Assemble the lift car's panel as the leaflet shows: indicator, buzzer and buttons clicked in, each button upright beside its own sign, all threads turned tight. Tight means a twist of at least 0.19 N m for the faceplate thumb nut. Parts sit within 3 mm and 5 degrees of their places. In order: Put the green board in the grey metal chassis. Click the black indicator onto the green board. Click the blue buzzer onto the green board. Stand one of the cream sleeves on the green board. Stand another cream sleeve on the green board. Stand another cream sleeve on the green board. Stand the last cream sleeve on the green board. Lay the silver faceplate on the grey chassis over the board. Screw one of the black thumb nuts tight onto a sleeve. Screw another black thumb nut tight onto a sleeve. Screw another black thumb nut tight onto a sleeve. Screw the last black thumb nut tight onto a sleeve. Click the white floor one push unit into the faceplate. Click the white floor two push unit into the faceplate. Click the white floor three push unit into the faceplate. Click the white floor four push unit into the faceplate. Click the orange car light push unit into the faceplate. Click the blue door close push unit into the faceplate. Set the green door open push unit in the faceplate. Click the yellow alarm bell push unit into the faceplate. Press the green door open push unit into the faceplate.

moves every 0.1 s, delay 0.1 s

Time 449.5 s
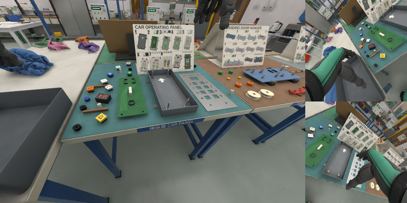C544 R533507325501600499490501600096t515488623i521606624m504606625r487607622l472604602e602500265 L426525289500600500509501400096t515512623i521394624m504394625r487393622l472396602e374522217 E494525

hold
R500497499 L500497499
R500490498e499498504 L500491498e500495501
R500482497501500500500e498493504 L500483497501500500500e500488501
R500474497e498485502 L500475497e501479499
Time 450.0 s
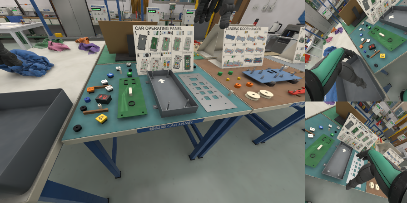C543 R533507325501600499490501600096t515488623i521606624m504606625r487607622l472604602e601502266 L426525289500600500509501400096t515512623i521394624m504394625r487393622l472396602e374524218 E494525

R501472497e496481500 L501472497e502476499
R501470498e495480500 L501470499e502476502
R501474500e496480499 L500474501e502478502
R500477501e497478497 L500476501e502477499
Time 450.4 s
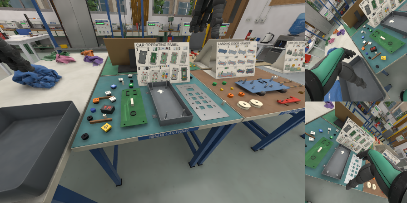C540 R533508330501600500490500600096t515488623i521606624m504606625r487607622l472604602e599508274 L426526295500600501510501400096t515512623i521394624m504394625r487393622l472396602e374528225 E494525

R500478501e498478496 L500478500e502477497
R500479500e498479496 L500478499e502478497
R500478500e498480497 L500479500e502480499
R500479501e498479497 L500478501e502480500
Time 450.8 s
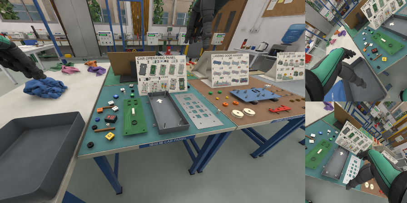C537 R532511337501600500490500599096t515488623i521606624m504606625r487607622l472604602e597511278 L425529300500600501510501400096t515512623i521394624m504394625r487393622l472396602e374531230 E494525

R499477501e497478497 L500477501e502479500
R500478501e497478497 L500477501e502478500
R500478501e497479497 L500478501e503480501
R500482502e498481498 L500481501e503483502
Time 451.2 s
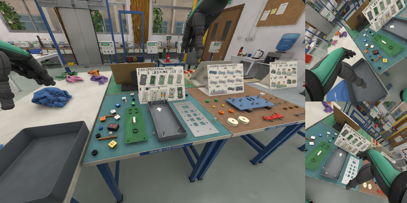C534 R531514342501600500490500599096t515488623i521606624m504606625r487607622l472604602e595513282 L425532306500600501510501400096t515512623i521394624m504394625r487393622l472396602e375534235 E494525

R500487502e499484498 L500487501e502486500
R500495502499500500500e499492500 L500494502499500501500e502494503
Re499499501 Le501501503
R500501501
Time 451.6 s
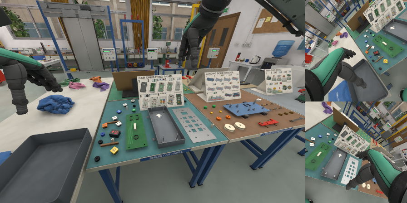C532 R531519347501600499490501599096t515488623i521606624m504606625r487607622l472604602e594517286 L424537311499600500510500401096t515512623i521394624m504394625r487393622l472396602e375538239 E494525

hold
hold
hold
L500499499
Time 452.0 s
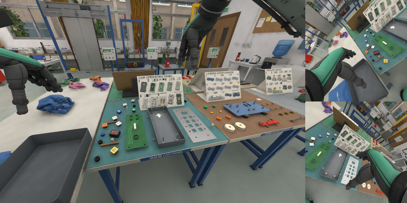C532 R531519347501600499490501599096t515488623i521606624m504606625r487607622l472604602e594517286 L424537310499600500510500401096t515512623i521394624m504394625r487393622l472396602e375538240 E494525

B503498501
B508494502
B514489503
B519485504
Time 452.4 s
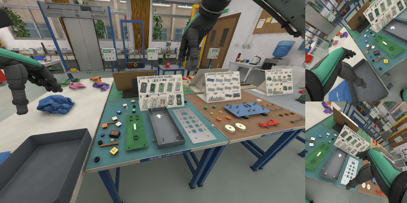C532 R531518347501600500490500599096t515488623i521606624m504606625r487607622l472604602e594517286 L424537310499600501510501401096t515512623i521394624m504394625r487393622l472396602e375539240 E494525

L503500502500500500500 B524482505
B529479506
B533476507
L499499501 B537473508
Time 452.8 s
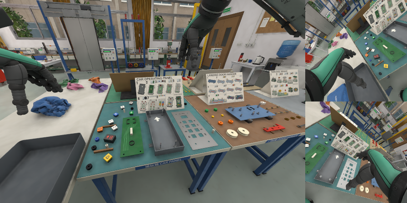C532 R531519347501600500490501599096t515488623i521606624m504606625r487607622l472604602e593517284 L424537310500600501510501401096t515512623i521394624m504394625r487393622l472396602e374539238 E494525

B540470508
B542468508
B543467509
B545467510
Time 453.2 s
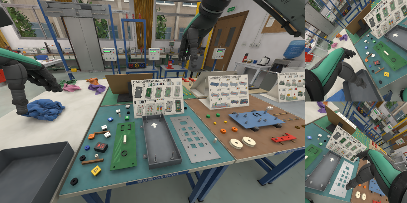C532 R531519347501600499490501599096t515488623i521606624m504606625r487607622l472604602e593517283 L424537310500600501510501401096t515512623i521394624m504394625r487393622l472396602e374539237 E494525

B545467510
B545467509
B543468509
B542469509
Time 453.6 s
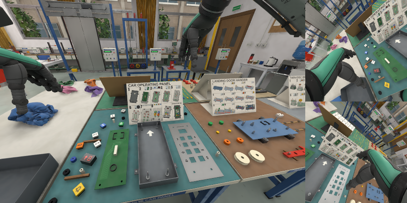C532 R531519347501600499490501599096t515488623i521606624m504606625r487607622l472604602e593517283 L424537310500600501510501401096t515512623i521394624m504394625r487393622l472396602e374538237 E494525

B538471508
B535474507
B531477506
B528480506
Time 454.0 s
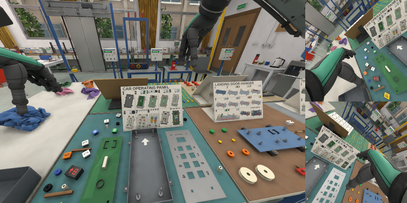C532 R531519347501600499490501599096t515488623i521606624m504606625r487607622l472604602e593517283 L424536310499600500510500401096t515512623i521394624m504394625r487393622l472396602e374538238 E494525

B523483505
B518487504
B512491502
B506495501
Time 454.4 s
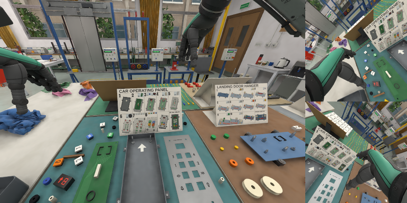C532 R531519347501600499490501599096t515488623i521606624m504606625r487607622l472604602e593517284 L424537310499600500510500401096t515512623i521394624m504394625r487393622l472396602e374538238 E494525

hold
hold
hold
hold
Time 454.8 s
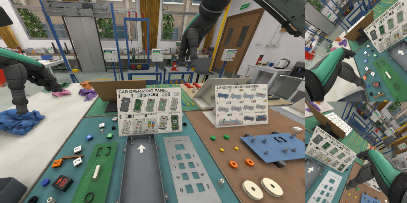C532 R531519347501600499490501599096t515488623i521606624m504606625r487607622l472604602e594517286 L424536310500600501510501401096t515512623i521394624m504394625r487393622l472396602e375539240 E494525

hold
hold
hold
hold
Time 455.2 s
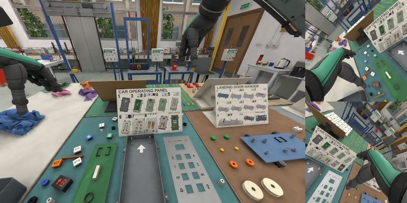C532 R531519347501600499490501599096t515488623i521606624m504606625r487607622l472604602e594517286 L424536310499600501510501401096t515512623i521394624m504394625r487393622l472396602e375538239 E494525

hold
hold
E501503
E505521
E513550
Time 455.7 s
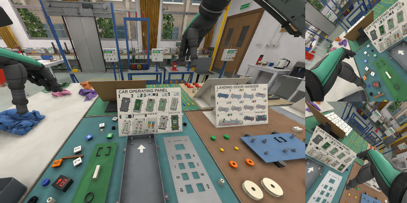C532 R531519347501600499490501599096t515488623i521606624m504606625r487607622l472604602e594517286 L424536310499600501510501401096t515512623i521394624m504394625r487393622l472396602e375538239 E494525

E520577
E522588
E519575
hold
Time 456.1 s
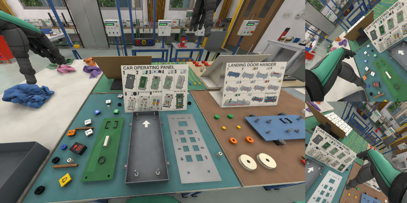C546 R538513346501600499496501600096t515488623i521606624m504606625r487607622l472604602e598512281 L429531317500600501504501400096t515512623i521394624m504394625r487393622l472396602e376533249 E498539

hold
hold
hold
hold
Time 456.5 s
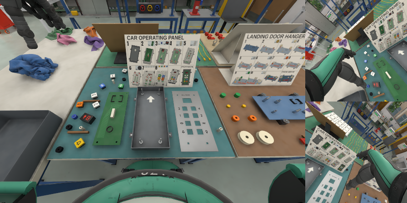C555 R543509346501600499500501600096t515488623i521606624m504606625r487607622l472604602e600508279 L433527321500600501500501400096t515512623i521394624m504394625r487393622l472396602e377529256 E500548

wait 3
R498501500500499501500
R494502500500498504500
R489504501499498507500
R485506501498497511500
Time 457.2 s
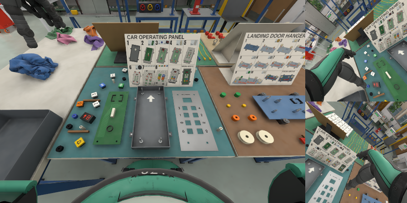C555 R542510346499600499499501600096t515488623i521606624m504606625r487607622l472604602e600508279 L433527321500600501499501400096t515512623i521394624m504394625r487393622l472396602e377529256 E500548

R480508501498495514500
R476507500497494518500
R472506499496494521500
R469504497495495525500
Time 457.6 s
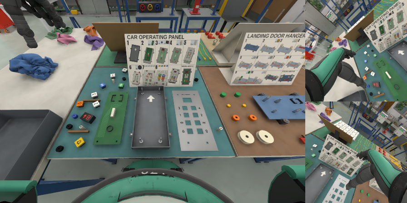C555 R534513347481598496493503600096t515488623i521606624m504606625r487607622l472604602e601513280 L433527321500600501499501400096t515512623i521394624m504394625r487393622l472396602e377529256 E500548

R467501496494495529500
R467496494492495533500
R469490492489496537500
R472483490485497541500
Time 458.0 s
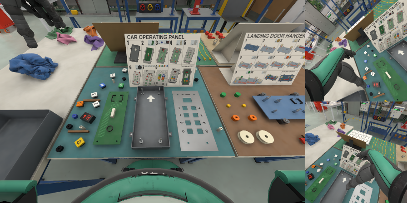C555 R520513345447583485483507598096t515488623i521606624m504606625r487607622l472604602e602521281 L433527321500600501499501400096t515512623i521394624m504394625r487393622l472396602e377529256 E500548

R477474488480498545500
R484466487474499548500
R493460486468498549500e507529493
R502458486463496547500e507525492
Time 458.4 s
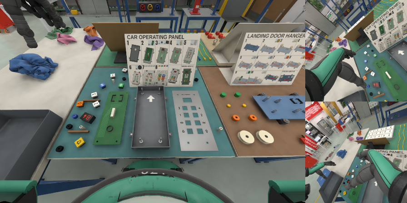C555 R508501339411533468473519594096t515488623i521606624m504606625r487607622l472604602e604533281 L433527321500600501499501400096t515512623i521394624m504394625r487393622l472396602e377529256 E500548

R510457488459494544500e506522492
R515459490455491541500e505520492
R519462494451487539500e504516493
R523467498449483537500e504515493
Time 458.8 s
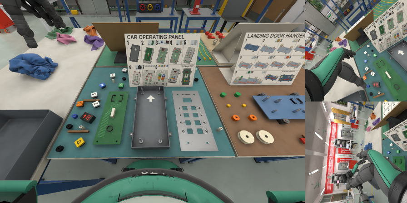C555 R511482335416459466449543574096t515488623i521606624m504606625r487607622l472604602e607542278 L433527321500600501499501400096t515512623i521394624m504394625r487393622l472396602e377529256 E500548

R525472502447480535500e503515493
R527478507446477533500e503513493
R527485511445474533500e503512492
R526494516444471532500e503513492
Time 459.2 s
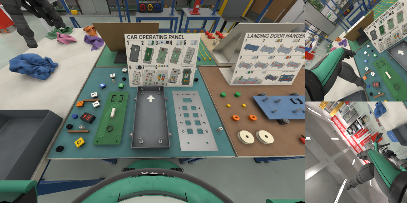C555 R522468337454411499413545522096t515488623i521606624m504606625r487607622l472604602e608547275 L433527321500600501499501400096t515512623i521394624m504394625r487393622l472396602e377529256 E500548

R523501519443469532500e503512492
R519509521444468531500e503512492
R516518522444468531500e503512491
R512525522444469530500
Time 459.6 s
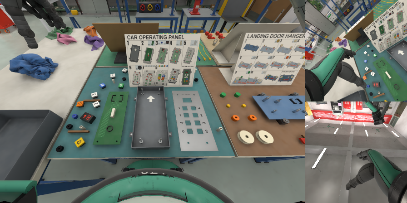C555 R532469346481420557407496465096t515488623i521606624m504606625r487607622l472604602e610551271 L433527321500600501499501400096t515512623i521394624m504394625r487393622l472396602e377529256 E500548

R508535523443471529500
R505546525442475526500
R503561526441481521500
R503573523443488513500e504512488
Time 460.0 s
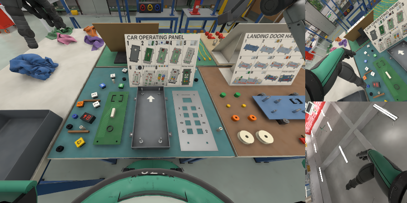C555 R536484357473475593438431463096t515488623i521606624m504606625r487607622l472604602e611556267 L433527321500600501499501400096t515512623i521394624m504394625r487393622l472396602e377529256 E500548

R502581515448494503500e502514489
R503582506455496494500e501513490
R506578498462497489500e503507489
R508575490466496486500e503506490
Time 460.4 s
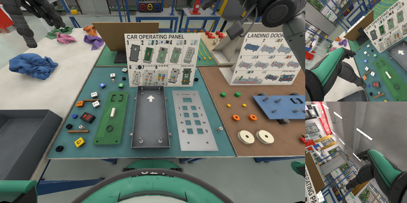C555 R536517363463539584446417515096t515488623i521606624m504606625r487607622l472604602e613560262 L433527321500600501499501400096t515512623i521394624m504394625r487393622l472396602e377529256 E500548

R510570482470495484500e503505491
R511564477472494483500e502505492
R512558473475492483500e502504493
R513550470477491484500e501503494
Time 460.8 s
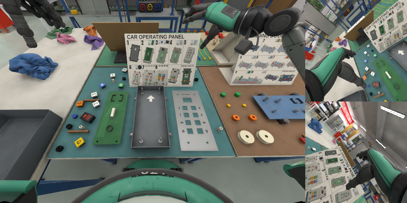C555 R540548356470577556430442542096t515488623i521606624m504606625r487607622l472604602e614562258 L433527321500600501499501400096t515512623i521394624m504394625r487393622l472396602e377529256 E500548

R515545468479490485500e501503494
R516538469482489486500e501502495
R516533470484489487500e501502496
R515528472486489488500e501502497
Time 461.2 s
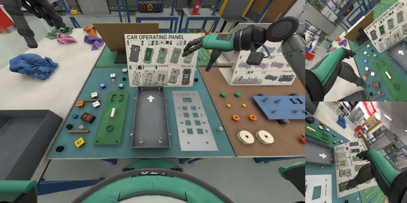C555 R546567342482594529415471543096t515488623i521606624m504606625r487607622l472604602e615564255 L433527321500600501499501400096t515512623i521394624m504394625r487393622l472396602e377529256 E500548

R515522474488490490500e500502497
R514518476489491491500e500502497
R512514480491492493500e500501498
R510511483492493494500e500501499
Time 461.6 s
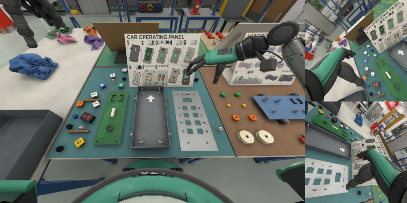C555 R552576332492599512407488535096t515488623i521606624m504606625r487607622l472604602e615565253 L433527321500600501499501400096t515512623i521394624m504394625r487393622l472396602e377529256 E500548

R508508487494494495500e500501499
R506505491496496497500e500501500
R504503494497498498500
hold
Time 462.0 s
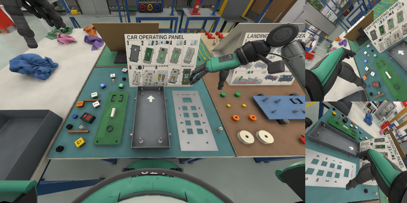C555 R556580325499600502404498527096t515488623i521606624m504606625r487607622l472604602e615565252 L433527321500600501499501400096t515512623i521394624m504394625r487393622l472396602e377529256 E500548

hold
hold
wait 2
Li501500500r500513502l500503502
Li502500500m501500500r500546492l502524507
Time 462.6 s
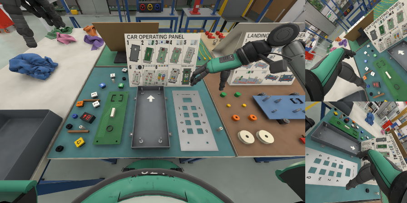C555 R557580324500600500403500526096t515488623i521606624m504606625r487607622l472604602e616565252 L433527321500600501499501400096t515512623i521394624m504394625r487393622l472396602e377529256 E500548

Li502500500m502500500r502561468l506556494
Lr503549450l507560465
Lr502520455l504537454
Lr501504476l501509465
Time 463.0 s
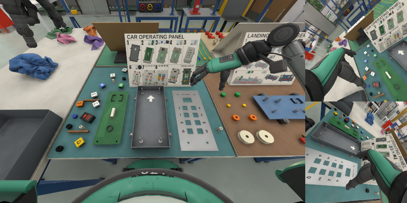C555 R557580324500600500403500526096t515488623i521606624m504606625r487607622l472604602e616565252 L433527321500600501499501400096t515512623i523394624m506394625r489456591l477452596e377529256 E500548

hold
Lt500499500i501503501m500501500r500500497l501499495
L501504499500503500500t500494501i501510501m500507500
L502510499500507500500t500488501i500515501m500512500
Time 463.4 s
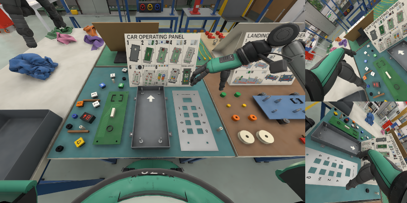C555 R557580324500600500403500526096t515488623i521606624m504606625r487607622l472604602e616565252 L433527321500600501499501400096t515512623i523395624m506394625r490460567l478461561e377529256 E500548

L504523497500514500500t500485501i500512500m500512500
L507535496500521500500t500487500i500511500m500512500
L509547495499529500500t500488500i500511500m500512500
L511554495499534499500t500486500i500511500m500512500
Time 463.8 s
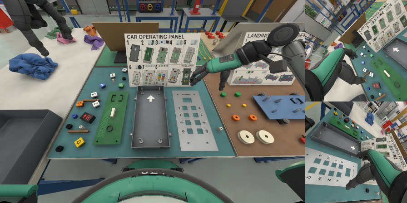C555 R557580324500600500403500526096t515488623i521606624m504606625r487607622l472604602e616565252 L435535320499600501482500402072t515496624i524412626m506408625r490460566l479461560e375531249 E500548

L512558494500536499500t500487500i500511500m500512500
L512559494500537499500t500489500i500505500m500512500
L512559494500537499500t500498500i500506500m500505500
R500500500 L512559495500537499500t500498500m500505500
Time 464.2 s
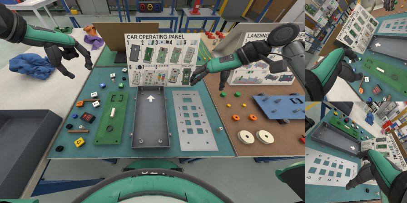C555 R557580324500600500403500526096t515488623i521606624m504606625r487607622l472604602e616565252 L440557318499600500438499421042t515481624i524425626m506424625r490460566l479461560e372532238 E500548

R500500500500499500500 L512559495500536499500t500501500i500501500m500501500
L512559495500536499500t501490498i499505499m500506498r500500499l500500499
L511556495500534499500t500498500i500501500m500501500r500499500l501500500
L510552495500531499500t500494499i500504499m500503499r500500499l500500499e507519521
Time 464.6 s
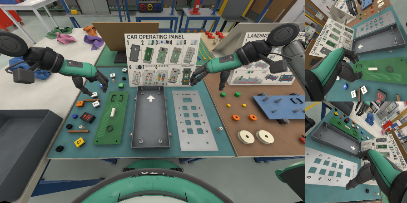C555 R557581324500600500403500525096t515488623i521606624m504606625r487607622l472604602e615565252 L444581316500600500408499461036t515479624i524428625m506428625r490460566l479461560e373537242 E500548

L508544496500524500500t499502501i500499500m500499501r500500501l500500501e507516518
L506536498501518500500i500499500e507515514
L503526498501511500500
L501517499t500501500
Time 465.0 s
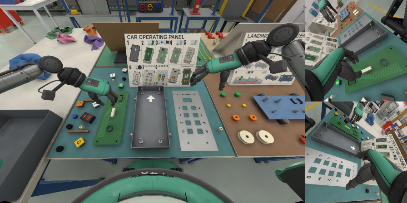C555 R557581324500600500403500525096t515488623i521606624m504606625r487607622l472604602e615565252 L448600315500600500400500495032t515476624i523430625m506429625r490460566l479461560e376545249 E500548

L500509499500501500500
Ll500500499
hold
hold
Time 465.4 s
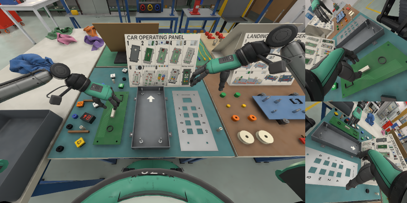C555 R557581324500600500403500525096t515488623i521606624m504606625r487607622l472604602e615565252 L448605315500600500400500500033t515477624i523429625m506429625r490460566l479461560e376547250 E500548

L500499500
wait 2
L500504500
L499510500
L499518499
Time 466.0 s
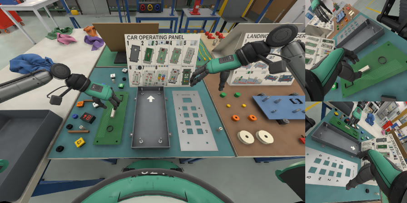C555 R557581324500600500403500525096t515488623i521606624m504606625r487607622l472604602e615565252 L448606315500600500400500499033t515477624i523429625m506429625r490460566l478461559e376547250 E500548

L498523500
L499523500
L500519500
L500513499
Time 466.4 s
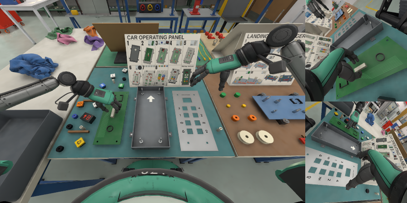C555 R557581324500600500403500525096t515488623i521606624m504606625r487607622l472604602e615565252 L448614315500600500400500499033t515477624i523429625m506429625r490460566l478461559e377550250 E500548

L500509499t500497500i500502500m500503500
L500505500t500495500i500504500m500505500
L500503500i500504500
L500501500t500496500i500504500m500505500
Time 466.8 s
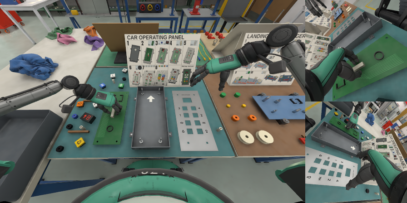C555 R557581324500600500403500525096t515488623i521606624m504606625r487607622l472604602e615565252 L448618315500600500400500499027t515474624i523432625m506433625r490460566l478461559e378551251 E500548

Lt500496500i500504500m500505500
Lt500496500i500504500m500505500
Lt500496500i500504500m500505500
Lt500496500i500504500m500505500
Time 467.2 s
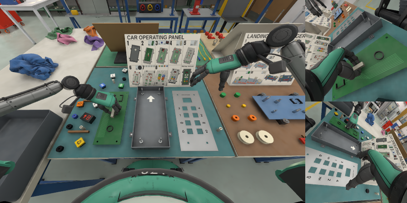C555 R557581324500600500403500525096t515488623i521606624m504606625r487607622l472604602e615565252 L448618315500600500400500499017t515469624i523437625m506439625r490460566l478461559e378552251 E500548

Lt500496500i500504500m500505500
Lt500496500i500505500m501500500
Lt500501500i500505500
Lt500496499i500501500m500503499
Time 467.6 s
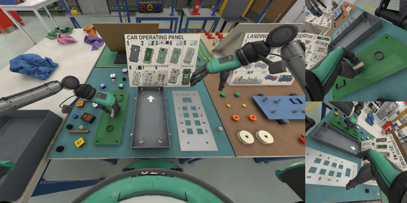C555 R557581324500600500403500525096t515488623i521606624m504606625r487607622l472604602e615565252 L448618315500600500400500499012t515467625i524441626m506440626r490460566l478461559e378551251 E500548

Lt501490497i499503498m499507497r500500498l501500499
Lt501483494i499506497m499509496r500500497l501500497
L500496500t502481494i499508497m499509496r500500497
L500490500r500500497l501500497
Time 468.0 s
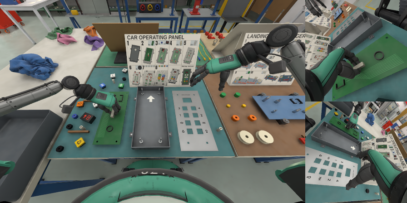C555 R557581324500600500403500525096t515488623i521606624m504606625r487607622l472604602e615565252 L448618315500600500400500499009t515466624i524442625m506442625r490460564l479461557e378551251 E500548

L505480500t502483494m500509496r500500497
L512471500i498508497r500500497l501499498
L523469500m500510496r500500497l500500498
L534473500
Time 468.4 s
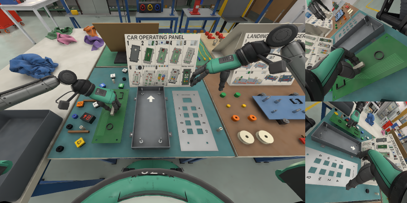C555 R557581324500600500403500525096t515488623i521606624m504606625r487607622l472604602e616565252 L451610315500600500400500499009t515465624i524441625m507442626r490460561l479460555e377550251 E500548

L544480500r500499497l500500498
L549486501e516510529
L551491500
L552492500t501483494r500499499l500499499
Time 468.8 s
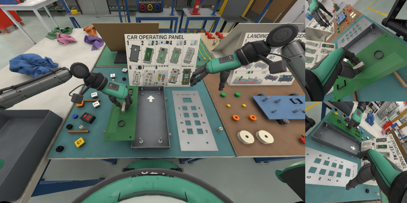C555 R557581324500600500403500525096t515488623i521606624m504606625r487607622l472604602e615565252 L468603315500600500400500499009t516466624i524441625m507442626r490460558l479460552e382553259 E500548

L551492500
L549493500
L544495500r499499499l500499499
L538498499501501500500
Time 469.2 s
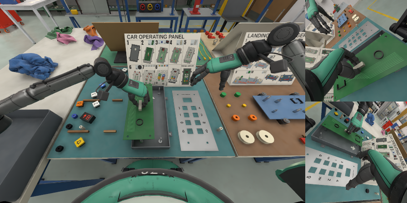C555 R557580324500600500403500525096t515488623i521606624m504606625r487607622l472604602e615565252 L488600315500600500400500499009t516466624i524441625m507442626r490459557l478459552e392557271 E500548

L527501500
L516504500r500499499
L506504500
L502502499
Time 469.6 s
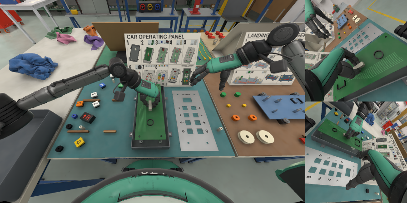C555 R557581324500600500403500525096t515488623i521606624m504606625r487607622l472604602e615565252 L498601315500600500400500500009t516466624i524441625m507442626r490458556l478458551e400560278 E500548

hold
hold
hold
hold
hold
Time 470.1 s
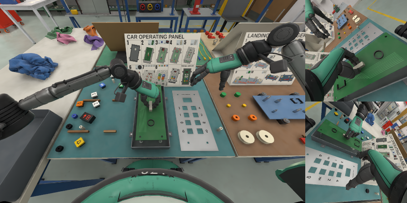C555 R557580324500600500403500525096t515488623i521606624m504606625r487607622l472604602e615565252 L498602315500600500400500500009t516466624i524441625m507442626r490457556l478458551e400561278 E500548

hold
L499502500501500499500
L499507499502501498500
L499510499502501498500
L500511499502501498500e498501496
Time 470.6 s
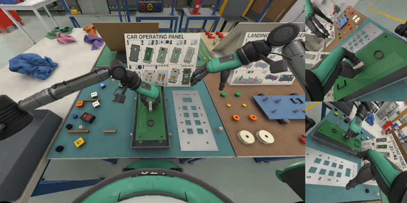C555 R557581324500600500403500525096t515488623i521606624m504606625r487607622l472604602e615565252 L498603315501600502400501500009t516466624i524441625m507442626r490457556l478458551e400561277 E500548

L500510500
L500509500
L500509500
L500507500
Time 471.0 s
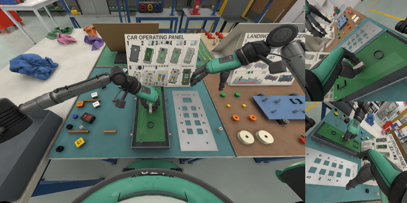C555 R557581324500600500403500525096t515488623i521606624m504606625r487607622l472604602e615565252 L498608315503600503400503501009t516466624i524441625m507442626r490457556l478458551e399563276 E500548

L500504500t500484494m499510495
L500501499
hold
hold
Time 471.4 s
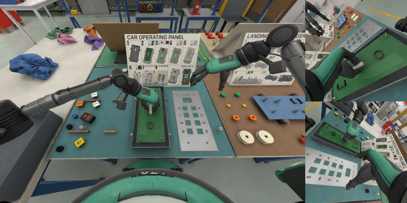C555 R557581324500600500403500525096t515488623i521606624m504606625r487607622l472604602e615565252 L498610315503600503400503501009t515466624i523442625m507442626r490457556l478458551e399564275 E500548

hold
L500505500
L500511500
L500516500
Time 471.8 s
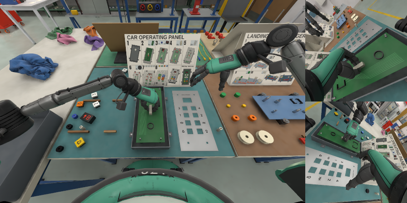C555 R557581324500600500403500525096t515488623i521606624m504606625r487607622l472604602e615565252 L498611315503600503400503501009t515466624i523442625m507442626r490457556l478458551e399564275 E500548

L500516500
L499514499
L500509499t500487496i499505498m499507496
L500503500t500496499i500502500m500503499
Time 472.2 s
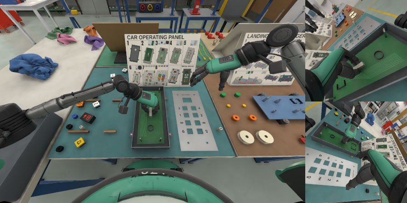C555 R557581324500600500403500525096t515488623i521606624m504606625r487607622l472604602e615565252 L498618315503600503400503501009t515466624i523442625m507442626r490457556l478458551e400566274 E500548

Lt500501500i500499500m500499500
L500499500t500501500i500499500m500499500
L500498500t500502500i500498500m500498500
Lt500502500i500498500m500498500
L499497500t500505500i500494500m500493500r500501501l500501501
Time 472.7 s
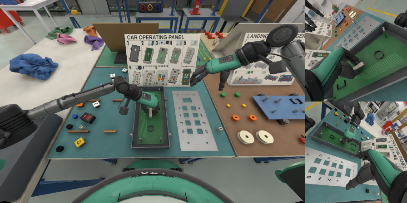C555 R557581324500600500403500525096t515488623i521606624m504606625r487607622l472604602e615565252 L498618315503600503400503501013t515468624i524440625m507440626r490457556l478458551e400567274 E500548

Lr500503503
Lr500502506l501502505
Li500498500l501501504
Lm500499499r500500503l501502504
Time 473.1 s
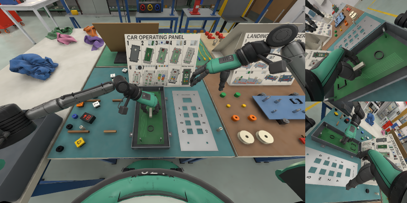C555 R557581324500600500403500525096t515488623i521606624m504606625r487607622l472604602e615565252 L498618315503600503400503501024t515473624i524434625m507434626r490460559l478460553e400566274 E500548

Lr500500502l500500504
L500496500r500500502l500500504
L498489500500499500500r500500502
L489481503499493500500r500500502
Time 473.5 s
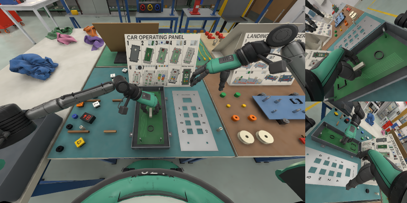C555 R557581324500600500403500525096t515488623i521606624m504606625r487607622l472604602e615565252 L498617315503600503400503501025t515473624i524433625m507433625r490460563l478461558e400566274 E500548

L475475508499484500500r500500502
L461473513499474500500
L451474515499468500500
L447476516498465500500
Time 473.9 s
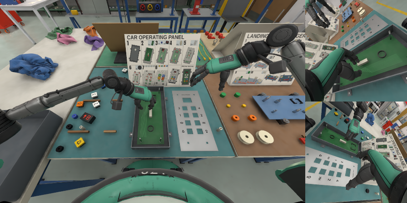C555 R557581324500600500403500525096t515488623i521606624m504606625r487607622l472604602e615565252 L489608318502600503402503482025t515473624i524433625m507433625r490460565l478461560e392561270 E500548

L445477517498464500500
L446478518498464500500
L445478518498464501500
L447479517498465501500
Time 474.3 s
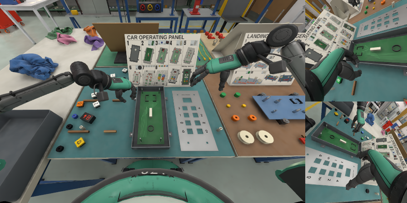C555 R557581324500600500403500525096t515488623i521606624m504606625r487607622l472604602e615565252 L467599325502600502422503437025t515473624i524433625m507433625r490460566l478461560e381552257 E500548

L451480516499467501500
L458483513499472501500
L466486511499477501500
L476490508499484501500
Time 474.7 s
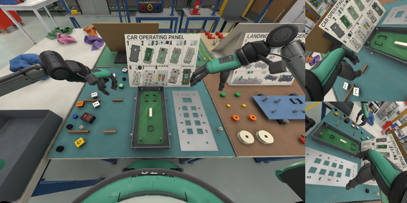C555 R557581324500600500403500525096t515488623i521606624m504606625r487607622l472604602e616565252 L448591331501600500457501410025t515473624i524433625m507433625r490460566l478461560e376545249 E500548

L484493506500489501500
L491496503500494501500
hold
hold
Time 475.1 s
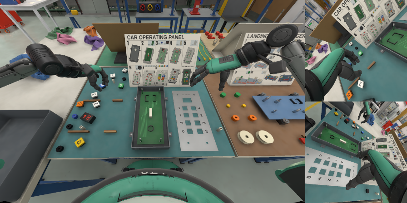C555 R557581324500600500403500525096t515488623i521606624m504606625r487607622l472604602e615565252 L440588334501600500474500403025t515473624i524433625m507433625r490460566l478461560e375543247 E500548

hold
B500500501
B500500511
B500500528
B500500546
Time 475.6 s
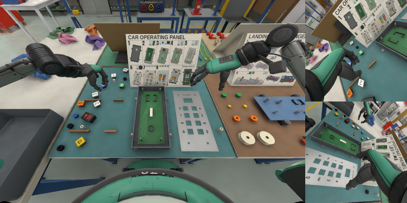C555 R557581324500600500403500525096t515488623i521606624m504606625r487607622l472604602e615565252 L440588334500600500474500403025t515473624i524433625m507433625r490460566l478461560e375543248 E500548

B500500557
B500500560
B500500553
B500500537
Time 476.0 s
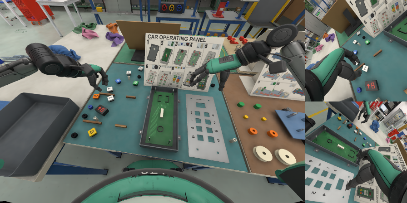C555 R557581324500600500403500525096t515488623i521606624m504606625r487607622l472604602e616565250 L440588334500600500474500403025t515473624i524433625m507433625r490460566l478461560e376543250 E500548

hold
hold
hold
L500500500
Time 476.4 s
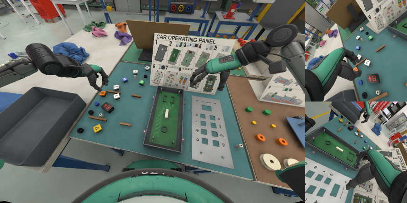C555 R557581324500600500403500525096t515488623i521606624m504606625r487607622l472604602e615565252 L440588334500600500474500403025t515473624i524433625m507433625r490460566l478461560e375543248 E500548

hold
hold
hold
R502500500 L500500499t500501500i500499500
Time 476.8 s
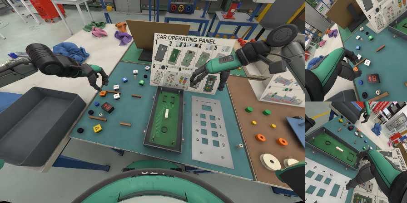C555 R557581324500600500403500525096t515488623i521606624m504606625r487607622l472604602e616565252 L440588334500600500474500403025t515473624i524433625m507433625r490460566l478461560e375543247 E500548

R508502498500497500500 L499504496500504500500t500506500i500494500m499494500
R517505496500494500500 L498511492500508500500t500512500i500488500m499488500
R531510493500488500500 L496521486500515500500t500512500i500488500m500488500
R543513491500484500500 L494529481500520500500i500492500
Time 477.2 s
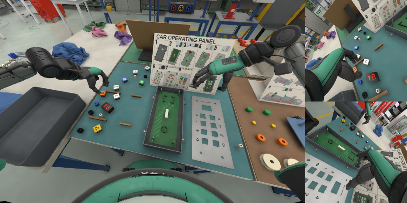C555 R561582323500600500402500520096t515488623i521606624m504606625r487607622l472604602e616564251 L439591332500600500467500406042t515481625i524425625m506424625r490460566l478461560e374542246 E500548

R545514490500484500500 L494531481501519500500t500504500
R539512491500486499500 L496528485500514499500
R527508494500490499500 L498521492500508499500
R517505497500493499500 L498514497500504500500
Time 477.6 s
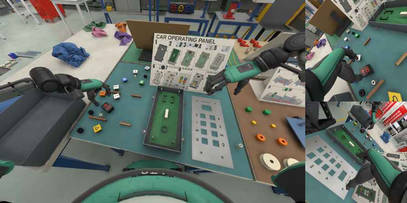C555 R578587319500600500400500499096t515488623i521606624m504606625r487607622l472604602e619562246 L437603325500600500446500416052t515487625i524420625m507420625r490460566l478461560e372539240 E500548

R508502499 L499507499
R503501499
hold
hold
L500500500
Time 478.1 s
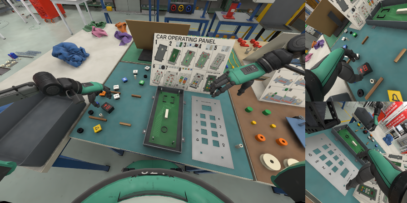C555 R581588319500600500400500495096t515488623i521606624m504606625r487607622l472604602e620561245 L437606325500600500444500417053t515487625i524420625m507420625r490460566l478461560e372540239 E500548

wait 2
L500505500
L500511501
L500519501
L499523501
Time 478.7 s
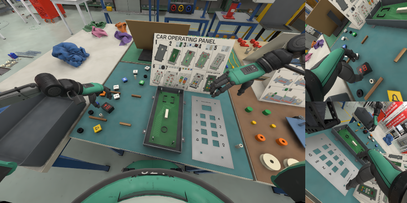C555 R581588319500600500400500495096t515488623i521606624m504606625r487607622l472604602e620561245 L437608325500600500444500417053t515487625i524420625m507420625r490460566l478461560e373541240 E500548

L499524500
L499520500500499500500
L500515500
L501510500500500500500t500496500i500503500m500502500
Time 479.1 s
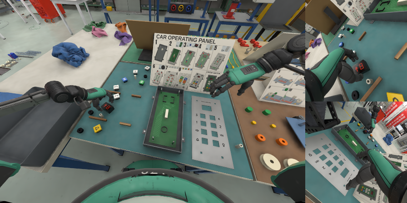C555 R581588319500600500400500495096t515488623i521606624m504606625r487607622l472604602e620561245 L437617325500600500445500417053t515487625i524420625m507420625r490460566l478461560e373544241 E500548

L500505500t500490500i500508500m500508500
L499503500t500487500i500512500m500512500
Lt500499500i500501500m500502500
Lt500495499i500502500m500501500l500500499
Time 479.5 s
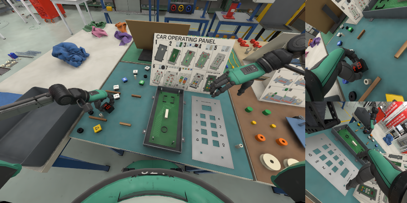C555 R581588319500600500400500495096t515488623i521606624m504606625r487607622l472604602e620561245 L437619325500600500445500417038t515479625i524427625m507426625r490460566l478461560e374545242 E500548

Lt501488497i499504499m499503498r500500497l501500497
Lt501483496i499508498m499507498
Lr500500497
Lt501484496i499510498m500509498r500500497l501500498
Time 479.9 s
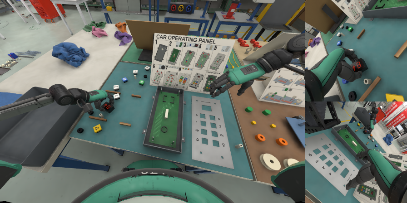C555 R581588319500600500400500495096t515488623i521606624m504606625r487607622l472604602e620561245 L437620325500600500445500417035t515477624i523427625m506427625r490460563l479461557e374545242 E500548

Ll501500498
Lr500500497l500500498
Lr500500497l500500498
hold
Lr500499498l500499498
L500496499
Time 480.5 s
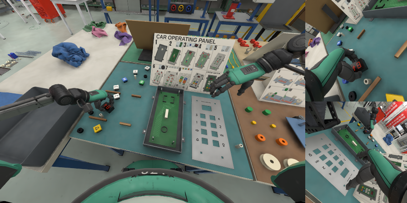C555 R581588319500600500400500495096t515488623i521606624m504606625r487607622l472604602e620561245 L437620325500600500445500417035t515477624i523427625m506427625r490460559l479461553e374545242 E500548

L500489499
L505478501500499500500i499508499r500499499l500499499
L513466503
L529464505500497500500
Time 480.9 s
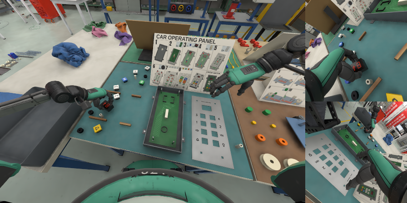C555 R581588319500600500400500495096t515488623i521606624m504606625r487607622l472604602e620561245 L438614325500600500445500416035t515477624i523427625m506427625r490459557l478459552e373544241 E500548

L545472507500495500500i500509498r499499499l500499499
L559484509500493500500e519529540
L565493510500492500500
L568498511500492500500
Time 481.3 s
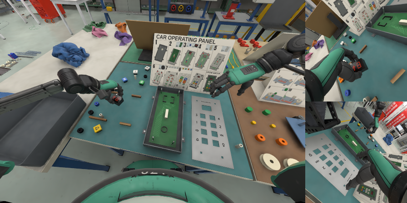C555 R581588319500600500400500495096t515488623i521606624m504606625r487607622l472604602e620561245 L456604328500600500452500412035t515477624i524428625m506427625r490458556l478458551e377550250 E500548

L569500510500491500500
L569499511500491500500
L569499510501492500500e557524546
L568500511501492501500e561517542
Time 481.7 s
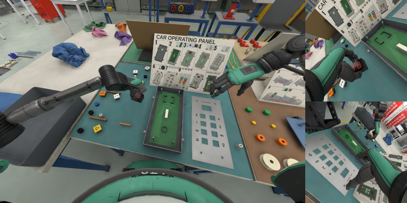C555 R581589319500600500400500495096t515488623i521606624m504606625r487607622l472604602e620561245 L484604332501600499463499407035t515477624i524428625m506427625r490458556l478458551e395565270 E500548

L568500510501492501500e565512537
L566501510500492500500e565509529
L560503509500493500500e560506521
L549507508501494500500e551504513
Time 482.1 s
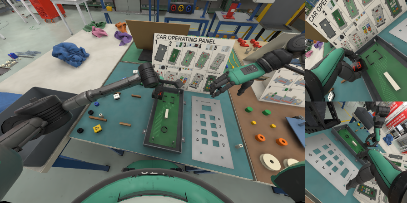C555 R581588319500600500400500495096t515488623i521606624m504606625r487607622l472604602e620561245 L510604336500600499473499404035t515477624i524428625m506427625r490458556l478458551e420570285 E500548

L537513505501495500500e538504506
L523516503
L510515502
L502510501
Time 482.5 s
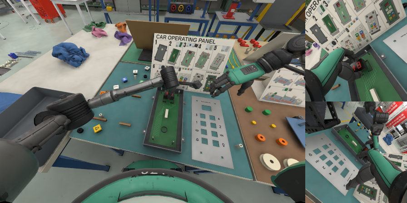C555 R581588319500600500400500495096t515488623i521606624m504606625r487607622l472604602e620561245 L523608338499600499479499402035t515477624i524428625m506427625r490458556l478458551e437571288 E500548

hold
hold
hold
hold
L500500500
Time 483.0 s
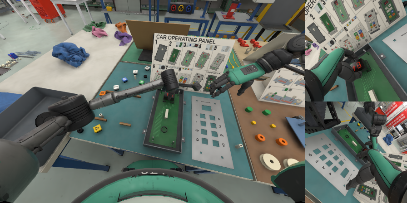C555 R581588319500600500400500495096t515488623i521606624m504606625r487607622l472604602e620561245 L524611338500600500479500402035t515477624i524428625m506427625r490458556l478458551e437572288 E500548

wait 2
L500503499500498500500
L500506499501497501500
L500508499
L501507500
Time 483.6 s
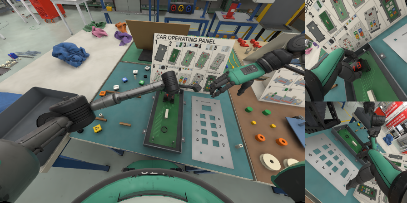C555 R581588319500600500400500495096t515488623i521606624m504606625r487607622l472604602e620561245 L524612338500600500481500402035t515477624i524428625m506427625r490458556l478458551e438573288 E500548

L500506500
L500505500
hold
L500501499
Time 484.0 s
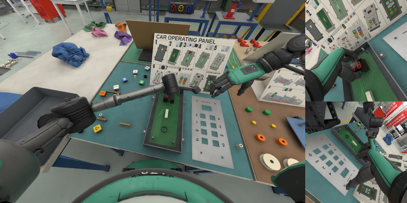C555 R581588319500600500400500495096t515488623i521606624m504606625r487607622l472604602e620561245 L524615338499600500481500402035t515477624i524428625m506427625r490458556l478458551e438574287 E500548

hold
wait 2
L500503500t503475493i498513497m500512496r500499500
L500506500t504469490i498517496m499516495
L500508500t504468489
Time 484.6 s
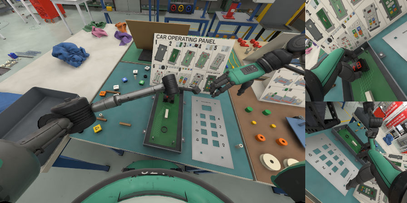C555 R581588319500600500400500495096t515488623i521606624m504606625r487607622l472604602e620561245 L524615338499600501481500402035t515477624i524428625m506427625r490458556l478458551e438574287 E500548

L499511500t504467489i498517496m499516495
L499514499
L499515500
L499515500
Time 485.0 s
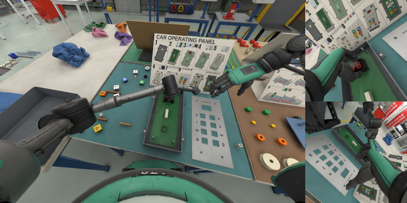C555 R581588319500600500400500495096t515488623i521606624m504606625r487607622l472604602e620561246 L525616339500600502481501402034t514477624i523428625m506428625r490457556l478458551e438575287 E500548

hold
hold
L499509499t504469489i499515496m500514495
L499504499t503472491i499514497m500513496
L499500500t503474492i499513497m500512496
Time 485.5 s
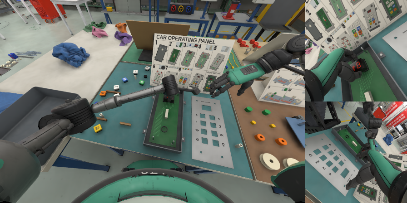C555 R581588319500600500400500495096t515488623i521606624m504606625r487607622l472604602e620561246 L525616339500600501481501402034t514477624i524428625m506428625r490457556l478458551e438575287 E500548

L500496500t503476494i499512498m499511497
L500496500t503477494
Lt502478494i499511497m500510497
Li499511497m500510497
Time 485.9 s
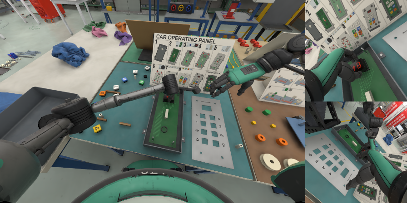C555 R581588319500600500400500495096t515488623i521606624m504606625r487607622l472604602e620561245 L524615338499600500481500402035t515477624i524428625m506427625r490457556l478458551e438574287 E500548

Lt502479494
Li499510498
hold
Lt502480495
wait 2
L500501499m500509497
L500503499t501485497i499508499m500507498e499498501
Lt500495499i500503499m500502499
L499499500t500501500i500499500m500499500
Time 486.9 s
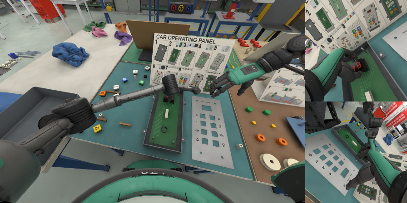C555 R581588319500600500400500495096t515488623i521606624m504606625r487607622l472604602e620561245 L525616338499600501481500402035t515477624i524428625m507427625r490457556l478458551e438574287 E500548

Lt500501500
L499498500t500502500i500498500m500498500
L500498500t500502500i500498500m500498500
L500497500t500507500i500495500m500495500r500501501l500501501
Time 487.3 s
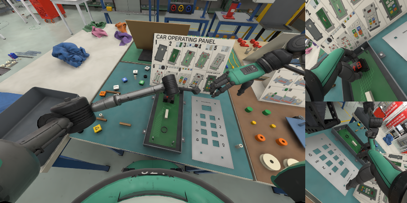C555 R581589319500600500400500495096t515488623i521606624m504606625r487607622l472604602e620561245 L524616338499600500481500402040t515480624i524426625m507425625r490457556l478458551e438574287 E500548

Lt500505500i500496500m500496500r500502504l500500503
Lm500498500r500501503l500501504
Lr500501507l501502506
hold
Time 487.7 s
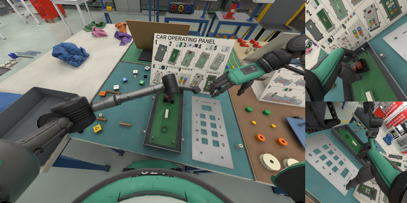C555 R581589319500600500400500495096t515488623i521606624m504606625r487607622l472604602e620561245 L524615338499600501481500402049t515485624i524421625m507421625r490459560l478459554e438574287 E500548

Ll500500502
L500496499r500500502l500500502
L500489500r500500502
L493479500500501500500t500495500i499505500m500505500l501501502
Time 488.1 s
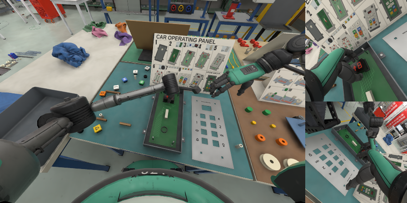C555 R581589319500600500400500495096t515488623i521606624m504606625r487607622l472604602e620561245 L524615338499600500481500402049t515485624i524421625m507421625r490460565l478460558e438574287 E500548

L481470499500504500500
L463471498500507500500t500495500i500505500m500505500
L448480497499511500500t501500500i501500500m499500500e444490491
L436491496499514500500t501495500i500502500m499502500r500500499l500500499e433490482
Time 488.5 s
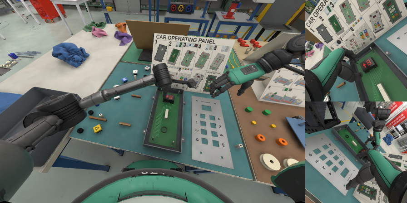C555 R581589319500600500400500495096t515488623i521606624m504606625r487607622l472604602e620561245 L515604338499600501475501403039t515481624i524426625m507427625r490460566l479461560e430571288 E500548

L431496495499515500500t500499500r500501500l500500499e430488473
L430499495499515500500t500496500i499503500r500500499e433485465
L431499495499515500500t500489498i499506499m500506499r500500498l500500498e438480461
L431500495499516500500t499500500i501500500m501500500r500499500l500500501e444476458
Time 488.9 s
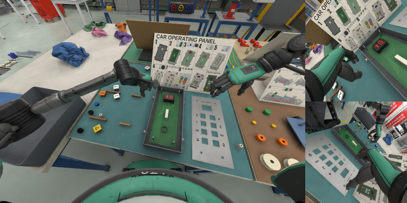C555 R581588319500600500400500495096t515488623i521606624m504606625r487607622l472604602e620561245 L488602336499600501456500410034t515478624i523429625m506428625r490460566l479461559e404566278 E500548

L430500495499516499500t500503500i501499500r500500501e450473456
L430499497499515499500m500497501e458470456
L430500496499515499500
L430500496499515500500
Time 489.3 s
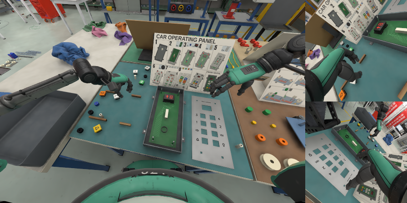C555 R581588319500600500400500495096t515488623i521606624m504606625r487607622l472604602e620561245 L461602334500600500438500422035t515478624i524429625m506428625r490460566l478461560e384556261 E500548

L430500496499515500500
L434500497500514500500
L439501497500513499500
L448504497499511500500
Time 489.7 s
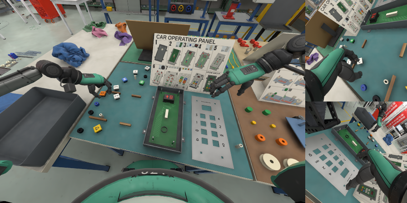C555 R581588319500600500400500495096t515488623i521606624m504606625r487607622l472604602e620561245 L434602333500600501423500436035t515478624i524429625m506428626r490460566l478461560e375545247 E500548

L459508498499509500500
L473510498500507500500
L486511499
L495508499
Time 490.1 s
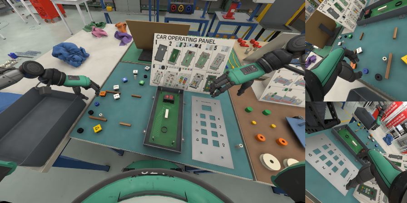C555 R581588319500600500400500495096t515488623i521606624m504606625r487607622l472604602e620561245 L419605332501600500416501445035t515478624i524429625m506428626r490460566l478461560e374543243 E500548

hold
L500501500
hold
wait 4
L500505500
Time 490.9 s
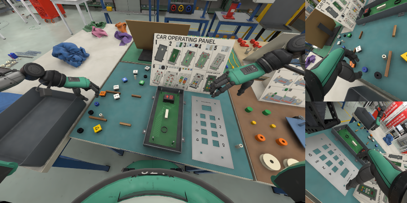C555 R581588319500600500400500495096t515488623i521606624m504606625r487607622l472604602e620561245 L419607332500600500416500445035t515478624i524429625m506428626r490460566l478461560e374543243 E500548

L500511499
L500520499
L500524499500501500500
L500524500
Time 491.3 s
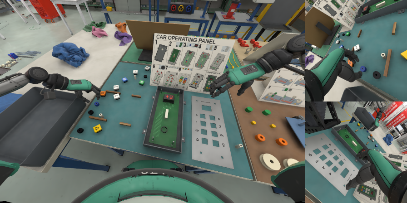C555 R581588319500600500400500495096t515488623i521606624m504606625r487607622l472604602e620561245 L419612332500600500416500445035t515478624i524429625m506428626r490460566l478461560e374544243 E500548

L500520500
L500515500
L500510499t500498500i500502500m500503499
L500505499t500495500i500504500m500505499
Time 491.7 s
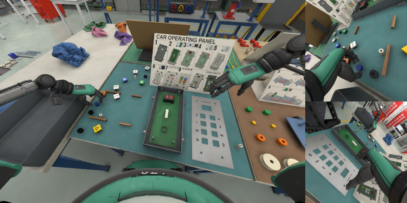C555 R581588319500600500400500495096t515488623i521606624m504606625r487607622l472604602e620561245 L419620332500600500416500446035t515478624i524429625m506428626r490460566l478461560e375548244 E500548

L500502500m500505500
Lt500496500i500504500m500504500
Lt500497500i500504500m500504500
Lt500497500i500504500m500505500
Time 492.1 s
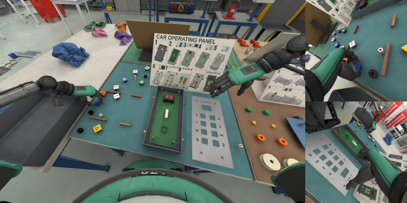C555 R581588319500600500400500495096t515488623i521606624m504606625r487607622l472604602e620561245 L419621332500600500416500446025t515473624i524434625m506434625r490460566l478461560e375548245 E500548

Lt500497500i500504500
Lt500496500i500504500m500504500
Lt499501500i500504500m500499500
L500500500i500505500
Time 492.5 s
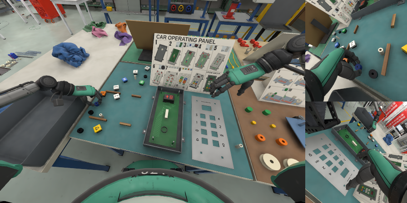C555 R581588319500600500400500495096t515488623i521606624m504606625r487607622l472604602e620561245 L419621332500600500416500446019t516471625i524438625m506437626r490460566l478461560e375548245 E500548

Lt500496499i499501500m500503499
Lt501488497i499502499m500506498r500500498l501500498
Lt502487497r500500497
Lt501488497i499504498m500505498l501500497
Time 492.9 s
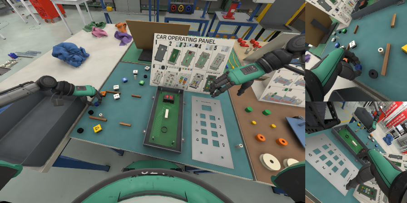C555 R581588319500600500400500495096t515488623i521606624m504606625r487607622l472604602e620561245 L419621332500600500416500446017t515470624i524439625m506438625r490460565l479461559e375548245 E500548

L500496500t501488497i499505498m500506498r500500497l501500497
L500489500r500500497
L505477498r500500497l500500498
L513466494r500500497l500500498
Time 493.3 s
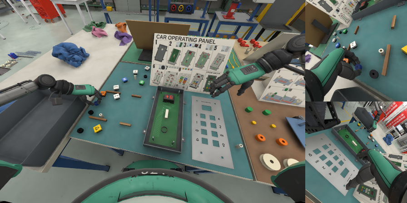C555 R581588319500600500400500495096t515488623i521606624m504606625r487607622l472604602e620561245 L419620332500600500416500446016t515470624i524439625m506437625r490460562l479461556e375548244 E500548

L528464489
L543472482r500499497l500499498
L556484477499500500500t501487496i499505498m500507497l500499498
L562494475t501485496i499506498m500508497
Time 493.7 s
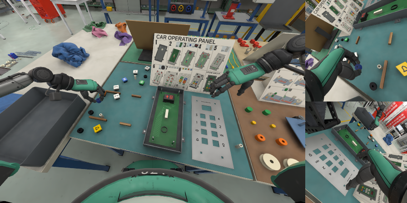C555 R581588319500600500400500495096t515488623i521606624m504606625r487607622l472604602e620561245 L431606327500600500416500446016t515470624i524439625m506437625r490460558l479460553e373543242 E500548

L566499474t501484495i499507498m499509496r500499499l500499499e504509512
L566500473l500499499
L566499473r499499499
L565499473r499499499l500499499
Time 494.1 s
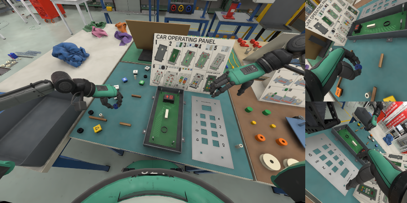C555 R581588319500600500400500495096t515488623i521606624m504606625r487607622l472604602e620561245 L457606316500600500416500446016t516469624i524440625m506438625r490459557l478459552e375546246 E500548

L565499473
L565500473
L566500473
L565500474e542535537
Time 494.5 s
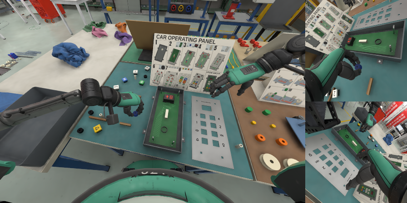C555 R581588319500600500400500495096t515488623i521606624m504606625r487607622l472604602e620561245 L483606306500600500416500446016t516469624i524440625m505438625r490458556l478458551e383558257 E500548

L562500475
L557502477501501500500
L548507480
L536513484
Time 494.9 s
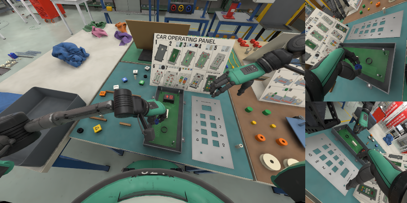C555 R581588319500600500400500495096t515488623i521606624m504606625r487607622l472604602e620561245 L507606296500600500416500446016t516469624i524440625m505438625r490458556l478458551e401572271 E500548

L522516490
L511514495
L503510499
hold
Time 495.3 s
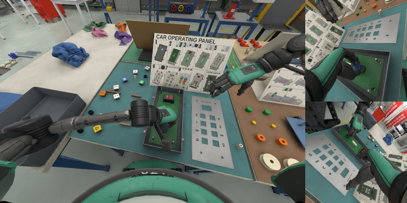C555 R581588319500600500400500495096t515488623i521606624m504606625r487607622l472604602e620561245 L515612292500600500416500446016t516469624i524440625m505438625r490458556l478458551e411578273 E500548

hold
hold
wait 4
L499503499501499500500
L497506498502499500500
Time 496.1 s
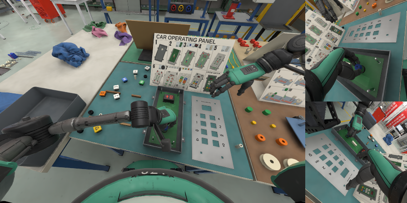C555 R581588319500600500400500495096t515488623i521606624m504606625r487607622l472604602e620561245 L515613293500600500416500446016t516469624i524440625m505438625r490458556l478458551e410579273 E500548

L497508498
L498507499
L500506500
L500505500
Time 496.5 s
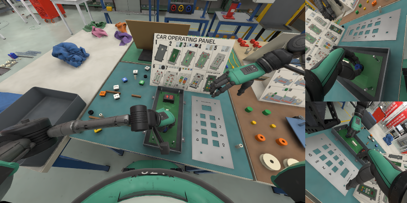C555 R581588319500600500400500495096t515488623i521606624m504606625r487607622l472604602e620561245 L514616292500600502416501446016t516469624i524440625m505438625r490458556l478458551e409579271 E500548

L500503500
hold
hold
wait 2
L500504500t501476491i498511496m500513494r500499500
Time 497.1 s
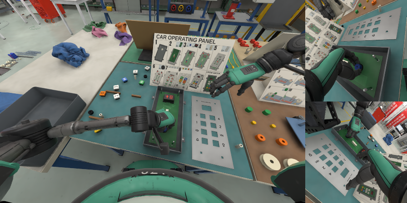C555 R581588319500600500400500495096t515488623i521606624m504606625r487607622l472604602e620561245 L514617292500600502416501446016t516469624i524440625m505438625r490458556l478458551e409580271 E500548

L500507500t502470487i497515494m500516492
L500509499t503469487
L499511499m499516493
L499511500
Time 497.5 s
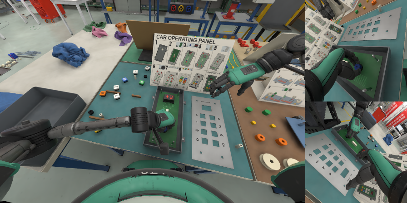C555 R581588319500600500400500495096t515488623i521606624m504606625r487607622l472604602e620561246 L515618293500600503416502446014t515469624i524441624m506438624r490457556l478458551e409580271 E500548

Lt504468486
hold
hold
L499505501t504472489i498512496m501514495
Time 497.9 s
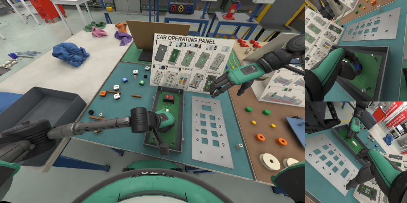C555 R581588319500600500400500495096t515488623i521606624m504606625r487607622l472604602e620561246 L515618292501600503416502446014t515468624i524441624m504438624r490457556l478458551e409580270 E500548

L499501501t503475490i498511496m501513495
L500498501t503477491i498510496m501512495
L500496500t502478492m500512495e500497503
L500496500t502479493i498509497m500511496e499496503
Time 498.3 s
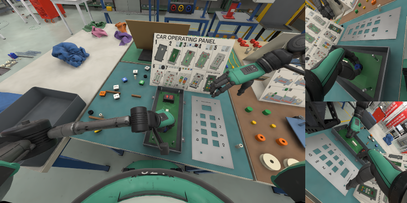C555 R581588319500600500400500495096t515488623i521606624m504606625r487607622l472604602e620561245 L514617292500600502416501446015t515468624i524440625m506438625r490457556l478458551e409580270 E500548

Lt501486496i499506498m500508497
hold
Lt501487496
Lt501485496
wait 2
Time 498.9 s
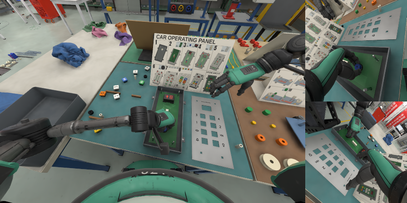C555 R581589319500600500400500495096t515488623i521606624m504606625r487607622l472604602e620561245 L514617292500600502416501446016t515469624i524440625m506437625r490457556l478458551e409579271 E500548

L500501500
L500502500t501489497i499505499m500506498
Lt500496499i500502499m500502499
Lt500501500i500499500m500499500
L500499500t500501500m500499500
L500498500t500502500i500498500m500498500
L500497500t500502500i500497500m500498500
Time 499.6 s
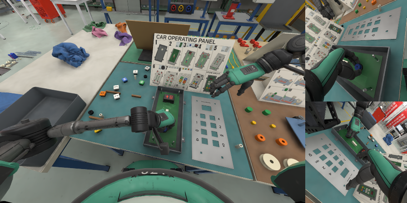C555 R581589319500600500400500495096t515488623i521606624m504606625r487607622l472604602e620561245 L514617292500600502416501446019t515471625i524438625m506436625r490457556l478458551e409579271 E500548

Lt500505500i500494500m500494500r500501501l500501501
L500498499t500505500i500494500m500495500r500502504
Li499495500r500501503l501502505
Lr500501507l501501503
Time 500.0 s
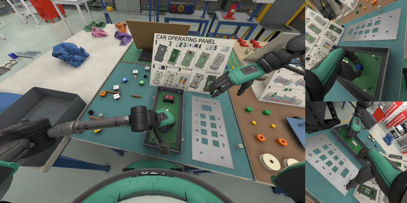C555 R581589319500600500400500495096t515488623i521606624m504606625r487607622l472604602e620561245 L514617292500600502416501446029t515475625i524433625m506431625r490458558l478459552e409579271 E500548

Lr500501505l501501506
Lr500501505
Lr500500502l500501504
Ri501500500r500492501l500498501 Lr500500502
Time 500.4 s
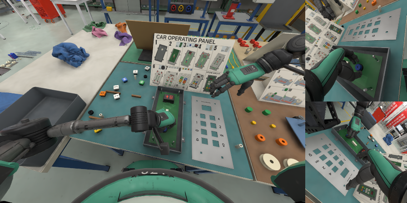C555 R581589319500600500400500495096t515488623i521606624m504606625r487607622l472604602e620561245 L514616292500600502416501446032t515477625i523430625m506430625r490460564l479461558e409579271 E500548

Ri502500500m501500500r500462496l502480507 Lr500500501
Ri502500500m502500500r502437471l505449498
Rr502447450l507438471
Rr502474452l505459452
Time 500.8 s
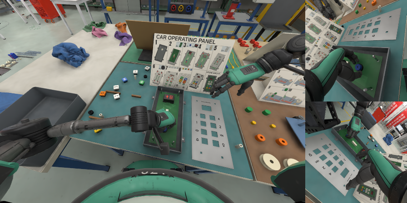C555 R581589319500600500400500495096t515488623i523605624m505606625r487565615l474580609e620561245 L514616292500600502416501446032t515477625i523430625m506430625r490460566l478461560e409579271 E500548

Rr501496473l502487464
Rl500501483
hold
R502500502500502500500t500505501i501491501m500494500r500500499l501500497 L499496501
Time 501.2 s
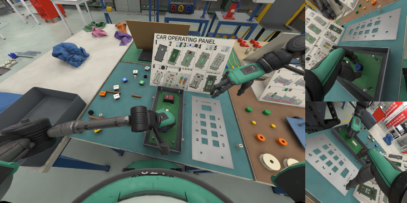C555 R581589319500600500400500495096t515488623i523606624m506606625r490540567l478539563e620561245 L514616292500600502416501446032t515477625i523430625m506430625r490460566l478461560e409579271 E500548

R505501505500506500500t500511501i501486501m500489500 L497489502
R511503510500514500500t500511501i500486500m500488500 L487481507500501500500
R518505517500523500500t500513500i500489500m500488500l500500499 L472476515500503500500
R524506524500531500500t500512500i500488500m500488500 L457474523500505500500
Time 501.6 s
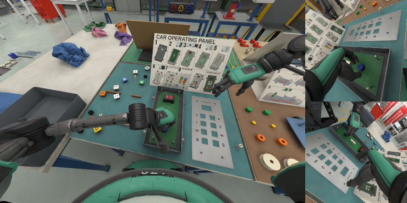C555 R583589321500600500400500504081t515498624i524592625m506596625r490540566l479539560e620561244 L513613293500600502416501446032t515477625i523430625m506430625r490460566l478461560e408577272 E500548

R529507530500537500500t500512500i500487500m500488500 L446476529500506500500
R532507535500540501500t500513500i500488500m500488500 L440478532499507500500
R533508538501540501500t500511500i500488500m500488500 L438479533499507500500
R533508541501539500500t500510500i500489500m500488500 L438479533499507500500
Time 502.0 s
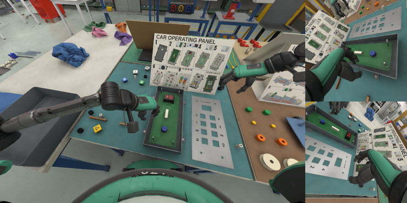C555 R594592332500600499413500549052t515512624i524577625m506581625r490540566l479539560e621561242 L493603304500600502412501453032t515477625i523430625m506430625r490460566l478461560e391564266 E500548

R533508543501539500500t500509500i500495500m500488500 L438479533499507500500
R533507546501538500500t500509500i500496500m500495500 L440480532499507500500
R532507548501536499500t500503500m500496500 L444481530499506500500
R531507550501534499500t500504500 L452484526499505501500
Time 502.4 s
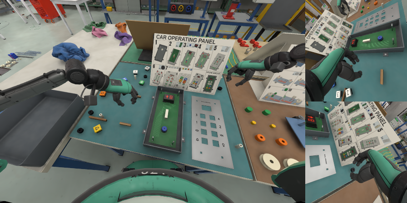C555 R607596349499600499450500587028t515524624i524567625m506567625r490540566l479539560e619562248 L469595317500600501408501462032t515477625i523430625m506430625r490460566l478461560e380551256 E500548

R531507552501533499500t500504499i500497499m500496499r500500499 L461487521499505501500
R529507550501531500500t500502500i499500500m500499500r500501500 L472491515
R526508546500528499500i500501500r500501500 L481494510500502500500
R521510539501523499500r500500501 L489497505500501500500
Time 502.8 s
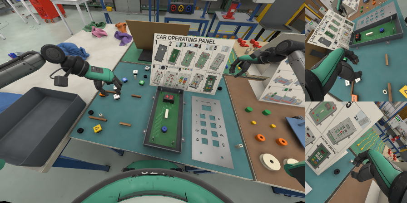C555 R620599368499600499493501600021t515528624i524564625m506565625r490540566l479539559e611563263 L452589325500600500405500468032t515477625i523430625m506430625r490460566l478461560e378547254 E500548

R516512531501518499500
R511512520501513499500
R506511510 L501499500
R502507504r500500499
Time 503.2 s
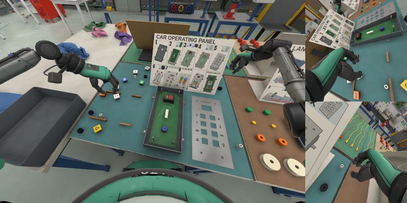C555 R627603381499600500519501598023t515528624i524566625m506565625r490540567l479539559e602559276 L449589327500600500405500469032t515477625i523430625m506430625r490460566l478461560e378547253 E500548

R500504501
hold
hold
R500499500
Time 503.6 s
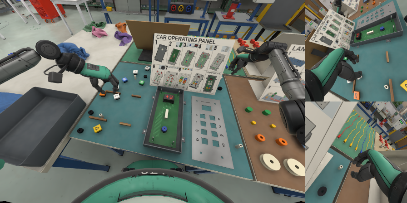C555 R627605382500600500521500598023t515528624i524566625m506565625r490540566l479539559e601560277 L449588327500600500405500469032t515477625i523430625m506430625r490460566l478461560e378547254 E500548

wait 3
R493504501
R486509503500501500500
R479517505
R479521505
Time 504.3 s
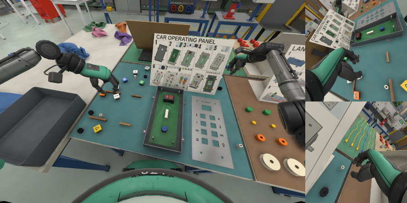C555 R625607382500600500521500598023t515528624i524566625m506565625r490540566l479539559e600561277 L450588327500600500405500469032t515477625i523430625m506430625r490460566l478461560e378547254 E500548

R484525503
R493525501
R499520500
R500514500t500503500i500498500m500497500
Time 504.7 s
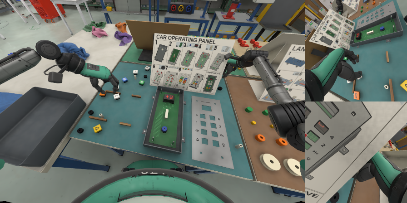C555 R619615384500600500521500598023t515528624i524566625m506565625r490540566l479539559e597564277 L450588327500600500405500469032t515477625i523430625m506430625r490460566l478461560e378547253 E500548

R500507500t500505500i500495500m500495500
R500503500t500505500m500495500
R500501500t500505500i500495500m500495500
Rt500505500i500495500m500495500
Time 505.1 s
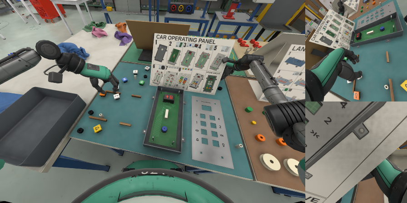C555 R619620384500600500521500598015t515532624i524562625m506561625r490540566l479539559e596565278 L450588327500600500405500469032t515477625i523430625m506430625r490460566l478461560e378547254 E500548

Rt500505500i500495500m500495500
Rt500505500i500495500m500495500
Rt500502499i500499499m500499499
Rt500506498i499498499m500498498
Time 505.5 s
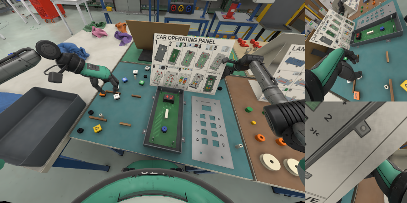C555 R619620384500600500521500598006t515535625i524557626m506556626r490540566l479539559e596565278 L450588327500600500405500469032t515477625i523430625m506430625r490460566l478461560e378547254 E500548

Rt501511496i499496498m500496497r500500497l500501498
Rt501512496m500494498l501500497
Ri499494498r500500497l501501497
Rr500500497l501501498
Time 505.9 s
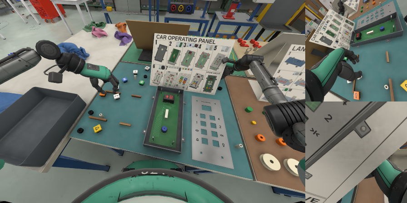C555 R619620384500600500521500598004t516537624i524557625m506556625r490540564l479539558e596565278 L450588327500600500405500469032t515477625i523430625m506430625r490460566l478461560e378547254 E500548

Rm500494497r500500497l500500498
R500496500r500500497l500500498
R500488500
R499475497r500501497l500501498
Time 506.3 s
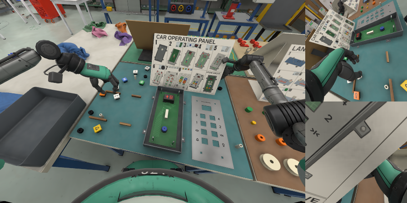C555 R619620384500600500521500598004t516537624i524557625m506556625r490540560l479540555e596565278 L450588327500600500405500469032t515477625i523430625m506430625r490460566l478461560e378547254 E500548

R498462491500499500500
R494458478500497500500
R489462462500495500500r500501498l500501498e535503461
R484475447499493500500
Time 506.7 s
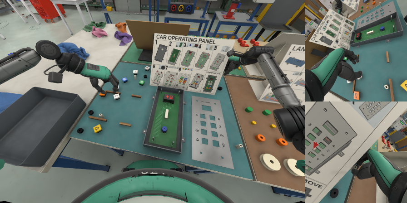C555 R617607380500600501520499598004t516537624i524557625m506555625r490541558l479541553e602565273 L450588327500600500405500469032t515477625i523430625m506430625r490460566l478461560e378547253 E500548

R481486438499491500500
R476494435499486500500r499502499
R469496438499480500500
R460497447499472501500
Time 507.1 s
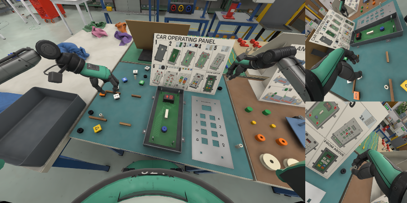C555 R610600358501600501508499600004t516537624i524557625m506555625r490542556l478542551e617564250 L450588327500600500405500469032t515477625i523430625m506430625r490460566l478461560e378547254 E500548

R453498460498465501500
R450499474498459501500
R450499485499456501500
R450499494499454501500
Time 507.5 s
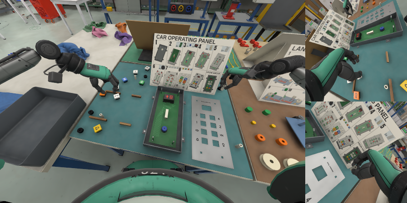C555 R593600341501600500464500593004t516537624i524557625m506555625r490543556l478542551e623557238 L450588327500600500405500469032t515477625i523430625m506430625r490460566l478461560e378547254 E500548

R451498501499454501500
R450498506500454501500
R450499508500454501500
R451499509500454500500
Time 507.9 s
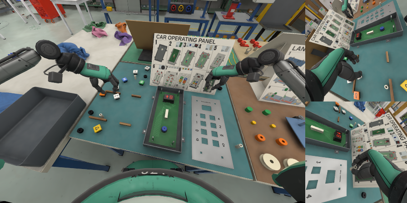C555 R573599340500600500416501555004t516537624i524557625m506555625r490543556l478542551e616566250 L450588327500600500405500469032t515477625i523430625m506430625r490460566l478461560e378547254 E500548

R452498509500454500500
R453498508500455500500
R455499508500458500500
R460501507500462500500
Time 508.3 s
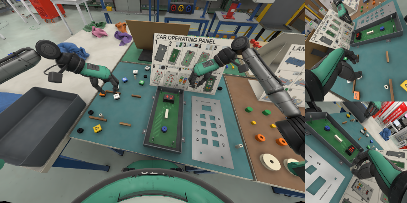C555 R557599343500600500400500502004t516537624i524557625m506555625r490543556l478542551e601568271 L450588327500600500405500469032t515477625i523430625m506430625r490460566l478461560e378547254 E500548

R466503506500468500500
R475505504501477500500
R485506502501486500500
R493506501500493500500
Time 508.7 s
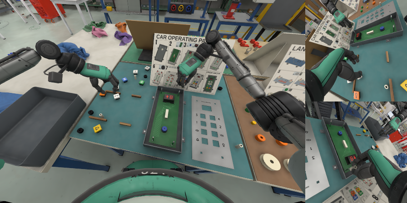C555 R541600346500600500413500451004t516537624i524557625m506555625r490543556l478542551e586565284 L450588327500600500405500469032t515477625i523430625m506430625r490460566l478461560e378547253 E500548

hold
hold
hold
hold
hold
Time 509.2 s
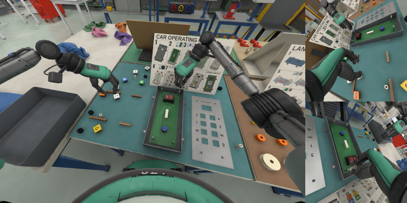C555 R539601346500600500416500446004t516537624i524557625m506555625r490543556l478542551e583565286 L450588327500600500405500469032t515477625i523430625m506430625r490460566l478461560e378547254 E500548

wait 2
R501504499499500501500
R501508498497500503500
R501511498
R500510499
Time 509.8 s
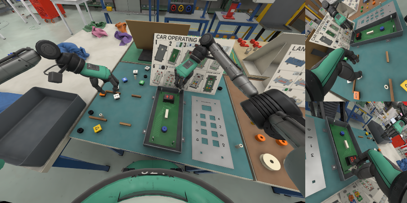C555 R539603346498600497416497446004t516537624i524557625m506555625r490543556l478542551e583565286 L450588327500600500405500469032t515477625i523430625m506430625r490460566l478461560e378547254 E500548

R500509500
R500507500
Rt499510496
R500502499
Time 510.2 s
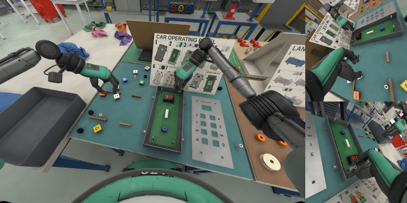C555 R539607346497600497416496446004t516537624i524557625m506555625r490543556l478542551e583566285 L450588327500600500405500469032t515477625i523430625m506430625r490460566l478461560e378547254 E500548

hold
hold
hold
R500506500
R500513500
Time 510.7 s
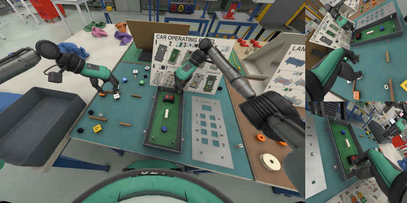C555 R539607345497600497416496446004t515537624i524557625m506555625r490543556l478542551e583567285 L450588327500600500405500469032t515477625i523430625m506430625r490460566l478461560e378547254 E500548

R500520500
R500521500
R500517500
R500511500t500508498i499497499m500497498
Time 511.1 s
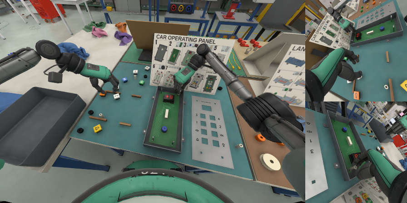C555 R539614345497600497416496446004t515537624i524556625m506555625r490543556l478542551e582568285 L450588327500600500405500469032t515477625i523430625m506430625r490460566l478461560e378547254 E500548

R500505500t500503500i500499500m500499500
Rt500499500i500501500m500501500
R500499500t500499500i500501500m500501500
R500499500t500498500i500502500m500502500
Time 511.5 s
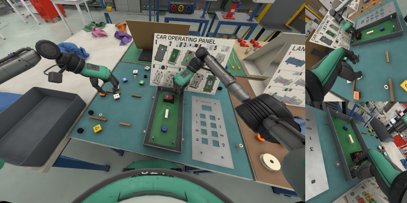C555 R539617346497600497416496446006t515536624i524557625m507556625r490543556l478542551e581569285 L450588327500600500405500469032t515477625i523430625m506430625r490460566l478461560e378547254 E500548

R500498500t500498500i500502500m500502500
R500497500t500497500i500503500m500503500
Rm500503500r500499501l500500501
Rt500499500m500503500r500498504l500499504
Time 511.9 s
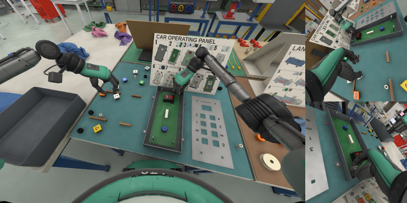C555 R539616346497600497416496446011t515533624i524560625m507559625r490543556l478542551e581569284 L450588327500600500405500469032t515477625i523430625m506430625r490460566l478461560e378547253 E500548

Rr500499503l500499503
Ri499501500r500499506l501498505
Rt500499500m500501500l501500503
R500495499r500500504l500500503 L501500503500499500500t500495500i500504500m500504500
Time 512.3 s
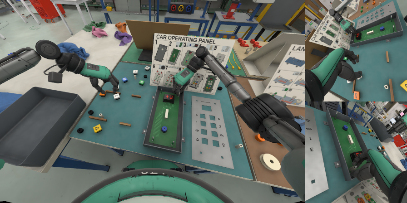C555 R539616346497600497416496446014t515532624i524562625m507562625r490541560l478540555e581569285 L450588327500600500405500469032t515477625i523430625m506430625r490460566l478461560e378547254 E500548

R501488499r500500502l500500502 L503502508500496500500t500494499i500501500m500503499r500500499
R505476497500501500500r500500502 L507504519500491500500t500498500m500502500r500499500e506503513
R511464494500504500500 L510506533500484500500t500498499i500501500m500501499r500499500
R522459486500508500500l501500501e533493486 L515508545500478501500t500491498i500505499m500505499r500500499l501499498
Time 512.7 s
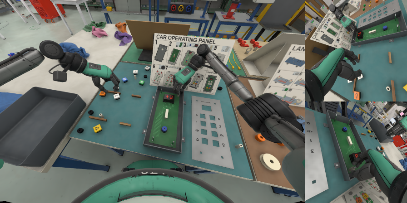C555 R540611345497600497416496446016t515531624i523562625m507562625r490541564l478540558e583568284 L451589330500600500407500463025t515472624i523432625m506433625r490460566l478461560e379548256 E500548

R536462478500513499500r500499501e549489474 L518509553500474501500t500501500i500500501m501500500r500501500l501500500
R548471469500517499500l501499501e557490461 L520510557501472500500t500495499i500501500m500502500r500500499l500500499
R555478464500519499500e557491450 L520510559501470500500t500504501m500499501r500500501l500500501
R556483463500519499500 L520510560501470501500i500501500
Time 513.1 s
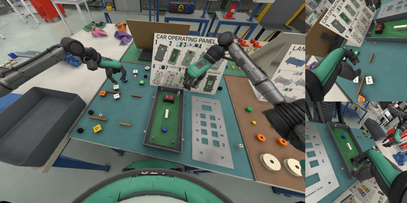C555 R552597337499600499408498461016t515531624i523562625m507562625r490540566l479539559e600565275 L457593350500600499424499435021t515470623i523433625m506435625r490460565l479461559e388552269 E500548

R553486466500519499500 L520510560502471501500
R545488471500517499500 L519511557502472501500
R536490476500513500500 L517512552502474501500
R526492483500509500500 L514513543502478501500
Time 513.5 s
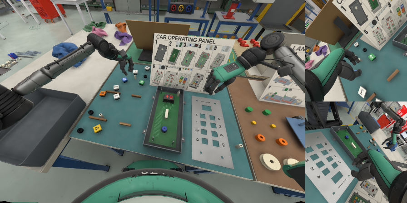C555 R572591324500600500401500485016t515531624i523562625m507562625r490540566l479539560e618559253 L465597373500600499455499411022t515472624i523434625m506435625r490460566l479461560e404555284 E500548

R518495489500506500500 L511514533502483500500
R510497494 L507514522501489500500
L503512512501494500500
L500508504
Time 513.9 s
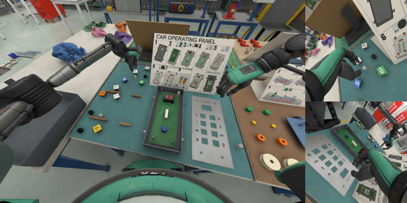C555 R581589319500600501400500495016t515531624i523562625m507562625r490540566l479539560e623552244 L470602387500600499477499403022t515472624i523434625m506435625r490460566l479461560e419556291 E500548

R500500500500501500500 L499505500
R500499499
R500499499
hold
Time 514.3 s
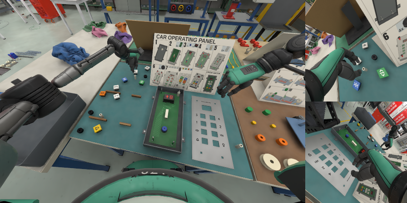C555 R581588319500600500400500496016t515531624i523562625m507562625r490540566l479539560e624551243 L470605388500600500479500402022t515472624i523434625m506435625r490460566l479461560e420557292 E500548

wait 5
L500499500
hold
hold
L500505500
L499511500
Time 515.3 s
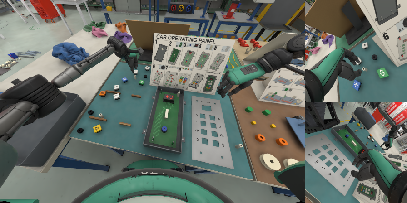C555 R581588319500600500400500496016t515531624i523562625m507562625r490540566l479539560e624551243 L470605388500600500479500402022t515472624i523434625m506435625r490460566l479461560e420557292 E500548

R500500500 L499519500
L500524501
L500525500
L500520500
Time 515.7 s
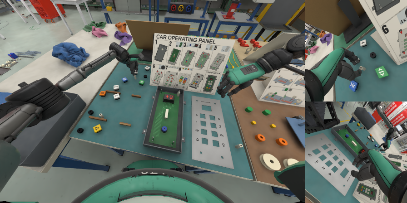C555 R581588319500600500400500496016t515531624i523562625m507562625r490540566l479539560e624551243 L470613389500600500479500402022t515472624i523434625m506435625r490460566l479461560e422559291 E500548

L500515499
L500510500t500498500i500503500m500503500e501500500
L500505500t500496500i500505500m500505500
L499502500i500505500m500505500
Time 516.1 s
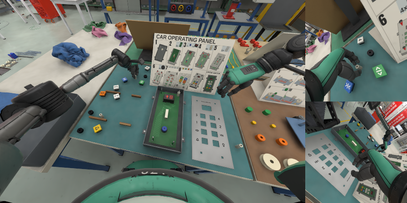C555 R581588319500600500400500496016t515531624i523562625m507562625r490540566l479539560e624551244 L470618388500600500479500402020t515471624i523436626m506436625r490460566l479461560e423561291 E500548

Lt500497500i500505500m500505500
Lt500497500i500505500m500505500
L500499500t500497500i500506500m500505500
Lt500497501i500506500m500505500
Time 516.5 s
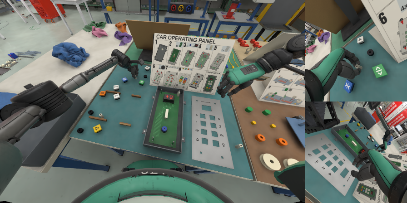C555 R581588319500600500400500496016t515531624i523562625m507562625r490540566l479539560e624551243 L470619388500600500479500402009t515467624i524442626m506443626r490460566l479461560e423561291 E500548

Lt499501500i500506499m500501499
Lt500497499i500502499m500502499
Lt501492497i499502498m500503498r500500498l500500498
Lt501488496m500504498r500500497l501500497
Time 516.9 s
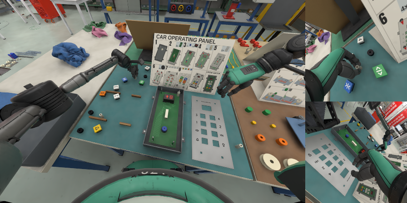C555 R581588319500600500400500496016t515531624i523562625m507562625r490540566l479539560e624551243 L470619388500600500479500402007t515467625i524446625m506445625r490460566l479461560e423561291 E500548

Lt501491498m500503499
Li499504499m500504499r500500497l501499497
Li499505499m500504498r500500497
L501496499t500493498m500505498l500500498
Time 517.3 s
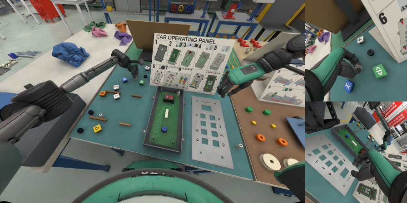C555 R581588319500600500400500496016t515531624i523562625m507562625r490540566l479539560e624551243 L470619388500600500479500402005t516465624i524445625m506444626r490460562l479460556e423561291 E500548

L503489498t500492497r500500497l500500498
L510481491l500500498
L523476480t500491497r500499497l500499498
L536475469i499505498l500499498
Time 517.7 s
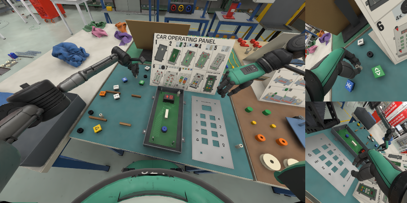C555 R581588319500600500400500496016t515531624i523562625m507562625r490540566l479539560e624551243 L473614386500600500479500402005t516465624i524445626m507445626r490460559l479460553e422560291 E500548

L546476461t500490497m499505497r500499498
L550479457i499506498m499506497l500499499
L553480455500501501500r499499499l500499499e508499504
L551481457m500505498
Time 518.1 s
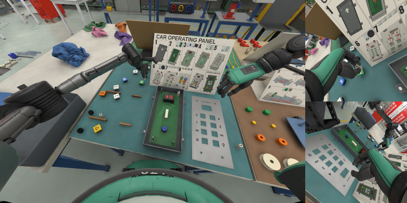C555 R581588319500600500400500496016t515531624i523562625m507562625r490540566l479539560e624551244 L490605371500600501480501402005t516465624i524446625m506445625r490459557l478459551e420561290 E500548

L548482459
L542486465t501489497i498505498r500499499
L534490471
L524496479
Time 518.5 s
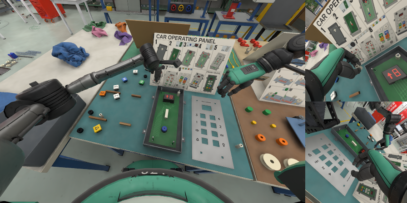C555 R581588319500600500400500496016t515531624i523562625m507562625r490540566l479539560e624551243 L508598356499600501479501402005t516465624i524446625m507445625r490458556l478458551e426560292 E500548

L514502487500500500500
L507504494
L502503498
hold
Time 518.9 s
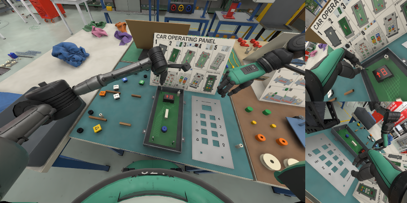C555 R581588319500600500400500496016t515531624i523562625m507562625r490540566l479539560e624551243 L514598351499600501479501402005t516465624i524445626m507445625r490457556l478458551e430562292 E500548

hold
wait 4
L500503500501500499500
L500507500
L500510500501500499500
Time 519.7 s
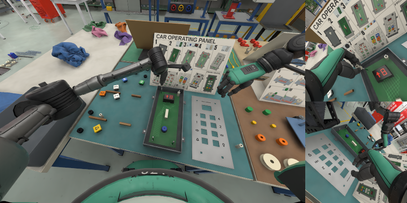C555 R581588319500600500400500496016t515531624i523562625m507562625r490540566l479539560e624551243 L514599351500600502479501402005t516465624i524445626m507445625r490457556l478458551e430562292 E500548

L500509500502500499500
L500509500
L500508500
L500507500
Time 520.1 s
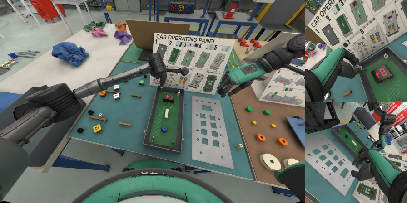C555 R581588319500600500400500496016t515531624i523562625m507562625r490540566l479539560e624551243 L513602351501600503479504402005t516465624i524445626m507445625r490457556l478458551e429564291 E500548

L500505500e499499500
L500503500
hold
hold
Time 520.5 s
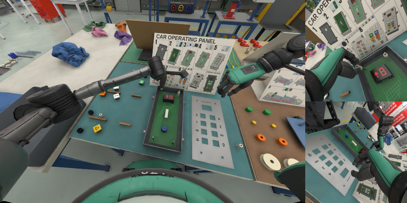C555 R581588319500600500400500496016t515531624i523562625m507562625r490540566l479539560e624551243 L514605351501600504479504402005t516465624i524445626m507445625r490457556l478458551e429564291 E500548

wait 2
L500507499
L500514499
L500520499
L500520500500500499500
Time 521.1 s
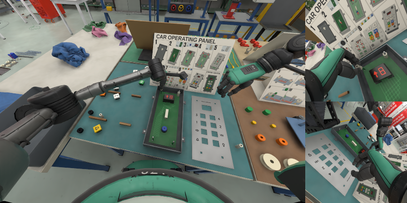C555 R581588319500600500400500496016t515531624i523562625m507562625r490540566l479539560e624551243 L514608351501600504479504402005t516465624i524445626m507445625r490457556l478458551e429565291 E500548

L500517500
L500511500t500492497i499504498m499504498
L500505500t500497499i500501499m500501499
L500501499t500501500i500499500m500499500
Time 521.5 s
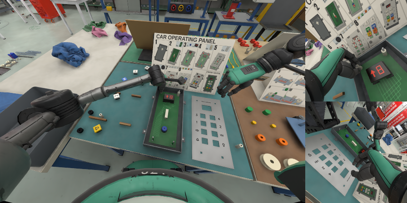C555 R581588319500600500400500496016t515531624i523562625m507562625r490540566l479539560e624551243 L514614351502600503479504402005t516465624i524445625m506445625r490457556l478458551e429568289 E500548

Lt500501500i500499500
L500498500t500502500i500498500m500498500
L500497500t500502500i500498500m500497500
L500497500t500504500i500496500m500496500
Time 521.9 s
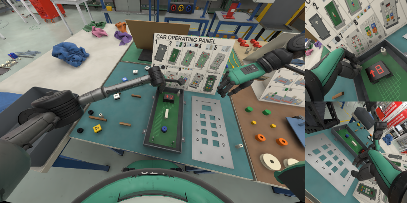C555 R581588319500600500400500496016t515531624i523562625m507562625r490540566l479539560e624551243 L514615351502600503479504402009t516467624i524443625m506443625r490457556l478458551e429568289 E500548

Lt500503500i500495500m500495500r500501501l500501501
Lt500501500r500503503
Lt500499500m500498500r500502506l501502505
Lr500501504l501501503
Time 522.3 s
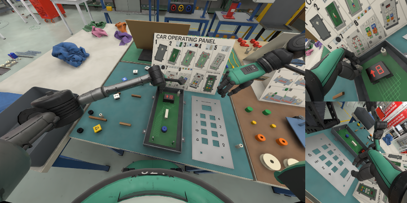C555 R581588319500600500400500496016t515531624i523562625m507562625r490540566l479539560e624551243 L514614351502600504479504402017t516470624i524438625m506438625r490459557l478459552e429568289 E500548

Lr500500503l501501506
L500495500r500500502
L500488500r500500502l500501504
L497476499r500500502l500500502
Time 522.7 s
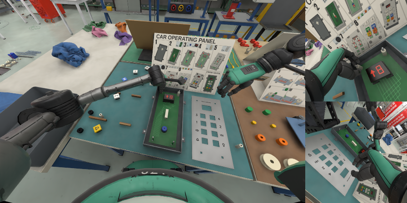C555 R581588319500600500400500496016t515531624i523562625m507562625r490540566l479539560e624551243 L514614351502600503479504402016t516469624i524438625m506437625r490460562l479461558e429568289 E500548

L491464498r500500502e490484505
L480458495r500500502
L464461492499501501500t499500500r500500502
L449472488
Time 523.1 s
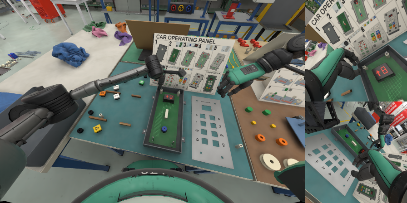C555 R581588319500600500400500496016t515531624i523562625m507562625r490540566l479539560e624551243 L510601351502600504479504402016t516469624i524438625m506437625r490460565l478461560e425563290 E500548

L438481486498501501500
L433490484498501500500e441489470
L431493483498502500500
L431494483
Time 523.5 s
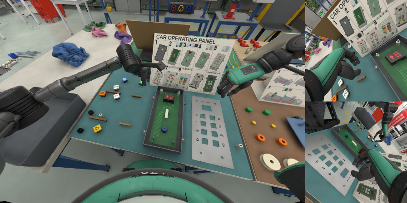C555 R581588319500600500400500496016t515531624i523562625m507562625r490540566l479539560e624551243 L488593345501600503478503403016t515469624i524438625m506437625r490460566l479461560e405559283 E500548

L431493483498502501500
L434494484
L439494485
L447495487499501500500
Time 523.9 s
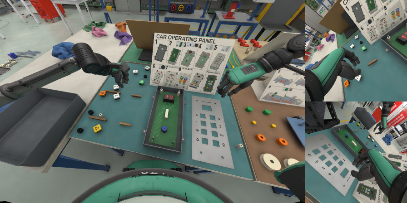C555 R581588319500600500400500496016t515531624i523562625m507562625r490540566l479539560e624551243 L461590339501600501475501403016t515469624i524438625m506437625r490460566l479461560e385552265 E500548

L457496490
L469497493499501500500
L480498495
L489499497
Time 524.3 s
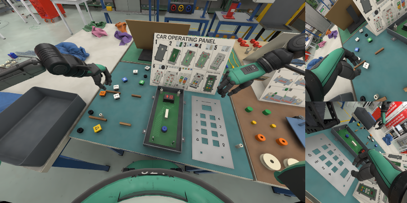C555 R581588319500600500400500496016t515531624i523562625m507562625r490540566l479539560e624551244 L443588335501600501474501403016t515469624i524438625m506437625r490460566l479461560e376544250 E500548

hold
hold
hold
B496501500
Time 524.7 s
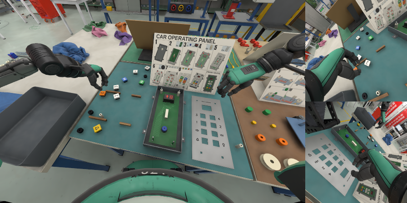C555 R581588319500600500400500496016t515531624i523562625m507562625r490540566l479539560e624551243 L440588334501600500474500403016t515469624i524438625m506437625r490460566l479461560e375542248 E500548

B484503500
B470507501
B462508501
B465508500
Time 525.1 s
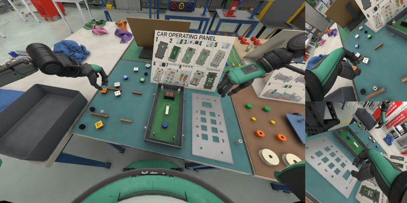C556 R581589318499600500400499496016t515531624i523562625m507562625r490540566l479539560e624551244 L440588333500600499474499403016t515469624i524438625m506437625r490460566l479461560e375542248 E500548

B478504500
hold
hold
hold
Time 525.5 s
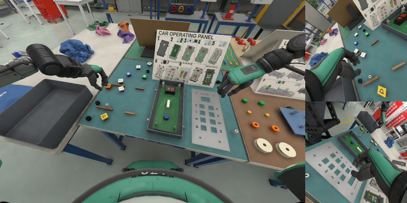C555 R581588319500600501400500496016t515531624i523562625m507562625r490540566l479539560e624551244 L440588334501600501474501403016t515469624i524438625m506437625r490460566l479461560e375543248 E500548

hold
hold
hold
L500500501
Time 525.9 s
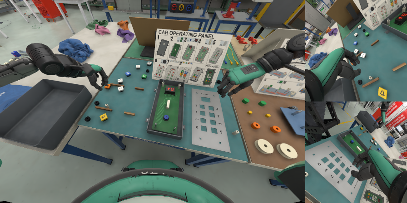C555 R581588319500600501400500496016t515531624i523562625m507562625r490540566l479539560e624551244 L440588334501600500474500403016t515469624i524438625m506437625r490460566l479461560e375543248 E500548

hold
hold
hold
R503501494500498500500t500497500i500504500m500503500
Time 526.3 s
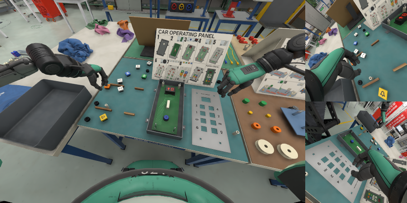C555 R581588318500600500400500496016t515531624i523562625m507562625r490540566l479539560e624551243 L440588334501600500474500403016t515469624i524438625m506437625r490460566l479461560e375542247 E500548

R507504488500494500500
R514508478500489500500m500503500
R520512468500484499500
R526515459500480499500
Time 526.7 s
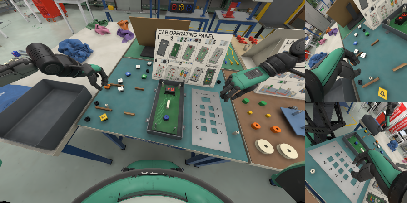C555 R585590313500600501401500486022t515528624i523566625m507566625r490540566l479539560e625548240 L440588334501600500474500403016t515469624i524438625m506437625r490460566l479461560e375542247 E500548

R528517454500477499500
R527517456500478500500
R524518461499481500500
R519518470499485500500
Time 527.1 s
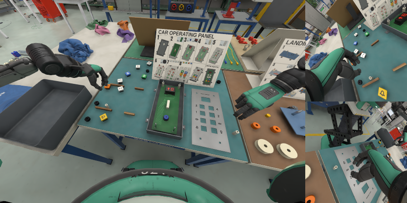C555 R595597295500600501409500458023t515528624i523566625m507566625r490540566l479539560e628525232 L440588334501600500474500403016t515469624i524438625m506437625r490460566l479461560e375542248 E500548

R514518478499489500500
R508514488500494500500
R504511495
hold
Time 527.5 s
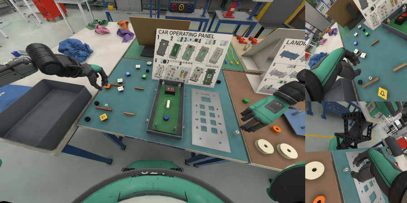C555 R600603288499600501416500446023t515528624i523566625m507566625r490540566l479539560e627518231 L440588334501600500474500403016t515469624i524438625m506437625r490460566l479461560e375542248 E500548

R500502499499500499500
hold
hold
hold
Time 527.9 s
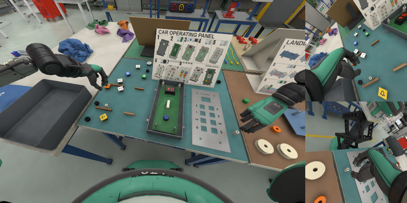C555 R600605287500600500416500446023t515528624i523566625m507566625r490540566l479539560e627519231 L440588334501600500474500403016t515469624i524438625m506437625r490460566l479461560e375542248 E500548

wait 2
R499506499
R498513498
R498521497
R498525497
R499525498
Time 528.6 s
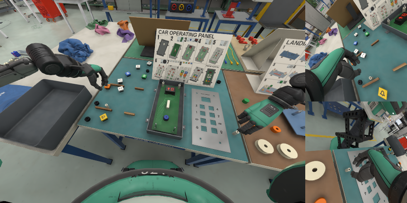C555 R600609287500600500416500446023t515528624i523566625m507566625r490540566l479539560e627522232 L440588334501600500474500403016t515469624i524438625m506437625r490460566l479461560e375542248 E500548

R499522499
R500516500
R500511500t500503500i500497500m500497500
R500505500t500505500i500495500m500495500
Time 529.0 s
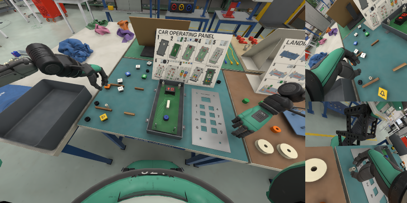C555 R599618286500600500416500446023t515528624i523566625m507566625r490540566l479539560e628529232 L440588334501600500474500403016t515469624i524438625m506437625r490460566l479461560e375542248 E500548

R500502500t500505500i500495500m500495500
R500501500t500505500i500495500m500495500
Rt500504500i500495500m500495500
Rt500504500i500495500m500495500
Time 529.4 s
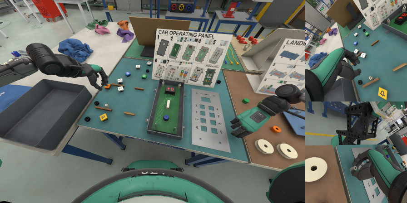C555 R599620286500600500416500446012t515533624i523561625m507560625r490540566l479539560e628530232 L440588334501600500474500403016t515469624i524438625m506437625r490460566l479461560e375542248 E500548

Rt500499500i500495500m500499500
Ri500494500
Rt500504499i500499499m500497499
Rt501510497i499499498m499495498r500500499l500500499
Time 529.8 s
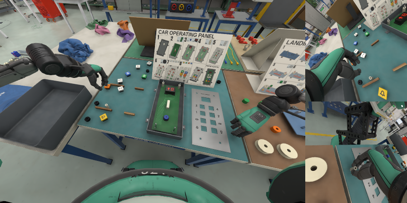C555 R599620286500600500416500446009t515533625i524555626m507558626r490540566l479539560e628530232 L440588334501600500474500403016t515469624i524438625m506437625r490460566l479461560e375542248 E500548

Ri499500499r500500497l500500497
Rt501510497i499497499l501500497
Rm500495498r500500497
Rt500508498i499495499r500500497l501501497
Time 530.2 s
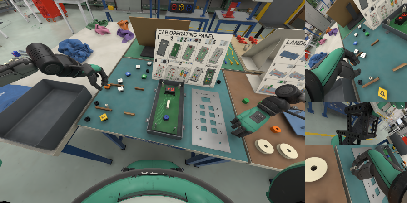C555 R599620286500600500416500446006t516536624i523556625m506557626r490540564l479539558e628530232 L440588334501600500474500403016t515469624i524438625m506437625r490460566l479461560e375542248 E500548

R499496500t500509498
R496489500m500494498r500500497l500500498
R485482500500501500500r500501497l500500498
R467478501500503501500m500494497l500500498
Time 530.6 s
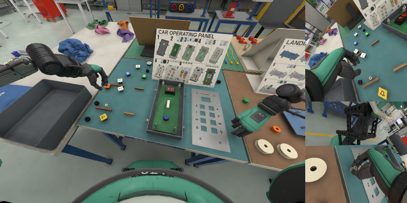C555 R599618286500600500416500446006t515536625i523555626m506557626r490540560l479540554e628529232 L440588334501600500474500403016t515469624i524438625m506437625r490460566l479461560e375542248 E500548

R450477502500505501500t500510497r500501498l500501498
R438480502500506500500r500501498
R432483502500507500500t501511496i499496498m499494497l500501499
R430485502500508501500t501512496i499495498m499493497r500501499l500501499
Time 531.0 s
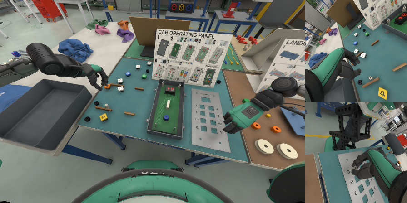C555 R582610287501600500413500451006t515536625i523555626m507557626r490541557l479540552e628528232 L440588334501600500474500403016t515469624i524438625m506437625r490460566l479461560e375542248 E500548

R430485503500508501500r499501499l500501499
R429485503500508501500
R431485503500507501500r500501499
R436487503500507501500
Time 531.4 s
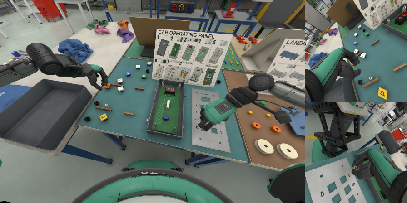C555 R557605288501600500409501459005t515536624i523555625m506557626r490542556l478541551e625550237 L440588334500600500474500403016t515469624i524438625m506437625r490460566l479461560e375542248 E500548

R445490502500506500500
R455493502500505500500
R467498501500504501500
R481503500
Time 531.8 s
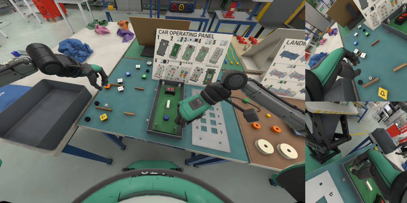C555 R533600289501600500406501467005t515536624i523555625m506557626r490543556l478541551e615568249 L440588334500600500474500403016t515469624i524438625m506437625r490460566l479461560e375542248 E500548

R491505500
hold
hold
hold
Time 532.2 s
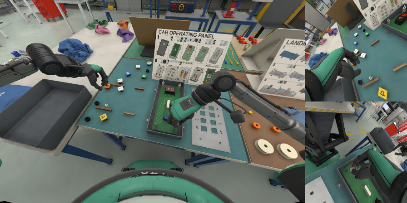C555 R525601289500600500405500469005t515536624i523555625m506557626r490543556l478541551e612571252 L440588334501600500474500403016t515469624i524438625m506437625r490460566l479461560e375542248 E500548

hold
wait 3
R500503499501500501500
R500506498501501502500
R500509498501501503500
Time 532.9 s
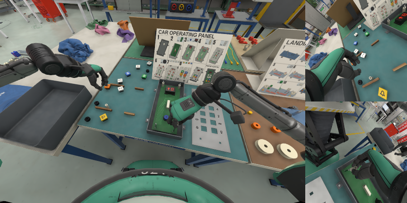C555 R525602289499600501405500469005t515536624i523555625m506557626r490543556l478541551e612571251 L440588334501600500474500403016t515469624i524438625m506437625r490460566l479461560e375542248 E500548

R500509499501500503500
R500509500
R500508500t500511497
R500506500
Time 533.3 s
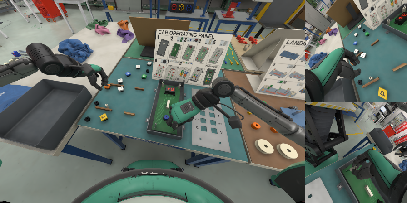C555 R525605289496600501405497470005t515536624i523555625m506557626r490543556l478541551e613571248 L440588334501600500474500403016t515469624i524438625m506437625r490460566l479461560e375542248 E500548

R500505500
R500503499
hold
hold
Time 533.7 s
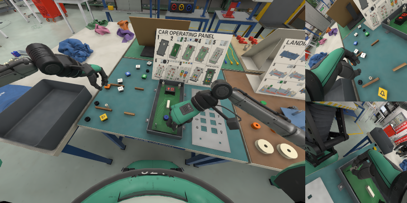C555 R525607289496600501405497470005t515536625i523555625m506557626r490543556l478541551e613572247 L440588334501600500474500403016t515469624i524438625m506437625r490460566l479461560e375542248 E500548

R500500500
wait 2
R500507500
R500514500
R500519500
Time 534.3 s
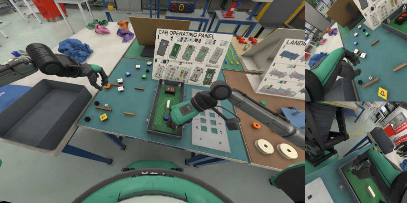C555 R525609289496600501405497470005t515536625i523555625m506557626r490543556l478541551e613572247 L440588334501600500474500403016t515469624i524438625m506437625r490460566l479461560e375542248 E500548

R500520500
R500517500
R500512500t500508497i500497498m500495497
Rt500503499i500499499m500498499
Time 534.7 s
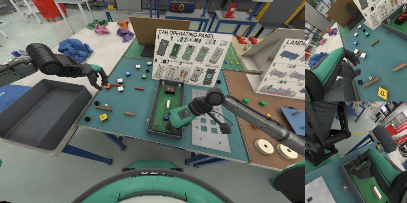C555 R525616289496600501405497470005t514536625i523555625m506557626r490543556l478541551e613574245 L440588334501600500474500403016t515469624i524438625m506437625r490460566l479461560e375542248 E500548

Rt500499500i500501500m500501500
R501500500t500499500i499502500m500502500
Rt500498500i500502500m500502500
R500498500t500498500i500503500m500503500
R500497500t500496500i500505500m500505500r500499502l500499501
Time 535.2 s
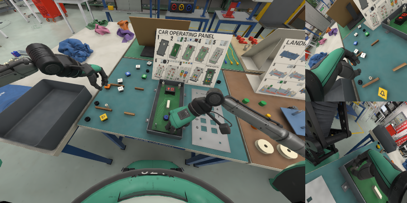C555 R525617289496600502405497470009t514534625i523557625m506559625r490543556l478541551e613574245 L440588334501600500474500403016t515469624i524438625m506437625r490460566l479461560e375542248 E500548

Rt500498500m500503500r500497503l501497503
R500499500t501499500r500498506l500499504
Rr500499504l500499503
Rl500501504
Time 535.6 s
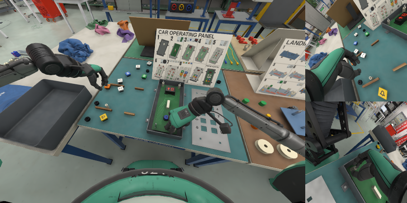C555 R525616289496600501405497470016t514531625i523562625m506563625r490540559l478539553e613574245 L440588334501600500474500403016t515469624i524438625m506437625r490460566l479461560e375542248 E500548

Rr500501504
R500496500r500500504l500500503 L500501499500503500500t500503500i500497500m500497500
R500489499r500501503 L499502498500508500500
R503477502500501500500r500500502 L497505496500517500500
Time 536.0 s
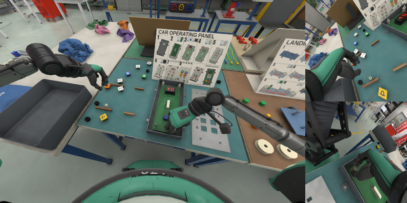C555 R525616289496600501405497470016t515531625i523562625m506563625r490540564l478540558e613574245 L440588334501600500473500404018t515469624i524437625m506437625r490460566l479461560e375542247 E500548

R509466507500504500500l501500501 L496508494500528500500m500499500
R520461515500508500500 L495512492500537500500
R532465524499512500500 L494514492500544499500
R543474532499516499500 L494515492500547499500
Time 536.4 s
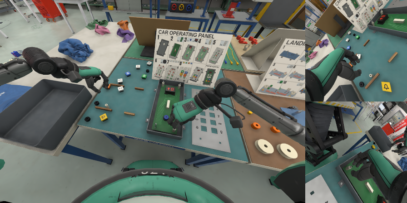C555 R529604292496600502403497475016t515531625i523562625m506563625r490541566l479539559e616569246 L439591332500600500442500419022t515472624i524435625m506434625r490460566l479461560e374541245 E500548

R550483538498519499500 L494516492500547499500
R553487540499520499500 L495517492500544500500
R554488541499520499500 L495518492500538500500
R554489540499520499500e508480495 L497517494500528500500
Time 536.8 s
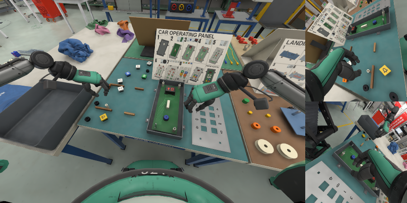C555 R547596306497600501400497499016t515531625i523562625m506563625r490540566l479540559e622559243 L436598328500600500405500468022t515472624i524435625m506434625r490460566l479461560e376545249 E500548

R554489540499521499500 L498515496500516500500
R551489538500520499500 L499510498500507500500
R547490535500518498500
R540491530500515498500
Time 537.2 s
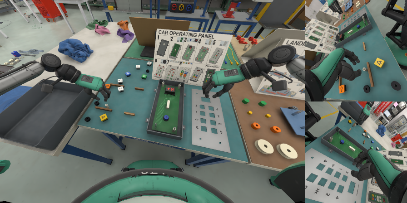C555 R569592322498600500404498527016t515531625i523562625m506563625r490541566l479540559e624553241 L435604327500600500400500495022t515472624i524435625m506434625r490460566l479461560e378550253 E500548

R532493525500512499500
R523495518500509499500
R515497511500506499500
R508498506
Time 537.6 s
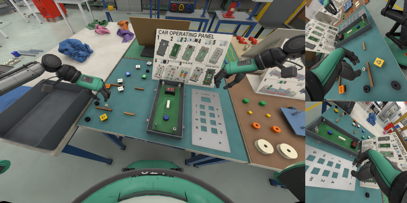C555 R582589332500600500410500543016t515531625i523562625m506563625r490541566l479540559e623553244 L435604327500600500400500495022t515472624i524435625m506434625r490460566l479461560e378550253 E500548

hold
hold
R500500500500501500500
hold
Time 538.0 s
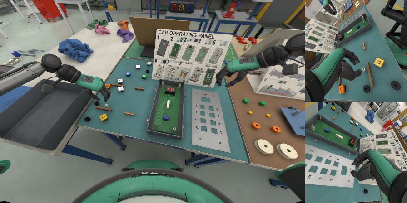C555 R584588334500600500411500545016t515531625i523562625m506563625r490541566l479540559e623554245 L435604327500600500400500495022t515472624i524435625m506434625r490460566l479461560e378550253 E500548

hold
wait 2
L500506500
L501512500
L501520500
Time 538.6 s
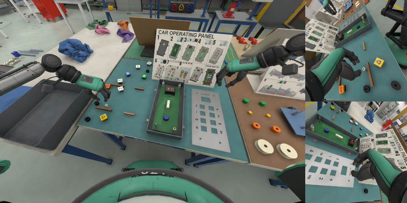C555 R585588334500600500411500546016t515531625i523562625m506563625r490541566l479540559e623554245 L435605327500600500400500495022t515472624i524435625m506434625r490460566l479461560e378550253 E500548

L501524500500501501500
L500525500
L500522500
L500516500
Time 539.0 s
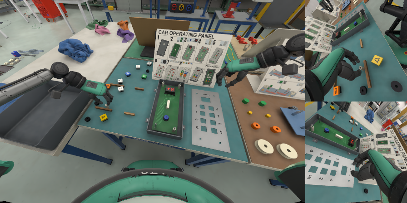C555 R585588334500600500411500546016t515531625i523562625m506563625r490541566l479540559e623554245 L436614327500600500400500496022t515472624i524435625m506434625r490460566l479461560e379553254 E500548

L500510500t500498500i500503500m500503500
L500505500t500495500i500505500m500505500
L500502500i500505500m500505500
L500501500t500496500i500505500m500505500
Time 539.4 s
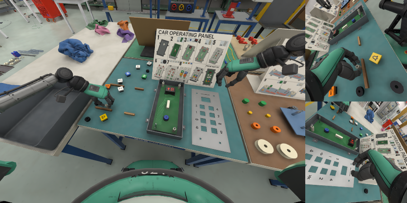C555 R585588334500600500411500546016t515531625i523562625m506563625r490541566l479540559e623554245 L436619327500600500400500496018t515470624i524437625m506437625r490460566l479461560e380555254 E500548

Lt500496500i500505500m500505500
Li500505500m500505500
Lt500496500i500506500m500506500
Lt500501500m500501500
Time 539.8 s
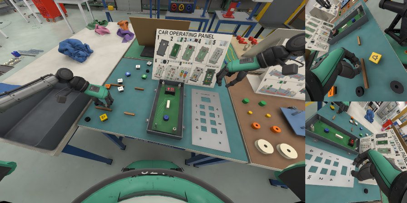C555 R585588334500600500411500546016t515531625i523562625m506563625r490541566l479540559e623554245 L436619327500600500400500496008t515466624i524443626m506443626r490460566l479461560e380555254 E500548

Lt501495499i499502499m500502499r500500499
Lt501490497i499502498m499503497r500500497l500500498
Lt502486496i499503498m499505497l501500497
Lt501488496i499505498r500500497
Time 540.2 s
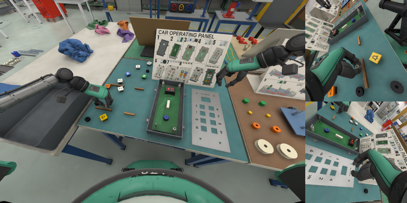C555 R585588334500600500411500546016t515531625i523562625m506563625r490541566l479540559e623554245 L436619327499600500400499496006t515465625i524445626m506444626r490460565l478461559e380555254 E500548

Li498507498m500506498r500500497l501499497
Lr500500497
L500496500r500500497l500500498e498495500
L501490499r500499497l500500498
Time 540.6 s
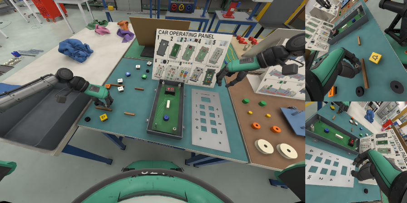C555 R585588334500600500411500546016t515531625i523562625m506563625r490541566l479540559e623554245 L436619327499600500400499496004t515464624i524444626m506444625r490460561l479460555e380555254 E500548

L508481497
L519474491r500499498l500499498
L534473485
L546478479
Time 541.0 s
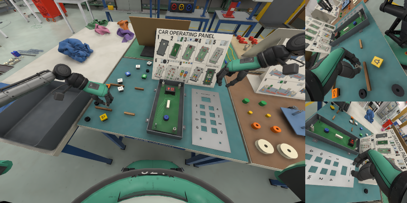C555 R585588334500600500411500546016t515531625i523562625m506563625r490541566l479540559e623553245 L439612325499600500400499496004t515464624i524445626m506445626r490459558l479460553e379552253 E500548

L555484475r500499499l500499498
L558487474
L559488473
L560488473r499499499e513508520
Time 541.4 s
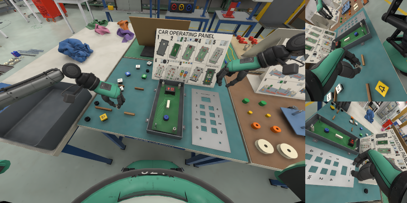C555 R585588334500600500411500546016t515531625i523562625m506563625r490541566l479540559e623554245 L459605316499600500400499496004t515464624i524445626m506445626r490458557l478458551e380553256 E500548

L560488473
L559488473
L556490474
L551491477
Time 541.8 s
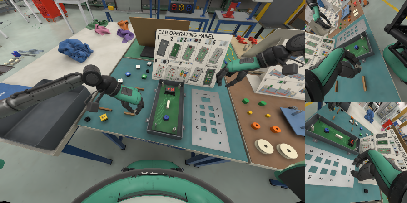C555 R585588334500600500411500546016t515531625i523562625m506563625r490541566l479540559e623554245 L480601307499600500400499496004t515464624i524445626m506445626r490458556l478458551e387557265 E500548

L543494481
L534497484
L524500488
L514504493
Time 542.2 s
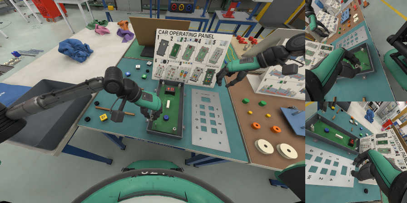C555 R584588334500600500411500546016t515531625i523562625m506563625r490541566l479540559e623554245 L500598297499600500400499496004t515464624i524445626m506445626r490458556l478458551e397562274 E500548

L506505497
hold
hold
hold
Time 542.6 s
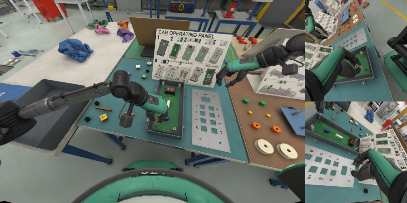C555 R585588334500600500411500546016t515531625i523562625m506563625r490541566l479540559e623554245 L504600296499600500400499496004t515464624i524445626m506445626r490458556l478458551e400564276 E500548

hold
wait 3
L499502500500500499500
L498505500500500497500t500489497
L497508499500499495500
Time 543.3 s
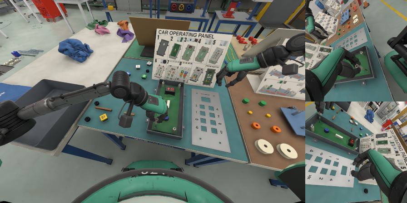C555 R585588334500600500411500546016t515531625i523562625m506563625r490541566l479540559e623554245 L504600296500600500400500496004t515464624i524445626m506445626r490458556l478458551e400564275 E500548

L497509499499499495500
L498508500
L500508500
L501507500
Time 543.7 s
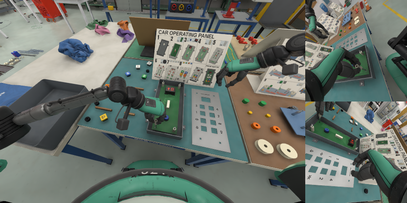C555 R585588334500600500411500546016t515531625i523562625m506563625r490541566l479540559e623554245 L504603296506600499400506495004t514464624i524445626m506445626r490458556l478458551e397566272 E500548

L500506499
hold
hold
L500500500
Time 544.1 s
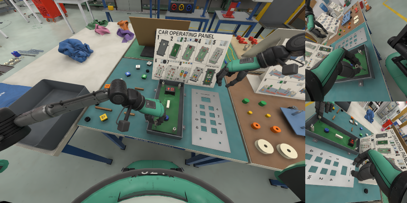C555 R585588334500600500411500546016t515531625i523562625m506563625r490541566l479540559e623554245 L504606295506600499400506495004t514464624i524445626m506445626r490458556l478458551e397567271 E500548

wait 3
L500506500
L500514500
L500520500
L500520500
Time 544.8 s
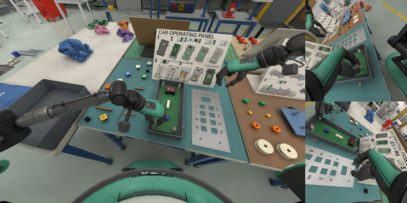C555 R585588334500600500411500546016t515531625i523562625m506563625r490541566l479540559e623554245 L504608295505600499400505495004t514464624i524445626m506445626r490458556l478458551e397567271 E500548

L500517499
L500512499t500492497i499505498m500504498
L500505500t500497499i500502499m500501499
L500500500t500501500i500499500m500499500
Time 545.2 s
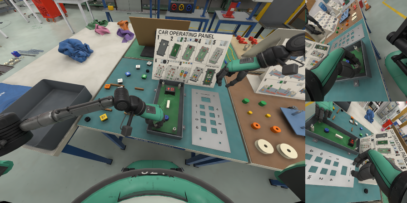C555 R585588334500600500411500546016t515531625i523562625m506563625r490541566l479540559e623554245 L504615295505600499400505495005t514464624i524445626m506444626r490458556l478458551e397570269 E500548

Lt500501500i500498500m500499500e499496502
L500498500t500502500i499498500m500498500
L500498500t500502500i500498500m500498500
L500497500t500505500i500494500m500494500r500501501l500501501
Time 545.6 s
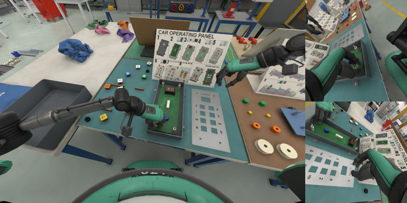C555 R585588334500600500411500546016t515531625i523562625m506563625r490541566l479540559e623554245 L504615296505600499400505495008t514466624i524443626m506443626r490458556l478458551e397569270 E500548

Lt501503500i500495500m500495500r501503503
Lt501501500m500497500r500502506l501502505
Ll501501504
Lr500500503l501501506
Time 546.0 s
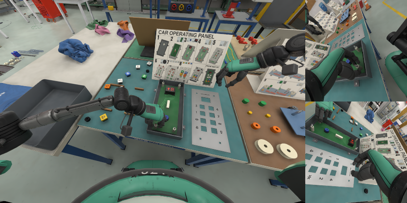C555 R585588334500600500411500546016t515531625i523562625m506563625r490541566l479540559e623554245 L504615296506600499400505495017t515470624i524438626m506437626r490460559l478460553e397569270 E500548

Lr500500502
L500496500r500500502l500501504
L500490500r500500502l500500502
L499478501r500500502
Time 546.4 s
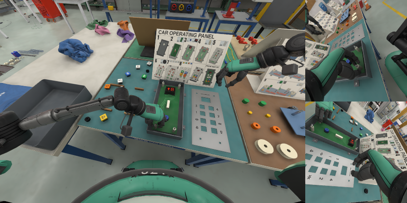C555 R585588334500600500411500546016t515531625i523562625m506563625r490541566l479540559e623554245 L504614296505600499400505495017t515469624i524437626m506437626r490460563l479461558e397569270 E500548

L497465503r500500502
L490456509500499500500
L481456517500497501500
L470465527500496501500
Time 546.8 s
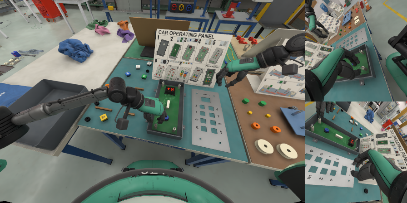C555 R585588334500600500411500546016t515531625i523562625m506563625r490541566l479540559e623554245 L502602297506600499400506494017t515469624i524437626m506437626r490460566l479461560e396564272 E500548

L460477537500494502500
L453487543499493502500
L451493546499492502500
L450495546500493502500
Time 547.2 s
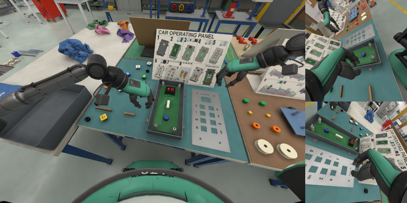C555 R585588334500600500411500546016t515531625i523562625m506563625r490541566l479540559e623554245 L488591310504600500401504487017t515469624i524437626m506437626r490460566l479461560e389557269 E500548

L450496546500493502500
L452496544500493502500
L456496540500493502500
L463497534501494502500
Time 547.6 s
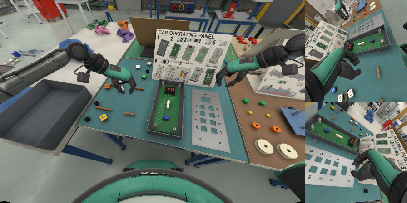C555 R585588334500600500411500546016t515531625i523562625m506563625r490541566l479540559e623554245 L468590328502600499403502477017t515469624i524437626m506437626r490460566l479461560e386553266 E500548

L470497528501495501500e499494502
L478498520501497501500
L486498513500498501500
L492499507500499501500
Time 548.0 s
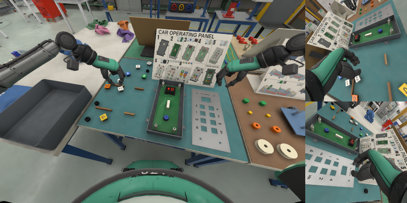C555 R585588334500600500411500546016t515531625i523562625m506563625r490541566l479540559e623554245 L455588340501600500404501470017t515469624i524437626m506437626r490460566l479461560e386551266 E500548

hold
hold
hold
hold
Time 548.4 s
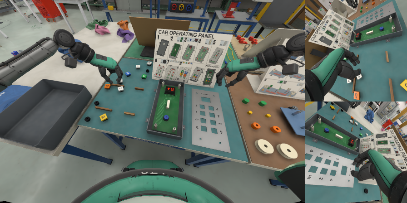C555 R585588334500600500411500546016t515531625i523562625m506563625r490541566l479540559e623554245 L453588342500600500405500470017t515469624i524437626m506437626r490460566l479461560e386551267 E500548

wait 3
Lt500501500i500498500m500501499
Lt500510502i500488502m499507494
Lt500525502i498472502m499519476
Lt500536499i494465499m500519459
Lt500533497i495471496m501509459
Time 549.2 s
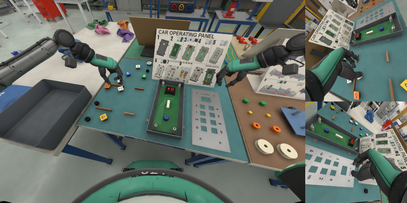C555 R585588334500600500411500546016t515531625i523562625m506563625r490541566l479540559e623554245 L453588342500600500405500470036t515485627i523417628m505453609r490460566l479461560e386551267 E500548

Li494484496
Lm500499491
Lm500500497
hold
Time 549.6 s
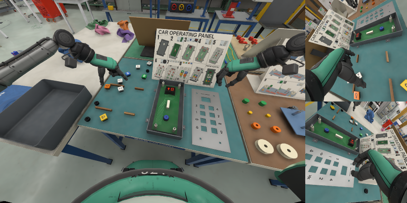C555 R585588334500600500411500546016t515531625i523562625m506563625r490541566l479540559e623554245 L453588342500600500405500470072t515512623i516394624m506457575r490460566l479461560e386551267 E500548

Rt500499500i501503501m500499500
Rt500490502i500513503m499492494
Rt500475502i498528503m499482476
Rt500464499i493536498m500483461
Rt500467497i493529496m501490462
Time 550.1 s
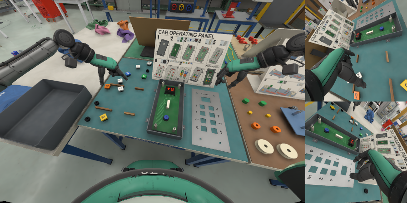C555 R585588334500600500411500546036t515515627i522583629m505548609r490541566l479540559e623554245 L453588342500600500405500470072t515512623i516394624m506457574r490460566l479461560e386551267 E500548

Ri494516496m501499475
hold
Rm500500495
Rm500500498
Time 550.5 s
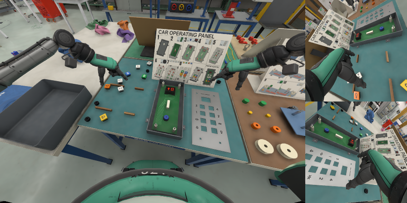C555 R585588334500600500411500546071t515488623i515605624m506544575r490541566l479540559e623554245 L453588342500600500405500470072t515512623i516394624m506457574r490460566l479461560e386551267 E500548

R499503499500499500500t500510501i500495501 L504501498t500490501i499505501
R498509497500497500500t500515501i500490501 L510502496500501500500t500485501i499511501
R496521494500495500500t500514499i500488501 L522505491500503500500t500485498i500511501
R494534491500492500500t500511493i500491499 L537507485500505500500t500489493i500512496
R492544489500489500500t501512485i500490490 L550510479500507500500t501488486i500513488
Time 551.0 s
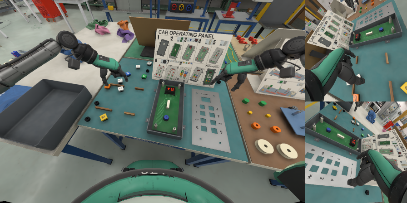C555 R584592333500600500410500543052t515502624i515594626m506544574r490540566l479540559e623554245 L457589340500600500404500471052t515498624i515405625m506457574r490460566l479461560e387552268 E500548

R491548488500488500500t501510485i500488484 L559512475500508500500t501490485i501514483
R491545489500489500500t501509489i501489484 L562513474500508500500t501490489i501511487e521511519
R492537490500491499500t501511495i501490491 L563513473500508500500t501489495i502510494e525511521
R495526493501494499500t500506499i500498500 L563513474500508499500t500499500i500499500e529512522
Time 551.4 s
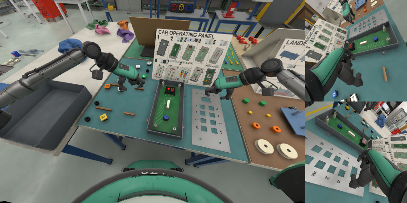C555 R580610328500600500404500529030t516516608i516579611m506544574r490541566l479540559e621560243 L479594331499600500402499481029t516484608i516423609m506457574r490460566l479461560e393556274 E500548

R497517495501496500500t500503499i501497499m500500499r500500499 L564513473500508499500t500496499i500503499m500500498r500499498l500500498
R498509498t500498500i501497499m501500500r499500500 L563513473500508500500i500504500m500499500r500499500l501500500
R499504499t500501500i501494499m500500501 L563512473501508500500r500500501
Rt500502500i500496500m500500501 L563513474501508499500m500500501l500500501
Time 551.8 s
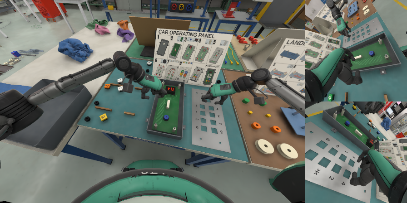C555 R579618326500600500403500523022t517522606i517573608m506544574r490540566l479540559e620563243 L504599321499600499400499492021t516478606i517428608m506456573r490459565l479461559e407561283 E500548

Rt500503500 L563513474500508499500i500501499
Rt500502499i500498499m500500499 L563513474500508499500t501498500i501504499m500500498r500500498l500500499
Rt500501500i500500499 L563513474500508500500t500501501i500501500m501500500r500500499l501500500e553505511
Ri500499500 L563513474501508499500t500499500i500502500m500500499l500500499
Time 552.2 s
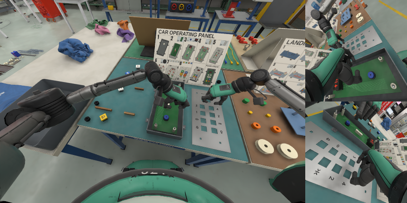C555 R579618326500600500403500523017t517524606i517569608m506544575r490540566l479540559e620563243 L529604310499600499400499503017t517476606i517431607m506456574r490460566l479461559e426566289 E500548

Ri500501500 L563513475501508499500i499498500m500500501r500500501l500500501
L560514475500508499500i500498500
L556513477500507499500e553496499
L547514481501506499500e544486501
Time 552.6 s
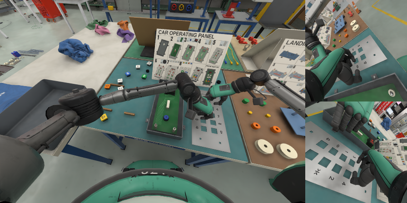C555 R579618326500600500403500523017t517524607i517569607m506544574r490540566l479540559e619563243 L554610300499600499401499515017t517475606i517431607m506456574r490460566l479461560e449568291 E500548

L536515487501504499500e534483501
L523515492500503499500e523491498
L511513496
L503510499
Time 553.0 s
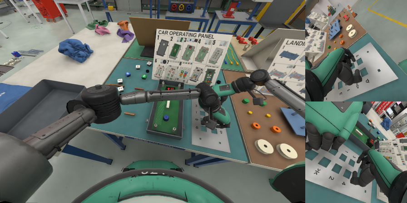C555 R579618326500600500403500523017t517524607i517570607m506544574r490540566l479540559e619563243 L569615294499600500402499521017t517475606i517430608m506456574r490460566l479461560e464563290 E500548

hold
hold
hold
hold
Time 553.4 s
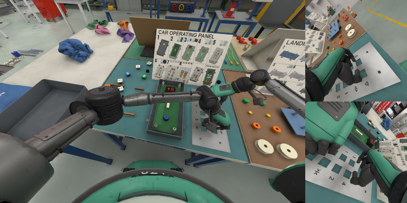C555 R579618326500600500403500523017t517524607i517570607m506544574r490540566l479540559e619563243 L571618293500600500402500522017t517475606i517430608m506456574r490460566l479461560e465564290 E500548

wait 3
R498506499499499500500 L500505500
R497514499 L501512500
R497520498499499500500 L501517500
R498520499500499500500 L501517501
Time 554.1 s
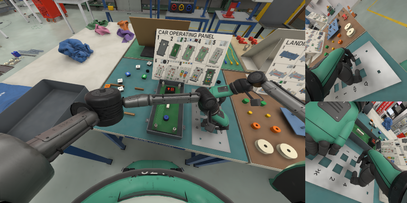C555 R578622326500600499402500522017t517524607i517570607m506544574r490540566l479540559e619565243 L571621293500600500402500522017t517475606i517430608m506456574r490460566l479461560e465565289 E500548

R498518499 L500515501501500500500
R499515500 L500513500
R499513499 L500511499
R500510500 L500509500
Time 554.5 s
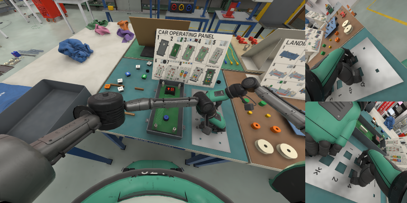C555 R577628325500600499402500521017t517524607i517570607m506544574r490540566l479540559e617568243 L571627293500600500402500522017t517475606i517430608m506456574r490460566l479461560e466568287 E500548

R500509499 L499507500
Rt501503500i500498501 Lt501498501i500502501
Rt501505500i500496501 Lt501496501i500504501
hold
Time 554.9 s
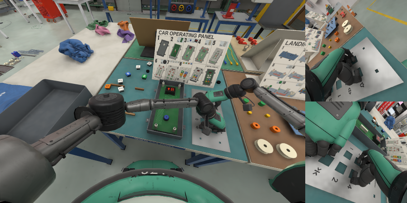C555 R577629326501600500402500521016t517524606i517569607m506544574r490540566l479540559e617568244 L572628294500600501402500522016t516475606i517431607m506456574r490460566l479461560e467568287 E500548

Ri500496501 Lt501496500i500504501
Rt500499500i500496501 Lt501502500i501504501
Li501505501
Ri500496500
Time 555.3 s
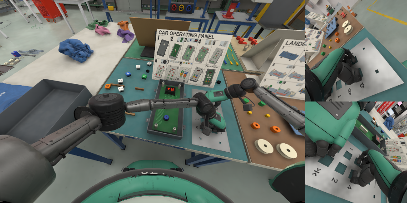C555 R577629326499600501402499521014t517526606i517567607m506544574r490540566l479540559e617568244 L572628294501600500402501522013t517473606i517434607m506456574r490460566l479461560e467568287 E500548

Ri500496500 Li500505500
Li500504500
Li500504501
Lt501500500i500500501
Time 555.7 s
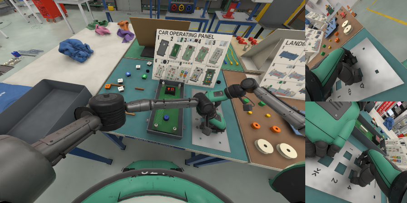C555 R577629326499600501402499521014t517525606i517566607m506543574r490540566l479540559e617569244 L572628293501600500402500522012t516474606i518439607m506456574r490460566l479461560e467568287 E500548

Lt501496499i500502499m500500499r500500499l500500499
Ri500498500 Lm500500498r500500498l500500498
Rt501504499i501497499r500500499 Li501503499r500500497
Rm500500498r500500498l500500499 Li501505499m500500498l501500498
Rl500500498
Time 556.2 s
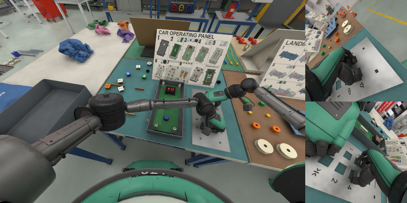C555 R577629326499600501402499521014t517526606i517566607m506543574r490540566l479540559e617569244 L572628294501600500402500522010t517472606i518437607m506456572r490460564l478461558e467568287 E500548

Rm500500498r500500498 Lt501497499i501507498m500500498r500499498l500499498
hold
Rt501504499i500497500m500500498r500501498l501500499 Lt501495498m500500498r500499498l500500498
Rt501504499i500497500 Li501509497m500500498
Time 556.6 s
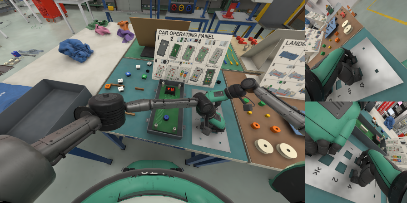C555 R578629326500600500402500521010t517528605i518563606m506544571r490540564l478540557e617568244 L572628294501600500402500522010t517471606i518437607m506456570r490459562l478460556e467568287 E500548

Rt501505499i500496500l500500499
Rt501505499m500500499r500500499l500500499 Lt500494497i501510496m500500498r500500499l500500499
Rt501506499i501495499m500500499r500500498
Rt501506498i501494498m500500498l501500499 Lt501493497i502511496r500499499l500499499
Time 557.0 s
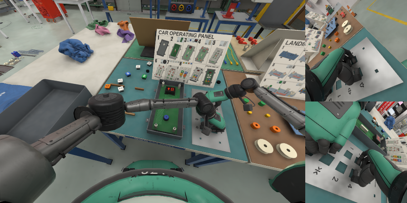C555 R578629326500600500402500521009t517529606i518563606m506544570r490541562l478540556e617568244 L572628294500600501403500522010t517471606i518437607m506456568r490459560l478460555e467568287 E500548

R500505499 L500504502
R499499499t501507497i501492497l500501499 L500498502t501491496i502512495m500500499r500499499
R499494499 L499494501
R499490499t501508496i501491496m500501499r500501499l500501499 L499490501t501490494i502513493m500500499r500500499l500500499
R500487499t501510496i502489495r500501498 L499487501
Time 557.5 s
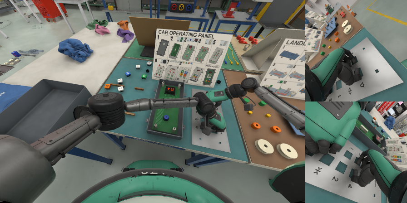C555 R577629325500600499402500521009t517530606i518564607m506544568r490541561l478540555e617568243 L571627293500600500402500522009t517471607i518438608m506456566r490458559l478459554e466568287 E500548

R499485499t501511495i502488494m500500498l501500499 L500485500t501488493i503514492m500499499r499500498
R499483499 L500484501500499500500
R500480500t502513494i503487493m500500499l500500499e505490502 L500481501t501487493i503515491m500500498l501499499
R500479500 L499480501
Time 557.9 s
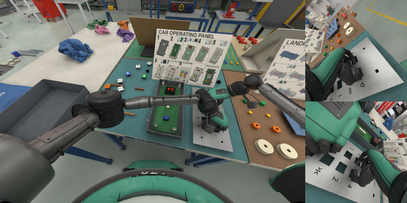C555 R577624325500600499402500521009t517530607i518563608m506544566r490542559l479541554e618566243 L571622293500600500402500522009t518471607i518438608m506455565r490458558l478459553e465566288 E500548

R499478499t502515493i503485493m500501499r500501499l500500499 L499479501t500486492i503516490m500500499r500499499
R495478499 L496479501e496489507
R491479501t501516492i502484491m500500499r500501499 L492480503
R486483503t501517491i502484490m500500499r500500499l500501499 L486483505t501485491i504517490m500499499r500500499l500500499
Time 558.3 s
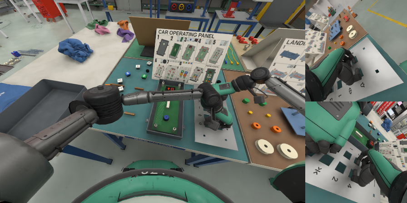C555 R577615325500600500402500521009t518530607i519562609m506545565r490543558l478541553e620562243 L571614293500600500402500522009t517471607i518438608m506455564r490457557l478458552e464563290 E500548

R482486504 L482486506
R479489504t501519489i497483488m500500499r500500499 L478489507
R477492504 L476492509
R476493506 L474494508
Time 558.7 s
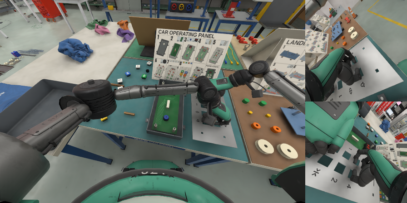C555 R570610327500600499402500522009t517530608i525562609m506545564r490543557l478542552e619563246 L565608295500600501402500522010t517471607i518438608m506455563r490457556l478458551e458561293 E500548

R474495507t502515492i502489495m500500499r500501499l500500499 L474495506
R473498507500499500500t501509497i501493499 L474496506
R472500507t500493504i499504505m500499511r500497509l501497508 L473496507
R473499507t499497503i498500504r500497510 L473499507t501491497i501508498
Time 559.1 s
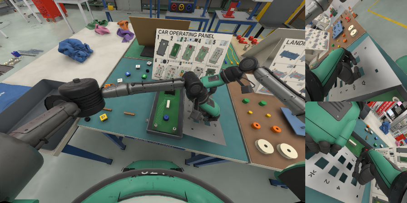C555 R561608330500600499402500521000t518541603i521552604m506545563r490543556l478542551e615567252 L555606298500600501402500521000t518462602i520449602m506455563r490458556l478458551e448561294 E500548

R478499506t500499502i498499503 L478500506t500505505i499497506m500502511r500502510l501503509
R488499503t500502501 L488501503t499502504i499499505
Rt500504500 Lt500501502i499499503
Rt500504500 Lt500497501
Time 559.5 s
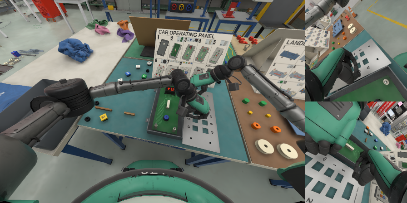C555 R552608332501600499402501520000t518539606i519552608m506543574r490540566l479539559e611569256 L546606300500600501402500521000t518464606i519448607m506457571r490460564l479461558e441561294 E500548

Rt500504498i501495497m500500499r500500499 Lt500500501i499495500
R502496499t501502498i501496498m500500497r500500497l501500497 L502494499t500506501i499489500
R506492497m500500498r500500498l501500498 L505489497t499512500i498485500
R519500493501501501500t500499500i500501500 L518497491500501501500t499512500i498487500
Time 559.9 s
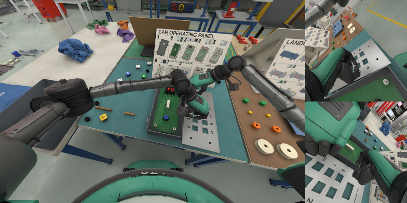C555 R552607332500600500402500520000t518540606i519551608m507543573r490540565l479539559e611569256 L546606300500600500402500521000t518464607i519443607m506457574r490459566l479461560e441561294 E500548

R531515488501502503500t499492501i498510501m500500501r500500501l500500501 L531514484501502503500
R536524486501502503500t499488500i498517500m500500502r500500502 L535527483501502504500
R532525488500502503500t500487501i498516500l500500502 L529529486
R521519492t500491501 L516525492500500501500
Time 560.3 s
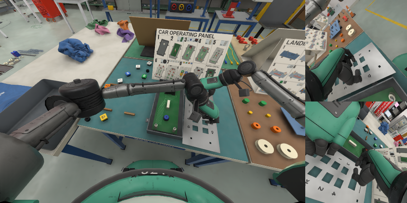C555 R562611328498600501403497522004t517533607i518560608m507543573r490540565l479539558e616567248 L556609295497600501403496523017t517475607i517430608m506457574r490459566l479461560e451562294 E500548

R512513495500501501500t500496500 L506518496
R505505498 L500509500
R502502499
L500500500
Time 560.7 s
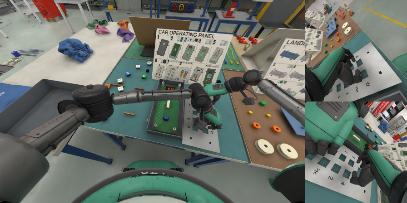C555 R568617326495600501403495524017t517525607i517570608m507543574r490540566l479539559e618566243 L561617293495600501403495523017t517475607i517430608m506457574r490459566l479461560e457565291 E500548

hold
hold
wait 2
R499505499 L499506500
R497510498 L499512500501501500500
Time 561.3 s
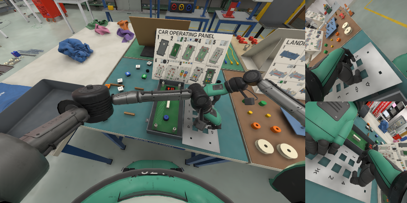C555 R569617326496600501403495524017t517525606i517570608m507543574r490540566l479539560e618566243 L560617293496600501403496523017t517475607i517430608m506457574r490459566l479461560e456565292 E500548

R495515498500499500500 L498517500
R495516499 L498517500
R496517499 L498517500
R498516499 L499515500e499503498
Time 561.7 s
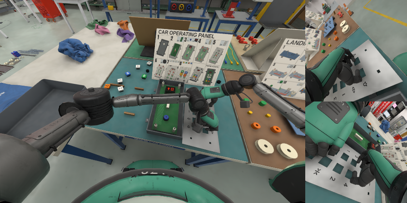C555 R567622325495600501403495523017t517525606i517570608m507543574r490540566l479539560e617568243 L560623293496600502403495524017t517475607i517430608m506457574r490459566l479461560e456567290 E500548

R498514499500500501500 L500512499
R499512499 L500508500
R500510499 L499508500
R501509500
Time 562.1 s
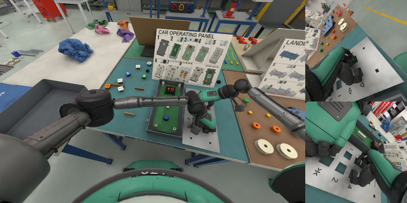C555 R566628325495600501403494523017t517525606i517570608m507543574r490540566l479539560e616570244 L560626294496600502403495524017t517476606i517431607m506457574r490459566l479461560e457568290 E500548

R501509500499500500500t500503500i500497499 Lt501497500i500502501
Rt500505501i500495500 Lt501495500i500504501
hold
Ri501495500 L499508501500500500500i501505500
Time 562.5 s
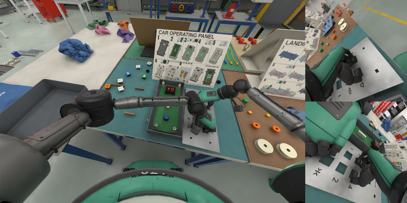C555 R566628326496600501403496523016t517525606i517569608m507543574r490540566l479539560e616571244 L560627294496600502403496524015t516474606i517431608m506457574r490459566l479461560e457568290 E500548

Rt500499500i501495500 Lt501502500i501505500
Rt500498499i501495500 Li501506500
Ri501495500
Ri501495500 Lt500501500i501506500
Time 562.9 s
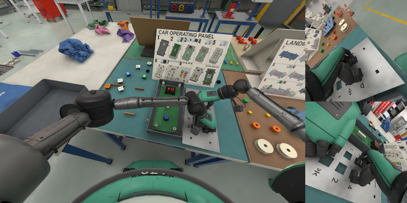C555 R566628326495600502403494523014t517526607i517566608m507543574r490540566l479539560e616571244 L561626294498600502403497524014t517474606i517433608m506457574r490459566l479461560e457568290 E500548

hold
Ri501494499 Li501506499
Ri500495500 Li501506499
Ri500495500 Li501506499
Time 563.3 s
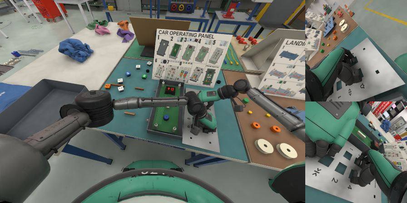C555 R566628326495600501403495523011t517526605i518562608m507543574r490540566l479539560e616571244 L561626294498600502403498524014t517475606i517435609m506457574r490459566l479461560e457569290 E500548

Rt501505499i501495497m500500499r500500499l500500499 Li500501500
Rt501512497i502490494m500500497r500500497l500500498 Lt502494499i501506497m500500499r500500499l500499498
Rt502517494i503485490l501500497 Lt502488496i502511494m500500497r500500497l501500497
Rm500500497r500500497 Lt502483494i503515491l501500497
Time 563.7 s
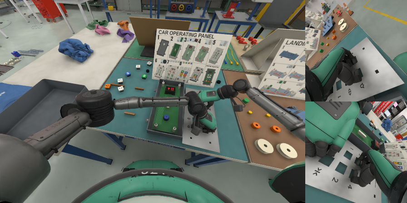C555 R566628326496600501403496523009t517528606i518561608m507544573r490540565l479539559e616571244 L561627294496600503403495524011t516473606i518439608m506457574r490459566l479461560e457568290 E500548

Rm500500497r500500497l501501497 Lt502487495i503514492m500500497r500500497l501500497
Rm500500497r500500497 Lt501491496i502512494m500500497r500500497
Rm500500497r500500497l500500498 Lt500495498i500508496m500500497l500500498
Rt500510496i500487493m500500497r500500497l500500498 Lt499498499i499506498m500500497r500499497l500499498
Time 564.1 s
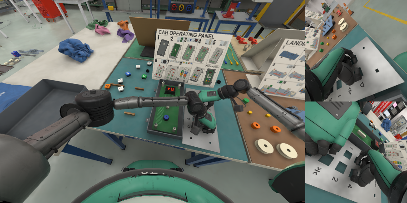C555 R567628326496600501403495524007t518530606i521561608m507544569r490540561l479540555e616571244 L560627294496600503403496524008t518470606i520439607m506456570r490460562l479461556e457568290 E500548

Rt499506497i499489495m500500497r500501498 Lt499501500i500505499m500500499r500499499l500499499
Rt499503498i499492496m500501498l500501499
Rt500499500i500495498m500500501r499501500l500501500 Lm500500502r500500502l500500502
Rm500500503r499501502l500501502
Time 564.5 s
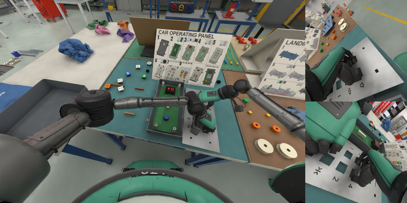C555 R567628326495600501403495523007t517530605i518562608m507544565r491541558l479540553e616571244 L560627294496600503403496524009t517471606i518439608m507456567r490459560l479460554e457568290 E500548

Lm500500502
Rm500500503r500500503l500499502
R500504500l500499502 L498504501
R500499500 L498499501
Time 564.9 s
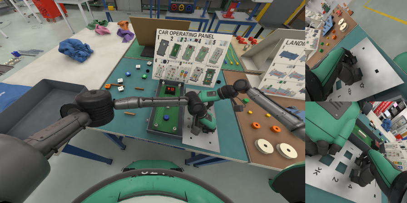C555 R567628326496600501403496523009t517529605i518562608m507544568r490542560l479541555e616571244 L560627294496600503403496524009t517472606i518439608m507457569r490459562l479460556e457568290 E500548

R500494500m500500501 L498494502
R500490500 L499491502
R500487499 L500487500
R499485498 L500485499
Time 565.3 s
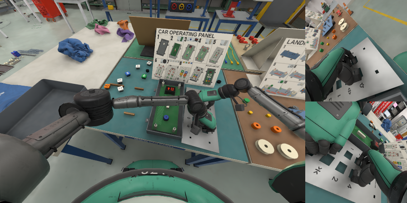C555 R566627325495600500403495523009t517529606i518562609m507544570r490541562l478540556e616570243 L559625293496600502403495524009t517472606i518439609m507457570r490459562l479460556e456567290 E500548

R499483499t500501499i501494497 L500483500
R499480500t500502499 L500482501
R500478500 L499480501
R499478500t500505499i501491496m500500499l501500499 L499479501
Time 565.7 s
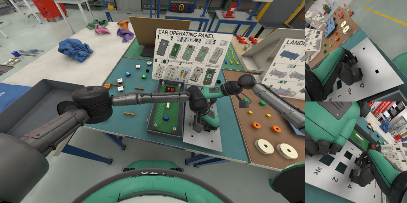C555 R566621325495600500403495523009t517529606i518562609m507544570r490541562l478540556e617568243 L560619293496600502403496524009t517472606i518439609m507457570r490459562l479460556e455565291 E500548

R495479500t500505498i502490495r500500499 L496479501t500498499i501505496
R491481501 L492481502
R486483504t501506497i503489494m500500499 L486483505t500494498i501509495m500500499r500500499
R482486506500499499500t501507497i503488493r500500499l500501499 L483486507500499499500
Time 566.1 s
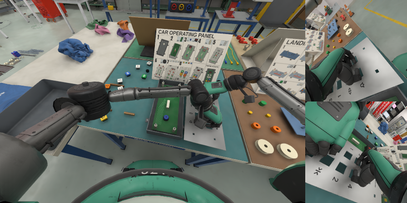C555 R565613325495600500403495523008t517529607i518562610m507544569r490541561l479540555e618566244 L558612294496600502403496524009t517471606i518438609m507457570r490459562l479460556e453563293 E500548

R478489507 L479490508t500494498i502511495l500500499e478495504
R476492507t500508496i501487492m500500499 L477493509e476496503
R475494507 L475494509500500499500t500493497i503512493m500500499r500500499e475497501
R475496508t500509495i501486491m500500498r500501499l500500499 L475495509e474499499
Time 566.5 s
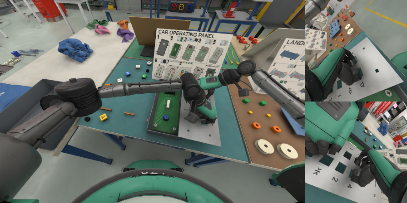C555 R557608328496600500403497522008t517530607i519562610m507544568r490541560l478541555e615568250 L551607296497600502403496523008t517471607i518438610m507457569r490459561l478460555e446561294 E500548

R474497508501500499500 L474497509499500498500t500492496i503513492m500499498r500499499l501499499e474500498
R473498509t501510495i503485491r500501498 L474499508
R472497510501499499500t501511494i503484490m500501499 L474498508500500499500t499491495i501514491r500499499l500499499
R472497510 L474497508500500499500
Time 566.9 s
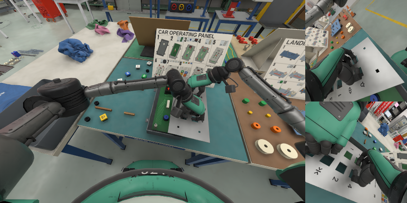C555 R547608332498600500403498522008t517530607i518562610m507544566r490542559l478541554e610571256 L541606300499600502403498523008t518470607i521439610m507456567r490458560l479459554e435561294 E500548

R473497509t501512493l500501499 L474498508500500499500t499489494i500515490m500500499r500500498l500500499
R474498508t499513493i498483489m500500499r500500499 L473499510500500499500
R474498507500499499500 L473499510500499499500t500489494i503516490m500500498l500500499
R474498507t499514492i498482488m500500499r500500499l501500499 L474499510
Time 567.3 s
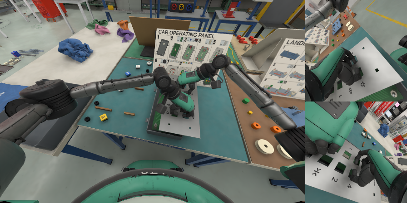C555 R536607336499600501402499522008t519530607i524561610m507545565r490542558l478541553e603574263 L530606304500600502403499523008t517470607i518438609m507456566r490458558l478459553e426561292 E500548

R477498506 L477499509500500499500t500487493i503517489r499499499l500500499
R481498506501499500500t501515491i501481487m500500499r500501499 L482498506
R487498505 L487498503t499486492i500518488m500500499
R491498503 L492499501
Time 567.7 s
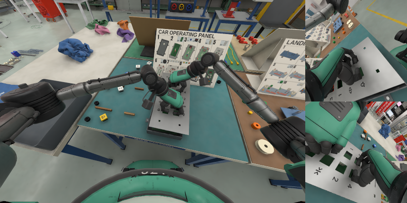C555 R528607339500600500402500521008t517530608i518561610m507545564r490543557l479541552e597575269 L521606308501600502402500521008t519470607i522439610m507456565r490458557l478459552e418560289 E500548

R495499501 L496499500500500499500t499484491i500518487r500500499l500499499
hold
R499499500t501516491m500501499r499500499l500501499
hold
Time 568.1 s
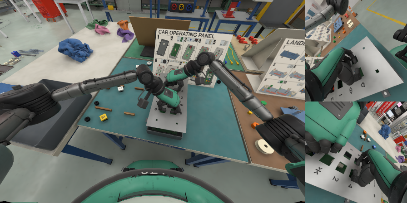C555 R525607340500600501402500521008t517530608i518561610m507544564r490543557l479541552e595575270 L519606308502600502402501521008t517470608i520439609m507456564r490458557l478458552e416560288 E500548

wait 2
R500500498500500501500 L500501498500501501500
R499502497501500503500 L499502497501501502500
R499503497501500504500 L499503496501500503500
R498503497501500504500 L499503496501500503500
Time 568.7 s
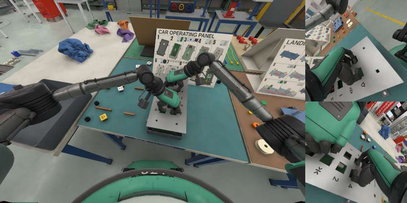C555 R525607339499600501402499520008t517530608i518561610m507545563r489543556l478542551e596576269 L519606308500600502402499521008t518470608i520439609m507456564r490458556l478458551e416560288 E500548

R498502497501500503500 L499503496501500503500
R498502497501500503500 L499503496501501503500
hold
hold
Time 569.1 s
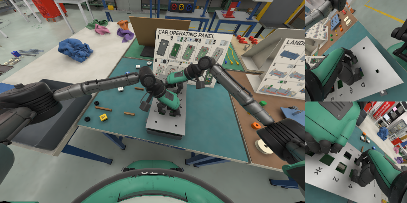C555 R524609338495600502402494520008t517530608i518561610m507545563r489543556l478542551e596577267 L518608307495600504402495521008t518470608i520439609m507456564r490458556l478458551e417560289 E500548

hold
R500499500
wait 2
R500502500 L500502499500500500500
R500506500500500501500 L500506499
R499509500 L500509499
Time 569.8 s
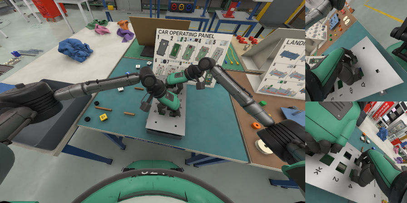C555 R524609338494600503402493520009t517530608i518561610m507545563r489543556l478542551e596577267 L518609307495600504402494521008t518470608i520439609m507456564r490458556l478458551e417560289 E500548

R499508500 L500508499
R500506500 L501507499e501500500
R500505500 L501505499
L500503499
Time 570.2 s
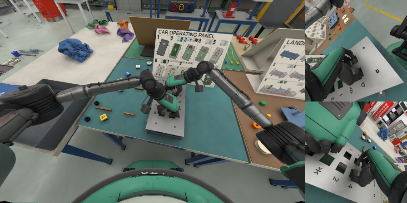C555 R524613338493600502402493520009t517530608i517561610m507545563r489543556l478542551e596578266 L518612307494600503402494521008t518470608i520439609m507456564r490458556l478458551e417561288 E500548

hold
L500499499
hold
R500499499
hold
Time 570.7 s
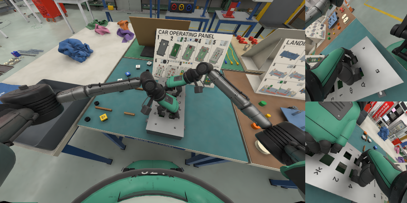C555 R524614338493600502402493520009t517530608i517562610m507545563r489543556l478542551e596579266 L518613307494600503402494521008t518470608i520439609m507456564r490458556l478458551e417561288 E500548

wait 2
R499500500 L500501499
R499502500 L500504499501500500500
R499504500 L500506499
R500504500 L500505499
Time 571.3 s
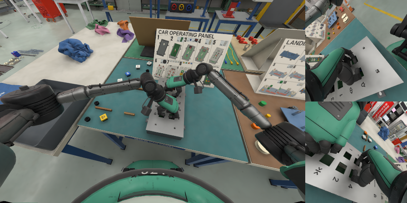C555 R524615338493600502402493520009t517529608i517562610m507545563r489543556l478542551e596579266 L518615307494600504402493520008t518470608i520439609m507456564r490458556l478458551e417562288 E500548

R500502500t501516490i505480486
R500500500
R500499500501499500500
Lt501484490i502518489m500499499r500499499
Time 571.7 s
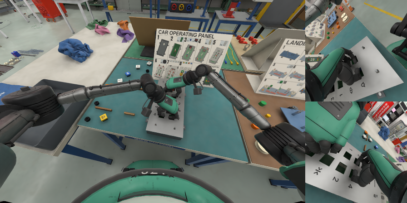C555 R523617338493600502402493520009t517529608i518562610m507545563r489543556l478542551e595579265 L518616307494600504402493520008t518470608i520439609m507456564r490458556l478458551e417562288 E500548

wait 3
R500500499t500509496i502489494 L500500500t501491496i502510495
Rt500501500i500499500 Lt499500500i500501500
Rt500499500i500501500 Lt500501500i500499500
Rt500498500i500502500 Lt500502500i500498500
Rt500497500i500503500 Lt500503500i500498500
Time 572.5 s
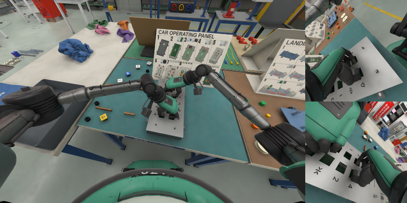C555 R524617339493600503402493519010t517529608i517562611m507545563r489543556l478542551e595580266 L518616307494600504402494521010t516471608i518438610m507455563r490457556l478458551e418562288 E500548

R500500500t500497500i500503500 Lt500503500i500497500
Rt500492499i499508498m500499504r500498503l501498502 Lt500506500i499491499m500501504r500502504l501502502
Ri499506498m500498507r501497504l500499503 Lt500503499i498490499m500502507r500501503l500501503
Rt500494499m500498507r500498507l501498505 Li499491499m500502507r500502507l501502505
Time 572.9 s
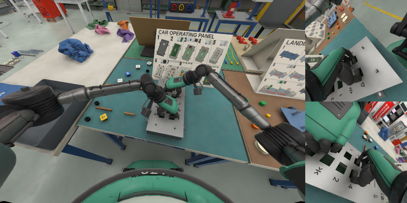C555 R524617338493600503402493519016t517525607i517566610m507545564r490542557l478542551e596580266 L518616307495600504402494521015t516475608i518436608m507455564r490457557l478458552e417562288 E500548

Rt500496499i500500499m500500506l500499503 Li499493500m500500506r500500504
Rt500498499m500500505r500500504 L501501500500500501500m500500505r500500504
Rt500499500l500500502 Lt501499500r500500502l500500502
Rt501500500r500500502 Li500499500r500500502
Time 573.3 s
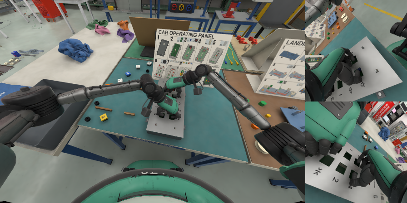C555 R523617338493600503402493519023t517519606i517570608m507544572r490540563l478540556e595579266 L518616307495600504402494521020t516477607i517428607m507456572r490459563l478460557e417562288 E500548

Rt501501500r500500502 Ll500500502
Rl500500502 Li500500501r500500501
Li500501501r500501501
R501497500t500501501 L500497500i500501501l501500501
R502491500t499502501l501499501 L498492501i500502501r500501501
R510483500500502500500 L491484505500498500500
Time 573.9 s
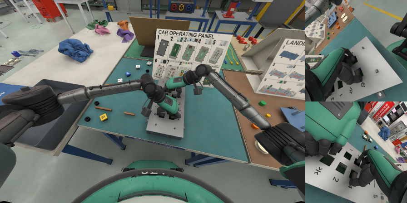C555 R524616338493600503402493519021t517520606i517570608m507543574r490540566l478540559e596579266 L518616307494600504402494521018t517476607i517428607m507457574r490459565l478461559e417562288 E500548

R523476498499504500500t500503500 L479478512500495499500
R538473497499505499500t500503500 L465476518500492499500
R549474495499506499500e530480484 L455477524500490499500
R556475495499507498500 L449479527499488499500
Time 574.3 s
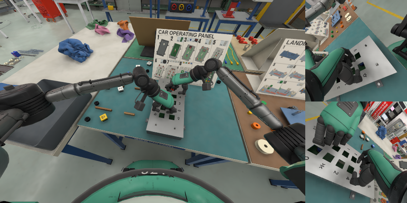C555 R532608338494600503403493523018t517523607i517570608m507543574r490540566l479539560e601576263 L510608311495600504401495515017t517475607i517430608m507457574r490460566l479461560e411559286 E500548

R560477495498508498500 L446481529499487498500
R561477495498508498500 L446482529499488498500e467485478
R561478496498508498500 L445482530499488499500e471484479
R557479496499507498500 L446482530499488499500
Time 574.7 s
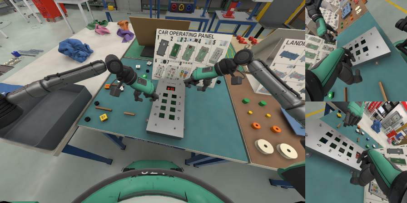C555 R555599336496600502406496534017t517524607i517570608m507543574r490540566l479539560e613567255 L490600322497600502400497498017t517476607i517430608m507457574r490460566l479461560e396554278 E500548

R552481496499506498500 L446483529499488499500
R543484496499506498500 L449484527499488499500
R534487497499505498500 L454485525499489499500
R525491498499503499500 L462487521499491499500
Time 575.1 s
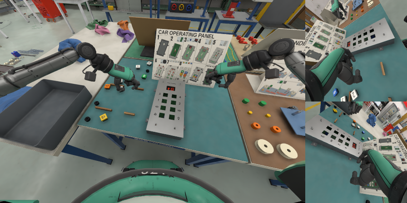C555 R576591334499600501409498542017t517524607i517570608m507543574r490540566l479539560e620558247 L468593334499600501402499482017t517476607i517430608m507457574r490460566l479461560e387549270 E500548

R517494499499502499500 L469489517500493500500
R510496499 L477492513500495500500
L485495508500497500500
L492497504500498500500
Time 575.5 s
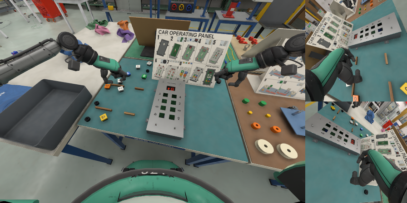C555 R584588334500600500411500546017t517524607i517570608m507543574r490540566l479539560e622555245 L455589341500600500404500471017t517476607i517430608m507457574r490460566l479461560e385547267 E500548

L497499501
hold
L500500500
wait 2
Lt500502503i500497505m499500504
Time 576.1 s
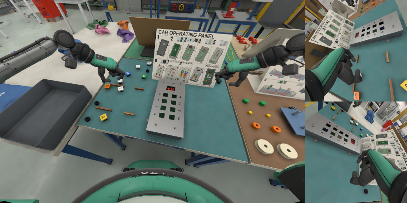C555 R584588334500600500411500546017t517524607i517570608m507543574r490540566l479539560e622555245 L453588342500600500405500470017t517476607i517430608m507457574r490460566l479461560e384546267 E500548

Lt500511513i501486515m499495523
Lt502525517i502473516m498472544
Lt501532512i506473510m498448544
Lt498524504i506481502m499447526
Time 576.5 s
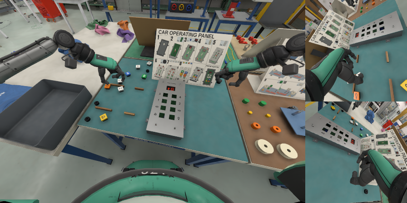C555 R584588334500600500411500546017t517524607i517570608m507543574r490540566l479539560e622555245 L453588342500600500405500470053t518493623i518408625m503443610r490460566l479461560e384546267 E500548

R500500500 Lt497511499i505491499m503463507
Lt497504499m502483500
hold
Lt499497501i500503501m501500500
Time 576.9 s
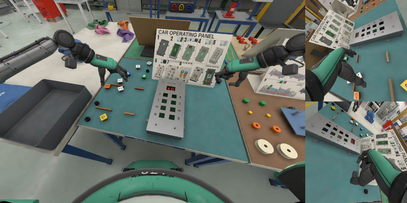C555 R584588334500600500411500546017t517524607i517570608m507543574r490540566l479539560e622555245 L453588342500600500405500470096t515511623i524394624m506395626r490460566l479461560e384546267 E500548

L496501499500499500500t500491501i500510501m501507499
L490504497500498500500t500489501i500515501m500512500
L478509494500495500500t500488500i500512500m500511500
L467514491500493500500t500490500i500511500m500512500
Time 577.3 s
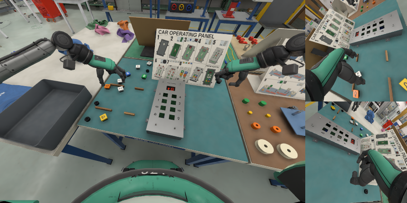C555 R584588334500600500411500546017t517524607i517570608m507543574r490540566l479539560e622555245 L451589341500600500405500468081t515501625i524407626m506403625r490460566l479461560e384546265 E500548

L455518488500491500500t500489500i500512500m500512500e482491468
L448521486500489500500t500487500i500511500m500512500
L448522486500489500500t500489500i500511500m500512500
L454523487500490500500t500490500i500505500m500512500
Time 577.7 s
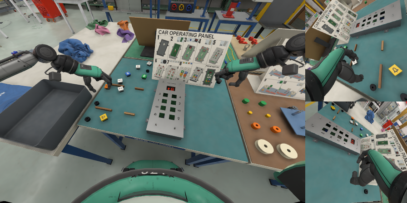C555 R584588334500600500411500546017t517524607i517570608m507543574r490540566l479539560e622555245 L433597337500600501410500455053t515487625i524421626m506418625r490460566l479461560e377543254 E500548

L464521490500492500500t500493500i500505500m500505500
L473520493499494500500t500498500i500504500m500505500
L484517496i500501500m500501500
L492513498500499500500t501492498i500505499m500506499r500500499l500500499
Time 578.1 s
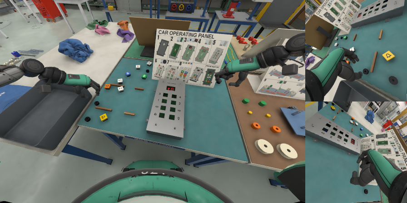C555 R584588334500600500411500546017t517524607i517570608m507543574r490540566l479539560e622555245 L419605333501600500415500447037t515480625i524428626m506427625r490460566l479461560e374541244 E500548

L498507500t500499500i500501500m500501500r500499500l500501500
Lt500499500r500500501
Lr500500501
hold
hold
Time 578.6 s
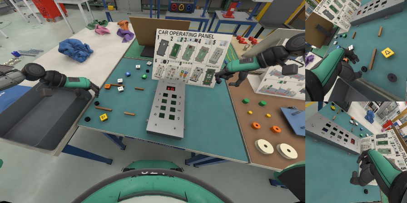C555 R584588334500600500411500546017t517524607i517570608m507543574r490540566l479539560e622555245 L418608333501600500416501446034t515477624i524429626m506429625r490460566l479462560e374541244 E500548

Ll500499500
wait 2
L500505499500499501500
L499512499
L499520499
L499523500
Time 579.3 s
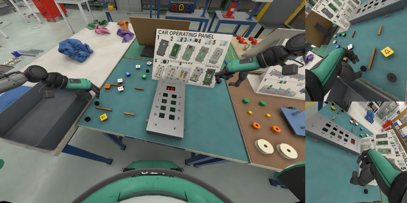C555 R584588334500600500411500546017t517524607i517570608m507543574r490540566l479539560e622555245 L418611333500600500416500446034t515477624i524429626m506429625r490460566l478461560e374542244 E500548

L500523500
L500520499
L500515499
L500510499t500497500i500503500m500503500
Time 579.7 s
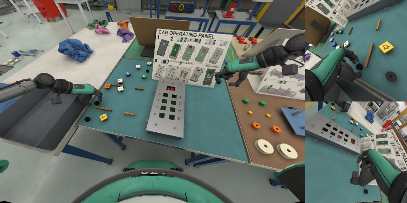C555 R584588334500600500411500546017t517524607i517570608m507543574r490540566l479539560e622555245 L418620333500600500416500446034t515477624i524429626m506429625r490460566l478461560e375545245 E500548

L500505500t500492500i500509500m500509500
L500502501t500498500i500502500m500501500
Lt500492499i499504499m500504499r500500498l501500499
L500500500t500497500i500505500m500504500r500500499l501500500
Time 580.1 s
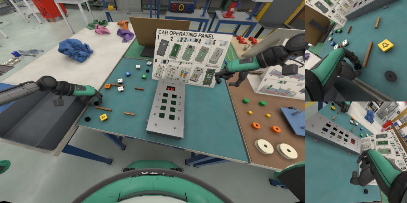C555 R584588334500600500411500546017t517524607i517570608m507543574r490540566l479539560e622555245 L418622333500600500416500446024t515473624i524434626m506433625r490460566l478461560e375546246 E500548

Lt500496500i500505500
Lt500499500i501500500m500501500r500500501
Lt501492497i499501498m500502498r500500499l500500499
Lt501485495i499504498m500505497r500500497l500500497
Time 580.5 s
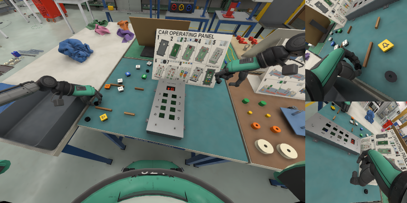C555 R584588334500600500411500546017t517524607i517570608m507543574r490540566l479539560e622555245 L418622333500600500416500446020t515471625i524436626m506435626r490460566l479461560e375546246 E500548

Lt501483495i499507498m500507497
Lt501486496r500500497l501500497
Lt501486496i499508498m499509497r500500497
Ll501499498
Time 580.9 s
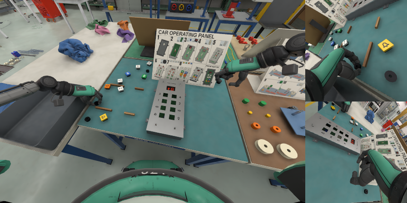C555 R584588334500600500411500546017t517524607i517570608m507543574r490540566l479539560e622555245 L418622333500600500416500446017t515468624i524437625m507435625r490460562l479461556e375546246 E500548

Lr500500497l500500498
L501496500
L501490500i499506498m500508497r500499497l500500498
L508482497500498500500
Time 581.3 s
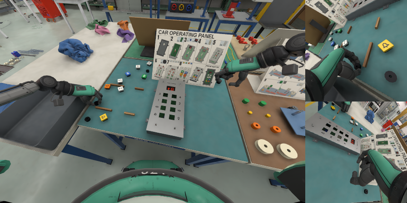C555 R584588334500600500411500546017t517524607i517570608m507543574r490540566l479539560e622555245 L418621333500600500416500446017t515469624i524437625m506436625r490460559l479460554e375546246 E500548

L520475492500496500500
L536475485500494500500r499499499l500499499
L548480480500493500500
L556487477499491500500
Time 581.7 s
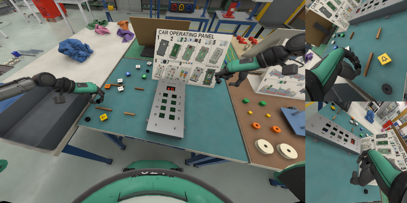C555 R584588334500600500411500546017t517524607i517570608m507543574r490540566l479539560e622555245 L425613330500600500419500442017t515469624i524437625m506436625r490459557l479460552e374542243 E500548

L560490477499490500500r500499499l500499499
L562492476500490499500
L562492476500490499500e506510518
L562492475500489499500
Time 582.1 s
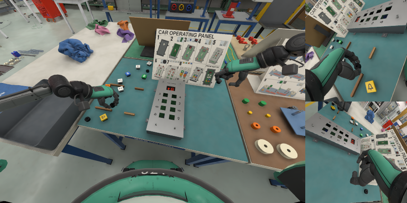C555 R584588334500600500411500546017t517524607i517570608m507543574r490540566l479539560e622555245 L451609319500600500428500431017t515469624i524437625m506436625r490458556l478458551e374543244 E500548

L561491476500489500500
L561492475500489500500
L561492476500490500500
L561492476500490500500
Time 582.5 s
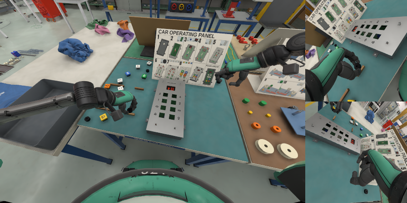C555 R584588334500600500411500546017t517524607i517570608m507543574r490540566l479539560e622555245 L476605309500600500439500421017t515468624i524437625m506436625r490458556l478458551e380551256 E500548

L561492476500490500500e551535548
L561492476501489500500e561532547
L561492477501490500500e570529542
L558493477500490500500e573525534
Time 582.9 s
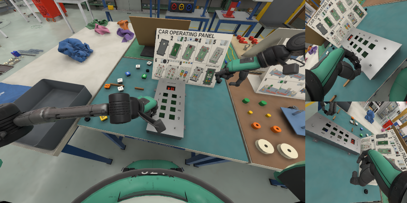C555 R584588334500600500411500546017t517524607i517570608m507543574r490540566l479539560e622555245 L500602300500600501451501413017t515468624i524437625m506436625r490458556l478458551e399565274 E500548

L553495479500491500500e570519525
L544496482500493501500
L536499485500495501500
L525502489500496500500
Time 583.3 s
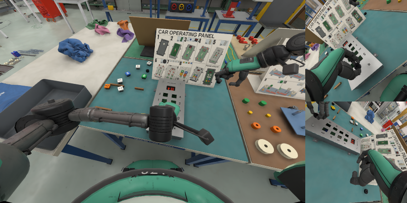C555 R584588334500600500411500546017t517524607i517570608m507543574r490540566l479539560e622555245 L520600292500600500461500408017t515469624i524437625m506436625r490458556l478458551e426573285 E500548

L514505494
L506505497
hold
hold
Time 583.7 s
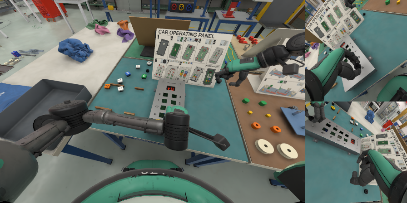C555 R584588334500600500411500546017t517524607i517570608m507543574r490540566l479539560e622555245 L525602290500600500464500407017t515469624i524437625m506436625r490458556l478458551e435575285 E500548

hold
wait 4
L500504501501499500500
L501508502502499501500
L501511501502500501500
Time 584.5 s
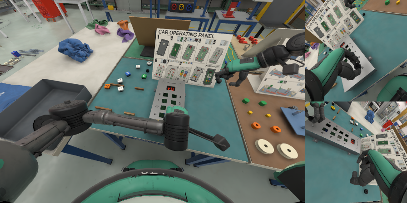C555 R584588334500600500411500546017t517524607i517570608m507543574r490540566l479539560e622555245 L525602290500600501464501407017t515469624i524437625m506436625r490458556l478458551e435576285 E500548

L501510501
L500509500501500500500
L499508500
L500507500
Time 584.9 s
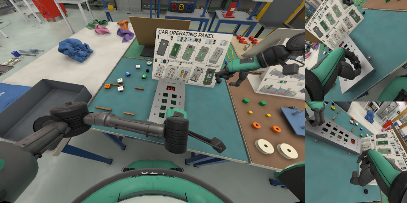C555 R584588334500600500411500546017t517524607i517570608m507543574r490540566l479539560e622555245 L526607290499600503464502407017t515469624i524437625m506436625r490458556l478458551e435577285 E500548

L500507500
L500504500
hold
hold
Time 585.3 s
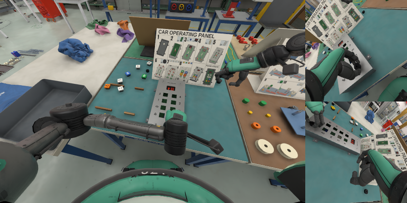C555 R584588334500600500411500546017t517524607i517570608m507543574r490540566l479539560e622555245 L526609290499600503464503407017t515469624i524437625m506436625r490458556l478458551e435577284 E500548

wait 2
L499501501498524500500t502481494i498508498m500510496r500499499e476485505
L499501501497549500500t502480493i498509497m500511495
L498500501497564500500t503479492i498509497
L498500501498564499500t502479493
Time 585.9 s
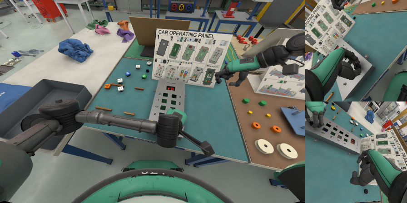C555 R584588334500600500411500546017t517524607i517570608m507543574r490540566l479539560e622555246 L526609290499600502438500422017t516469624i523438625m506437625r490457556l478458551e426572286 E500548

L499500502499560499500e477460511
L499500502499555498500
L499499502499552499500
L500500503499551499500t499479492i499510497
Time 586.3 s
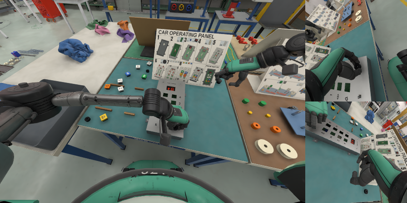C555 R584588334500600500411500546017t517524607i517570608m507543574r490540566l479539560e622555246 L525609291499600501400499493017t517468624i523437625m506437624r490457556l478458551e417558290 E500548

L501500503499553499500
L501500503499557499500
L501500503499562499500
L502499503499565499500
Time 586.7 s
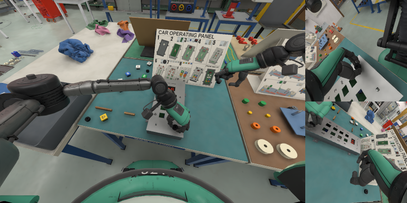C555 R584588334500600500411500546017t517524607i517570608m507543574r490540566l479539560e622555246 L525609291500600501420499561016t517468624i524437625m507436624r490457556l478458551e426556294 E500548

L502499502499561500500t498481493
L502499502500540500500e540493505
L502499501500518500500
L501499501
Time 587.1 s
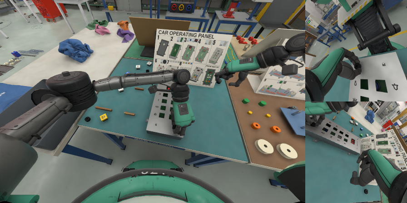C555 R584588334500600500411500546017t517524607i517570608m507543574r490540566l479539560e622555246 L525609291500600499485501599017t517468624i524436625m507436625r490457556l478458551e445556296 E500548

hold
hold
L500500499t498486496i499509498m500509497
L499501497t499495499i500503499m500503499
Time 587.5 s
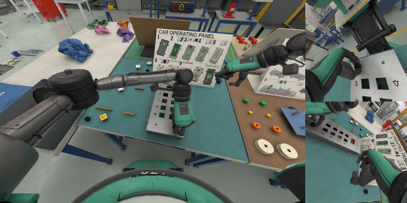C555 R584588334500600500411500546017t517524607i517570608m507543574r490540566l479539560e622555245 L526609291500600499488501599017t517467624i524436625m507436625r490457556l478458551e447555297 E500548

L499502493t501500500i500499500m500499500
L501502490t501500499i500497500m500498500
L506501489t501500499i500496500m500497500
L512500490t500498499i500496500m500497500
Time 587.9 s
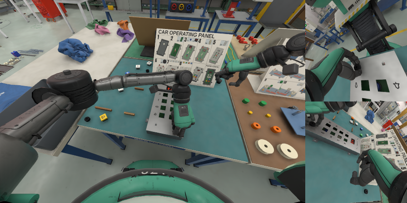C555 R584588334500600500411500546017t517524607i517570608m507543574r490540566l479539560e622555245 L525609289500600500488500599023t517473625i524436625m507435625r490457556l478458551e446555296 E500548

L513500487t499498499i500495500m500495500r500501501l500501501
L510500483t496496499m500497500r500501502l500500503
L502500480t496492499r500501505l500501503
L495500481t499488499m500499501r500501504l501502506
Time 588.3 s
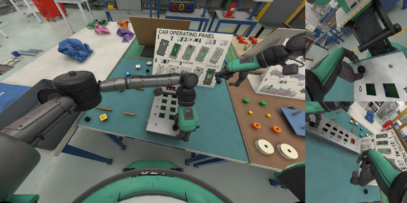C555 R584588334500600500411500546017t517524607i517570608m507543574r490540566l479539560e622555245 L529609286500600500488500599040t515485625i524431625m507430625r490458557l478459552e449556296 E500548

L487500486t504487499r500501507e486499501
L482500493t508489499r500501505l500500503
L481500503t510494500r500501504l500500502
L485500510t509501501r500500502
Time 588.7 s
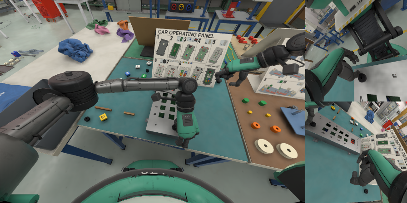C555 R584588334500600500411500546017t517524607i517570608m507543574r490540566l479539560e622555246 L526609281500600500489500599026t510470623i524430625m507429626r490460564l478461558e444556296 E500548

L493500514t504503501
L500500515t501505501l501500501
L507500513t498506501
L511499510t496506501
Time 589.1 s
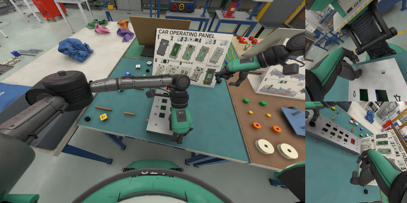C555 R584588334500600500411500546017t517524607i517570608m507543574r490540566l479539560e622555245 L523609285500600499488501599027t519471624i524430625m507429626r490460566l478461559e442556296 E500548

L515499504t494505500
L517499497t493503500
L515500489t493500499
L509500484t494496499
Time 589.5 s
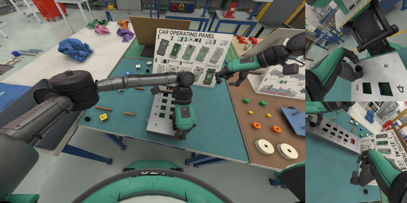C555 R584588334500600500411500546017t517524607i517570608m507543574r490540566l479539560e622555245 L527609288500600499488501599037t518482625i524430625m507429626r490460566l479461560e447556296 E500548

L501500482t496493499
L494499483t500490499
L488499488t504490500e487498501
L483499493t508490500
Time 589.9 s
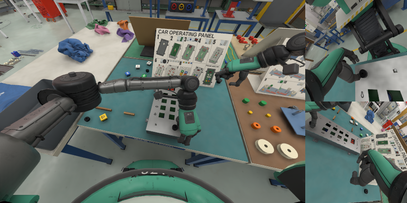C555 R584588334500600500411500546017t517524607i517570608m507543574r490540566l479539560e622555245 L529609282501600500488500599038t506482624i524430625m507429626r490460566l479461560e447557296 E500548

L482500502t511494500
L484501509t511500501
L491501515t508504501
L499501516t505507502
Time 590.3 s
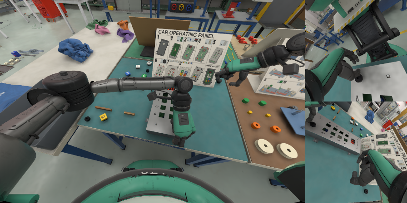C555 R584588334500600500411500546017t517524607i517570608m507543574r490540566l479539560e622555246 L523609282500600500489500599024t515468623i524430625m507429626r490460566l479461560e442556296 E500548

L507500514t500505501
L512500510t497505501
L515499503t496504500
L516499497t493503500
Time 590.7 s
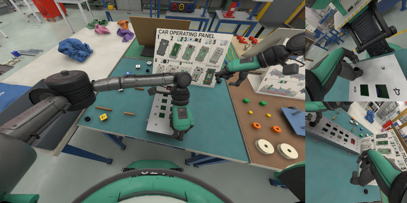C555 R584588334500600500411500546017t517524607i517570608m507543574r490540566l479539560e622555245 L524610288500600499488501599031t521475625i524430625m507429626r490460566l479461560e444556296 E500548

L513500489t492500499
L509500484t493496499
L501499482t495493499
L495499483t499490499e492499500
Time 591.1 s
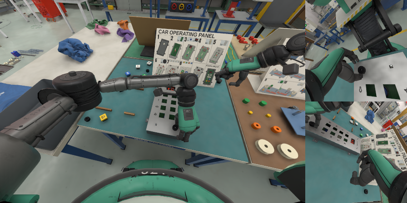C555 R584588334500600500411500546017t517524607i517570608m507543574r490540566l479539560e622555245 L529610285500600500488500599041t512485625i524430625m507429626r490460566l479461560e448556296 E500548

L487499487t503489499
L483500493t508489500
L482500502t511493500
L485501509t511499501
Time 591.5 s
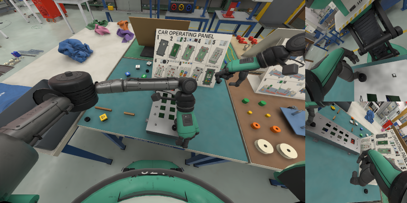C555 R584588334500600500411500546017t517524607i517570608m507543574r490540566l479539560e622555246 L526609281501600500489500599028t507472623i524430625m507429626r490460566l479461560e444556296 E500548

L491501515t508504501
L498500516t503506501
L506500514t498507501
L512500509t497505501
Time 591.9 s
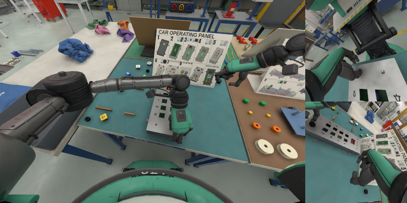C555 R584588334500600500411500546017t517524607i517570608m507543574r490540566l479539560e622555245 L522610285501600499488501599028t519472624i524430625m507429626r490460566l479461560e442556296 E500548

L516500503t496504501
L516499497t493502500
L514499490t493499500
L509500484t493496499e505499500
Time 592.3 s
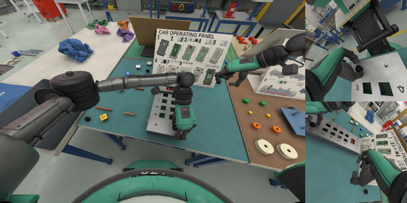C555 R584588334500600500411500546017t517524607i517570608m507543574r490540566l479539560e622555245 L527610288500600499488501599037t519482625i524430625m507429626r490460566l479461560e448556296 E500548

L502500481t496493499
L494499482t499490499
L487499488t503490499
L483500494t507490499
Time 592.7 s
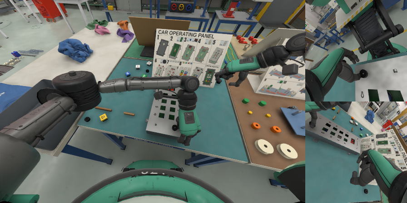C555 R584588334500600500411500546017t517524607i517570608m507543574r490540566l479539560e622555245 L529610282500600500488500599037t506482624i524430625m507429626r490460566l479461560e447556296 E500548

L482500502t510495500
L485501509t511500501
L492500514t508504501
L499501516t504506501
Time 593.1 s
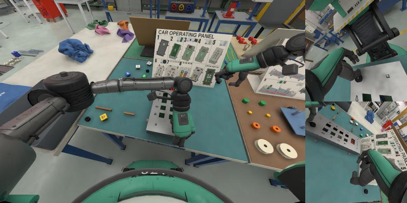C555 R584588334500600500411500546017t517524607i517570608m507543574r490540566l479539560e622555246 L523610282501600500489500599024t515469623i524430625m507429626r490460566l479461560e442556296 E500548

L506500513t499505501
L511500511t496505501
L509499508t496504501
L504499508t493504500
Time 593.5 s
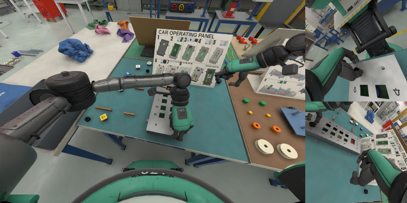C555 R584588334500600500411500546017t517524607i517570608m507543574r490540566l479539560e622555245 L524610288500600499488501599030t521475624i524430625m507429626r490460566l479461560e444556296 E500548

Lt494501500
L500500502t498500500
Lt500499500
hold
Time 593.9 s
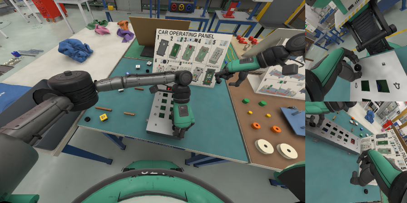C555 R584588334500600500411500546017t517524607i517570608m507543574r490540566l479539560e622555245 L525610290500600499488501599034t514478625i524430625m507429626r490460566l479461560e446556296 E500548

Lt501499500
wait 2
L499500502500479500500t501497499m499502499e480500500
L499500503501457500500t501491498i499503499m499505498r500500499l500500499
L498500503500443500500t500498499i499500500m500501499r500501500l500501500
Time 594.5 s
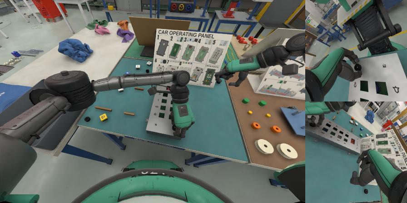C555 R584588334500600500411500546017t517524607i517570608m507543574r490540566l479539560e622555245 L525610290500600500472500596030t515475624i524430625m506430625r490460566l479461560e443556296 E500548

L499499500500441500500t501493499i499503500m500503500r500500499l500500499e449501491
L500499499500442500500t501487497i500506499m500506499r500500497l500500497
L501499498500444499500t502484495i500508498m500508497l501500497
L501499497500446499500t499507502i501498501m500499501r500500501l500500502e471510485
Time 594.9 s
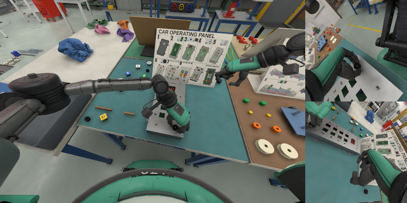C555 R584588334500600500411500546017t517524607i517570608m507543574r490540566l479539560e622555245 L525610291499600500412499548019t515468623i523434624m506433625r490460564l479461557e425556293 E500548

L501499497500447499500i500496501m500498501r500500503l500500503e481535476
L501499499500459499500t501497500i499500500m500502500r500500502l500500502e492541477
Lt502484495i499508498m500508497r500500498l500500498
Lt502477493i499511498m499511496r500500497l501500497
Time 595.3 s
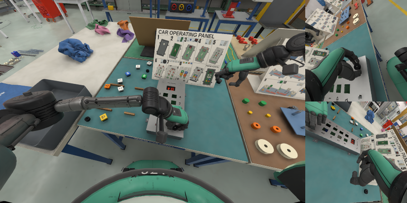C555 R584588334500600500411500546017t517524607i517570608m507543574r490540566l479539560e622555246 L525610290501600500401501486022t515470624i523433625m506433625r490460566l479461559e416565286 E500548

Li499509498r500500497
L500500500500515500500m499509497r500500497l501499497
L500500500500536500500r500500497
L500500501500552500500r500500497l500500498
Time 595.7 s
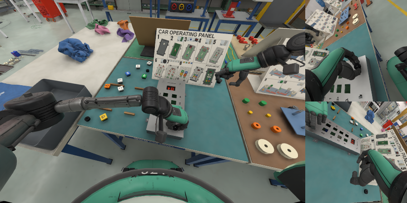C555 R584588334500600500411500546017t517524607i517570608m507543574r490540566l479539560e622555245 L525610290500600500400500498018t516468624i523435625m505436624r490460562l479460555e416566286 E500548

L500500501500557500500i499509497r500500497l500500498
L500500501500558500500
L500499500500558500500t498482493m501508497r500499498l500499498
L500499500499558500500
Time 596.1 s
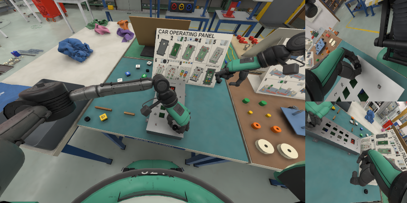C555 R584588334500600500411500546017t517524607i517570608m507543574r490540566l479539560e622555245 L525610291500600501427500568016t518467624i523435625m505436624r491460558l479460553e426562291 E500548

L500499500499558500500
L500499500499545500500t497483494r499499499l500499499
L499499499500523500500
Lt495483494i499510497r499499499
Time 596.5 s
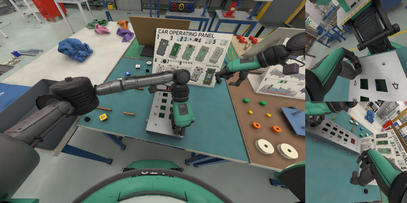C555 R584588334500600500411500546017t517524607i517570608m507543574r490540566l479539560e622555245 L525610291500600499482501598016t519467623i523435625m505436624r490459557l479459552e444560294 E500548

L498499499501501500500
L498499499
Lt494482493r500498499
hold
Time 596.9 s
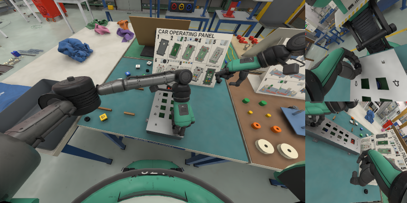C555 R584588334500600500411500546017t517524607i517570608m507543574r490540566l479539560e622555245 L525610291501600500488501599016t519467623i524436625m505437624r490458556l478458551e446560295 E500548

hold
L498499499500502500500t495488496i499506498m501505498
L498499499500499500500t499496499i500502499m500502499r500501500
L498499499500481501500t500501500i500499500m500499500e481501499
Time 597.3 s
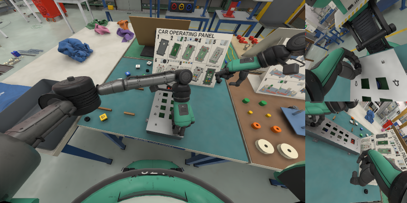C555 R584588334500600500411500546017t517524607i517570608m507543574r490540566l479539560e622555245 L525610291501600499489501599016t518467624i524436625m505436625r490457556l478458551e446560295 E500548

L498500499501459501500t500501500i500499500m500498500
L498500499501446500500t500501500i500498500m500498500
L498500498500442500500t501501500i500498500m500498500
L499500499500441500500
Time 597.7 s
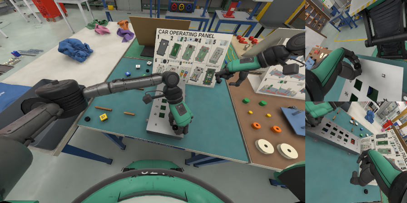C555 R584588334500600500411500546017t517524607i517570608m507543574r490540566l479539560e622555245 L525610291500600500440500580021t518470624i524434625m505434625r490458556l478458551e435562293 E500548

L501500499500441499500i500501500
L501499499501443499500
L501498498501444499500m500501500
L501499498501444499500
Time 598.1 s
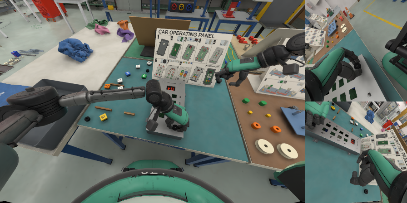C555 R584588334500600500411500546017t517524607i517570608m507543574r490540566l479539560e622555245 L525610291499600500401499514022t519471624i524434625m505433625r490458556l478458551e419563288 E500548

L502499498501443499500
L502499499501442499500
L502498500501444499500t496500501i499498501m501499500r500502510l501503508
L501497502502462499500t496497501e522517496
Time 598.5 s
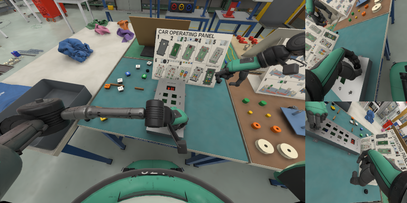C555 R584588334500600500411500546017t517524607i517570608m507543574r490540566l479539560e622555245 L525610290499600499419499441022t518471624i524434625m505433625r490458556l478459551e419571284 E500548

L500496503502483499500
Lt500496499i500502500m500502500
L499499501500500500500t501484494i499509498m500508497r500500499l500499499
L500499501500501500500t503470487i498515495m500515494r500500497l500500498
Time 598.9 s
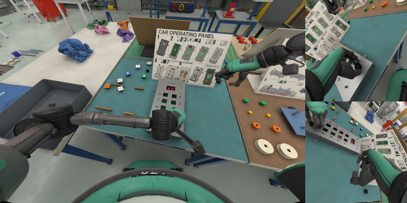C555 R584588334500600500411500546017t517524607i517570608m507543574r490540566l479539560e622555245 L525610291500600500435500424022t516470625i523433625m506433625r490460566l479461559e425576283 E500548

L500499501500503500500t504461480i498519493m499518492l501500497
L501498501500516499500m499516493r500500497l501499497
L501498502500532499500i497519493m500516493r500500497l501499497
L501498502500542499500
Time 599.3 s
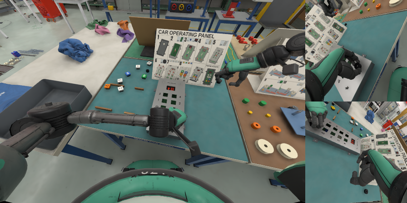C555 R584588334500600500411500546017t517524607i517570608m507543574r490540566l479539560e622555246 L525610291499600500429499429015t517467624i524436625m505437624r490460563l479461556e423575283 E500548

L501498501500544499500t500464482i497518494m501514494r500500497l500500498
L502498500500545499500t496466484i499517494m500512495l500500498
L502498499499545499500t493469486m500510496r500499497l500500498
L502498499499544499500t491471487i499516494m500509496l500499498
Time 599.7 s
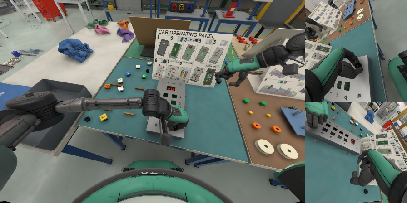C555 R584588334500600500411500546017t517524607i517570608m507543574r490540566l479539560e622555245 L525610291499600501401499488015t524467624i523435625m506439624r490460559l479460553e417566286 E500548

L501498499499544499500t490473488i498514495m500508496r500499498
L501498499500545499500t489475489i498513496m500507497r500499498
L501498499500543499500t488476490l500499499
L501498499500530499500t487476490r499499499
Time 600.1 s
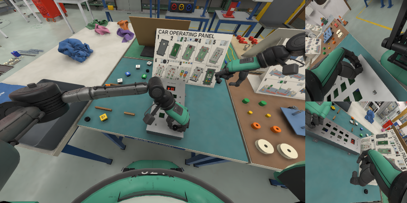C555 R584588334500600500411500546017t517524607i517570608m507543574r490540566l479539560e622555245 L525610291500600500411500546015t524467624i524435625m505439624r490458556l479459551e421561290 E500548

L501498500499514500500r499498499
hold
L501498498
Lt492477491i498513496m501507497
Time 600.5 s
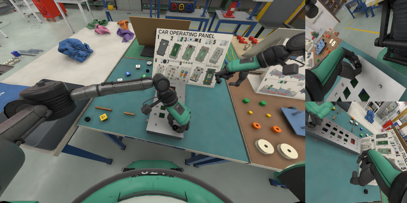C555 R584588334500600500411500546017t517524607i517570608m507543574r490540566l479539560e622555245 L525610291500600500421501561015t518467624i524435625m505438624r490457556l478458551e426561291 E500548

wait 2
L501499498501515500500t493477491m501506497
L501499498500528500500t493478491i497512496
L501499497500524500500
hold
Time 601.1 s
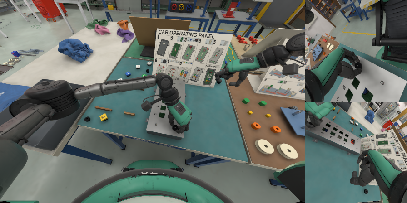C555 R584588334500600500411500546017t517524607i517570608m507543574r490540566l479539560e622555245 L526610291501600500432500574016t516467624i524434625m505439624r490457556l478458551e431561293 E500548

Lt504480493i498516495m501505498
L498498497t507480493
L497499498500501501500t513485495i498513496m500506498
Lt513487496i498511497m499505498
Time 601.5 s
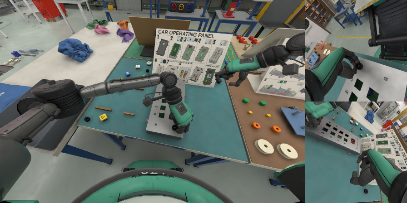C555 R584588334500600500411500546017t517524607i517570608m507543574r490540566l479539560e622555245 L526609291501600500439501580003t504457620i524437625m506443623r490457556l478458551e433561293 E500548

Lt512489497m499503498
Lt511492498i498510497m500502499
Lt511496500i499508498m501500500
L496500498t511497501i499507498m501499501r500501501l500500501
L494501497500502501500t510505502i499503499m500495501r500502504l501502502
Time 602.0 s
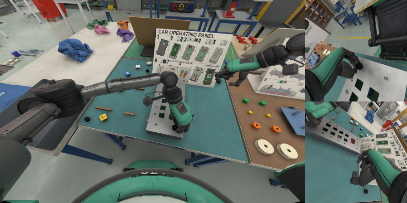C555 R584588334500600500411500546017t517524607i517570608m507543574r490540566l479539560e622555245 L526609291501600500440501580004t505459621i524436626m506443623r490457556l478458551e433561293 E500548

L493502497500490501500t509513503i499498500m500490502r500502507l501502505e487498498
L493502497500468501500t508515503i499496500m500489502r500502508l501502507e470499493
L494502497500450501500t511514503i500495500r500501503l500501506e459500489
L497501497500443500500t509509501r500500502
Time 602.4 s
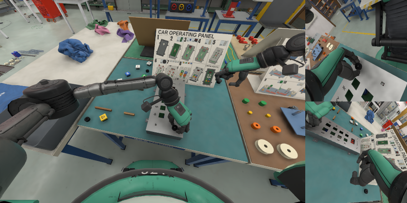C555 R584588334500600500411500546017t517524607i517570608m507543574r490540566l479539560e622555245 L525610291500600500422500563024t512472624i524433626m506433625r490460563l479461557e428561293 E500548

L500500497500442500500t503503500i500499500r500500502e471517481
L501500498500442500500t500499500e483535474
L501500499500441500500i500501500
L501499500501440500500r500500501
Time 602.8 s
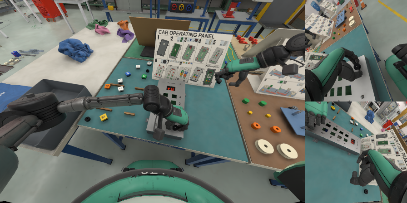C555 R584588334500600500411500546017t517524607i517570608m507543574r490540566l479539560e622555245 L525610290499600499401499490030t516476625i524431626m506431625r490460565l478461559e417567286 E500548

L501497501502449499500t499495500i500506500m500505500
L501497502502471499500t499494500
L500498503t499494500i500506500m500505500
Lt500497500i500502500m500501500
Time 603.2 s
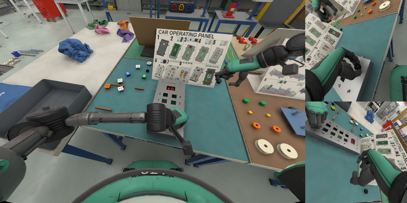C555 R584588334500600500411500546017t517524607i517570608m507543574r490540566l479539560e622555246 L525610291500600500421500439021t515472625i524436626m506435626r490460566l478461559e421577281 E500548

L499499501500501500500t501487496i499506498m500505498r500500499
L499500501t502474490i498512495m500511495r500500497l501499498
L499500501500509500500t502470488i498515495m499513494
L500500501501525500500t501473489i498514495r500500497l501499497
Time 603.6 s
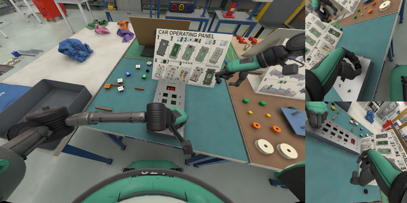C555 R584588334500600500411500546017t517524607i517570608m507543574r490540566l479539560e622555245 L525610291500600500420500440017t517469624i524438625m506437625r490460564l479461558e421577281 E500548

L500499502500539500500t500472489i497516495m499513495r500500497
L500499501500545499500m500511495l500500498
L501499501499546499500t498474489m501509496r500500497l500500498
L501499500499546499500t496477491i498517494m501507497l500500498
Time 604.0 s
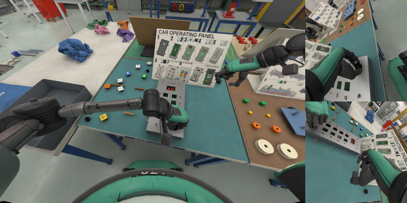C555 R584588334500600500411500546017t517524607i517570608m507543574r490540566l479539560e622555245 L525610291500600501401500487015t520468624i524436626m505440624r490460561l479460555e417570283 E500548

L501499499499546499500t493480493i498516495m501505498r500499497l500499498
L501499497500546499500t489481493i498514495m501503498r500499497l500499498
L501499496500546500500t487483494i498514496m501500500l500499498
L500498496500547500500t484485494i499513496m501499500r500499498l500499498
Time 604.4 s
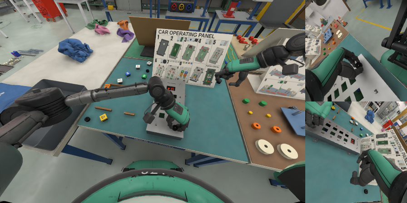C555 R584588334500600500411500546017t517524607i517570608m507543574r490540566l479539560e622555245 L526610292500600501412500547013t525467624i524434626m505443623r490459558l478459552e422565288 E500548

L500498496499540500500i499514496
L499499495499523500500t493487496i499514496m501497501r500499499
L497499496t503491498i498517495m501500500r500498499
L496499497500502501500t507492499i498515496m500503499
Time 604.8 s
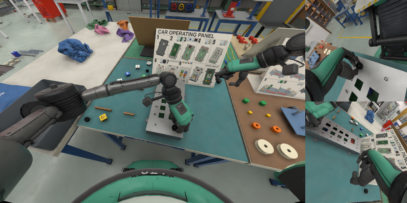C555 R584588334500600500411500546017t517524607i517570608m507543574r490540566l479539560e621555245 L526609291501600500439501579010t507464622i524436626m506442624r490458556l478458551e432564292 E500548

Lt508491498i498512496
Lt510492499i498510497m500502499
Lt508495500i498507498m500501500
L495501499500501501500t503498500i499503499m500501500
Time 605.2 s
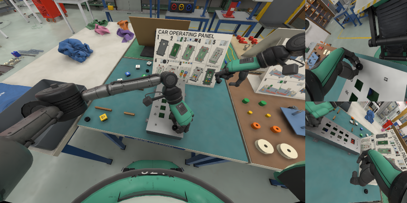C555 R584588334500600500411500546017t517524607i517570608m507543574r490540566l479539560e622555245 L526609291501600499440501580011t507466623i525437626m506442624r490457556l478458551e433564292 E500548

L494502498t499500500i500501500m500499500
L494502498501485501500t499501500i500499500m500499500
L495502498501466501500t500502500i500499500m500498500
L495502498500453501500t501502500i500498500m500497500
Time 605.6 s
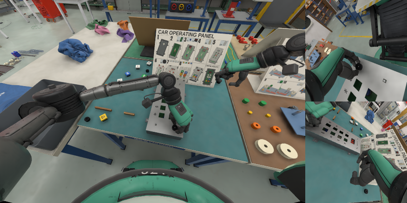C555 R584588334500600500411500546017t517524607i517570608m507543574r490540566l479539560e622555245 L526609291501600500431500573015t505468623i525436626m506440624r490457556l478458551e431564292 E500548

L496501498500450500500t502505500i500495500m500495500r500501501l500500501
L498501498500450500500t507507500i499495499m501494500r500502504l500502504
L500501499500450500500t507505501i499497499m501494500l500501503
L501500499500450500500t506502501i499500499r500502506l501502505
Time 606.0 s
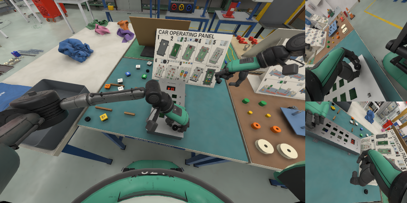C555 R584588334500600500411500546017t517524607i517570608m507543574r490540566l479539560e622555245 L525610290500600500401500515027t509474623i524431626m506433625r490458558l478459553e419566287 E500548

L501499499500452500500t504498501i500504500m500501501r500501507l501501506
L501498501501467500500t503494500i500505500m500507500
L501498502i500505500
L500498503t501495500i500506500m500505500
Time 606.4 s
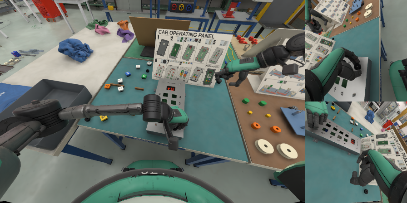C555 R584588334500600500411500546017t517524607i517570608m507543574r490540566l479539560e622555246 L525610291500600500407500462022t515472624i524435625m507435625r490460565l479461559e418571283 E500548

Lt501495499i499503500m499502500
L500499501500501500500t502479493i498509497m499509496r500500498l500500498
L500500500500503500500t503465484i497516493m499515492r500500497
L500500501500517500500l501500497
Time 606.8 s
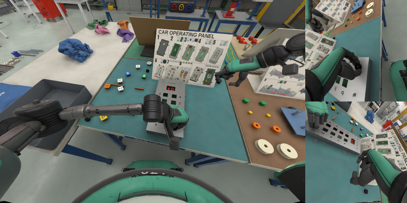C555 R584588334500600500411500546017t517524607i517570608m507543574r490540566l479539560e622555245 L525610291500600500407500462018t515470624i523437626m506438625r490459565l479461559e418571283 E500548

L500499501500533499500i498517494m499514494r500500497
L501499500500543499500t504468486i497518493r500500497l501499498
L501499500500545499500t502469487l500500498
L501499499500546500500t498472488m501510496r500500497l500500498
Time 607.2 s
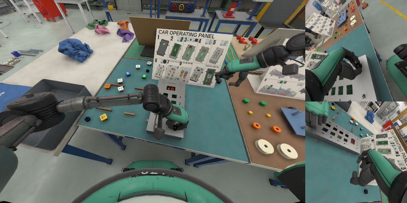C555 R584588334500600500411500546017t517524607i517570608m507543574r490540566l479539560e622555245 L525610291500600501400500506015t520468624i523435626m505441624r490459561l479460556e417567285 E500548

L501499498500546500500t494474489i499518494m501507497l500500498
L501499497499546500500t490477491i499518495m501504498r500499497l500499498
L500499496499547500500t487479492i499515496m501502499l500499498
L500498496499547500500t484481493m501499500l500499498
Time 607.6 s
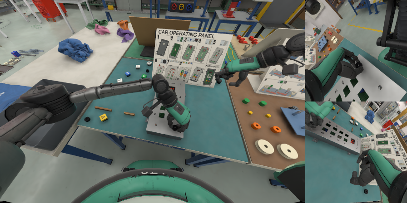C555 R584588334500600500411500546017t517524607i517570608m507543574r490540566l479539560e622555245 L526610292500600500422500562011t527466623i523433626m505445623r491459558l479460553e425563290 E500548

L500498495500545500500t482485495i499514496m502497501r499499498
L498499494500532500500t490488495i500514496m501494502l500499499
L496499495500515501500t501495498i500511496m501494502r499499499
Lt510496500i500510498m500502500r500499499
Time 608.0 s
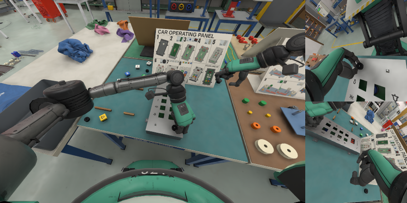C555 R584588334500600500411500546017t517524607i517570608m507543574r490540566l479539560e621555245 L526609291502600500462501592006t505460621i524436626m506442624r490458556l478459551e438562294 E500548

Lm500504499
Lt511492499i499509498m500505498r500499500
Lt511493499i498508498m500503498
L495500500t510502501i499502499m500497500r500500503l500501501
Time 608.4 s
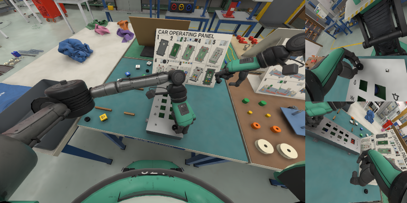C555 R584588334500600500411500546017t517524607i517570608m507543574r490540566l479539560e622555245 L527609291501600500463501593006t506461622i525438626m506443624r490457556l478458551e440562294 E500548

Lt509512502i499495499m500489501r500502508l501502505
L495500500t508515502i500492499m500487501r500502506l501502508
L496500500t510515502i500492499m500490501
L498499500t506509501i500495500r500500502
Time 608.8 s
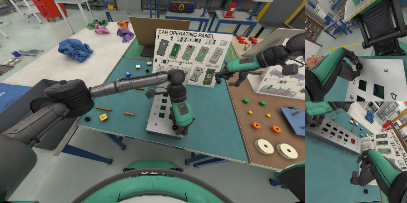C555 R584588334500600500411500546017t517524607i517570608m507543574r490540566l479539560e622555245 L526609291501600500463501593027t513474624i524432625m506432625r490459563l479461557e440562294 E500548

L500498500t502503500r500500502
L500498500t499499500r500500502
Li500501500r500500502
hold
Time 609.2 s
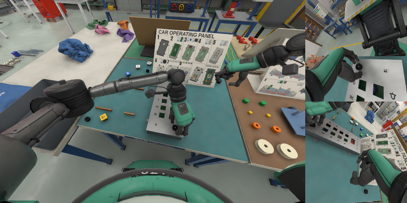C555 R584588334500600500411500546017t517524607i517570608m507543574r490540566l479539560e622555245 L526608291500600500463500593034t516478624i524428625m506429625r490459565l479461559e440562294 E500548

Lr500501501
hold
Rt501498503i500503505m499500503
Rt501490512i500513514m499503520
Rt500477517i501527516m498524542
Rt499469512i507530509m499547544
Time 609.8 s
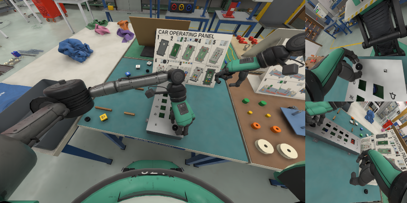C555 R584588334500600500411500546028t518518615i516579619m506544587r490540566l479539560e622555245 L526608291500600500462500593033t515477624i524429625m506429625r490460566l479461559e440562294 E500548

Rt499475504i505518502m500551528
Rt498487500i505506501m502538509
Rt498494499i502503500m502521501
hold
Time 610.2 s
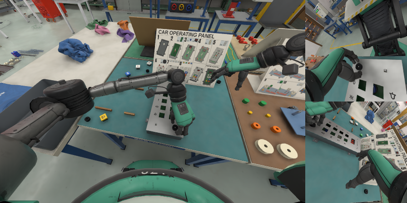C555 R584588334500600500411500546096t516489623i523603625m506599625r490540566l479539560e622555245 L526608291500600500462500593033t515477624i524429625m506429625r490460566l479461559e440562294 E500548

hold
R500493500t500503501i500496501m500497500 L499494501e498494502
R501485501500501500500i500498500m500498500 L495487503500498500500
R504472505500504500500t500514504i500494502m500492501r500500498l500500498 L484481511500491500500
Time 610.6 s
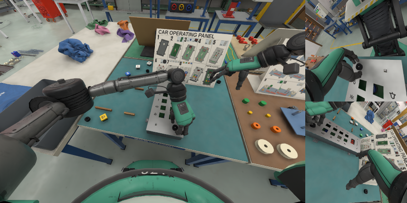C555 R584587334500600500411500546096t515489623i523603625m507604625r490540566l479539560e622555245 L526607291501600500462500593033t515477624i524429625m506429625r490460566l479461559e440561294 E500548

R508465512500509500500t500503501i500495500m500496500r500501500l500501500 L471481520500483500500
R516467524500517500500t500506500i500490500m500491500r500500501l500500501 L459483528500476500500
R524476535500525501500t500507499i500490500m500489500r500500501l500500501 L452486533500472500500
R531486543500531501500t500508499i500490500m500488500 L449489535500470500500
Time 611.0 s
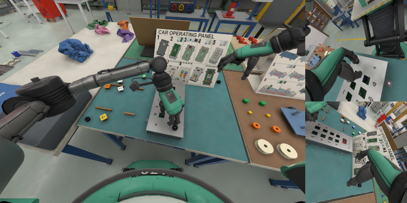C555 R589575341500600500420500560082t515498625i523594626m506596625r490540566l479539560e621553250 L513600300501600500441500580033t515477624i524429625m506429625r490460566l479461559e427558293 E500548

R534494547500534500500t500509499i500489500m500488500 L449490536500470500500e448489479
R535499548500535500500t500510500i500490500m500488500 L449491535499470500500e452488477
R534502548501534500500t500511500i500490500m500488500 L449490536500469500500
R532509545501532499500t500511500i500489500m500493500 L449490535500469501500
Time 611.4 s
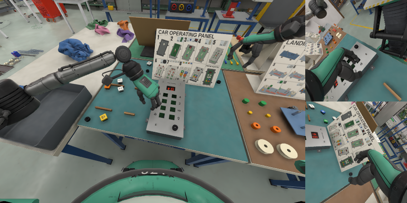C555 R602572359499600499455500589055t515510624i523581626m506580626r490540566l479539560e617553260 L493596314501600500413501549033t515477624i524429625m506429625r490460566l479461559e405554285 E500548

R529516541501530499500t500510500i500495500m500494500 L449490536500470501500
R523528531501523499500t500501500m500498500 L449490535500470500500
R516537522501516499500t501512498i500492498m500491498r500500498l500500498 L450491535500471500500
R509542512501509499500t500501500i500497500m500499500r500500499l501500500 L454491532500473501500
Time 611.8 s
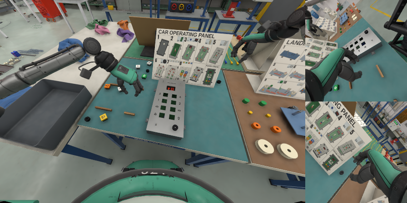C555 R613580373499600499489500599039t515519625i523574626m506573626r490540566l479539560e611553269 L473592328501600500400501509033t515477624i524429625m506429625r490460566l479461559e392551275 E500548

R505542506500505499500t500505499i500497499m500497499 L459492528500476501500e485488485
R502542501t500498501i500502501m500503501r500500501l500500501 L467493523500480500500
R500540500 L474495518501484500500
R500536500 L483496512501489500500
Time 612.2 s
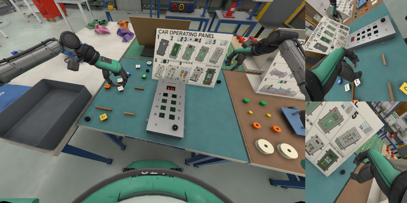C555 R614596376499600499495501600032t515523624i523570625m506570625r490540566l479539560e608558270 L457589339501600500403501477033t515477624i524429625m506429625r490460566l479461559e386546268 E500548

R501531500 L489498508500493501500
R500522500 L494499504
R500514500
R500506500
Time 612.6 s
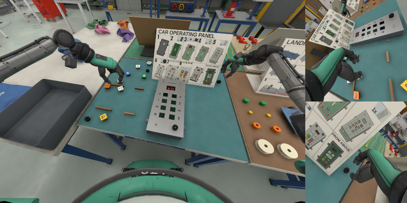C555 R614607376500600499495501600034t515522625i523571626m507571626r490540566l478539560e607562269 L453588342500600500405500469033t515477624i524429625m506429625r490460566l479460559e384546267 E500548

hold
hold
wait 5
R499505500
R499512499501500500500e501501498
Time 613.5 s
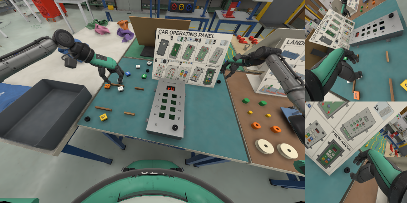C555 R614608376500600500495500600034t515522625i523571626m507571626r490540566l478539560e606563269 L453588342500600500405500469033t515477624i524429625m506429625r490460566l479461559e384546267 E500548

R498521499
R499524500
R498525500
R499522500
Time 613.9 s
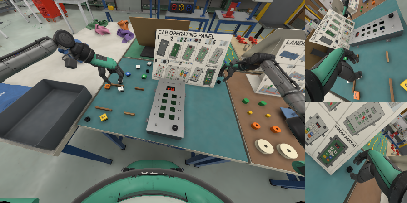C555 R614616376500600500495500600034t515522625i523571626m506571626r490540566l478539560e606565269 L453588342500600500405500469033t515477624i524429625m506429625r490460566l479461559e384546267 E500548

R499516500
R500510500t500504500i500496500m500497500
R500505500t500506500i500493500m500491500
Rt500506500m500492500
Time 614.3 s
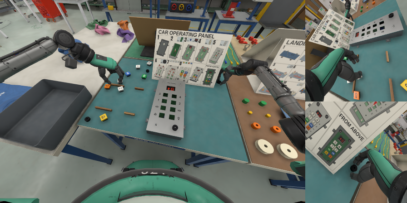C555 R614623376500600500495500600032t515523625i523570626m506571626r490540566l478539560e604567269 L453588342500600500405500469033t515477624i524429625m506429625r490460566l479461559e384546267 E500548

R500501500t500505500i500493500m500494500
Rt500505500m500496500
Rt500504499i500497499m500498499
Rt501510497i499495498m500495498r500500498l500500498
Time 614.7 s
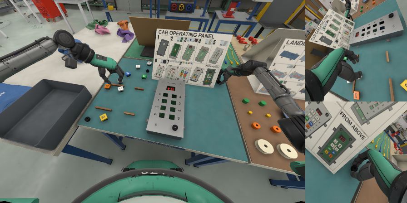C555 R614623376500600501495499600020t515528625i524563626m507563626r490540566l478539560e604567269 L453588342500600500405500469033t515477624i524429625m506429625r490460566l479461559e384546267 E500548

Rt501517494i499492497m499493496r500500497l501500497
Rm499492496r500500497
Rt501518495i499490497m499491497r500500497l501501497
Rt502517495r500500497
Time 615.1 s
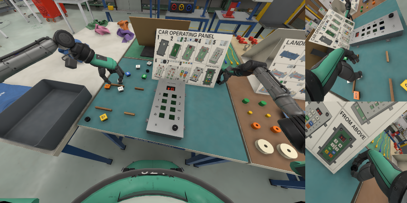C555 R614624376500600500495500600017t515530624i524563626m506562625r490540563l479539557e604567269 L453588342500600500405500469033t515477624i524429625m506429625r490460566l479460559e384546267 E500548

Rr500500497l500500498
Rr500500497l500500498
hold
R500495500r500501497l500501498
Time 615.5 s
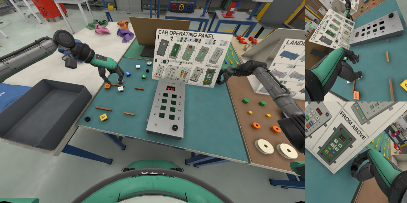C555 R614624376500600500495500600017t515530624i524562626m506561625r490540560l479540554e604567269 L453588342500600500405500469033t515477624i524429625m506429625r490460566l479461559e384546267 E500548

R500488500
R500476500
R500463499r499501499l500501499
R500453499
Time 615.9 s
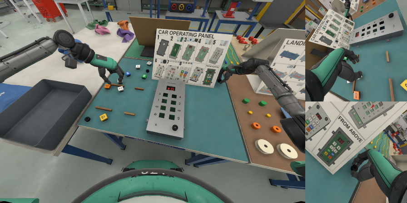C555 R613619376500600500495500600017t516530624i524562626m506561625r490541557l479541552e605566269 L453588342500600500405500469033t515477624i524429625m506429625r490460566l479461559e384546267 E500548

R500450499
R500450500t501517495r500502499l500500499
R500450500
R497449499500498500500
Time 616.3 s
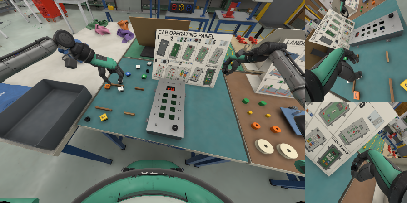C555 R614601376500600501495499600017t516530624i524562626m506561625r490542556l478542551e608561268 L453588342500600500405500469033t515477624i524429625m506429625r490460566l479460559e384546267 E500548

R492449498500494500500
R481453495500486500500
R467461492499476500500
R455474490499467500500
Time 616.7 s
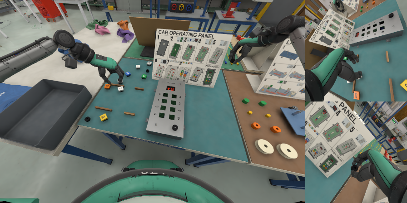C555 R610581375500600501487499599017t516530624i524562626m506561625r490543556l478541551e609555270 L453588342500600500405500469033t515477624i524429625m506429625r490460566l479461559e384546267 E500548

R448486489500461500500
R445495488500459500500e490499512
R443499487500458500500
R442500487500458500500
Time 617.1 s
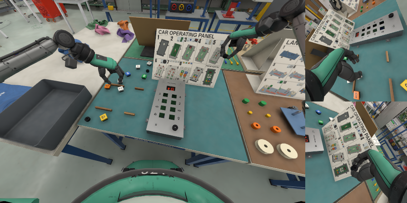C555 R591573371500600501441500581017t516530624i524562626m506561625r490543556l478541551e607553274 L453588342500600500405500469033t515477624i524429625m506429625r490460566l479461559e384546267 E500548

R441501487500457501500
R442501487499457501500
R442502487499458501500
R443505488500459500500
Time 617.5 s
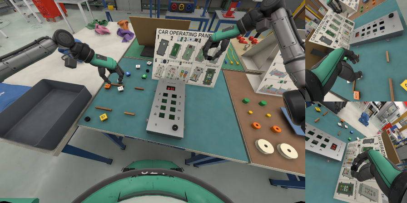C555 R569573365500600500407500536017t516530624i524562626m506561625r490543556l478541551e598553282 L453588342500600500405500469033t515477624i524429625m506429625r490460566l479461559e384546267 E500548

R446511488500460500500
R454521490500466500500
R465533492500474500500i497490497
R478541495500484500500
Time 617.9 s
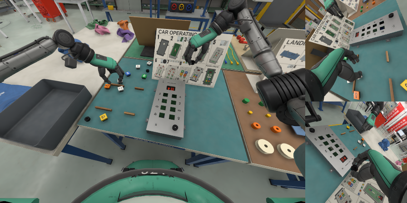C555 R548577361499600500402499482017t516530624i524562626m506561625r490543556l478541551e584551291 L453588342500600500405500469033t515477624i524429625m506429625r490460566l479461559e385546267 E500548

R489543497500492500500
R497541499
R499538499
R500531500
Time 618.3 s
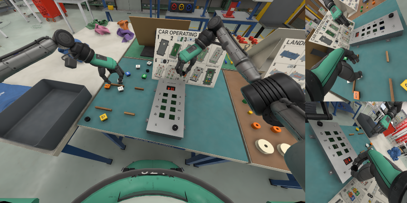C555 R542594359499600500405499467017t516530624i523562626m505561625r490543556l478541551e579557291 L453588342500600500405500469033t515477624i524429625m506429625r490460566l479461559e384546267 E500548

R500521500
R501510500500500500500
R500504500
hold
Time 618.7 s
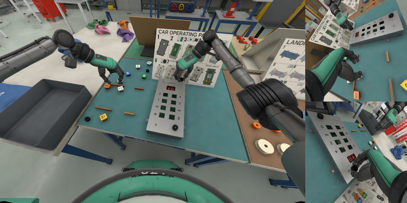C555 R542603359499600500405499468017t516530624i523562626m505561625r490543556l478541551e578560290 L453588342500600500405500469033t515477624i524429625m506429625r490460566l479461559e384546267 E500548

hold
hold
Rt500517495m501492497
hold
hold
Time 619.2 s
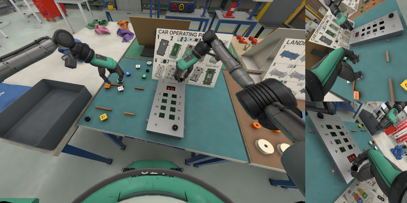C555 R542603360499600500405499468017t516530624i523562626m506561625r490543556l478541551e578560290 L453588342500600500405500469033t515477624i524429625m506429625r490460566l479461559e384546267 E500548

R502504500499500501500
R503508500498500501500
R502510501498500501500
R501510501
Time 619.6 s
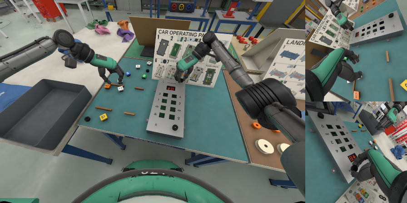C555 R542605360499600498405498468017t515529624i523562626m507562626r490543556l478541551e577560291 L453588342500600500405500469033t515477624i524429625m506429625r490460566l479461559e384546267 E500548

R501509500
R501508500
R500507500
R500507500
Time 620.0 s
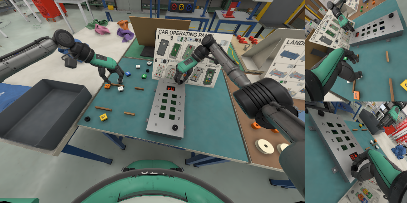C555 R542608360498600498405497468017t514530624i523562626m507562626r490543556l478541551e576560291 L453588342500600500405500469033t515477624i524429625m506429625r490460566l479461559e384546267 E500548

R500505500
hold
hold
hold
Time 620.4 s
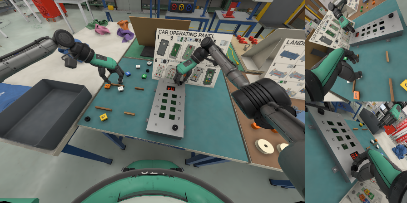C555 R542610360498600498405497468017t514530624i523562626m507562626r490543556l478541551e575560291 L453588342500600500405500469033t515477624i524429625m506429625r490460566l479461559e384546267 E500548

hold
R502501499501518499500t502518494m499491496e524515485
R502500499501535499500
R503499498502548499500i499489496
R503499499501555499500t503519494i499488496m500490495
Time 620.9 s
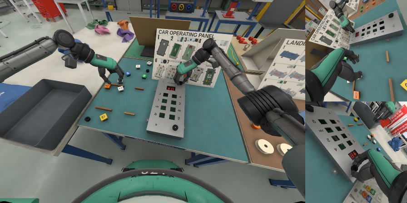C555 R542610360499600499401499489017t514530624i523563626m506562626r490543556l478541551e583565286 L453588342500600500405500469033t515477624i524429625m506429625r490460566l479460559e385546267 E500548

R503499498500561500500t503520494i498487496m500489495
R502499498500563501500t504520493i497486495e522522463
R502499498500563501500m499487495
R501499498500562500500e497521481 L501499499
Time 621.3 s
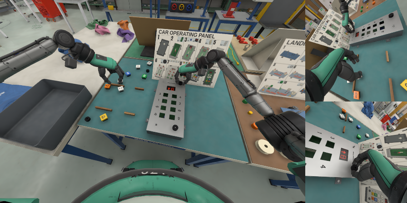C555 R542611359500600500422500562017t514531624i524563626m507563626r490543556l478541551e596575271 L453588342500600500405500469033t515477624i524429625m506429625r490460566l479460559e385546267 E500548

R501499498500562500500t503519494
R500500498500564500500
R500500498500565500500
R500500498500565500500
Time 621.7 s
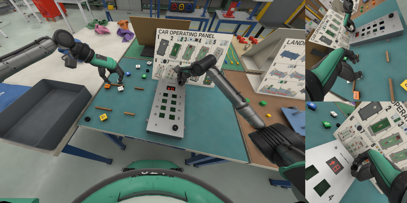C555 R542610359500600500495500600017t516531624i523564626m506562626r490543556l478541551e591583266 L453588342500600500405500469033t515477624i524429625m506429625r490460566l479461559e384546267 E500548

R500500498499561499500t502518494m500489495
R500500498499541499500
R499500498500518499500t501518494i498487496m499491496
R500500498500504499500
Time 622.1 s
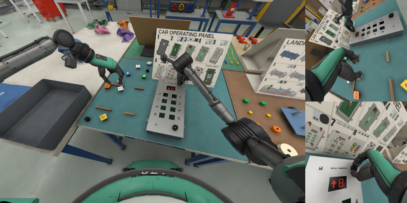C555 R542610359500600500566500575017t516531624i523563626m507562625r490543556l478541551e574586273 L453588342500600500405500469033t515477624i524429625m506429625r490460566l479460559e385546267 E500548

Rt501519494
Rm500490496
hold
hold
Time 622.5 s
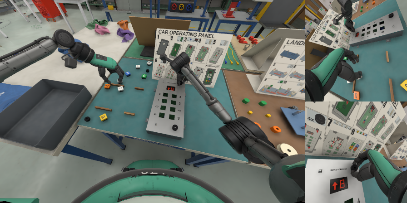C555 R542610360501600501569499573017t516531624i523564626m506562625r490543556l478541551e572586274 L453588342500600500405500469033t515477624i524429625m506429625r490460566l479461559e384546267 E500548

hold
R500501500t500510497i499493498m500495498
R501502502t499500500i500499500m499500500
R503502505t500499500i500501500m500501500
R505502507t500499500i500502500m500502500
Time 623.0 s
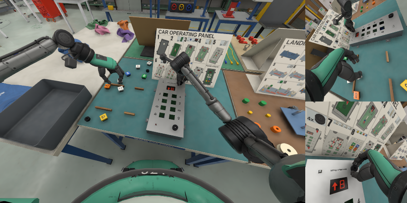C555 R542610360501600501569499573019t516528625i523563626m506562625r490543556l478541551e572586274 L453588342500600500405500469033t515477624i524429625m506429625r490460566l479461559e384546267 E500548

R503501512t501500499i500503500m500503500
R500501515t501502499i500504500m500503500
R501501517t502501499i500506500m500507500r500498503l500499503
R506501516t502504499r500497504
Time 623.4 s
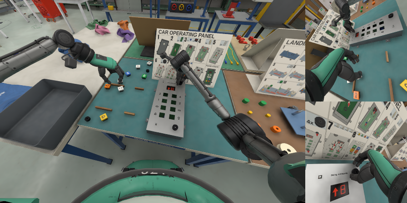C555 R542611365501600500569500573032t515519625i523567626m506565625r490543556l478541551e571584276 L453588342500600500405500469033t515477624i524429625m506429625r490460566l479460559e384546267 E500548

R513499512t500505499r500498506l501498506
R517499505t499507499i501500500
R518499497t497507499l500500503
R516499490t494506499r500500502l500500502e515502492
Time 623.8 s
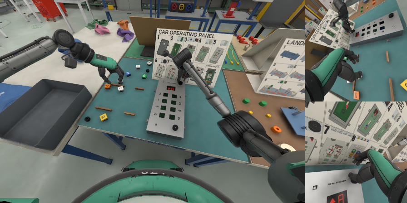C555 R546611368501600500569499573035t520520625i523571626m506570625r490540562l478539556e571582278 L453588342500600500405500469033t515477624i524429625m506429625r490460566l479461559e385546267 E500548

R510500485t491502500r500500502e514504490
R503501482t490497501r500500502e511505490
R494501484t492493501r500500502l501500501
R488501488t495490501l501500501
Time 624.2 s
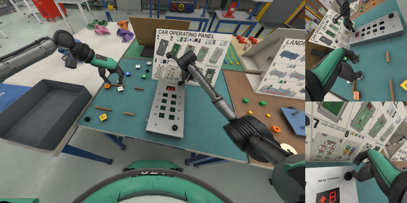C555 R549611363501600501569499572024t513531623i524570626m506570625r490540564l478539558e575584275 L453588342500600500405500469033t515477624i524429625m506429625r490460566l479460559e384546267 E500548

R483500495t498491501
R483500502t502494501r500500501
R487499509t505496501
R492499514t506499501
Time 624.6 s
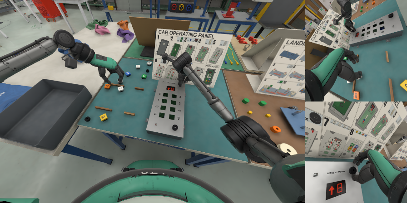C555 R544611362501600500569499573036t508520624i524570626m506570625r490540566l479539559e574585274 L453588342500600500405500469033t515477624i524429625m506429625r490460566l479461559e384546267 E500548

R500499516t507502500
R506500515t505505500
R513500510t503507499
R516500504t501508499
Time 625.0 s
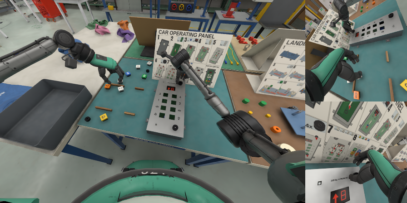C555 R544611368501600500569499573039t517517625i524570626m506570625r490540566l479539559e570583278 L453588342500600500405500469033t515477624i524429625m506429625r490460566l479461559e385546267 E500548

R518499497t498509499
R516499491t495508499
R511501485t491504499
R503502482t490499500
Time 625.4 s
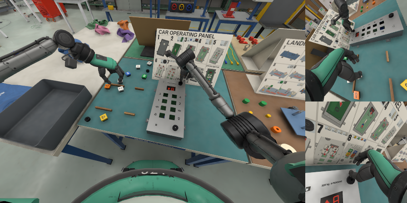C555 R549610367501600501569499572026t521529623i524570626m506570625r490540566l479539559e573583276 L453588342500600500405500469033t515477624i524429625m506429625r490460566l479461559e385546266 E500548

R494502483t491495501
R488501487t494491502
R483501494t498490502
R482501501t501490502
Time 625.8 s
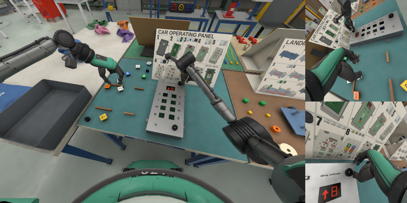C555 R547611361501600501569499573027t509529623i524570626m506570625r490540566l479539559e575585274 L453588342500600500405500469033t515477624i524429625m506429625r490460566l479460559e384546267 E500548

R485500508t505492501
R490500513t508495501
R498499516t509500500
R505500515t508504500
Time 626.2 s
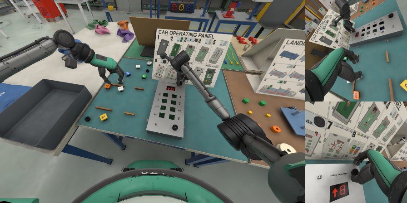C555 R542611365501600500569499573040t511515625i524570626m506570625r490540566l479539559e571584276 L453588342500600500405500469033t515477624i524429625m506429625r490460566l479460559e385546267 E500548

R512500511t505506500
R516500504t502507500
R517499497t499507499
R515499490t496506499e515503493
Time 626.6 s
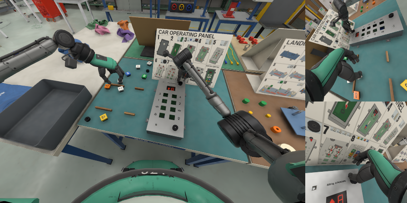C555 R546611368501600500569499573036t522519625i524570626m506570625r490540566l479539559e571582278 L453588342500600500405500469033t515477624i524429625m506429625r490460566l479461559e384546267 E500548

R510500485e514504491
R503501482t490499500
R494502483t490495501
R487502486t492491501
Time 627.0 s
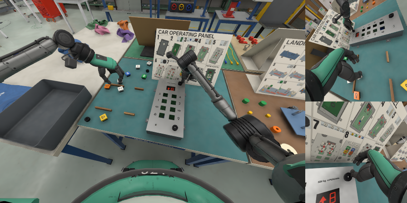C555 R550610364501600501569499572023t517532623i524570626m506570625r490540566l479539559e575584275 L453588342500600500405500469033t515477624i524429625m506429625r490460566l479460559e384546267 E500548

R482501494t495489502
R481501501t499489502
R485500508t503491502
R490500513t507495501
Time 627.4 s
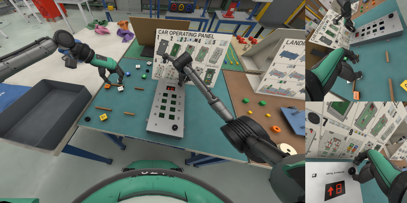C555 R544611362501600500569499573035t506520624i524570626m506570625r490540566l479539559e573585274 L453588342500600500405500469033t515477624i524429625m506429625r490460566l479461559e384546267 E500548

R498500516t509499501
R505500515t509504500
R512499511t507508500
R516500505t504511499
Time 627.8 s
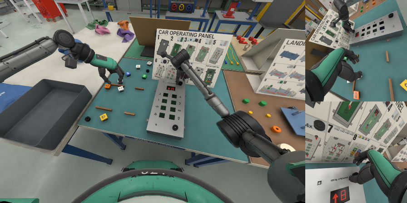C555 R544611368501600500569499573042t516513625i524570626m506570625r490540566l479539559e570583278 L453588342500600500405500469033t515477624i524429625m506429625r490460566l479461559e385546267 E500548

R517500497t500512499
R515500490t496511498
R510500485
R504501482t491501500
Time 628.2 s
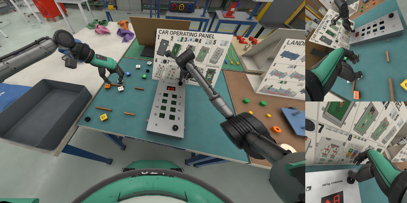C555 R549611367501600501569499572027t525529623i524570626m506570625r490540566l479539559e573583276 L453588342500600500405500469033t515477624i524429625m506429625r490460566l479461559e385546266 E500548

R495502483t490496501
R488502486t491491502
R483501494t494488502
R481501499t498486502
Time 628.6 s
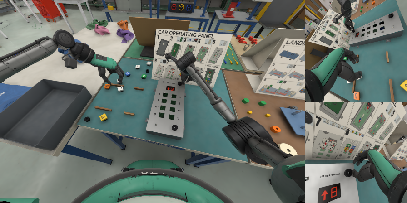C555 R547611362501600501569499572022t510533622i524570626m506570625r490540566l479539559e575585273 L453588342500600500405500469033t515477624i524429625m506429625r490460566l479461559e384546267 E500548

R485500500t503488502
R488500497t508491502e497499502
R495500496t508496501
Rt504503500
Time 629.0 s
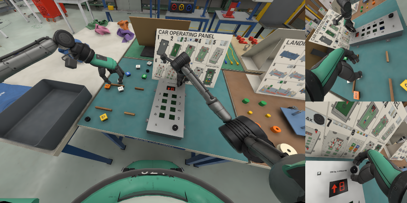C555 R542611361501600501569499573037t512518625i524570626m506570625r490540566l479539559e572585274 L453588342500600500405500469033t515477624i524429625m506429625r490460566l479460559e385546267 E500548

Rt502505500
Rt500505500
hold
hold
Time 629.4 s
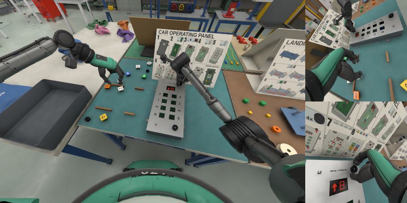C555 R542611361501600501569499573033t515522625i524570626m506570625r490540566l479539559e573585274 L453588342500600500405500469033t515477624i524429625m506429625r490460566l479461559e384546267 E500548

hold
R499500498500477500500t500504499i500497499m500499499
R498499497500454500500t501508498i499495499m500496499r500500498l500500499
R500499496500439500500t500503500i500498500m500499500r500500499l500500501
R501498498500436500500t500505499i500498500m500498500r500500499l500500499e547487483
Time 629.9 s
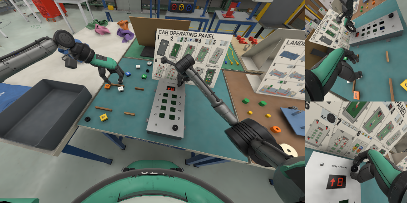C555 R542611360501600500545500589027t515526624i524568625m506569625r490540566l479539559e579586271 L453588342500600500405500469033t515477624i524429625m506429625r490460566l479461559e385546267 E500548

R501499499501436500500t500497501i500502501m500501501r500500501l500500501
R501499500501437501500i500501500
R501499500501438501500
R502498501500439501500t500499500
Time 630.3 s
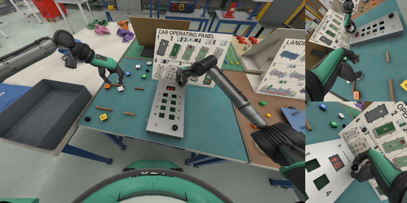C555 R542612359501600500462501592027t515526624i524568626m506568625r490540566l479539560e594580267 L453588342500600500405500469033t515477624i524429625m506429625r490460566l479461559e384546267 E500548

R502499501500438501500
R501499501500436501500
R499499501500437502500
R498499500500439501500t500501500m500499500
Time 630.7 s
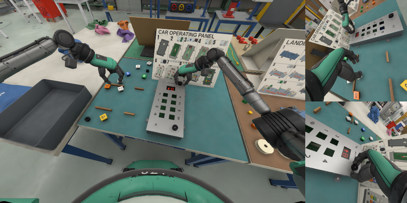C555 R543611360501600500405501532028t515525624i524568625m506569626r490540566l479539560e591572276 L453588342500600500405500469033t515477624i524429625m506429625r490460566l479461559e384546267 E500548

R498498500500454501500t500505500m500494500
R498497500500477500500
Rt500505500m500494500
Rt500501499i500499500m500499499
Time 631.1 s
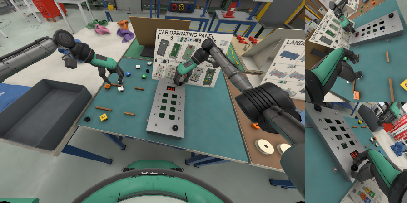C555 R543611360499600500404499471023t515528625i524568625m506565626r490540566l479539560e578562289 L453588342500600500405500469033t515477624i524429625m506429625r490460566l479460559e385546267 E500548

R500500499500502500500t501517495i499491498m499492496r500500498l500500498
Rt503532487i498484495m499484492r500500497l501500497
R500499500500512500500t504539481i498481493m499480490
R500498500500528500500i498485494r500500497l501501497
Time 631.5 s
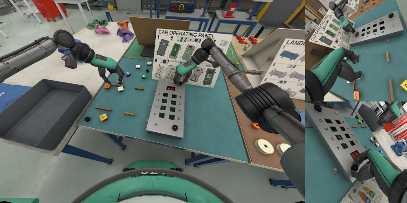C555 R542611360499600500404499472017t516531624i523563624m506563625r490540564l479539558e578562289 L453588342500600500405500469033t515477624i524429625m506429625r490460566l479461559e384546267 E500548

R500498500500540500500t504537481i497484494m499479490r500500497
R501498500500544501500t504533484i497487495m498480491l500500498
R501498500500544501500t503526490i498491497m498483493r500500497l500500498
R500498500500545500500t504524491m498484493l500500498
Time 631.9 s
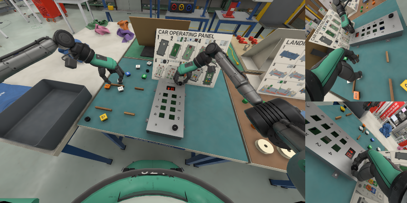C555 R542611360500600500402500518016t514532624i523562624m507564625r490540561l479540555e588571279 L453588342500600500405500469033t515477624i524429625m506429625r490460566l479461559e384546267 E500548

R500498501500545500500t504525490r500501497l500501498
R501498501500545501500t505526489m499483492l500501498
R501498501501545501500r500501498l500501498
R501498501500545500500t507525490r500501498
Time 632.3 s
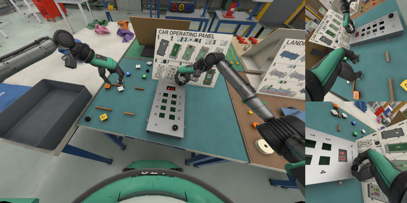C555 R542611359500600500429500571016t513532624i523562624m506565626r490541558l478541553e596576269 L453588342500600500405500469033t515477624i524429625m506429625r490460566l479460559e384546267 E500548

R501498501500545500500l500501499
R501499501500545500500
R501499501500546500500t510525490m500484493r499502500
R501499501499546500500
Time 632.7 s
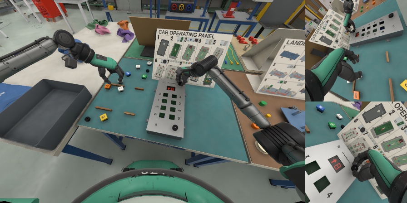C555 R542611359499600501482499598015t510533623i524562624m505564625r490542556l478542551e594580266 L453588342500600500405500469033t515477624i524429625m506429625r490460566l479461559e385546267 E500548

R502499501499535499500t512524491
R502499501500519499500
Rt514524491i498490497m499487494
hold
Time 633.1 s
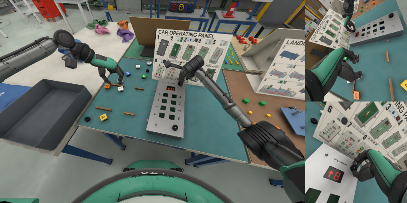C555 R542611360500600501528499596015t510532623i524563624m506562625r490543556l478542551e585584269 L453588342500600500405500469033t515477624i524429625m506429625r490460566l479461559e384546267 E500548

Rt513524491m499490495
R498499500m500492496
Rt512523491m500493497
hold
Rt513522492m500494498
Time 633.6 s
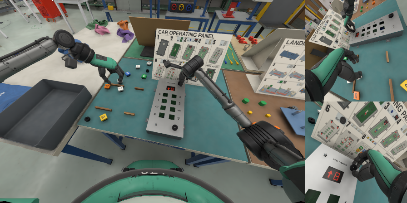C555 R542611360500600501530499596014t512532624i524563625m505559624r490543556l478542551e585584269 L453588342500600500405500469033t515477624i524429625m506429625r490460566l479460559e384546267 E500548

R497499501499503500500t513521492
R497500501499515500500
R497500501499525501500m500495497
R496500501500520501500t514520492m500497498
R497500501500509500500t515520493
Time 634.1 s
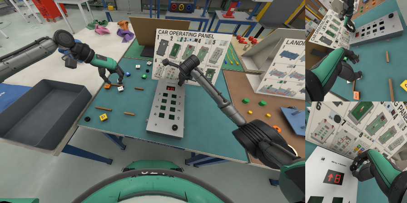C555 R542611360500600501546499589013t511532623i524563625m505558624r490543556l478542551e581585271 L453588342500600500405500469033t515477624i524429625m506429625r490460566l479461559e384546267 E500548

Rt515519493
Rt515520493i498488496m500498500
Rt515521492
hold
hold
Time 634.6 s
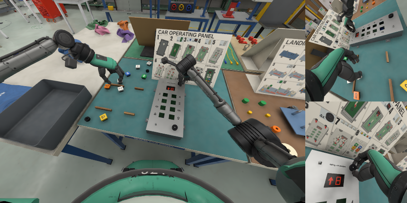C555 R543611360501600501553499585012t512533623i524564625m505556623r490543556l478542551e579585272 L453588342500600500405500469033t515477624i524429625m506429625r490460566l479461559e384546267 E500548

R494500502500501501500t510514496i498491497m501500500
R494500502500498501500t503504499i499498499m501500500
R495500502500479500500t500499500i500501500m500501500
R495500501499457500500t501499500i501501500m499501500e534492488
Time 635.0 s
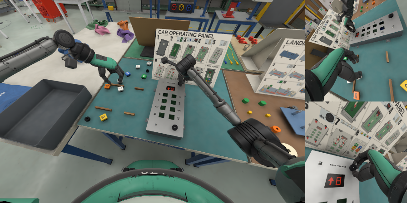C555 R542611360501600501552499586014t510532623i523564625m506557623r490543556l478542551e579585272 L453588342500600500405500469033t515477624i524429625m506429625r490460566l479460559e384546267 E500548

R496500500499443500500t502499500i501502500m499502500
R497500499500440500500t502499500i500502500m500502500
R497499499501440501500t501495500i500505500m501508501r500499502l500499501
R498499499500440501500t502495500m501510501r500498503l501498503
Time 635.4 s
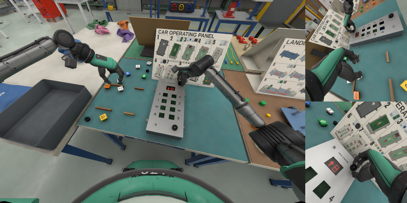C555 R542611360501600500480500598019t512529624i524567625m505561624r490543556l478542551e592581267 L453588342500600500405500469033t515477624i524429625m506429625r490460566l479461559e384546267 E500548

R500500499500440501500t503497501m502509501r500498506l501498506
R501500500501444501500t503503501i500498501m501504501r500498508l501498507
R501499500501464501500t502505501i500492501
R500498500500485501500t501506500i500490500
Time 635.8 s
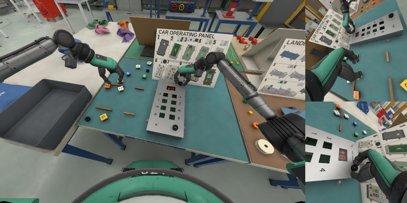C555 R542611360500600501417500556027t515527625i524569626m506570625r490540564l479539558e596574271 L453588342500600500405500469033t515477624i524429625m506429625r490460566l479460559e384546267 E500548

Rt500505500i500493500
R500500500499501501500t501507498i499496499m500496499
R501500500500502500500t502518494i498492497m500491497r500500497l500501498
R500500500500505500500t503527488i497487494m499487495l501500497
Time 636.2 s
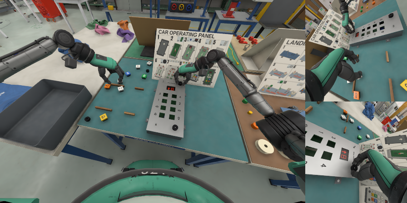C555 R542611360499600500414499552019t515531625i524564626m506567625r490540566l479539559e595573273 L453588342500600500405500469033t515477624i524429625m506429625r490460566l479461559e384546267 E500548

R500499500500518500500t502519493i498490496m499493497r500500497l501501497
R500499500500534500500r500500497l501501498
R500499501500544500500t504523491i498487496m500491497l501500498
R500499501500546500500t507527489i497485495m500489496r500500497l500500498
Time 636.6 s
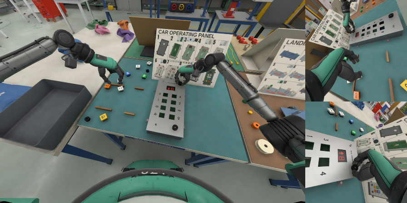C555 R542611359500600500434500575016t511533623i524563625m505566624r490540562l479540556e597574270 L453588342500600500405500469033t515477624i524429625m506429625r490460566l479460559e384546267 E500548

R500499502500547500500t511530487i496484494m500487495l500500498
R500499502500547500500t513532485i496482493m500486494r500501497l500500498
R500499501501547500500t515532484r500501497l500501498
R500499500500546500500t518530486i497483493m499489495l500501498
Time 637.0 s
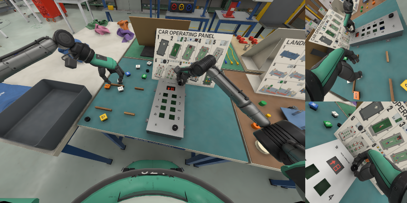C555 R542611359500600500490500600012t505535622i525562625m506563623r490541558l479540553e595579267 L453588342500600500405500469033t515477624i524429625m506429625r490460566l479460559e384546267 E500548

R500499500500546499500t520527488i496486494m499491496r500501498
R497499500499543500500t513521492i497487496m500494498l500501499
R495498500500529499500t511517494i497488496m500500501r500501499
Rt511516495i497485496m500499501r500502499
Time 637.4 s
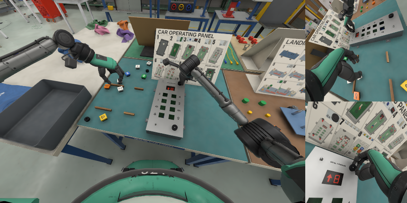C555 R543611360500600500549500587001t506543620i524562625m506556620r490542556l478541551e583583271 L453588342500600500405500469033t515477624i524429625m506429625r490460566l479461559e384546267 E500548

Rt511512496i497487496
R495500500499500500500t509506499i498489497m500498500
Rt509503501i499491498m500499501
Rt509499502i499492498m500501501
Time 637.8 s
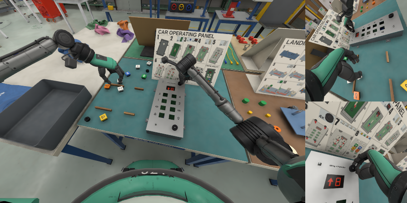C555 R543611360501600501554499584000t506546619i524561625m506558622r490543556l478542551e580583273 L453588342500600500405500469033t515477624i524429625m506429625r490460566l479461559e384546267 E500548

Rt509497502i499494498m500502501r500500501
R493502499500501500500t508490503i499499499m500504501r500499502l501498502
R493503499500491500500t507483504i500505499m501507501r500498505l500499504
R494503499499472501500t507480505i500507500m501508502r500497508l500498505
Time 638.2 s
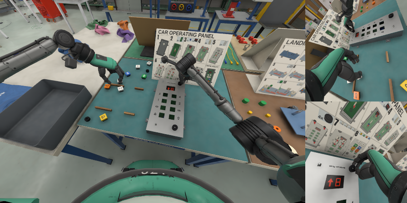C555 R543610360501600501555498584001t506545619i524562626m506561624r490543557l478540552e580583273 L453588342500600500405500469033t515477624i524429625m506429625r490460566l479460559e384546267 E500548

R495503498499456501500t508478505i500507500
R496504497499450500500t511478505i500503500r500499505l500500502
R497505497500450500500t514478504m500501500l501500502
R500502500501450500500t508490502
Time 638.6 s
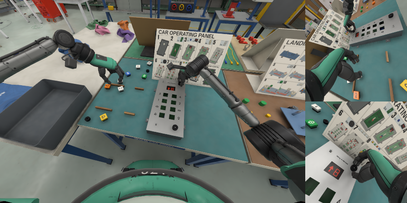C555 R542611359501600500501500600029t514524624i524569625m507568626r490540565l478539557e590582269 L453588342500600500405500469033t515477624i524429625m506429625r490460566l479461559e384546267 E500548

R501500500501450501500t500502500l500500502
R502499500500449501500t496507499l500500502
R501498500501460501500t496510499i500496500m500494500
R501498501501479501500
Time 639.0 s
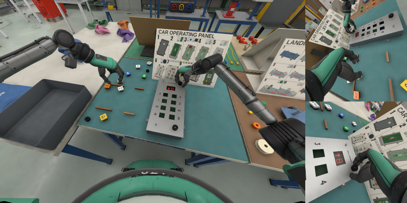C555 R542611359501600500438500579030t516523624i524568625m507568626r490540566l478539559e597576268 L453588342500600500405500469033t515477624i524429625m506429625r490460566l479461559e384546267 E500548

R500499500i500496500m500494500
Rt500504500i500501500m500499499
R500499499500501500500t500504500i500501500
Rt500504500
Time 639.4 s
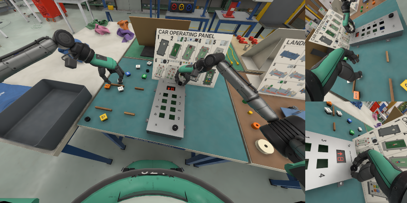C555 R542611360500600501430499572021t515529624i524566625m507564626r490540566l479539560e597575269 L453588342500600500405500469033t515477624i524429625m506429625r490460566l479461559e384546267 E500548

R500500500500510500500t501505498i499496499m499494498
R500500500499526500500t502515495i499490498m499489496r500500497l500500497
R499500499500539500500t503523491i498486496m499485494l501500497
R499499499500543501500t504527489i498486496m499485494r500500497
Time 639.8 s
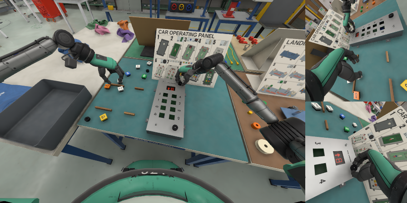C555 R542611360500600500449500586017t513531624i524564625m506563625r490540564l478539558e597575268 L453588342500600500405500469033t515477624i524429625m506429625r490460566l479461559e384546267 E500548

R499500499500544501500t508530487i498486495m499483493r500500497l501501498
R499500500500544500500t511532485i497485494m499481491l500500498
R499500500500545499500t513532485i496484494r500500497l500500498
R500500501499545500500t515529487i496487495m500483492r500500497l500500498e470508515
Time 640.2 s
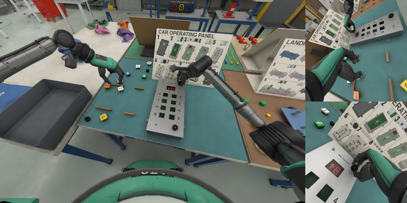C555 R542611359499600501498499600014t507533622i525562625m505562625r490540561l479540555e592580267 L453588342500600500405500469033t515477624i524429625m506429625r490460566l479461559e384546267 E500548

R502500501499545500500t515526489i497489496m501483492l500501498
R502500501499545500500t517524491i497491497m502485494r500501498l500501498
R501500500499536499500t517522492i497492497m501486494l500501498
R498500500500519500500t516520493m500492497r499501498
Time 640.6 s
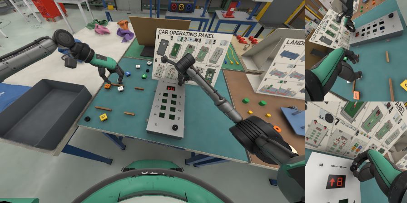C555 R542611360500600500556500583012t508533623i524562625m505560624r491540558l479540553e580583273 L453588342500600500405500469033t515477624i524429625m506429625r490460566l479461559e384546267 E500548

R497500501500506500500t516517494i498491497m500495498r499501499l500501499
Rt515515495m501500500l500501499
Rm500501500r500502499
Rt511511497i499493498r500501499
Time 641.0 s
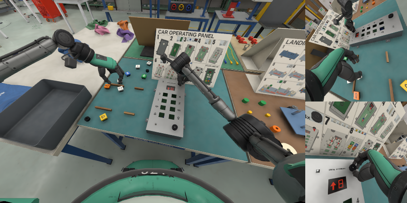C555 R543611359501600500570499572011t511534623i524563625m506556623r490542556l478542551e575583275 L453588342500600500405500469033t515477624i524429625m506429625r490460566l479461559e384546267 E500548

Rt504504499i499497499m500499500r500499500
R495499503t500499500i500501500m500499500
Ri500501500m500501500l500500501
R495498502t502498500i500502500m500502500
R496497502t502498500i500502500m500502500
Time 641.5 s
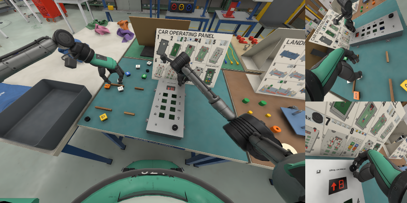C555 R542610360501600500570499572015t508531623i523565625m506557623r490541557l478542551e575583275 L453588342500600500405500469033t515477624i524429625m506429625r490460566l479461559e384546267 E500548

R497497501t503495500i500506500m500507500r500500502l500499501
R497498501t506493501i500506500m500512500r500500504l501498503
Rt507493501i500504500m501513501l501498505
Rt504496501i500501500m501507501r500500506
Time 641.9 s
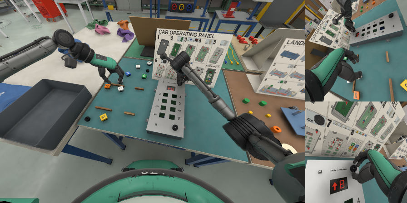C555 R542610360501600501569499572029t513525623i523571625m506568624r490541559l478540554e575583276 L453588342500600500405500469033t515477624i524429625m506429625r490460566l479461559e384546267 E500548

Rt501499501m500501501l500500503
Rr500500504l500500502
R500496499l500500502 L498500498500501500500i500499500
R501489499500499500500 L493502494500504500500
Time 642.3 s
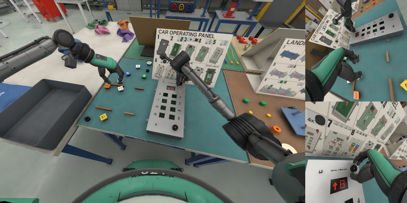C555 R542610360500600500569499572034t515522625i523571625m506571625r490540565l478540558e575583276 L453588342500600500405500469033t515477624i524429625m506429625r490460566l479461559e384546267 E500548

R506481496500492500500r500500501 L484506486500509500500
R515474491500481500500 L474510477500515500500
R525473485500470500500l501499501e547492480 L465512468500520499500
R531476481500463500500e557489471 L458514462500524500500
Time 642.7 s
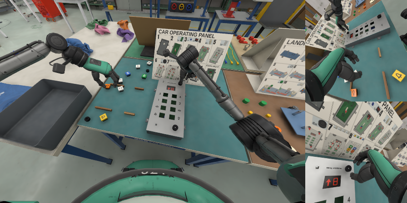C555 R545602357500600500556499583033t515523625i523571625m506571625r490540566l478540559e580582274 L446591335500600500401500484034t515477624i524429625m506429625r490460566l479460559e382545262 E500548

R535483479500458500500 L454516459500526500500
R536487478500456500500 L453518459499527500500
R536488478500456500500 L455517461499526500500
R535489478500456500500 L459517465499524500500
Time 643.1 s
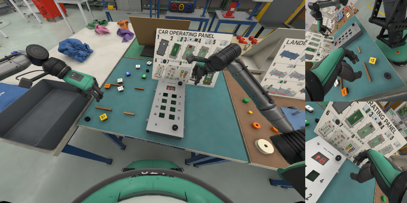C555 R559595349501600500503500600033t515523625i523571625m506571625r490540566l479539560e602577261 L427598320501600501402500519034t515477624i524429625m506429625r490460566l479460559e376543251 E500548

R535489478500456500500 L466517471499520500500
R536489479500456500500 L474518477499515500500
R535489480500458501500 L483517485499510501500
R532491482500462501500 L491514492499505501500
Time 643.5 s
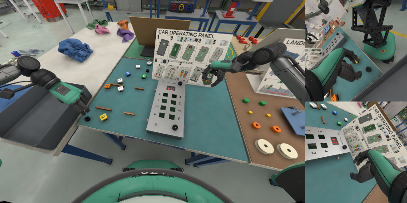C555 R572591341501600500445500584033t515523625i523571625m506571625r490540566l479539560e617566248 L415605309501600501410501543034t515477624i524429625m506429625r490460566l479460559e374541244 E500548

R527492485500467501500 L497509498
R521495487500473500500
R516496491499480500500
R511498493499487500500
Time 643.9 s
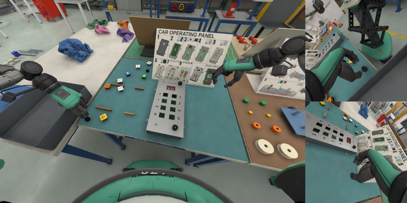C555 R582589335500600501416499554033t515523625i523571625m506571625r490540566l479539560e620561245 L414608308500600500411500545034t515477624i524429625m506429625r490460566l479460559e374542244 E500548

R506498496499493500500
hold
hold
hold
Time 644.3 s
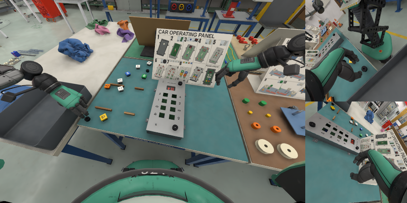C555 R584588333500600500411500546033t515523625i523571625m506571625r490540566l479539560e620561246 L414608308500600500411500545034t515477624i524429625m506429625r490460566l479460559e374542244 E500548

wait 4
L500505499500501500500
L500512499
L499520499
L499524499501501500500
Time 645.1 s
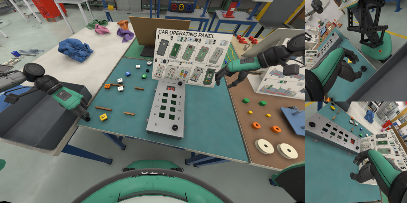C555 R584588333500600500411500546033t515523625i523571625m506571625r490540566l479539560e620561246 L414611308500600500411500546034t515477624i524429625m506429625r490460566l479460559e374542245 E500548

L500524499
L500520499
L500514500
L500509500t500498500i500502500m500502500
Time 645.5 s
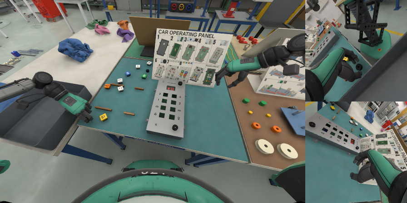C555 R584588333500600500411500546033t515523625i523571625m506571625r490540566l479539560e620561246 L413620307500600500411500546034t515477624i524429625m506429625r490460566l479460559e375545246 E500548

L500505500t500492500i500507500m500508500
L500503499t500495500m500505500
Lt500495499i500502500m500502499r500500499
Lt500500501i500501500m500502500r500499500
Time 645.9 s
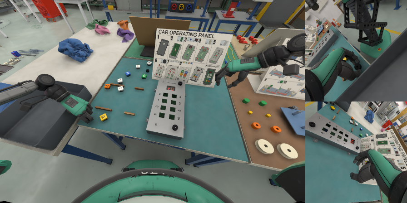C555 R584588333500600500411500546033t515523625i523571625m506571625r490540566l479539560e620561246 L413622307500600501411500546022t515472624i524435625m506435625r490460566l479460559e375546246 E500548

Lt500497500i500504500m500504500
Lr500500501
Lt500499500i500505500m500499500
Lt500493498i499501499m500502499r500500499
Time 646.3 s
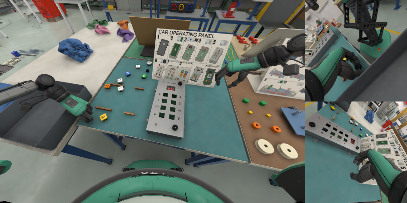C555 R584588333500600500411500546033t515523625i523571625m506571625r490540566l479539560e620561246 L413622307500600501411500546020t515472625i524437626m506436625r490460566l479460559e375546246 E500548

Lt501486496i499504498m500505497r500500497l500500498
Lm500506498
Lt501489497r500500497l501500497
L500500500i499506498r500500497
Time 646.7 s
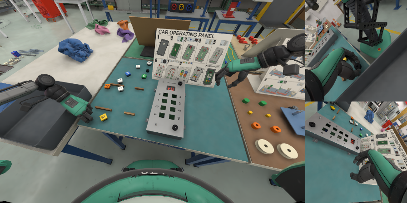C555 R584588333500600500411500546033t515523625i523571625m506571625r490540566l479539560e620561246 L413622307500600501411500546018t515469624i524436625m506436625r490460564l479460558e375546246 E500548

Lr500500497l501499498
Li499505499r500500497l500500498
L500499500
L502493500500499500500r500500497l500500498
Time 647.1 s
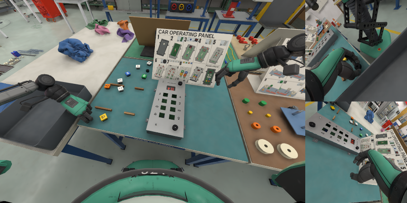C555 R584588333500600500411500546033t515523625i523571625m506571625r490540566l479539560e620561246 L413622307500600501411500546018t515470624i524436625m506436625r490460560l479460555e375546246 E500548

L506487499500498500500
L520481497500494500500r500499498l500499498
L535479495500489500500
L550481493500485500500
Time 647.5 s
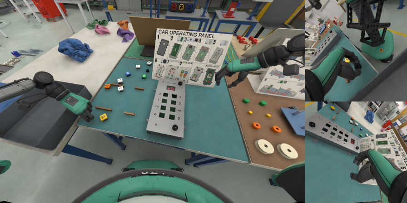C555 R584588333500600500411500546033t515523625i523571625m506571625r490540566l479539560e620561246 L419617307500600501409500542018t515470624i524436625m506436625r490459558l479459552e374545245 E500548

L559484492500482500500t501487497i499506498m499506498r499499499l500499499
L564487491500480499500t502486496i499507498m499507497e500496501
L565487491500480499500t502484495i499508497m500508497l500499499
L565487491500480499500m500508497r500499499
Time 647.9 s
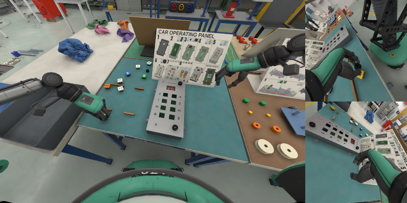C555 R584588333500600500411500546033t515523625i523571625m506571625r490540566l479539560e620561246 L441611304499600500402499518018t515469624i524436625m506437625r490458557l478458551e374543243 E500548

L565488490500480499500t501484495i498509498
L566487491501480499500r500498499
L566487491501480500500
L566487491501480500500
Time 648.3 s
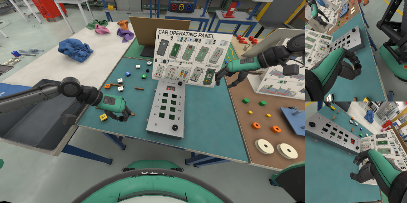C555 R584588334500600500411500546033t515523625i523571625m506571625r490540566l479539560e620561246 L467606300499600501400499491017t516469624i524436625m506437625r490457556l478458551e376546249 E500548

L564488491501480500500
L560489492501481499500e531523541
L553491493501483499500
L544495494501486500500
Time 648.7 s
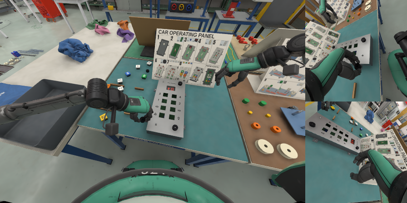C555 R584588334500600500411500546033t515523625i523571625m506571625r490540566l479539560e620561246 L492601296499600500406500465017t516469624i524436626m506437625r490457556l478458551e386556264 E500548

L534498495501489500500
L522502497501493500500t500487496i499508497m500507497
L511504498t500490497i499506498m500505498
L504504499
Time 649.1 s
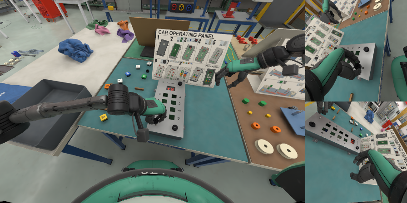C555 R584588334500600500411500546033t515523625i523571625m506571625r490540566l479539560e620561246 L504601295499600501412500453017t515469624i524437625m506437625r490457556l478458551e397563274 E500548

Lt500489497
hold
hold
L500500500500499500500
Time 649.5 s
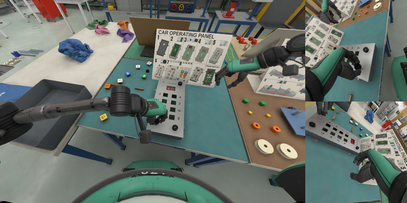C555 R584588334500600500411500546033t515523625i523571625m506571625r490540566l479539560e620561246 L504602295499600501412500453018t515470624i524437625m506437625r490457556l478458551e399564275 E500548

hold
hold
hold
L499504501500500499500
L498508502500500498500
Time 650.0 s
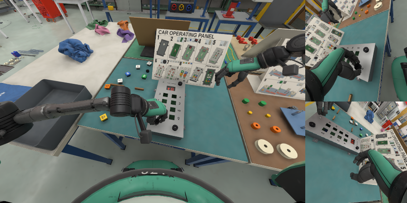C555 R584588334500600500411500546033t515523625i523571625m506571625r490540566l479539560e620561246 L504602295499600501412500452018t515470624i524437625m506437625r490457556l478458551e399564275 E500548

L498511502500500497500
L498511501
L499511500
L500509500
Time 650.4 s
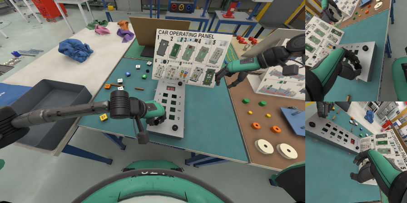C555 R584588334500600500411500546033t515523625i523571625m506571625r490540566l479539560e620561246 L504606295502600501412503452018t515470624i524437625m506437625r490457556l478458551e397565272 E500548

L500508500
L500507500
hold
Lt501488497i499506498
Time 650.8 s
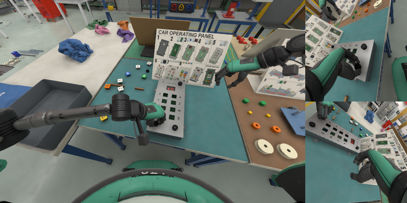C555 R584588334500600500411500546033t515523625i523571625m506571625r490540566l479539560e620561246 L504609295502600501412503452018t515470624i524437625m506437625r490457556l478458551e397566271 E500548

Lt501486496i499507498m500506498
L500501501499500500500t501484496i499508498m500507498
Lt501483495
hold
hold
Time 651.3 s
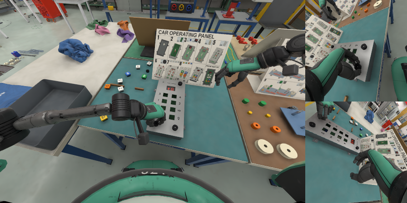C555 R584588334500600500411500546033t515523625i523571625m506571625r490540566l479539560e620561246 L504609295502600501412502452017t515470624i524437625m506438625r490457556l478458551e397566271 E500548

L500502500500521501500t502479493i498510496m500509496
L499501500500543502500t502478492e500476517
L499501501500555502500
L499501502500556501500i498510497
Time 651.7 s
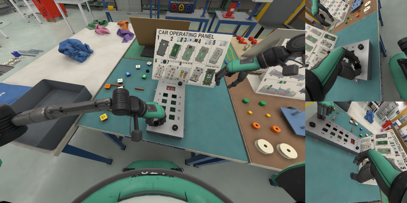C555 R584588334500600500411500546033t515523625i523571625m506571625r490540566l479539560e620561246 L504609295501600501403501477017t515469624i524438625m506437625r490457556l478458551e397562274 E500548

L500500502499558500500
L500500502499561500500
L501501501499564499500t499480493i498512496
L501501501500565499500e552498528
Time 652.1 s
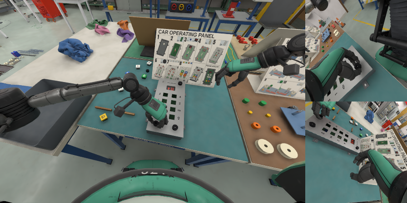C555 R584588334500600500411500546033t515523625i523571625m506571625r490540566l479539560e620561246 L504609296500600500415499553016t516468624i524436625m506437625r490457556l478458551e406559284 E500548

L501500501500565500500e555490527
L501500501500565501500e556485524
L501500501500565501500e555484519
L502500501500566500500e552473517
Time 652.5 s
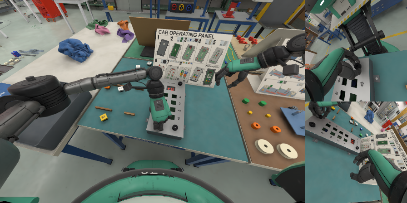C555 R584588334500600500411500546033t515523625i523571625m506571625r490540566l479539560e620561246 L504609296501600500476500597016t516468624i524437625m506437625r490457556l478458551e426556294 E500548

L501500501500554500500e542467514
L501500501500531501500
hold
hold
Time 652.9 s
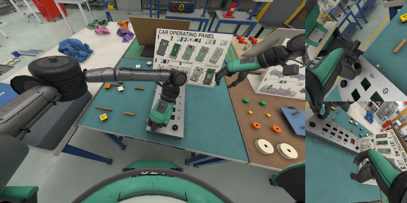C555 R584588334500600500411500546033t515523625i523571625m506571625r490540566l479539560e620561246 L504609296500600500554500584016t516468624i524437625m506437625r490457556l478458551e442547299 E500548

hold
hold
L499501500t499485495i498510497m500509497
L497502498t500494498i499504499m500503499
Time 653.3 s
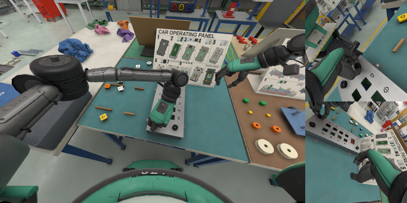C555 R584588334500600500411500546033t515523625i523571625m506571625r490540566l479539560e620561246 L504609296500600500555500583016t515468624i524437625m506437625r490457556l478458551e442546299 E500548

L495502495t500501500i500499500m500499500
L495502492i500498500m500498500
L498502488t500499499i500496500m500497500
L502501485t501497499i500496500m500497500
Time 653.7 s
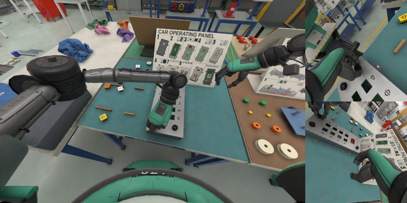C555 R584588333500600500411500546033t515523625i523571625m506571625r490540566l479539560e620561246 L503610294500600500555500584025t515476625i524436625m506436625r490457556l478458551e440547298 E500548

L501500482t500498499i500495500m500495500r500501501l500500501e500500500
L497500481r500502504l501502503e496499500
R500499499 L490500484t499492499m500497501r500501503l501503504
L485500490t502488499r500502506l500501504
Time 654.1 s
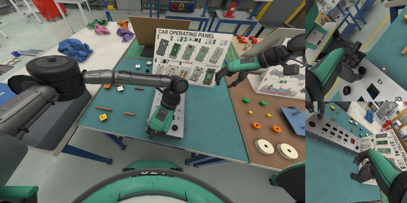C555 R584588333500600500411500546033t515523625i523571625m506571625r490540566l479539560e620561246 L504610289500600500555499583039t513485625i524431625m506431625r490458557l478459552e440547298 E500548

L482499499t505488499r500501504l500501503
L482499507t508490499r500500504
L487500514t509496500r500500502l500500502
L494501517t508502501r500500502l501500502
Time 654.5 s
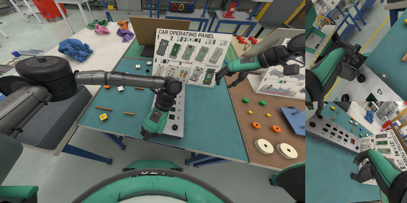C555 R585588334500600500411500546033t515523625i523571625m506571625r490540566l479539560e620561246 L498610288500600500556500583024t513469623i524430625m506430626r490459563l478461557e435547298 E500548

L503500516t503505501r500500502
L510499512t500506501r500500502l501500502
L514499506t497505501
L516500500t496504501l500500501
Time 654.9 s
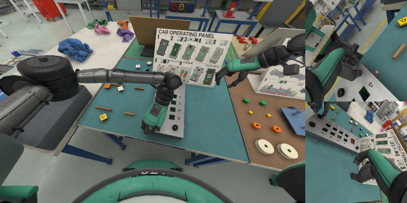C555 R584588333500600500411500546033t515523625i523571625m506571625r490540566l479539560e620561246 L499610294500600500555500584028t519473624i524430625m506430626r490459566l479461559e436546298 E500548

L514500493t495503501
L511500487t494502500e509498501
L505499482t494499500e502498500
L498499482t494495499
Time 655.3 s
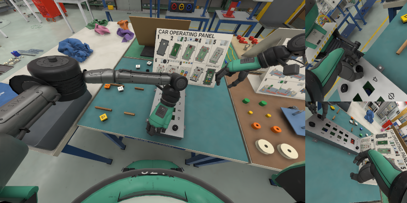C555 R585588333500600500411500546033t515523625i523571625m506571625r490540566l479539560e620561246 L504610291500600500555500584038t517483625i524430625m506430626r490459566l479461560e441547298 E500548

L490500485t496492499
L484500491t500490498
L482500499t503490499
L483500506t507491499
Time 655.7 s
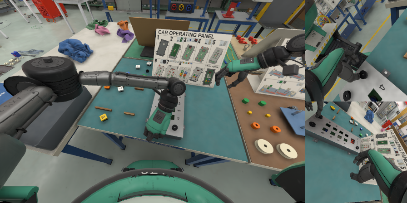C555 R584588334500600500411500546033t515523625i523571625m506571625r490540566l479539560e620561246 L501610287500600500555500583034t506479624i524430625m506430626r490459566l479461560e437547298 E500548

L488500513t510495500
L494500517t510501501
L502501517t508506502
L509501514t505509502
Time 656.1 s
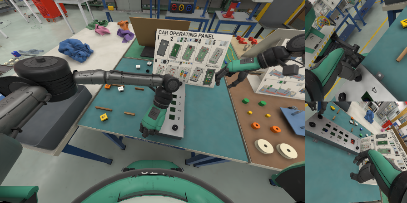C555 R585588334500600500411500546033t515523625i523571625m506571625r490540566l479539560e620561246 L497610291500600500555500583023t516468623i524430625m506430626r490459566l479461560e434547298 E500548

L514500506t502508501
L516499500t500506501
L514499492t498504501
L510500488t496502500e508499501
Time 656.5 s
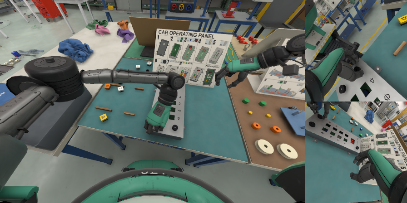C555 R584588334500600500411500546033t515523625i523571625m506571625r490540566l479539560e620561246 L502610294500600500555500584033t522478625i524430625m506430626r490459566l479461560e439547298 E500548

L504500483t494500500
L497500483t493496499
L490500485t493492499
L484500490t497488499
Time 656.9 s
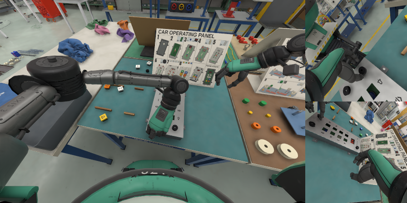C555 R584588333500600500411500546033t515523625i523571625m506571625r490540566l479539560e619561246 L503610288500600500555500583042t513487625i524430625m506430626r490459566l479461560e440547298 E500548

L482500498t502486499
L482500506t507487499
L486500513t510491499
L493501517t511498500
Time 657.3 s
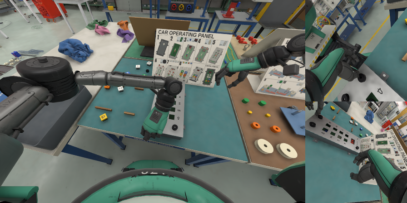C555 R584588334500600500411500546033t515523625i523571625m506571625r490540566l479539560e620561246 L498610288500600500556500583025t509470623i524430625m506430626r490459566l479461560e435547298 E500548

L502501517t508503501
L509500513t504505502
L514499507t500507502
L516499500t497506501e516498502
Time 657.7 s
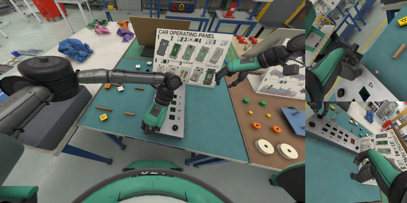C555 R585588333500600500411500546033t515523625i523571625m506571625r490540566l479539560e620561246 L499610293500600500555500583026t519472624i524430625m506430626r490459566l479461560e436547298 E500548

L514500493t495506501
L511500487t492505501
L504500483t492501500
L497499482t492496499
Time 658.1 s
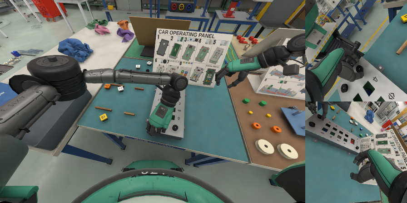C555 R584588333500600500411500546033t515523625i523571625m506571625r490540566l479539560e620561246 L504610291500600500555500584038t518483626i524430625m506430626r490459566l479461560e441547298 E500548

L490500486t495492499
L485500491t499490499
L482500499t503490499
L483500505t507490499
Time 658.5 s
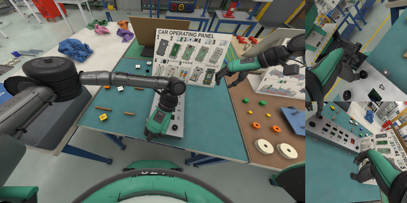C555 R584588334500600500411500546033t515523625i523571625m506571625r490540566l479539560e620561246 L501610287500600500555500583035t506480624i524430625m506430626r490459566l479461560e438547298 E500548

L487500512t510494499
L493501517t511500500
L502501518t509504501
L509500514t506507502
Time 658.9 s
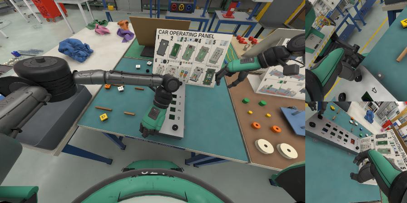C555 R585588334500600500411500546033t515523625i523571625m506571625r490540566l479539560e620561246 L497610291500600500555500583024t516470622i524430625m506430626r490459566l479461560e434547298 E500548

L514500506t500507502e515497502
L515500501t497505502
L512499501t495503501
L508499503t494501500
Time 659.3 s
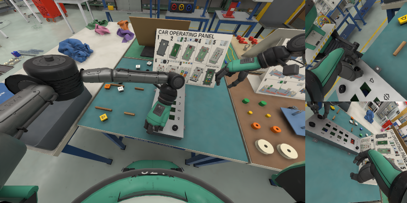C555 R585588334500600500411500546033t515523625i523571625m506571625r490540566l479539560e620561246 L502610294500600500555500584032t519477625i524430625m506430626r490459566l479461560e439546299 E500548

Lt495500500
Lt497500500
Lt500499500
hold
L500500500
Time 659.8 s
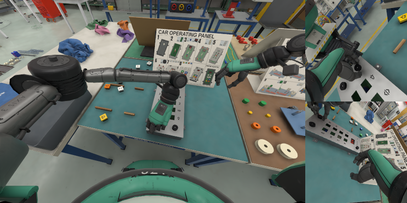C555 R584588334500600500411500546033t515523625i523571625m506571625r490540566l479539560e620561246 L503610295500600500555500583033t514478625i524430625m506430626r490459566l479461560e441546299 E500548

hold
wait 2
L500500502500477500500t501497499i500499500m500501499
L501500503500454500500t501493498i500501500m500503499r500500499l500500499e470507496
L500500503500439500500t500499500i500501501m501501500r500501500l501500500
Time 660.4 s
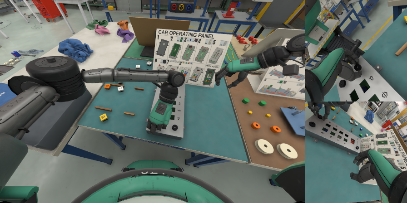C555 R584588334500600500411500546033t515523625i523571625m506571625r490540566l479539560e620561246 L503610295500600500539500592030t515475624i524430625m506431625r490459566l479461560e440547299 E500548

L499500500500437500500t500498500i500500501l501500500e449506488
L499500499500435500500t500493498i500503499m500503499r500500498l500500498
L500499499500435499500t500501500i500501500m499500500r500499500l499500500e443500478
L500500499500435499500m500499500r500500501l500500501
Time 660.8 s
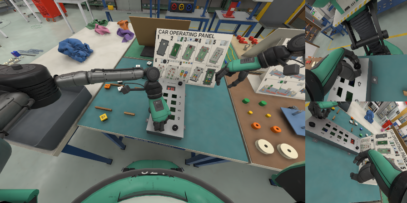C555 R585588334500600500411500546033t515523625i523571625m506571625r490540566l479539560e620561246 L504610296499600500455499589022t515470623i524432625m506433625r490460565l479461558e421549294 E500548

L499499499500436499500t500506502
L499499498500441499500t500503501e460490477
L500498498500447499500t500501500
L501499497500451499500e479505482
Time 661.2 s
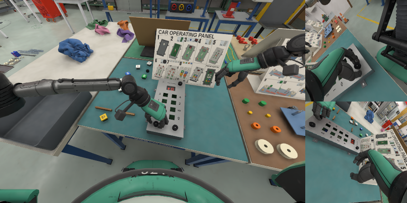C555 R585588334500600500411500546033t515523625i523571625m506571625r490540566l479539560e620561246 L503610296499600500404499527029t515475625i524431626m507431625r490460566l479461560e403548285 E500548

L502500497500452499500e485530478
L502500498501452500500t500499500i500502500m500501500e494549475
L501499501501464500500t500495500i500506500m500504500e500541481
L500497503501482499500
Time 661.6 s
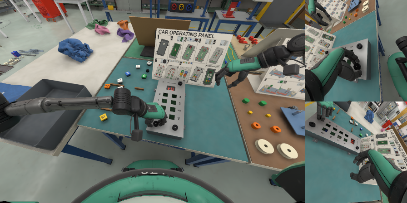C555 R585588334500600500411500546033t515523625i523571625m506571625r490540566l479539560e620561246 L504610295500600499407499463027t515474624i524433626m507432625r490460566l479461560e397556277 E500548

L499499503501496500500t500496500i500506500m500505500
Lt500501500i500502499m500505500
L500500501t500498499i500503499m500501500
L500500501500502500500t501482494i498510497m499506497r500500498l500500498
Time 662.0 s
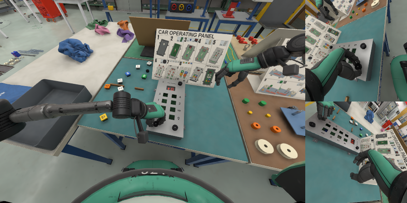C555 R584588334500600500411500546033t515523625i523571625m506571625r490540566l479539560e620561246 L504610296500600500411500455021t515473625i524437626m507437625r490460566l479461560e397561275 E500548

L499500500500513500500t503468487i497516494m499512494r500500497
L499500500500527500500t503470488r500500497l501500497
L500499501500537500500t503469487i497518493m500512494r500500497
L501499501500540500500t503467486i497521492m500513494r500500497l501499497
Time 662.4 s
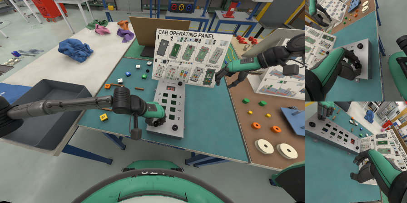C555 R585588334500600500411500546033t515523625i523571625m506571625r490540566l479539560e620561246 L504610296500600500403500477016t516469623i524437626m506438624r490460564l479461557e397559276 E500548

L501499500500541499500t503467485i497522492m499514494r500500497
L501499500500541499500t503468486i497521492m499512494r500500497l500500498
L501499500499541500500t502471488i496519493m499511495r500500497l500500498
L501499499500541500500t501479492i497514495m500506497l500500498
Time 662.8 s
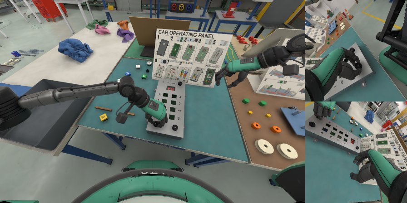C555 R584588334500600500411500546033t515523625i523571625m506571625r490540566l479539560e620561246 L504610296500600500405500532015t516468624i525437626m506440624r490460560l479460554e401556281 E500548

L501499499500541500500t499482494i497513496m500504498r500499497l500499498
L501499499500541500500t498481493i498515495l500499498
L500499499500541500500t498479493i498517495m500505498
L500499499500541500500t497479493r499499499l500499499e534496517
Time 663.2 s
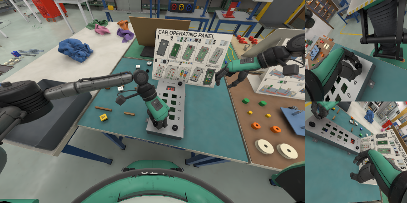C555 R584588334500600500411500546033t515523625i523571625m506571625r490540566l479539560e620561246 L504610296500600500437500578016t518469624i523436626m506440624r491459557l479459552e412557288 E500548

L500500499500541500500t497478492i498517494
L500500499500541500500t495480493m501504498r499498499
L499500498500541500500t493482493i497516494m501503498
L499499498500540501500e532492510
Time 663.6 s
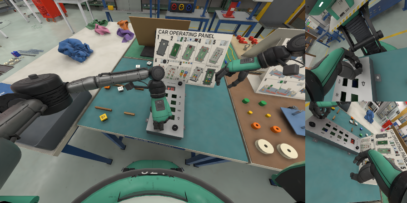C555 R584588333500600500411500546033t515523625i523571625m506571625r490540566l479539560e620561246 L505610296501600499487501599015t521468624i524436626m505441624r490458556l478458551e425556293 E500548

L498499499500530501500
Lt491479492
L497499500501504500500t490478491i497518494
L497499500501501500500
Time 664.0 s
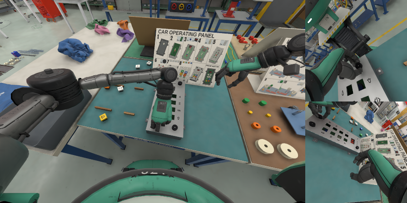C555 R584588333500600500411500546033t515523625i523571625m506571625r490540566l479539560e619561246 L505610295500600499520501598015t521469624i524436626m505441623r490457556l478458551e434554296 E500548

hold
Lt489478491m501503499
hold
hold
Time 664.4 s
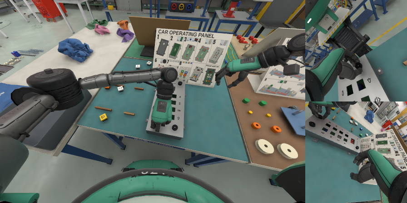C555 R584588333500600500411500546033t515523625i523571625m506571625r490540566l479539560e620561246 L505609295500600499521501598015t520468624i524436626m505441623r490457556l478458551e435554296 E500548

L498500499500515500500t488478491e510490504
L497500499500527500500t487479492i497517494m502502499e518483506
L497500499501524501500
hold
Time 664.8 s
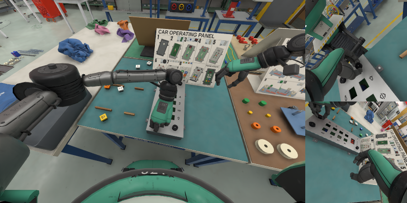C555 R584588333500600500411500546033t515523625i523571625m506571625r490540566l479539560e620561246 L505610295501600499537501593015t520469624i524436626m505441623r490457556l478458551e438551297 E500548

Lt496481493i498519494m501502500
L497499503t512488497i498515496m500504499
Lt513494499i498512496m500503499
Lt513498501i498510497m500501500r500499500
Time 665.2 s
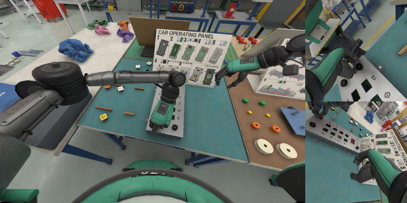C555 R584588334500600500411500546033t515523625i523571625m506571625r490540566l479539560e620561246 L505610294500600499546501589000t503457619i524439626m506444623r490457556l478458551e440550298 E500548

Lt512501502i499508498m500499501
Lt511503503i499507498m500498501
Lt511504503m500497501r500500501l500500501
L496501505501500500500t510505502i498506498r500501501
L495502506501501500500t509508503i499501499m500494501r500500503l501501504
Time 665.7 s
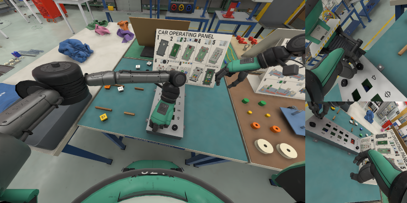C555 R584588334500600500411500546033t515523625i523571625m506571625r490540566l479539560e620561246 L505610294500600499547501589004t504459621i525438626m506442624r490457556l478458551e440550298 E500548

L495503507501490500500t509512503i499495499m500492501r500501504l501502506
L495502506501470500500t509511502i500494499m500492500r500502507l501502506
L497501503500453500500t509507501i500495499m500495500r500502506e464506494
L498500500500447500500i500497500m500497500l500501502
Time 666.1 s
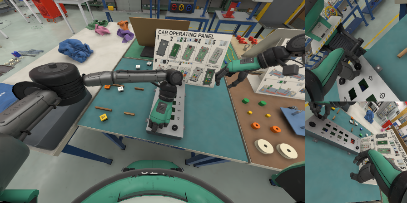C555 R584588334500600500411500546033t515523625i523571625m506571625r490540566l479539560e619561246 L504610296500600500533500594023t512472624i524434625m506434625r490459561l479460557e437551297 E500548

L499500499500446500500t501501500i500499500r500500502l500500501
L500500499500446500500l500500501e453504484
L500500499500446500500r500500501
L500499499501446500500m500501500
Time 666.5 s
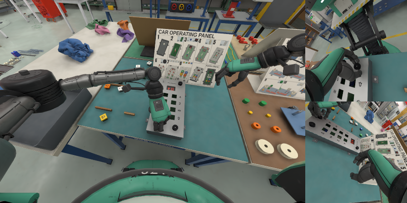C555 R585588334500600500411500546033t515523625i523571625m506571625r490540566l479539560e620561246 L504610296500600500463500593029t515475624i524431625m506431625r490459565l478461559e420553293 E500548

L500498499500457499500t500495500i500504500m500505500
L502498501500476498500
L503498502i500504500m500505500
L502499502500500500500t500496500i500505500m500500499
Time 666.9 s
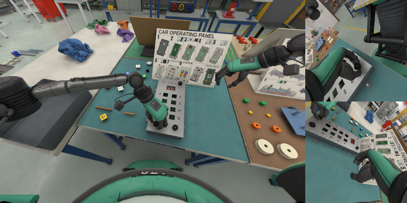C555 R585588334500600500411500546033t515523625i523571625m506571625r490540566l479539560e620561246 L504610296500600500419500559023t515471624i524434625m506434626r490460566l478461560e408553287 E500548

Lt500494498i499503499m500503498
L500500500500502500500t502479493i498510497m499510496r500500498l501500498
L500499500501508499500t504466484i497517493m499517493r500500497e506497504
L501499499500521499500t505463482i497520492m499517492l501500497
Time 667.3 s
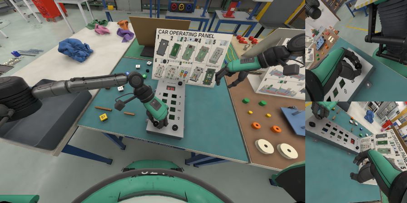C555 R584588333500600500411500546033t515523625i523571625m506571625r490540566l479539560e620561246 L504610296500600500419500559017t515469624i524435625m506437624r490460566l479461559e408553287 E500548

L501499499500531500500t503469487i497518494m500514494r500500497
L501499499500535500500t501473489i498517494m500512495r500500497l501500497
L500499498500536500500t499470487i498518494
L499499498500536500500i498520493r500500497l500500498e531496513
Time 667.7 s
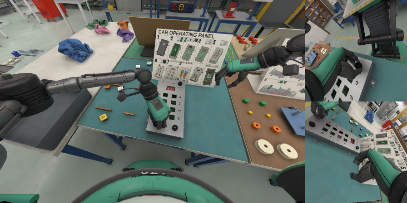C555 R584588333500600500411500546033t515523625i523571625m506571625r490540566l479539560e620561246 L505610296501600500445500583015t521468624i523434626m506441624r490460562l479461556e416553291 E500548

L498499498500529501500t493472488i497518494m500508496l500500498
L498499498500516501500t490476490i497517494m501505497r500499497l500500498
Lt487480492i498514496m501503498l500499498
Lt485482493i498513496m501502499r500499498
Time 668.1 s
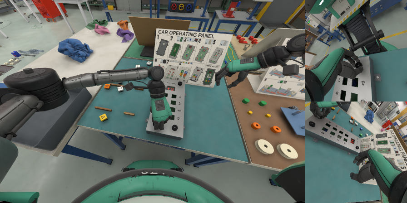C555 R584588333500600500411500546033t515523625i523571625m506571625r490540566l479539560e619561246 L505610296501600500479500598012t526466623i524434626m505444623r490460559l479461553e425553294 E500548

Lt483483493m501501499r500499498
Lt484485494i498514496m501500499l500499499
L497499497r499499499
Lr499498499l500499499
Lt484482493i498515495m502501499
L497499497500503501500t484480492i498516495m501502499
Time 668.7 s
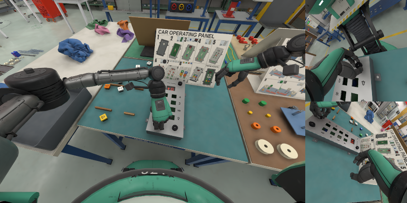C555 R584588333500600500411500546033t515523625i523571625m506571625r490540566l479539560e620561246 L505610296501600500479500598013t524467624i524434626m505443623r490458556l478459551e425553294 E500548

L497499497500516501500
L497499497500527501500t484479491
L497499497500523501500i498517495m501503499
L495499499t503488496i498517495
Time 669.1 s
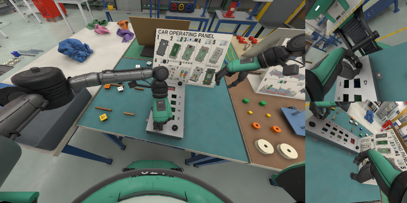C555 R584588333500600500411500546033t515523625i523571625m506571625r490540566l479539560e619561246 L505610295501600500497500600006t507461621i524435626m505445622r490457556l478458551e429552296 E500548

Lt512493499i498511497m500504499
Lt511499502
L496501504500500501500t510503503i498506498m500501500
Lt509507504i499505498m500499500
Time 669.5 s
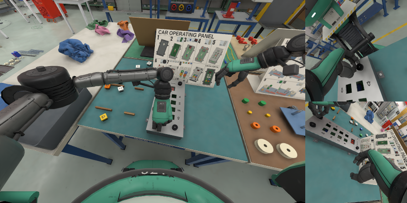C555 R584588334500600500411500546033t515523625i523571625m506571625r490540566l479539560e620561246 L505609295501600500506500600000t506451618i524439625m506446623r490457556l478458551e432552297 E500548

Lt509509505i500504499m500498501
Lt508511505i500503499m500497501r500501501l500500501
Lt508512505r500501502l501501502
L495503505501500501500t507513505i500502500m500498501
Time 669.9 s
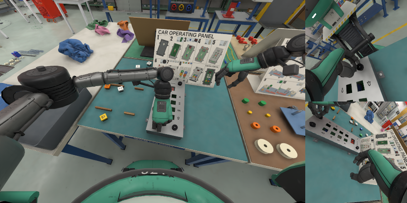C555 R584588334500600500411500546033t515523625i523571625m506571625r490540566l479539560e619561246 L505609295501600499507501600000t507451618i524439625m506443624r490457556l478458551e432552297 E500548

L494504505501501501500t507516505i500498500m500495500r500500502l501502503
L493504505501490501500t506521506i500495500m500492501r500500505l501501505e489499498
L493504505501467501500t506522506i500494500m500492500r500501504l500501504e470501493
L493505505501448501500t509525506r500503504e454503486
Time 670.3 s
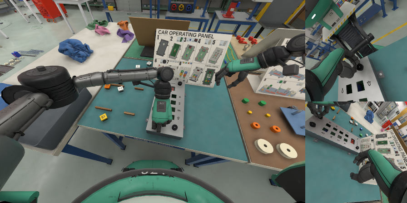C555 R584588334500600500411500546033t515523625i523571625m506571625r490540566l479539560e619561246 L505609295501600499505501600002t506453618i524437625m506437625r490458559l479461555e430552297 E500548

R498500501500500500500 L493505504500440501500t511526506r500502503l500500502e447504480
R498499501 L493505503500439501500t513529507r500501503e448502476
L495506500499439501500t515525505e451500474
L500501499500441499500t504503501r500500502l501500502e457495475
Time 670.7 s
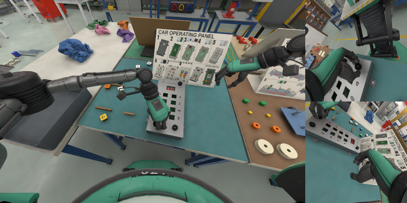C555 R585588333499600500411499546033t515523625i523571625m506571625r490540566l479539560e620561246 L504610296500600501436499577031t514478624i524432626m506432625r490460564l478461558e413553290 E500548

L501500498500443499500t498492499
L501498498500452499500t495488499i500506500m500504500
L501497500500472499500t497485499m500505500e488502489
L502498502i500506500
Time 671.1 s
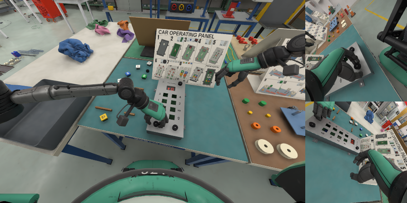C555 R584588334499600500411499546033t515523625i523571625m506571625r490540566l479539560e620561246 L503610296499600500401499513030t516478625i524433626m506432625r490460566l479461560e399551282 E500548

L501499502500500499500t500495500i499502500m501500500
Lt500498499i499504499m500502499
Lt501484495i498510497m500508497r500499498l500500498
L500500501500507500500t502473489i497516494m499514494r500500497
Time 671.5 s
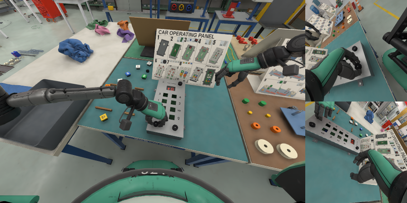C555 R584588334500600500411499546033t515523625i523571625m506571625r490540566l479539560e620561246 L504610296500600500400500506020t515471625i524436626m506435625r490460566l479461560e398552281 E500548

L500500501500523500500t503470487i497518493m499514494r500500497l501500497
L501499501500538500500t503471488r500500497
L501499501500545500500t501472489r500500497l501499497
L501499500500546500500t497473489m501511495r500500497
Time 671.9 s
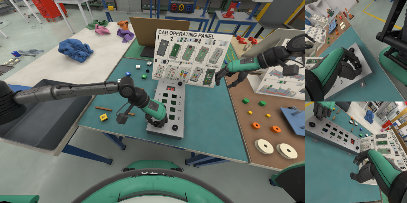C555 R584588334500600500411499546033t515523625i523571625m506571625r490540566l479539560e620561246 L504610296500600500405500532015t519468624i524437626m505439624r490460563l479461557e402552283 E500548

L501499499500546499500t493475490m501509496r500500497l500500498
L501499499500547499500t490478491i497516495m501507497r500499497l500500498e537500520
L500499499500547500500t486480492m501505498l500500498
L500499500500546501500t483482493i498514495r500499498l500499498
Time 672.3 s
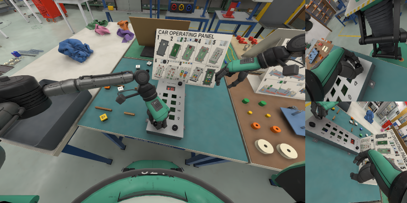C555 R584588334500600500411499546033t515523625i523571625m506571625r490540566l479539560e620561246 L504610296501600500442500581013t527467623i524438626m505440624r490460559l479460554e415554290 E500548

L500499499500546501500t482484494i498514495m502504498r500499498l500499498
L499500498500540501500t486484494i499513496m501503499e534494510
L497499498500525501500t487485494i498513496m501501499r499499499l500499499
Lt496487495m501498500r499499499
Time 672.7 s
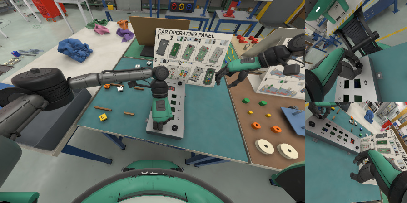C555 R584588333499600500411499546033t515523625i523571625m506571625r490540566l479539560e619561245 L505609295501600500498501600014t513467624i524435626m506443623r490459557l478459552e429553295 E500548

Lt505494499i498513496
Lt508493499m501500500r500499499
Li498511497m500501500
Lt503496499i499504499
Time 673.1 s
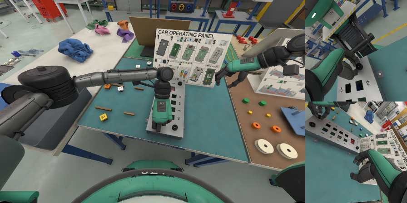C555 R584588334500600500411499546033t515523625i523571625m506571625r490540566l479539560e620561246 L505609295500600499507501600011t506465622i524438626m507441624r490458556l478458551e432552296 E500548

Lt499499499i500499500m499500500r500501500
L497499502t499500500i500499500m500498500
Lt500501500i500498500m500497500
L498498501t501502500i500498500m500497500
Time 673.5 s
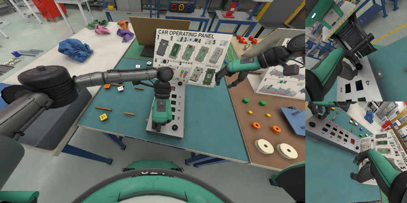C555 R584588334500600500411499546033t515523625i523571625m506571625r490540566l479539560e620561246 L505609295500600499507501600013t504466622i524435626m506440624r490458556l478458551e432552296 E500548

L498498501t502505500i500496499m500496500r500500501
L499498500t506511501i500494499m500492500r500501504l500501501
Lt508509502m500491501r500501503l501502505
Lt507506502i500498500m500494501r500501506l500501504
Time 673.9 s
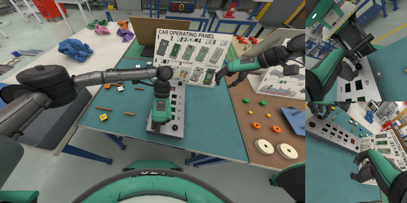C555 R584588334500600500411499546033t515523625i523571625m506571625r490540566l479539560e620561246 L504609295500600500507501600023t507471622i524431626m506434624r490459557l478459551e432552296 E500548

Lm500498501l501502504
Lt503501501r500501503l500501504
Lm500501500r500500502l501501504
Lr500500502l500500502
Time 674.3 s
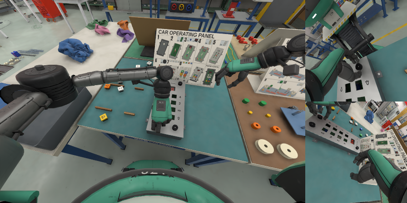C555 R584588334500600500411499546033t515523625i523571625m506571625r490540566l479539560e620561246 L504609295500600500506500600034t514477624i524429626m506428625r490460563l479461557e432552296 E500548

L499494500500499500500r500500502l500500501
L498487501500498500500r500500502
L491479506500488500500
L481475511500475500500
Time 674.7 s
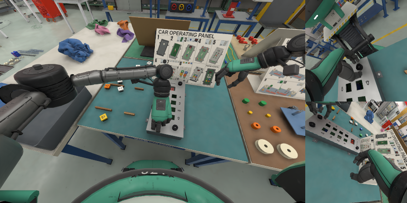C555 R584588334500600500411499546033t515523625i523571625m506571625r490540566l479539560e620561246 L504606295500600500505500600034t515478625i524429626m506429625r490460565l478461559e431551296 E500548

L471478517500463500500e449489486
L467483519500458500500
L465489520500455500500
L465492519500455500500
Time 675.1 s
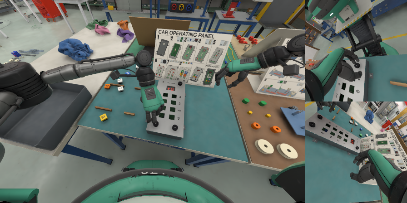C555 R584588334499600500411499546033t515523625i523571625m506571625r490540566l479539560e620561246 L495598301500600500462500593034t515478625i524429626m506429625r490460566l478461559e414547292 E500548

L465494520500454500500e449491464
L466494520500454500500
L465494520500454500500
L465494520500455500500
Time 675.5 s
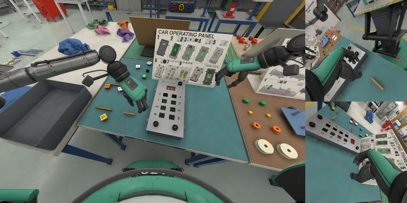C555 R584588334499600500411499546033t515523625i523571625m506571625r490540566l479539560e620561246 L481595310500600500415500552034t515478625i524429626m506429625r490460566l478461559e393544278 E500548

L465494521500455500500
L465494521500454500500
L465494520500454500500
L466494520500454500500
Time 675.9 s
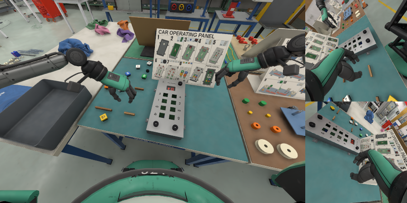C555 R584588334499600500411499546033t515523625i523571625m506571625r490540566l479539560e620561246 L467593318500600500400500491034t515478625i524429626m506429625r490460566l478461559e381541262 E500548

L466494520500455501500
L466493520500455501500
L468494519500457501500
L471494518501461500500
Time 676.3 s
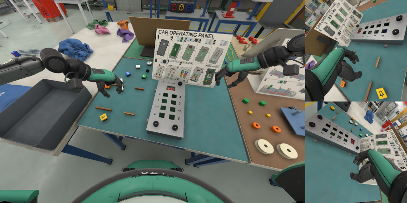C555 R584588334500600500411499546033t515523625i523571625m506571625r490540566l479539560e620561246 L453590326500600500425500434034t515478625i524429626m506429625r490460566l478461559e375537251 E500548

L476496514501468500500e498495494
L480497511500474501500
L487498508500481501500
L491498506500487501500
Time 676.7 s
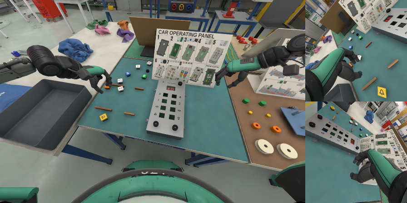C555 R584588334500600500411499546033t515523625i523571625m506571625r490540566l479539560e620561246 L443589332501600501462501407034t515478625i524429626m506429625r490460566l478461559e374536247 E500548

L495499503
L498499501500498500500
hold
hold
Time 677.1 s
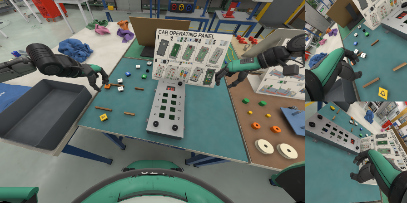C555 R584588334500600500411499546033t515523625i523571625m506571625r490540566l479539560e620561246 L440588334500600501473501404034t515478625i524429626m506429625r490460566l478461559e374536248 E500548

hold
L500500500
hold
L501501500
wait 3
B501500497
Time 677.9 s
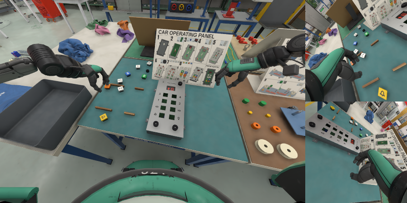C555 R584588334500600500411499546033t515523625i523571625m506571625r490540566l479539560e620561246 L440589334500600500473500404034t515478625i524429626m506429625r490460566l478461559e374536248 E500548

B503500487
B508500472
B512500455
B516499441
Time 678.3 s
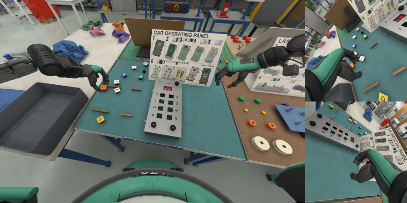C555 R585588334500600501411499546033t515523625i523571625m506571625r490540566l479539560e620561248 L440588334500600501473501404034t515478625i524429626m506429625r490460566l478461559e374536246 E500548

B518499430
B520498426
B520499425
B519499430
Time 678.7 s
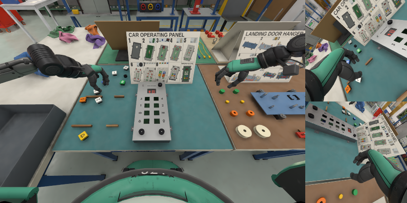C555 R585588334500600500411499546033t515523625i523571625m506571625r490540566l479539560e619561248 L440589334500600500473500404034t515478625i524429626m506429625r490460566l478461559e374536244 E500548

B517499438
L499499499 B513499452
B508500469
B503500486
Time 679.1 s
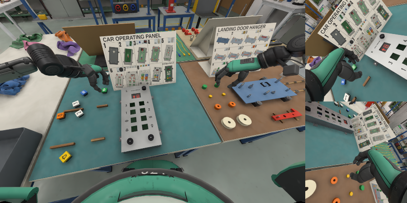C555 R584588333499600500411499546033t515523625i523571625m506571625r490540566l479539560e620561245 L440589334500600500473500404034t515478625i524429626m506429625r490460566l478461559e374536248 E500548

hold
hold
hold
hold
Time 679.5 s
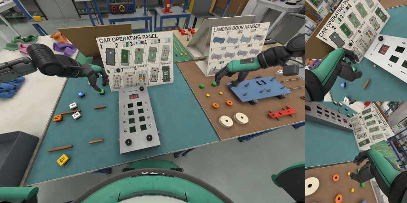C555 R584588334500600501411499546033t515523625i523571625m506571625r490540566l479539560e620561246 L440588334500600501473501404034t515478625i524429626m506429625r490460566l478461559e374536248 E500548

L497502506500498500500
L492505514500495500500
L484510527500490500500
L477515539500486500500
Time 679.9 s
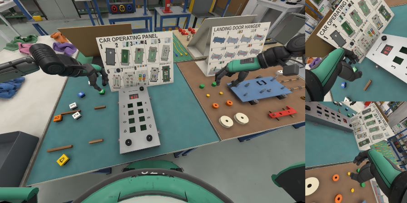C555 R584588334500600500411499546033t515523625i523571625m506571625r490540566l479539560e620561246 L438590337500600500478500403034t515478625i524429626m506429625r490460566l478461559e375536249 E500548

L471519550500483500500
L469522555500481501500
L470522554500481501500
L473521548501483501500e519508531
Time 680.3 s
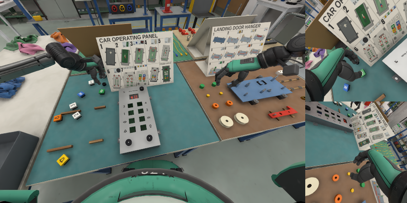C555 R584588334500600500411499546033t515523625i523571625m506571625r490540566l479539560e620561246 L427597357500600499501499400034t515478625i524429626m506429625r490460566l478461559e379540259 E500548

L478520538501486501500
L484519528502489501500
L491517516
L496513507501497500500
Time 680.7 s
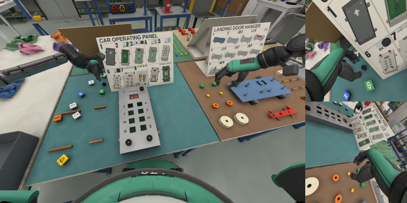C555 R584588334500600500411499546033t515523625i523571625m506571625r490540566l479539560e620561246 L419606371500600499519499402034t515478625i524429626m506429625r490460566l478461559e386543270 E500548

hold
L500502500
hold
hold
hold
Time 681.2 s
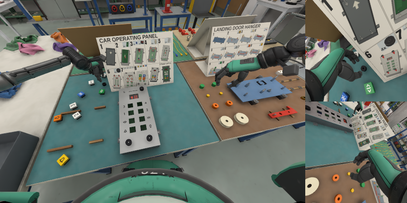C555 R584588334500600500411499546033t515523625i523571625m506571625r490540566l479539560e620561246 L419608372500600500520500402034t515478625i524429626m506429625r490460566l478461559e387545271 E500548

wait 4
L500499500
hold
hold
L500504501
L500510501500501500500
L500519500
L500523500
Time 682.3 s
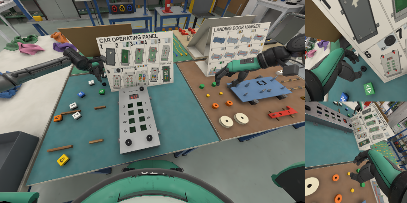C555 R584588334500600500411499546033t515523625i523571625m506571625r490540566l479539560e620561246 L419610372500600500520500402034t515478625i524429626m506429625r490460566l478461559e388546272 E500548

L500523500
L500520500
L499514500
L500510500t500496500i500504500m500502500
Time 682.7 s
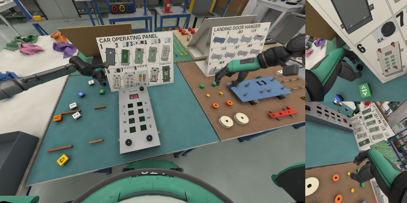C555 R584588334500600500411499546033t515523625i523571625m506571625r490540566l479539560e620561246 L419619372500600500519500402034t515478625i524429626m506429625r490460566l478461559e389549272 E500548

Lt500494500i500506500m500508500
L500502500i500506500m500510500
Lt500495500i499506500m500505500
Lt500495500i499505500
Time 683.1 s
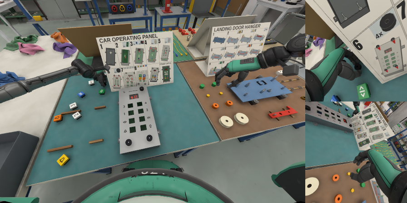C555 R584588334500600500411499546033t515523625i523571625m506571625r490540566l479539560e620561246 L419621372500600500519500402023t515473625i524435626m506436625r490460566l478461559e390550273 E500548

Lt500494498i499503499m500502499r500499499
Lt501488496i499504498m500506497r500500497l501499498
Li499504498
L500500500t501490497r500500497l501499497
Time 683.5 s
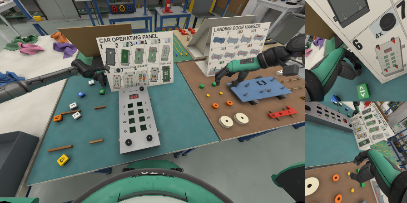C555 R584588334500600500411499546033t515523625i523571625m506571625r490540566l479539560e620561246 L419622372500600500519500402019t515470624i523438625m506436625r490460565l478461559e390550273 E500548

Lt501490498i500505499m499507498r500500497
Lr500500497l500500498
Lr500500497l500500498
hold
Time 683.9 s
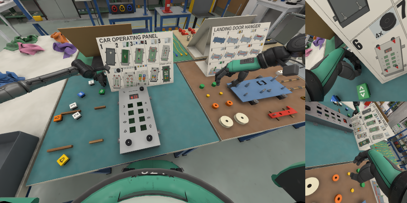C555 R584588334500600500411499546033t515523625i523571625m506571625r490540566l479539560e620561246 L419622372500600500519500402018t515470624i524438625m506437625r490460561l479460555e390550273 E500548

Lt500489497r500499497l500499498
L501496499
L501490498
L503480491500495501500r500499498l500499498
L508472478500489501500e488487489
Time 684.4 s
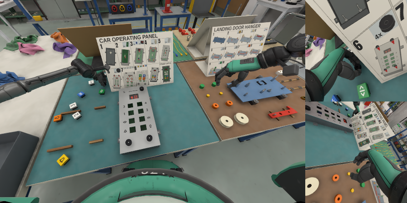C555 R584588334500600500411499546033t515523625i523571625m506571625r490540566l479539560e620561246 L419620372500600500519500402018t515470624i524438625m506437625r490459558l478459553e389549272 E500548

L518468466500483500500t501488496e487487487
L530470458500479500500t501486496i499506498m500508497r499499499e493491493
L543474460500478500500t501485496m500509497r499498499e503497505
L554478467499480500500t501484495i499507497m500509496e515502519
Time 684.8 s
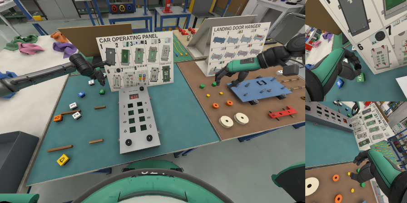C555 R584588334500600500411499546033t515523625i523571625m506571625r490540566l479539560e620561246 L425609361500600501539501408017t515470624i524438625m506437625r490458556l478458551e385545268 E500548

L558483476499483500500i499507498e524504529
L556486482499486501500e529504532
L548490485499489501500e530504529
L540493488499491500500
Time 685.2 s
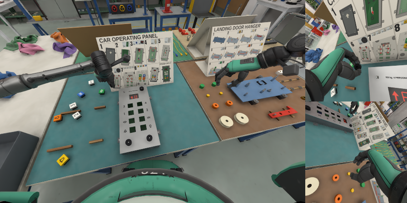C555 R584588333500600500411499546033t515523625i523571625m506571625r490540566l479539560e620561246 L446601350500600501560501420017t515470624i524439625m506437625r490457556l478458551e393546277 E500548

L529498491499493500500
L517504494
L508505497t501486496i499504499
Lt500490497i499502499m500507497
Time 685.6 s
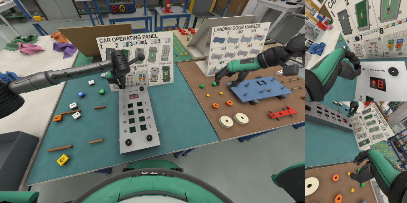C555 R584588334500600500411499546033t515523625i523571625m506571625r490540566l479539560e620561246 L459600346499600500567501426016t515469624i524440625m506437625r490457556l478458551e401548284 E500548

hold
L500499500i499503499
hold
hold
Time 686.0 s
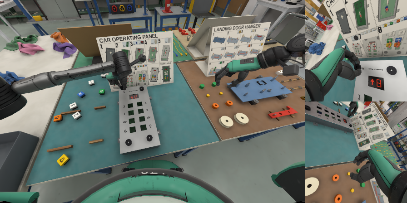C555 R584588334500600500411499546033t515523625i523571625m506571625r490540566l479539560e620561246 L459601346499600500567500426017t515470624i524439625m506437625r490457556l478458551e402549284 E500548

L500500500
hold
hold
L500504500500499501500
L500509501501499502500
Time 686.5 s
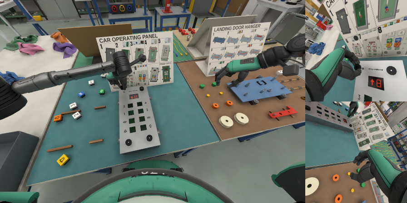C555 R584588334500600500411499546033t515523625i523571625m506571625r490540566l479539560e620561246 L459601346499600500567500426017t515470624i523439625m506437625r490457556l478458551e402549284 E500548

L500512501501499502500
L500512501
L500510500500499501500
L500509500
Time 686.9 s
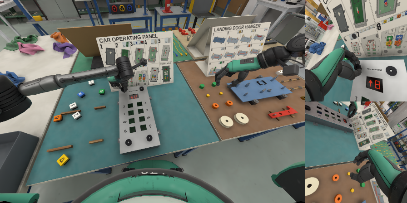C555 R584588334500600500411499546033t515523625i523571625m506571625r490540566l479539560e620561246 L459606346497600501568502427017t515470624i523439625m506437625r490457556l478458551e403551285 E500548

L500508500500500500500
L500507499
L499504499
hold
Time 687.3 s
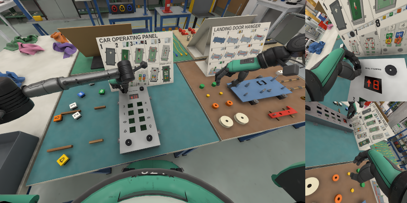C555 R584588334500600500411499546033t515523625i523571625m506571625r490540566l479539560e620561246 L459609346497600501569503427017t515470624i523439625m506437625r490457556l478458551e404552285 E500548

Lt499488497m500508497
L500501500t499486496i499504499m500509497
Lt500484495i499505498m500510496
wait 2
L499501499499525498500t500480494i499507498m499512495e479491487
L499502498499549496500t500479493
L498501497499563496500t501479493
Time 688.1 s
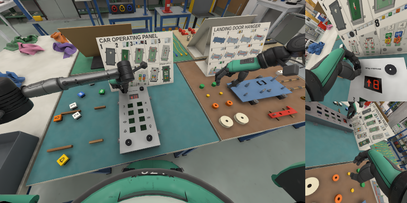C555 R584588334499600500411499546033t515523625i523571625m506571625r490540566l479539560e620561246 L459609346498600500561502421016t515470624i523440624m506437625r490457556l478458551e401551283 E500548

L498501497499564498500e463484465
L498501498500559499500
L498502499500552499500e483483482
L497502499500547499500
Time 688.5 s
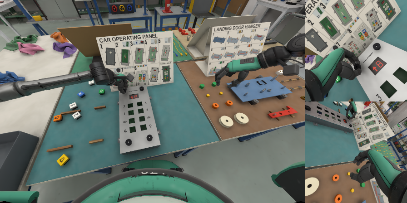C555 R584588334500600500411499546033t515523625i523571625m506571625r490540566l479539560e620561246 L460609346500600499482499402016t516469624i524440625m506437625r490457556l478458551e387545271 E500548

L497501500500543499500
L497501501500541499500
L497501502500541499500
L497501502500544499500e510505513
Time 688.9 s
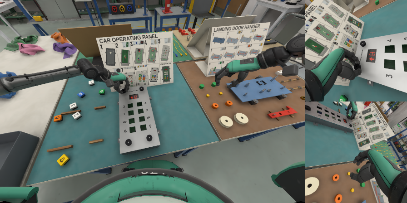C555 R584588334500600500411499546033t515523625i523571625m506571625r490540566l479539560e620561246 L459609346500600499429499430016t516469624i524440625m506437625r490457556l478458551e385542269 E500548

L497501503500546499500
L498501503500550499500t498480493m500512495
L498501504500556500500e535509533
L499501504500562500500e546506539
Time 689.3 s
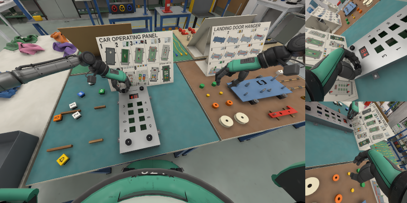C555 R584588334500600501411499546033t515523625i523571625m506571625r490540566l479539560e620561246 L459609345500600499401500484016t517469624i524439625m506437625r490457556l478458551e391544276 E500548

L499501505500565500500t496480493i498509497e556502541
L500501505500565499500e562501538
L500500505500565500500e565497532
L501500504500556500500e556496523
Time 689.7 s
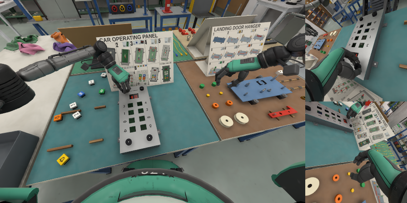C555 R584588334500600501411499546033t515523625i523571625m506571625r490540566l479539560e620561246 L459609346500600500417500556016t517468624i524438625m507437625r490457556l478458551e410546291 E500548

L501500504500534500500t496482493m499514494
hold
hold
L502500503
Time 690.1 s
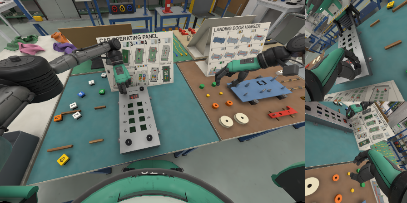C555 R584588334500600501411499546033t515523625i523571625m506571625r490540566l479539560e620561246 L458609346500600499465501594016t516467624i524438625m506436625r490457556l478458551e425545297 E500548

L502500503
Lt496483494
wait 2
L502501500t497490497i499506498m500509497
L501502497t500498500i500501500m500502500
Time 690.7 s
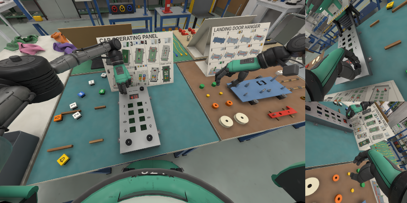C555 R585588334500600501411499546033t515523625i523571625m506571625r490540566l479539560e620561246 L459609346500600499465501594016t516468624i524438625m506436625r490457556l478458551e425545297 E500548

L503502494t500501500i500499500m500499500
L505502491i500497500m500498500
L510502492t500499499i500496500m500496500
L514501493t499497499i500496500m500496500
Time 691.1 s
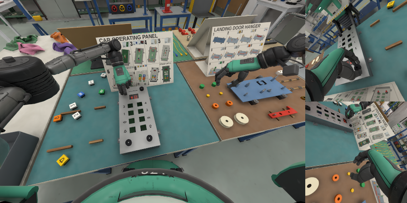C555 R584588334500600500411499546033t515523625i523571625m506571625r490540566l479539560e620561245 L459610344500600500465500594023t517474625i524437625m506435625r490457556l478458551e422545295 E500548

L516501491t498498498i500494500m500495500r500502502l500501502
L514501486t496495498m500497500r500501504l501502503
L507501482t496491498r500502507l501502506
L498499481499500500500t500487498l500500504
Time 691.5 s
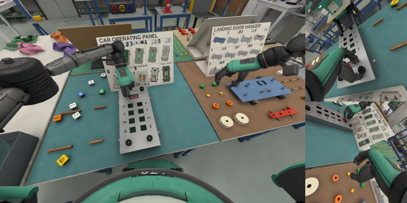C555 R584588333500600500411499546033t515523625i523571625m506571625r490540566l479539560e620561245 L464610341500600500465500594040t514485625i524431625m506430625r490458558l478459553e421546295 E500548

L490499485t504488499r500500504l500500503
L485499491t507491500r500500502l500500502
L482501499t508497501r500500502
L483501506t507501501r500500502e497496499
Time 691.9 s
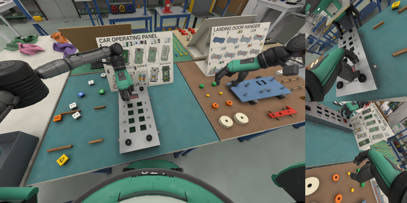C555 R584588334499600501411499546033t515523625i523571625m506571625r490540566l479539560e620561246 L462610336499600500466500594025t511470622i524430625m506430625r490459564l478460558e414546293 E500548

L490500512t502505501r500500502l501500501
L497499515t499506501
L504500514t498506501r500501501l501501501
L509499513t496507501
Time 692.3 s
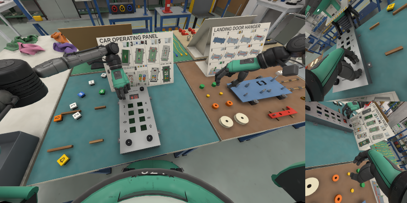C555 R584588334500600500411499546033t515523625i523571625m506571625r490540566l479539560e620561246 L457610340500600499465501594026t519471623i524430625m506430625r490459566l479460559e416545293 E500548

L514499508t495506501
L518500502t492504500
L517500494t492500500
L513500487t493496499
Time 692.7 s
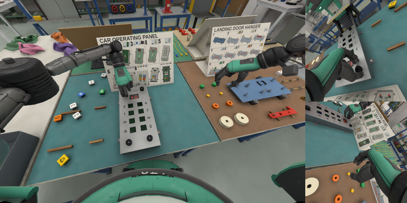C555 R585588334500600500411500546033t515523625i523571625m506571625r490540566l479539560e620561246 L461610343500600499465500594038t518482625i524430625m506430625r490460566l479461560e422546295 E500548

L506499483t496493499
L498499482t500491499
L491499486t503491499
L485500491t507491500
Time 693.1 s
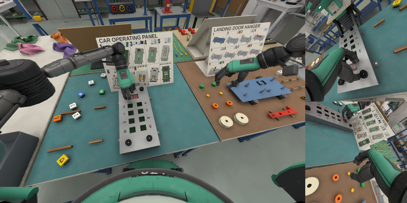C555 R584589334499600500411499546033t515523625i523571625m506571625r490540566l479539560e620561246 L464610338500600500466500594037t507482624i524430625m506430625r490460566l479461560e418546294 E500548

L482500498t510495500
L483501505t510500501
L488501512t508504501e505496504
L495501516t505507502
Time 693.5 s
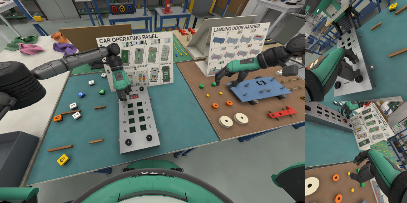C555 R584588334500600501411499546033t515523625i523571625m506571625r490540566l479539560e620561246 L458610337500600500466500594024t514468623i524430625m506430625r490460566l479461560e413546292 E500548

L503500516t501506501
L510499513t498506501
L514499506t496504500
L516499500t494503500
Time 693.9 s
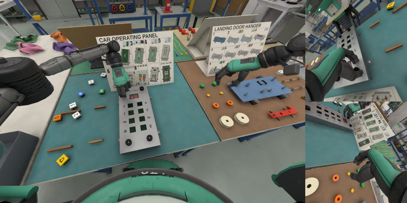C555 R584588333500600500411499546033t515523625i523571625m506571625r490540566l479539560e620561246 L458610342500600499465501594031t521476624i524430625m506430625r490460566l479461560e420545294 E500548

L515499493t493499500
L513500488t493495499
L506500483t494490499
L498500482t498488499
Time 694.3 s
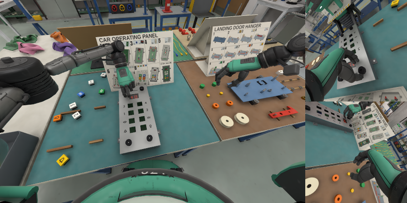C555 R584588333500600500411500546033t515523625i523571625m506571625r490540566l479539560e620561245 L464610341500600500465500594042t514486625i524430625m506430625r490460566l479461560e421545295 E500548

L490499485t503488499
L485500490t507490499
L482501498t509494500
L483501505t508500501
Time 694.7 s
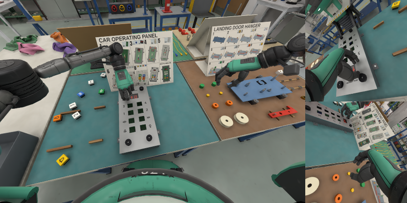C555 R584588334499600500411499546033t515523625i523571625m506571625r490540566l479539560e620561246 L462609336500600500466500594027t509472623i524430625m506430625r490460566l479461560e414546293 E500548

L489501512t505503501
L495500515t503506501
L504500514t500506501
L510499512t497507501
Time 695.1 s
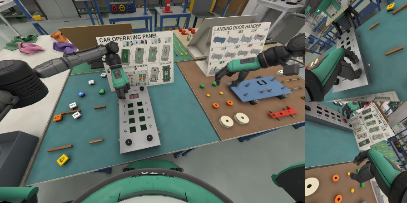C555 R584588333500600500411499546033t515523625i523571625m506571625r490540566l479539560e620561246 L457610339500600499465501594025t519470623i524430625m506430625r490460566l479461560e416546293 E500548

L515500507t495506500e517497506
L517499501t493503500
L516499494t492500499
L513500487t492495499
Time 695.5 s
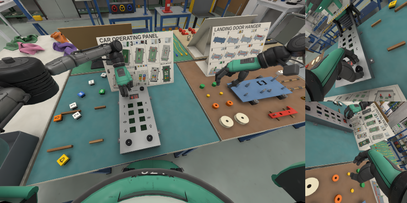C555 R585588334500600500411500546033t515523625i523571625m506571625r490540566l479539560e620561246 L461610343500600499465501594036t520481625i524430625m506430625r490460566l479461560e422545295 E500548

L506500483t495491499
L498500482t499489499
L490499486t503490499
L485500490t506492500
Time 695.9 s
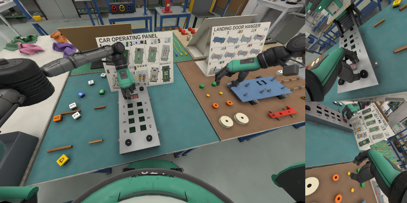C555 R584588334499600500411499546033t515523625i523571625m506571625r490540566l479539560e620561246 L464610338500600500466500594036t507481624i524430625m506430625r490460566l479461560e417546294 E500548

L482500498t508496500
L483501505t509500501
L489501512t507504501
L495501515t504507502
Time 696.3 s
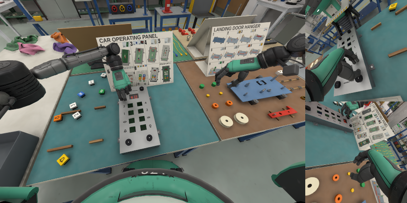C555 R584588334499600500411499546033t515523625i523571625m506571625r490540566l479539560e620561246 L459610337500600500466500594025t513469623i524430625m506430625r490460566l479461560e413546292 E500548

L503500515t500506501
L508499513t497506501
L507499510t496504500
L503499508t494503500
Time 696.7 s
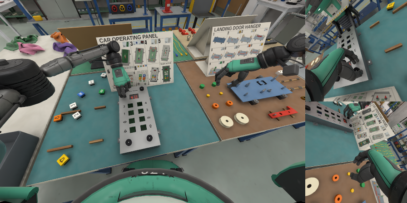C555 R584588334500600500411499546033t515523625i523571625m506571625r490540566l479539560e620561246 L458610342500600499465501594031t521476624i524430625m506430625r490460566l479461560e420546294 E500548

L500500505t495501500
Lt498499500
Lt500499500
Lt501498500
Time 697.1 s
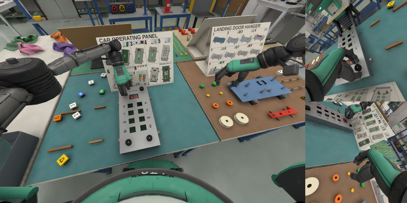C555 R584588334500600500411499546033t515523625i523571625m506571625r490540566l479539560e620561246 L459610345500600499465501594034t514479624i524430625m506430625r490460566l479461560e423546295 E500548

hold
hold
L499500501500479500500t500498500e483499494
L498500503500457500500t501493499i500502500m500503500r500500499l500500499
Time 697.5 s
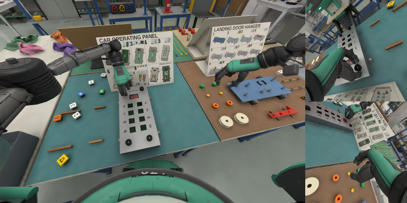C555 R584588334500600500411499546033t515523625i523571625m506571625r490540566l479539560e620561246 L459610345500600500464500593032t515477624i524430625m506430625r490460566l479461560e423546295 E500548

L497500502500443500500t500498500i500501500m500502500r500499500l500499500
L499500500500441500500t500495499i500502500m500502500r500500499e446501469
L500499498501440500500t500502500m500500501r500500501
L501498498501440499500m500499500
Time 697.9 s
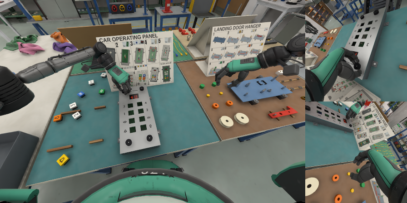C555 R585588334500600500411499546033t515523625i523571625m506571625r490540566l479539560e620561246 L458610345499600499410499544025t515472624i524431625m506432625r490460566l479460560e407547288 E500548

L501499498501441499500l500501500e457491463
L501499499500444499500
L501499499500449499500
L502499499501455499500r500500499
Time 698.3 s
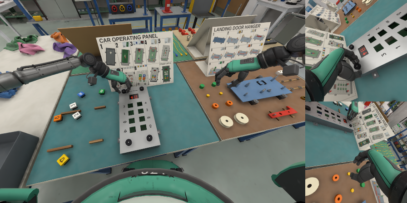C555 R584588334500600500411499546033t515523625i523571625m506571625r490540566l479539560e620561246 L458610345499600499405499467028t515474624i524432625m506431625r490460567l478461560e390544275 E500548

L502499499501459499500m500501500
L502500498501461499500
L502500499500460500500e497511494
L502500500500458500500e502523497
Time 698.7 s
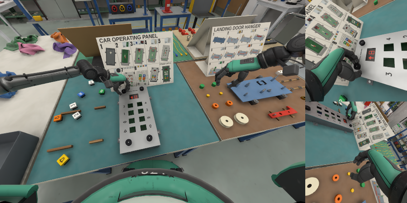C555 R584588334500600500411499546033t515523625i523571625m506571625r490540566l479539560e620561246 L459610345500600499438500422028t515474624i524432625m506432625r490460566l478461560e385540269 E500548

L501500501500453501500
L500498502501449501500m500501500
L500498501501461501500t500496500i500504500m500505500
L498498501
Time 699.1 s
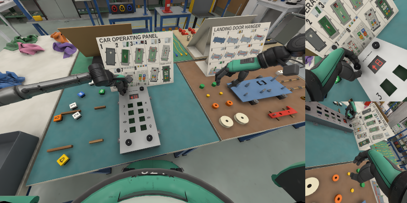C555 R584588334500600500411499546033t515523625i523571625m506571625r490540566l479539560e620561246 L459610345501600500497500400027t515474624i524432625m506432625r490460566l478461560e387548270 E500548

Li500504500m500505500
L498500500500501500500t500497500i500504500m500499499
L499500500t500497499i500501500m500502499
L499500500500502500500t501481494i498509497m500510496r500499498l500499498
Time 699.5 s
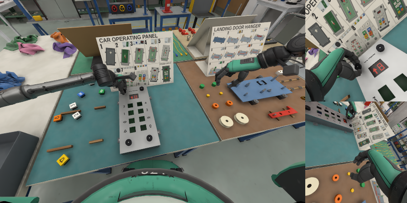C555 R584588334500600500411499546033t515523625i523571625m506571625r490540566l479539560e620561246 L459609346501600500504500400021t515471624i524436626m506435625r490460566l478461560e389549272 E500548

L499500500500514501500t503472489i498514495m499515494r500500497l501500497
L499500500500529500500r500500497l501499497
L500499500500539500500t502471488i498515495m499514494r500500497l501499497
L500499500500542499500t501468486i497516494m500515493r500500497
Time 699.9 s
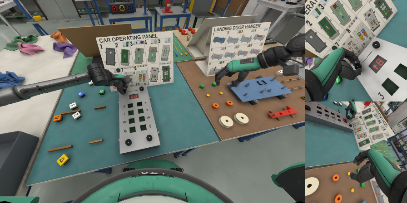C555 R584588334500600500411499546033t515523625i523571625m506571625r490540566l479539560e620561246 L458610345500600500486500401016t517469623i524437625m505438624r490460563l479461557e387548270 E500548

L500499501500543499500t500466484i497518493m500517492r500500497l500500498
L501499501500543499500r500500497l500500498
L501499501500543499500t498468485m501515493l500500498
L501499501500543499500t496471487i496516494m501513494r500499497l500499498
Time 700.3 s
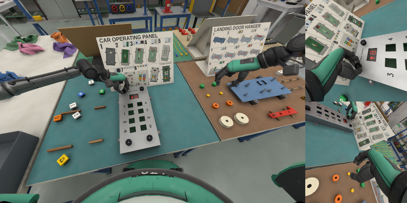C555 R584588334500600500411499546033t515523625i523571625m506571625r490540566l479539560e620561246 L458610346500600499429500430014t521467623i525437625m504439624r490460559l479460554e385545268 E500548

L502499500500543500500t494473488i496515494m501512494l500499498
L502499499500543500500t492475489i497514495m501511495e518506520
L502499499500543500500t490476490m501509496r500499499l500499499
L502499499500543499500
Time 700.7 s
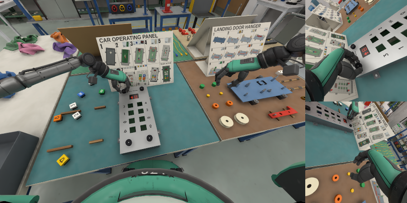C555 R584588334500600500411500546033t515523625i523571625m506571625r490540566l479539560e620561246 L458610346500600500402500480014t523467623i524436625m505440624r490459557l478459551e390548273 E500548

L502499498500544500500t489477491m501508496r499499499
L502499498499543500500t487478491i497514495r499499499
L502498497499531500500
Lt485478491m501506497r500499500
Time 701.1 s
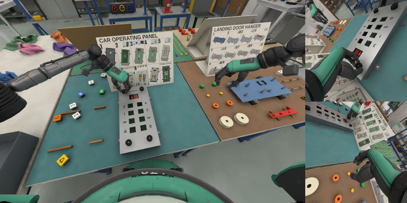C555 R584588333500600500411500546033t515523625i523571625m506571625r490540566l479539560e620561245 L459610346501600500406501535015t524468623i524435625m505442624r490458556l478458551e401550283 E500548

L500498496500505501500t484477490i498515495
Lt497478491
Lt508486496i498516495m500506498
Lt512493499i499510497m500507497
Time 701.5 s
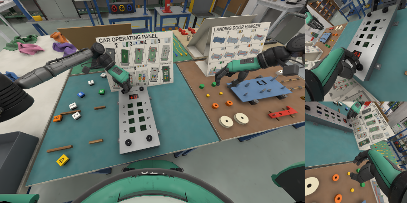C555 R584588334500600500411499546033t515523625i523571625m506571625r490540566l479539560e620561246 L460609346501600500409501542000t505451616i523441624m506444623r490457556l478458551e404551285 E500548

Lt511497501m500506498
Lt510499502i499507498m500504499
Lt509504504i499506499m500503500
Lt508505503i499505499m499502499
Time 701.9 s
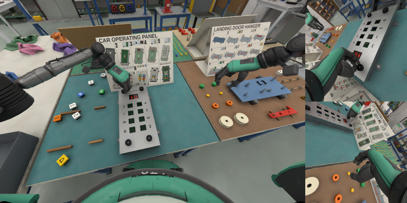C555 R584589334499600500411499546033t515523625i523571625m506571625r490540566l479539560e620561245 L460609346501600500410501543000t507450618i524441625m506445624r490457556l478458551e404550285 E500548

L493503498499501501500t507511504i500501499m500497500r500501502l500501501
L492504498499494501500t506519505i500494500m500490501r500501504l500501504e492497495
L492505497499473502500t505523506i500491500m500488501r500502506l501502508e475496482
L492504497500453502500t506525507r500501504e461496469
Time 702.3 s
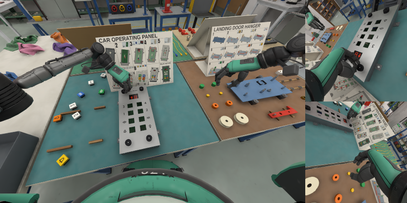C555 R584589333499600500411499546033t515523625i523571625m506571625r490540566l479539560e619561245 L460609346502600500408502538001t506454618i524438625m506438625r490458559l478459554e404550285 E500548

L492505496499443502500t509526506l501501504e458494463
L493505496499450500500t511513506i500504500m500505500r500501504
L497505498499471499500t508503503i500504500m500505500
Lt502498500i500504500m500502500r500500503
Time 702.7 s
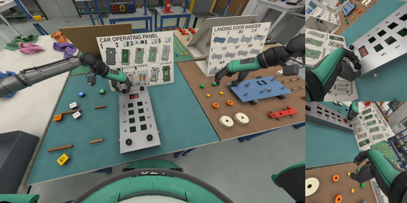C555 R585588334500600500411499546033t515523625i523571625m506571625r490540566l479539560e620561246 L459610346500600499404500472025t514474624i524434625m506434626r490460564l479461559e391547274 E500548

L500499502t501496499i500501500m500502499
L500499501500501501500t501484495i499506498m500507497r500499499l500500499
Lt503469488i498512495m499513494r500500497l500500497
L500499500501506500500t505460481i497519493m499517492
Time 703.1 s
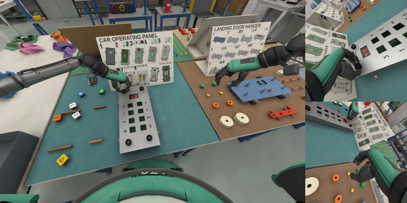C555 R584588333500600500411499546033t515523625i523571625m506571625r490540566l479539560e620561246 L459609346500600499405500470018t515470624i524436625m506438624r490459565l479461559e389547273 E500548

L500499501501518500500r500500497
L501499501500530500500i497520492m500516492r500500497l501499498
L502499501500535500500t503465483l501499498
L502499500500536500500t499468485i497519493m500513494r500500497l501499498
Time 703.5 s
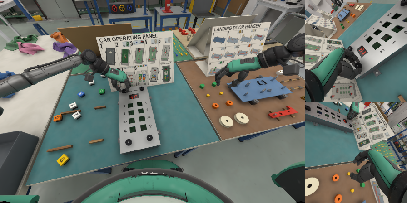C555 R584588333500600500411499546033t515523625i523571625m506571625r490540566l479539560e620561246 L458610346500600500400500497015t520467624i524435625m505440624r490460561l479460555e393549276 E500548

L502499499500536500500t495470487i498518494m501510495l500500498e528499524
L502498498499532500500t492473488i498517494m501508496r500499497l500500498
L502498498499519500500t489475490m501506497l500500498
Lt485478491i498514496m501503498r500499498l500499498
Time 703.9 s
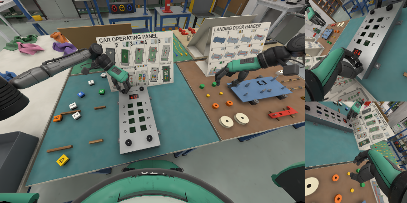C555 R584588333500600500411500546033t515523625i523571625m506571625r490540566l479539560e620561245 L459610347500600500408500539012t527466623i524434625m505443623r490459558l479460553e403549284 E500548

Lt482480492m501501499
L500498497500502500500t482481492r499499499
Lt482482493m501501499
Lt483483493m501501499r500499499
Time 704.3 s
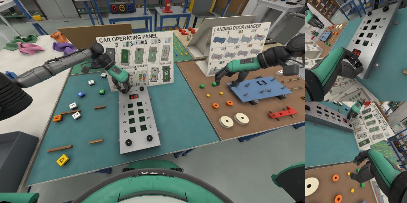C555 R585588333500600500411500546033t515523625i523571625m506571625r490540566l479539560e620561245 L459610347501600500409501541013t526466623i524434626m505443623r490458557l478459551e404550285 E500548

Lr500499499
Lt483482493
L501498496500503501500t482480492i499515495
L501498496500513501500
L501498495499526500500
L501498495499525500500
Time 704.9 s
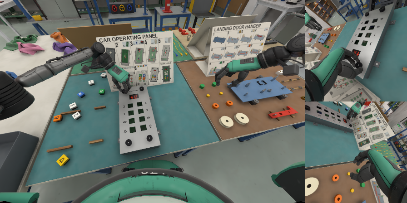C555 R584588333500600500411500546033t515523625i523571625m506571625r490540566l479539560e620561245 L459610347500600501413500549013t515466624i525433626m505443623r490457556l478459551e405549286 E500548

L499499495499514501500t498484494i497517495m501502499r500499500
Lt512490497i498511497m500505498
Lt512495500i498509498m500505499
L495500499t511496500i499508498m500504499
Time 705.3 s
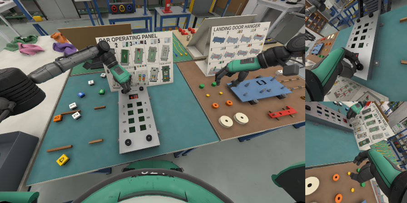C555 R584588334499600500411499546033t515523625i523571625m506571625r490540566l479539560e619561246 L460609346500600500423500563000t505454619i523439625m506443623r490457556l478459551e411550290 E500548

Lt510499501i499507498m500503499
Lt509502502i499506498m500502499
Lt509504503i500505499m500501500
Lt509506503i500504499
L494503498499501501500t508506503m500500501r500501501l500500501
L493504498499502501500t508511504i500500499m500497501r500501502l501501502
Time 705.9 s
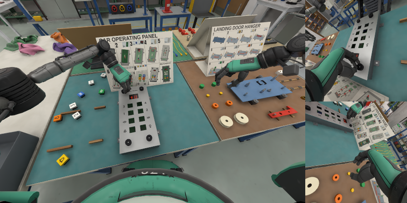C555 R584588334499600500411499546033t515523625i523571625m506571625r490540566l479539560e619561246 L460609346501600500423500564000t507454620i524438626m507442624r490457556l478459551e411549290 E500548

L492504497500494501500t507517504i500496500m500492501r500502506l501502505
L492505497500473501500t507520504i500494500m500490500r500502508l501502507
L492505497499452501500t508521505e456500470
L493506497498442501500t510522505r500501504e451496462
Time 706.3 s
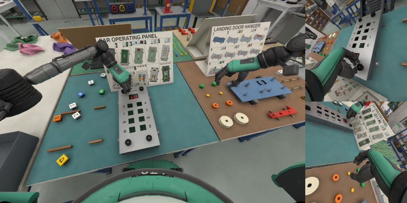C555 R584588334499600500411499546033t515523625i523571625m506571625r490540566l479539560e619561246 L460609346501600501416500554009t506459620i524434625m507435625r490459562l479461556e406550287 E500548

L493506496499441501500t512524506l500500501
L497507496499445500500t513520504l500500501
L501500499500449499500t503502501
L502499498500452499500t498494499
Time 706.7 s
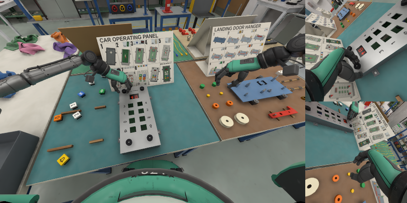C555 R585588334500600500411499546033t515523625i523571625m506571625r490540566l479539560e620561246 L459610345499600499402499480036t517482625i524432625m507431625r490460566l479461559e391548274 E500548

L502499498501455500500t496492499
L501499499501461500500t497492499i500504500m500503500
L500498501501476499500t499494500i500505500m500504500e497503495
L499498503t500495500i500506500m500504500
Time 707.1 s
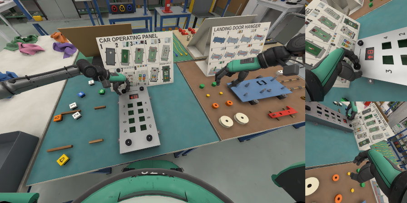C555 R584588334500600500411499546033t515523625i523571625m506571625r490540566l479539560e620561246 L459610345500600499431499427029t515476625i524432626m507432625r490460566l479461560e385545268 E500548

L499499502500500500500t500495500i500505500m500505500
Lt500495500i500501500m500505500
Lt500498499i499502499m499500500
L499500500500505500500t501482494i498509497m499506497r500499498l500500498
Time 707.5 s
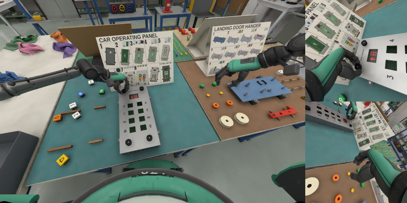C555 R584588333500600500411499546033t515523625i523571625m506571625r490540566l479539560e620561246 L459609346501600500437500423020t515471625i524437626m507436626r490460566l479461560e385546267 E500548

L499500500500519500500t503471488i497516494m499512493r500500497
L500500501500534500500t502476491i498514495m500511495r500500497l501500497
L500499501500543500500t501474490i498516495m500512495r500500497
L501499501500546499500t499470487i497518493m500513494r500500497l501499497
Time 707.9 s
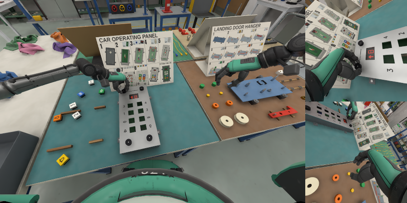C555 R584588334500600500411499546033t515523625i523571625m506571625r490540566l479539560e620561246 L458610346500600499421499439016t519468624i524437625m506437624r490460563l479461558e386546269 E500548

L501499500500546499500t496470487i496519493m500512495r500500497
L501499499500546499500t492472488m500510496r500500497l500500498
L501499499500547500500t487474489i498519493m500507497r500500497l500500498e531503529
L501499498500547500500t484476490i500517494m500505497l500500498
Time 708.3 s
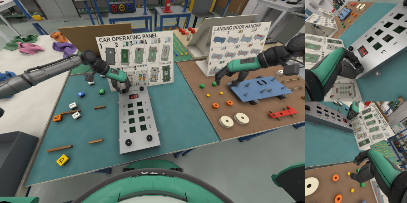C555 R584588333500600500411500546033t515523625i523571625m506571625r490540566l479539560e620561245 L459609346500600500400500496014t528467623i522436626m506441623r490460560l479460554e394550276 E500548

L501499497500547501500t485478491i500516495m501502499r500499498l500499498
L501498496500544501500t484481492i498515495m501500499
L501498496499530501500t484483493i498514495m502498500l500499499
L500498495499514501500t493486495i498514496m501495502r499499499l500499499
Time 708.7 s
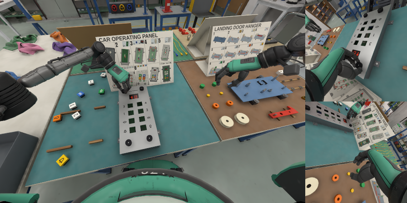C556 R584588333500600500411500546033t515523625i523571625m506571625r490540566l479539560e620561245 L459610346501600500416500554012t515467623i524434626m505445622r491459557l479460552e408550287 E500548

Lt505491498i498518495m500500501
Lt512490498i498513496m499505498r499499499l500499499
Lt511493499i498512497r500498499
Lt510496500i499509497m500502499r500499500l500500501
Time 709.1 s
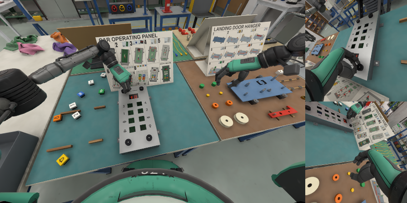C555 R584588334500600501411499546033t515523625i523571625m506571625r490540566l479539560e620561246 L460609346501600500423501564000t506456619i524440626m506443623r490458556l478458551e411550290 E500548

Lt509507503i500502499m501495501r500501504
L494501499t507518504i500493499m501488502r500502509l501501504
Lt506522505i500491499m500487502l501502504
L494501499t508524505i500490500r500500504
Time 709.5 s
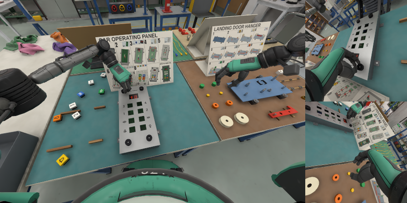C555 R584588333499600500411499546033t515523625i523571625m506571625r490540566l479539560e619561246 L460608346501600500423501564001t507455619i524438626m506441623r490459558l478458552e411550290 E500548

L496501499t510521504i500495501r500500502l500501502
Lt505509501i500499500r500500502l500500502
Lt501500500l500500502
Lt498495499l500500502
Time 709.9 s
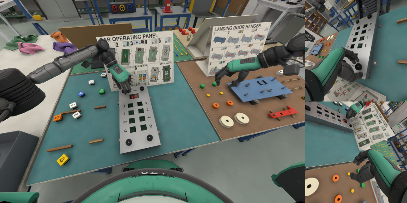C555 R585588333500600500411499546033t515523625i523571625m506571625r490540566l479539560e620561246 L459608346500600499423501564038t517482625i524429626m506429625r490460565l478460557e411550289 E500548

Ll500500502
Lt499497500
L500498500
L500492500l501501501
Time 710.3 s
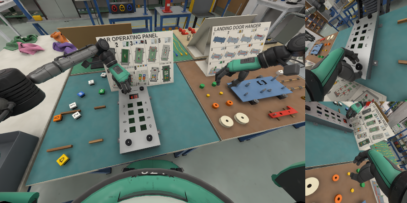C555 R584588333500600500411499546033t515523625i523571625m506571625r490540566l479539560e620561246 L459608346500600499423500564033t515478624i524430625m506429625r490459566l478460559e411550289 E500548

L499485500500497500500t500503500i500496500m500497500
L495476502500487500500t500505500i500495500m500495500e484488493
L491470503500475500500
L486475505500463500500
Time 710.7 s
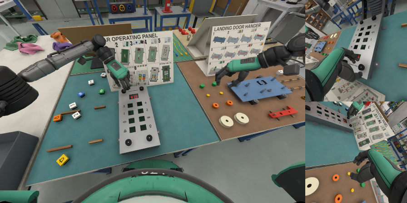C555 R584588333500600500411499546033t515523625i523571625m506571625r490540566l479539560e620561246 L458601346500600500417500555040t515481624i524426625m506426625r490459566l479461560e408548288 E500548

L484485505500457500500
L482494506500454500500
L481497507500453500500e466493467
L478499509500453500500e470491468
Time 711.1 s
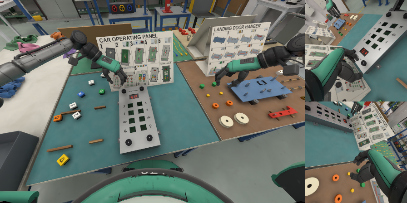C555 R584588334500600500411499546033t515523625i523571625m506571625r490540566l479539560e620561246 L452596349499600499400499500043t515482624i524425625m506424625r490459566l479461560e394545279 E500548

L474499511501453500500e475489471
L470501513501454500500
L465500515501454500500
L461501518500455500500
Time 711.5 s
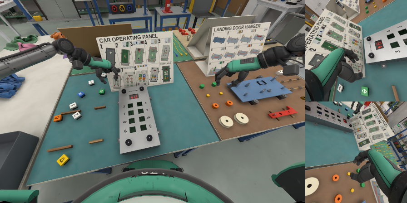C555 R584588334500600500411499546033t515523625i523571625m506571625r490540566l479539560e620561246 L442596353500600499416499446043t515482624i524425625m506424625r490459566l479461560e384542267 E500548

L458500521501456500500
L455500523501457500500
L451500523500458501500
L450500524500459501500
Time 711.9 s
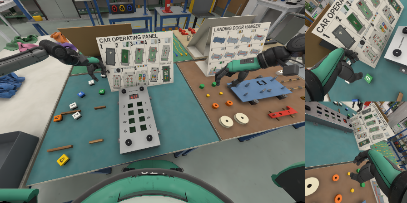C555 R584588334500600500411499546033t515523625i523571625m506571625r490540566l479539560e620561246 L424596362501600500469500405043t515482624i524425625m506424625r490459566l479461560e381540262 E500548

L450501525500459501500e506498511
L453505524500462501500e508498513
L457510521500465501500
L467518515500474502500
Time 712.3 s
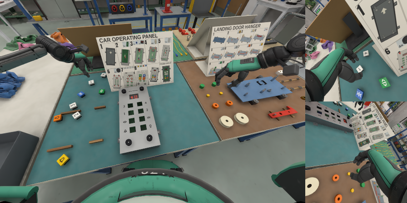C555 R584588334500600500411499546033t515523625i523571625m506571625r490540566l479539560e620561246 L405597371502600500522500402043t515482624i524425625m506424625r490459566l479461560e382539265 E500548

L478522510500482502500
L489520505500491501500
L496514502
L500507500
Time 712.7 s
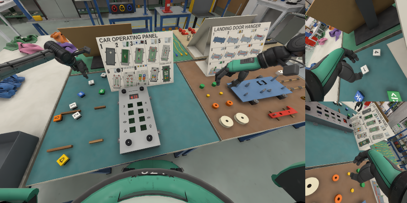C555 R584588334500600500411499546033t515523625i523571625m506571625r490540566l479539560e620561246 L397604375501600501542500409043t515482624i524425625m506424625r490459566l479461560e386542270 E500548

hold
hold
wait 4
L499505500
L499511500
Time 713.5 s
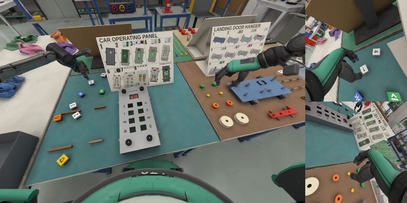C555 R584588334500600500411499546033t515523625i523571625m506571625r490540566l479539560e620561246 L397606375501600501542500409043t515482624i524425625m506424625r490459566l479461560e386543270 E500548

L500520500499500501500
L500524501
L500524500
L499520500
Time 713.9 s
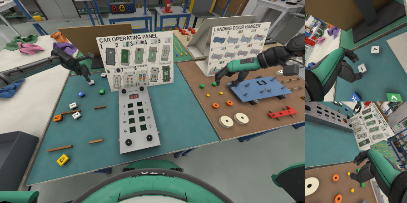C555 R584588334500600500411499546033t515523625i523571625m506571625r490540566l479539560e620561246 L397613375500600500542500409043t515482624i524425625m506424625r490459566l479461560e388545272 E500548

L500515500
L500510500t500496500i500502500m500503500
L500505500t500493500i500508500m500508500
Li500510500m500510500
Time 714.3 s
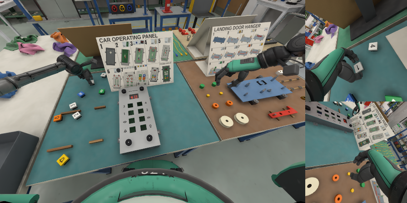C555 R584588334500600500411499546033t515523625i523571625m506571625r490540566l479539560e620561246 L397619375500600500542500409042t515481624i524425625m506425625r490459566l479461560e389548272 E500548

Lt500495500i500505500m500505500
L500500499t499500500
Lt500495499r500500499l500500499
Lt501491498i499503499m500503499r500500497l500500497
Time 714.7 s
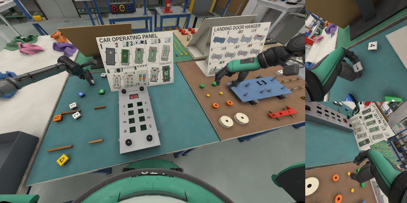C555 R584588334500600500411499546033t515523625i523571625m506571625r490540566l479539560e620561246 L397620375500600500542500409030t515477625i524432625m506432626r490459566l479461560e389548272 E500548

Ll501500497
Lt501491498i499505499m500505498r500500497
Lr500500497l501499497
hold
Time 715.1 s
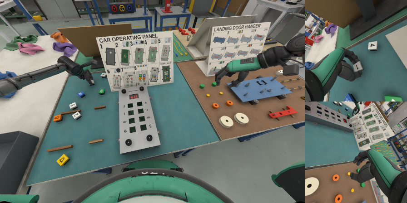C555 R584588334500600500411499546033t515523625i523571625m506571625r490540566l479539560e620561246 L397620375500600500542500409028t515475624i524432625m506432625r490460563l479461557e389548272 E500548

Lr500500497l500500498
Lt500492498r500500497l500500498
hold
L500496500500501500500r500499497l500499498
L501489499
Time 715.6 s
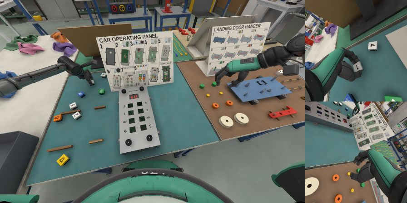C555 R584588334500600500411499546033t515523625i523571625m506571625r490540566l479539560e620561246 L397620375500600500542500409028t515475624i524432625m506432625r490460559l479460553e389548272 E500548

L506481495500508500500
L515477488500519500500m500504499r499499499l500499499
L523478481500529500500e483487480
L528484477500534500500e484488479
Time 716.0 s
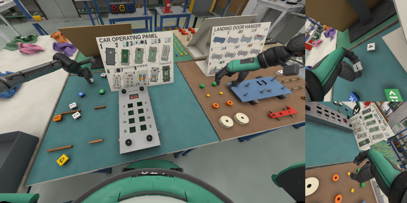C555 R584588333500600500411499546033t515523625i523571625m506571625r490540566l479539560e620561246 L399614373499600500531500405028t515475624i524432625m506432625r490459557l479459552e386545269 E500548

L530490475500537499500r500499499l500499499e487491481
L530494475500538499500
L530495475500539499500
L531497475499539499500
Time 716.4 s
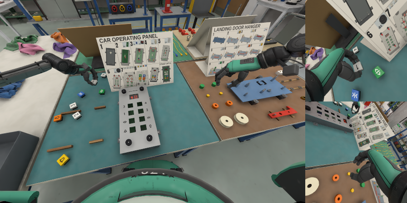C555 R584588334500600500411499546033t515523625i523571625m506571625r490540566l479539560e620561246 L411609364499600500483500401028t515475624i524432625m506432625r490458556l478458551e380542261 E500548

L531497475499539499500
L531497475500539499500
L531496475500540499500
L532496474499540499500
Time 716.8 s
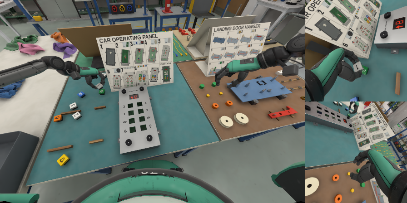C555 R584588334500600500411499546033t515523625i523571625m506571625r490540566l479539560e620561246 L423608354499600501436500423028t515475624i524432625m506432625r490458556l478458551e379542259 E500548

L532496475499539500500
L531497475499539500500e507502513
L531497475499539499500
L531497475499539499500
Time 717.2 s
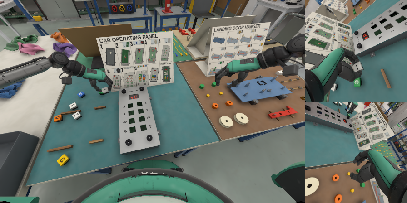C555 R584588334500600500411499546033t515523625i523571625m506571625r490540566l479539560e620561246 L433607345499600501408499461028t515475624i524432625m506432625r490458556l478458551e381544262 E500548

L532497475499539499500
L531497474499540500500
L531496474499540500500e518502523
L531496475499539500500
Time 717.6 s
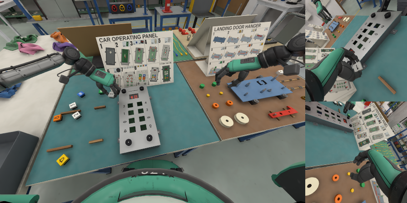C555 R584588333500600500411499546033t515523625i523571625m506571625r490540566l479539560e620561246 L447605334500600501402500520028t515475624i524432625m506432625r490458556l478458551e386546269 E500548

L532496475499539500500
L531497475499539500500
L530497476500538500500
L530498476500537500500e525500523
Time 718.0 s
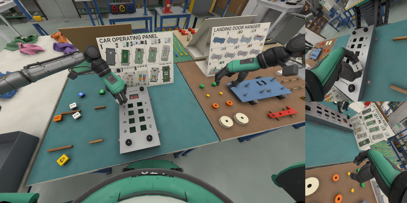C555 R584588334500600500411499546033t515523625i523571625m506571625r490540566l479539560e620561246 L458604325500600501422500563028t515475624i524432625m506432625r490458556l478458551e394547278 E500548

L528499477499535501500
L524500480499531501500
L518503485499523500500
L511505490500514500500
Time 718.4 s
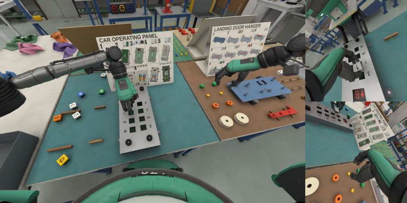C555 R584588334500600500411499546033t515523625i523571625m506571625r490540566l479539560e620561246 L470603315500600501466499594028t515475624i524432625m506432625r490458556l478458551e403547286 E500548

L505506495500507500500
hold
hold
hold
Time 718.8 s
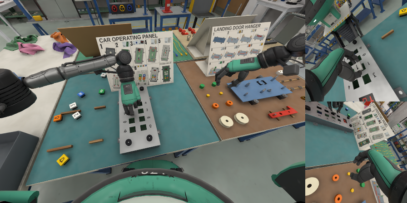C555 R584588334500600500411499546033t515523625i523571625m506571625r490540566l479539560e620561246 L473605312500600501480499598028t515475624i524432625m506432625r490458556l478458551e407549288 E500548

hold
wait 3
L499502498499500499500
L498505497498501498500
L497508497
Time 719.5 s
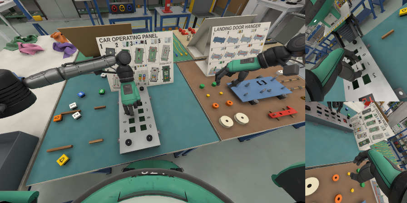C555 R584588334500600500411499546033t515523625i523571625m506571625r490540566l479539560e620561246 L473606312501600500479501598028t515475624i524432625m506432625r490458556l478458551e407549287 E500548

L498508499
L499507499
L500506499
hold
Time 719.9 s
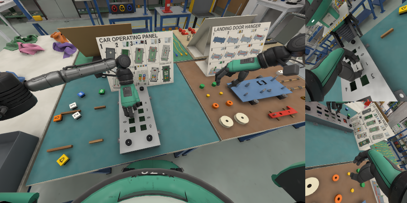C555 R584588334500600500411499546033t515523625i523571625m506571625r490540566l479539560e620561246 L473609311502600499480502598028t515475624i524432625m506432625r490458556l478458551e406550287 E500548

L500501500
hold
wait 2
L500500500t501496499i500502499m500502499
L500501500t500501500i500501500m500501500
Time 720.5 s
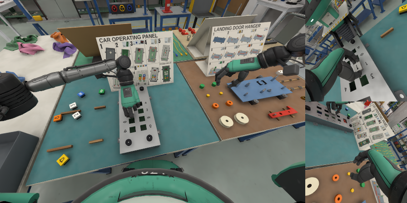C555 R584588334500600500411499546033t515523625i523571625m506571625r490540566l479539560e620561246 L473610311502600499480502598028t515475624i524432625m506432625r490458556l478458551e406551287 E500548

L500500500i500499500m500499500
L500499500t500501500i500498500m500498500
L500496500t500501500i500497500m500497500
L500494500t500502500m500497500
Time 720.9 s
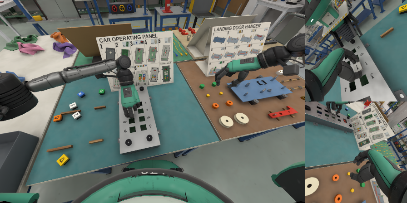C555 R584588334500600500411499546033t515523625i523571625m506571625r490540566l479539560e620561246 L473610311502600499480502598032t515477624i524431625m506431625r490458556l478458551e406551287 E500548

L500492500i500497500m500497500r500501502l500501501
L500491500500500501500t500497500i500502500m500503500r500502510l501503509
L500493500t500491500i500509500m500510500
L500495500t500498500i500502500m500501500
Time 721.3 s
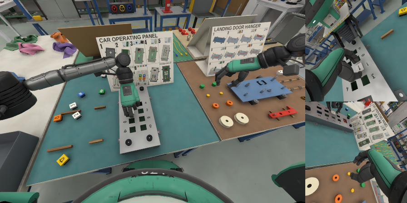C555 R584588334500600500411499546033t515523625i523571625m506571625r490540566l479539560e620561246 L473606311501600499480501598032t515477624i524430625m506430625r490460562l479461556e406550287 E500548

L500498499501500500500t500494499i500502499m500502499r500500501l500500501
Lt500498500i500504500m500504500r500500501l500500501
L500501500501500501500i500504500m500505500e500496501
L500502500t500498501i500503501m500504501
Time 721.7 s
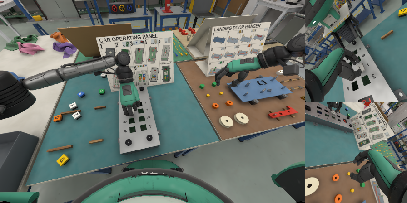C555 R584588334500600500411499546033t515523625i523571625m506571625r490540566l479539560e620561246 L473606311501600500480500598021t515471624i524436625m506436625r490460566l478461559e406549287 E500548

L500502500t500497500i500503500m500503500
L500503499t500496500
L500505500t500496499i500503499m500503499r500500499l500500499
L500508500t500499500i500501500m500501500
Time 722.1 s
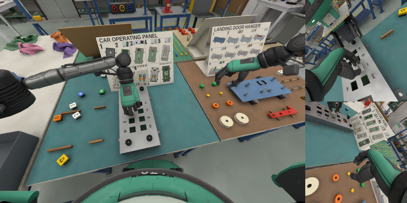C555 R584588334500600500411499546033t515523625i523571625m506571625r490540566l479539560e620561246 L473607311500600500480500598014t515468624i524439625m506439625r490460566l478461560e406549287 E500548

L500508500t500499500i500501500m500501500
L500509500t500495499i499503500m500503499r500500499l501500499
L500510500t500490497i499505498m500504498r500500497l501499497
hold
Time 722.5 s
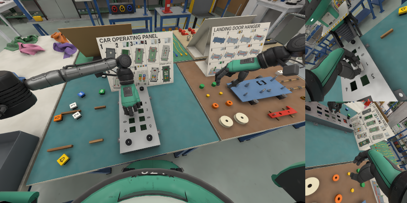C555 R584588334500600501411499546033t515523625i523571625m506571625r490540566l479539560e620561246 L473608312500600500480500598011t516467624i524441625m506442624r490460565l479461559e407550288 E500548

Lt500492498i499504499m500501500r500500497
Lr500500497l500500498
Lt500494499l500500498
L499504497t500496499i500499500
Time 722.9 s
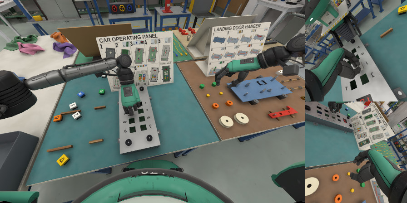C555 R584588334500600500411499546033t515523625i523571625m506571625r490540566l479539560e620561246 L473608312500600501480499598004t516463623i523445624m506444624r490460561l479460555e407549287 E500548

L498497497t499501500i501494501m500495501r500500502l501500501
L491489498498492499500t499506501i501491501m500492501r500499504l500500502
L477480500499480499500t499515502i501486501m500486501r500500504
L463480500500468500500t500518502i500485501m500484501l500500502
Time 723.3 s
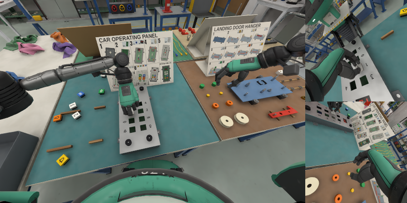C555 R584588333499600500411499546033t515523625i523571625m506571625r490540566l479539560e620561245 L470606311500600500474500596014t515466623i524438625m506438625r490459563l479460556e405549286 E500548

L454486500500461500500t500513500r500500502e452487458
L451493499500458500500t500507500i500494500m500494500r500500502l500500502e453486450
L450497500499457500500
L450499500500456500500
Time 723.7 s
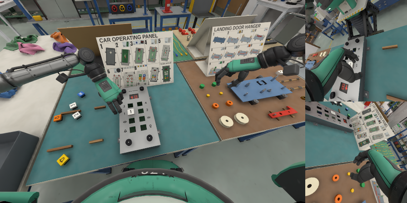C555 R585588334500600500411499546033t515523625i523571625m506571625r490540566l479539560e620561246 L453601312500600500428500570043t515482624i524425625m506424625r490460566l478460558e387545271 E500548

L449500500500456500500l500501501
L449499500500456500500
L449499500500456500500
L449500500500456500500l501500500
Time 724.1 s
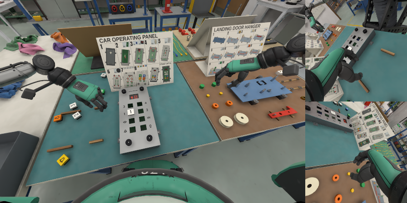C555 R584588334499600500411499546033t515523625i523571625m506571625r490540566l479539560e620561246 L432601312500600500401500516044t515483625i524424625m506424625r490460566l478461559e375539248 E500548

L449500500500457500500
L451500500500458500500
L453502500500460500500
L459504500500464501500e501490467
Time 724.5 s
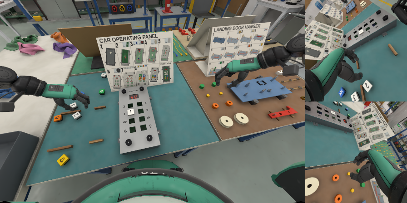C555 R584588334499600500411499546033t515523625i523571625m506571625r490540566l479539560e620561246 L412601312501600500410500457044t515483625i524424625m506424625r490460566l479461559e371532228 E500548

L466507500500470501500e502495476
L477509501501480500500e502496487
L487512500500489500500
L495508500
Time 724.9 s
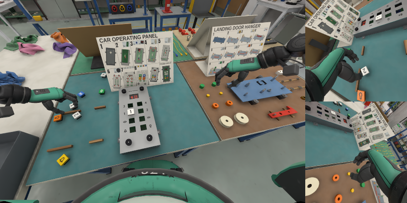C555 R584588333500600500411499546033t515523625i523571625m506571625r490540566l479539560e620560246 L400603312501600500431501428044t515483625i524424625m506424625r490460566l479461559e372527218 E500548

L499502501
L500501499
hold
hold
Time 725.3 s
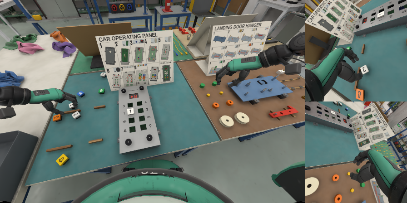C556 R584587333500600500411499546033t515523625i523571625m506571625r490540566l479539560e620560246 L399605312500600500432500426044t515483625i524424625m506424625r490460566l479461559e372527218 E500548

hold
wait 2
L500505500
L500512501
L500521501
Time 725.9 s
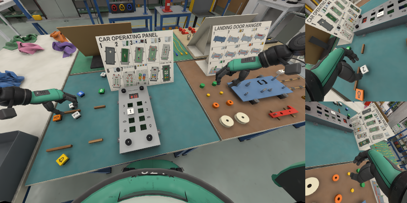C556 R584587333500600500411499546033t515523625i523571625m506571625r490540566l479539560e620560246 L399606312500600500432500426044t515483625i524424625m506424625r490460566l479461559e372527218 E500548

L500526501501500501500
L500526500
L499521500
L500515499500500500500
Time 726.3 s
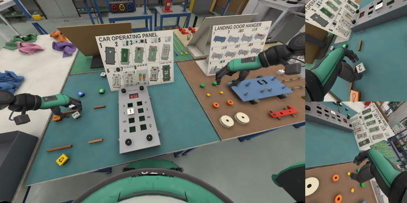C556 R584587333500600500411499546033t515523625i523571625m506571625r490540566l479539560e620560246 L399615312500600501432500426044t515483625i524424625m506424625r490460566l479461559e371529221 E500548

L500511499t500497500i500502500m500503500
L500506500t500491500i500508500m500509500
Lt500498500i500501500m500501500
L500500500t501493499i500503500m500502499r500500498l500500499
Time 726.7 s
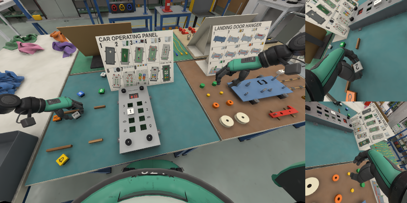C556 R584587333500600500411499546033t515523625i523571625m506571625r490540566l479539560e620560246 L399619312500600500432500427034t515477625i524429625m506429625r490460566l479461559e371530224 E500548

Lt500496500i500504500m500504500r500500499l500500501
Li500505500m500505500l500500501
Lt500501500i499500500m500501500r500500501
L500500500t501496499i500501500l500500499
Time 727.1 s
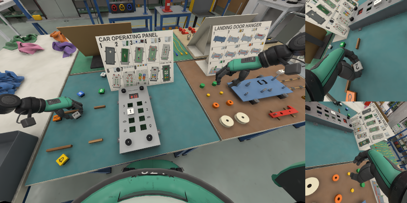C556 R584587333500600500411499546033t515523625i523571625m506571625r490540566l479539560e620560246 L399619312500600501432500426030t515476625i524431626m506431626r490460565l479461560e371530224 E500548

Lt501491498i500503499m500502499r500500497l500500497
Lt501491498i500504499l501500497
Lt500491498i499505499m500504499
Lr500500497l501499497
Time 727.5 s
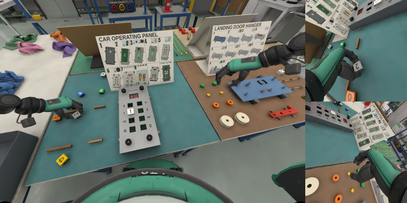C556 R584587333500600500411499546033t515523625i523571625m506571625r490540566l479539560e620560246 L399620312500600501432500426028t515474624i524430625m507430625r490460563l479461557e371530224 E500548

hold
Lt501492498r500500497
L500496500r500500497l500500498
L500488500
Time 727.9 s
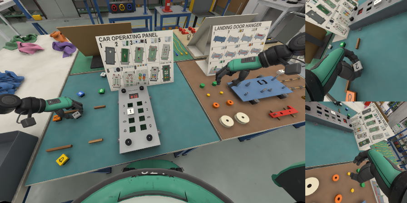C556 R584587333500600500411499546033t515523625i523571625m506571625r490540566l479539560e620560246 L399620312500600501432500426028t515474624i523431625m507430625r490460560l479460554e371530224 E500548

L503477500500502500500r500499497l500500498
L508466500500505500500
L517462501500512500500
L528466501500521500500r499499499l500499499
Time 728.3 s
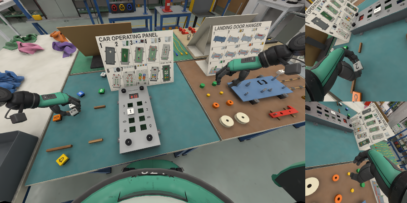C556 R584587333500600500411499546033t515523625i523571625m506571625r490540566l479539560e620560246 L401609312500600501429500430028t515474624i523431625m507430625r491459557l479460552e371528221 E500548

L539476501500529499500
L545487501499533499500
L548495501499535499500r500498499l500499499
L549498502500536500500
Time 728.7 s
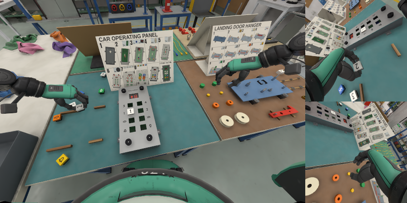C556 R584587333500600500411499546033t515523625i523571625m506571625r490540566l479539560e620560246 L416601312500600501407500463028t515474624i523431625m507430625r490458556l478459551e371531226 E500548

L549499501500536500500e506514546
L549500501500536500500e511514550
L549499501500536499500
L549501501500536499500
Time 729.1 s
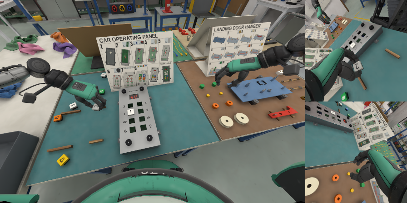C555 R584588334500600500411499546033t515523625i523571625m506571625r490540566l479539560e620561246 L436602313500600501401500512028t515474624i523431625m507430625r490457556l478458551e373538244 E500548

L549499502500536499500
L549499502500536500500
L549500501500536500500e536510552
L549500501500536500500
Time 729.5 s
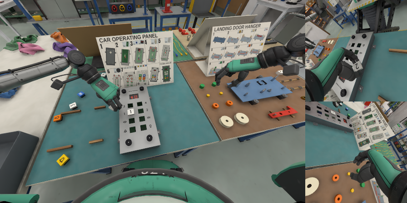C555 R584588333500600500411500546033t515523625i523571625m506571625r490540566l479539560e620561246 L456602314501600500419501558028t515474624i523431625m507430625r490457556l478458551e383544265 E500548

L548500501501535500500
L547501500501534500500
L543502501501531500500
L537503501500527499500e545501529
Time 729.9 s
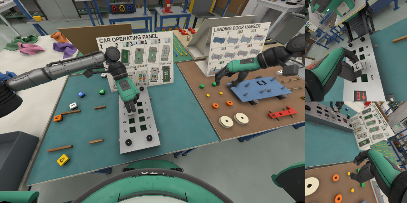C555 R584588334500600500411500546033t515523625i523571625m506571625r490540566l479539560e620561246 L472602314501600500450500587028t515474624i523431625m507430625r490457556l478458551e400548283 E500548

L527505501500520500500
L516507500501512500500
L507507500501506500500
hold
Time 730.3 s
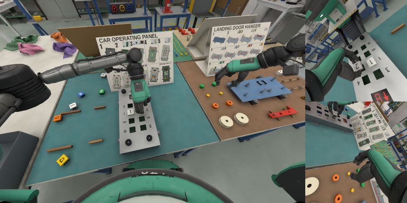C555 R584588334500600500411499546033t515523625i523571625m506571625r490540566l479539560e620561246 L484604314501600500479500598028t515474624i523431625m507430625r490457556l478458551e415548292 E500548

hold
hold
hold
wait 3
L500503500499501500500
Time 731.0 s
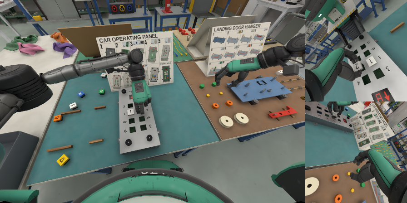C555 R584588334500600500411499546033t515523625i523571625m506571625r490540566l479539560e620561246 L485605314502600500480500598028t515474624i523431625m507430625r490457556l478458551e416549292 E500548

L501507500498501499500t502493499m499505499
L501509500
L500508500
L500507500
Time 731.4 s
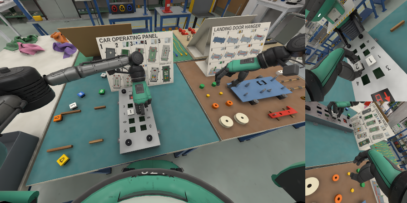C555 R584588334500600500411499546033t515523625i523571625m506571625r490540566l479539560e620561246 L485608314503600498481502598028t516474624i523431625m506432625r490457556l478458551e417550292 E500548

L500506500t500491498m500503499
L500504500
hold
hold
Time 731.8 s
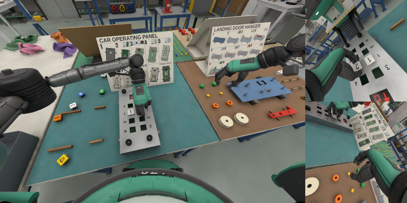C555 R584588334500600500411499546033t515523625i523571625m506571625r490540566l479539560e620561246 L485610314503600498481502598028t516474624i523431625m506431625r490457556l478458551e417551292 E500548

hold
hold
L500500500t500496499i500502499m500502499
L500501500t500499500i500501500m500501500
L500500500t500501500i500499500m500499500
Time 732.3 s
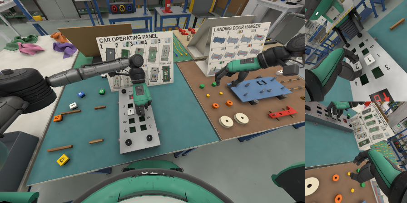C555 R584588334500600500411499546033t515523625i523571625m506571625r490540566l479539560e620561246 L485610314503600499481502598029t516474624i523431625m506431625r490457556l478458551e417551292 E500548

L500499499t500502500i500498500m500498500
L500496500t500502500i500497500m500497500
L500494500500500501500t500503500i500497500m500497500
L499491499i500499500r500501502l500501501
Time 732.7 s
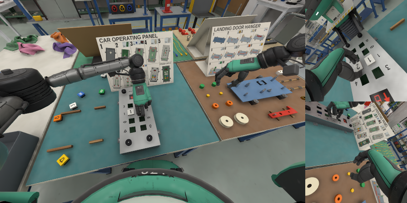C555 R584588334500600500411499546033t515523625i523571625m506571625r490540566l479539560e620561246 L485609314503600499481502598034t516477624i524428625m506428625r490457556l478458551e417551292 E500548

L499491498t499496500i500503500m500503500r500503510l501503509
L499492499t499490500i500509500m500510500r500503510
L500495499501500501500t500489500i500512500m500512500
Lt500495499i500502499m500502499r500500502
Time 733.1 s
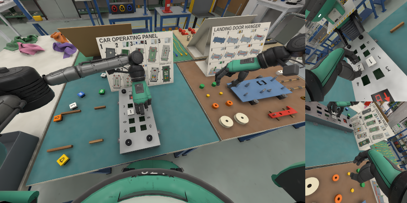C555 R584588334500600500411499546033t515523625i523571625m506571625r490540566l479539560e620561246 L485606314502600499481502598024t515472625i524433626m506433626r490460565l479461559e416550292 E500548

Lt500499500i500502500m500502500
L500501500500500501500i500501500
L500502500t500496499i500505500m500505499r500500499l500500499
L500502500t500499500i500502500m500502500r500500501l500499500
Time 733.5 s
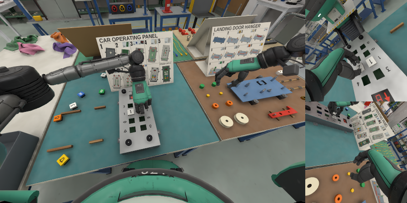C555 R584588334500600500411499546033t515523625i523571625m506571625r490540566l479539560e620561246 L485606314500600500481500598017t515469624i524437625m506437626r490460566l479461559e416550292 E500548

L500503500t500498500m500501500r500500501
L500505500t500495499i500502499m500502499r500500499l500500499
L500508499t500499500i500501500m500501500r500500499l500501500
L500508499t500496499i500503499m500502499r500500499l500500499
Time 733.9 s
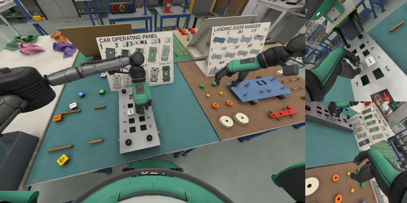C555 R584588334500600500411499546033t515523625i523571625m506571625r490540566l479539560e620561246 L485608314500600499481500598010t515464624i524440625m506440625r490460566l479461559e417550292 E500548

L500509499t500501500i500499500m500499500r500500501l500500501
L500509500t500496499i500501500m500501500r500500499l501500500
Lt501492498i499503499m500503499r500500497l501500497
Lt501491498l501500497
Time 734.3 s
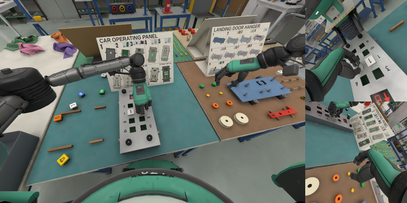C555 R584588334500600501411499546033t515523625i523571625m506571625r490540566l479539560e620561246 L485608314500600500481500598009t516464623i524440625m506441624r490460565l479461559e417551293 E500548

Lr500500497
Lt500493498r500500497l501500498
L499504497t499512502i501490502m500490502r500500502l500500503
L498498497t499516502i501489502m500489502r500500502
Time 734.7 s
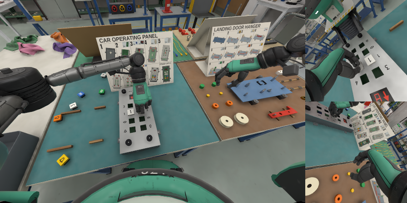C555 R584588334500600500411499546033t515523625i523571625m506571625r490540566l479539560e620561246 L485608315500600501481499598003t516462623i523443624m506443623r490460561l479461555e417551292 E500548

L490489499499494500500t499516502i501492502m500492502e487493496
L476480504500485500500t500518500i500492500m500492500r500500502e471488489
L460479506500476499500t500510500i500491500m500490500e457489479
L448486507500470499500t500504500e449492468
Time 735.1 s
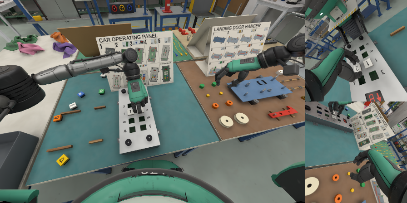C555 R584588333499600500411499546033t515523625i523571625m506571625r490540566l479539560e620561246 L479603315500600500468500595036t515481624i524431626m506431625r490460565l479461559e411548290 E500548

L441494507499466500500r500500501e448492461
L439498507499465500500
L439500508500464500500t500499500
L439500509500464500500
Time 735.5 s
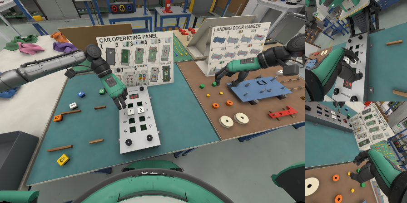C555 R584588334499600500411499546033t515523625i523571625m506571625r490540566l479539560e620561246 L456601318500600500429500571044t515483625i524425626m506424625r490460566l479461559e392545276 E500548

L439500508500464500500
L439500508500464500500
L439499508500464501500
L439500509500465501500
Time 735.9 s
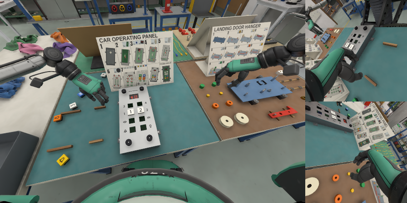C555 R584588334499600500411499546033t515523625i523571625m506571625r490540566l479539560e620561246 L431601321501600500404501527043t515482625i524425626m506424625r490460566l479461559e379542258 E500548

L440500508500465500500
L439500508500464500500
L441500507500465500500
L446501508500468501500
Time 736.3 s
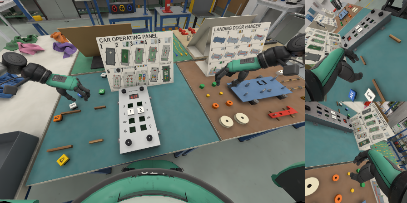C555 R584588334499600500411499546033t515523625i523571625m506571625r490540566l479539560e620561246 L407601325501600500402501478043t515482625i524425626m506424625r490460566l479461559e373538243 E500548

L454505506500473501500
L463508505501478501500
L475510503501485500500
L487510502
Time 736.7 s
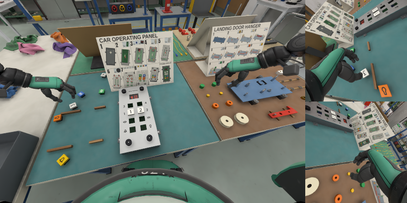C555 R584588334500600500411499546033t515523625i523571625m506571625r490540566l479539560e620561246 L390603327500600500416500445043t515482625i524425626m506424625r490460566l479461559e372535236 E500548

L496508501500498500500
hold
L500501500
hold
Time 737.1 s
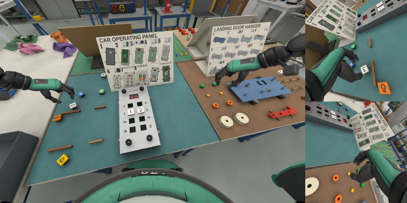C555 R584588334500600500411499546033t515523625i523571625m506571625r490540566l479539560e620561246 L387606328501600500418501442043t515482625i524425626m506424625r490460566l479461559e372536236 E500548

hold
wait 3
L501505500
L501512500500500501500
L501520500
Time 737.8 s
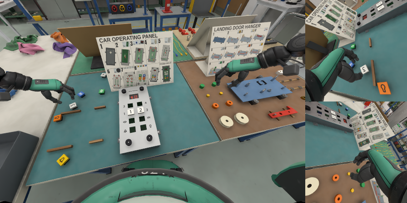C555 R584588334500600500411499546033t515523625i523571625m506571625r490540566l479539560e620561246 L388607328501600500418501442043t515482625i524425626m506424625r490460566l479461559e372536236 E500548

L500525500
L500525500
L500521500
L500515499
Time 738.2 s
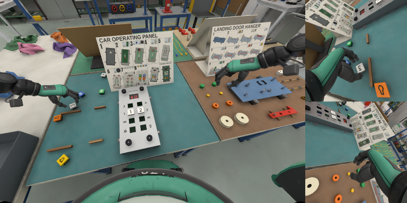C555 R584588334500600500411499546033t515523625i523571625m506571625r490540566l479539560e620561246 L388616328500600500418500442043t515482625i524425626m506424625r490460566l479461559e372538239 E500548

L500510500t500497500i500503500m500503500
L500506500t500491500i500506500m500508500
Lt500495500i500506500m500511500
Lt500495500i500506500m500505500
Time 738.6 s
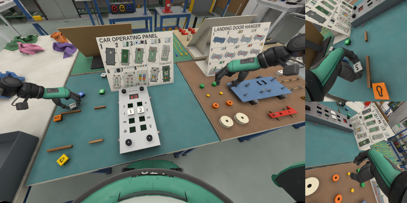C555 R584588334500600500411499546033t515523625i523571625m506571625r490540566l479539560e620561246 L388620328500600500418500442033t515477625i524429626m506429625r490460566l479461559e373539240 E500548

L500500500t500499500i500505500
Lt500495499i500502499m500501499
Lt501490498i499503499m500503499r500500497l500500498
Lm500504499
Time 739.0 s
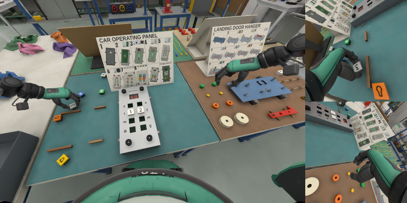C555 R584588334500600500411499546033t515523625i523571625m506571625r490540566l479539560e620561246 L388620328500600500418500442029t515476625i524432625m506432625r490460566l479461559e373540240 E500548

Lt501490498i499504499m500505499r500500497l501500497
Li500505499r500500497
Lr500500497l501499498
Lr500500497l500500498
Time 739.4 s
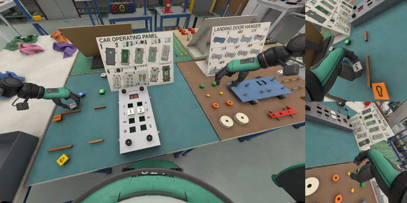C555 R584588334500600500411499546033t515523625i523571625m506571625r490540566l479539560e620561246 L388620328500600500418500442028t515475624i524432625m506432626r491460562l479461556e373539240 E500548

hold
Lr500500497l500500498
L501496500
L501489499500501500500
L508481499500506500500r499499499l500499498
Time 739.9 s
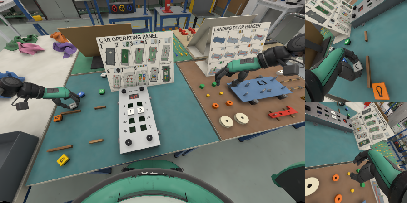C555 R584588334500600500411499546033t515523625i523571625m506571625r490540566l479539560e620561246 L388620328500600500418500442028t515475624i524432625m506432626r491460558l479460553e373539240 E500548

L521476498499515500500
L535476499500523500500
L543482498500529500500r500498499l500499499
L547489497500532500500
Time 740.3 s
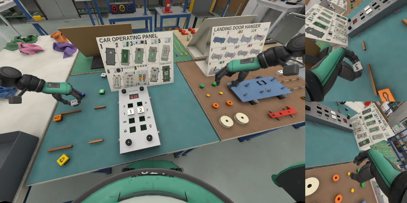C555 R584588334500600500411499546033t515523625i523571625m506571625r490540566l479539560e620561246 L395612327500600500409500457028t515475624i524432625m506432626r490460557l479459552e373539241 E500548

L549492497499533499500
L549494498499534499500
L549494497500534500500
L550494497500534500500e515508534
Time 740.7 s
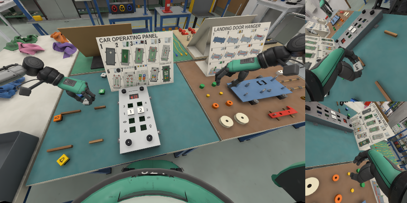C555 R584588334500600500411500546033t515523625i523571625m506571625r490540566l479539560e620561246 L417608326500600500400500508028t515475624i524432625m506432626r490458556l478459551e376543250 E500548

L550494497500534500500
L550494497500534499500
L549495497500534499500
L549494497500534500500
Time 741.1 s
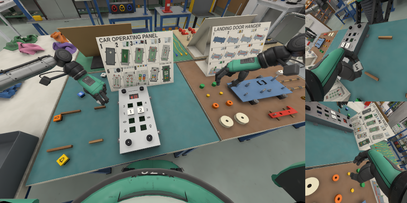C555 R584588333500600500411499546033t515523625i523571625m506571625r490540566l479539560e620561246 L436606324500600501415500552028t515475624i524432625m506432626r490458556l478459551e382546264 E500548

L549495497500533500500e532505538
L549495497500533500500e535503536
L547495497500532500500e538502535
L544497497500529500500e538502530
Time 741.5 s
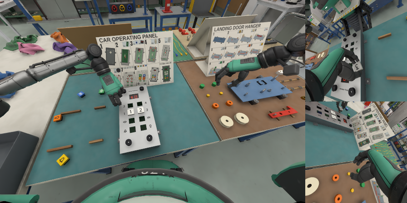C555 R584588334500600500411500546033t515523625i523571625m506571625r490540566l479539560e620561246 L456604323501600501447500585028t515475624i524432625m506432626r490458556l478459551e395549278 E500548

L537500498500525500500
L527502498500519500500
L516505499500511500500
L507505499500505500500
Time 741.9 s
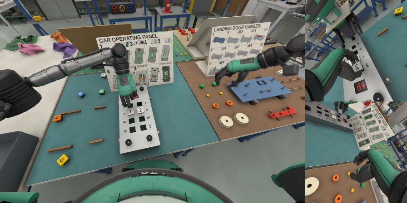C555 R584588334500600500411499546033t515523625i523571625m506571625r490540566l479539560e620561246 L469604322501600501477500597028t515475624i524432625m506432626r490458556l478459551e408550288 E500548

hold
hold
hold
hold
hold
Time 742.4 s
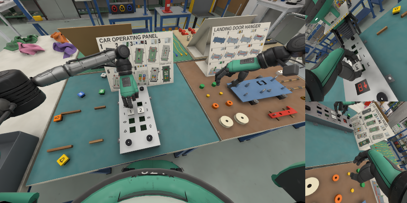C555 R584588334500600500411499546033t515523625i523571625m506571625r490540566l479539560e620561246 L471605322501600501479500598028t515475624i524432625m506432626r490458556l478459551e411550289 E500548

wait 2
L500503500500501499500
L500505500500502498500
L499507500499502498500
L499507501
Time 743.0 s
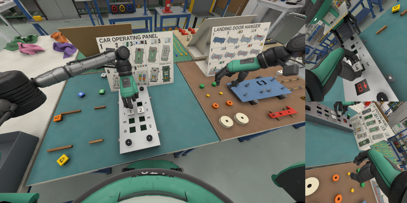C555 R584588334500600500411499546033t515523625i523571625m506571625r490540566l479539560e620561246 L471607322502600500481500598028t515475624i524432625m506432626r490458556l478459551e411551289 E500548

L500507500500501499500
L500506500
hold
L500501500
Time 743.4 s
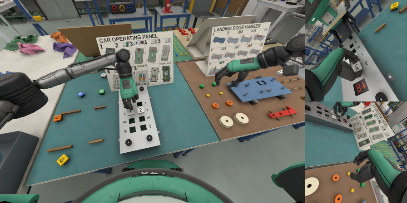C555 R584588334500600500411499546033t515523625i523571625m506571625r490540566l479539560e620561246 L470609323504600500482501598028t515475624i524432625m506432626r490458556l478459551e411552289 E500548

hold
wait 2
Lt500496499i500502500m500503499
L500500499t499500500i500501500m500501500
Lt500501500i500499500m500499500
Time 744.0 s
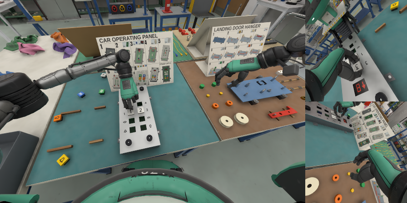C555 R584588334500600500411499546033t515523625i523571625m506571625r490540566l479539560e620561246 L470609323504600500482501598028t515475624i524432626m506432626r490458556l478459551e411552289 E500548

L500499500t500501500i500498500m500498500
L500497500t500502500i500497500m500496500
L500494500
L500493500500500501500t500501500
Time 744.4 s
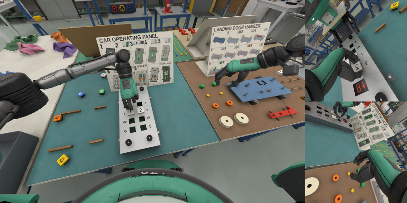C555 R584588334500600500411499546033t515523625i523571625m506571625r490540566l479539560e620561246 L471609322504600500482501598032t515477625i524430626m506430626r490458556l478459551e411552289 E500548

L499493500t500495500i499504500m500504500r500502510l501502509
L500494500500500502500t500491500i499506500m500510500
L500495500t500494500i500506500m500506500
Lt500495500i500506500m500506500
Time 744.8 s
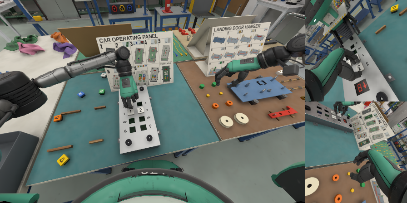C555 R584588334500600500411499546033t515523625i523571625m506571625r490540566l479539560e620561246 L470607322502600500482500598027t515474625i523432626m506433626r490460564l479461558e411551289 E500548

L500500500500500501500t500495500i500506500m500504500
Lt500497499i500502499m500503499
L500501499t501492498i500504499m500505498r500500498l500500498
L500502499t500499500i500501500m500501500r499500500l500501500
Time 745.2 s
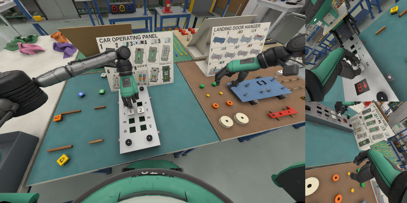C555 R584588334500600500411499546033t515523625i523571625m506571625r490540566l479539560e620561246 L470606323501600500482500598014t515468624i524439626m506439626r490460566l479461560e412551290 E500548

L500503500m500499500r500500501
L500505500m500498501r500500501l500500501
L500507500
L500509499
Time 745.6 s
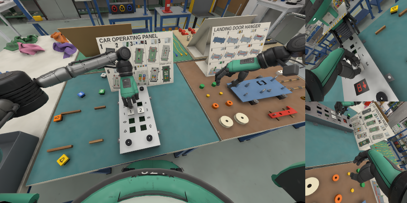C555 R584588334500600500411499546033t515523625i523571625m506571625r490540566l479539560e620561246 L470607322501600500482500598012t515466624i524440625m506440625r490460566l479461560e412552290 E500548

L500510500
L500510500
Li500499500
hold
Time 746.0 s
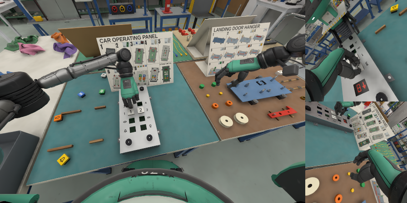C555 R584588334500600501411499546033t515523625i523571625m506571625r490540566l479539560e620561246 L470608323501600500482500598012t515467624i524440625m506440625r490460566l479461560e412552290 E500548

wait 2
L499502500t499506500i500493501m501493500
L498494502500498501500t499504500i500494501m501495500e497494500
L489481507500493501500t500510500i500488501m501489500
L478470514501486501500t500511500i500487500m500489500
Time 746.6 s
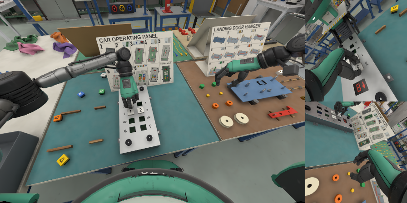C555 R584588333500600500411499546033t515523625i523571625m506571625r490540566l479539560e620561246 L470607323500600500480500598021t514471624i524435626m507435625r490460566l479461560e411551289 E500548

L464474522501477502500t501510500i500491499m499490500
L455484529501471502500m499495500
L448494533501467502500
L447499535501466503500t500501500e483493489
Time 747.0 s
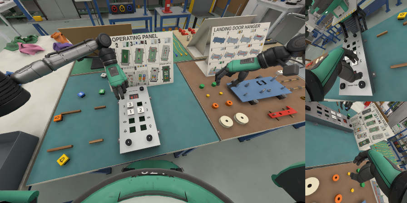C555 R584588334500600501411499546033t515523625i523571625m506571625r490540566l479539560e620561246 L455598333498600501450498586042t515481624i524424625m506424625r490460566l479461560e404547287 E500548

L447500535502466503500e486492491
L447499535503466503500
L448499535504465503500
L450500535504464503500
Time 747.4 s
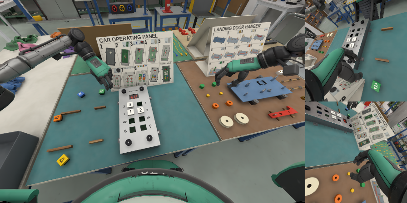C555 R584588334500600500411499546033t515523625i523571625m506571625r490540566l479539560e620561246 L434598346494600501416494554043t515482624i524424625m506424625r490460566l479461560e399545283 E500548

L454500536505462503500
L459500537505460503500
L466500537506458504500
L473500537507456504500e493495496
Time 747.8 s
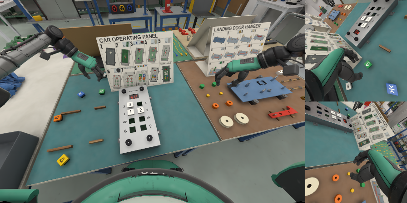C555 R584588334500600500411499546033t515523625i523571625m506571625r490540566l479539560e620561246 L416598361490599501401490503043t515482624i524424625m506424625r490460566l479461560e398544282 E500548

L481500537508455504500
L488499536508455503500
L497500535509455503500
L501501533510455503500
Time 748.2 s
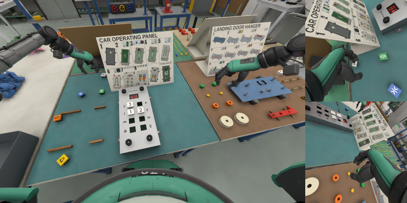C555 R584588334500600500411499546033t515523625i523571625m506571625r490540566l479539560e620561246 L408598375484599501418487444043t515482624i524424625m506424625r490460566l479461560e396542281 E500548

L503503532511456503500
L504506530510459503500e507495507
L505511526509466502500
L504515520508474502500
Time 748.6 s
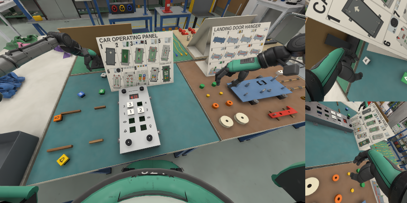C555 R584588334500600500411499546033t515523625i523571625m506571625r490540566l479539560e620561246 L408600387479598502465494407043t515482624i524424625m506424625r490460566l479461560e396542281 E500548

L503517511505485502500
L502514505502494501500
hold
L502502500
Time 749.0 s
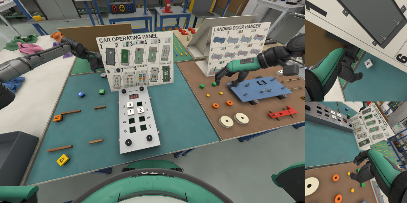C555 R584588334500600500411499546033t515523625i523571625m506571625r490540566l479539560e620561246 L408606391478597503483499401043t515482624i524424625m506424625r490460566l479461560e400543284 E500548

hold
hold
hold
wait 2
L504504502
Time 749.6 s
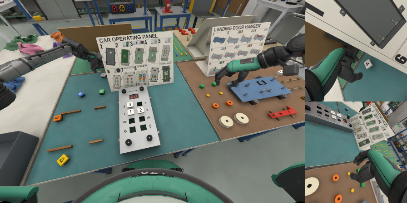C555 R584588334500600500411499546033t515523625i523571625m506571625r490540566l479539560e620561246 L409606391478597503482499402043t515482624i524424625m506424625r490460566l479461560e400543284 E500548

L508510503501500500500
L511518504
L511522504
L508523504
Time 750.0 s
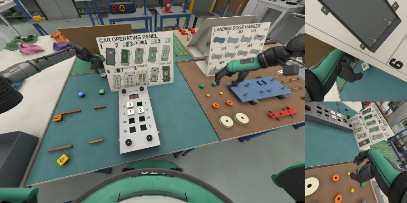C555 R584588334500600500411499546033t515523625i523571625m506571625r490540566l479539560e620561246 L412611393478597504482500402043t515482624i524424625m506424625r490460566l479461560e402545285 E500548

L503522501
L500517500
L500511500t500497500i500502500m500502500
L500505500t500491500i500507500m500508500
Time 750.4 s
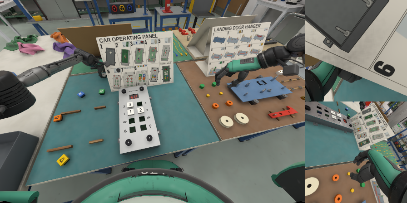C555 R584588334500600500411499546033t515523625i523571625m506571625r490540566l479539560e620561246 L413619393478597504482500402043t515482624i524424625m506424625r490460566l479461560e406549287 E500548

L500502500t500499500i500502501m500502500
Lt500495499i500502500m500502499r500500498l500500499
Lt500499500i500501500m500502500r500499500l501500500
Lt500496500i500505500m500504500r500500501
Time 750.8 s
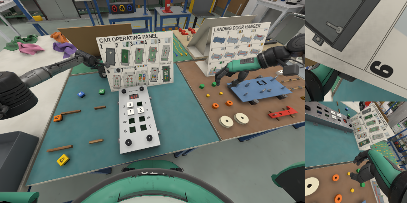C555 R584588334500600500411499546033t515523625i523571625m506571625r490540566l479539560e620561246 L413620394478597504482500402034t515477624i524428625m506428625r490460565l479461559e407550287 E500548

Lt500497500r500500501
Lt500501500i500505500m500499500
Lt500497500i500501500m500501500r500500499
Lt501492498i500502499m500503499r500500497l500500498
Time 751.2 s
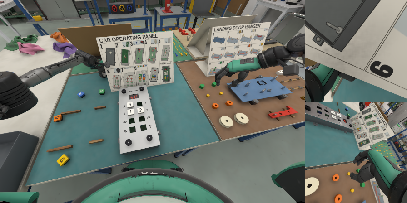C555 R584588334500600500411499546033t515523625i523571625m506571625r490540566l479539560e620561246 L414620394478597504482500402031t515477624i524432626m506430625r490460566l479461560e407550287 E500548

Lt501489498m500504499l500500497
Li499504499m500505499r500500497
Li499505499r500500497l501500497
Lr500500497
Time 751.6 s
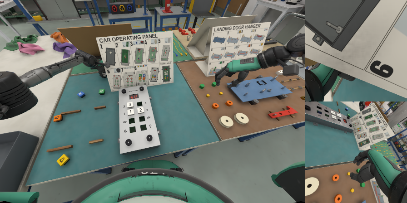C555 R584588334500600500411499546033t515523625i523571625m506571625r490540566l479539560e620561246 L413620394478597504482500402028t515474624i524431625m506431625r490460563l479461557e407550287 E500548

L500496499r500500497l500500498
L500489499r500500497l500500498
L498480494500498500500e486487494
L496472486500495499500r500499497l500499498e476482488
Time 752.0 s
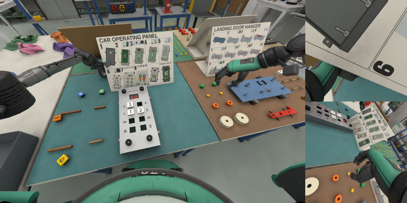C555 R584588334500600500411499546033t515523625i523571625m506571625r490540566l479539560e620561246 L413617393477597504483500402028t515474624i524431625m506431625r490460559l479461554e406549287 E500548

L491472473500491499500e467482479
L488479462500487499500e464486471
L487489453499484499500r499499499l500499499e465490467
L489497448499482499500e469493467
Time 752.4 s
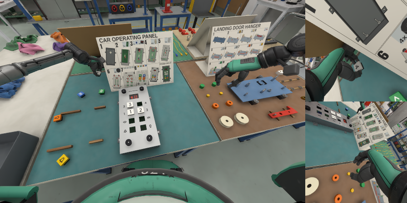C555 R584588334500600500411499546033t515523625i523571625m506571625r490540566l479539560e620561246 L410608382478598502496501400028t515474624i524431625m506431625r490459557l479460552e394543279 E500548

L495499446499481500500
L504500446499480500500r500498499l500499499
L514500448499480500500
L523500452499480500500
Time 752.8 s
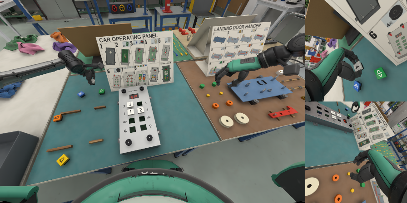C555 R584588333500600500411499546033t515523625i523571625m506571625r490540566l479539560e620561246 L409607361479598496522501403028t515474624i524431625m506431625r490458556l478458551e383540266 E500548

L528503456498481501500
L530507461498483501500
L527513468498486501500e507504510
L520519476498490501500
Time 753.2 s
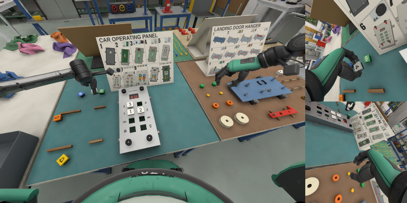C555 R584588333500600500411499546033t515523625i523571625m506571625r490540566l479539560e620561246 L418608345480598492543501410028t515474624i524431625m506431625r490457556l478458551e382542264 E500548

L512521485499494501500
L506519492499497500500
L502511498
hold
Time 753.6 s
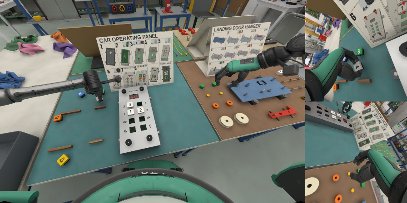C555 R584588334500600500411499546033t515523625i523571625m506571625r490540566l479539560e620561246 L424616338480597488552500415028t515474624i524431625m506431625r490457556l478458551e384545267 E500548

hold
hold
L500503500
L500507500
L500509500
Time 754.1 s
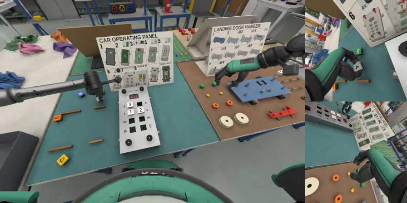C555 R584588334500600500411499546033t515523625i523571625m506571625r490540566l479539560e620561246 L424617338480597488552500415028t515474624i524431625m506431625r490457556l478458551e385545268 E500548

L500508499t500494499i500503500m500503499
Lt500498500i500501500m500501500
Lt500501500i500499500m500499500
L500500500t500501500i500499500m500499500
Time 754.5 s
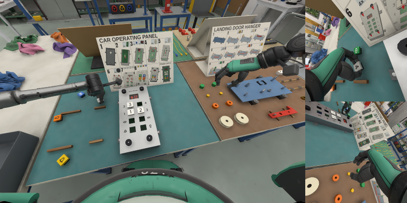C555 R584588334500600500411499546033t515523625i523571625m506571625r490540566l479539560e620561246 L424620338480597488552500415029t515475624i524431626m506431625r490457556l478458551e385546268 E500548

L500500500t500502500i500498500m500498500
L500498500t500502500i500497500m500497500
L500497500t500506500i500494500m500494500r500501501l500501501
Li500496500r500501502l500500503
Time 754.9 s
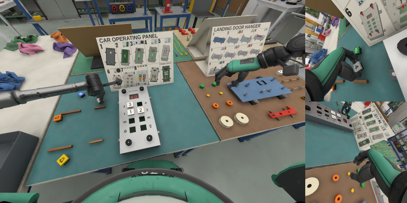C555 R584588334500600500411499546033t515523625i523571625m506571625r490540566l479539560e620561246 L424620338480597488552500415033t515477624i524429626m506429625r490457556l478458551e385546268 E500548

Lm500497500r500502506l500501504
Lr500501504l501503504
Ll501502505
Lr500502503
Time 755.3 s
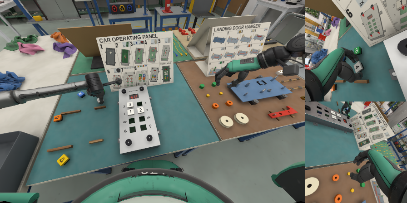C555 R584588334500600500411499546033t515523625i523571625m506571625r490540566l479539560e620561246 L424619338480597488552500415043t515482624i524425626m506424625r490459561l478460555e385546268 E500548

L500496499500502500500r500502503
L500491499499505499500r500501503l500500502
L500486500498514497500
L500485500496527495500r500499501
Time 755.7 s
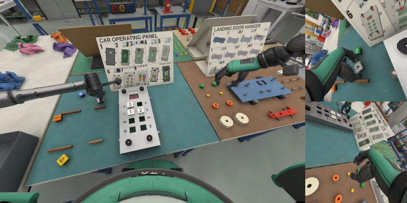C555 R584588334500600500411499546033t515523625i523571625m506571625r490540566l479539560e620561246 L424618338480597488550500413043t515482624i524425626m506424625r490461564l478461559e384545267 E500548

L499485499495538493500r500499501
L499487499494543492500r500499501
L499488499494545492500
L500490499495545492500r500500501
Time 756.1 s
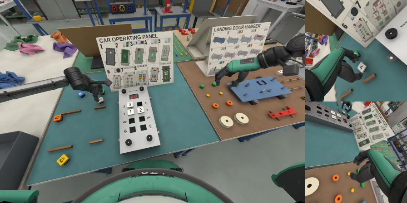C555 R584588334500600500411499546033t515523625i523571625m506571625r490540566l479539560e620561246 L424613338483598490506491401043t515482624i524425626m506424625r490460565l478461560e378541257 E500548

L499491500496545492500
L499492501496545492500
L499492501497545492500e501496504
L499493500497545493500
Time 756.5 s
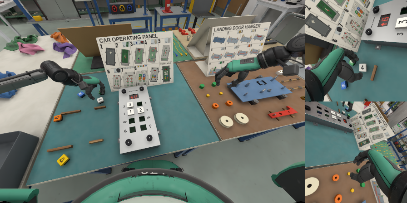C555 R584588334500600500411499546033t515523625i523571625m506571625r490540566l479539560e620561246 L424609338486599492446486417043t515482624i524425626m506424625r490460566l478461560e375538251 E500548

L499493500497545494500
L500494500497546494500
L500494500497546494500
L500495500497547494500
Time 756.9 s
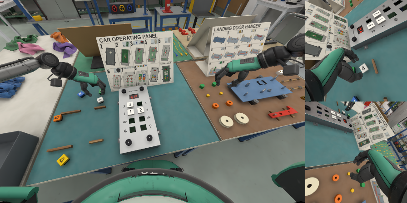C555 R584588334500600500411499546033t515523625i523571625m506571625r490540566l479539560e620561246 L423606338490599496407490464043t515482624i524425626m506424625r490460566l478461560e378539257 E500548

L500494500498546495500
L500495499498546495500e524503535
L500496499499546496500e525500534
L500497499499546497500
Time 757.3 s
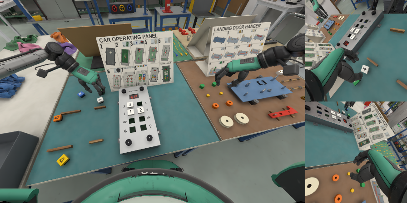C555 R584588334500600500411500546033t515523625i523571625m506571625r490540566l479539560e620561246 L424604338496600498404497526043t515482624i524425626m506424625r490460566l478461560e385542269 E500548

L500499499500543498500
L499500500500538498500
L499503500500529499500
L499507500500517500500
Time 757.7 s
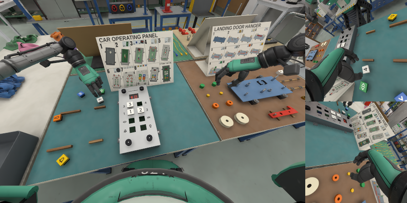C555 R584588333500600500411499546033t515523625i523571625m506571625r490540566l479539560e620561246 L424603338500600500434500575043t515482624i524425626m506424625r490460566l478461560e394542280 E500548

L500507499500508500500
hold
L500501500
hold
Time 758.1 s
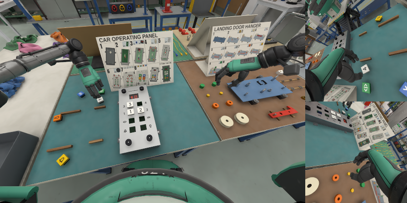C555 R584588333500600500411499546033t515523625i523571625m506571625r490540566l479539560e620561246 L424606338501600500448501585043t515482624i524425626m506424625r490460566l478461560e397543282 E500548

hold
hold
L499505499500500501500
L498511499
L498520498
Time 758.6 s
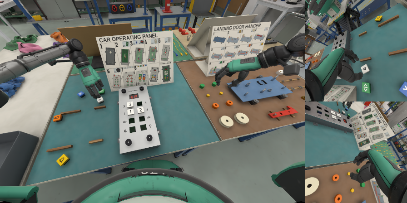C555 R584588333500600500411499546033t515523625i523571625m506571625r490540566l479539560e620561246 L424606338500600500448500585043t515482624i524425626m506424625r490460566l478461560e398543282 E500548

L499524498500499501500e504506502
L499524499
L500520500
L499516499
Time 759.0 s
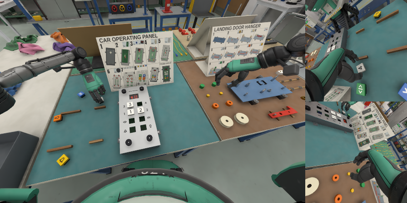C555 R584588334500600500411499546033t515523625i523571625m506571625r490540566l479539560e620561246 L423614337499600500447500585043t515482624i524425626m506424625r490460566l478461560e399546283 E500548

L500510500t500497500i500504500m500503500
L500506500t500491500i500506500m500509500
Lt500490500i500506500m500507500
Lt500495500i500506500m500505500
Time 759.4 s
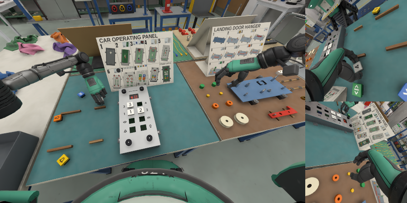C555 R584588334500600500411499546033t515523625i523571625m506571625r490540566l479539560e620561246 L423620337499600500447500585036t515479625i524428626m506428626r490460566l478461560e401548283 E500548

Lt500500499i500502500
Lt500496499i499503499m500504499r500500499l501500499
Lt501491498i499503499m500504498r500500497l501500497
hold
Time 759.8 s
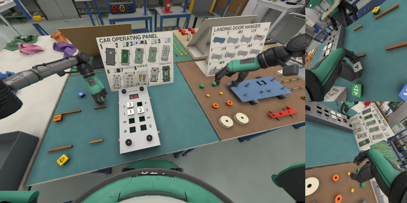C555 R584588334500600500411499546033t515523625i523571625m506571625r490540566l479539560e620561246 L423621337499600500447500585030t515476624i524432626m506432626r490460566l478461560e401548283 E500548

Lt501490498i500504499m500504499r500500497l501500497
Lt500491498r500500497l501500497
Lr500500497
L500500500r500500497l500500498
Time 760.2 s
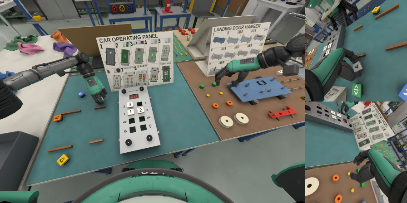C555 R584588334500600500411499546033t515523625i523571625m506571625r490540566l479539560e620561246 L423621337499600500447500585028t515475624i524432625m506432625r490460562l479461556e400548283 E500548

Lr500500497l500500498
hold
L500496500r500499498l500499498
L500488500
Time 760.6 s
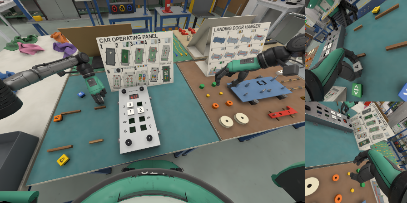C555 R584588334500600500411499546033t515523625i523571625m506571625r490540566l479539560e620561246 L423621338499600500447500585028t515475624i524432625m507432626r491460559l479461553e401548283 E500548

L502477499500499500500
L507466498500496500500r499499499l500499499
L517462496500490500500
L529465494500484500500e486486491
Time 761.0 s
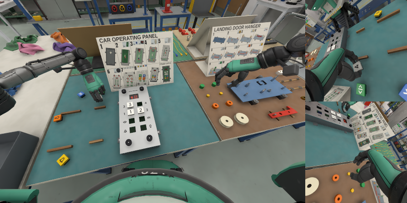C555 R584588334500600500411499546033t515523625i523571625m506571625r490540566l479539560e620561246 L424613337499600500445499584028t515475624i524432625m507432626r490459557l479459552e398545282 E500548

L540476491500477499500t501492498r500498499l500499500e485490488
L548486490500472499500
L552494489500469499500
L553498488499469499500
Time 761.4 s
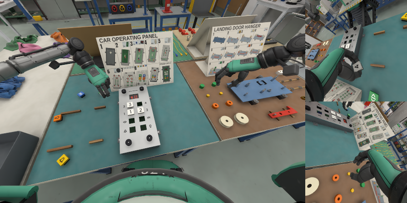C555 R584588334500600500411499546033t515523625i523571625m506571625r490540566l479539560e620561246 L436603335499600500427499569028t515475624i524432625m507432626r490458556l478458551e392541277 E500548

L554500488499469499500e491500490
L554501488500468499500e493498492
L554501489501468499500e495498495
L552501489501469499500e498498498
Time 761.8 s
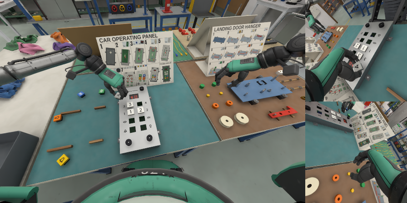C555 R584588334500600500411499546033t515523625i523571625m506571625r490540566l479539560e620561246 L459602330499600499404499527028t515475624i524432625m507432626r490457556l478458551e389541274 E500548

L547503490500473499500e502498503
L540503492500477499500
L529506493500483499500
L517508496501490499500
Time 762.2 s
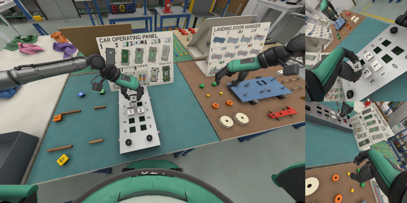C555 R584588334500600500411499546033t515523625i523571625m506571625r490540566l479539560e620561246 L478602326500600498401499490028t515475624i524432625m507432626r490457556l478458551e389540275 E500548

L508507499501495499500
hold
hold
hold
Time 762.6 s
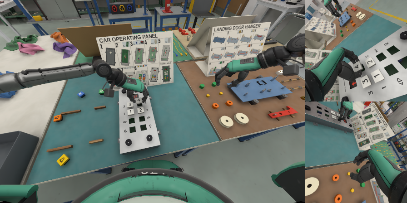C555 R584588334500600500411499546033t515523625i523571625m506571625r490540566l479539560e620561246 L483605325501600499402500480028t515475624i524432625m507432626r490457556l478458551e390541276 E500548

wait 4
L500503499502501500500t501492499m499505498
L500507499503501499500
L500509499503501499500
L500509500
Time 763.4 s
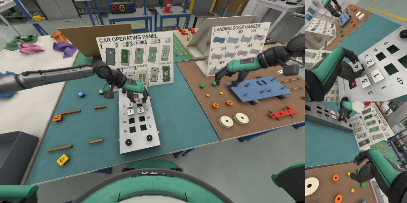C555 R584588334500600500411499546033t515523625i523571625m506571625r490540566l479539560e620561246 L483606325501600501402501481028t515475624i524432625m506432625r490457556l478458551e390542275 E500548

L501508500502500500500
L501507501501500500500
L500504500
hold
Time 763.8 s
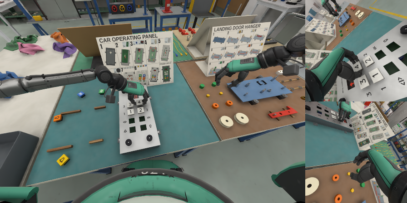C555 R584588334500600500411499546033t515523625i523571625m506571625r490540566l479539560e620561246 L483609325501600503402502481028t515475624i524432625m506432625r490457556l478458551e390543275 E500548

hold
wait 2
L500500500t500496499i500502499m500502499
L500501500t499500500i500501500m500501500
L500500500t500501500i500499500m500499500
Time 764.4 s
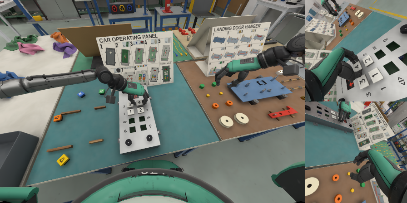C555 R584588334500600500411499546033t515523625i523571625m506571625r490540566l479539560e620561246 L483610325502600503402502481028t515475624i524432625m506432625r490457556l478458551e390543275 E500548

L500499500t500501500i500498500m500498500
L500497500t500502500i500497500m500497500
L500494500t500503500i500497500m500497500
L500491500499500500500r500501502l500501501
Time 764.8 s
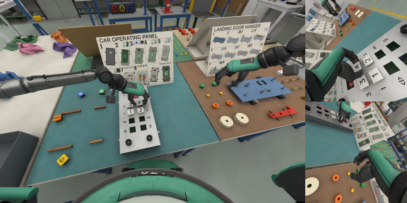C555 R584588334500600500411499546033t515523625i523571625m506571625r490540566l479539560e620561246 L483610325502600503402502481032t515477625i524430625m506430625r490457556l478458551e390543275 E500548

L500490499499500501500t500496500i500503500m500503500r500503510l501503508
L500491500499500501500t500489500i500509500m500509500l501503508
L500494500499500501500t500497500i500502500m500501500
Lt500493498i499503499m500503499r500500501l500500501
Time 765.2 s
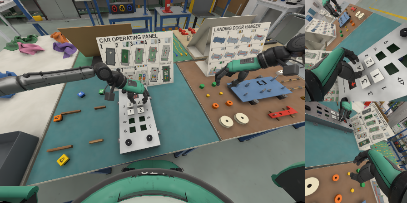C555 R584588334500600500411499546033t515523625i523571625m506571625r490540566l479539560e620561246 L483606325501600502402501481028t515475625i524432625m506432625r490460564l479461558e390542275 E500548

L500500500499500501500t500497500i500504500m500504500r500500501l500500501
L500501500i500504500m500504500
L500502500499500500500t500498501i500503501m501504501
L500502500499500500500t500499500i500501500m500501500
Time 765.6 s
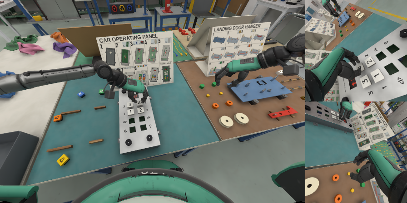C555 R584588334500600500411499546033t515523625i523571625m506571625r490540566l479539560e620561246 L483606325500600501402500481018t515469624i524437625m506437625r490460566l479461560e391542276 E500548

L500503500t500494498i500503499m500504499r500499498l500499499
L500505499t500498499i500502499m500501499r500500499
L500508499t500495499i500503500m500503499r500500499
L500509500t501493498i499504499m500504499r500500497l501500497
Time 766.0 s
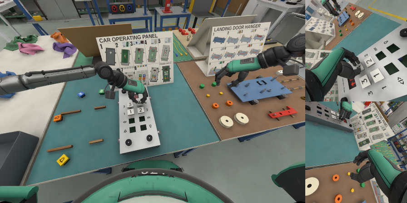C555 R584588334500600500411499546033t515523625i523571625m506571625r490540566l479539560e620561246 L483607325500600500402500481011t515465623i524439625m506440625r490460565l478461559e391542276 E500548

L500510500t501491498i499504499m500504499
Lr500500497e501500501
Lt500494498r500500497l501500498
Lt500498499i500502500m500501500l500500498
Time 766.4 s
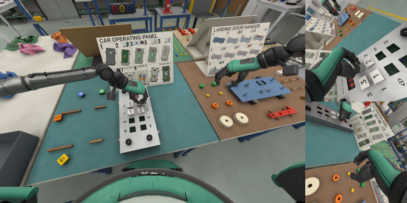C555 R584588334500600501411499546033t515523625i523571625m506571625r490540566l479539560e620561246 L483609325500600501402501481001t516459622i523442624m506444624r490460562l479461556e391543277 E500548

Lt499501500i500501500m500500501r500500497l500500498
Lt499510503i501497502m500495502r500500505l500500505
L496504500t499515503i501488502m500487502
L495498500499499501500t499516502i501485502m500484502r500499504l500500504
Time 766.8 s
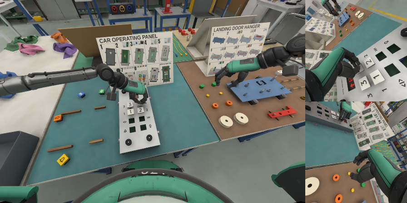C555 R584588334499600500411499546033t515523625i523571625m506571625r490540566l479539560e620561246 L484609325501600501402501481002t516460622i523443624m506443624r490460563l479461557e391543277 E500548

L489490498500493501500t499514502i501487502m500487502r500500502l500500501
L479481497500482501500t500515501i500485501m500486501
L467479494500470500500t500511501i500492500
L459486492500463500500t500506500i500496499m500497499
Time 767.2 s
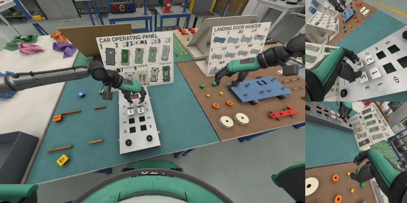C555 R584588334499600500411499546033t515523625i523571625m506571625r490540566l479539560e620561245 L477604324499600500406500466039t515478624i524425626m506425626r490460566l479461559e387540272 E500548

L454494491500459500500i500501500
L453498492500458500500i500501500
L453499493499457500500m500501500
L453500493499457501500
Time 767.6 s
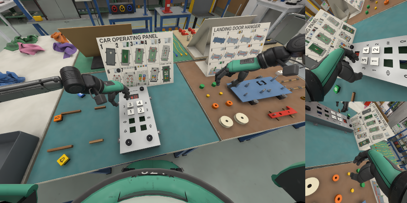C555 R585588334500600500411499546033t515523625i523571625m506571625r490540566l479539560e620561246 L459601321500600500439501421043t515482624i524424626m506424625r490460566l479461559e377537255 E500548

L452500492499457501500
L452500492500457501500
L452500492500457501500
L452500493499457501500
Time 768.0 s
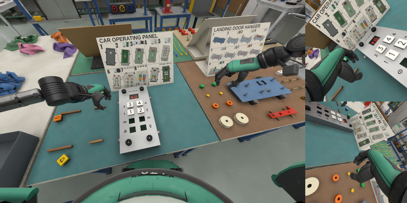C555 R584588334499600500411499546033t515523625i523571625m506571625r490540566l479539560e620561246 L440601318500600500493501400043t515482624i524424625m506424625r490460566l479461559e373536241 E500548

L451501493499456501500
L451501493499456501500
L451501492499457501500
L452501492499457501500
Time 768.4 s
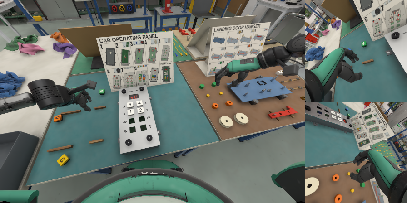C555 R584588334500600500411499546033t515523625i523571625m506571625r490540566l479539560e620561246 L421601315501600501550500414043t515482624i524424625m506424625r490460566l479461559e372535236 E500548

L452500492499457501500
L451500492498456501500
L451500492498456501500
L452501493499457500500
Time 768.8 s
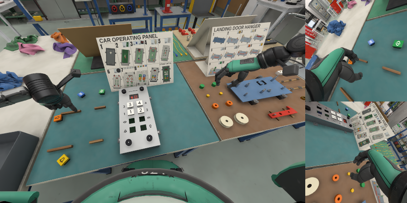C555 R584588334500600500411499546033t515523625i523571625m506571625r490540566l479539560e620561246 L402601312501600501590500457043t515482624i524424625m506424625r490460566l479461559e372535235 E500548

L454502493499459500500
L456503493499461500500
L462505493498465501500
L469508495499471501500
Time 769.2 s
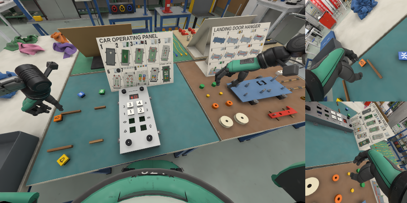C555 R584588334500600500411499546033t515523625i523571625m506571625r490540566l479539560e620561246 L384602309501600501599499511043t515482624i524424625m506424625r490460566l479461559e372535237 E500548

L478509497499480501500
L488510498500490500500
L496508498500496500500
hold
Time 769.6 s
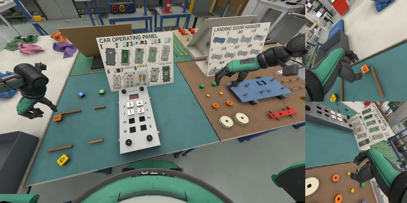C555 R584588334500600500411499546033t515523625i523571625m506571625r490540566l479539560e620561246 L376606308501600500594499534043t515482624i524424625m506424625r490460566l479461559e372536239 E500548

hold
hold
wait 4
L500505501
L499511502
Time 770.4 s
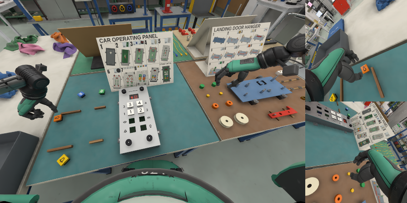C555 R584588334500600500411499546033t515523625i523571625m506571625r490540566l479539560e620561246 L376606308500600500594500535043t515482624i524424625m506424625r490460566l479461559e372536239 E500548

L499519502
L499523502
L500524501
L500520500
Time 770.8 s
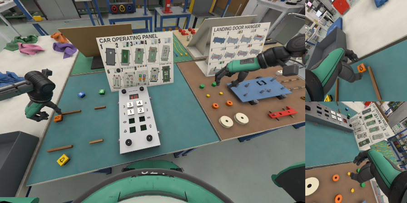C555 R584588334500600500411499546033t515523625i523571625m506571625r490540566l479539560e620561246 L376614309500600500594500535043t515482624i524424625m506424625r490460566l479461559e373538241 E500548

L500515500
L500510500t500497500i500503500m500502500
L500506500t500492500i500509500m500508500
Lt500499500i500501500m500501500
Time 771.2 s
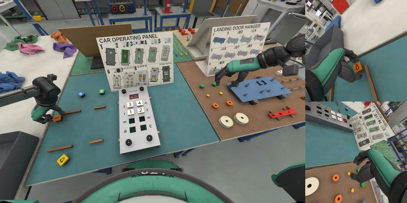C555 R584588334500600500411499546033t515523625i523571625m506571625r490540566l479539560e620561246 L376620309500600500594500535040t515481624i524426625m506425625r490460566l479461559e373540243 E500548

Lt501494499i499503499m500503499r500499498l500500499
Lt500497500i500504500m500503500r500499500l500501500
Li500505500
Lt500502500i500499500m500504500r500500501l500500501
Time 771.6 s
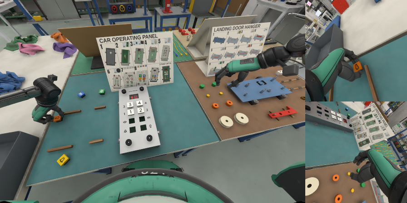C555 R584588334500600500411499546033t515523625i523571625m506571625r490540566l479539560e620561246 L376620309500600500594500535030t515476624i524431625m506430625r490459565l479461559e373540243 E500548

Lt500498500i500500499m500500499
Lt501492498i500503499m500501499r500500498l500499498
Lt501490498i500504499r500500497l501500497
Li499504500m500503500l501499497
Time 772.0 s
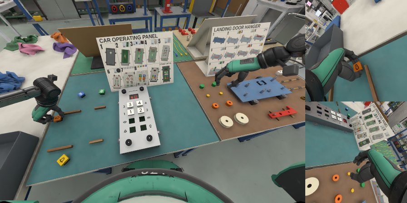C555 R584588334500600500411499546033t515523625i523571625m506571625r490540566l479539560e620561246 L376620309500600500594500535029t515475624i524431625m506430625r490459565l478461559e373540243 E500548

Lt500493499r500500497l501499497
Li499505499m500504499r499500497
Ll500500498
L501497499500502500500r500500497l500500498
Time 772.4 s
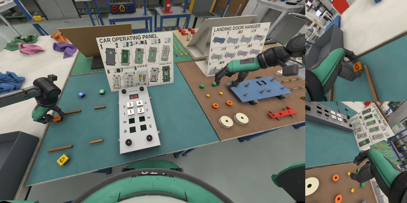C555 R584588334500600500411499546033t515523625i523571625m506571625r490540566l479539560e620561246 L376620309500600500594500535028t515474624i523431625m506431625r490459561l479460555e373540243 E500548

L503491499500505500500
L508486498500513500500r500499497l500499498
L515484496500525500500
L521487494500534500500
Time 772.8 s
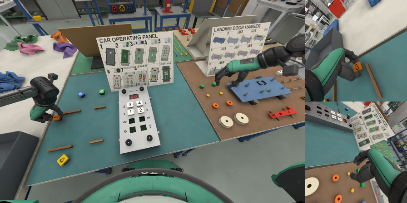C555 R584588334500600500411499546033t515523625i523571625m506571625r490540566l479539560e620561246 L377617309500600500596500527028t515475624i523432625m506431625r490459559l479460553e373539241 E500548

L524490493500538500500r500499498l500499498
L524493493500539500500
L524494493501540500500
L524495493501540499500
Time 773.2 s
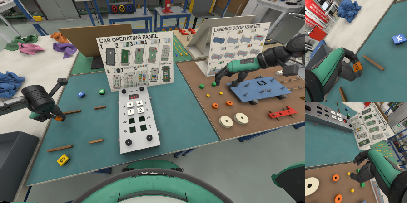C555 R584588334500600500411499546033t515523625i523571625m506571625r490540566l479539560e620561246 L387613306499600500596501471028t515475624i523432625m506431625r490458556l478458551e371534231 E500548

L525496493500540499500e501486468
L524496494500540499500e503488469
L525496494501540499500
L524496494501540499500
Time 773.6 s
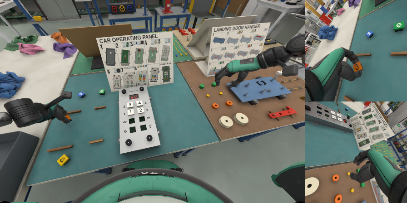C555 R584588334500600500411499546033t515523625i523571625m506571625r490540566l479539560e620561246 L396611304499600500566500425028t515475624i523432625m506431625r490458556l478458551e372529219 E500548

L525497493500540499500
L526497494500539499500
L527496494501539499500
L528496495501540499500
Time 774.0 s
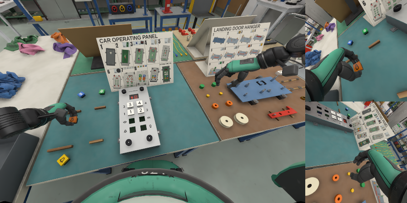C555 R584589334500600500411499546033t515523625i523571625m506571625r490540566l479539560e620561246 L407610301499600500517500401028t515475624i523432625m506431625r490458556l478458551e373523211 E500548

L528496495500540499500
L528497495500539499500e500486510
L528497496500538499500
L529497497500538499500
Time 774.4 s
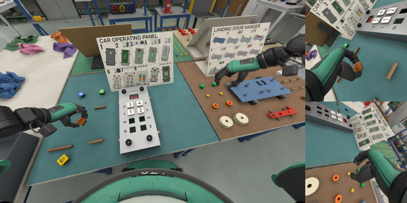C555 R584588334500600500411499546033t515523625i523571625m506571625r490540566l479539560e620561246 L418609298499600501463500407028t515475624i523432625m506431625r490458556l478458551e374517212 E500548

L531497497500538500500e496501522
L534497497500539499500
L535496496500539499500
L536496496500539499500
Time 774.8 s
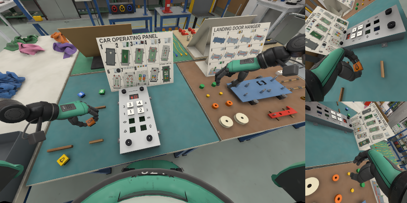C555 R584588334500600500411499546033t515523625i523571625m506571625r490540566l479539560e620561246 L431608297499600501421500439028t515475624i523432625m506431625r490458556l478458551e373518219 E500548

L536496497500539500500
L538497497500539500500
L539496498500539500500
L539496497500539500500t502492498r499499500
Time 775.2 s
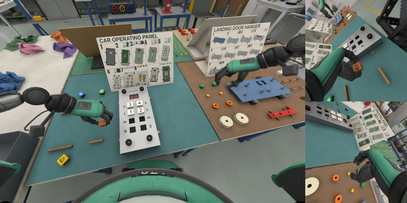C555 R584588334500600500411499546033t515523625i523571625m506571625r490540566l479539560e620561246 L444606296500600501402500481028t515475624i523432625m506431625r490458556l478458551e371531231 E500548

L539497497500538500500
L539497497500538500500
L539497498500538500500e529538553
L539496497500538501500e535531554
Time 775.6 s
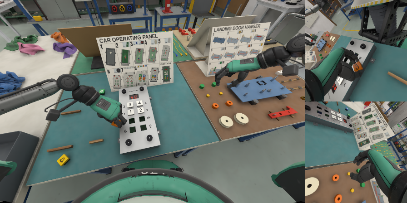C555 R584588334500600500411500546033t515523625i523571625m506571625r490540566l479539560e620561246 L461605294501600502408500540028t516474624i523431625m506431625r489457556l478458551e377550249 E500548

L538496497500538501500e540526553
L538497497500538501500e545521551
L538498497500537501500e547512548
L536499497500534500500e547506542
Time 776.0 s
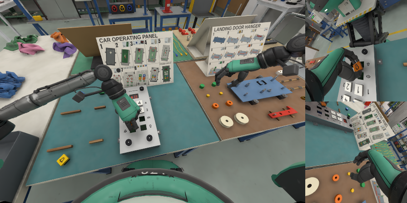C555 R584588334500600500411500546033t515523625i523571625m506571625r490540566l479539560e620561246 L477604293500600502441499581028t516474624i524431625m506431625r489457556l478458551e392561270 E500548

L531501498500530500500e544504533
L524503498500524500500t500493498
L515504499500515500500
L507505499500507500500
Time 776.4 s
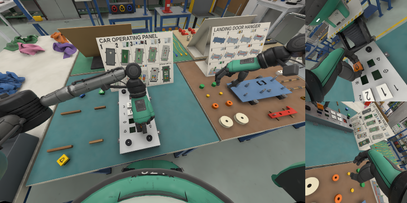C555 R584588334500600500411499546033t515523625i523571625m506571625r490540566l479539560e620561246 L487604292500600501474499597028t516474624i523431625m506431625r489457556l478458551e409563283 E500548

L503503499
hold
hold
hold
hold
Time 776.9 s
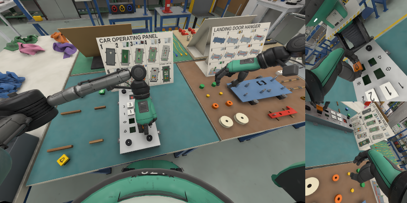C555 R584588334500600500411499546033t515523625i523571625m506571625r490540566l479539560e620561246 L490606292500600501480499598028t515475624i523431625m506431625r489457556l478458551e412564285 E500548

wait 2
L498503500499501500500
L497505501498501499500
L497507501498500499500
L499507500498500499500
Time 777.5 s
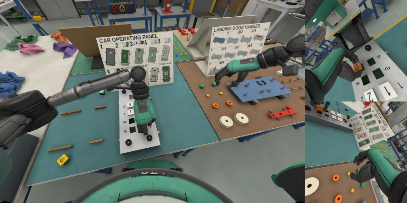C555 R584588334500600500411499546033t515523625i523571625m506571625r490540566l479539560e620561246 L489607292501600500481501598028t515475624i523431625m506431625r489457556l478458551e412564285 E500548

L500507499
L500506499
L500504500
hold
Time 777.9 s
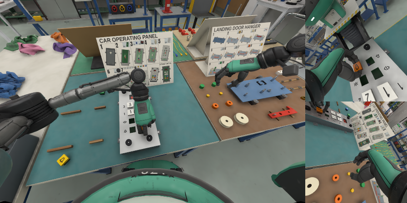C555 R584588334500600500411499546033t515523625i523571625m506571625r490540566l479539560e620561246 L489610292502600498481502598028t515475624i523431625m506431625r489457556l478458551e412565284 E500548

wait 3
Lt500496500i500502500m500501500
L500500500t499500500i500501500m500501500
Lt500501500i500499500m500499500
L500499500t500501500i500498500m500498500
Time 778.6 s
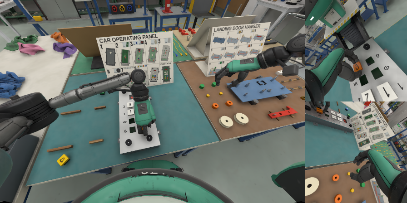C555 R584588334500600500411499546033t515523625i523571625m506571625r490540566l479539560e620561246 L489610292502600498481502598029t515475624i524431625m506431625r489457556l478458551e412565284 E500548

L500496500t500501500i500498500
L500494500501500500500
L500492500t500501500i500499500m500499500r500501502l500501501
L500492499501500501500t500498500i500503500m500503500r501503510l501503509
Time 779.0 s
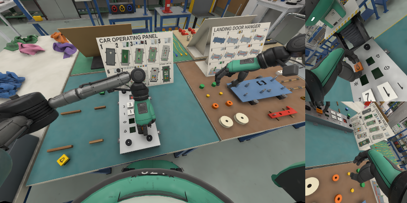C555 R584588334500600500411499546033t515523625i523571625m506571625r490540566l479539560e620561246 L489609292502600499481502598033t515477624i524429625m506429625r489457556l478458551e412565284 E500548

L501493499t500492500i500508500m500508500
L501496499t500499500i500501500m500501500r500501507
L500498500500500501500t500495499i500502499m500502499r500499501l500500501
Lt500498500i500504500m500504500r500500501l500500501
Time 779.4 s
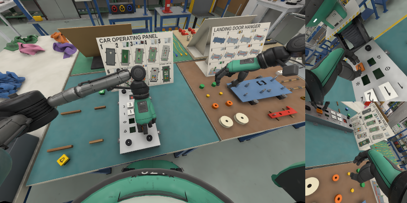C555 R584588334500600500411499546033t515523625i523571625m506571625r490540566l479539560e620561246 L489606292501600500481501598023t515472624i524434625m506434625r490460566l479461559e412564285 E500548

L500501500i500504500m500504500
L500502499t500498501i500504501m500504501
L500503499501500500500t500497500i500503500m500503500
L500503500t500497500i500503500m500503500
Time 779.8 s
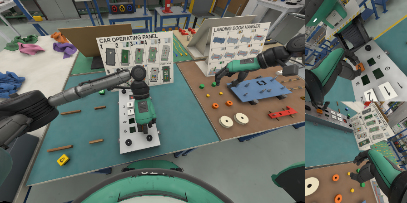C555 R584588334500600500411499546033t515523625i523571625m506571625r490540566l479539560e620561246 L489607292500600500481500598019t515470624i524437625m506437625r490460566l479461560e413564285 E500548

L500505500t500496499i500503499m500503499r500499499l500500499
L500507500t500499500i500501500m500501500
L500508500t500498500i500502500m500501500
L500509500t500495498i499503499m500503499r500500498l500500498
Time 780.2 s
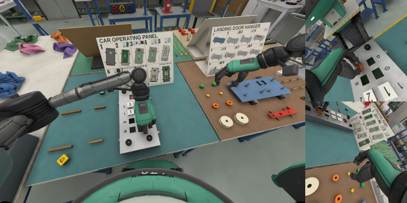C555 R584588334500600500411499546033t515523625i523571625m506571625r490540566l479539560e620561246 L489608292500600500481500598011t515467624i524440625m506440625r490460566l479461559e412565284 E500548

L500510500t501490497i499505498m500505498r500500497l501500497
Lt501491498i499504499m500503499
Lt501491498m500502499r500500497l501499497
Lr500500497
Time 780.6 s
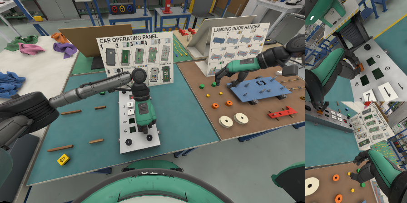C555 R584588334500600501411499546033t515523625i523571625m506571625r490540566l479539560e620561246 L489609292500600501481499598006t515463623i524441624m506444623r490459563l479461557e413565285 E500548

Lt500499500i500501500m500499500l500499498
L499504504500499500500t499502501i500499501m500498501l500500499
L498497504500498500500t499508501i500495501m500494501r500500502l500500502
L492489508501491500500t499512502i500492501m500492501r499500504l500501504
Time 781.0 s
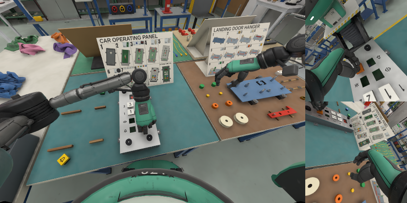C555 R584588334500600501411499546033t515523625i523571625m506571625r490540566l479539560e620561246 L489609292500600499481501598000t516458622i523444624m506444623r491459560l479460554e413565285 E500548

L481480512501479500500t499517502i500487501m500487502
L470480516501466500500t500518501i501485500m500485501r500500503l500500503e458485478
L463486519500459500500r500500502l500500502e451484469
L460494522500456500500t500507500i500494500r500500502e452484462
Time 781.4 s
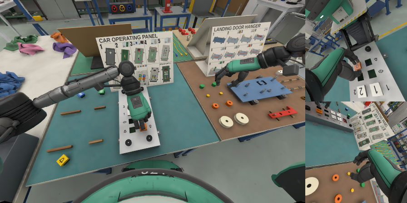C555 R584588334499600500411499546033t515523625i523571625m506571625r490540566l479539560e620561246 L483603296500600500456500590031t515475624i523430625m506430625r490460564l479461558e403562280 E500548

L460498523500455500500
L460499523500454500500
L460500522500454500500
L459500523500454500500
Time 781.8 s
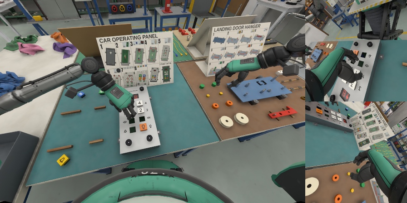C555 R585588334500600500411499546033t515523625i523571625m506571625r490540566l479539560e620561246 L469601304500600500416500554043t515482624i524424625m506424625r490460566l478461560e386556264 E500548

L459500523500455500500
L460500523501455500500
L460500523501455501500
L460500523500454501500
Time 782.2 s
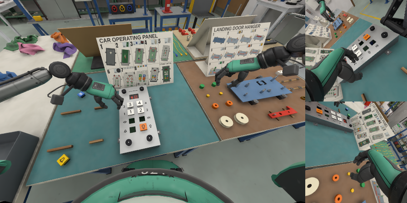C555 R584588334500600500411499546033t515523625i523571625m506571625r490540566l479539560e620561246 L451601314500600500401500486044t515483624i523424625m506424625r490460566l478461560e376546248 E500548

L460499522500454500500
L460500522500454500500
L460500523501455501500
L460501523500454501500
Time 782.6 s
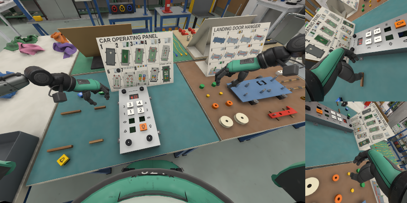C555 R584588334500600500411499546033t515523625i523571625m506571625r490540566l479539560e620561246 L434601323500600499429500430044t515483624i523424625m506424625r490460566l478461560e372538238 E500548

L460500523501454501500
L460500523500454501500
L460500524500454501500
L460500524500454501500
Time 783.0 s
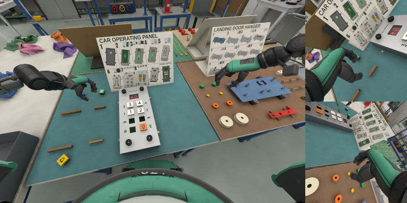C555 R584588334500600500411499546033t515523625i523571625m506571625r490540566l479539560e620561246 L420601331501600499476500403044t515483624i523424625m506424625r490460566l478461560e372536236 E500548

L460500524500454502500e505516521
L461501523500455502500
L463502523500457502500
L467505520500461501500
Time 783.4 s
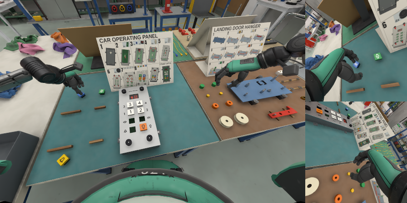C555 R584588334500600500411499546033t515523625i523571625m506571625r490540566l479539560e620561246 L402601342501600500545499411044t515483624i523424625m506424625r490460566l478461560e374542243 E500548

L472507516500467501500
L480510511499476501500
L490511506499487502500
L497509502
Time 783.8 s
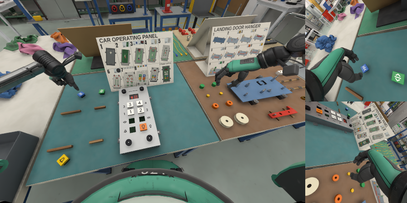C555 R584588334500600500411499546033t515523625i523571625m506571625r490540566l479539560e620561246 L391603348501600500580499440044t515482624i523424625m506424625r490460566l478461560e378549253 E500548

L500505500500499501500
hold
hold
hold
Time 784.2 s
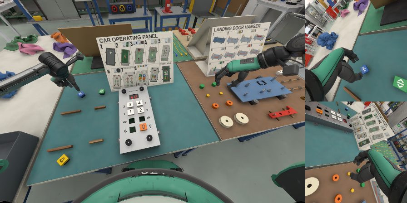C555 R584588334500600500411499546033t515523625i523571625m506571625r490540566l479539560e620561246 L390606349500600500582500443044t515482624i523424625m506424625r490460566l478461560e379550255 E500548

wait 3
L500505500
L500512500500499500500
L500520499
L500524500500498500500
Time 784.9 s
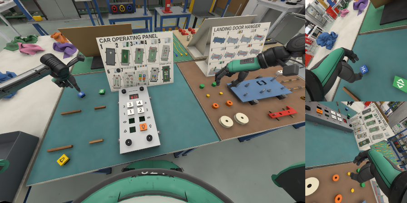C555 R584588334500600500411499546033t515523625i523571625m506571625r490540566l479539560e620561246 L390608349500600500583500444044t515482624i523424625m506424625r490460566l478461560e379551255 E500548

L499524500
L500521500
L500515500
L500510500t500497500i500502500m500503500
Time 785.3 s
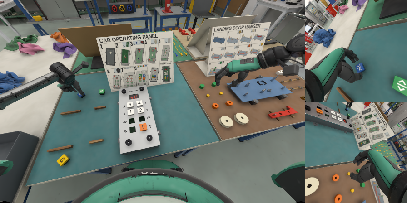C555 R584588334500600500411499546033t515523625i523571625m506571625r490540566l479539560e620561246 L390617349500600500584500445044t515482624i523424625m506424625r490460566l478461560e381554256 E500548

L500506499t500491500i500508500m500508500
Lt500498500i500501500m500501500
Lt501494499i500502499m500502499r500500498l501500499
Lt500498500i500503500m500504500r500501500l501500500
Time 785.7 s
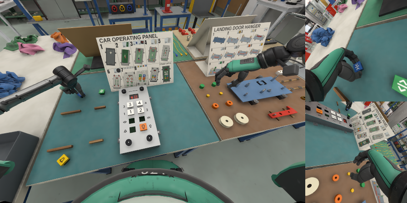C555 R584588334500600500411499546033t515523625i523571625m506571625r490540566l479539560e620561246 L390620349500600500584500445034t515477624i523428625m506429625r490460566l478461560e381556256 E500548

Lt500497500m500504500r500500501
Lt500498501m500504501r500500501
L500500500t500502500i500505500m500498500
Lt500496499i500501499m500502499r500500499
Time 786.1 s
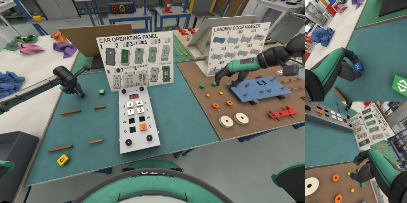C555 R584588334500600500411499546033t515523625i523571625m506571625r490540566l479539560e620561246 L390620349500600500584500445030t515476624i524431625m506431625r490460566l479461560e381556256 E500548

Lt501491498i500502499m500504498r500500497l500500498
Lt501490498
Li499503499r500500497l501500497
Lr500500497
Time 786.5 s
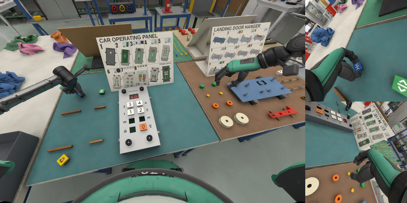C555 R584588334500600500411499546033t515523625i523571625m506571625r490540566l479539560e620561246 L390620349500600500584500445028t515475624i524431625m506431625r490460564l479461558e381556256 E500548

Lm500504499r500500497l501499497
L500496500t500493499i500504500r500500497e499495501
L500490500
L503479499500502500500r500499497l500500498
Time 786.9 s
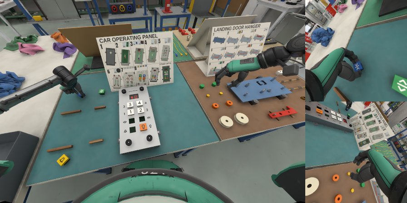C555 R584588334500600500411499546033t515523625i523571625m506571625r490540566l479539560e620561246 L390620349500600500584500445028t515475624i523431625m507431625r490460560l479460555e381555256 E500548

L509469496500506500500
L517466491500512500500
L528471486499520500500r500499498l500499498
L537481482499526500500
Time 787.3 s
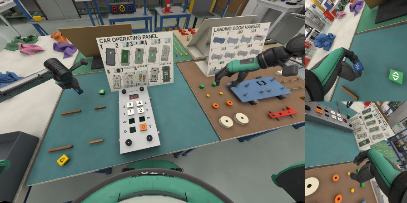C555 R584589334500600500411499546033t515523625i523571625m506571625r490540566l479539560e620561246 L395608347500600500577500436028t515475624i524432625m507431625r490459558l479460553e379551253 E500548

L542489480500529499500
L544496479500531499500t501492498r499499499l500499499
L545498479500532499500
L546499478499532499500
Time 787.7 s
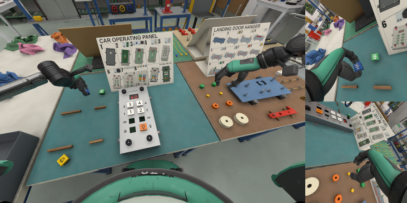C555 R584588334500600500411499546033t515523625i523571625m506571625r490540566l479539560e620561246 L411604339500600500545500411028t515475624i524432625m507431625r490458556l478459551e375546246 E500548

L546499478499532499500
L546499478500532499500
L546499479500531499500
L545499479500531499500
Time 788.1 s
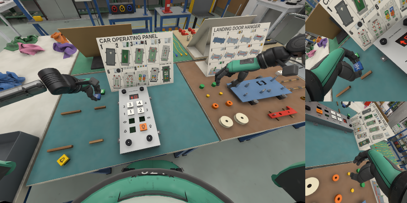C555 R584588334500600500411499546033t515523625i523571625m506571625r490540566l479539560e620561246 L429604330500600500503500400028t515475624i524431625m507431625r490458556l478458551e373543242 E500548

L545499479500532499500
L545499478500532499500
L546499478499532499500
L546498479499531499500e504507514
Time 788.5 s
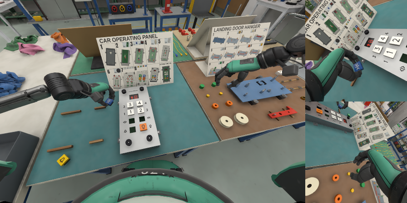C555 R584588334500600500411499546033t515523625i523571625m506571625r490540566l479539560e620561246 L447604322500600500460500408028t515475624i524431625m507431625r490458556l478458551e374544243 E500548

L545498480500531499500e506509517
L545498479500531499500
L545499478500532499500
L544499479500531499500
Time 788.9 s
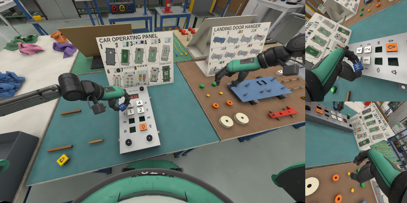C555 R584588334500600500411499546033t515523625i523571625m506571625r490540566l479539560e620561246 L466603313500600500426500433028t515475624i524431625m507431625r490458556l478458551e376548249 E500548

L542500480500530499500
L538501482500527500500
L532502485500522500500
L523504489500516500500
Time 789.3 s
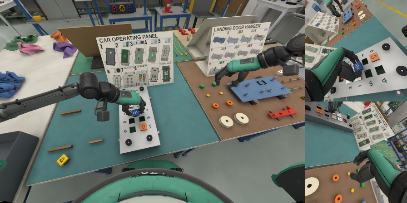C555 R584588334500600500411499546033t515523625i523571625m506571625r490540566l479539560e620561246 L482603306500600500405500468028t515475624i524431625m507431625r490458556l478458551e383555259 E500548

L513506494500509499500
L506506497500504499500
hold
hold
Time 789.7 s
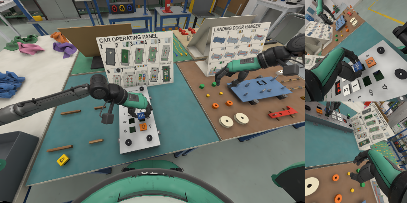C555 R584588334500600500411499546033t515523625i523571625m506571625r490540566l479539560e620561246 L487605303501600500402501479028t515475624i524431625m507431625r490458556l478458551e387558264 E500548

L500500500500500500500
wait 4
L500502499500501500500
L500506499
L500508499500501500500
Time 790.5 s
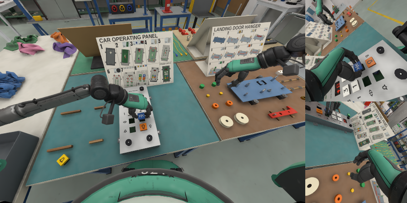C555 R584588334500600500411499546033t515523625i523571625m506571625r490540566l479539560e620561246 L487606303501600500402501480028t515475624i524431625m507431625r490458556l478458551e387559264 E500548

L500507500
L500506500
L500506500
hold
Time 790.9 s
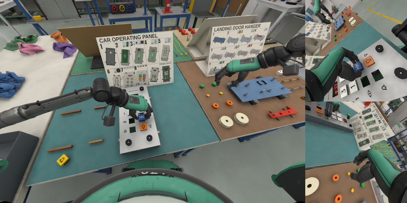C555 R584588334500600500411499546033t515523625i523571625m506571625r490540566l479539560e620561246 L487609303501600500402501480028t515474624i524431625m507431625r490458556l478458551e387560263 E500548

hold
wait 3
L500500500t500496499i500502499m500502499
L500501500t501500500i500501500m500501500
L500500500t500501500i500499500m500499500
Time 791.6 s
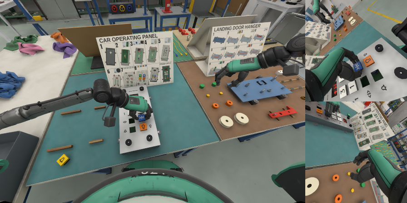C555 R584588334500600500411499546033t515523625i523571625m506571625r490540566l479539560e620561246 L487610303501600500402501480028t515475624i524431625m507431625r490458556l478458551e387560263 E500548

L500499500t500501500i500498500m500498500
L500496500t500502500i500497500m500497500
L500494499t500502500
L500492499i500498500r500501502l500501501
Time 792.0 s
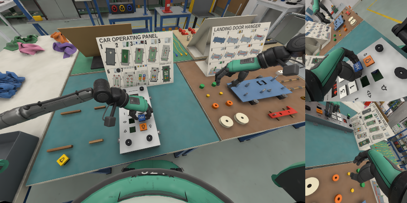C555 R584588334500600500411499546033t515523625i523571625m506571625r490540566l479539560e620561246 L487609303501600500402501480032t515477624i524429625m507429625r490458556l478458551e387560263 E500548

L500492499t500497500i500503500m500503500r500502510l501503509
L501493500t500491500i500509500m500509500
L501495500t500499500i500502500m500501500
Lt500494499i499503499m500502499r500500501l500500501
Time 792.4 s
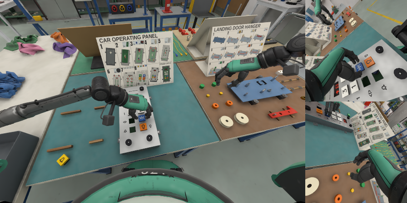C555 R584588334500600500411499546033t515523625i523571625m506571625r490540566l479539560e620561246 L487606303501600500402501480028t515474624i524431626m507431625r490460564l479461558e387559264 E500548

L500499500500500501500t500498500i500505500m500504500r500500501l500499500
L499501500i500505500m500504500
L500502500t499498500i500504500m500504500
L500503500t499497500i500503500m500504500
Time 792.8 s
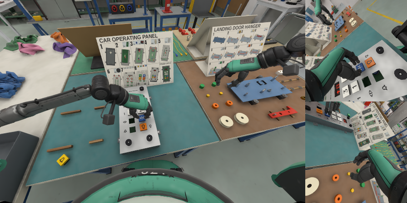C555 R584588334500600500411499546033t515523625i523571625m506571625r490540566l479539560e620561246 L487606303500600500402500480019t516470624i524437625m507436625r490460566l479461559e387559264 E500548

L500503500l500501500
L500505500t500498500i500502500m500501500r500500499
L500507500m500501500r501500500
L500508499t500498500i500501500m500501500
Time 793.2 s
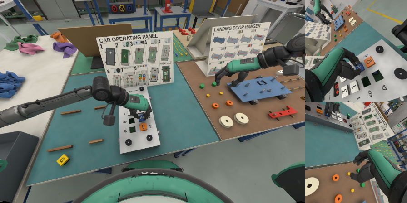C555 R584588334500600500411499546033t515523625i523571625m506571625r490540566l479539560e620561246 L487607303500600500402500480013t515468624i524440625m507439625r490460566l478461559e387560264 E500548

L499509499t501494498i499503499m499503499r500500498l501499499
Lr500500497l501499498
L499509500l501500497
Lr500500497l500500497
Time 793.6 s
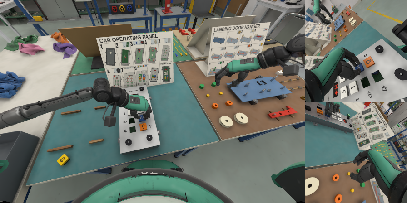C555 R584588334500600501411499546033t515523625i523571625m506571625r490540566l479539560e620561246 L488608303501600501402501480012t514469624i523441625m506442624r490460564l479461558e387560264 E500548

Lr500500497
Ll500499498
L498505500t502494499i500501500l500500499
L497499500t501498500i500497501m501496501r500500502l500500502
L492489504499496501500t501503500i501493500m501492501l500500502
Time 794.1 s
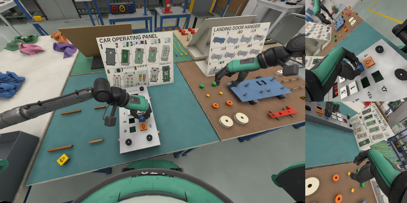C555 R584588334500600500411499546033t515523625i523571625m506571625r490540566l479539560e620561246 L488608303501600501402501480012t514469624i523441625m506442624r491460561l479460555e387560264 E500548

L483477511500489500500t500507501i500492500m500491501l500500502
L472471518500481500500r500500502l500500502
L462475523500475500500e481474480
L456481528500471501500r499500502l500500502
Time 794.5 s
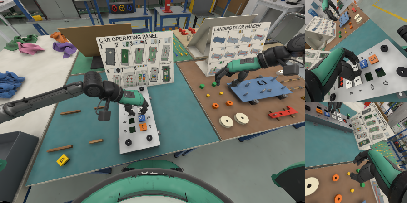C555 R584588333500600500411499546033t515523625i523571625m506571625r490540566l479539560e620561246 L483603305500600500404500471023t515471624i524434625m506434625r491460563l479460557e383555261 E500548

L453485531500468501500
L452487531500467500500r500500502
L451487531500467500500
L454487529500469501500
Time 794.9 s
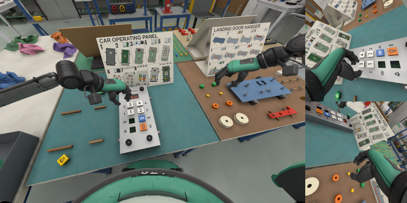C555 R584588334500600500411499546033t515523625i523571625m506571625r490540566l479539560e620561246 L463595318500600500428500431026t515474625i523432625m506433625r490460565l478460559e377547252 E500548

L458488527500472501500
L465490523501476501500
L472493518501481501500
L480494513500486501500
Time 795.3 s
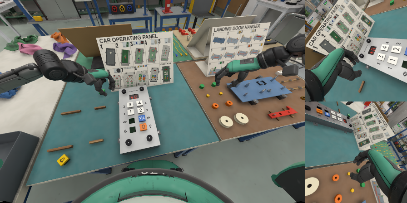C555 R584588334500600500411499546033t515523625i523571625m506571625r490540566l479539560e620561246 L446590329500600500460500408026t515474625i523432625m506433625r490460566l478460559e375543248 E500548

L487496508500491500500
L493498505500495500500
hold
hold
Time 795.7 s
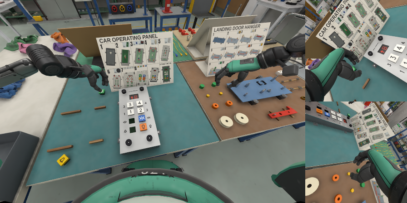C555 R584588334500600500411499546033t515523625i523571625m506571625r490540566l479539560e620561246 L440588333500600500474500404026t515474625i523432625m506433625r490460566l478460559e375542247 E500548

hold
B500500502
B499500512
B499500526
B498500540
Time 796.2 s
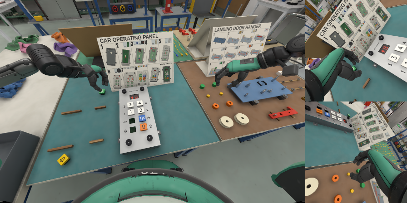C555 R584588334500600500411499546033t515523625i523571625m506571625r490540566l479539560e620561246 L440588333500600500474500403026t515474625i523432625m506433625r490460566l478460559e375542247 E500548

B498500552
L499500500 B497500564
B497500573
B497500578
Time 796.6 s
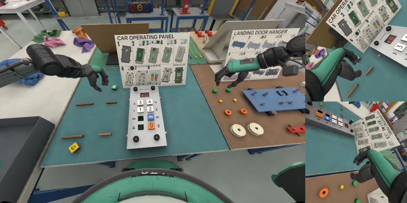C555 R584588334500600500411499546033t515523625i523571625m506571625r490540566l479539560e620561246 L440588333500600500474500403026t515474625i523432625m506433625r490460566l478460559e375542247 E500548

B497499581
B497499582
B496500580
B497500574
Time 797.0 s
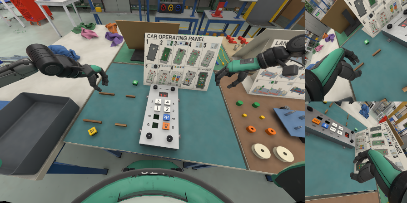C555 R584588334500600500411500546033t515523625i523571625m506571625r490540566l479539560e620561246 L440588333500600500474500403026t515474625i523432625m506433625r490460566l478460559e375542247 E500548

B497500566
B498500555
B498500543
B499500529
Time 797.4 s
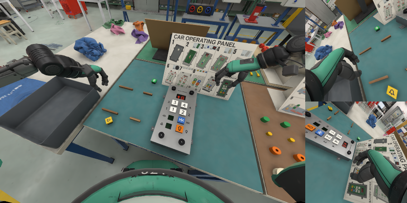C555 R584588334500600500411500546033t515523625i523571625m506571625r490540566l479539560e620561246 L440588333500600500474500403026t515474625i523432625m506433625r490460566l478460559e375542247 E500548

B499500515
hold
hold
hold
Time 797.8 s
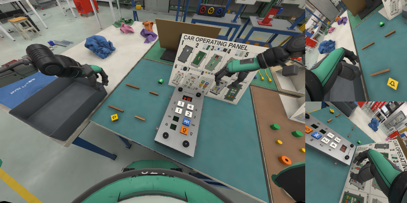C555 R585588334500600500411500546033t515523625i523571625m506571625r490540566l479539560e620561246 L440588333500600500474500403026t515474625i523432625m506433625r490460566l478460559e375542247 E500548

R494501504t500496500i500504500m500505500
R486502509t500495500i500505500
R474504517
R463506524500501500500
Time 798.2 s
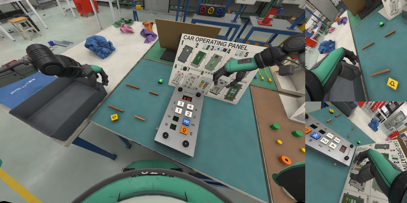C555 R582589335500600500411499546039t515520625i523574625m506575625r490540566l479539560e619562248 L440588333500600500474500403026t515474625i523432625m506433625r490460566l478460559e375542248 E500548

R453509530
R447509534
R444509536
R443509537500501500500
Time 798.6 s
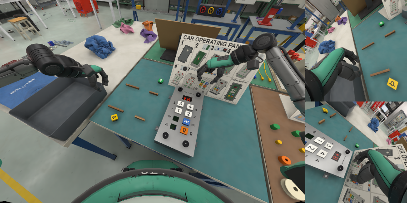C555 R565592346500600500412500547043t515518625i523576625m506576625r490540566l479539560e609568261 L440588333500600500474500403026t515474625i523432625m506433625r490460566l478460559e375542247 E500548

R443510536
R443510536
R443510536501501500500
R444510536
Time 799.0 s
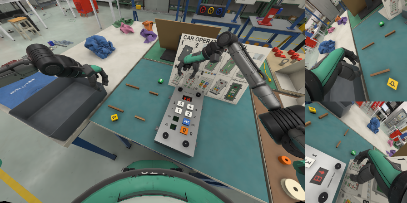C555 R543596361500600499412501547043t515518625i523576625m506576625r490540566l479539560e593569277 L440588333500600500474500403026t515474625i523432625m506433625r490460566l478460559e375542247 E500548

R449511533
R455512529501501501500
R464513523
R473514517
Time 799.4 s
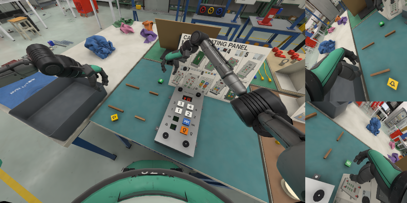C555 R523600374500600499412501548043t515518625i523576625m506576625r490540566l479539560e575566289 L440588333500600500474500403026t515474625i523432625m506433625r490460566l478460559e375542247 E500548

R485514510
R494511504
R500507501
hold
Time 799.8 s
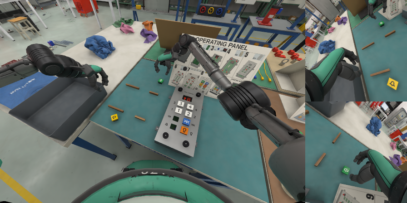C555 R515605379500600499412500548043t515518625i523576625m506576625r490540566l479539560e566564292 L440588333500600500474500403026t515474625i523432625m506433625r490460566l478460559e375542247 E500548

R500500500
hold
hold
hold
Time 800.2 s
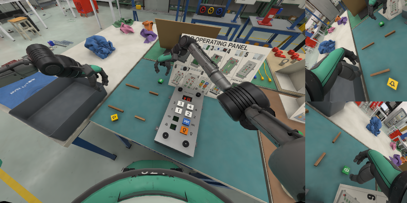C555 R515606379500600500412500548043t515518625i523576625m506576625r490540566l479539560e566564292 L440588333500600500474500403026t515474625i523432625m506433625r490460566l478460559e375542247 E500548

hold
R500506499
R498513498500500499500
R497522497
R496526497
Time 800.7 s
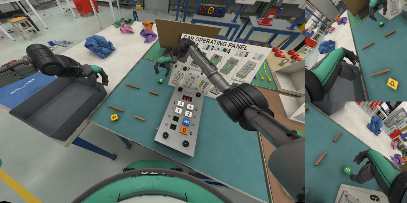C555 R514609378500600500412500548043t515518625i523576625m506576625r490540566l479539560e566565291 L440588333500600500474500403026t515474625i523432625m506433625r490460566l478460559e375542247 E500548

R498527497
R499522499
R500516500
R500511500t500505500i500498500m500498500
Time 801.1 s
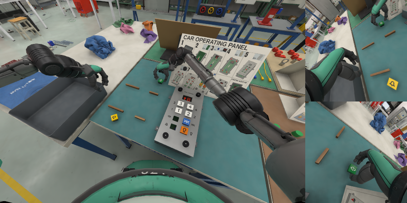C555 R514619378500600500412501548043t515518625i523576625m506576625r490540566l479539560e564568290 L440588333500600500474500403026t515474625i523432625m506433625r490460566l478460559e375542247 E500548

R500506500t500507500i500492500m500492500
R500503500i500489500m500490500
Rt500505500i500496500m500495500
Rt500500499i500496500m500496500
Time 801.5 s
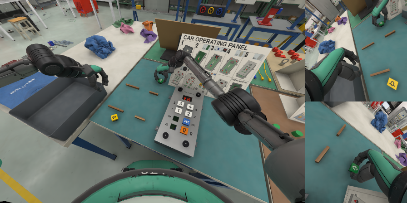C555 R514622378500600500412500548030t515523625i524568625m506568625r490540566l479539560e563568290 L440588333500600500474500403026t515474625i523432625m506433625r490460566l478460559e375542247 E500548

Rt501505499i500500499m500499500r500500499l500500499
Rt501509498i500497499m500497499r500500497l500500498
Rt501511498l501500497
Rt500509498i499496499m500497498r500500497
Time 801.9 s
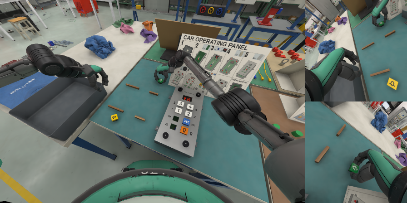C555 R514622378500600500412500548028t515525624i524568625m506568626r490540564l479539558e563568290 L440588333500600500474500403026t515474625i523432625m506433625r490460566l478460559e375542247 E500548

Rm500496498r500500497l501501497
Rr500500497
Rr500500497l500500498
Rr500500497l500500498
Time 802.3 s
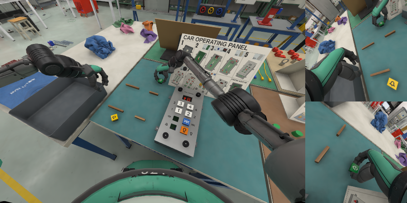C555 R514622378500600500412500548028t515525624i523568625m506568625r490540561l479540555e563568290 L440588333500600500474500403026t515474625i523432625m506433625r490460566l478460559e375542247 E500548

hold
Rr500501497l500501498
hold
hold
Rr499501499l500501499
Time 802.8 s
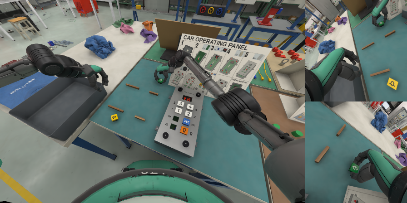C555 R514622378500600500412500548028t515525624i523568625m506568625r490541557l479540552e563568290 L440588333500600500474500403026t515474625i523432625m506433625r490460566l478460559e375542247 E500548

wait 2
R500492499r500502499l500501499
R500484498500499500500
R501472495500497500500
R502464491500494500500
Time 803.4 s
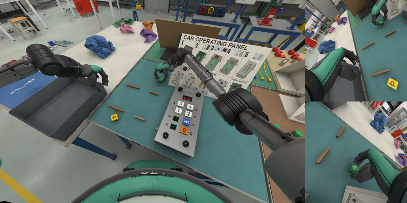C555 R514618377500600500412500548028t515525624i523568625m506568625r490543556l478542551e564568290 L440588333500600500474500403026t515474625i523432625m506433625r490460566l478460559e375542247 E500548

R504462480501487500500
R506469468500480500500
R508481457500474500500e526504492
R509489453499470500500e524505490
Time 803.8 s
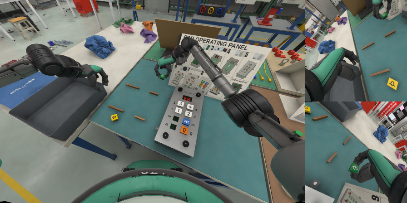C555 R515604368501600501404500529028t515525624i523568625m506568625r490543556l478542551e570568289 L440588333500600500474500403026t515474625i523432625m506433625r490460566l478460559e375542247 E500548

R510497450499468499500
R510499449499468499500
R510501448499468500500
R510501448499467500500
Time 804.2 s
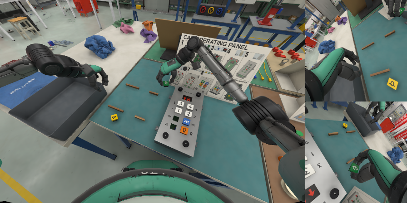C555 R519602349501600502401501487028t515525624i523568625m506568625r490543556l478542551e580571284 L440588333500600500474500403026t515474625i523432625m506433625r490460566l478460559e375542247 E500548

R510501448499467500500
R510500448499467499500
R509500449499467499500e516499491
R509500450499468499500e522489494
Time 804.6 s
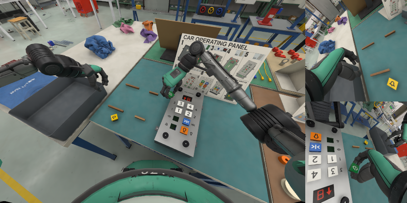C555 R523603331500600502413502450028t515525624i523568625m506568625r490543556l478542551e586574278 L440588333500600500474500403026t515474625i523432625m506433625r490460566l478460559e375542247 E500548

R509502451498469499500e526480496
R509503453498470499500e522481497
R507505459498474500500e516486497
R506507467499479500500e512491497
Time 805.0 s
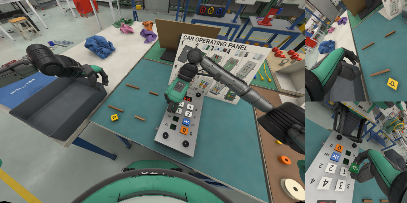C555 R527603309501600502446502416028t515525624i523568625m506568625r490543556l478542551e595568276 L440588334500600500474500403026t515474625i523432625m506433625r490460566l478460559e375542247 E500548

R504508479499487500500e507495498
R502508489499493500500
R500506496
hold
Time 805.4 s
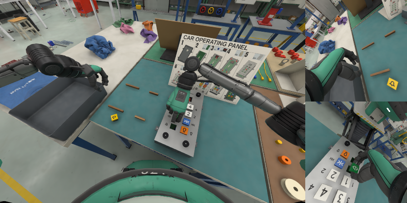C555 R528606302500600502460502408028t515525624i523568625m506568625r490543556l478542551e599566275 L440588333500600500474500403026t515474625i523432625m506433625r490460566l478460559e375542247 E500548

hold
hold
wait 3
R501502501498500500500
R501504501497499501500
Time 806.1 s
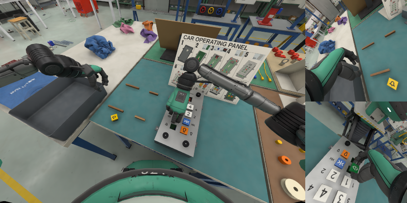C555 R528607302500600501460501408028t515525624i523568625m506568625r490543556l478542551e598566275 L440588333500600500474500403026t515474625i523432625m506433625r490460566l478460559e375542247 E500548

R501506501
R501507501498499500500
R501507500
R501505500
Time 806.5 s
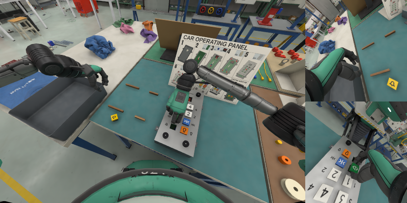C555 R528609302500600497461497408028t515525624i523568625m506568625r490543556l478542551e598567275 L440588333500600500474500403026t515474625i523432625m506433625r490460566l478460559e375542247 E500548

R500503500
hold
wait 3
Rt500504500i500498500m500498500
R500500500t500499500i500499500m500499500
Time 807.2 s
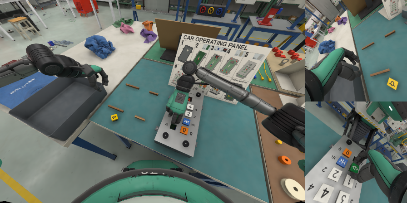C555 R528611302500600497461497408028t515525624i523568625m506568625r490543556l478542551e597568275 L440588333500600500474500403026t515474625i523432625m506433625r490460566l478460559e375542247 E500548

Ri500501500m500501500
R500499500t500498500i500501500
R501497500t500499500
R501494500501500500500
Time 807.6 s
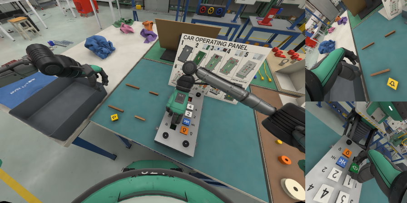C555 R528610302500600497461498408030t515524624i523570625m506570625r490543556l478542551e597568275 L440588333500600500474500403026t515474625i523432625m506433625r490460566l478460559e375542248 E500548

R500493499
R499493499501500500500t500502500i500498500m500498500r500497510l501497509
R500494499t500508500i500492500m500495500
R500496499t500507500i500491500
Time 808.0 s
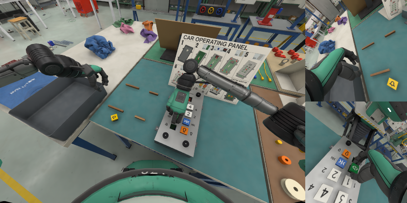C555 R528608302500600498461499408031t515524624i523570625m506570625r490542558l478541552e598567275 L440588333500600500474500403026t515474625i523432625m506433625r490460566l478460559e375542247 E500548

R500498499501500500500t500502500i500501500m500499500
Rt501507498i499500499m500498499r500500499l500500499
R500501500t502512497i499498498m500496498r500500497l501500497
Rt502512497i499495499
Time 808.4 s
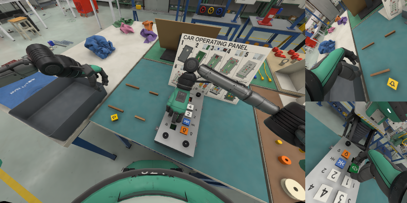C555 R528607302500600500461500408029t515524625i524568626m506568626r490540565l479539559e598567275 L440588333500600500474500403026t515474625i523432625m506433625r490460566l478460559e375542247 E500548

R500502500t501512497i500493498m500493497r500500497l501501497
R500503500m500493498r500500497
R500506500l500500498
R500508500i499494499r500500497l500500498
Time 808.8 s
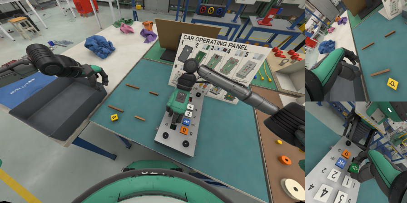C555 R528608302500600500461500408027t515525624i524568625m507568625r490540561l479540555e598567275 L440588333500600500474500403026t515474625i523432625m506433625r490460566l478460559e375542247 E500548

R500508500
R500507500r500501497l500501498
R500505500
hold
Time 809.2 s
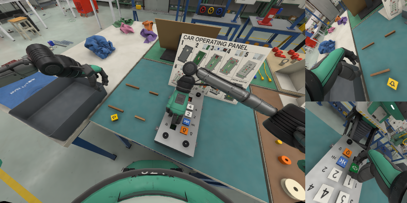C555 R528611302500600500462500408027t515526624i524568625m507568625r490540558l479540553e598568274 L440588333500600500474500403026t515474625i523432625m506433625r490460566l478460559e375542247 E500548

Rr500501499l500501499
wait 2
R500499500t500506499i500497499m500497499
R500497500t500499500i500499500m500499500
R500491500i500501500m500501500
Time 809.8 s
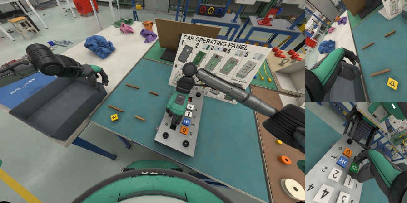C555 R528612302500600500461500408027t515526624i524568625m507568625r490542557l478541552e598568274 L440588333500600500474500403026t515474625i523432625m506433625r490460566l478460559e375542247 E500548

R500486500t500498500i500502500m500502500
R500484500t500498500i500502500m500502500e503491504
R500485499t500498500i500503500m500503500e504488505
R500484499t500498500m500503500r500499502l500499501e504486505
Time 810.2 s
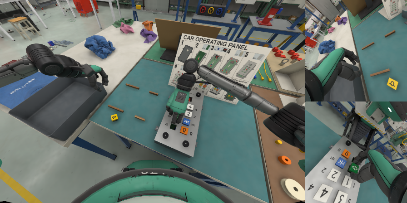C555 R528607302500600500461500408032t515523624i524570625m507570626r490542557l478541552e598566275 L440588333500600500474500403026t515474625i523432625m506433625r490460566l478460559e375542247 E500548

R500484500r500499504l500498504e503489504
R500484500t500499500l500499504
R500487500r499501504
R500492500r500500504l501500502
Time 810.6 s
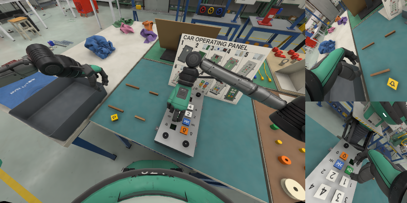C555 R528601302500600500461500408036t515521624i524572625m507573626r490541560l478540555e599562277 L440588333500600500474500403026t515474625i523432625m506433625r490460566l478460559e375542247 E500548

Rr500501503
Rr500500502l500500502
Rr500500502l500500502
hold
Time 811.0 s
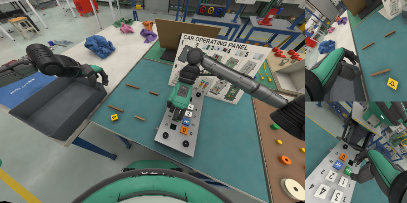C555 R528599302500600500461500408036t515521624i524572625m507573626r490541565l478540558e599561277 L440588333500600500474500403026t515474625i523432625m506433625r490460566l478460559e375542247 E500548

R500499500r500499501
Rr500499501l500499501
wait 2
R507499502500503500500l501500500 L501501498500505500500t500506500i500495500m500495500
R516498505500507500500 L502502496500511500500t500509500i500492500m500492500
R532496511500514500500 L503503492500521500500
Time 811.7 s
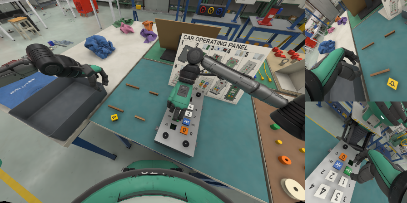C555 R529599302500600500460500408036t515521624i524572625m507573626r490540566l478539559e600561277 L440588333500600500472500404028t515475625i523431625m506432625r490460566l478460559e375542247 E500548

R545494515500520500500 L504505489500531500500
R557492520501525500500 L505506487500539500500
R562492522501527500500 L506507485500544499500
R564492523500529500500e528478468 L507507485500546499500
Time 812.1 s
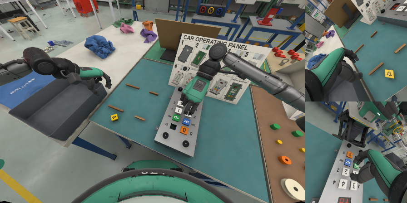C555 R545597308500600500439500421036t515521624i524572625m507573626r490540566l479539559e611557268 L441591329499600500438499422043t515482625i523424625m506425625r490460566l478460559e374541245 E500548

R564491523500529500500 L507508484500547499500
R565491523500529499500 L507508484500547499500
R565492523500529499500 L506509484499547500500
R565491523500529500500 L506509484499547500500
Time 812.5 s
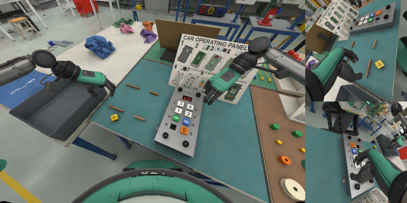C555 R571594317500600500413500451036t515521624i524572625m507573626r490540566l479539559e620549256 L444594323500600501403500474043t515482625i523424625m506425625r490460566l478460559e376545249 E500548

R564491522500528500500 L507509484499547500500
R560492521500526500500 L507509484499547500500e517514529
R554493519500524499500 L507510484499546500500e518511529
R544494515501520499500 L506511485500546501500
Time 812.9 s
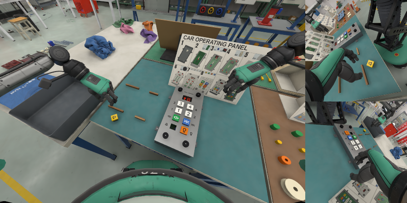C555 R596591326500600499401500488036t515521624i524572625m507573626r490540566l479539559e623545251 L447598317501600501407500537043t515482625i523424625m506425625r490460566l478460559e381551259 E500548

R534495512501516499500 L506511485500544501500
R523497508500511499500 L505512487500539501500
R514498506500507500500 L504512489499533501500
R507499503 L502512493499521501500
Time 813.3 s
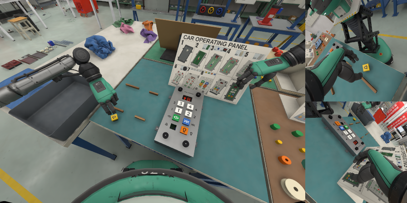C555 R611589331500600499401500512036t515521624i524572625m507573626r490540566l479539559e623544251 L449602311501600501444500583043t515482625i523424625m506425625r490460566l478460559e388555268 E500548

L501510496500511501500
L500506498
L500502499500501500500
hold
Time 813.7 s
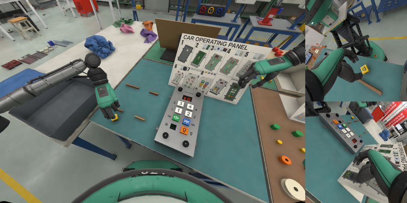C555 R613588332500600500401500515036t515521624i524572625m507573626r490540566l479539559e623544251 L450606309500600501462499592043t515482625i523424625m506425625r490460566l478460559e391557270 E500548

hold
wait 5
L499500500
hold
L499500499
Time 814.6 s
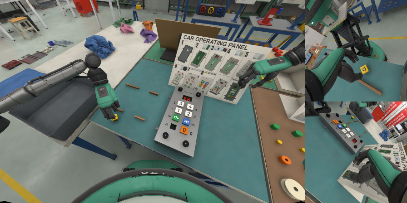C555 R613588332500600500401500514036t515521624i524572625m507573626r490540566l479539559e623544251 L450606309500600500462500592043t515482625i523424625m506425625r490460566l478460559e391558270 E500548

hold
hold
hold
L500505500
L500511500
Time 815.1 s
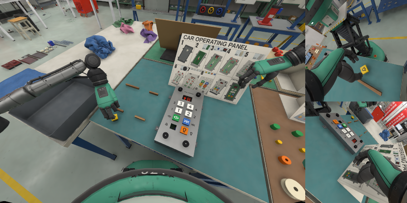C555 R613588332500600500401500514036t515521624i524572625m507573626r490540566l479539559e623544251 L449606309500600500462500592043t515482625i523424625m506425625r490460566l478460559e391558270 E500548

L500520499
L500524499
L500524500
L500520500
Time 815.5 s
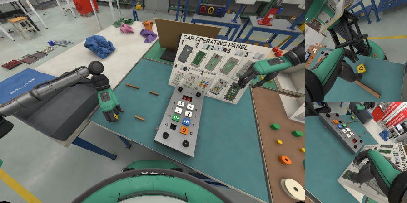C555 R613588332500600500401500514036t515521624i524572625m507573626r490540566l479539559e623544251 L450614309500600500462500592043t515482625i523424625m506425625r490460566l478460559e392560270 E500548

L500515500
L500510499t500495500i500502500m500503500
L500505500t500493500i500508500m500508500
L500503500i500510500m500505500
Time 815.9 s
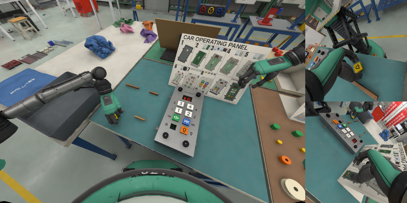C555 R613588332500600500401500514036t515521624i524572625m507573626r490540566l479539559e623544251 L450620309500600500462500592039t515480625i523426625m506426625r490460566l478460559e393562269 E500548

Lt500494500i500504500m500505500
Lt500498500i500501500m500504500
Lt501495499m500502500r500500499
Lt501491497i500504499m500503498r500500497l501500498
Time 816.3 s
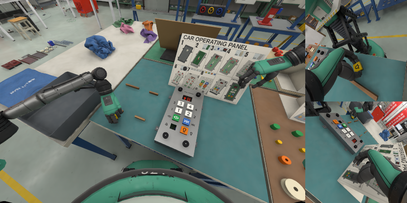C555 R613588332500600500401500514036t515521624i524572625m507573626r490540566l479539559e623544251 L450620309500600500462500592030t515476625i523431625m506432626r490460566l478460559e393562269 E500548

Lt501491498
Lt500491498i500505499m500505498r500500497l501500497
Lr500500497
Li499505499r500500497l500500498
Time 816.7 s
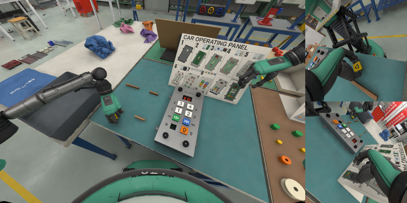C555 R613588332500600500401500514036t515521624i524572625m507573626r490540566l479539559e623544251 L450620309500600500462500592028t515475624i524432625m506432625r491460563l479460557e393562269 E500548

Lr500500497l500500498
hold
Lr500500497l500499498
L501496499
L503490499t501491498r499499498l500499498
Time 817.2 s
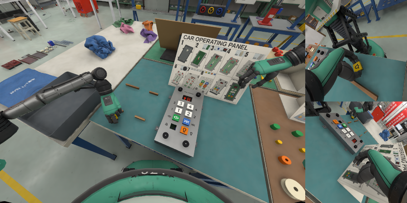C555 R613588332500600500401500514036t515521624i524572625m507573626r490540566l479539559e623544251 L450620309500600500462500592028t515475624i523432625m506432625r491460559l479460554e393562269 E500548

L513484497500496500500e500494503
L528480494500491500500
L543481491500487500500r500499499l500499499
L552485489500485500500
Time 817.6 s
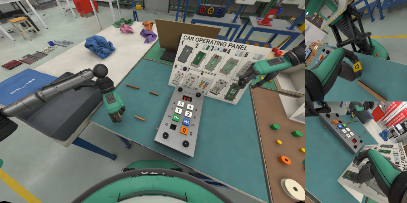C555 R613589332500600500401500514036t515521624i524572625m507573626r490540566l479539559e623544251 L457614307500600500455500589028t515475624i523432625m506432625r490460557l478459552e393561270 E500548

L556489488500484500500
L557490487500483499500r500498499l500500499
L558490487500482499500e517508512
L558490487501482499500e520507513
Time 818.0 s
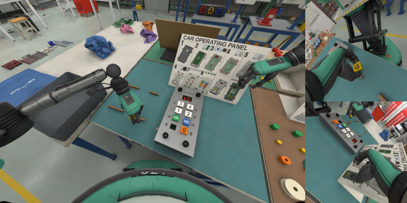C555 R613589332500600499401500514036t515521624i524572625m507573626r490540566l479539559e623544251 L479610302500600500436500577028t515475624i523432625m506432625r490458556l478458551e399565274 E500548

L558490488501483499500e523507514
L558491487501483499500
L557491488500483499500
L556492488500483499500
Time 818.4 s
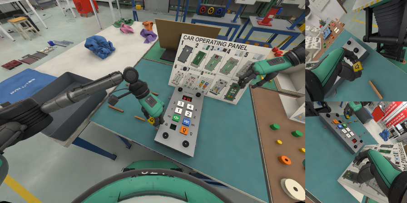C555 R613589332500600500401500514036t515521624i524572625m507573626r490540566l479539559e623544251 L502606297500600501420499559028t515475624i523432625m506432625r490457556l478458551e408567280 E500548

L550494490501485499500
L542497491501487499500
L530500494501491499500
L518504496501494499500
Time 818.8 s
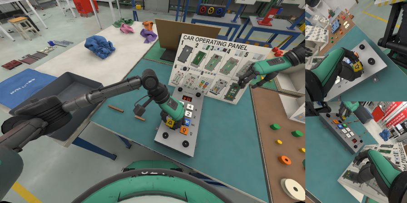C555 R613589332500600500401500514036t515521624i524572625m507573626r490540566l479539559e623544251 L521604293500600500410500543028t515475624i523432625m506432625r490457556l478458551e420570285 E500548

L507505498
L502503499
hold
hold
hold
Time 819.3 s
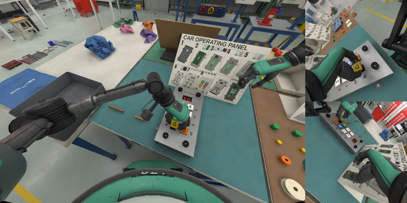C555 R613589332500600500401500514036t515521624i524572625m507573626r490540566l479539559e623544251 L524606293501600501408500540028t515475624i523432625m506432625r490457556l478458551e423572285 E500548

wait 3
L499503500498500500500
L499506501497500500500
L499508501
L500508500499500500500
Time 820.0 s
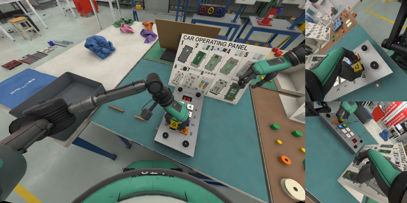C555 R613589332500600500401500514036t515521624i524572625m507573626r490540566l479539559e623544251 L524607293501600499408501540028t515475624i523432625m506432625r490457556l478458551e423572285 E500548

L500508499
L500506500
L500503500
hold
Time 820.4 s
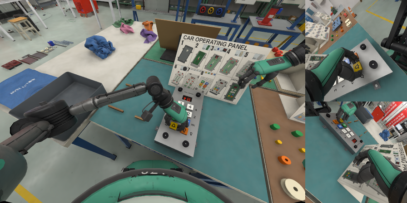C555 R613589332500600500401500514036t515521624i524572625m507573626r490540566l479539559e623544251 L524610293501600498408501540028t515475624i523432625m506432625r490457556l478458551e423573284 E500548

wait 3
L500500500t500496500i500503500m500502500
Lt500499500i500501500m500501500
Lt500501500i500499500m500499500
L500499500t500501500i500498500m500498500
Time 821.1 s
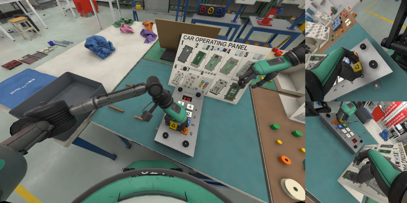C555 R613589332500600500401500514036t515521624i524572625m507573626r490540566l479539559e623544251 L524610293501600498408501540029t515476625i524432625m506431625r490457556l478458551e423573284 E500548

L500496500t500502500i500497500m500497500
L500494500
L500492499t500502500i500498500r500501502l500501501
L500491499t500496500i500503500m500503500r500502510l501503509
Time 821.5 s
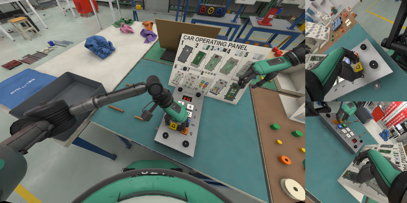C555 R613589332500600500401500514036t515521624i524572625m507573626r490540566l479539559e623544251 L524609293501600498408501540034t515478625i524429625m506429625r490457556l478458551e423573284 E500548

L500492500501500501500t500494500i500509500m500509500r500502510
L500495500i500511500m500511500
Lt500495500i500506500m500505500
Lt500495500i500504500m500504500
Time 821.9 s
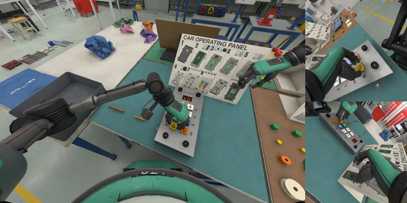C555 R613589332500600500401500514036t515521624i524572625m507573626r490540566l479539559e623544251 L524606293500600499408500540022t515473625i524436626m506436626r490460566l479461559e423572285 E500548

L500501500501500500500t500495500
L500502500t500498499i500502499m500502499
L499503500t501494498i499503499m500503498r500500498l500500499
L499503500t500499500i500499500m500499500r500501500l500499500
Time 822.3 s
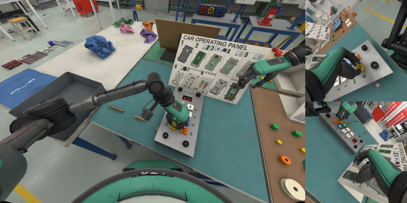C555 R613589332500600500401500514036t515521624i524572625m507573626r490540566l479539559e623544251 L524607293500600500408500540013t515468624i524440625m506440625r490460566l479461560e423572285 E500548

L500505500m500499501r500500501
L500507499r500500501l500500501
L500509499
L499510500
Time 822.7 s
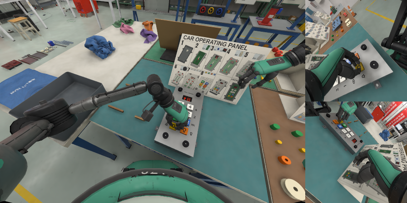C555 R613589332500600500401500514036t515521624i524572625m507573626r490540566l479539559e623544251 L524608293500600500408500540012t515467624i523440625m506440625r490460566l479461560e423573284 E500548

L499510500
hold
hold
L498503501t501506500i501492501m501492501e498497502
L494496504499499501500t501508500i501489501m501489500
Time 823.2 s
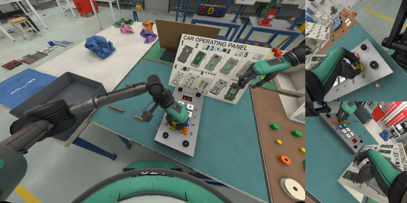C555 R613589332500600500401500514036t515521624i524572625m507573626r490540566l479539559e623545251 L524609293500600501408500539012t515467624i523441625m506440625r490460566l478461560e423573285 E500548

L484487514499496501500i501489501m501489500
L473478524500492500500t500503500i500494500
L461477534500488500500t499500500i499501500m499501500
L455481539500486500500m499503500
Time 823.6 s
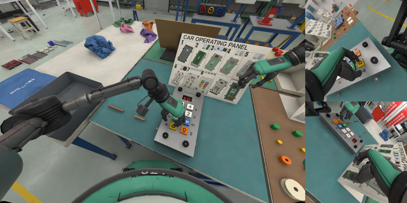C555 R613589332500600500401500514036t515521624i524572625m507573626r490540566l479539559e623544251 L518604298499600500406500535030t516475624i524429626m507429625r490460566l478461560e418569284 E500548

L451483543500486500500i500503500
L451484544500486500500
L451484545500485501500
L452485543500485501500
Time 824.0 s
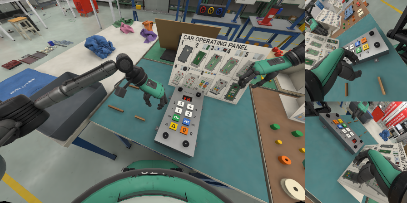C555 R613588332500600500401500514036t515521624i524572625m507573626r490540566l479539559e623544251 L500597314500600500401500516027t515474624i524432626m506432625r490460566l478461560e405564280 E500548

L455486540500487501500
L459487535500488500500
L467489530500490500500
L474492523500492500500
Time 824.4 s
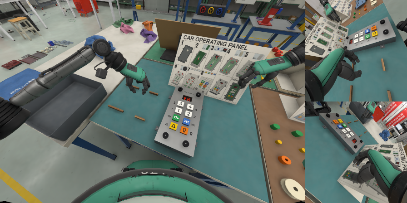C555 R613588332500600500401500514036t515521624i524572625m507573626r490540566l479539559e623544251 L482591330500600500400500497027t515474624i524432626m506432625r490460566l478461560e398560277 E500548

L483495515500495501500
L489496509
L495498505501499500500e498495500
hold
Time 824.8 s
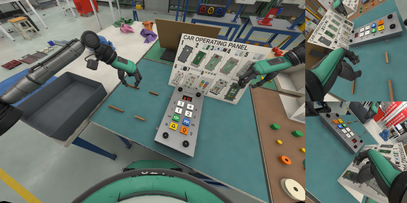C555 R613588332500600500401500514036t515521624i524572625m507573626r490540566l479539559e623544251 L474589337500600499401500489027t515474624i524432626m506432625r490460566l478461560e396558276 E500548

hold
hold
hold
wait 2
L505500496t500495500i500506500m500504500
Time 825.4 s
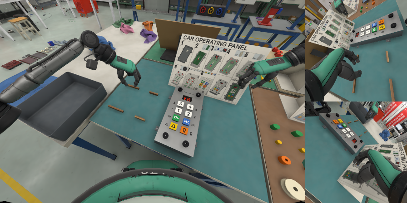C555 R613589332500600500401500514036t515521624i524572625m507573626r490540566l479539559e623544251 L473589338500600500401500489027t515474624i524432626m506432625r490460566l478461560e396557276 E500548

L512501492
L524503485t500495500i500506500m500504500
L534505478t500496500m500504500
L544507472t500497499i499503499m500501500r500500499l501500499
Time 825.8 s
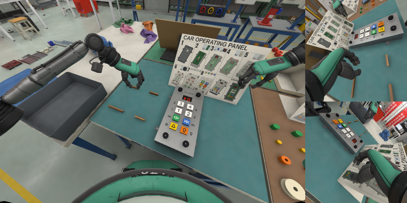C555 R613589332500600500401500514036t515521624i524572625m507573626r490540566l479539559e623544251 L480590334500600500401500489016t515469624i524439626m506436625r490460566l478461560e397558276 E500548

L550507468t501493498i499504498m500503499r500500497l501500498
L554507466t500499500i500501500m501500500r499500500l501500500
L554507466t500497500i500501500m500502500r499500500l500500499
L553508466500500500500t500495498i500502499m500503499r500499498l500500498e527508515
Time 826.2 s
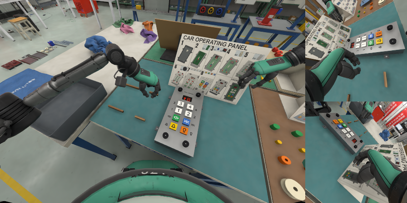C555 R613589332500600500401500514036t515521624i524572625m507573626r490540566l479539559e623544251 L500593321500600500401500489010t515465624i523441625m507439625r490460565l479461559e403562280 E500548

L551508467t500502500i500498500m500501500r500500501l500500501
L547507470t500504501m500500501l500500501
L541507474r500500502
L533509479
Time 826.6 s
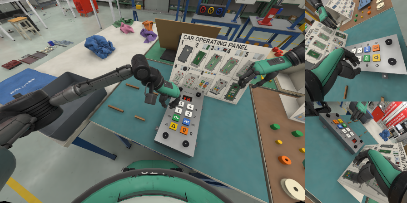C555 R613588332500600500401500514036t515521624i524572625m507573626r490540566l479539559e623544251 L519596309499600500401499489011t515466624i523440625m506440625r490460566l479461559e415565286 E500548

L524510484
L514510490
L506508496
L502505499
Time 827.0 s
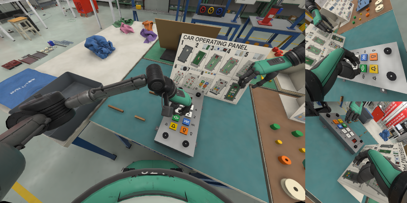C555 R613588332500600500401500514036t515521624i524572625m507573626r490540566l479539559e623544251 L528600303499600500401499489012t515467624i523440625m506440625r490460566l478461559e423568287 E500548

L500502500
hold
hold
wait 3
L500505500
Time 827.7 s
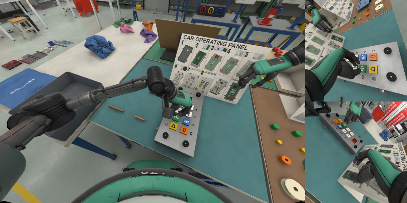C555 R613588332500600500401500514036t515521624i524572625m507573626r490540566l479539559e623544251 L528600303500600500401500489012t515467624i523440625m506440625r490460566l478461559e423569287 E500548

L501511499
L501516499
L501516500
L500515500
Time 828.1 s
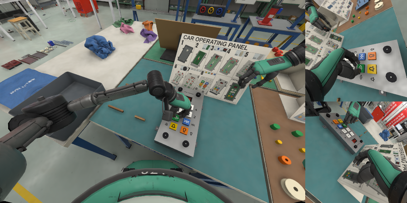C555 R613588332500600500401500514036t515521624i524572625m507573626r490540566l479539559e623544251 L529605303500600500401500489012t515467624i523440625m506440625r490460566l478461559e423570286 E500548

L500512499
L500509500
L499510500
L499510500499500500500m500498501
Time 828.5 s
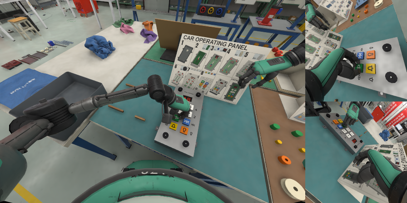C555 R613588332500600500401500514036t515521624i524572625m507573626r490540566l479539559e623544251 L529608303500600500401500489013t515468624i523440625m506441625r490460566l478461559e423572285 E500548

Lt500499500
Lt500499500
Lm500499500
Lt500495499i500502500m500502500r500500499
L499506500t500496499i500501500m500501500
L499499501t500501500i500497500m500497500
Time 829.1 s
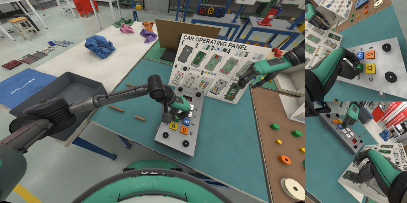C555 R613588332500600500401500514036t515521624i524572625m507573626r490540566l479539559e623544251 L529608303500600500401500489012t515467624i524440625m506441625r490460566l478461559e423572285 E500548

L492489505t500505500i500494500m500493500r500500501
L482477513t500508501i500494500m500492501
L467471521
L455475527
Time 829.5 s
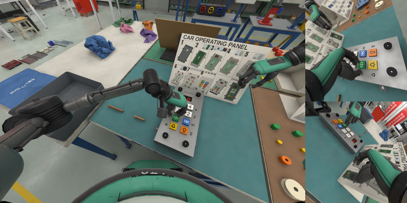C555 R613588332500600500401500514036t515521624i524572625m507573626r490540566l479539559e623544251 L524603306500600500401500489023t515472624i524434625m506434625r490460566l478461559e420570285 E500548

L448481532t500501500
L445485534
L444487535e469483488
L444487535
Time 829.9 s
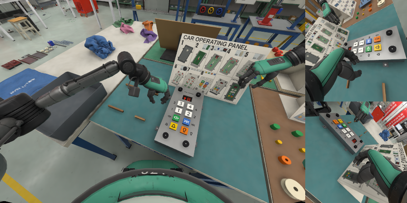C555 R613588332500600500401500514036t515521624i524572625m507573626r490540566l479539559e623544251 L504595319500600500401500489026t515474624i524433625m506433626r490460566l478461559e408564282 E500548

L447487534
L451488531
L459491526
L467493521
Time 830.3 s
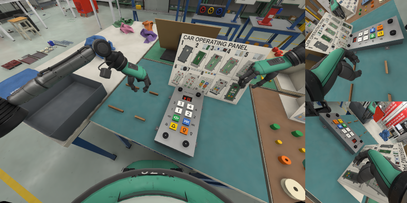C555 R613588332500600500401500514036t515521624i524572625m507573626r490540566l479539559e623544251 L483590332501600500401500489026t515474624i524433625m506433626r490460566l478461559e398559277 E500548

L476495515
L484496510
L491497505
hold
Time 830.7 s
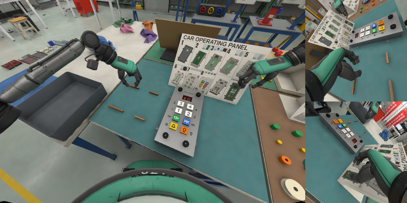C555 R613588332500600500401500514036t515521624i524572625m507573626r490540566l479539559e623544251 L474589337500600499401500489026t515474624i524433625m506433626r490460566l478461559e396557276 E500548

hold
L500500500
hold
hold
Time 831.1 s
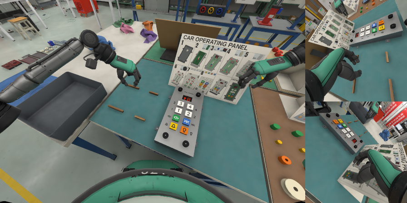C555 R613588332500600500401500514036t515521624i524572625m507573626r490540566l479539559e623544251 L473588338500600499401500489026t515474624i524433625m506433626r490460566l478461559e396557276 E500548

hold
hold
hold
hold
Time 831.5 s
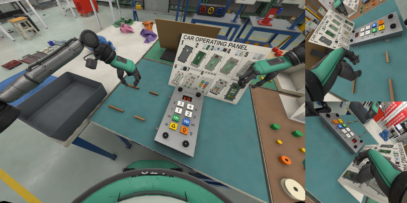C555 R613588332500600500401500514036t515521624i524572625m507573626r490540566l479539559e623544251 L473588338500600499401500489026t515474624i524433625m506433626r490460566l478461559e396557276 E500548

done
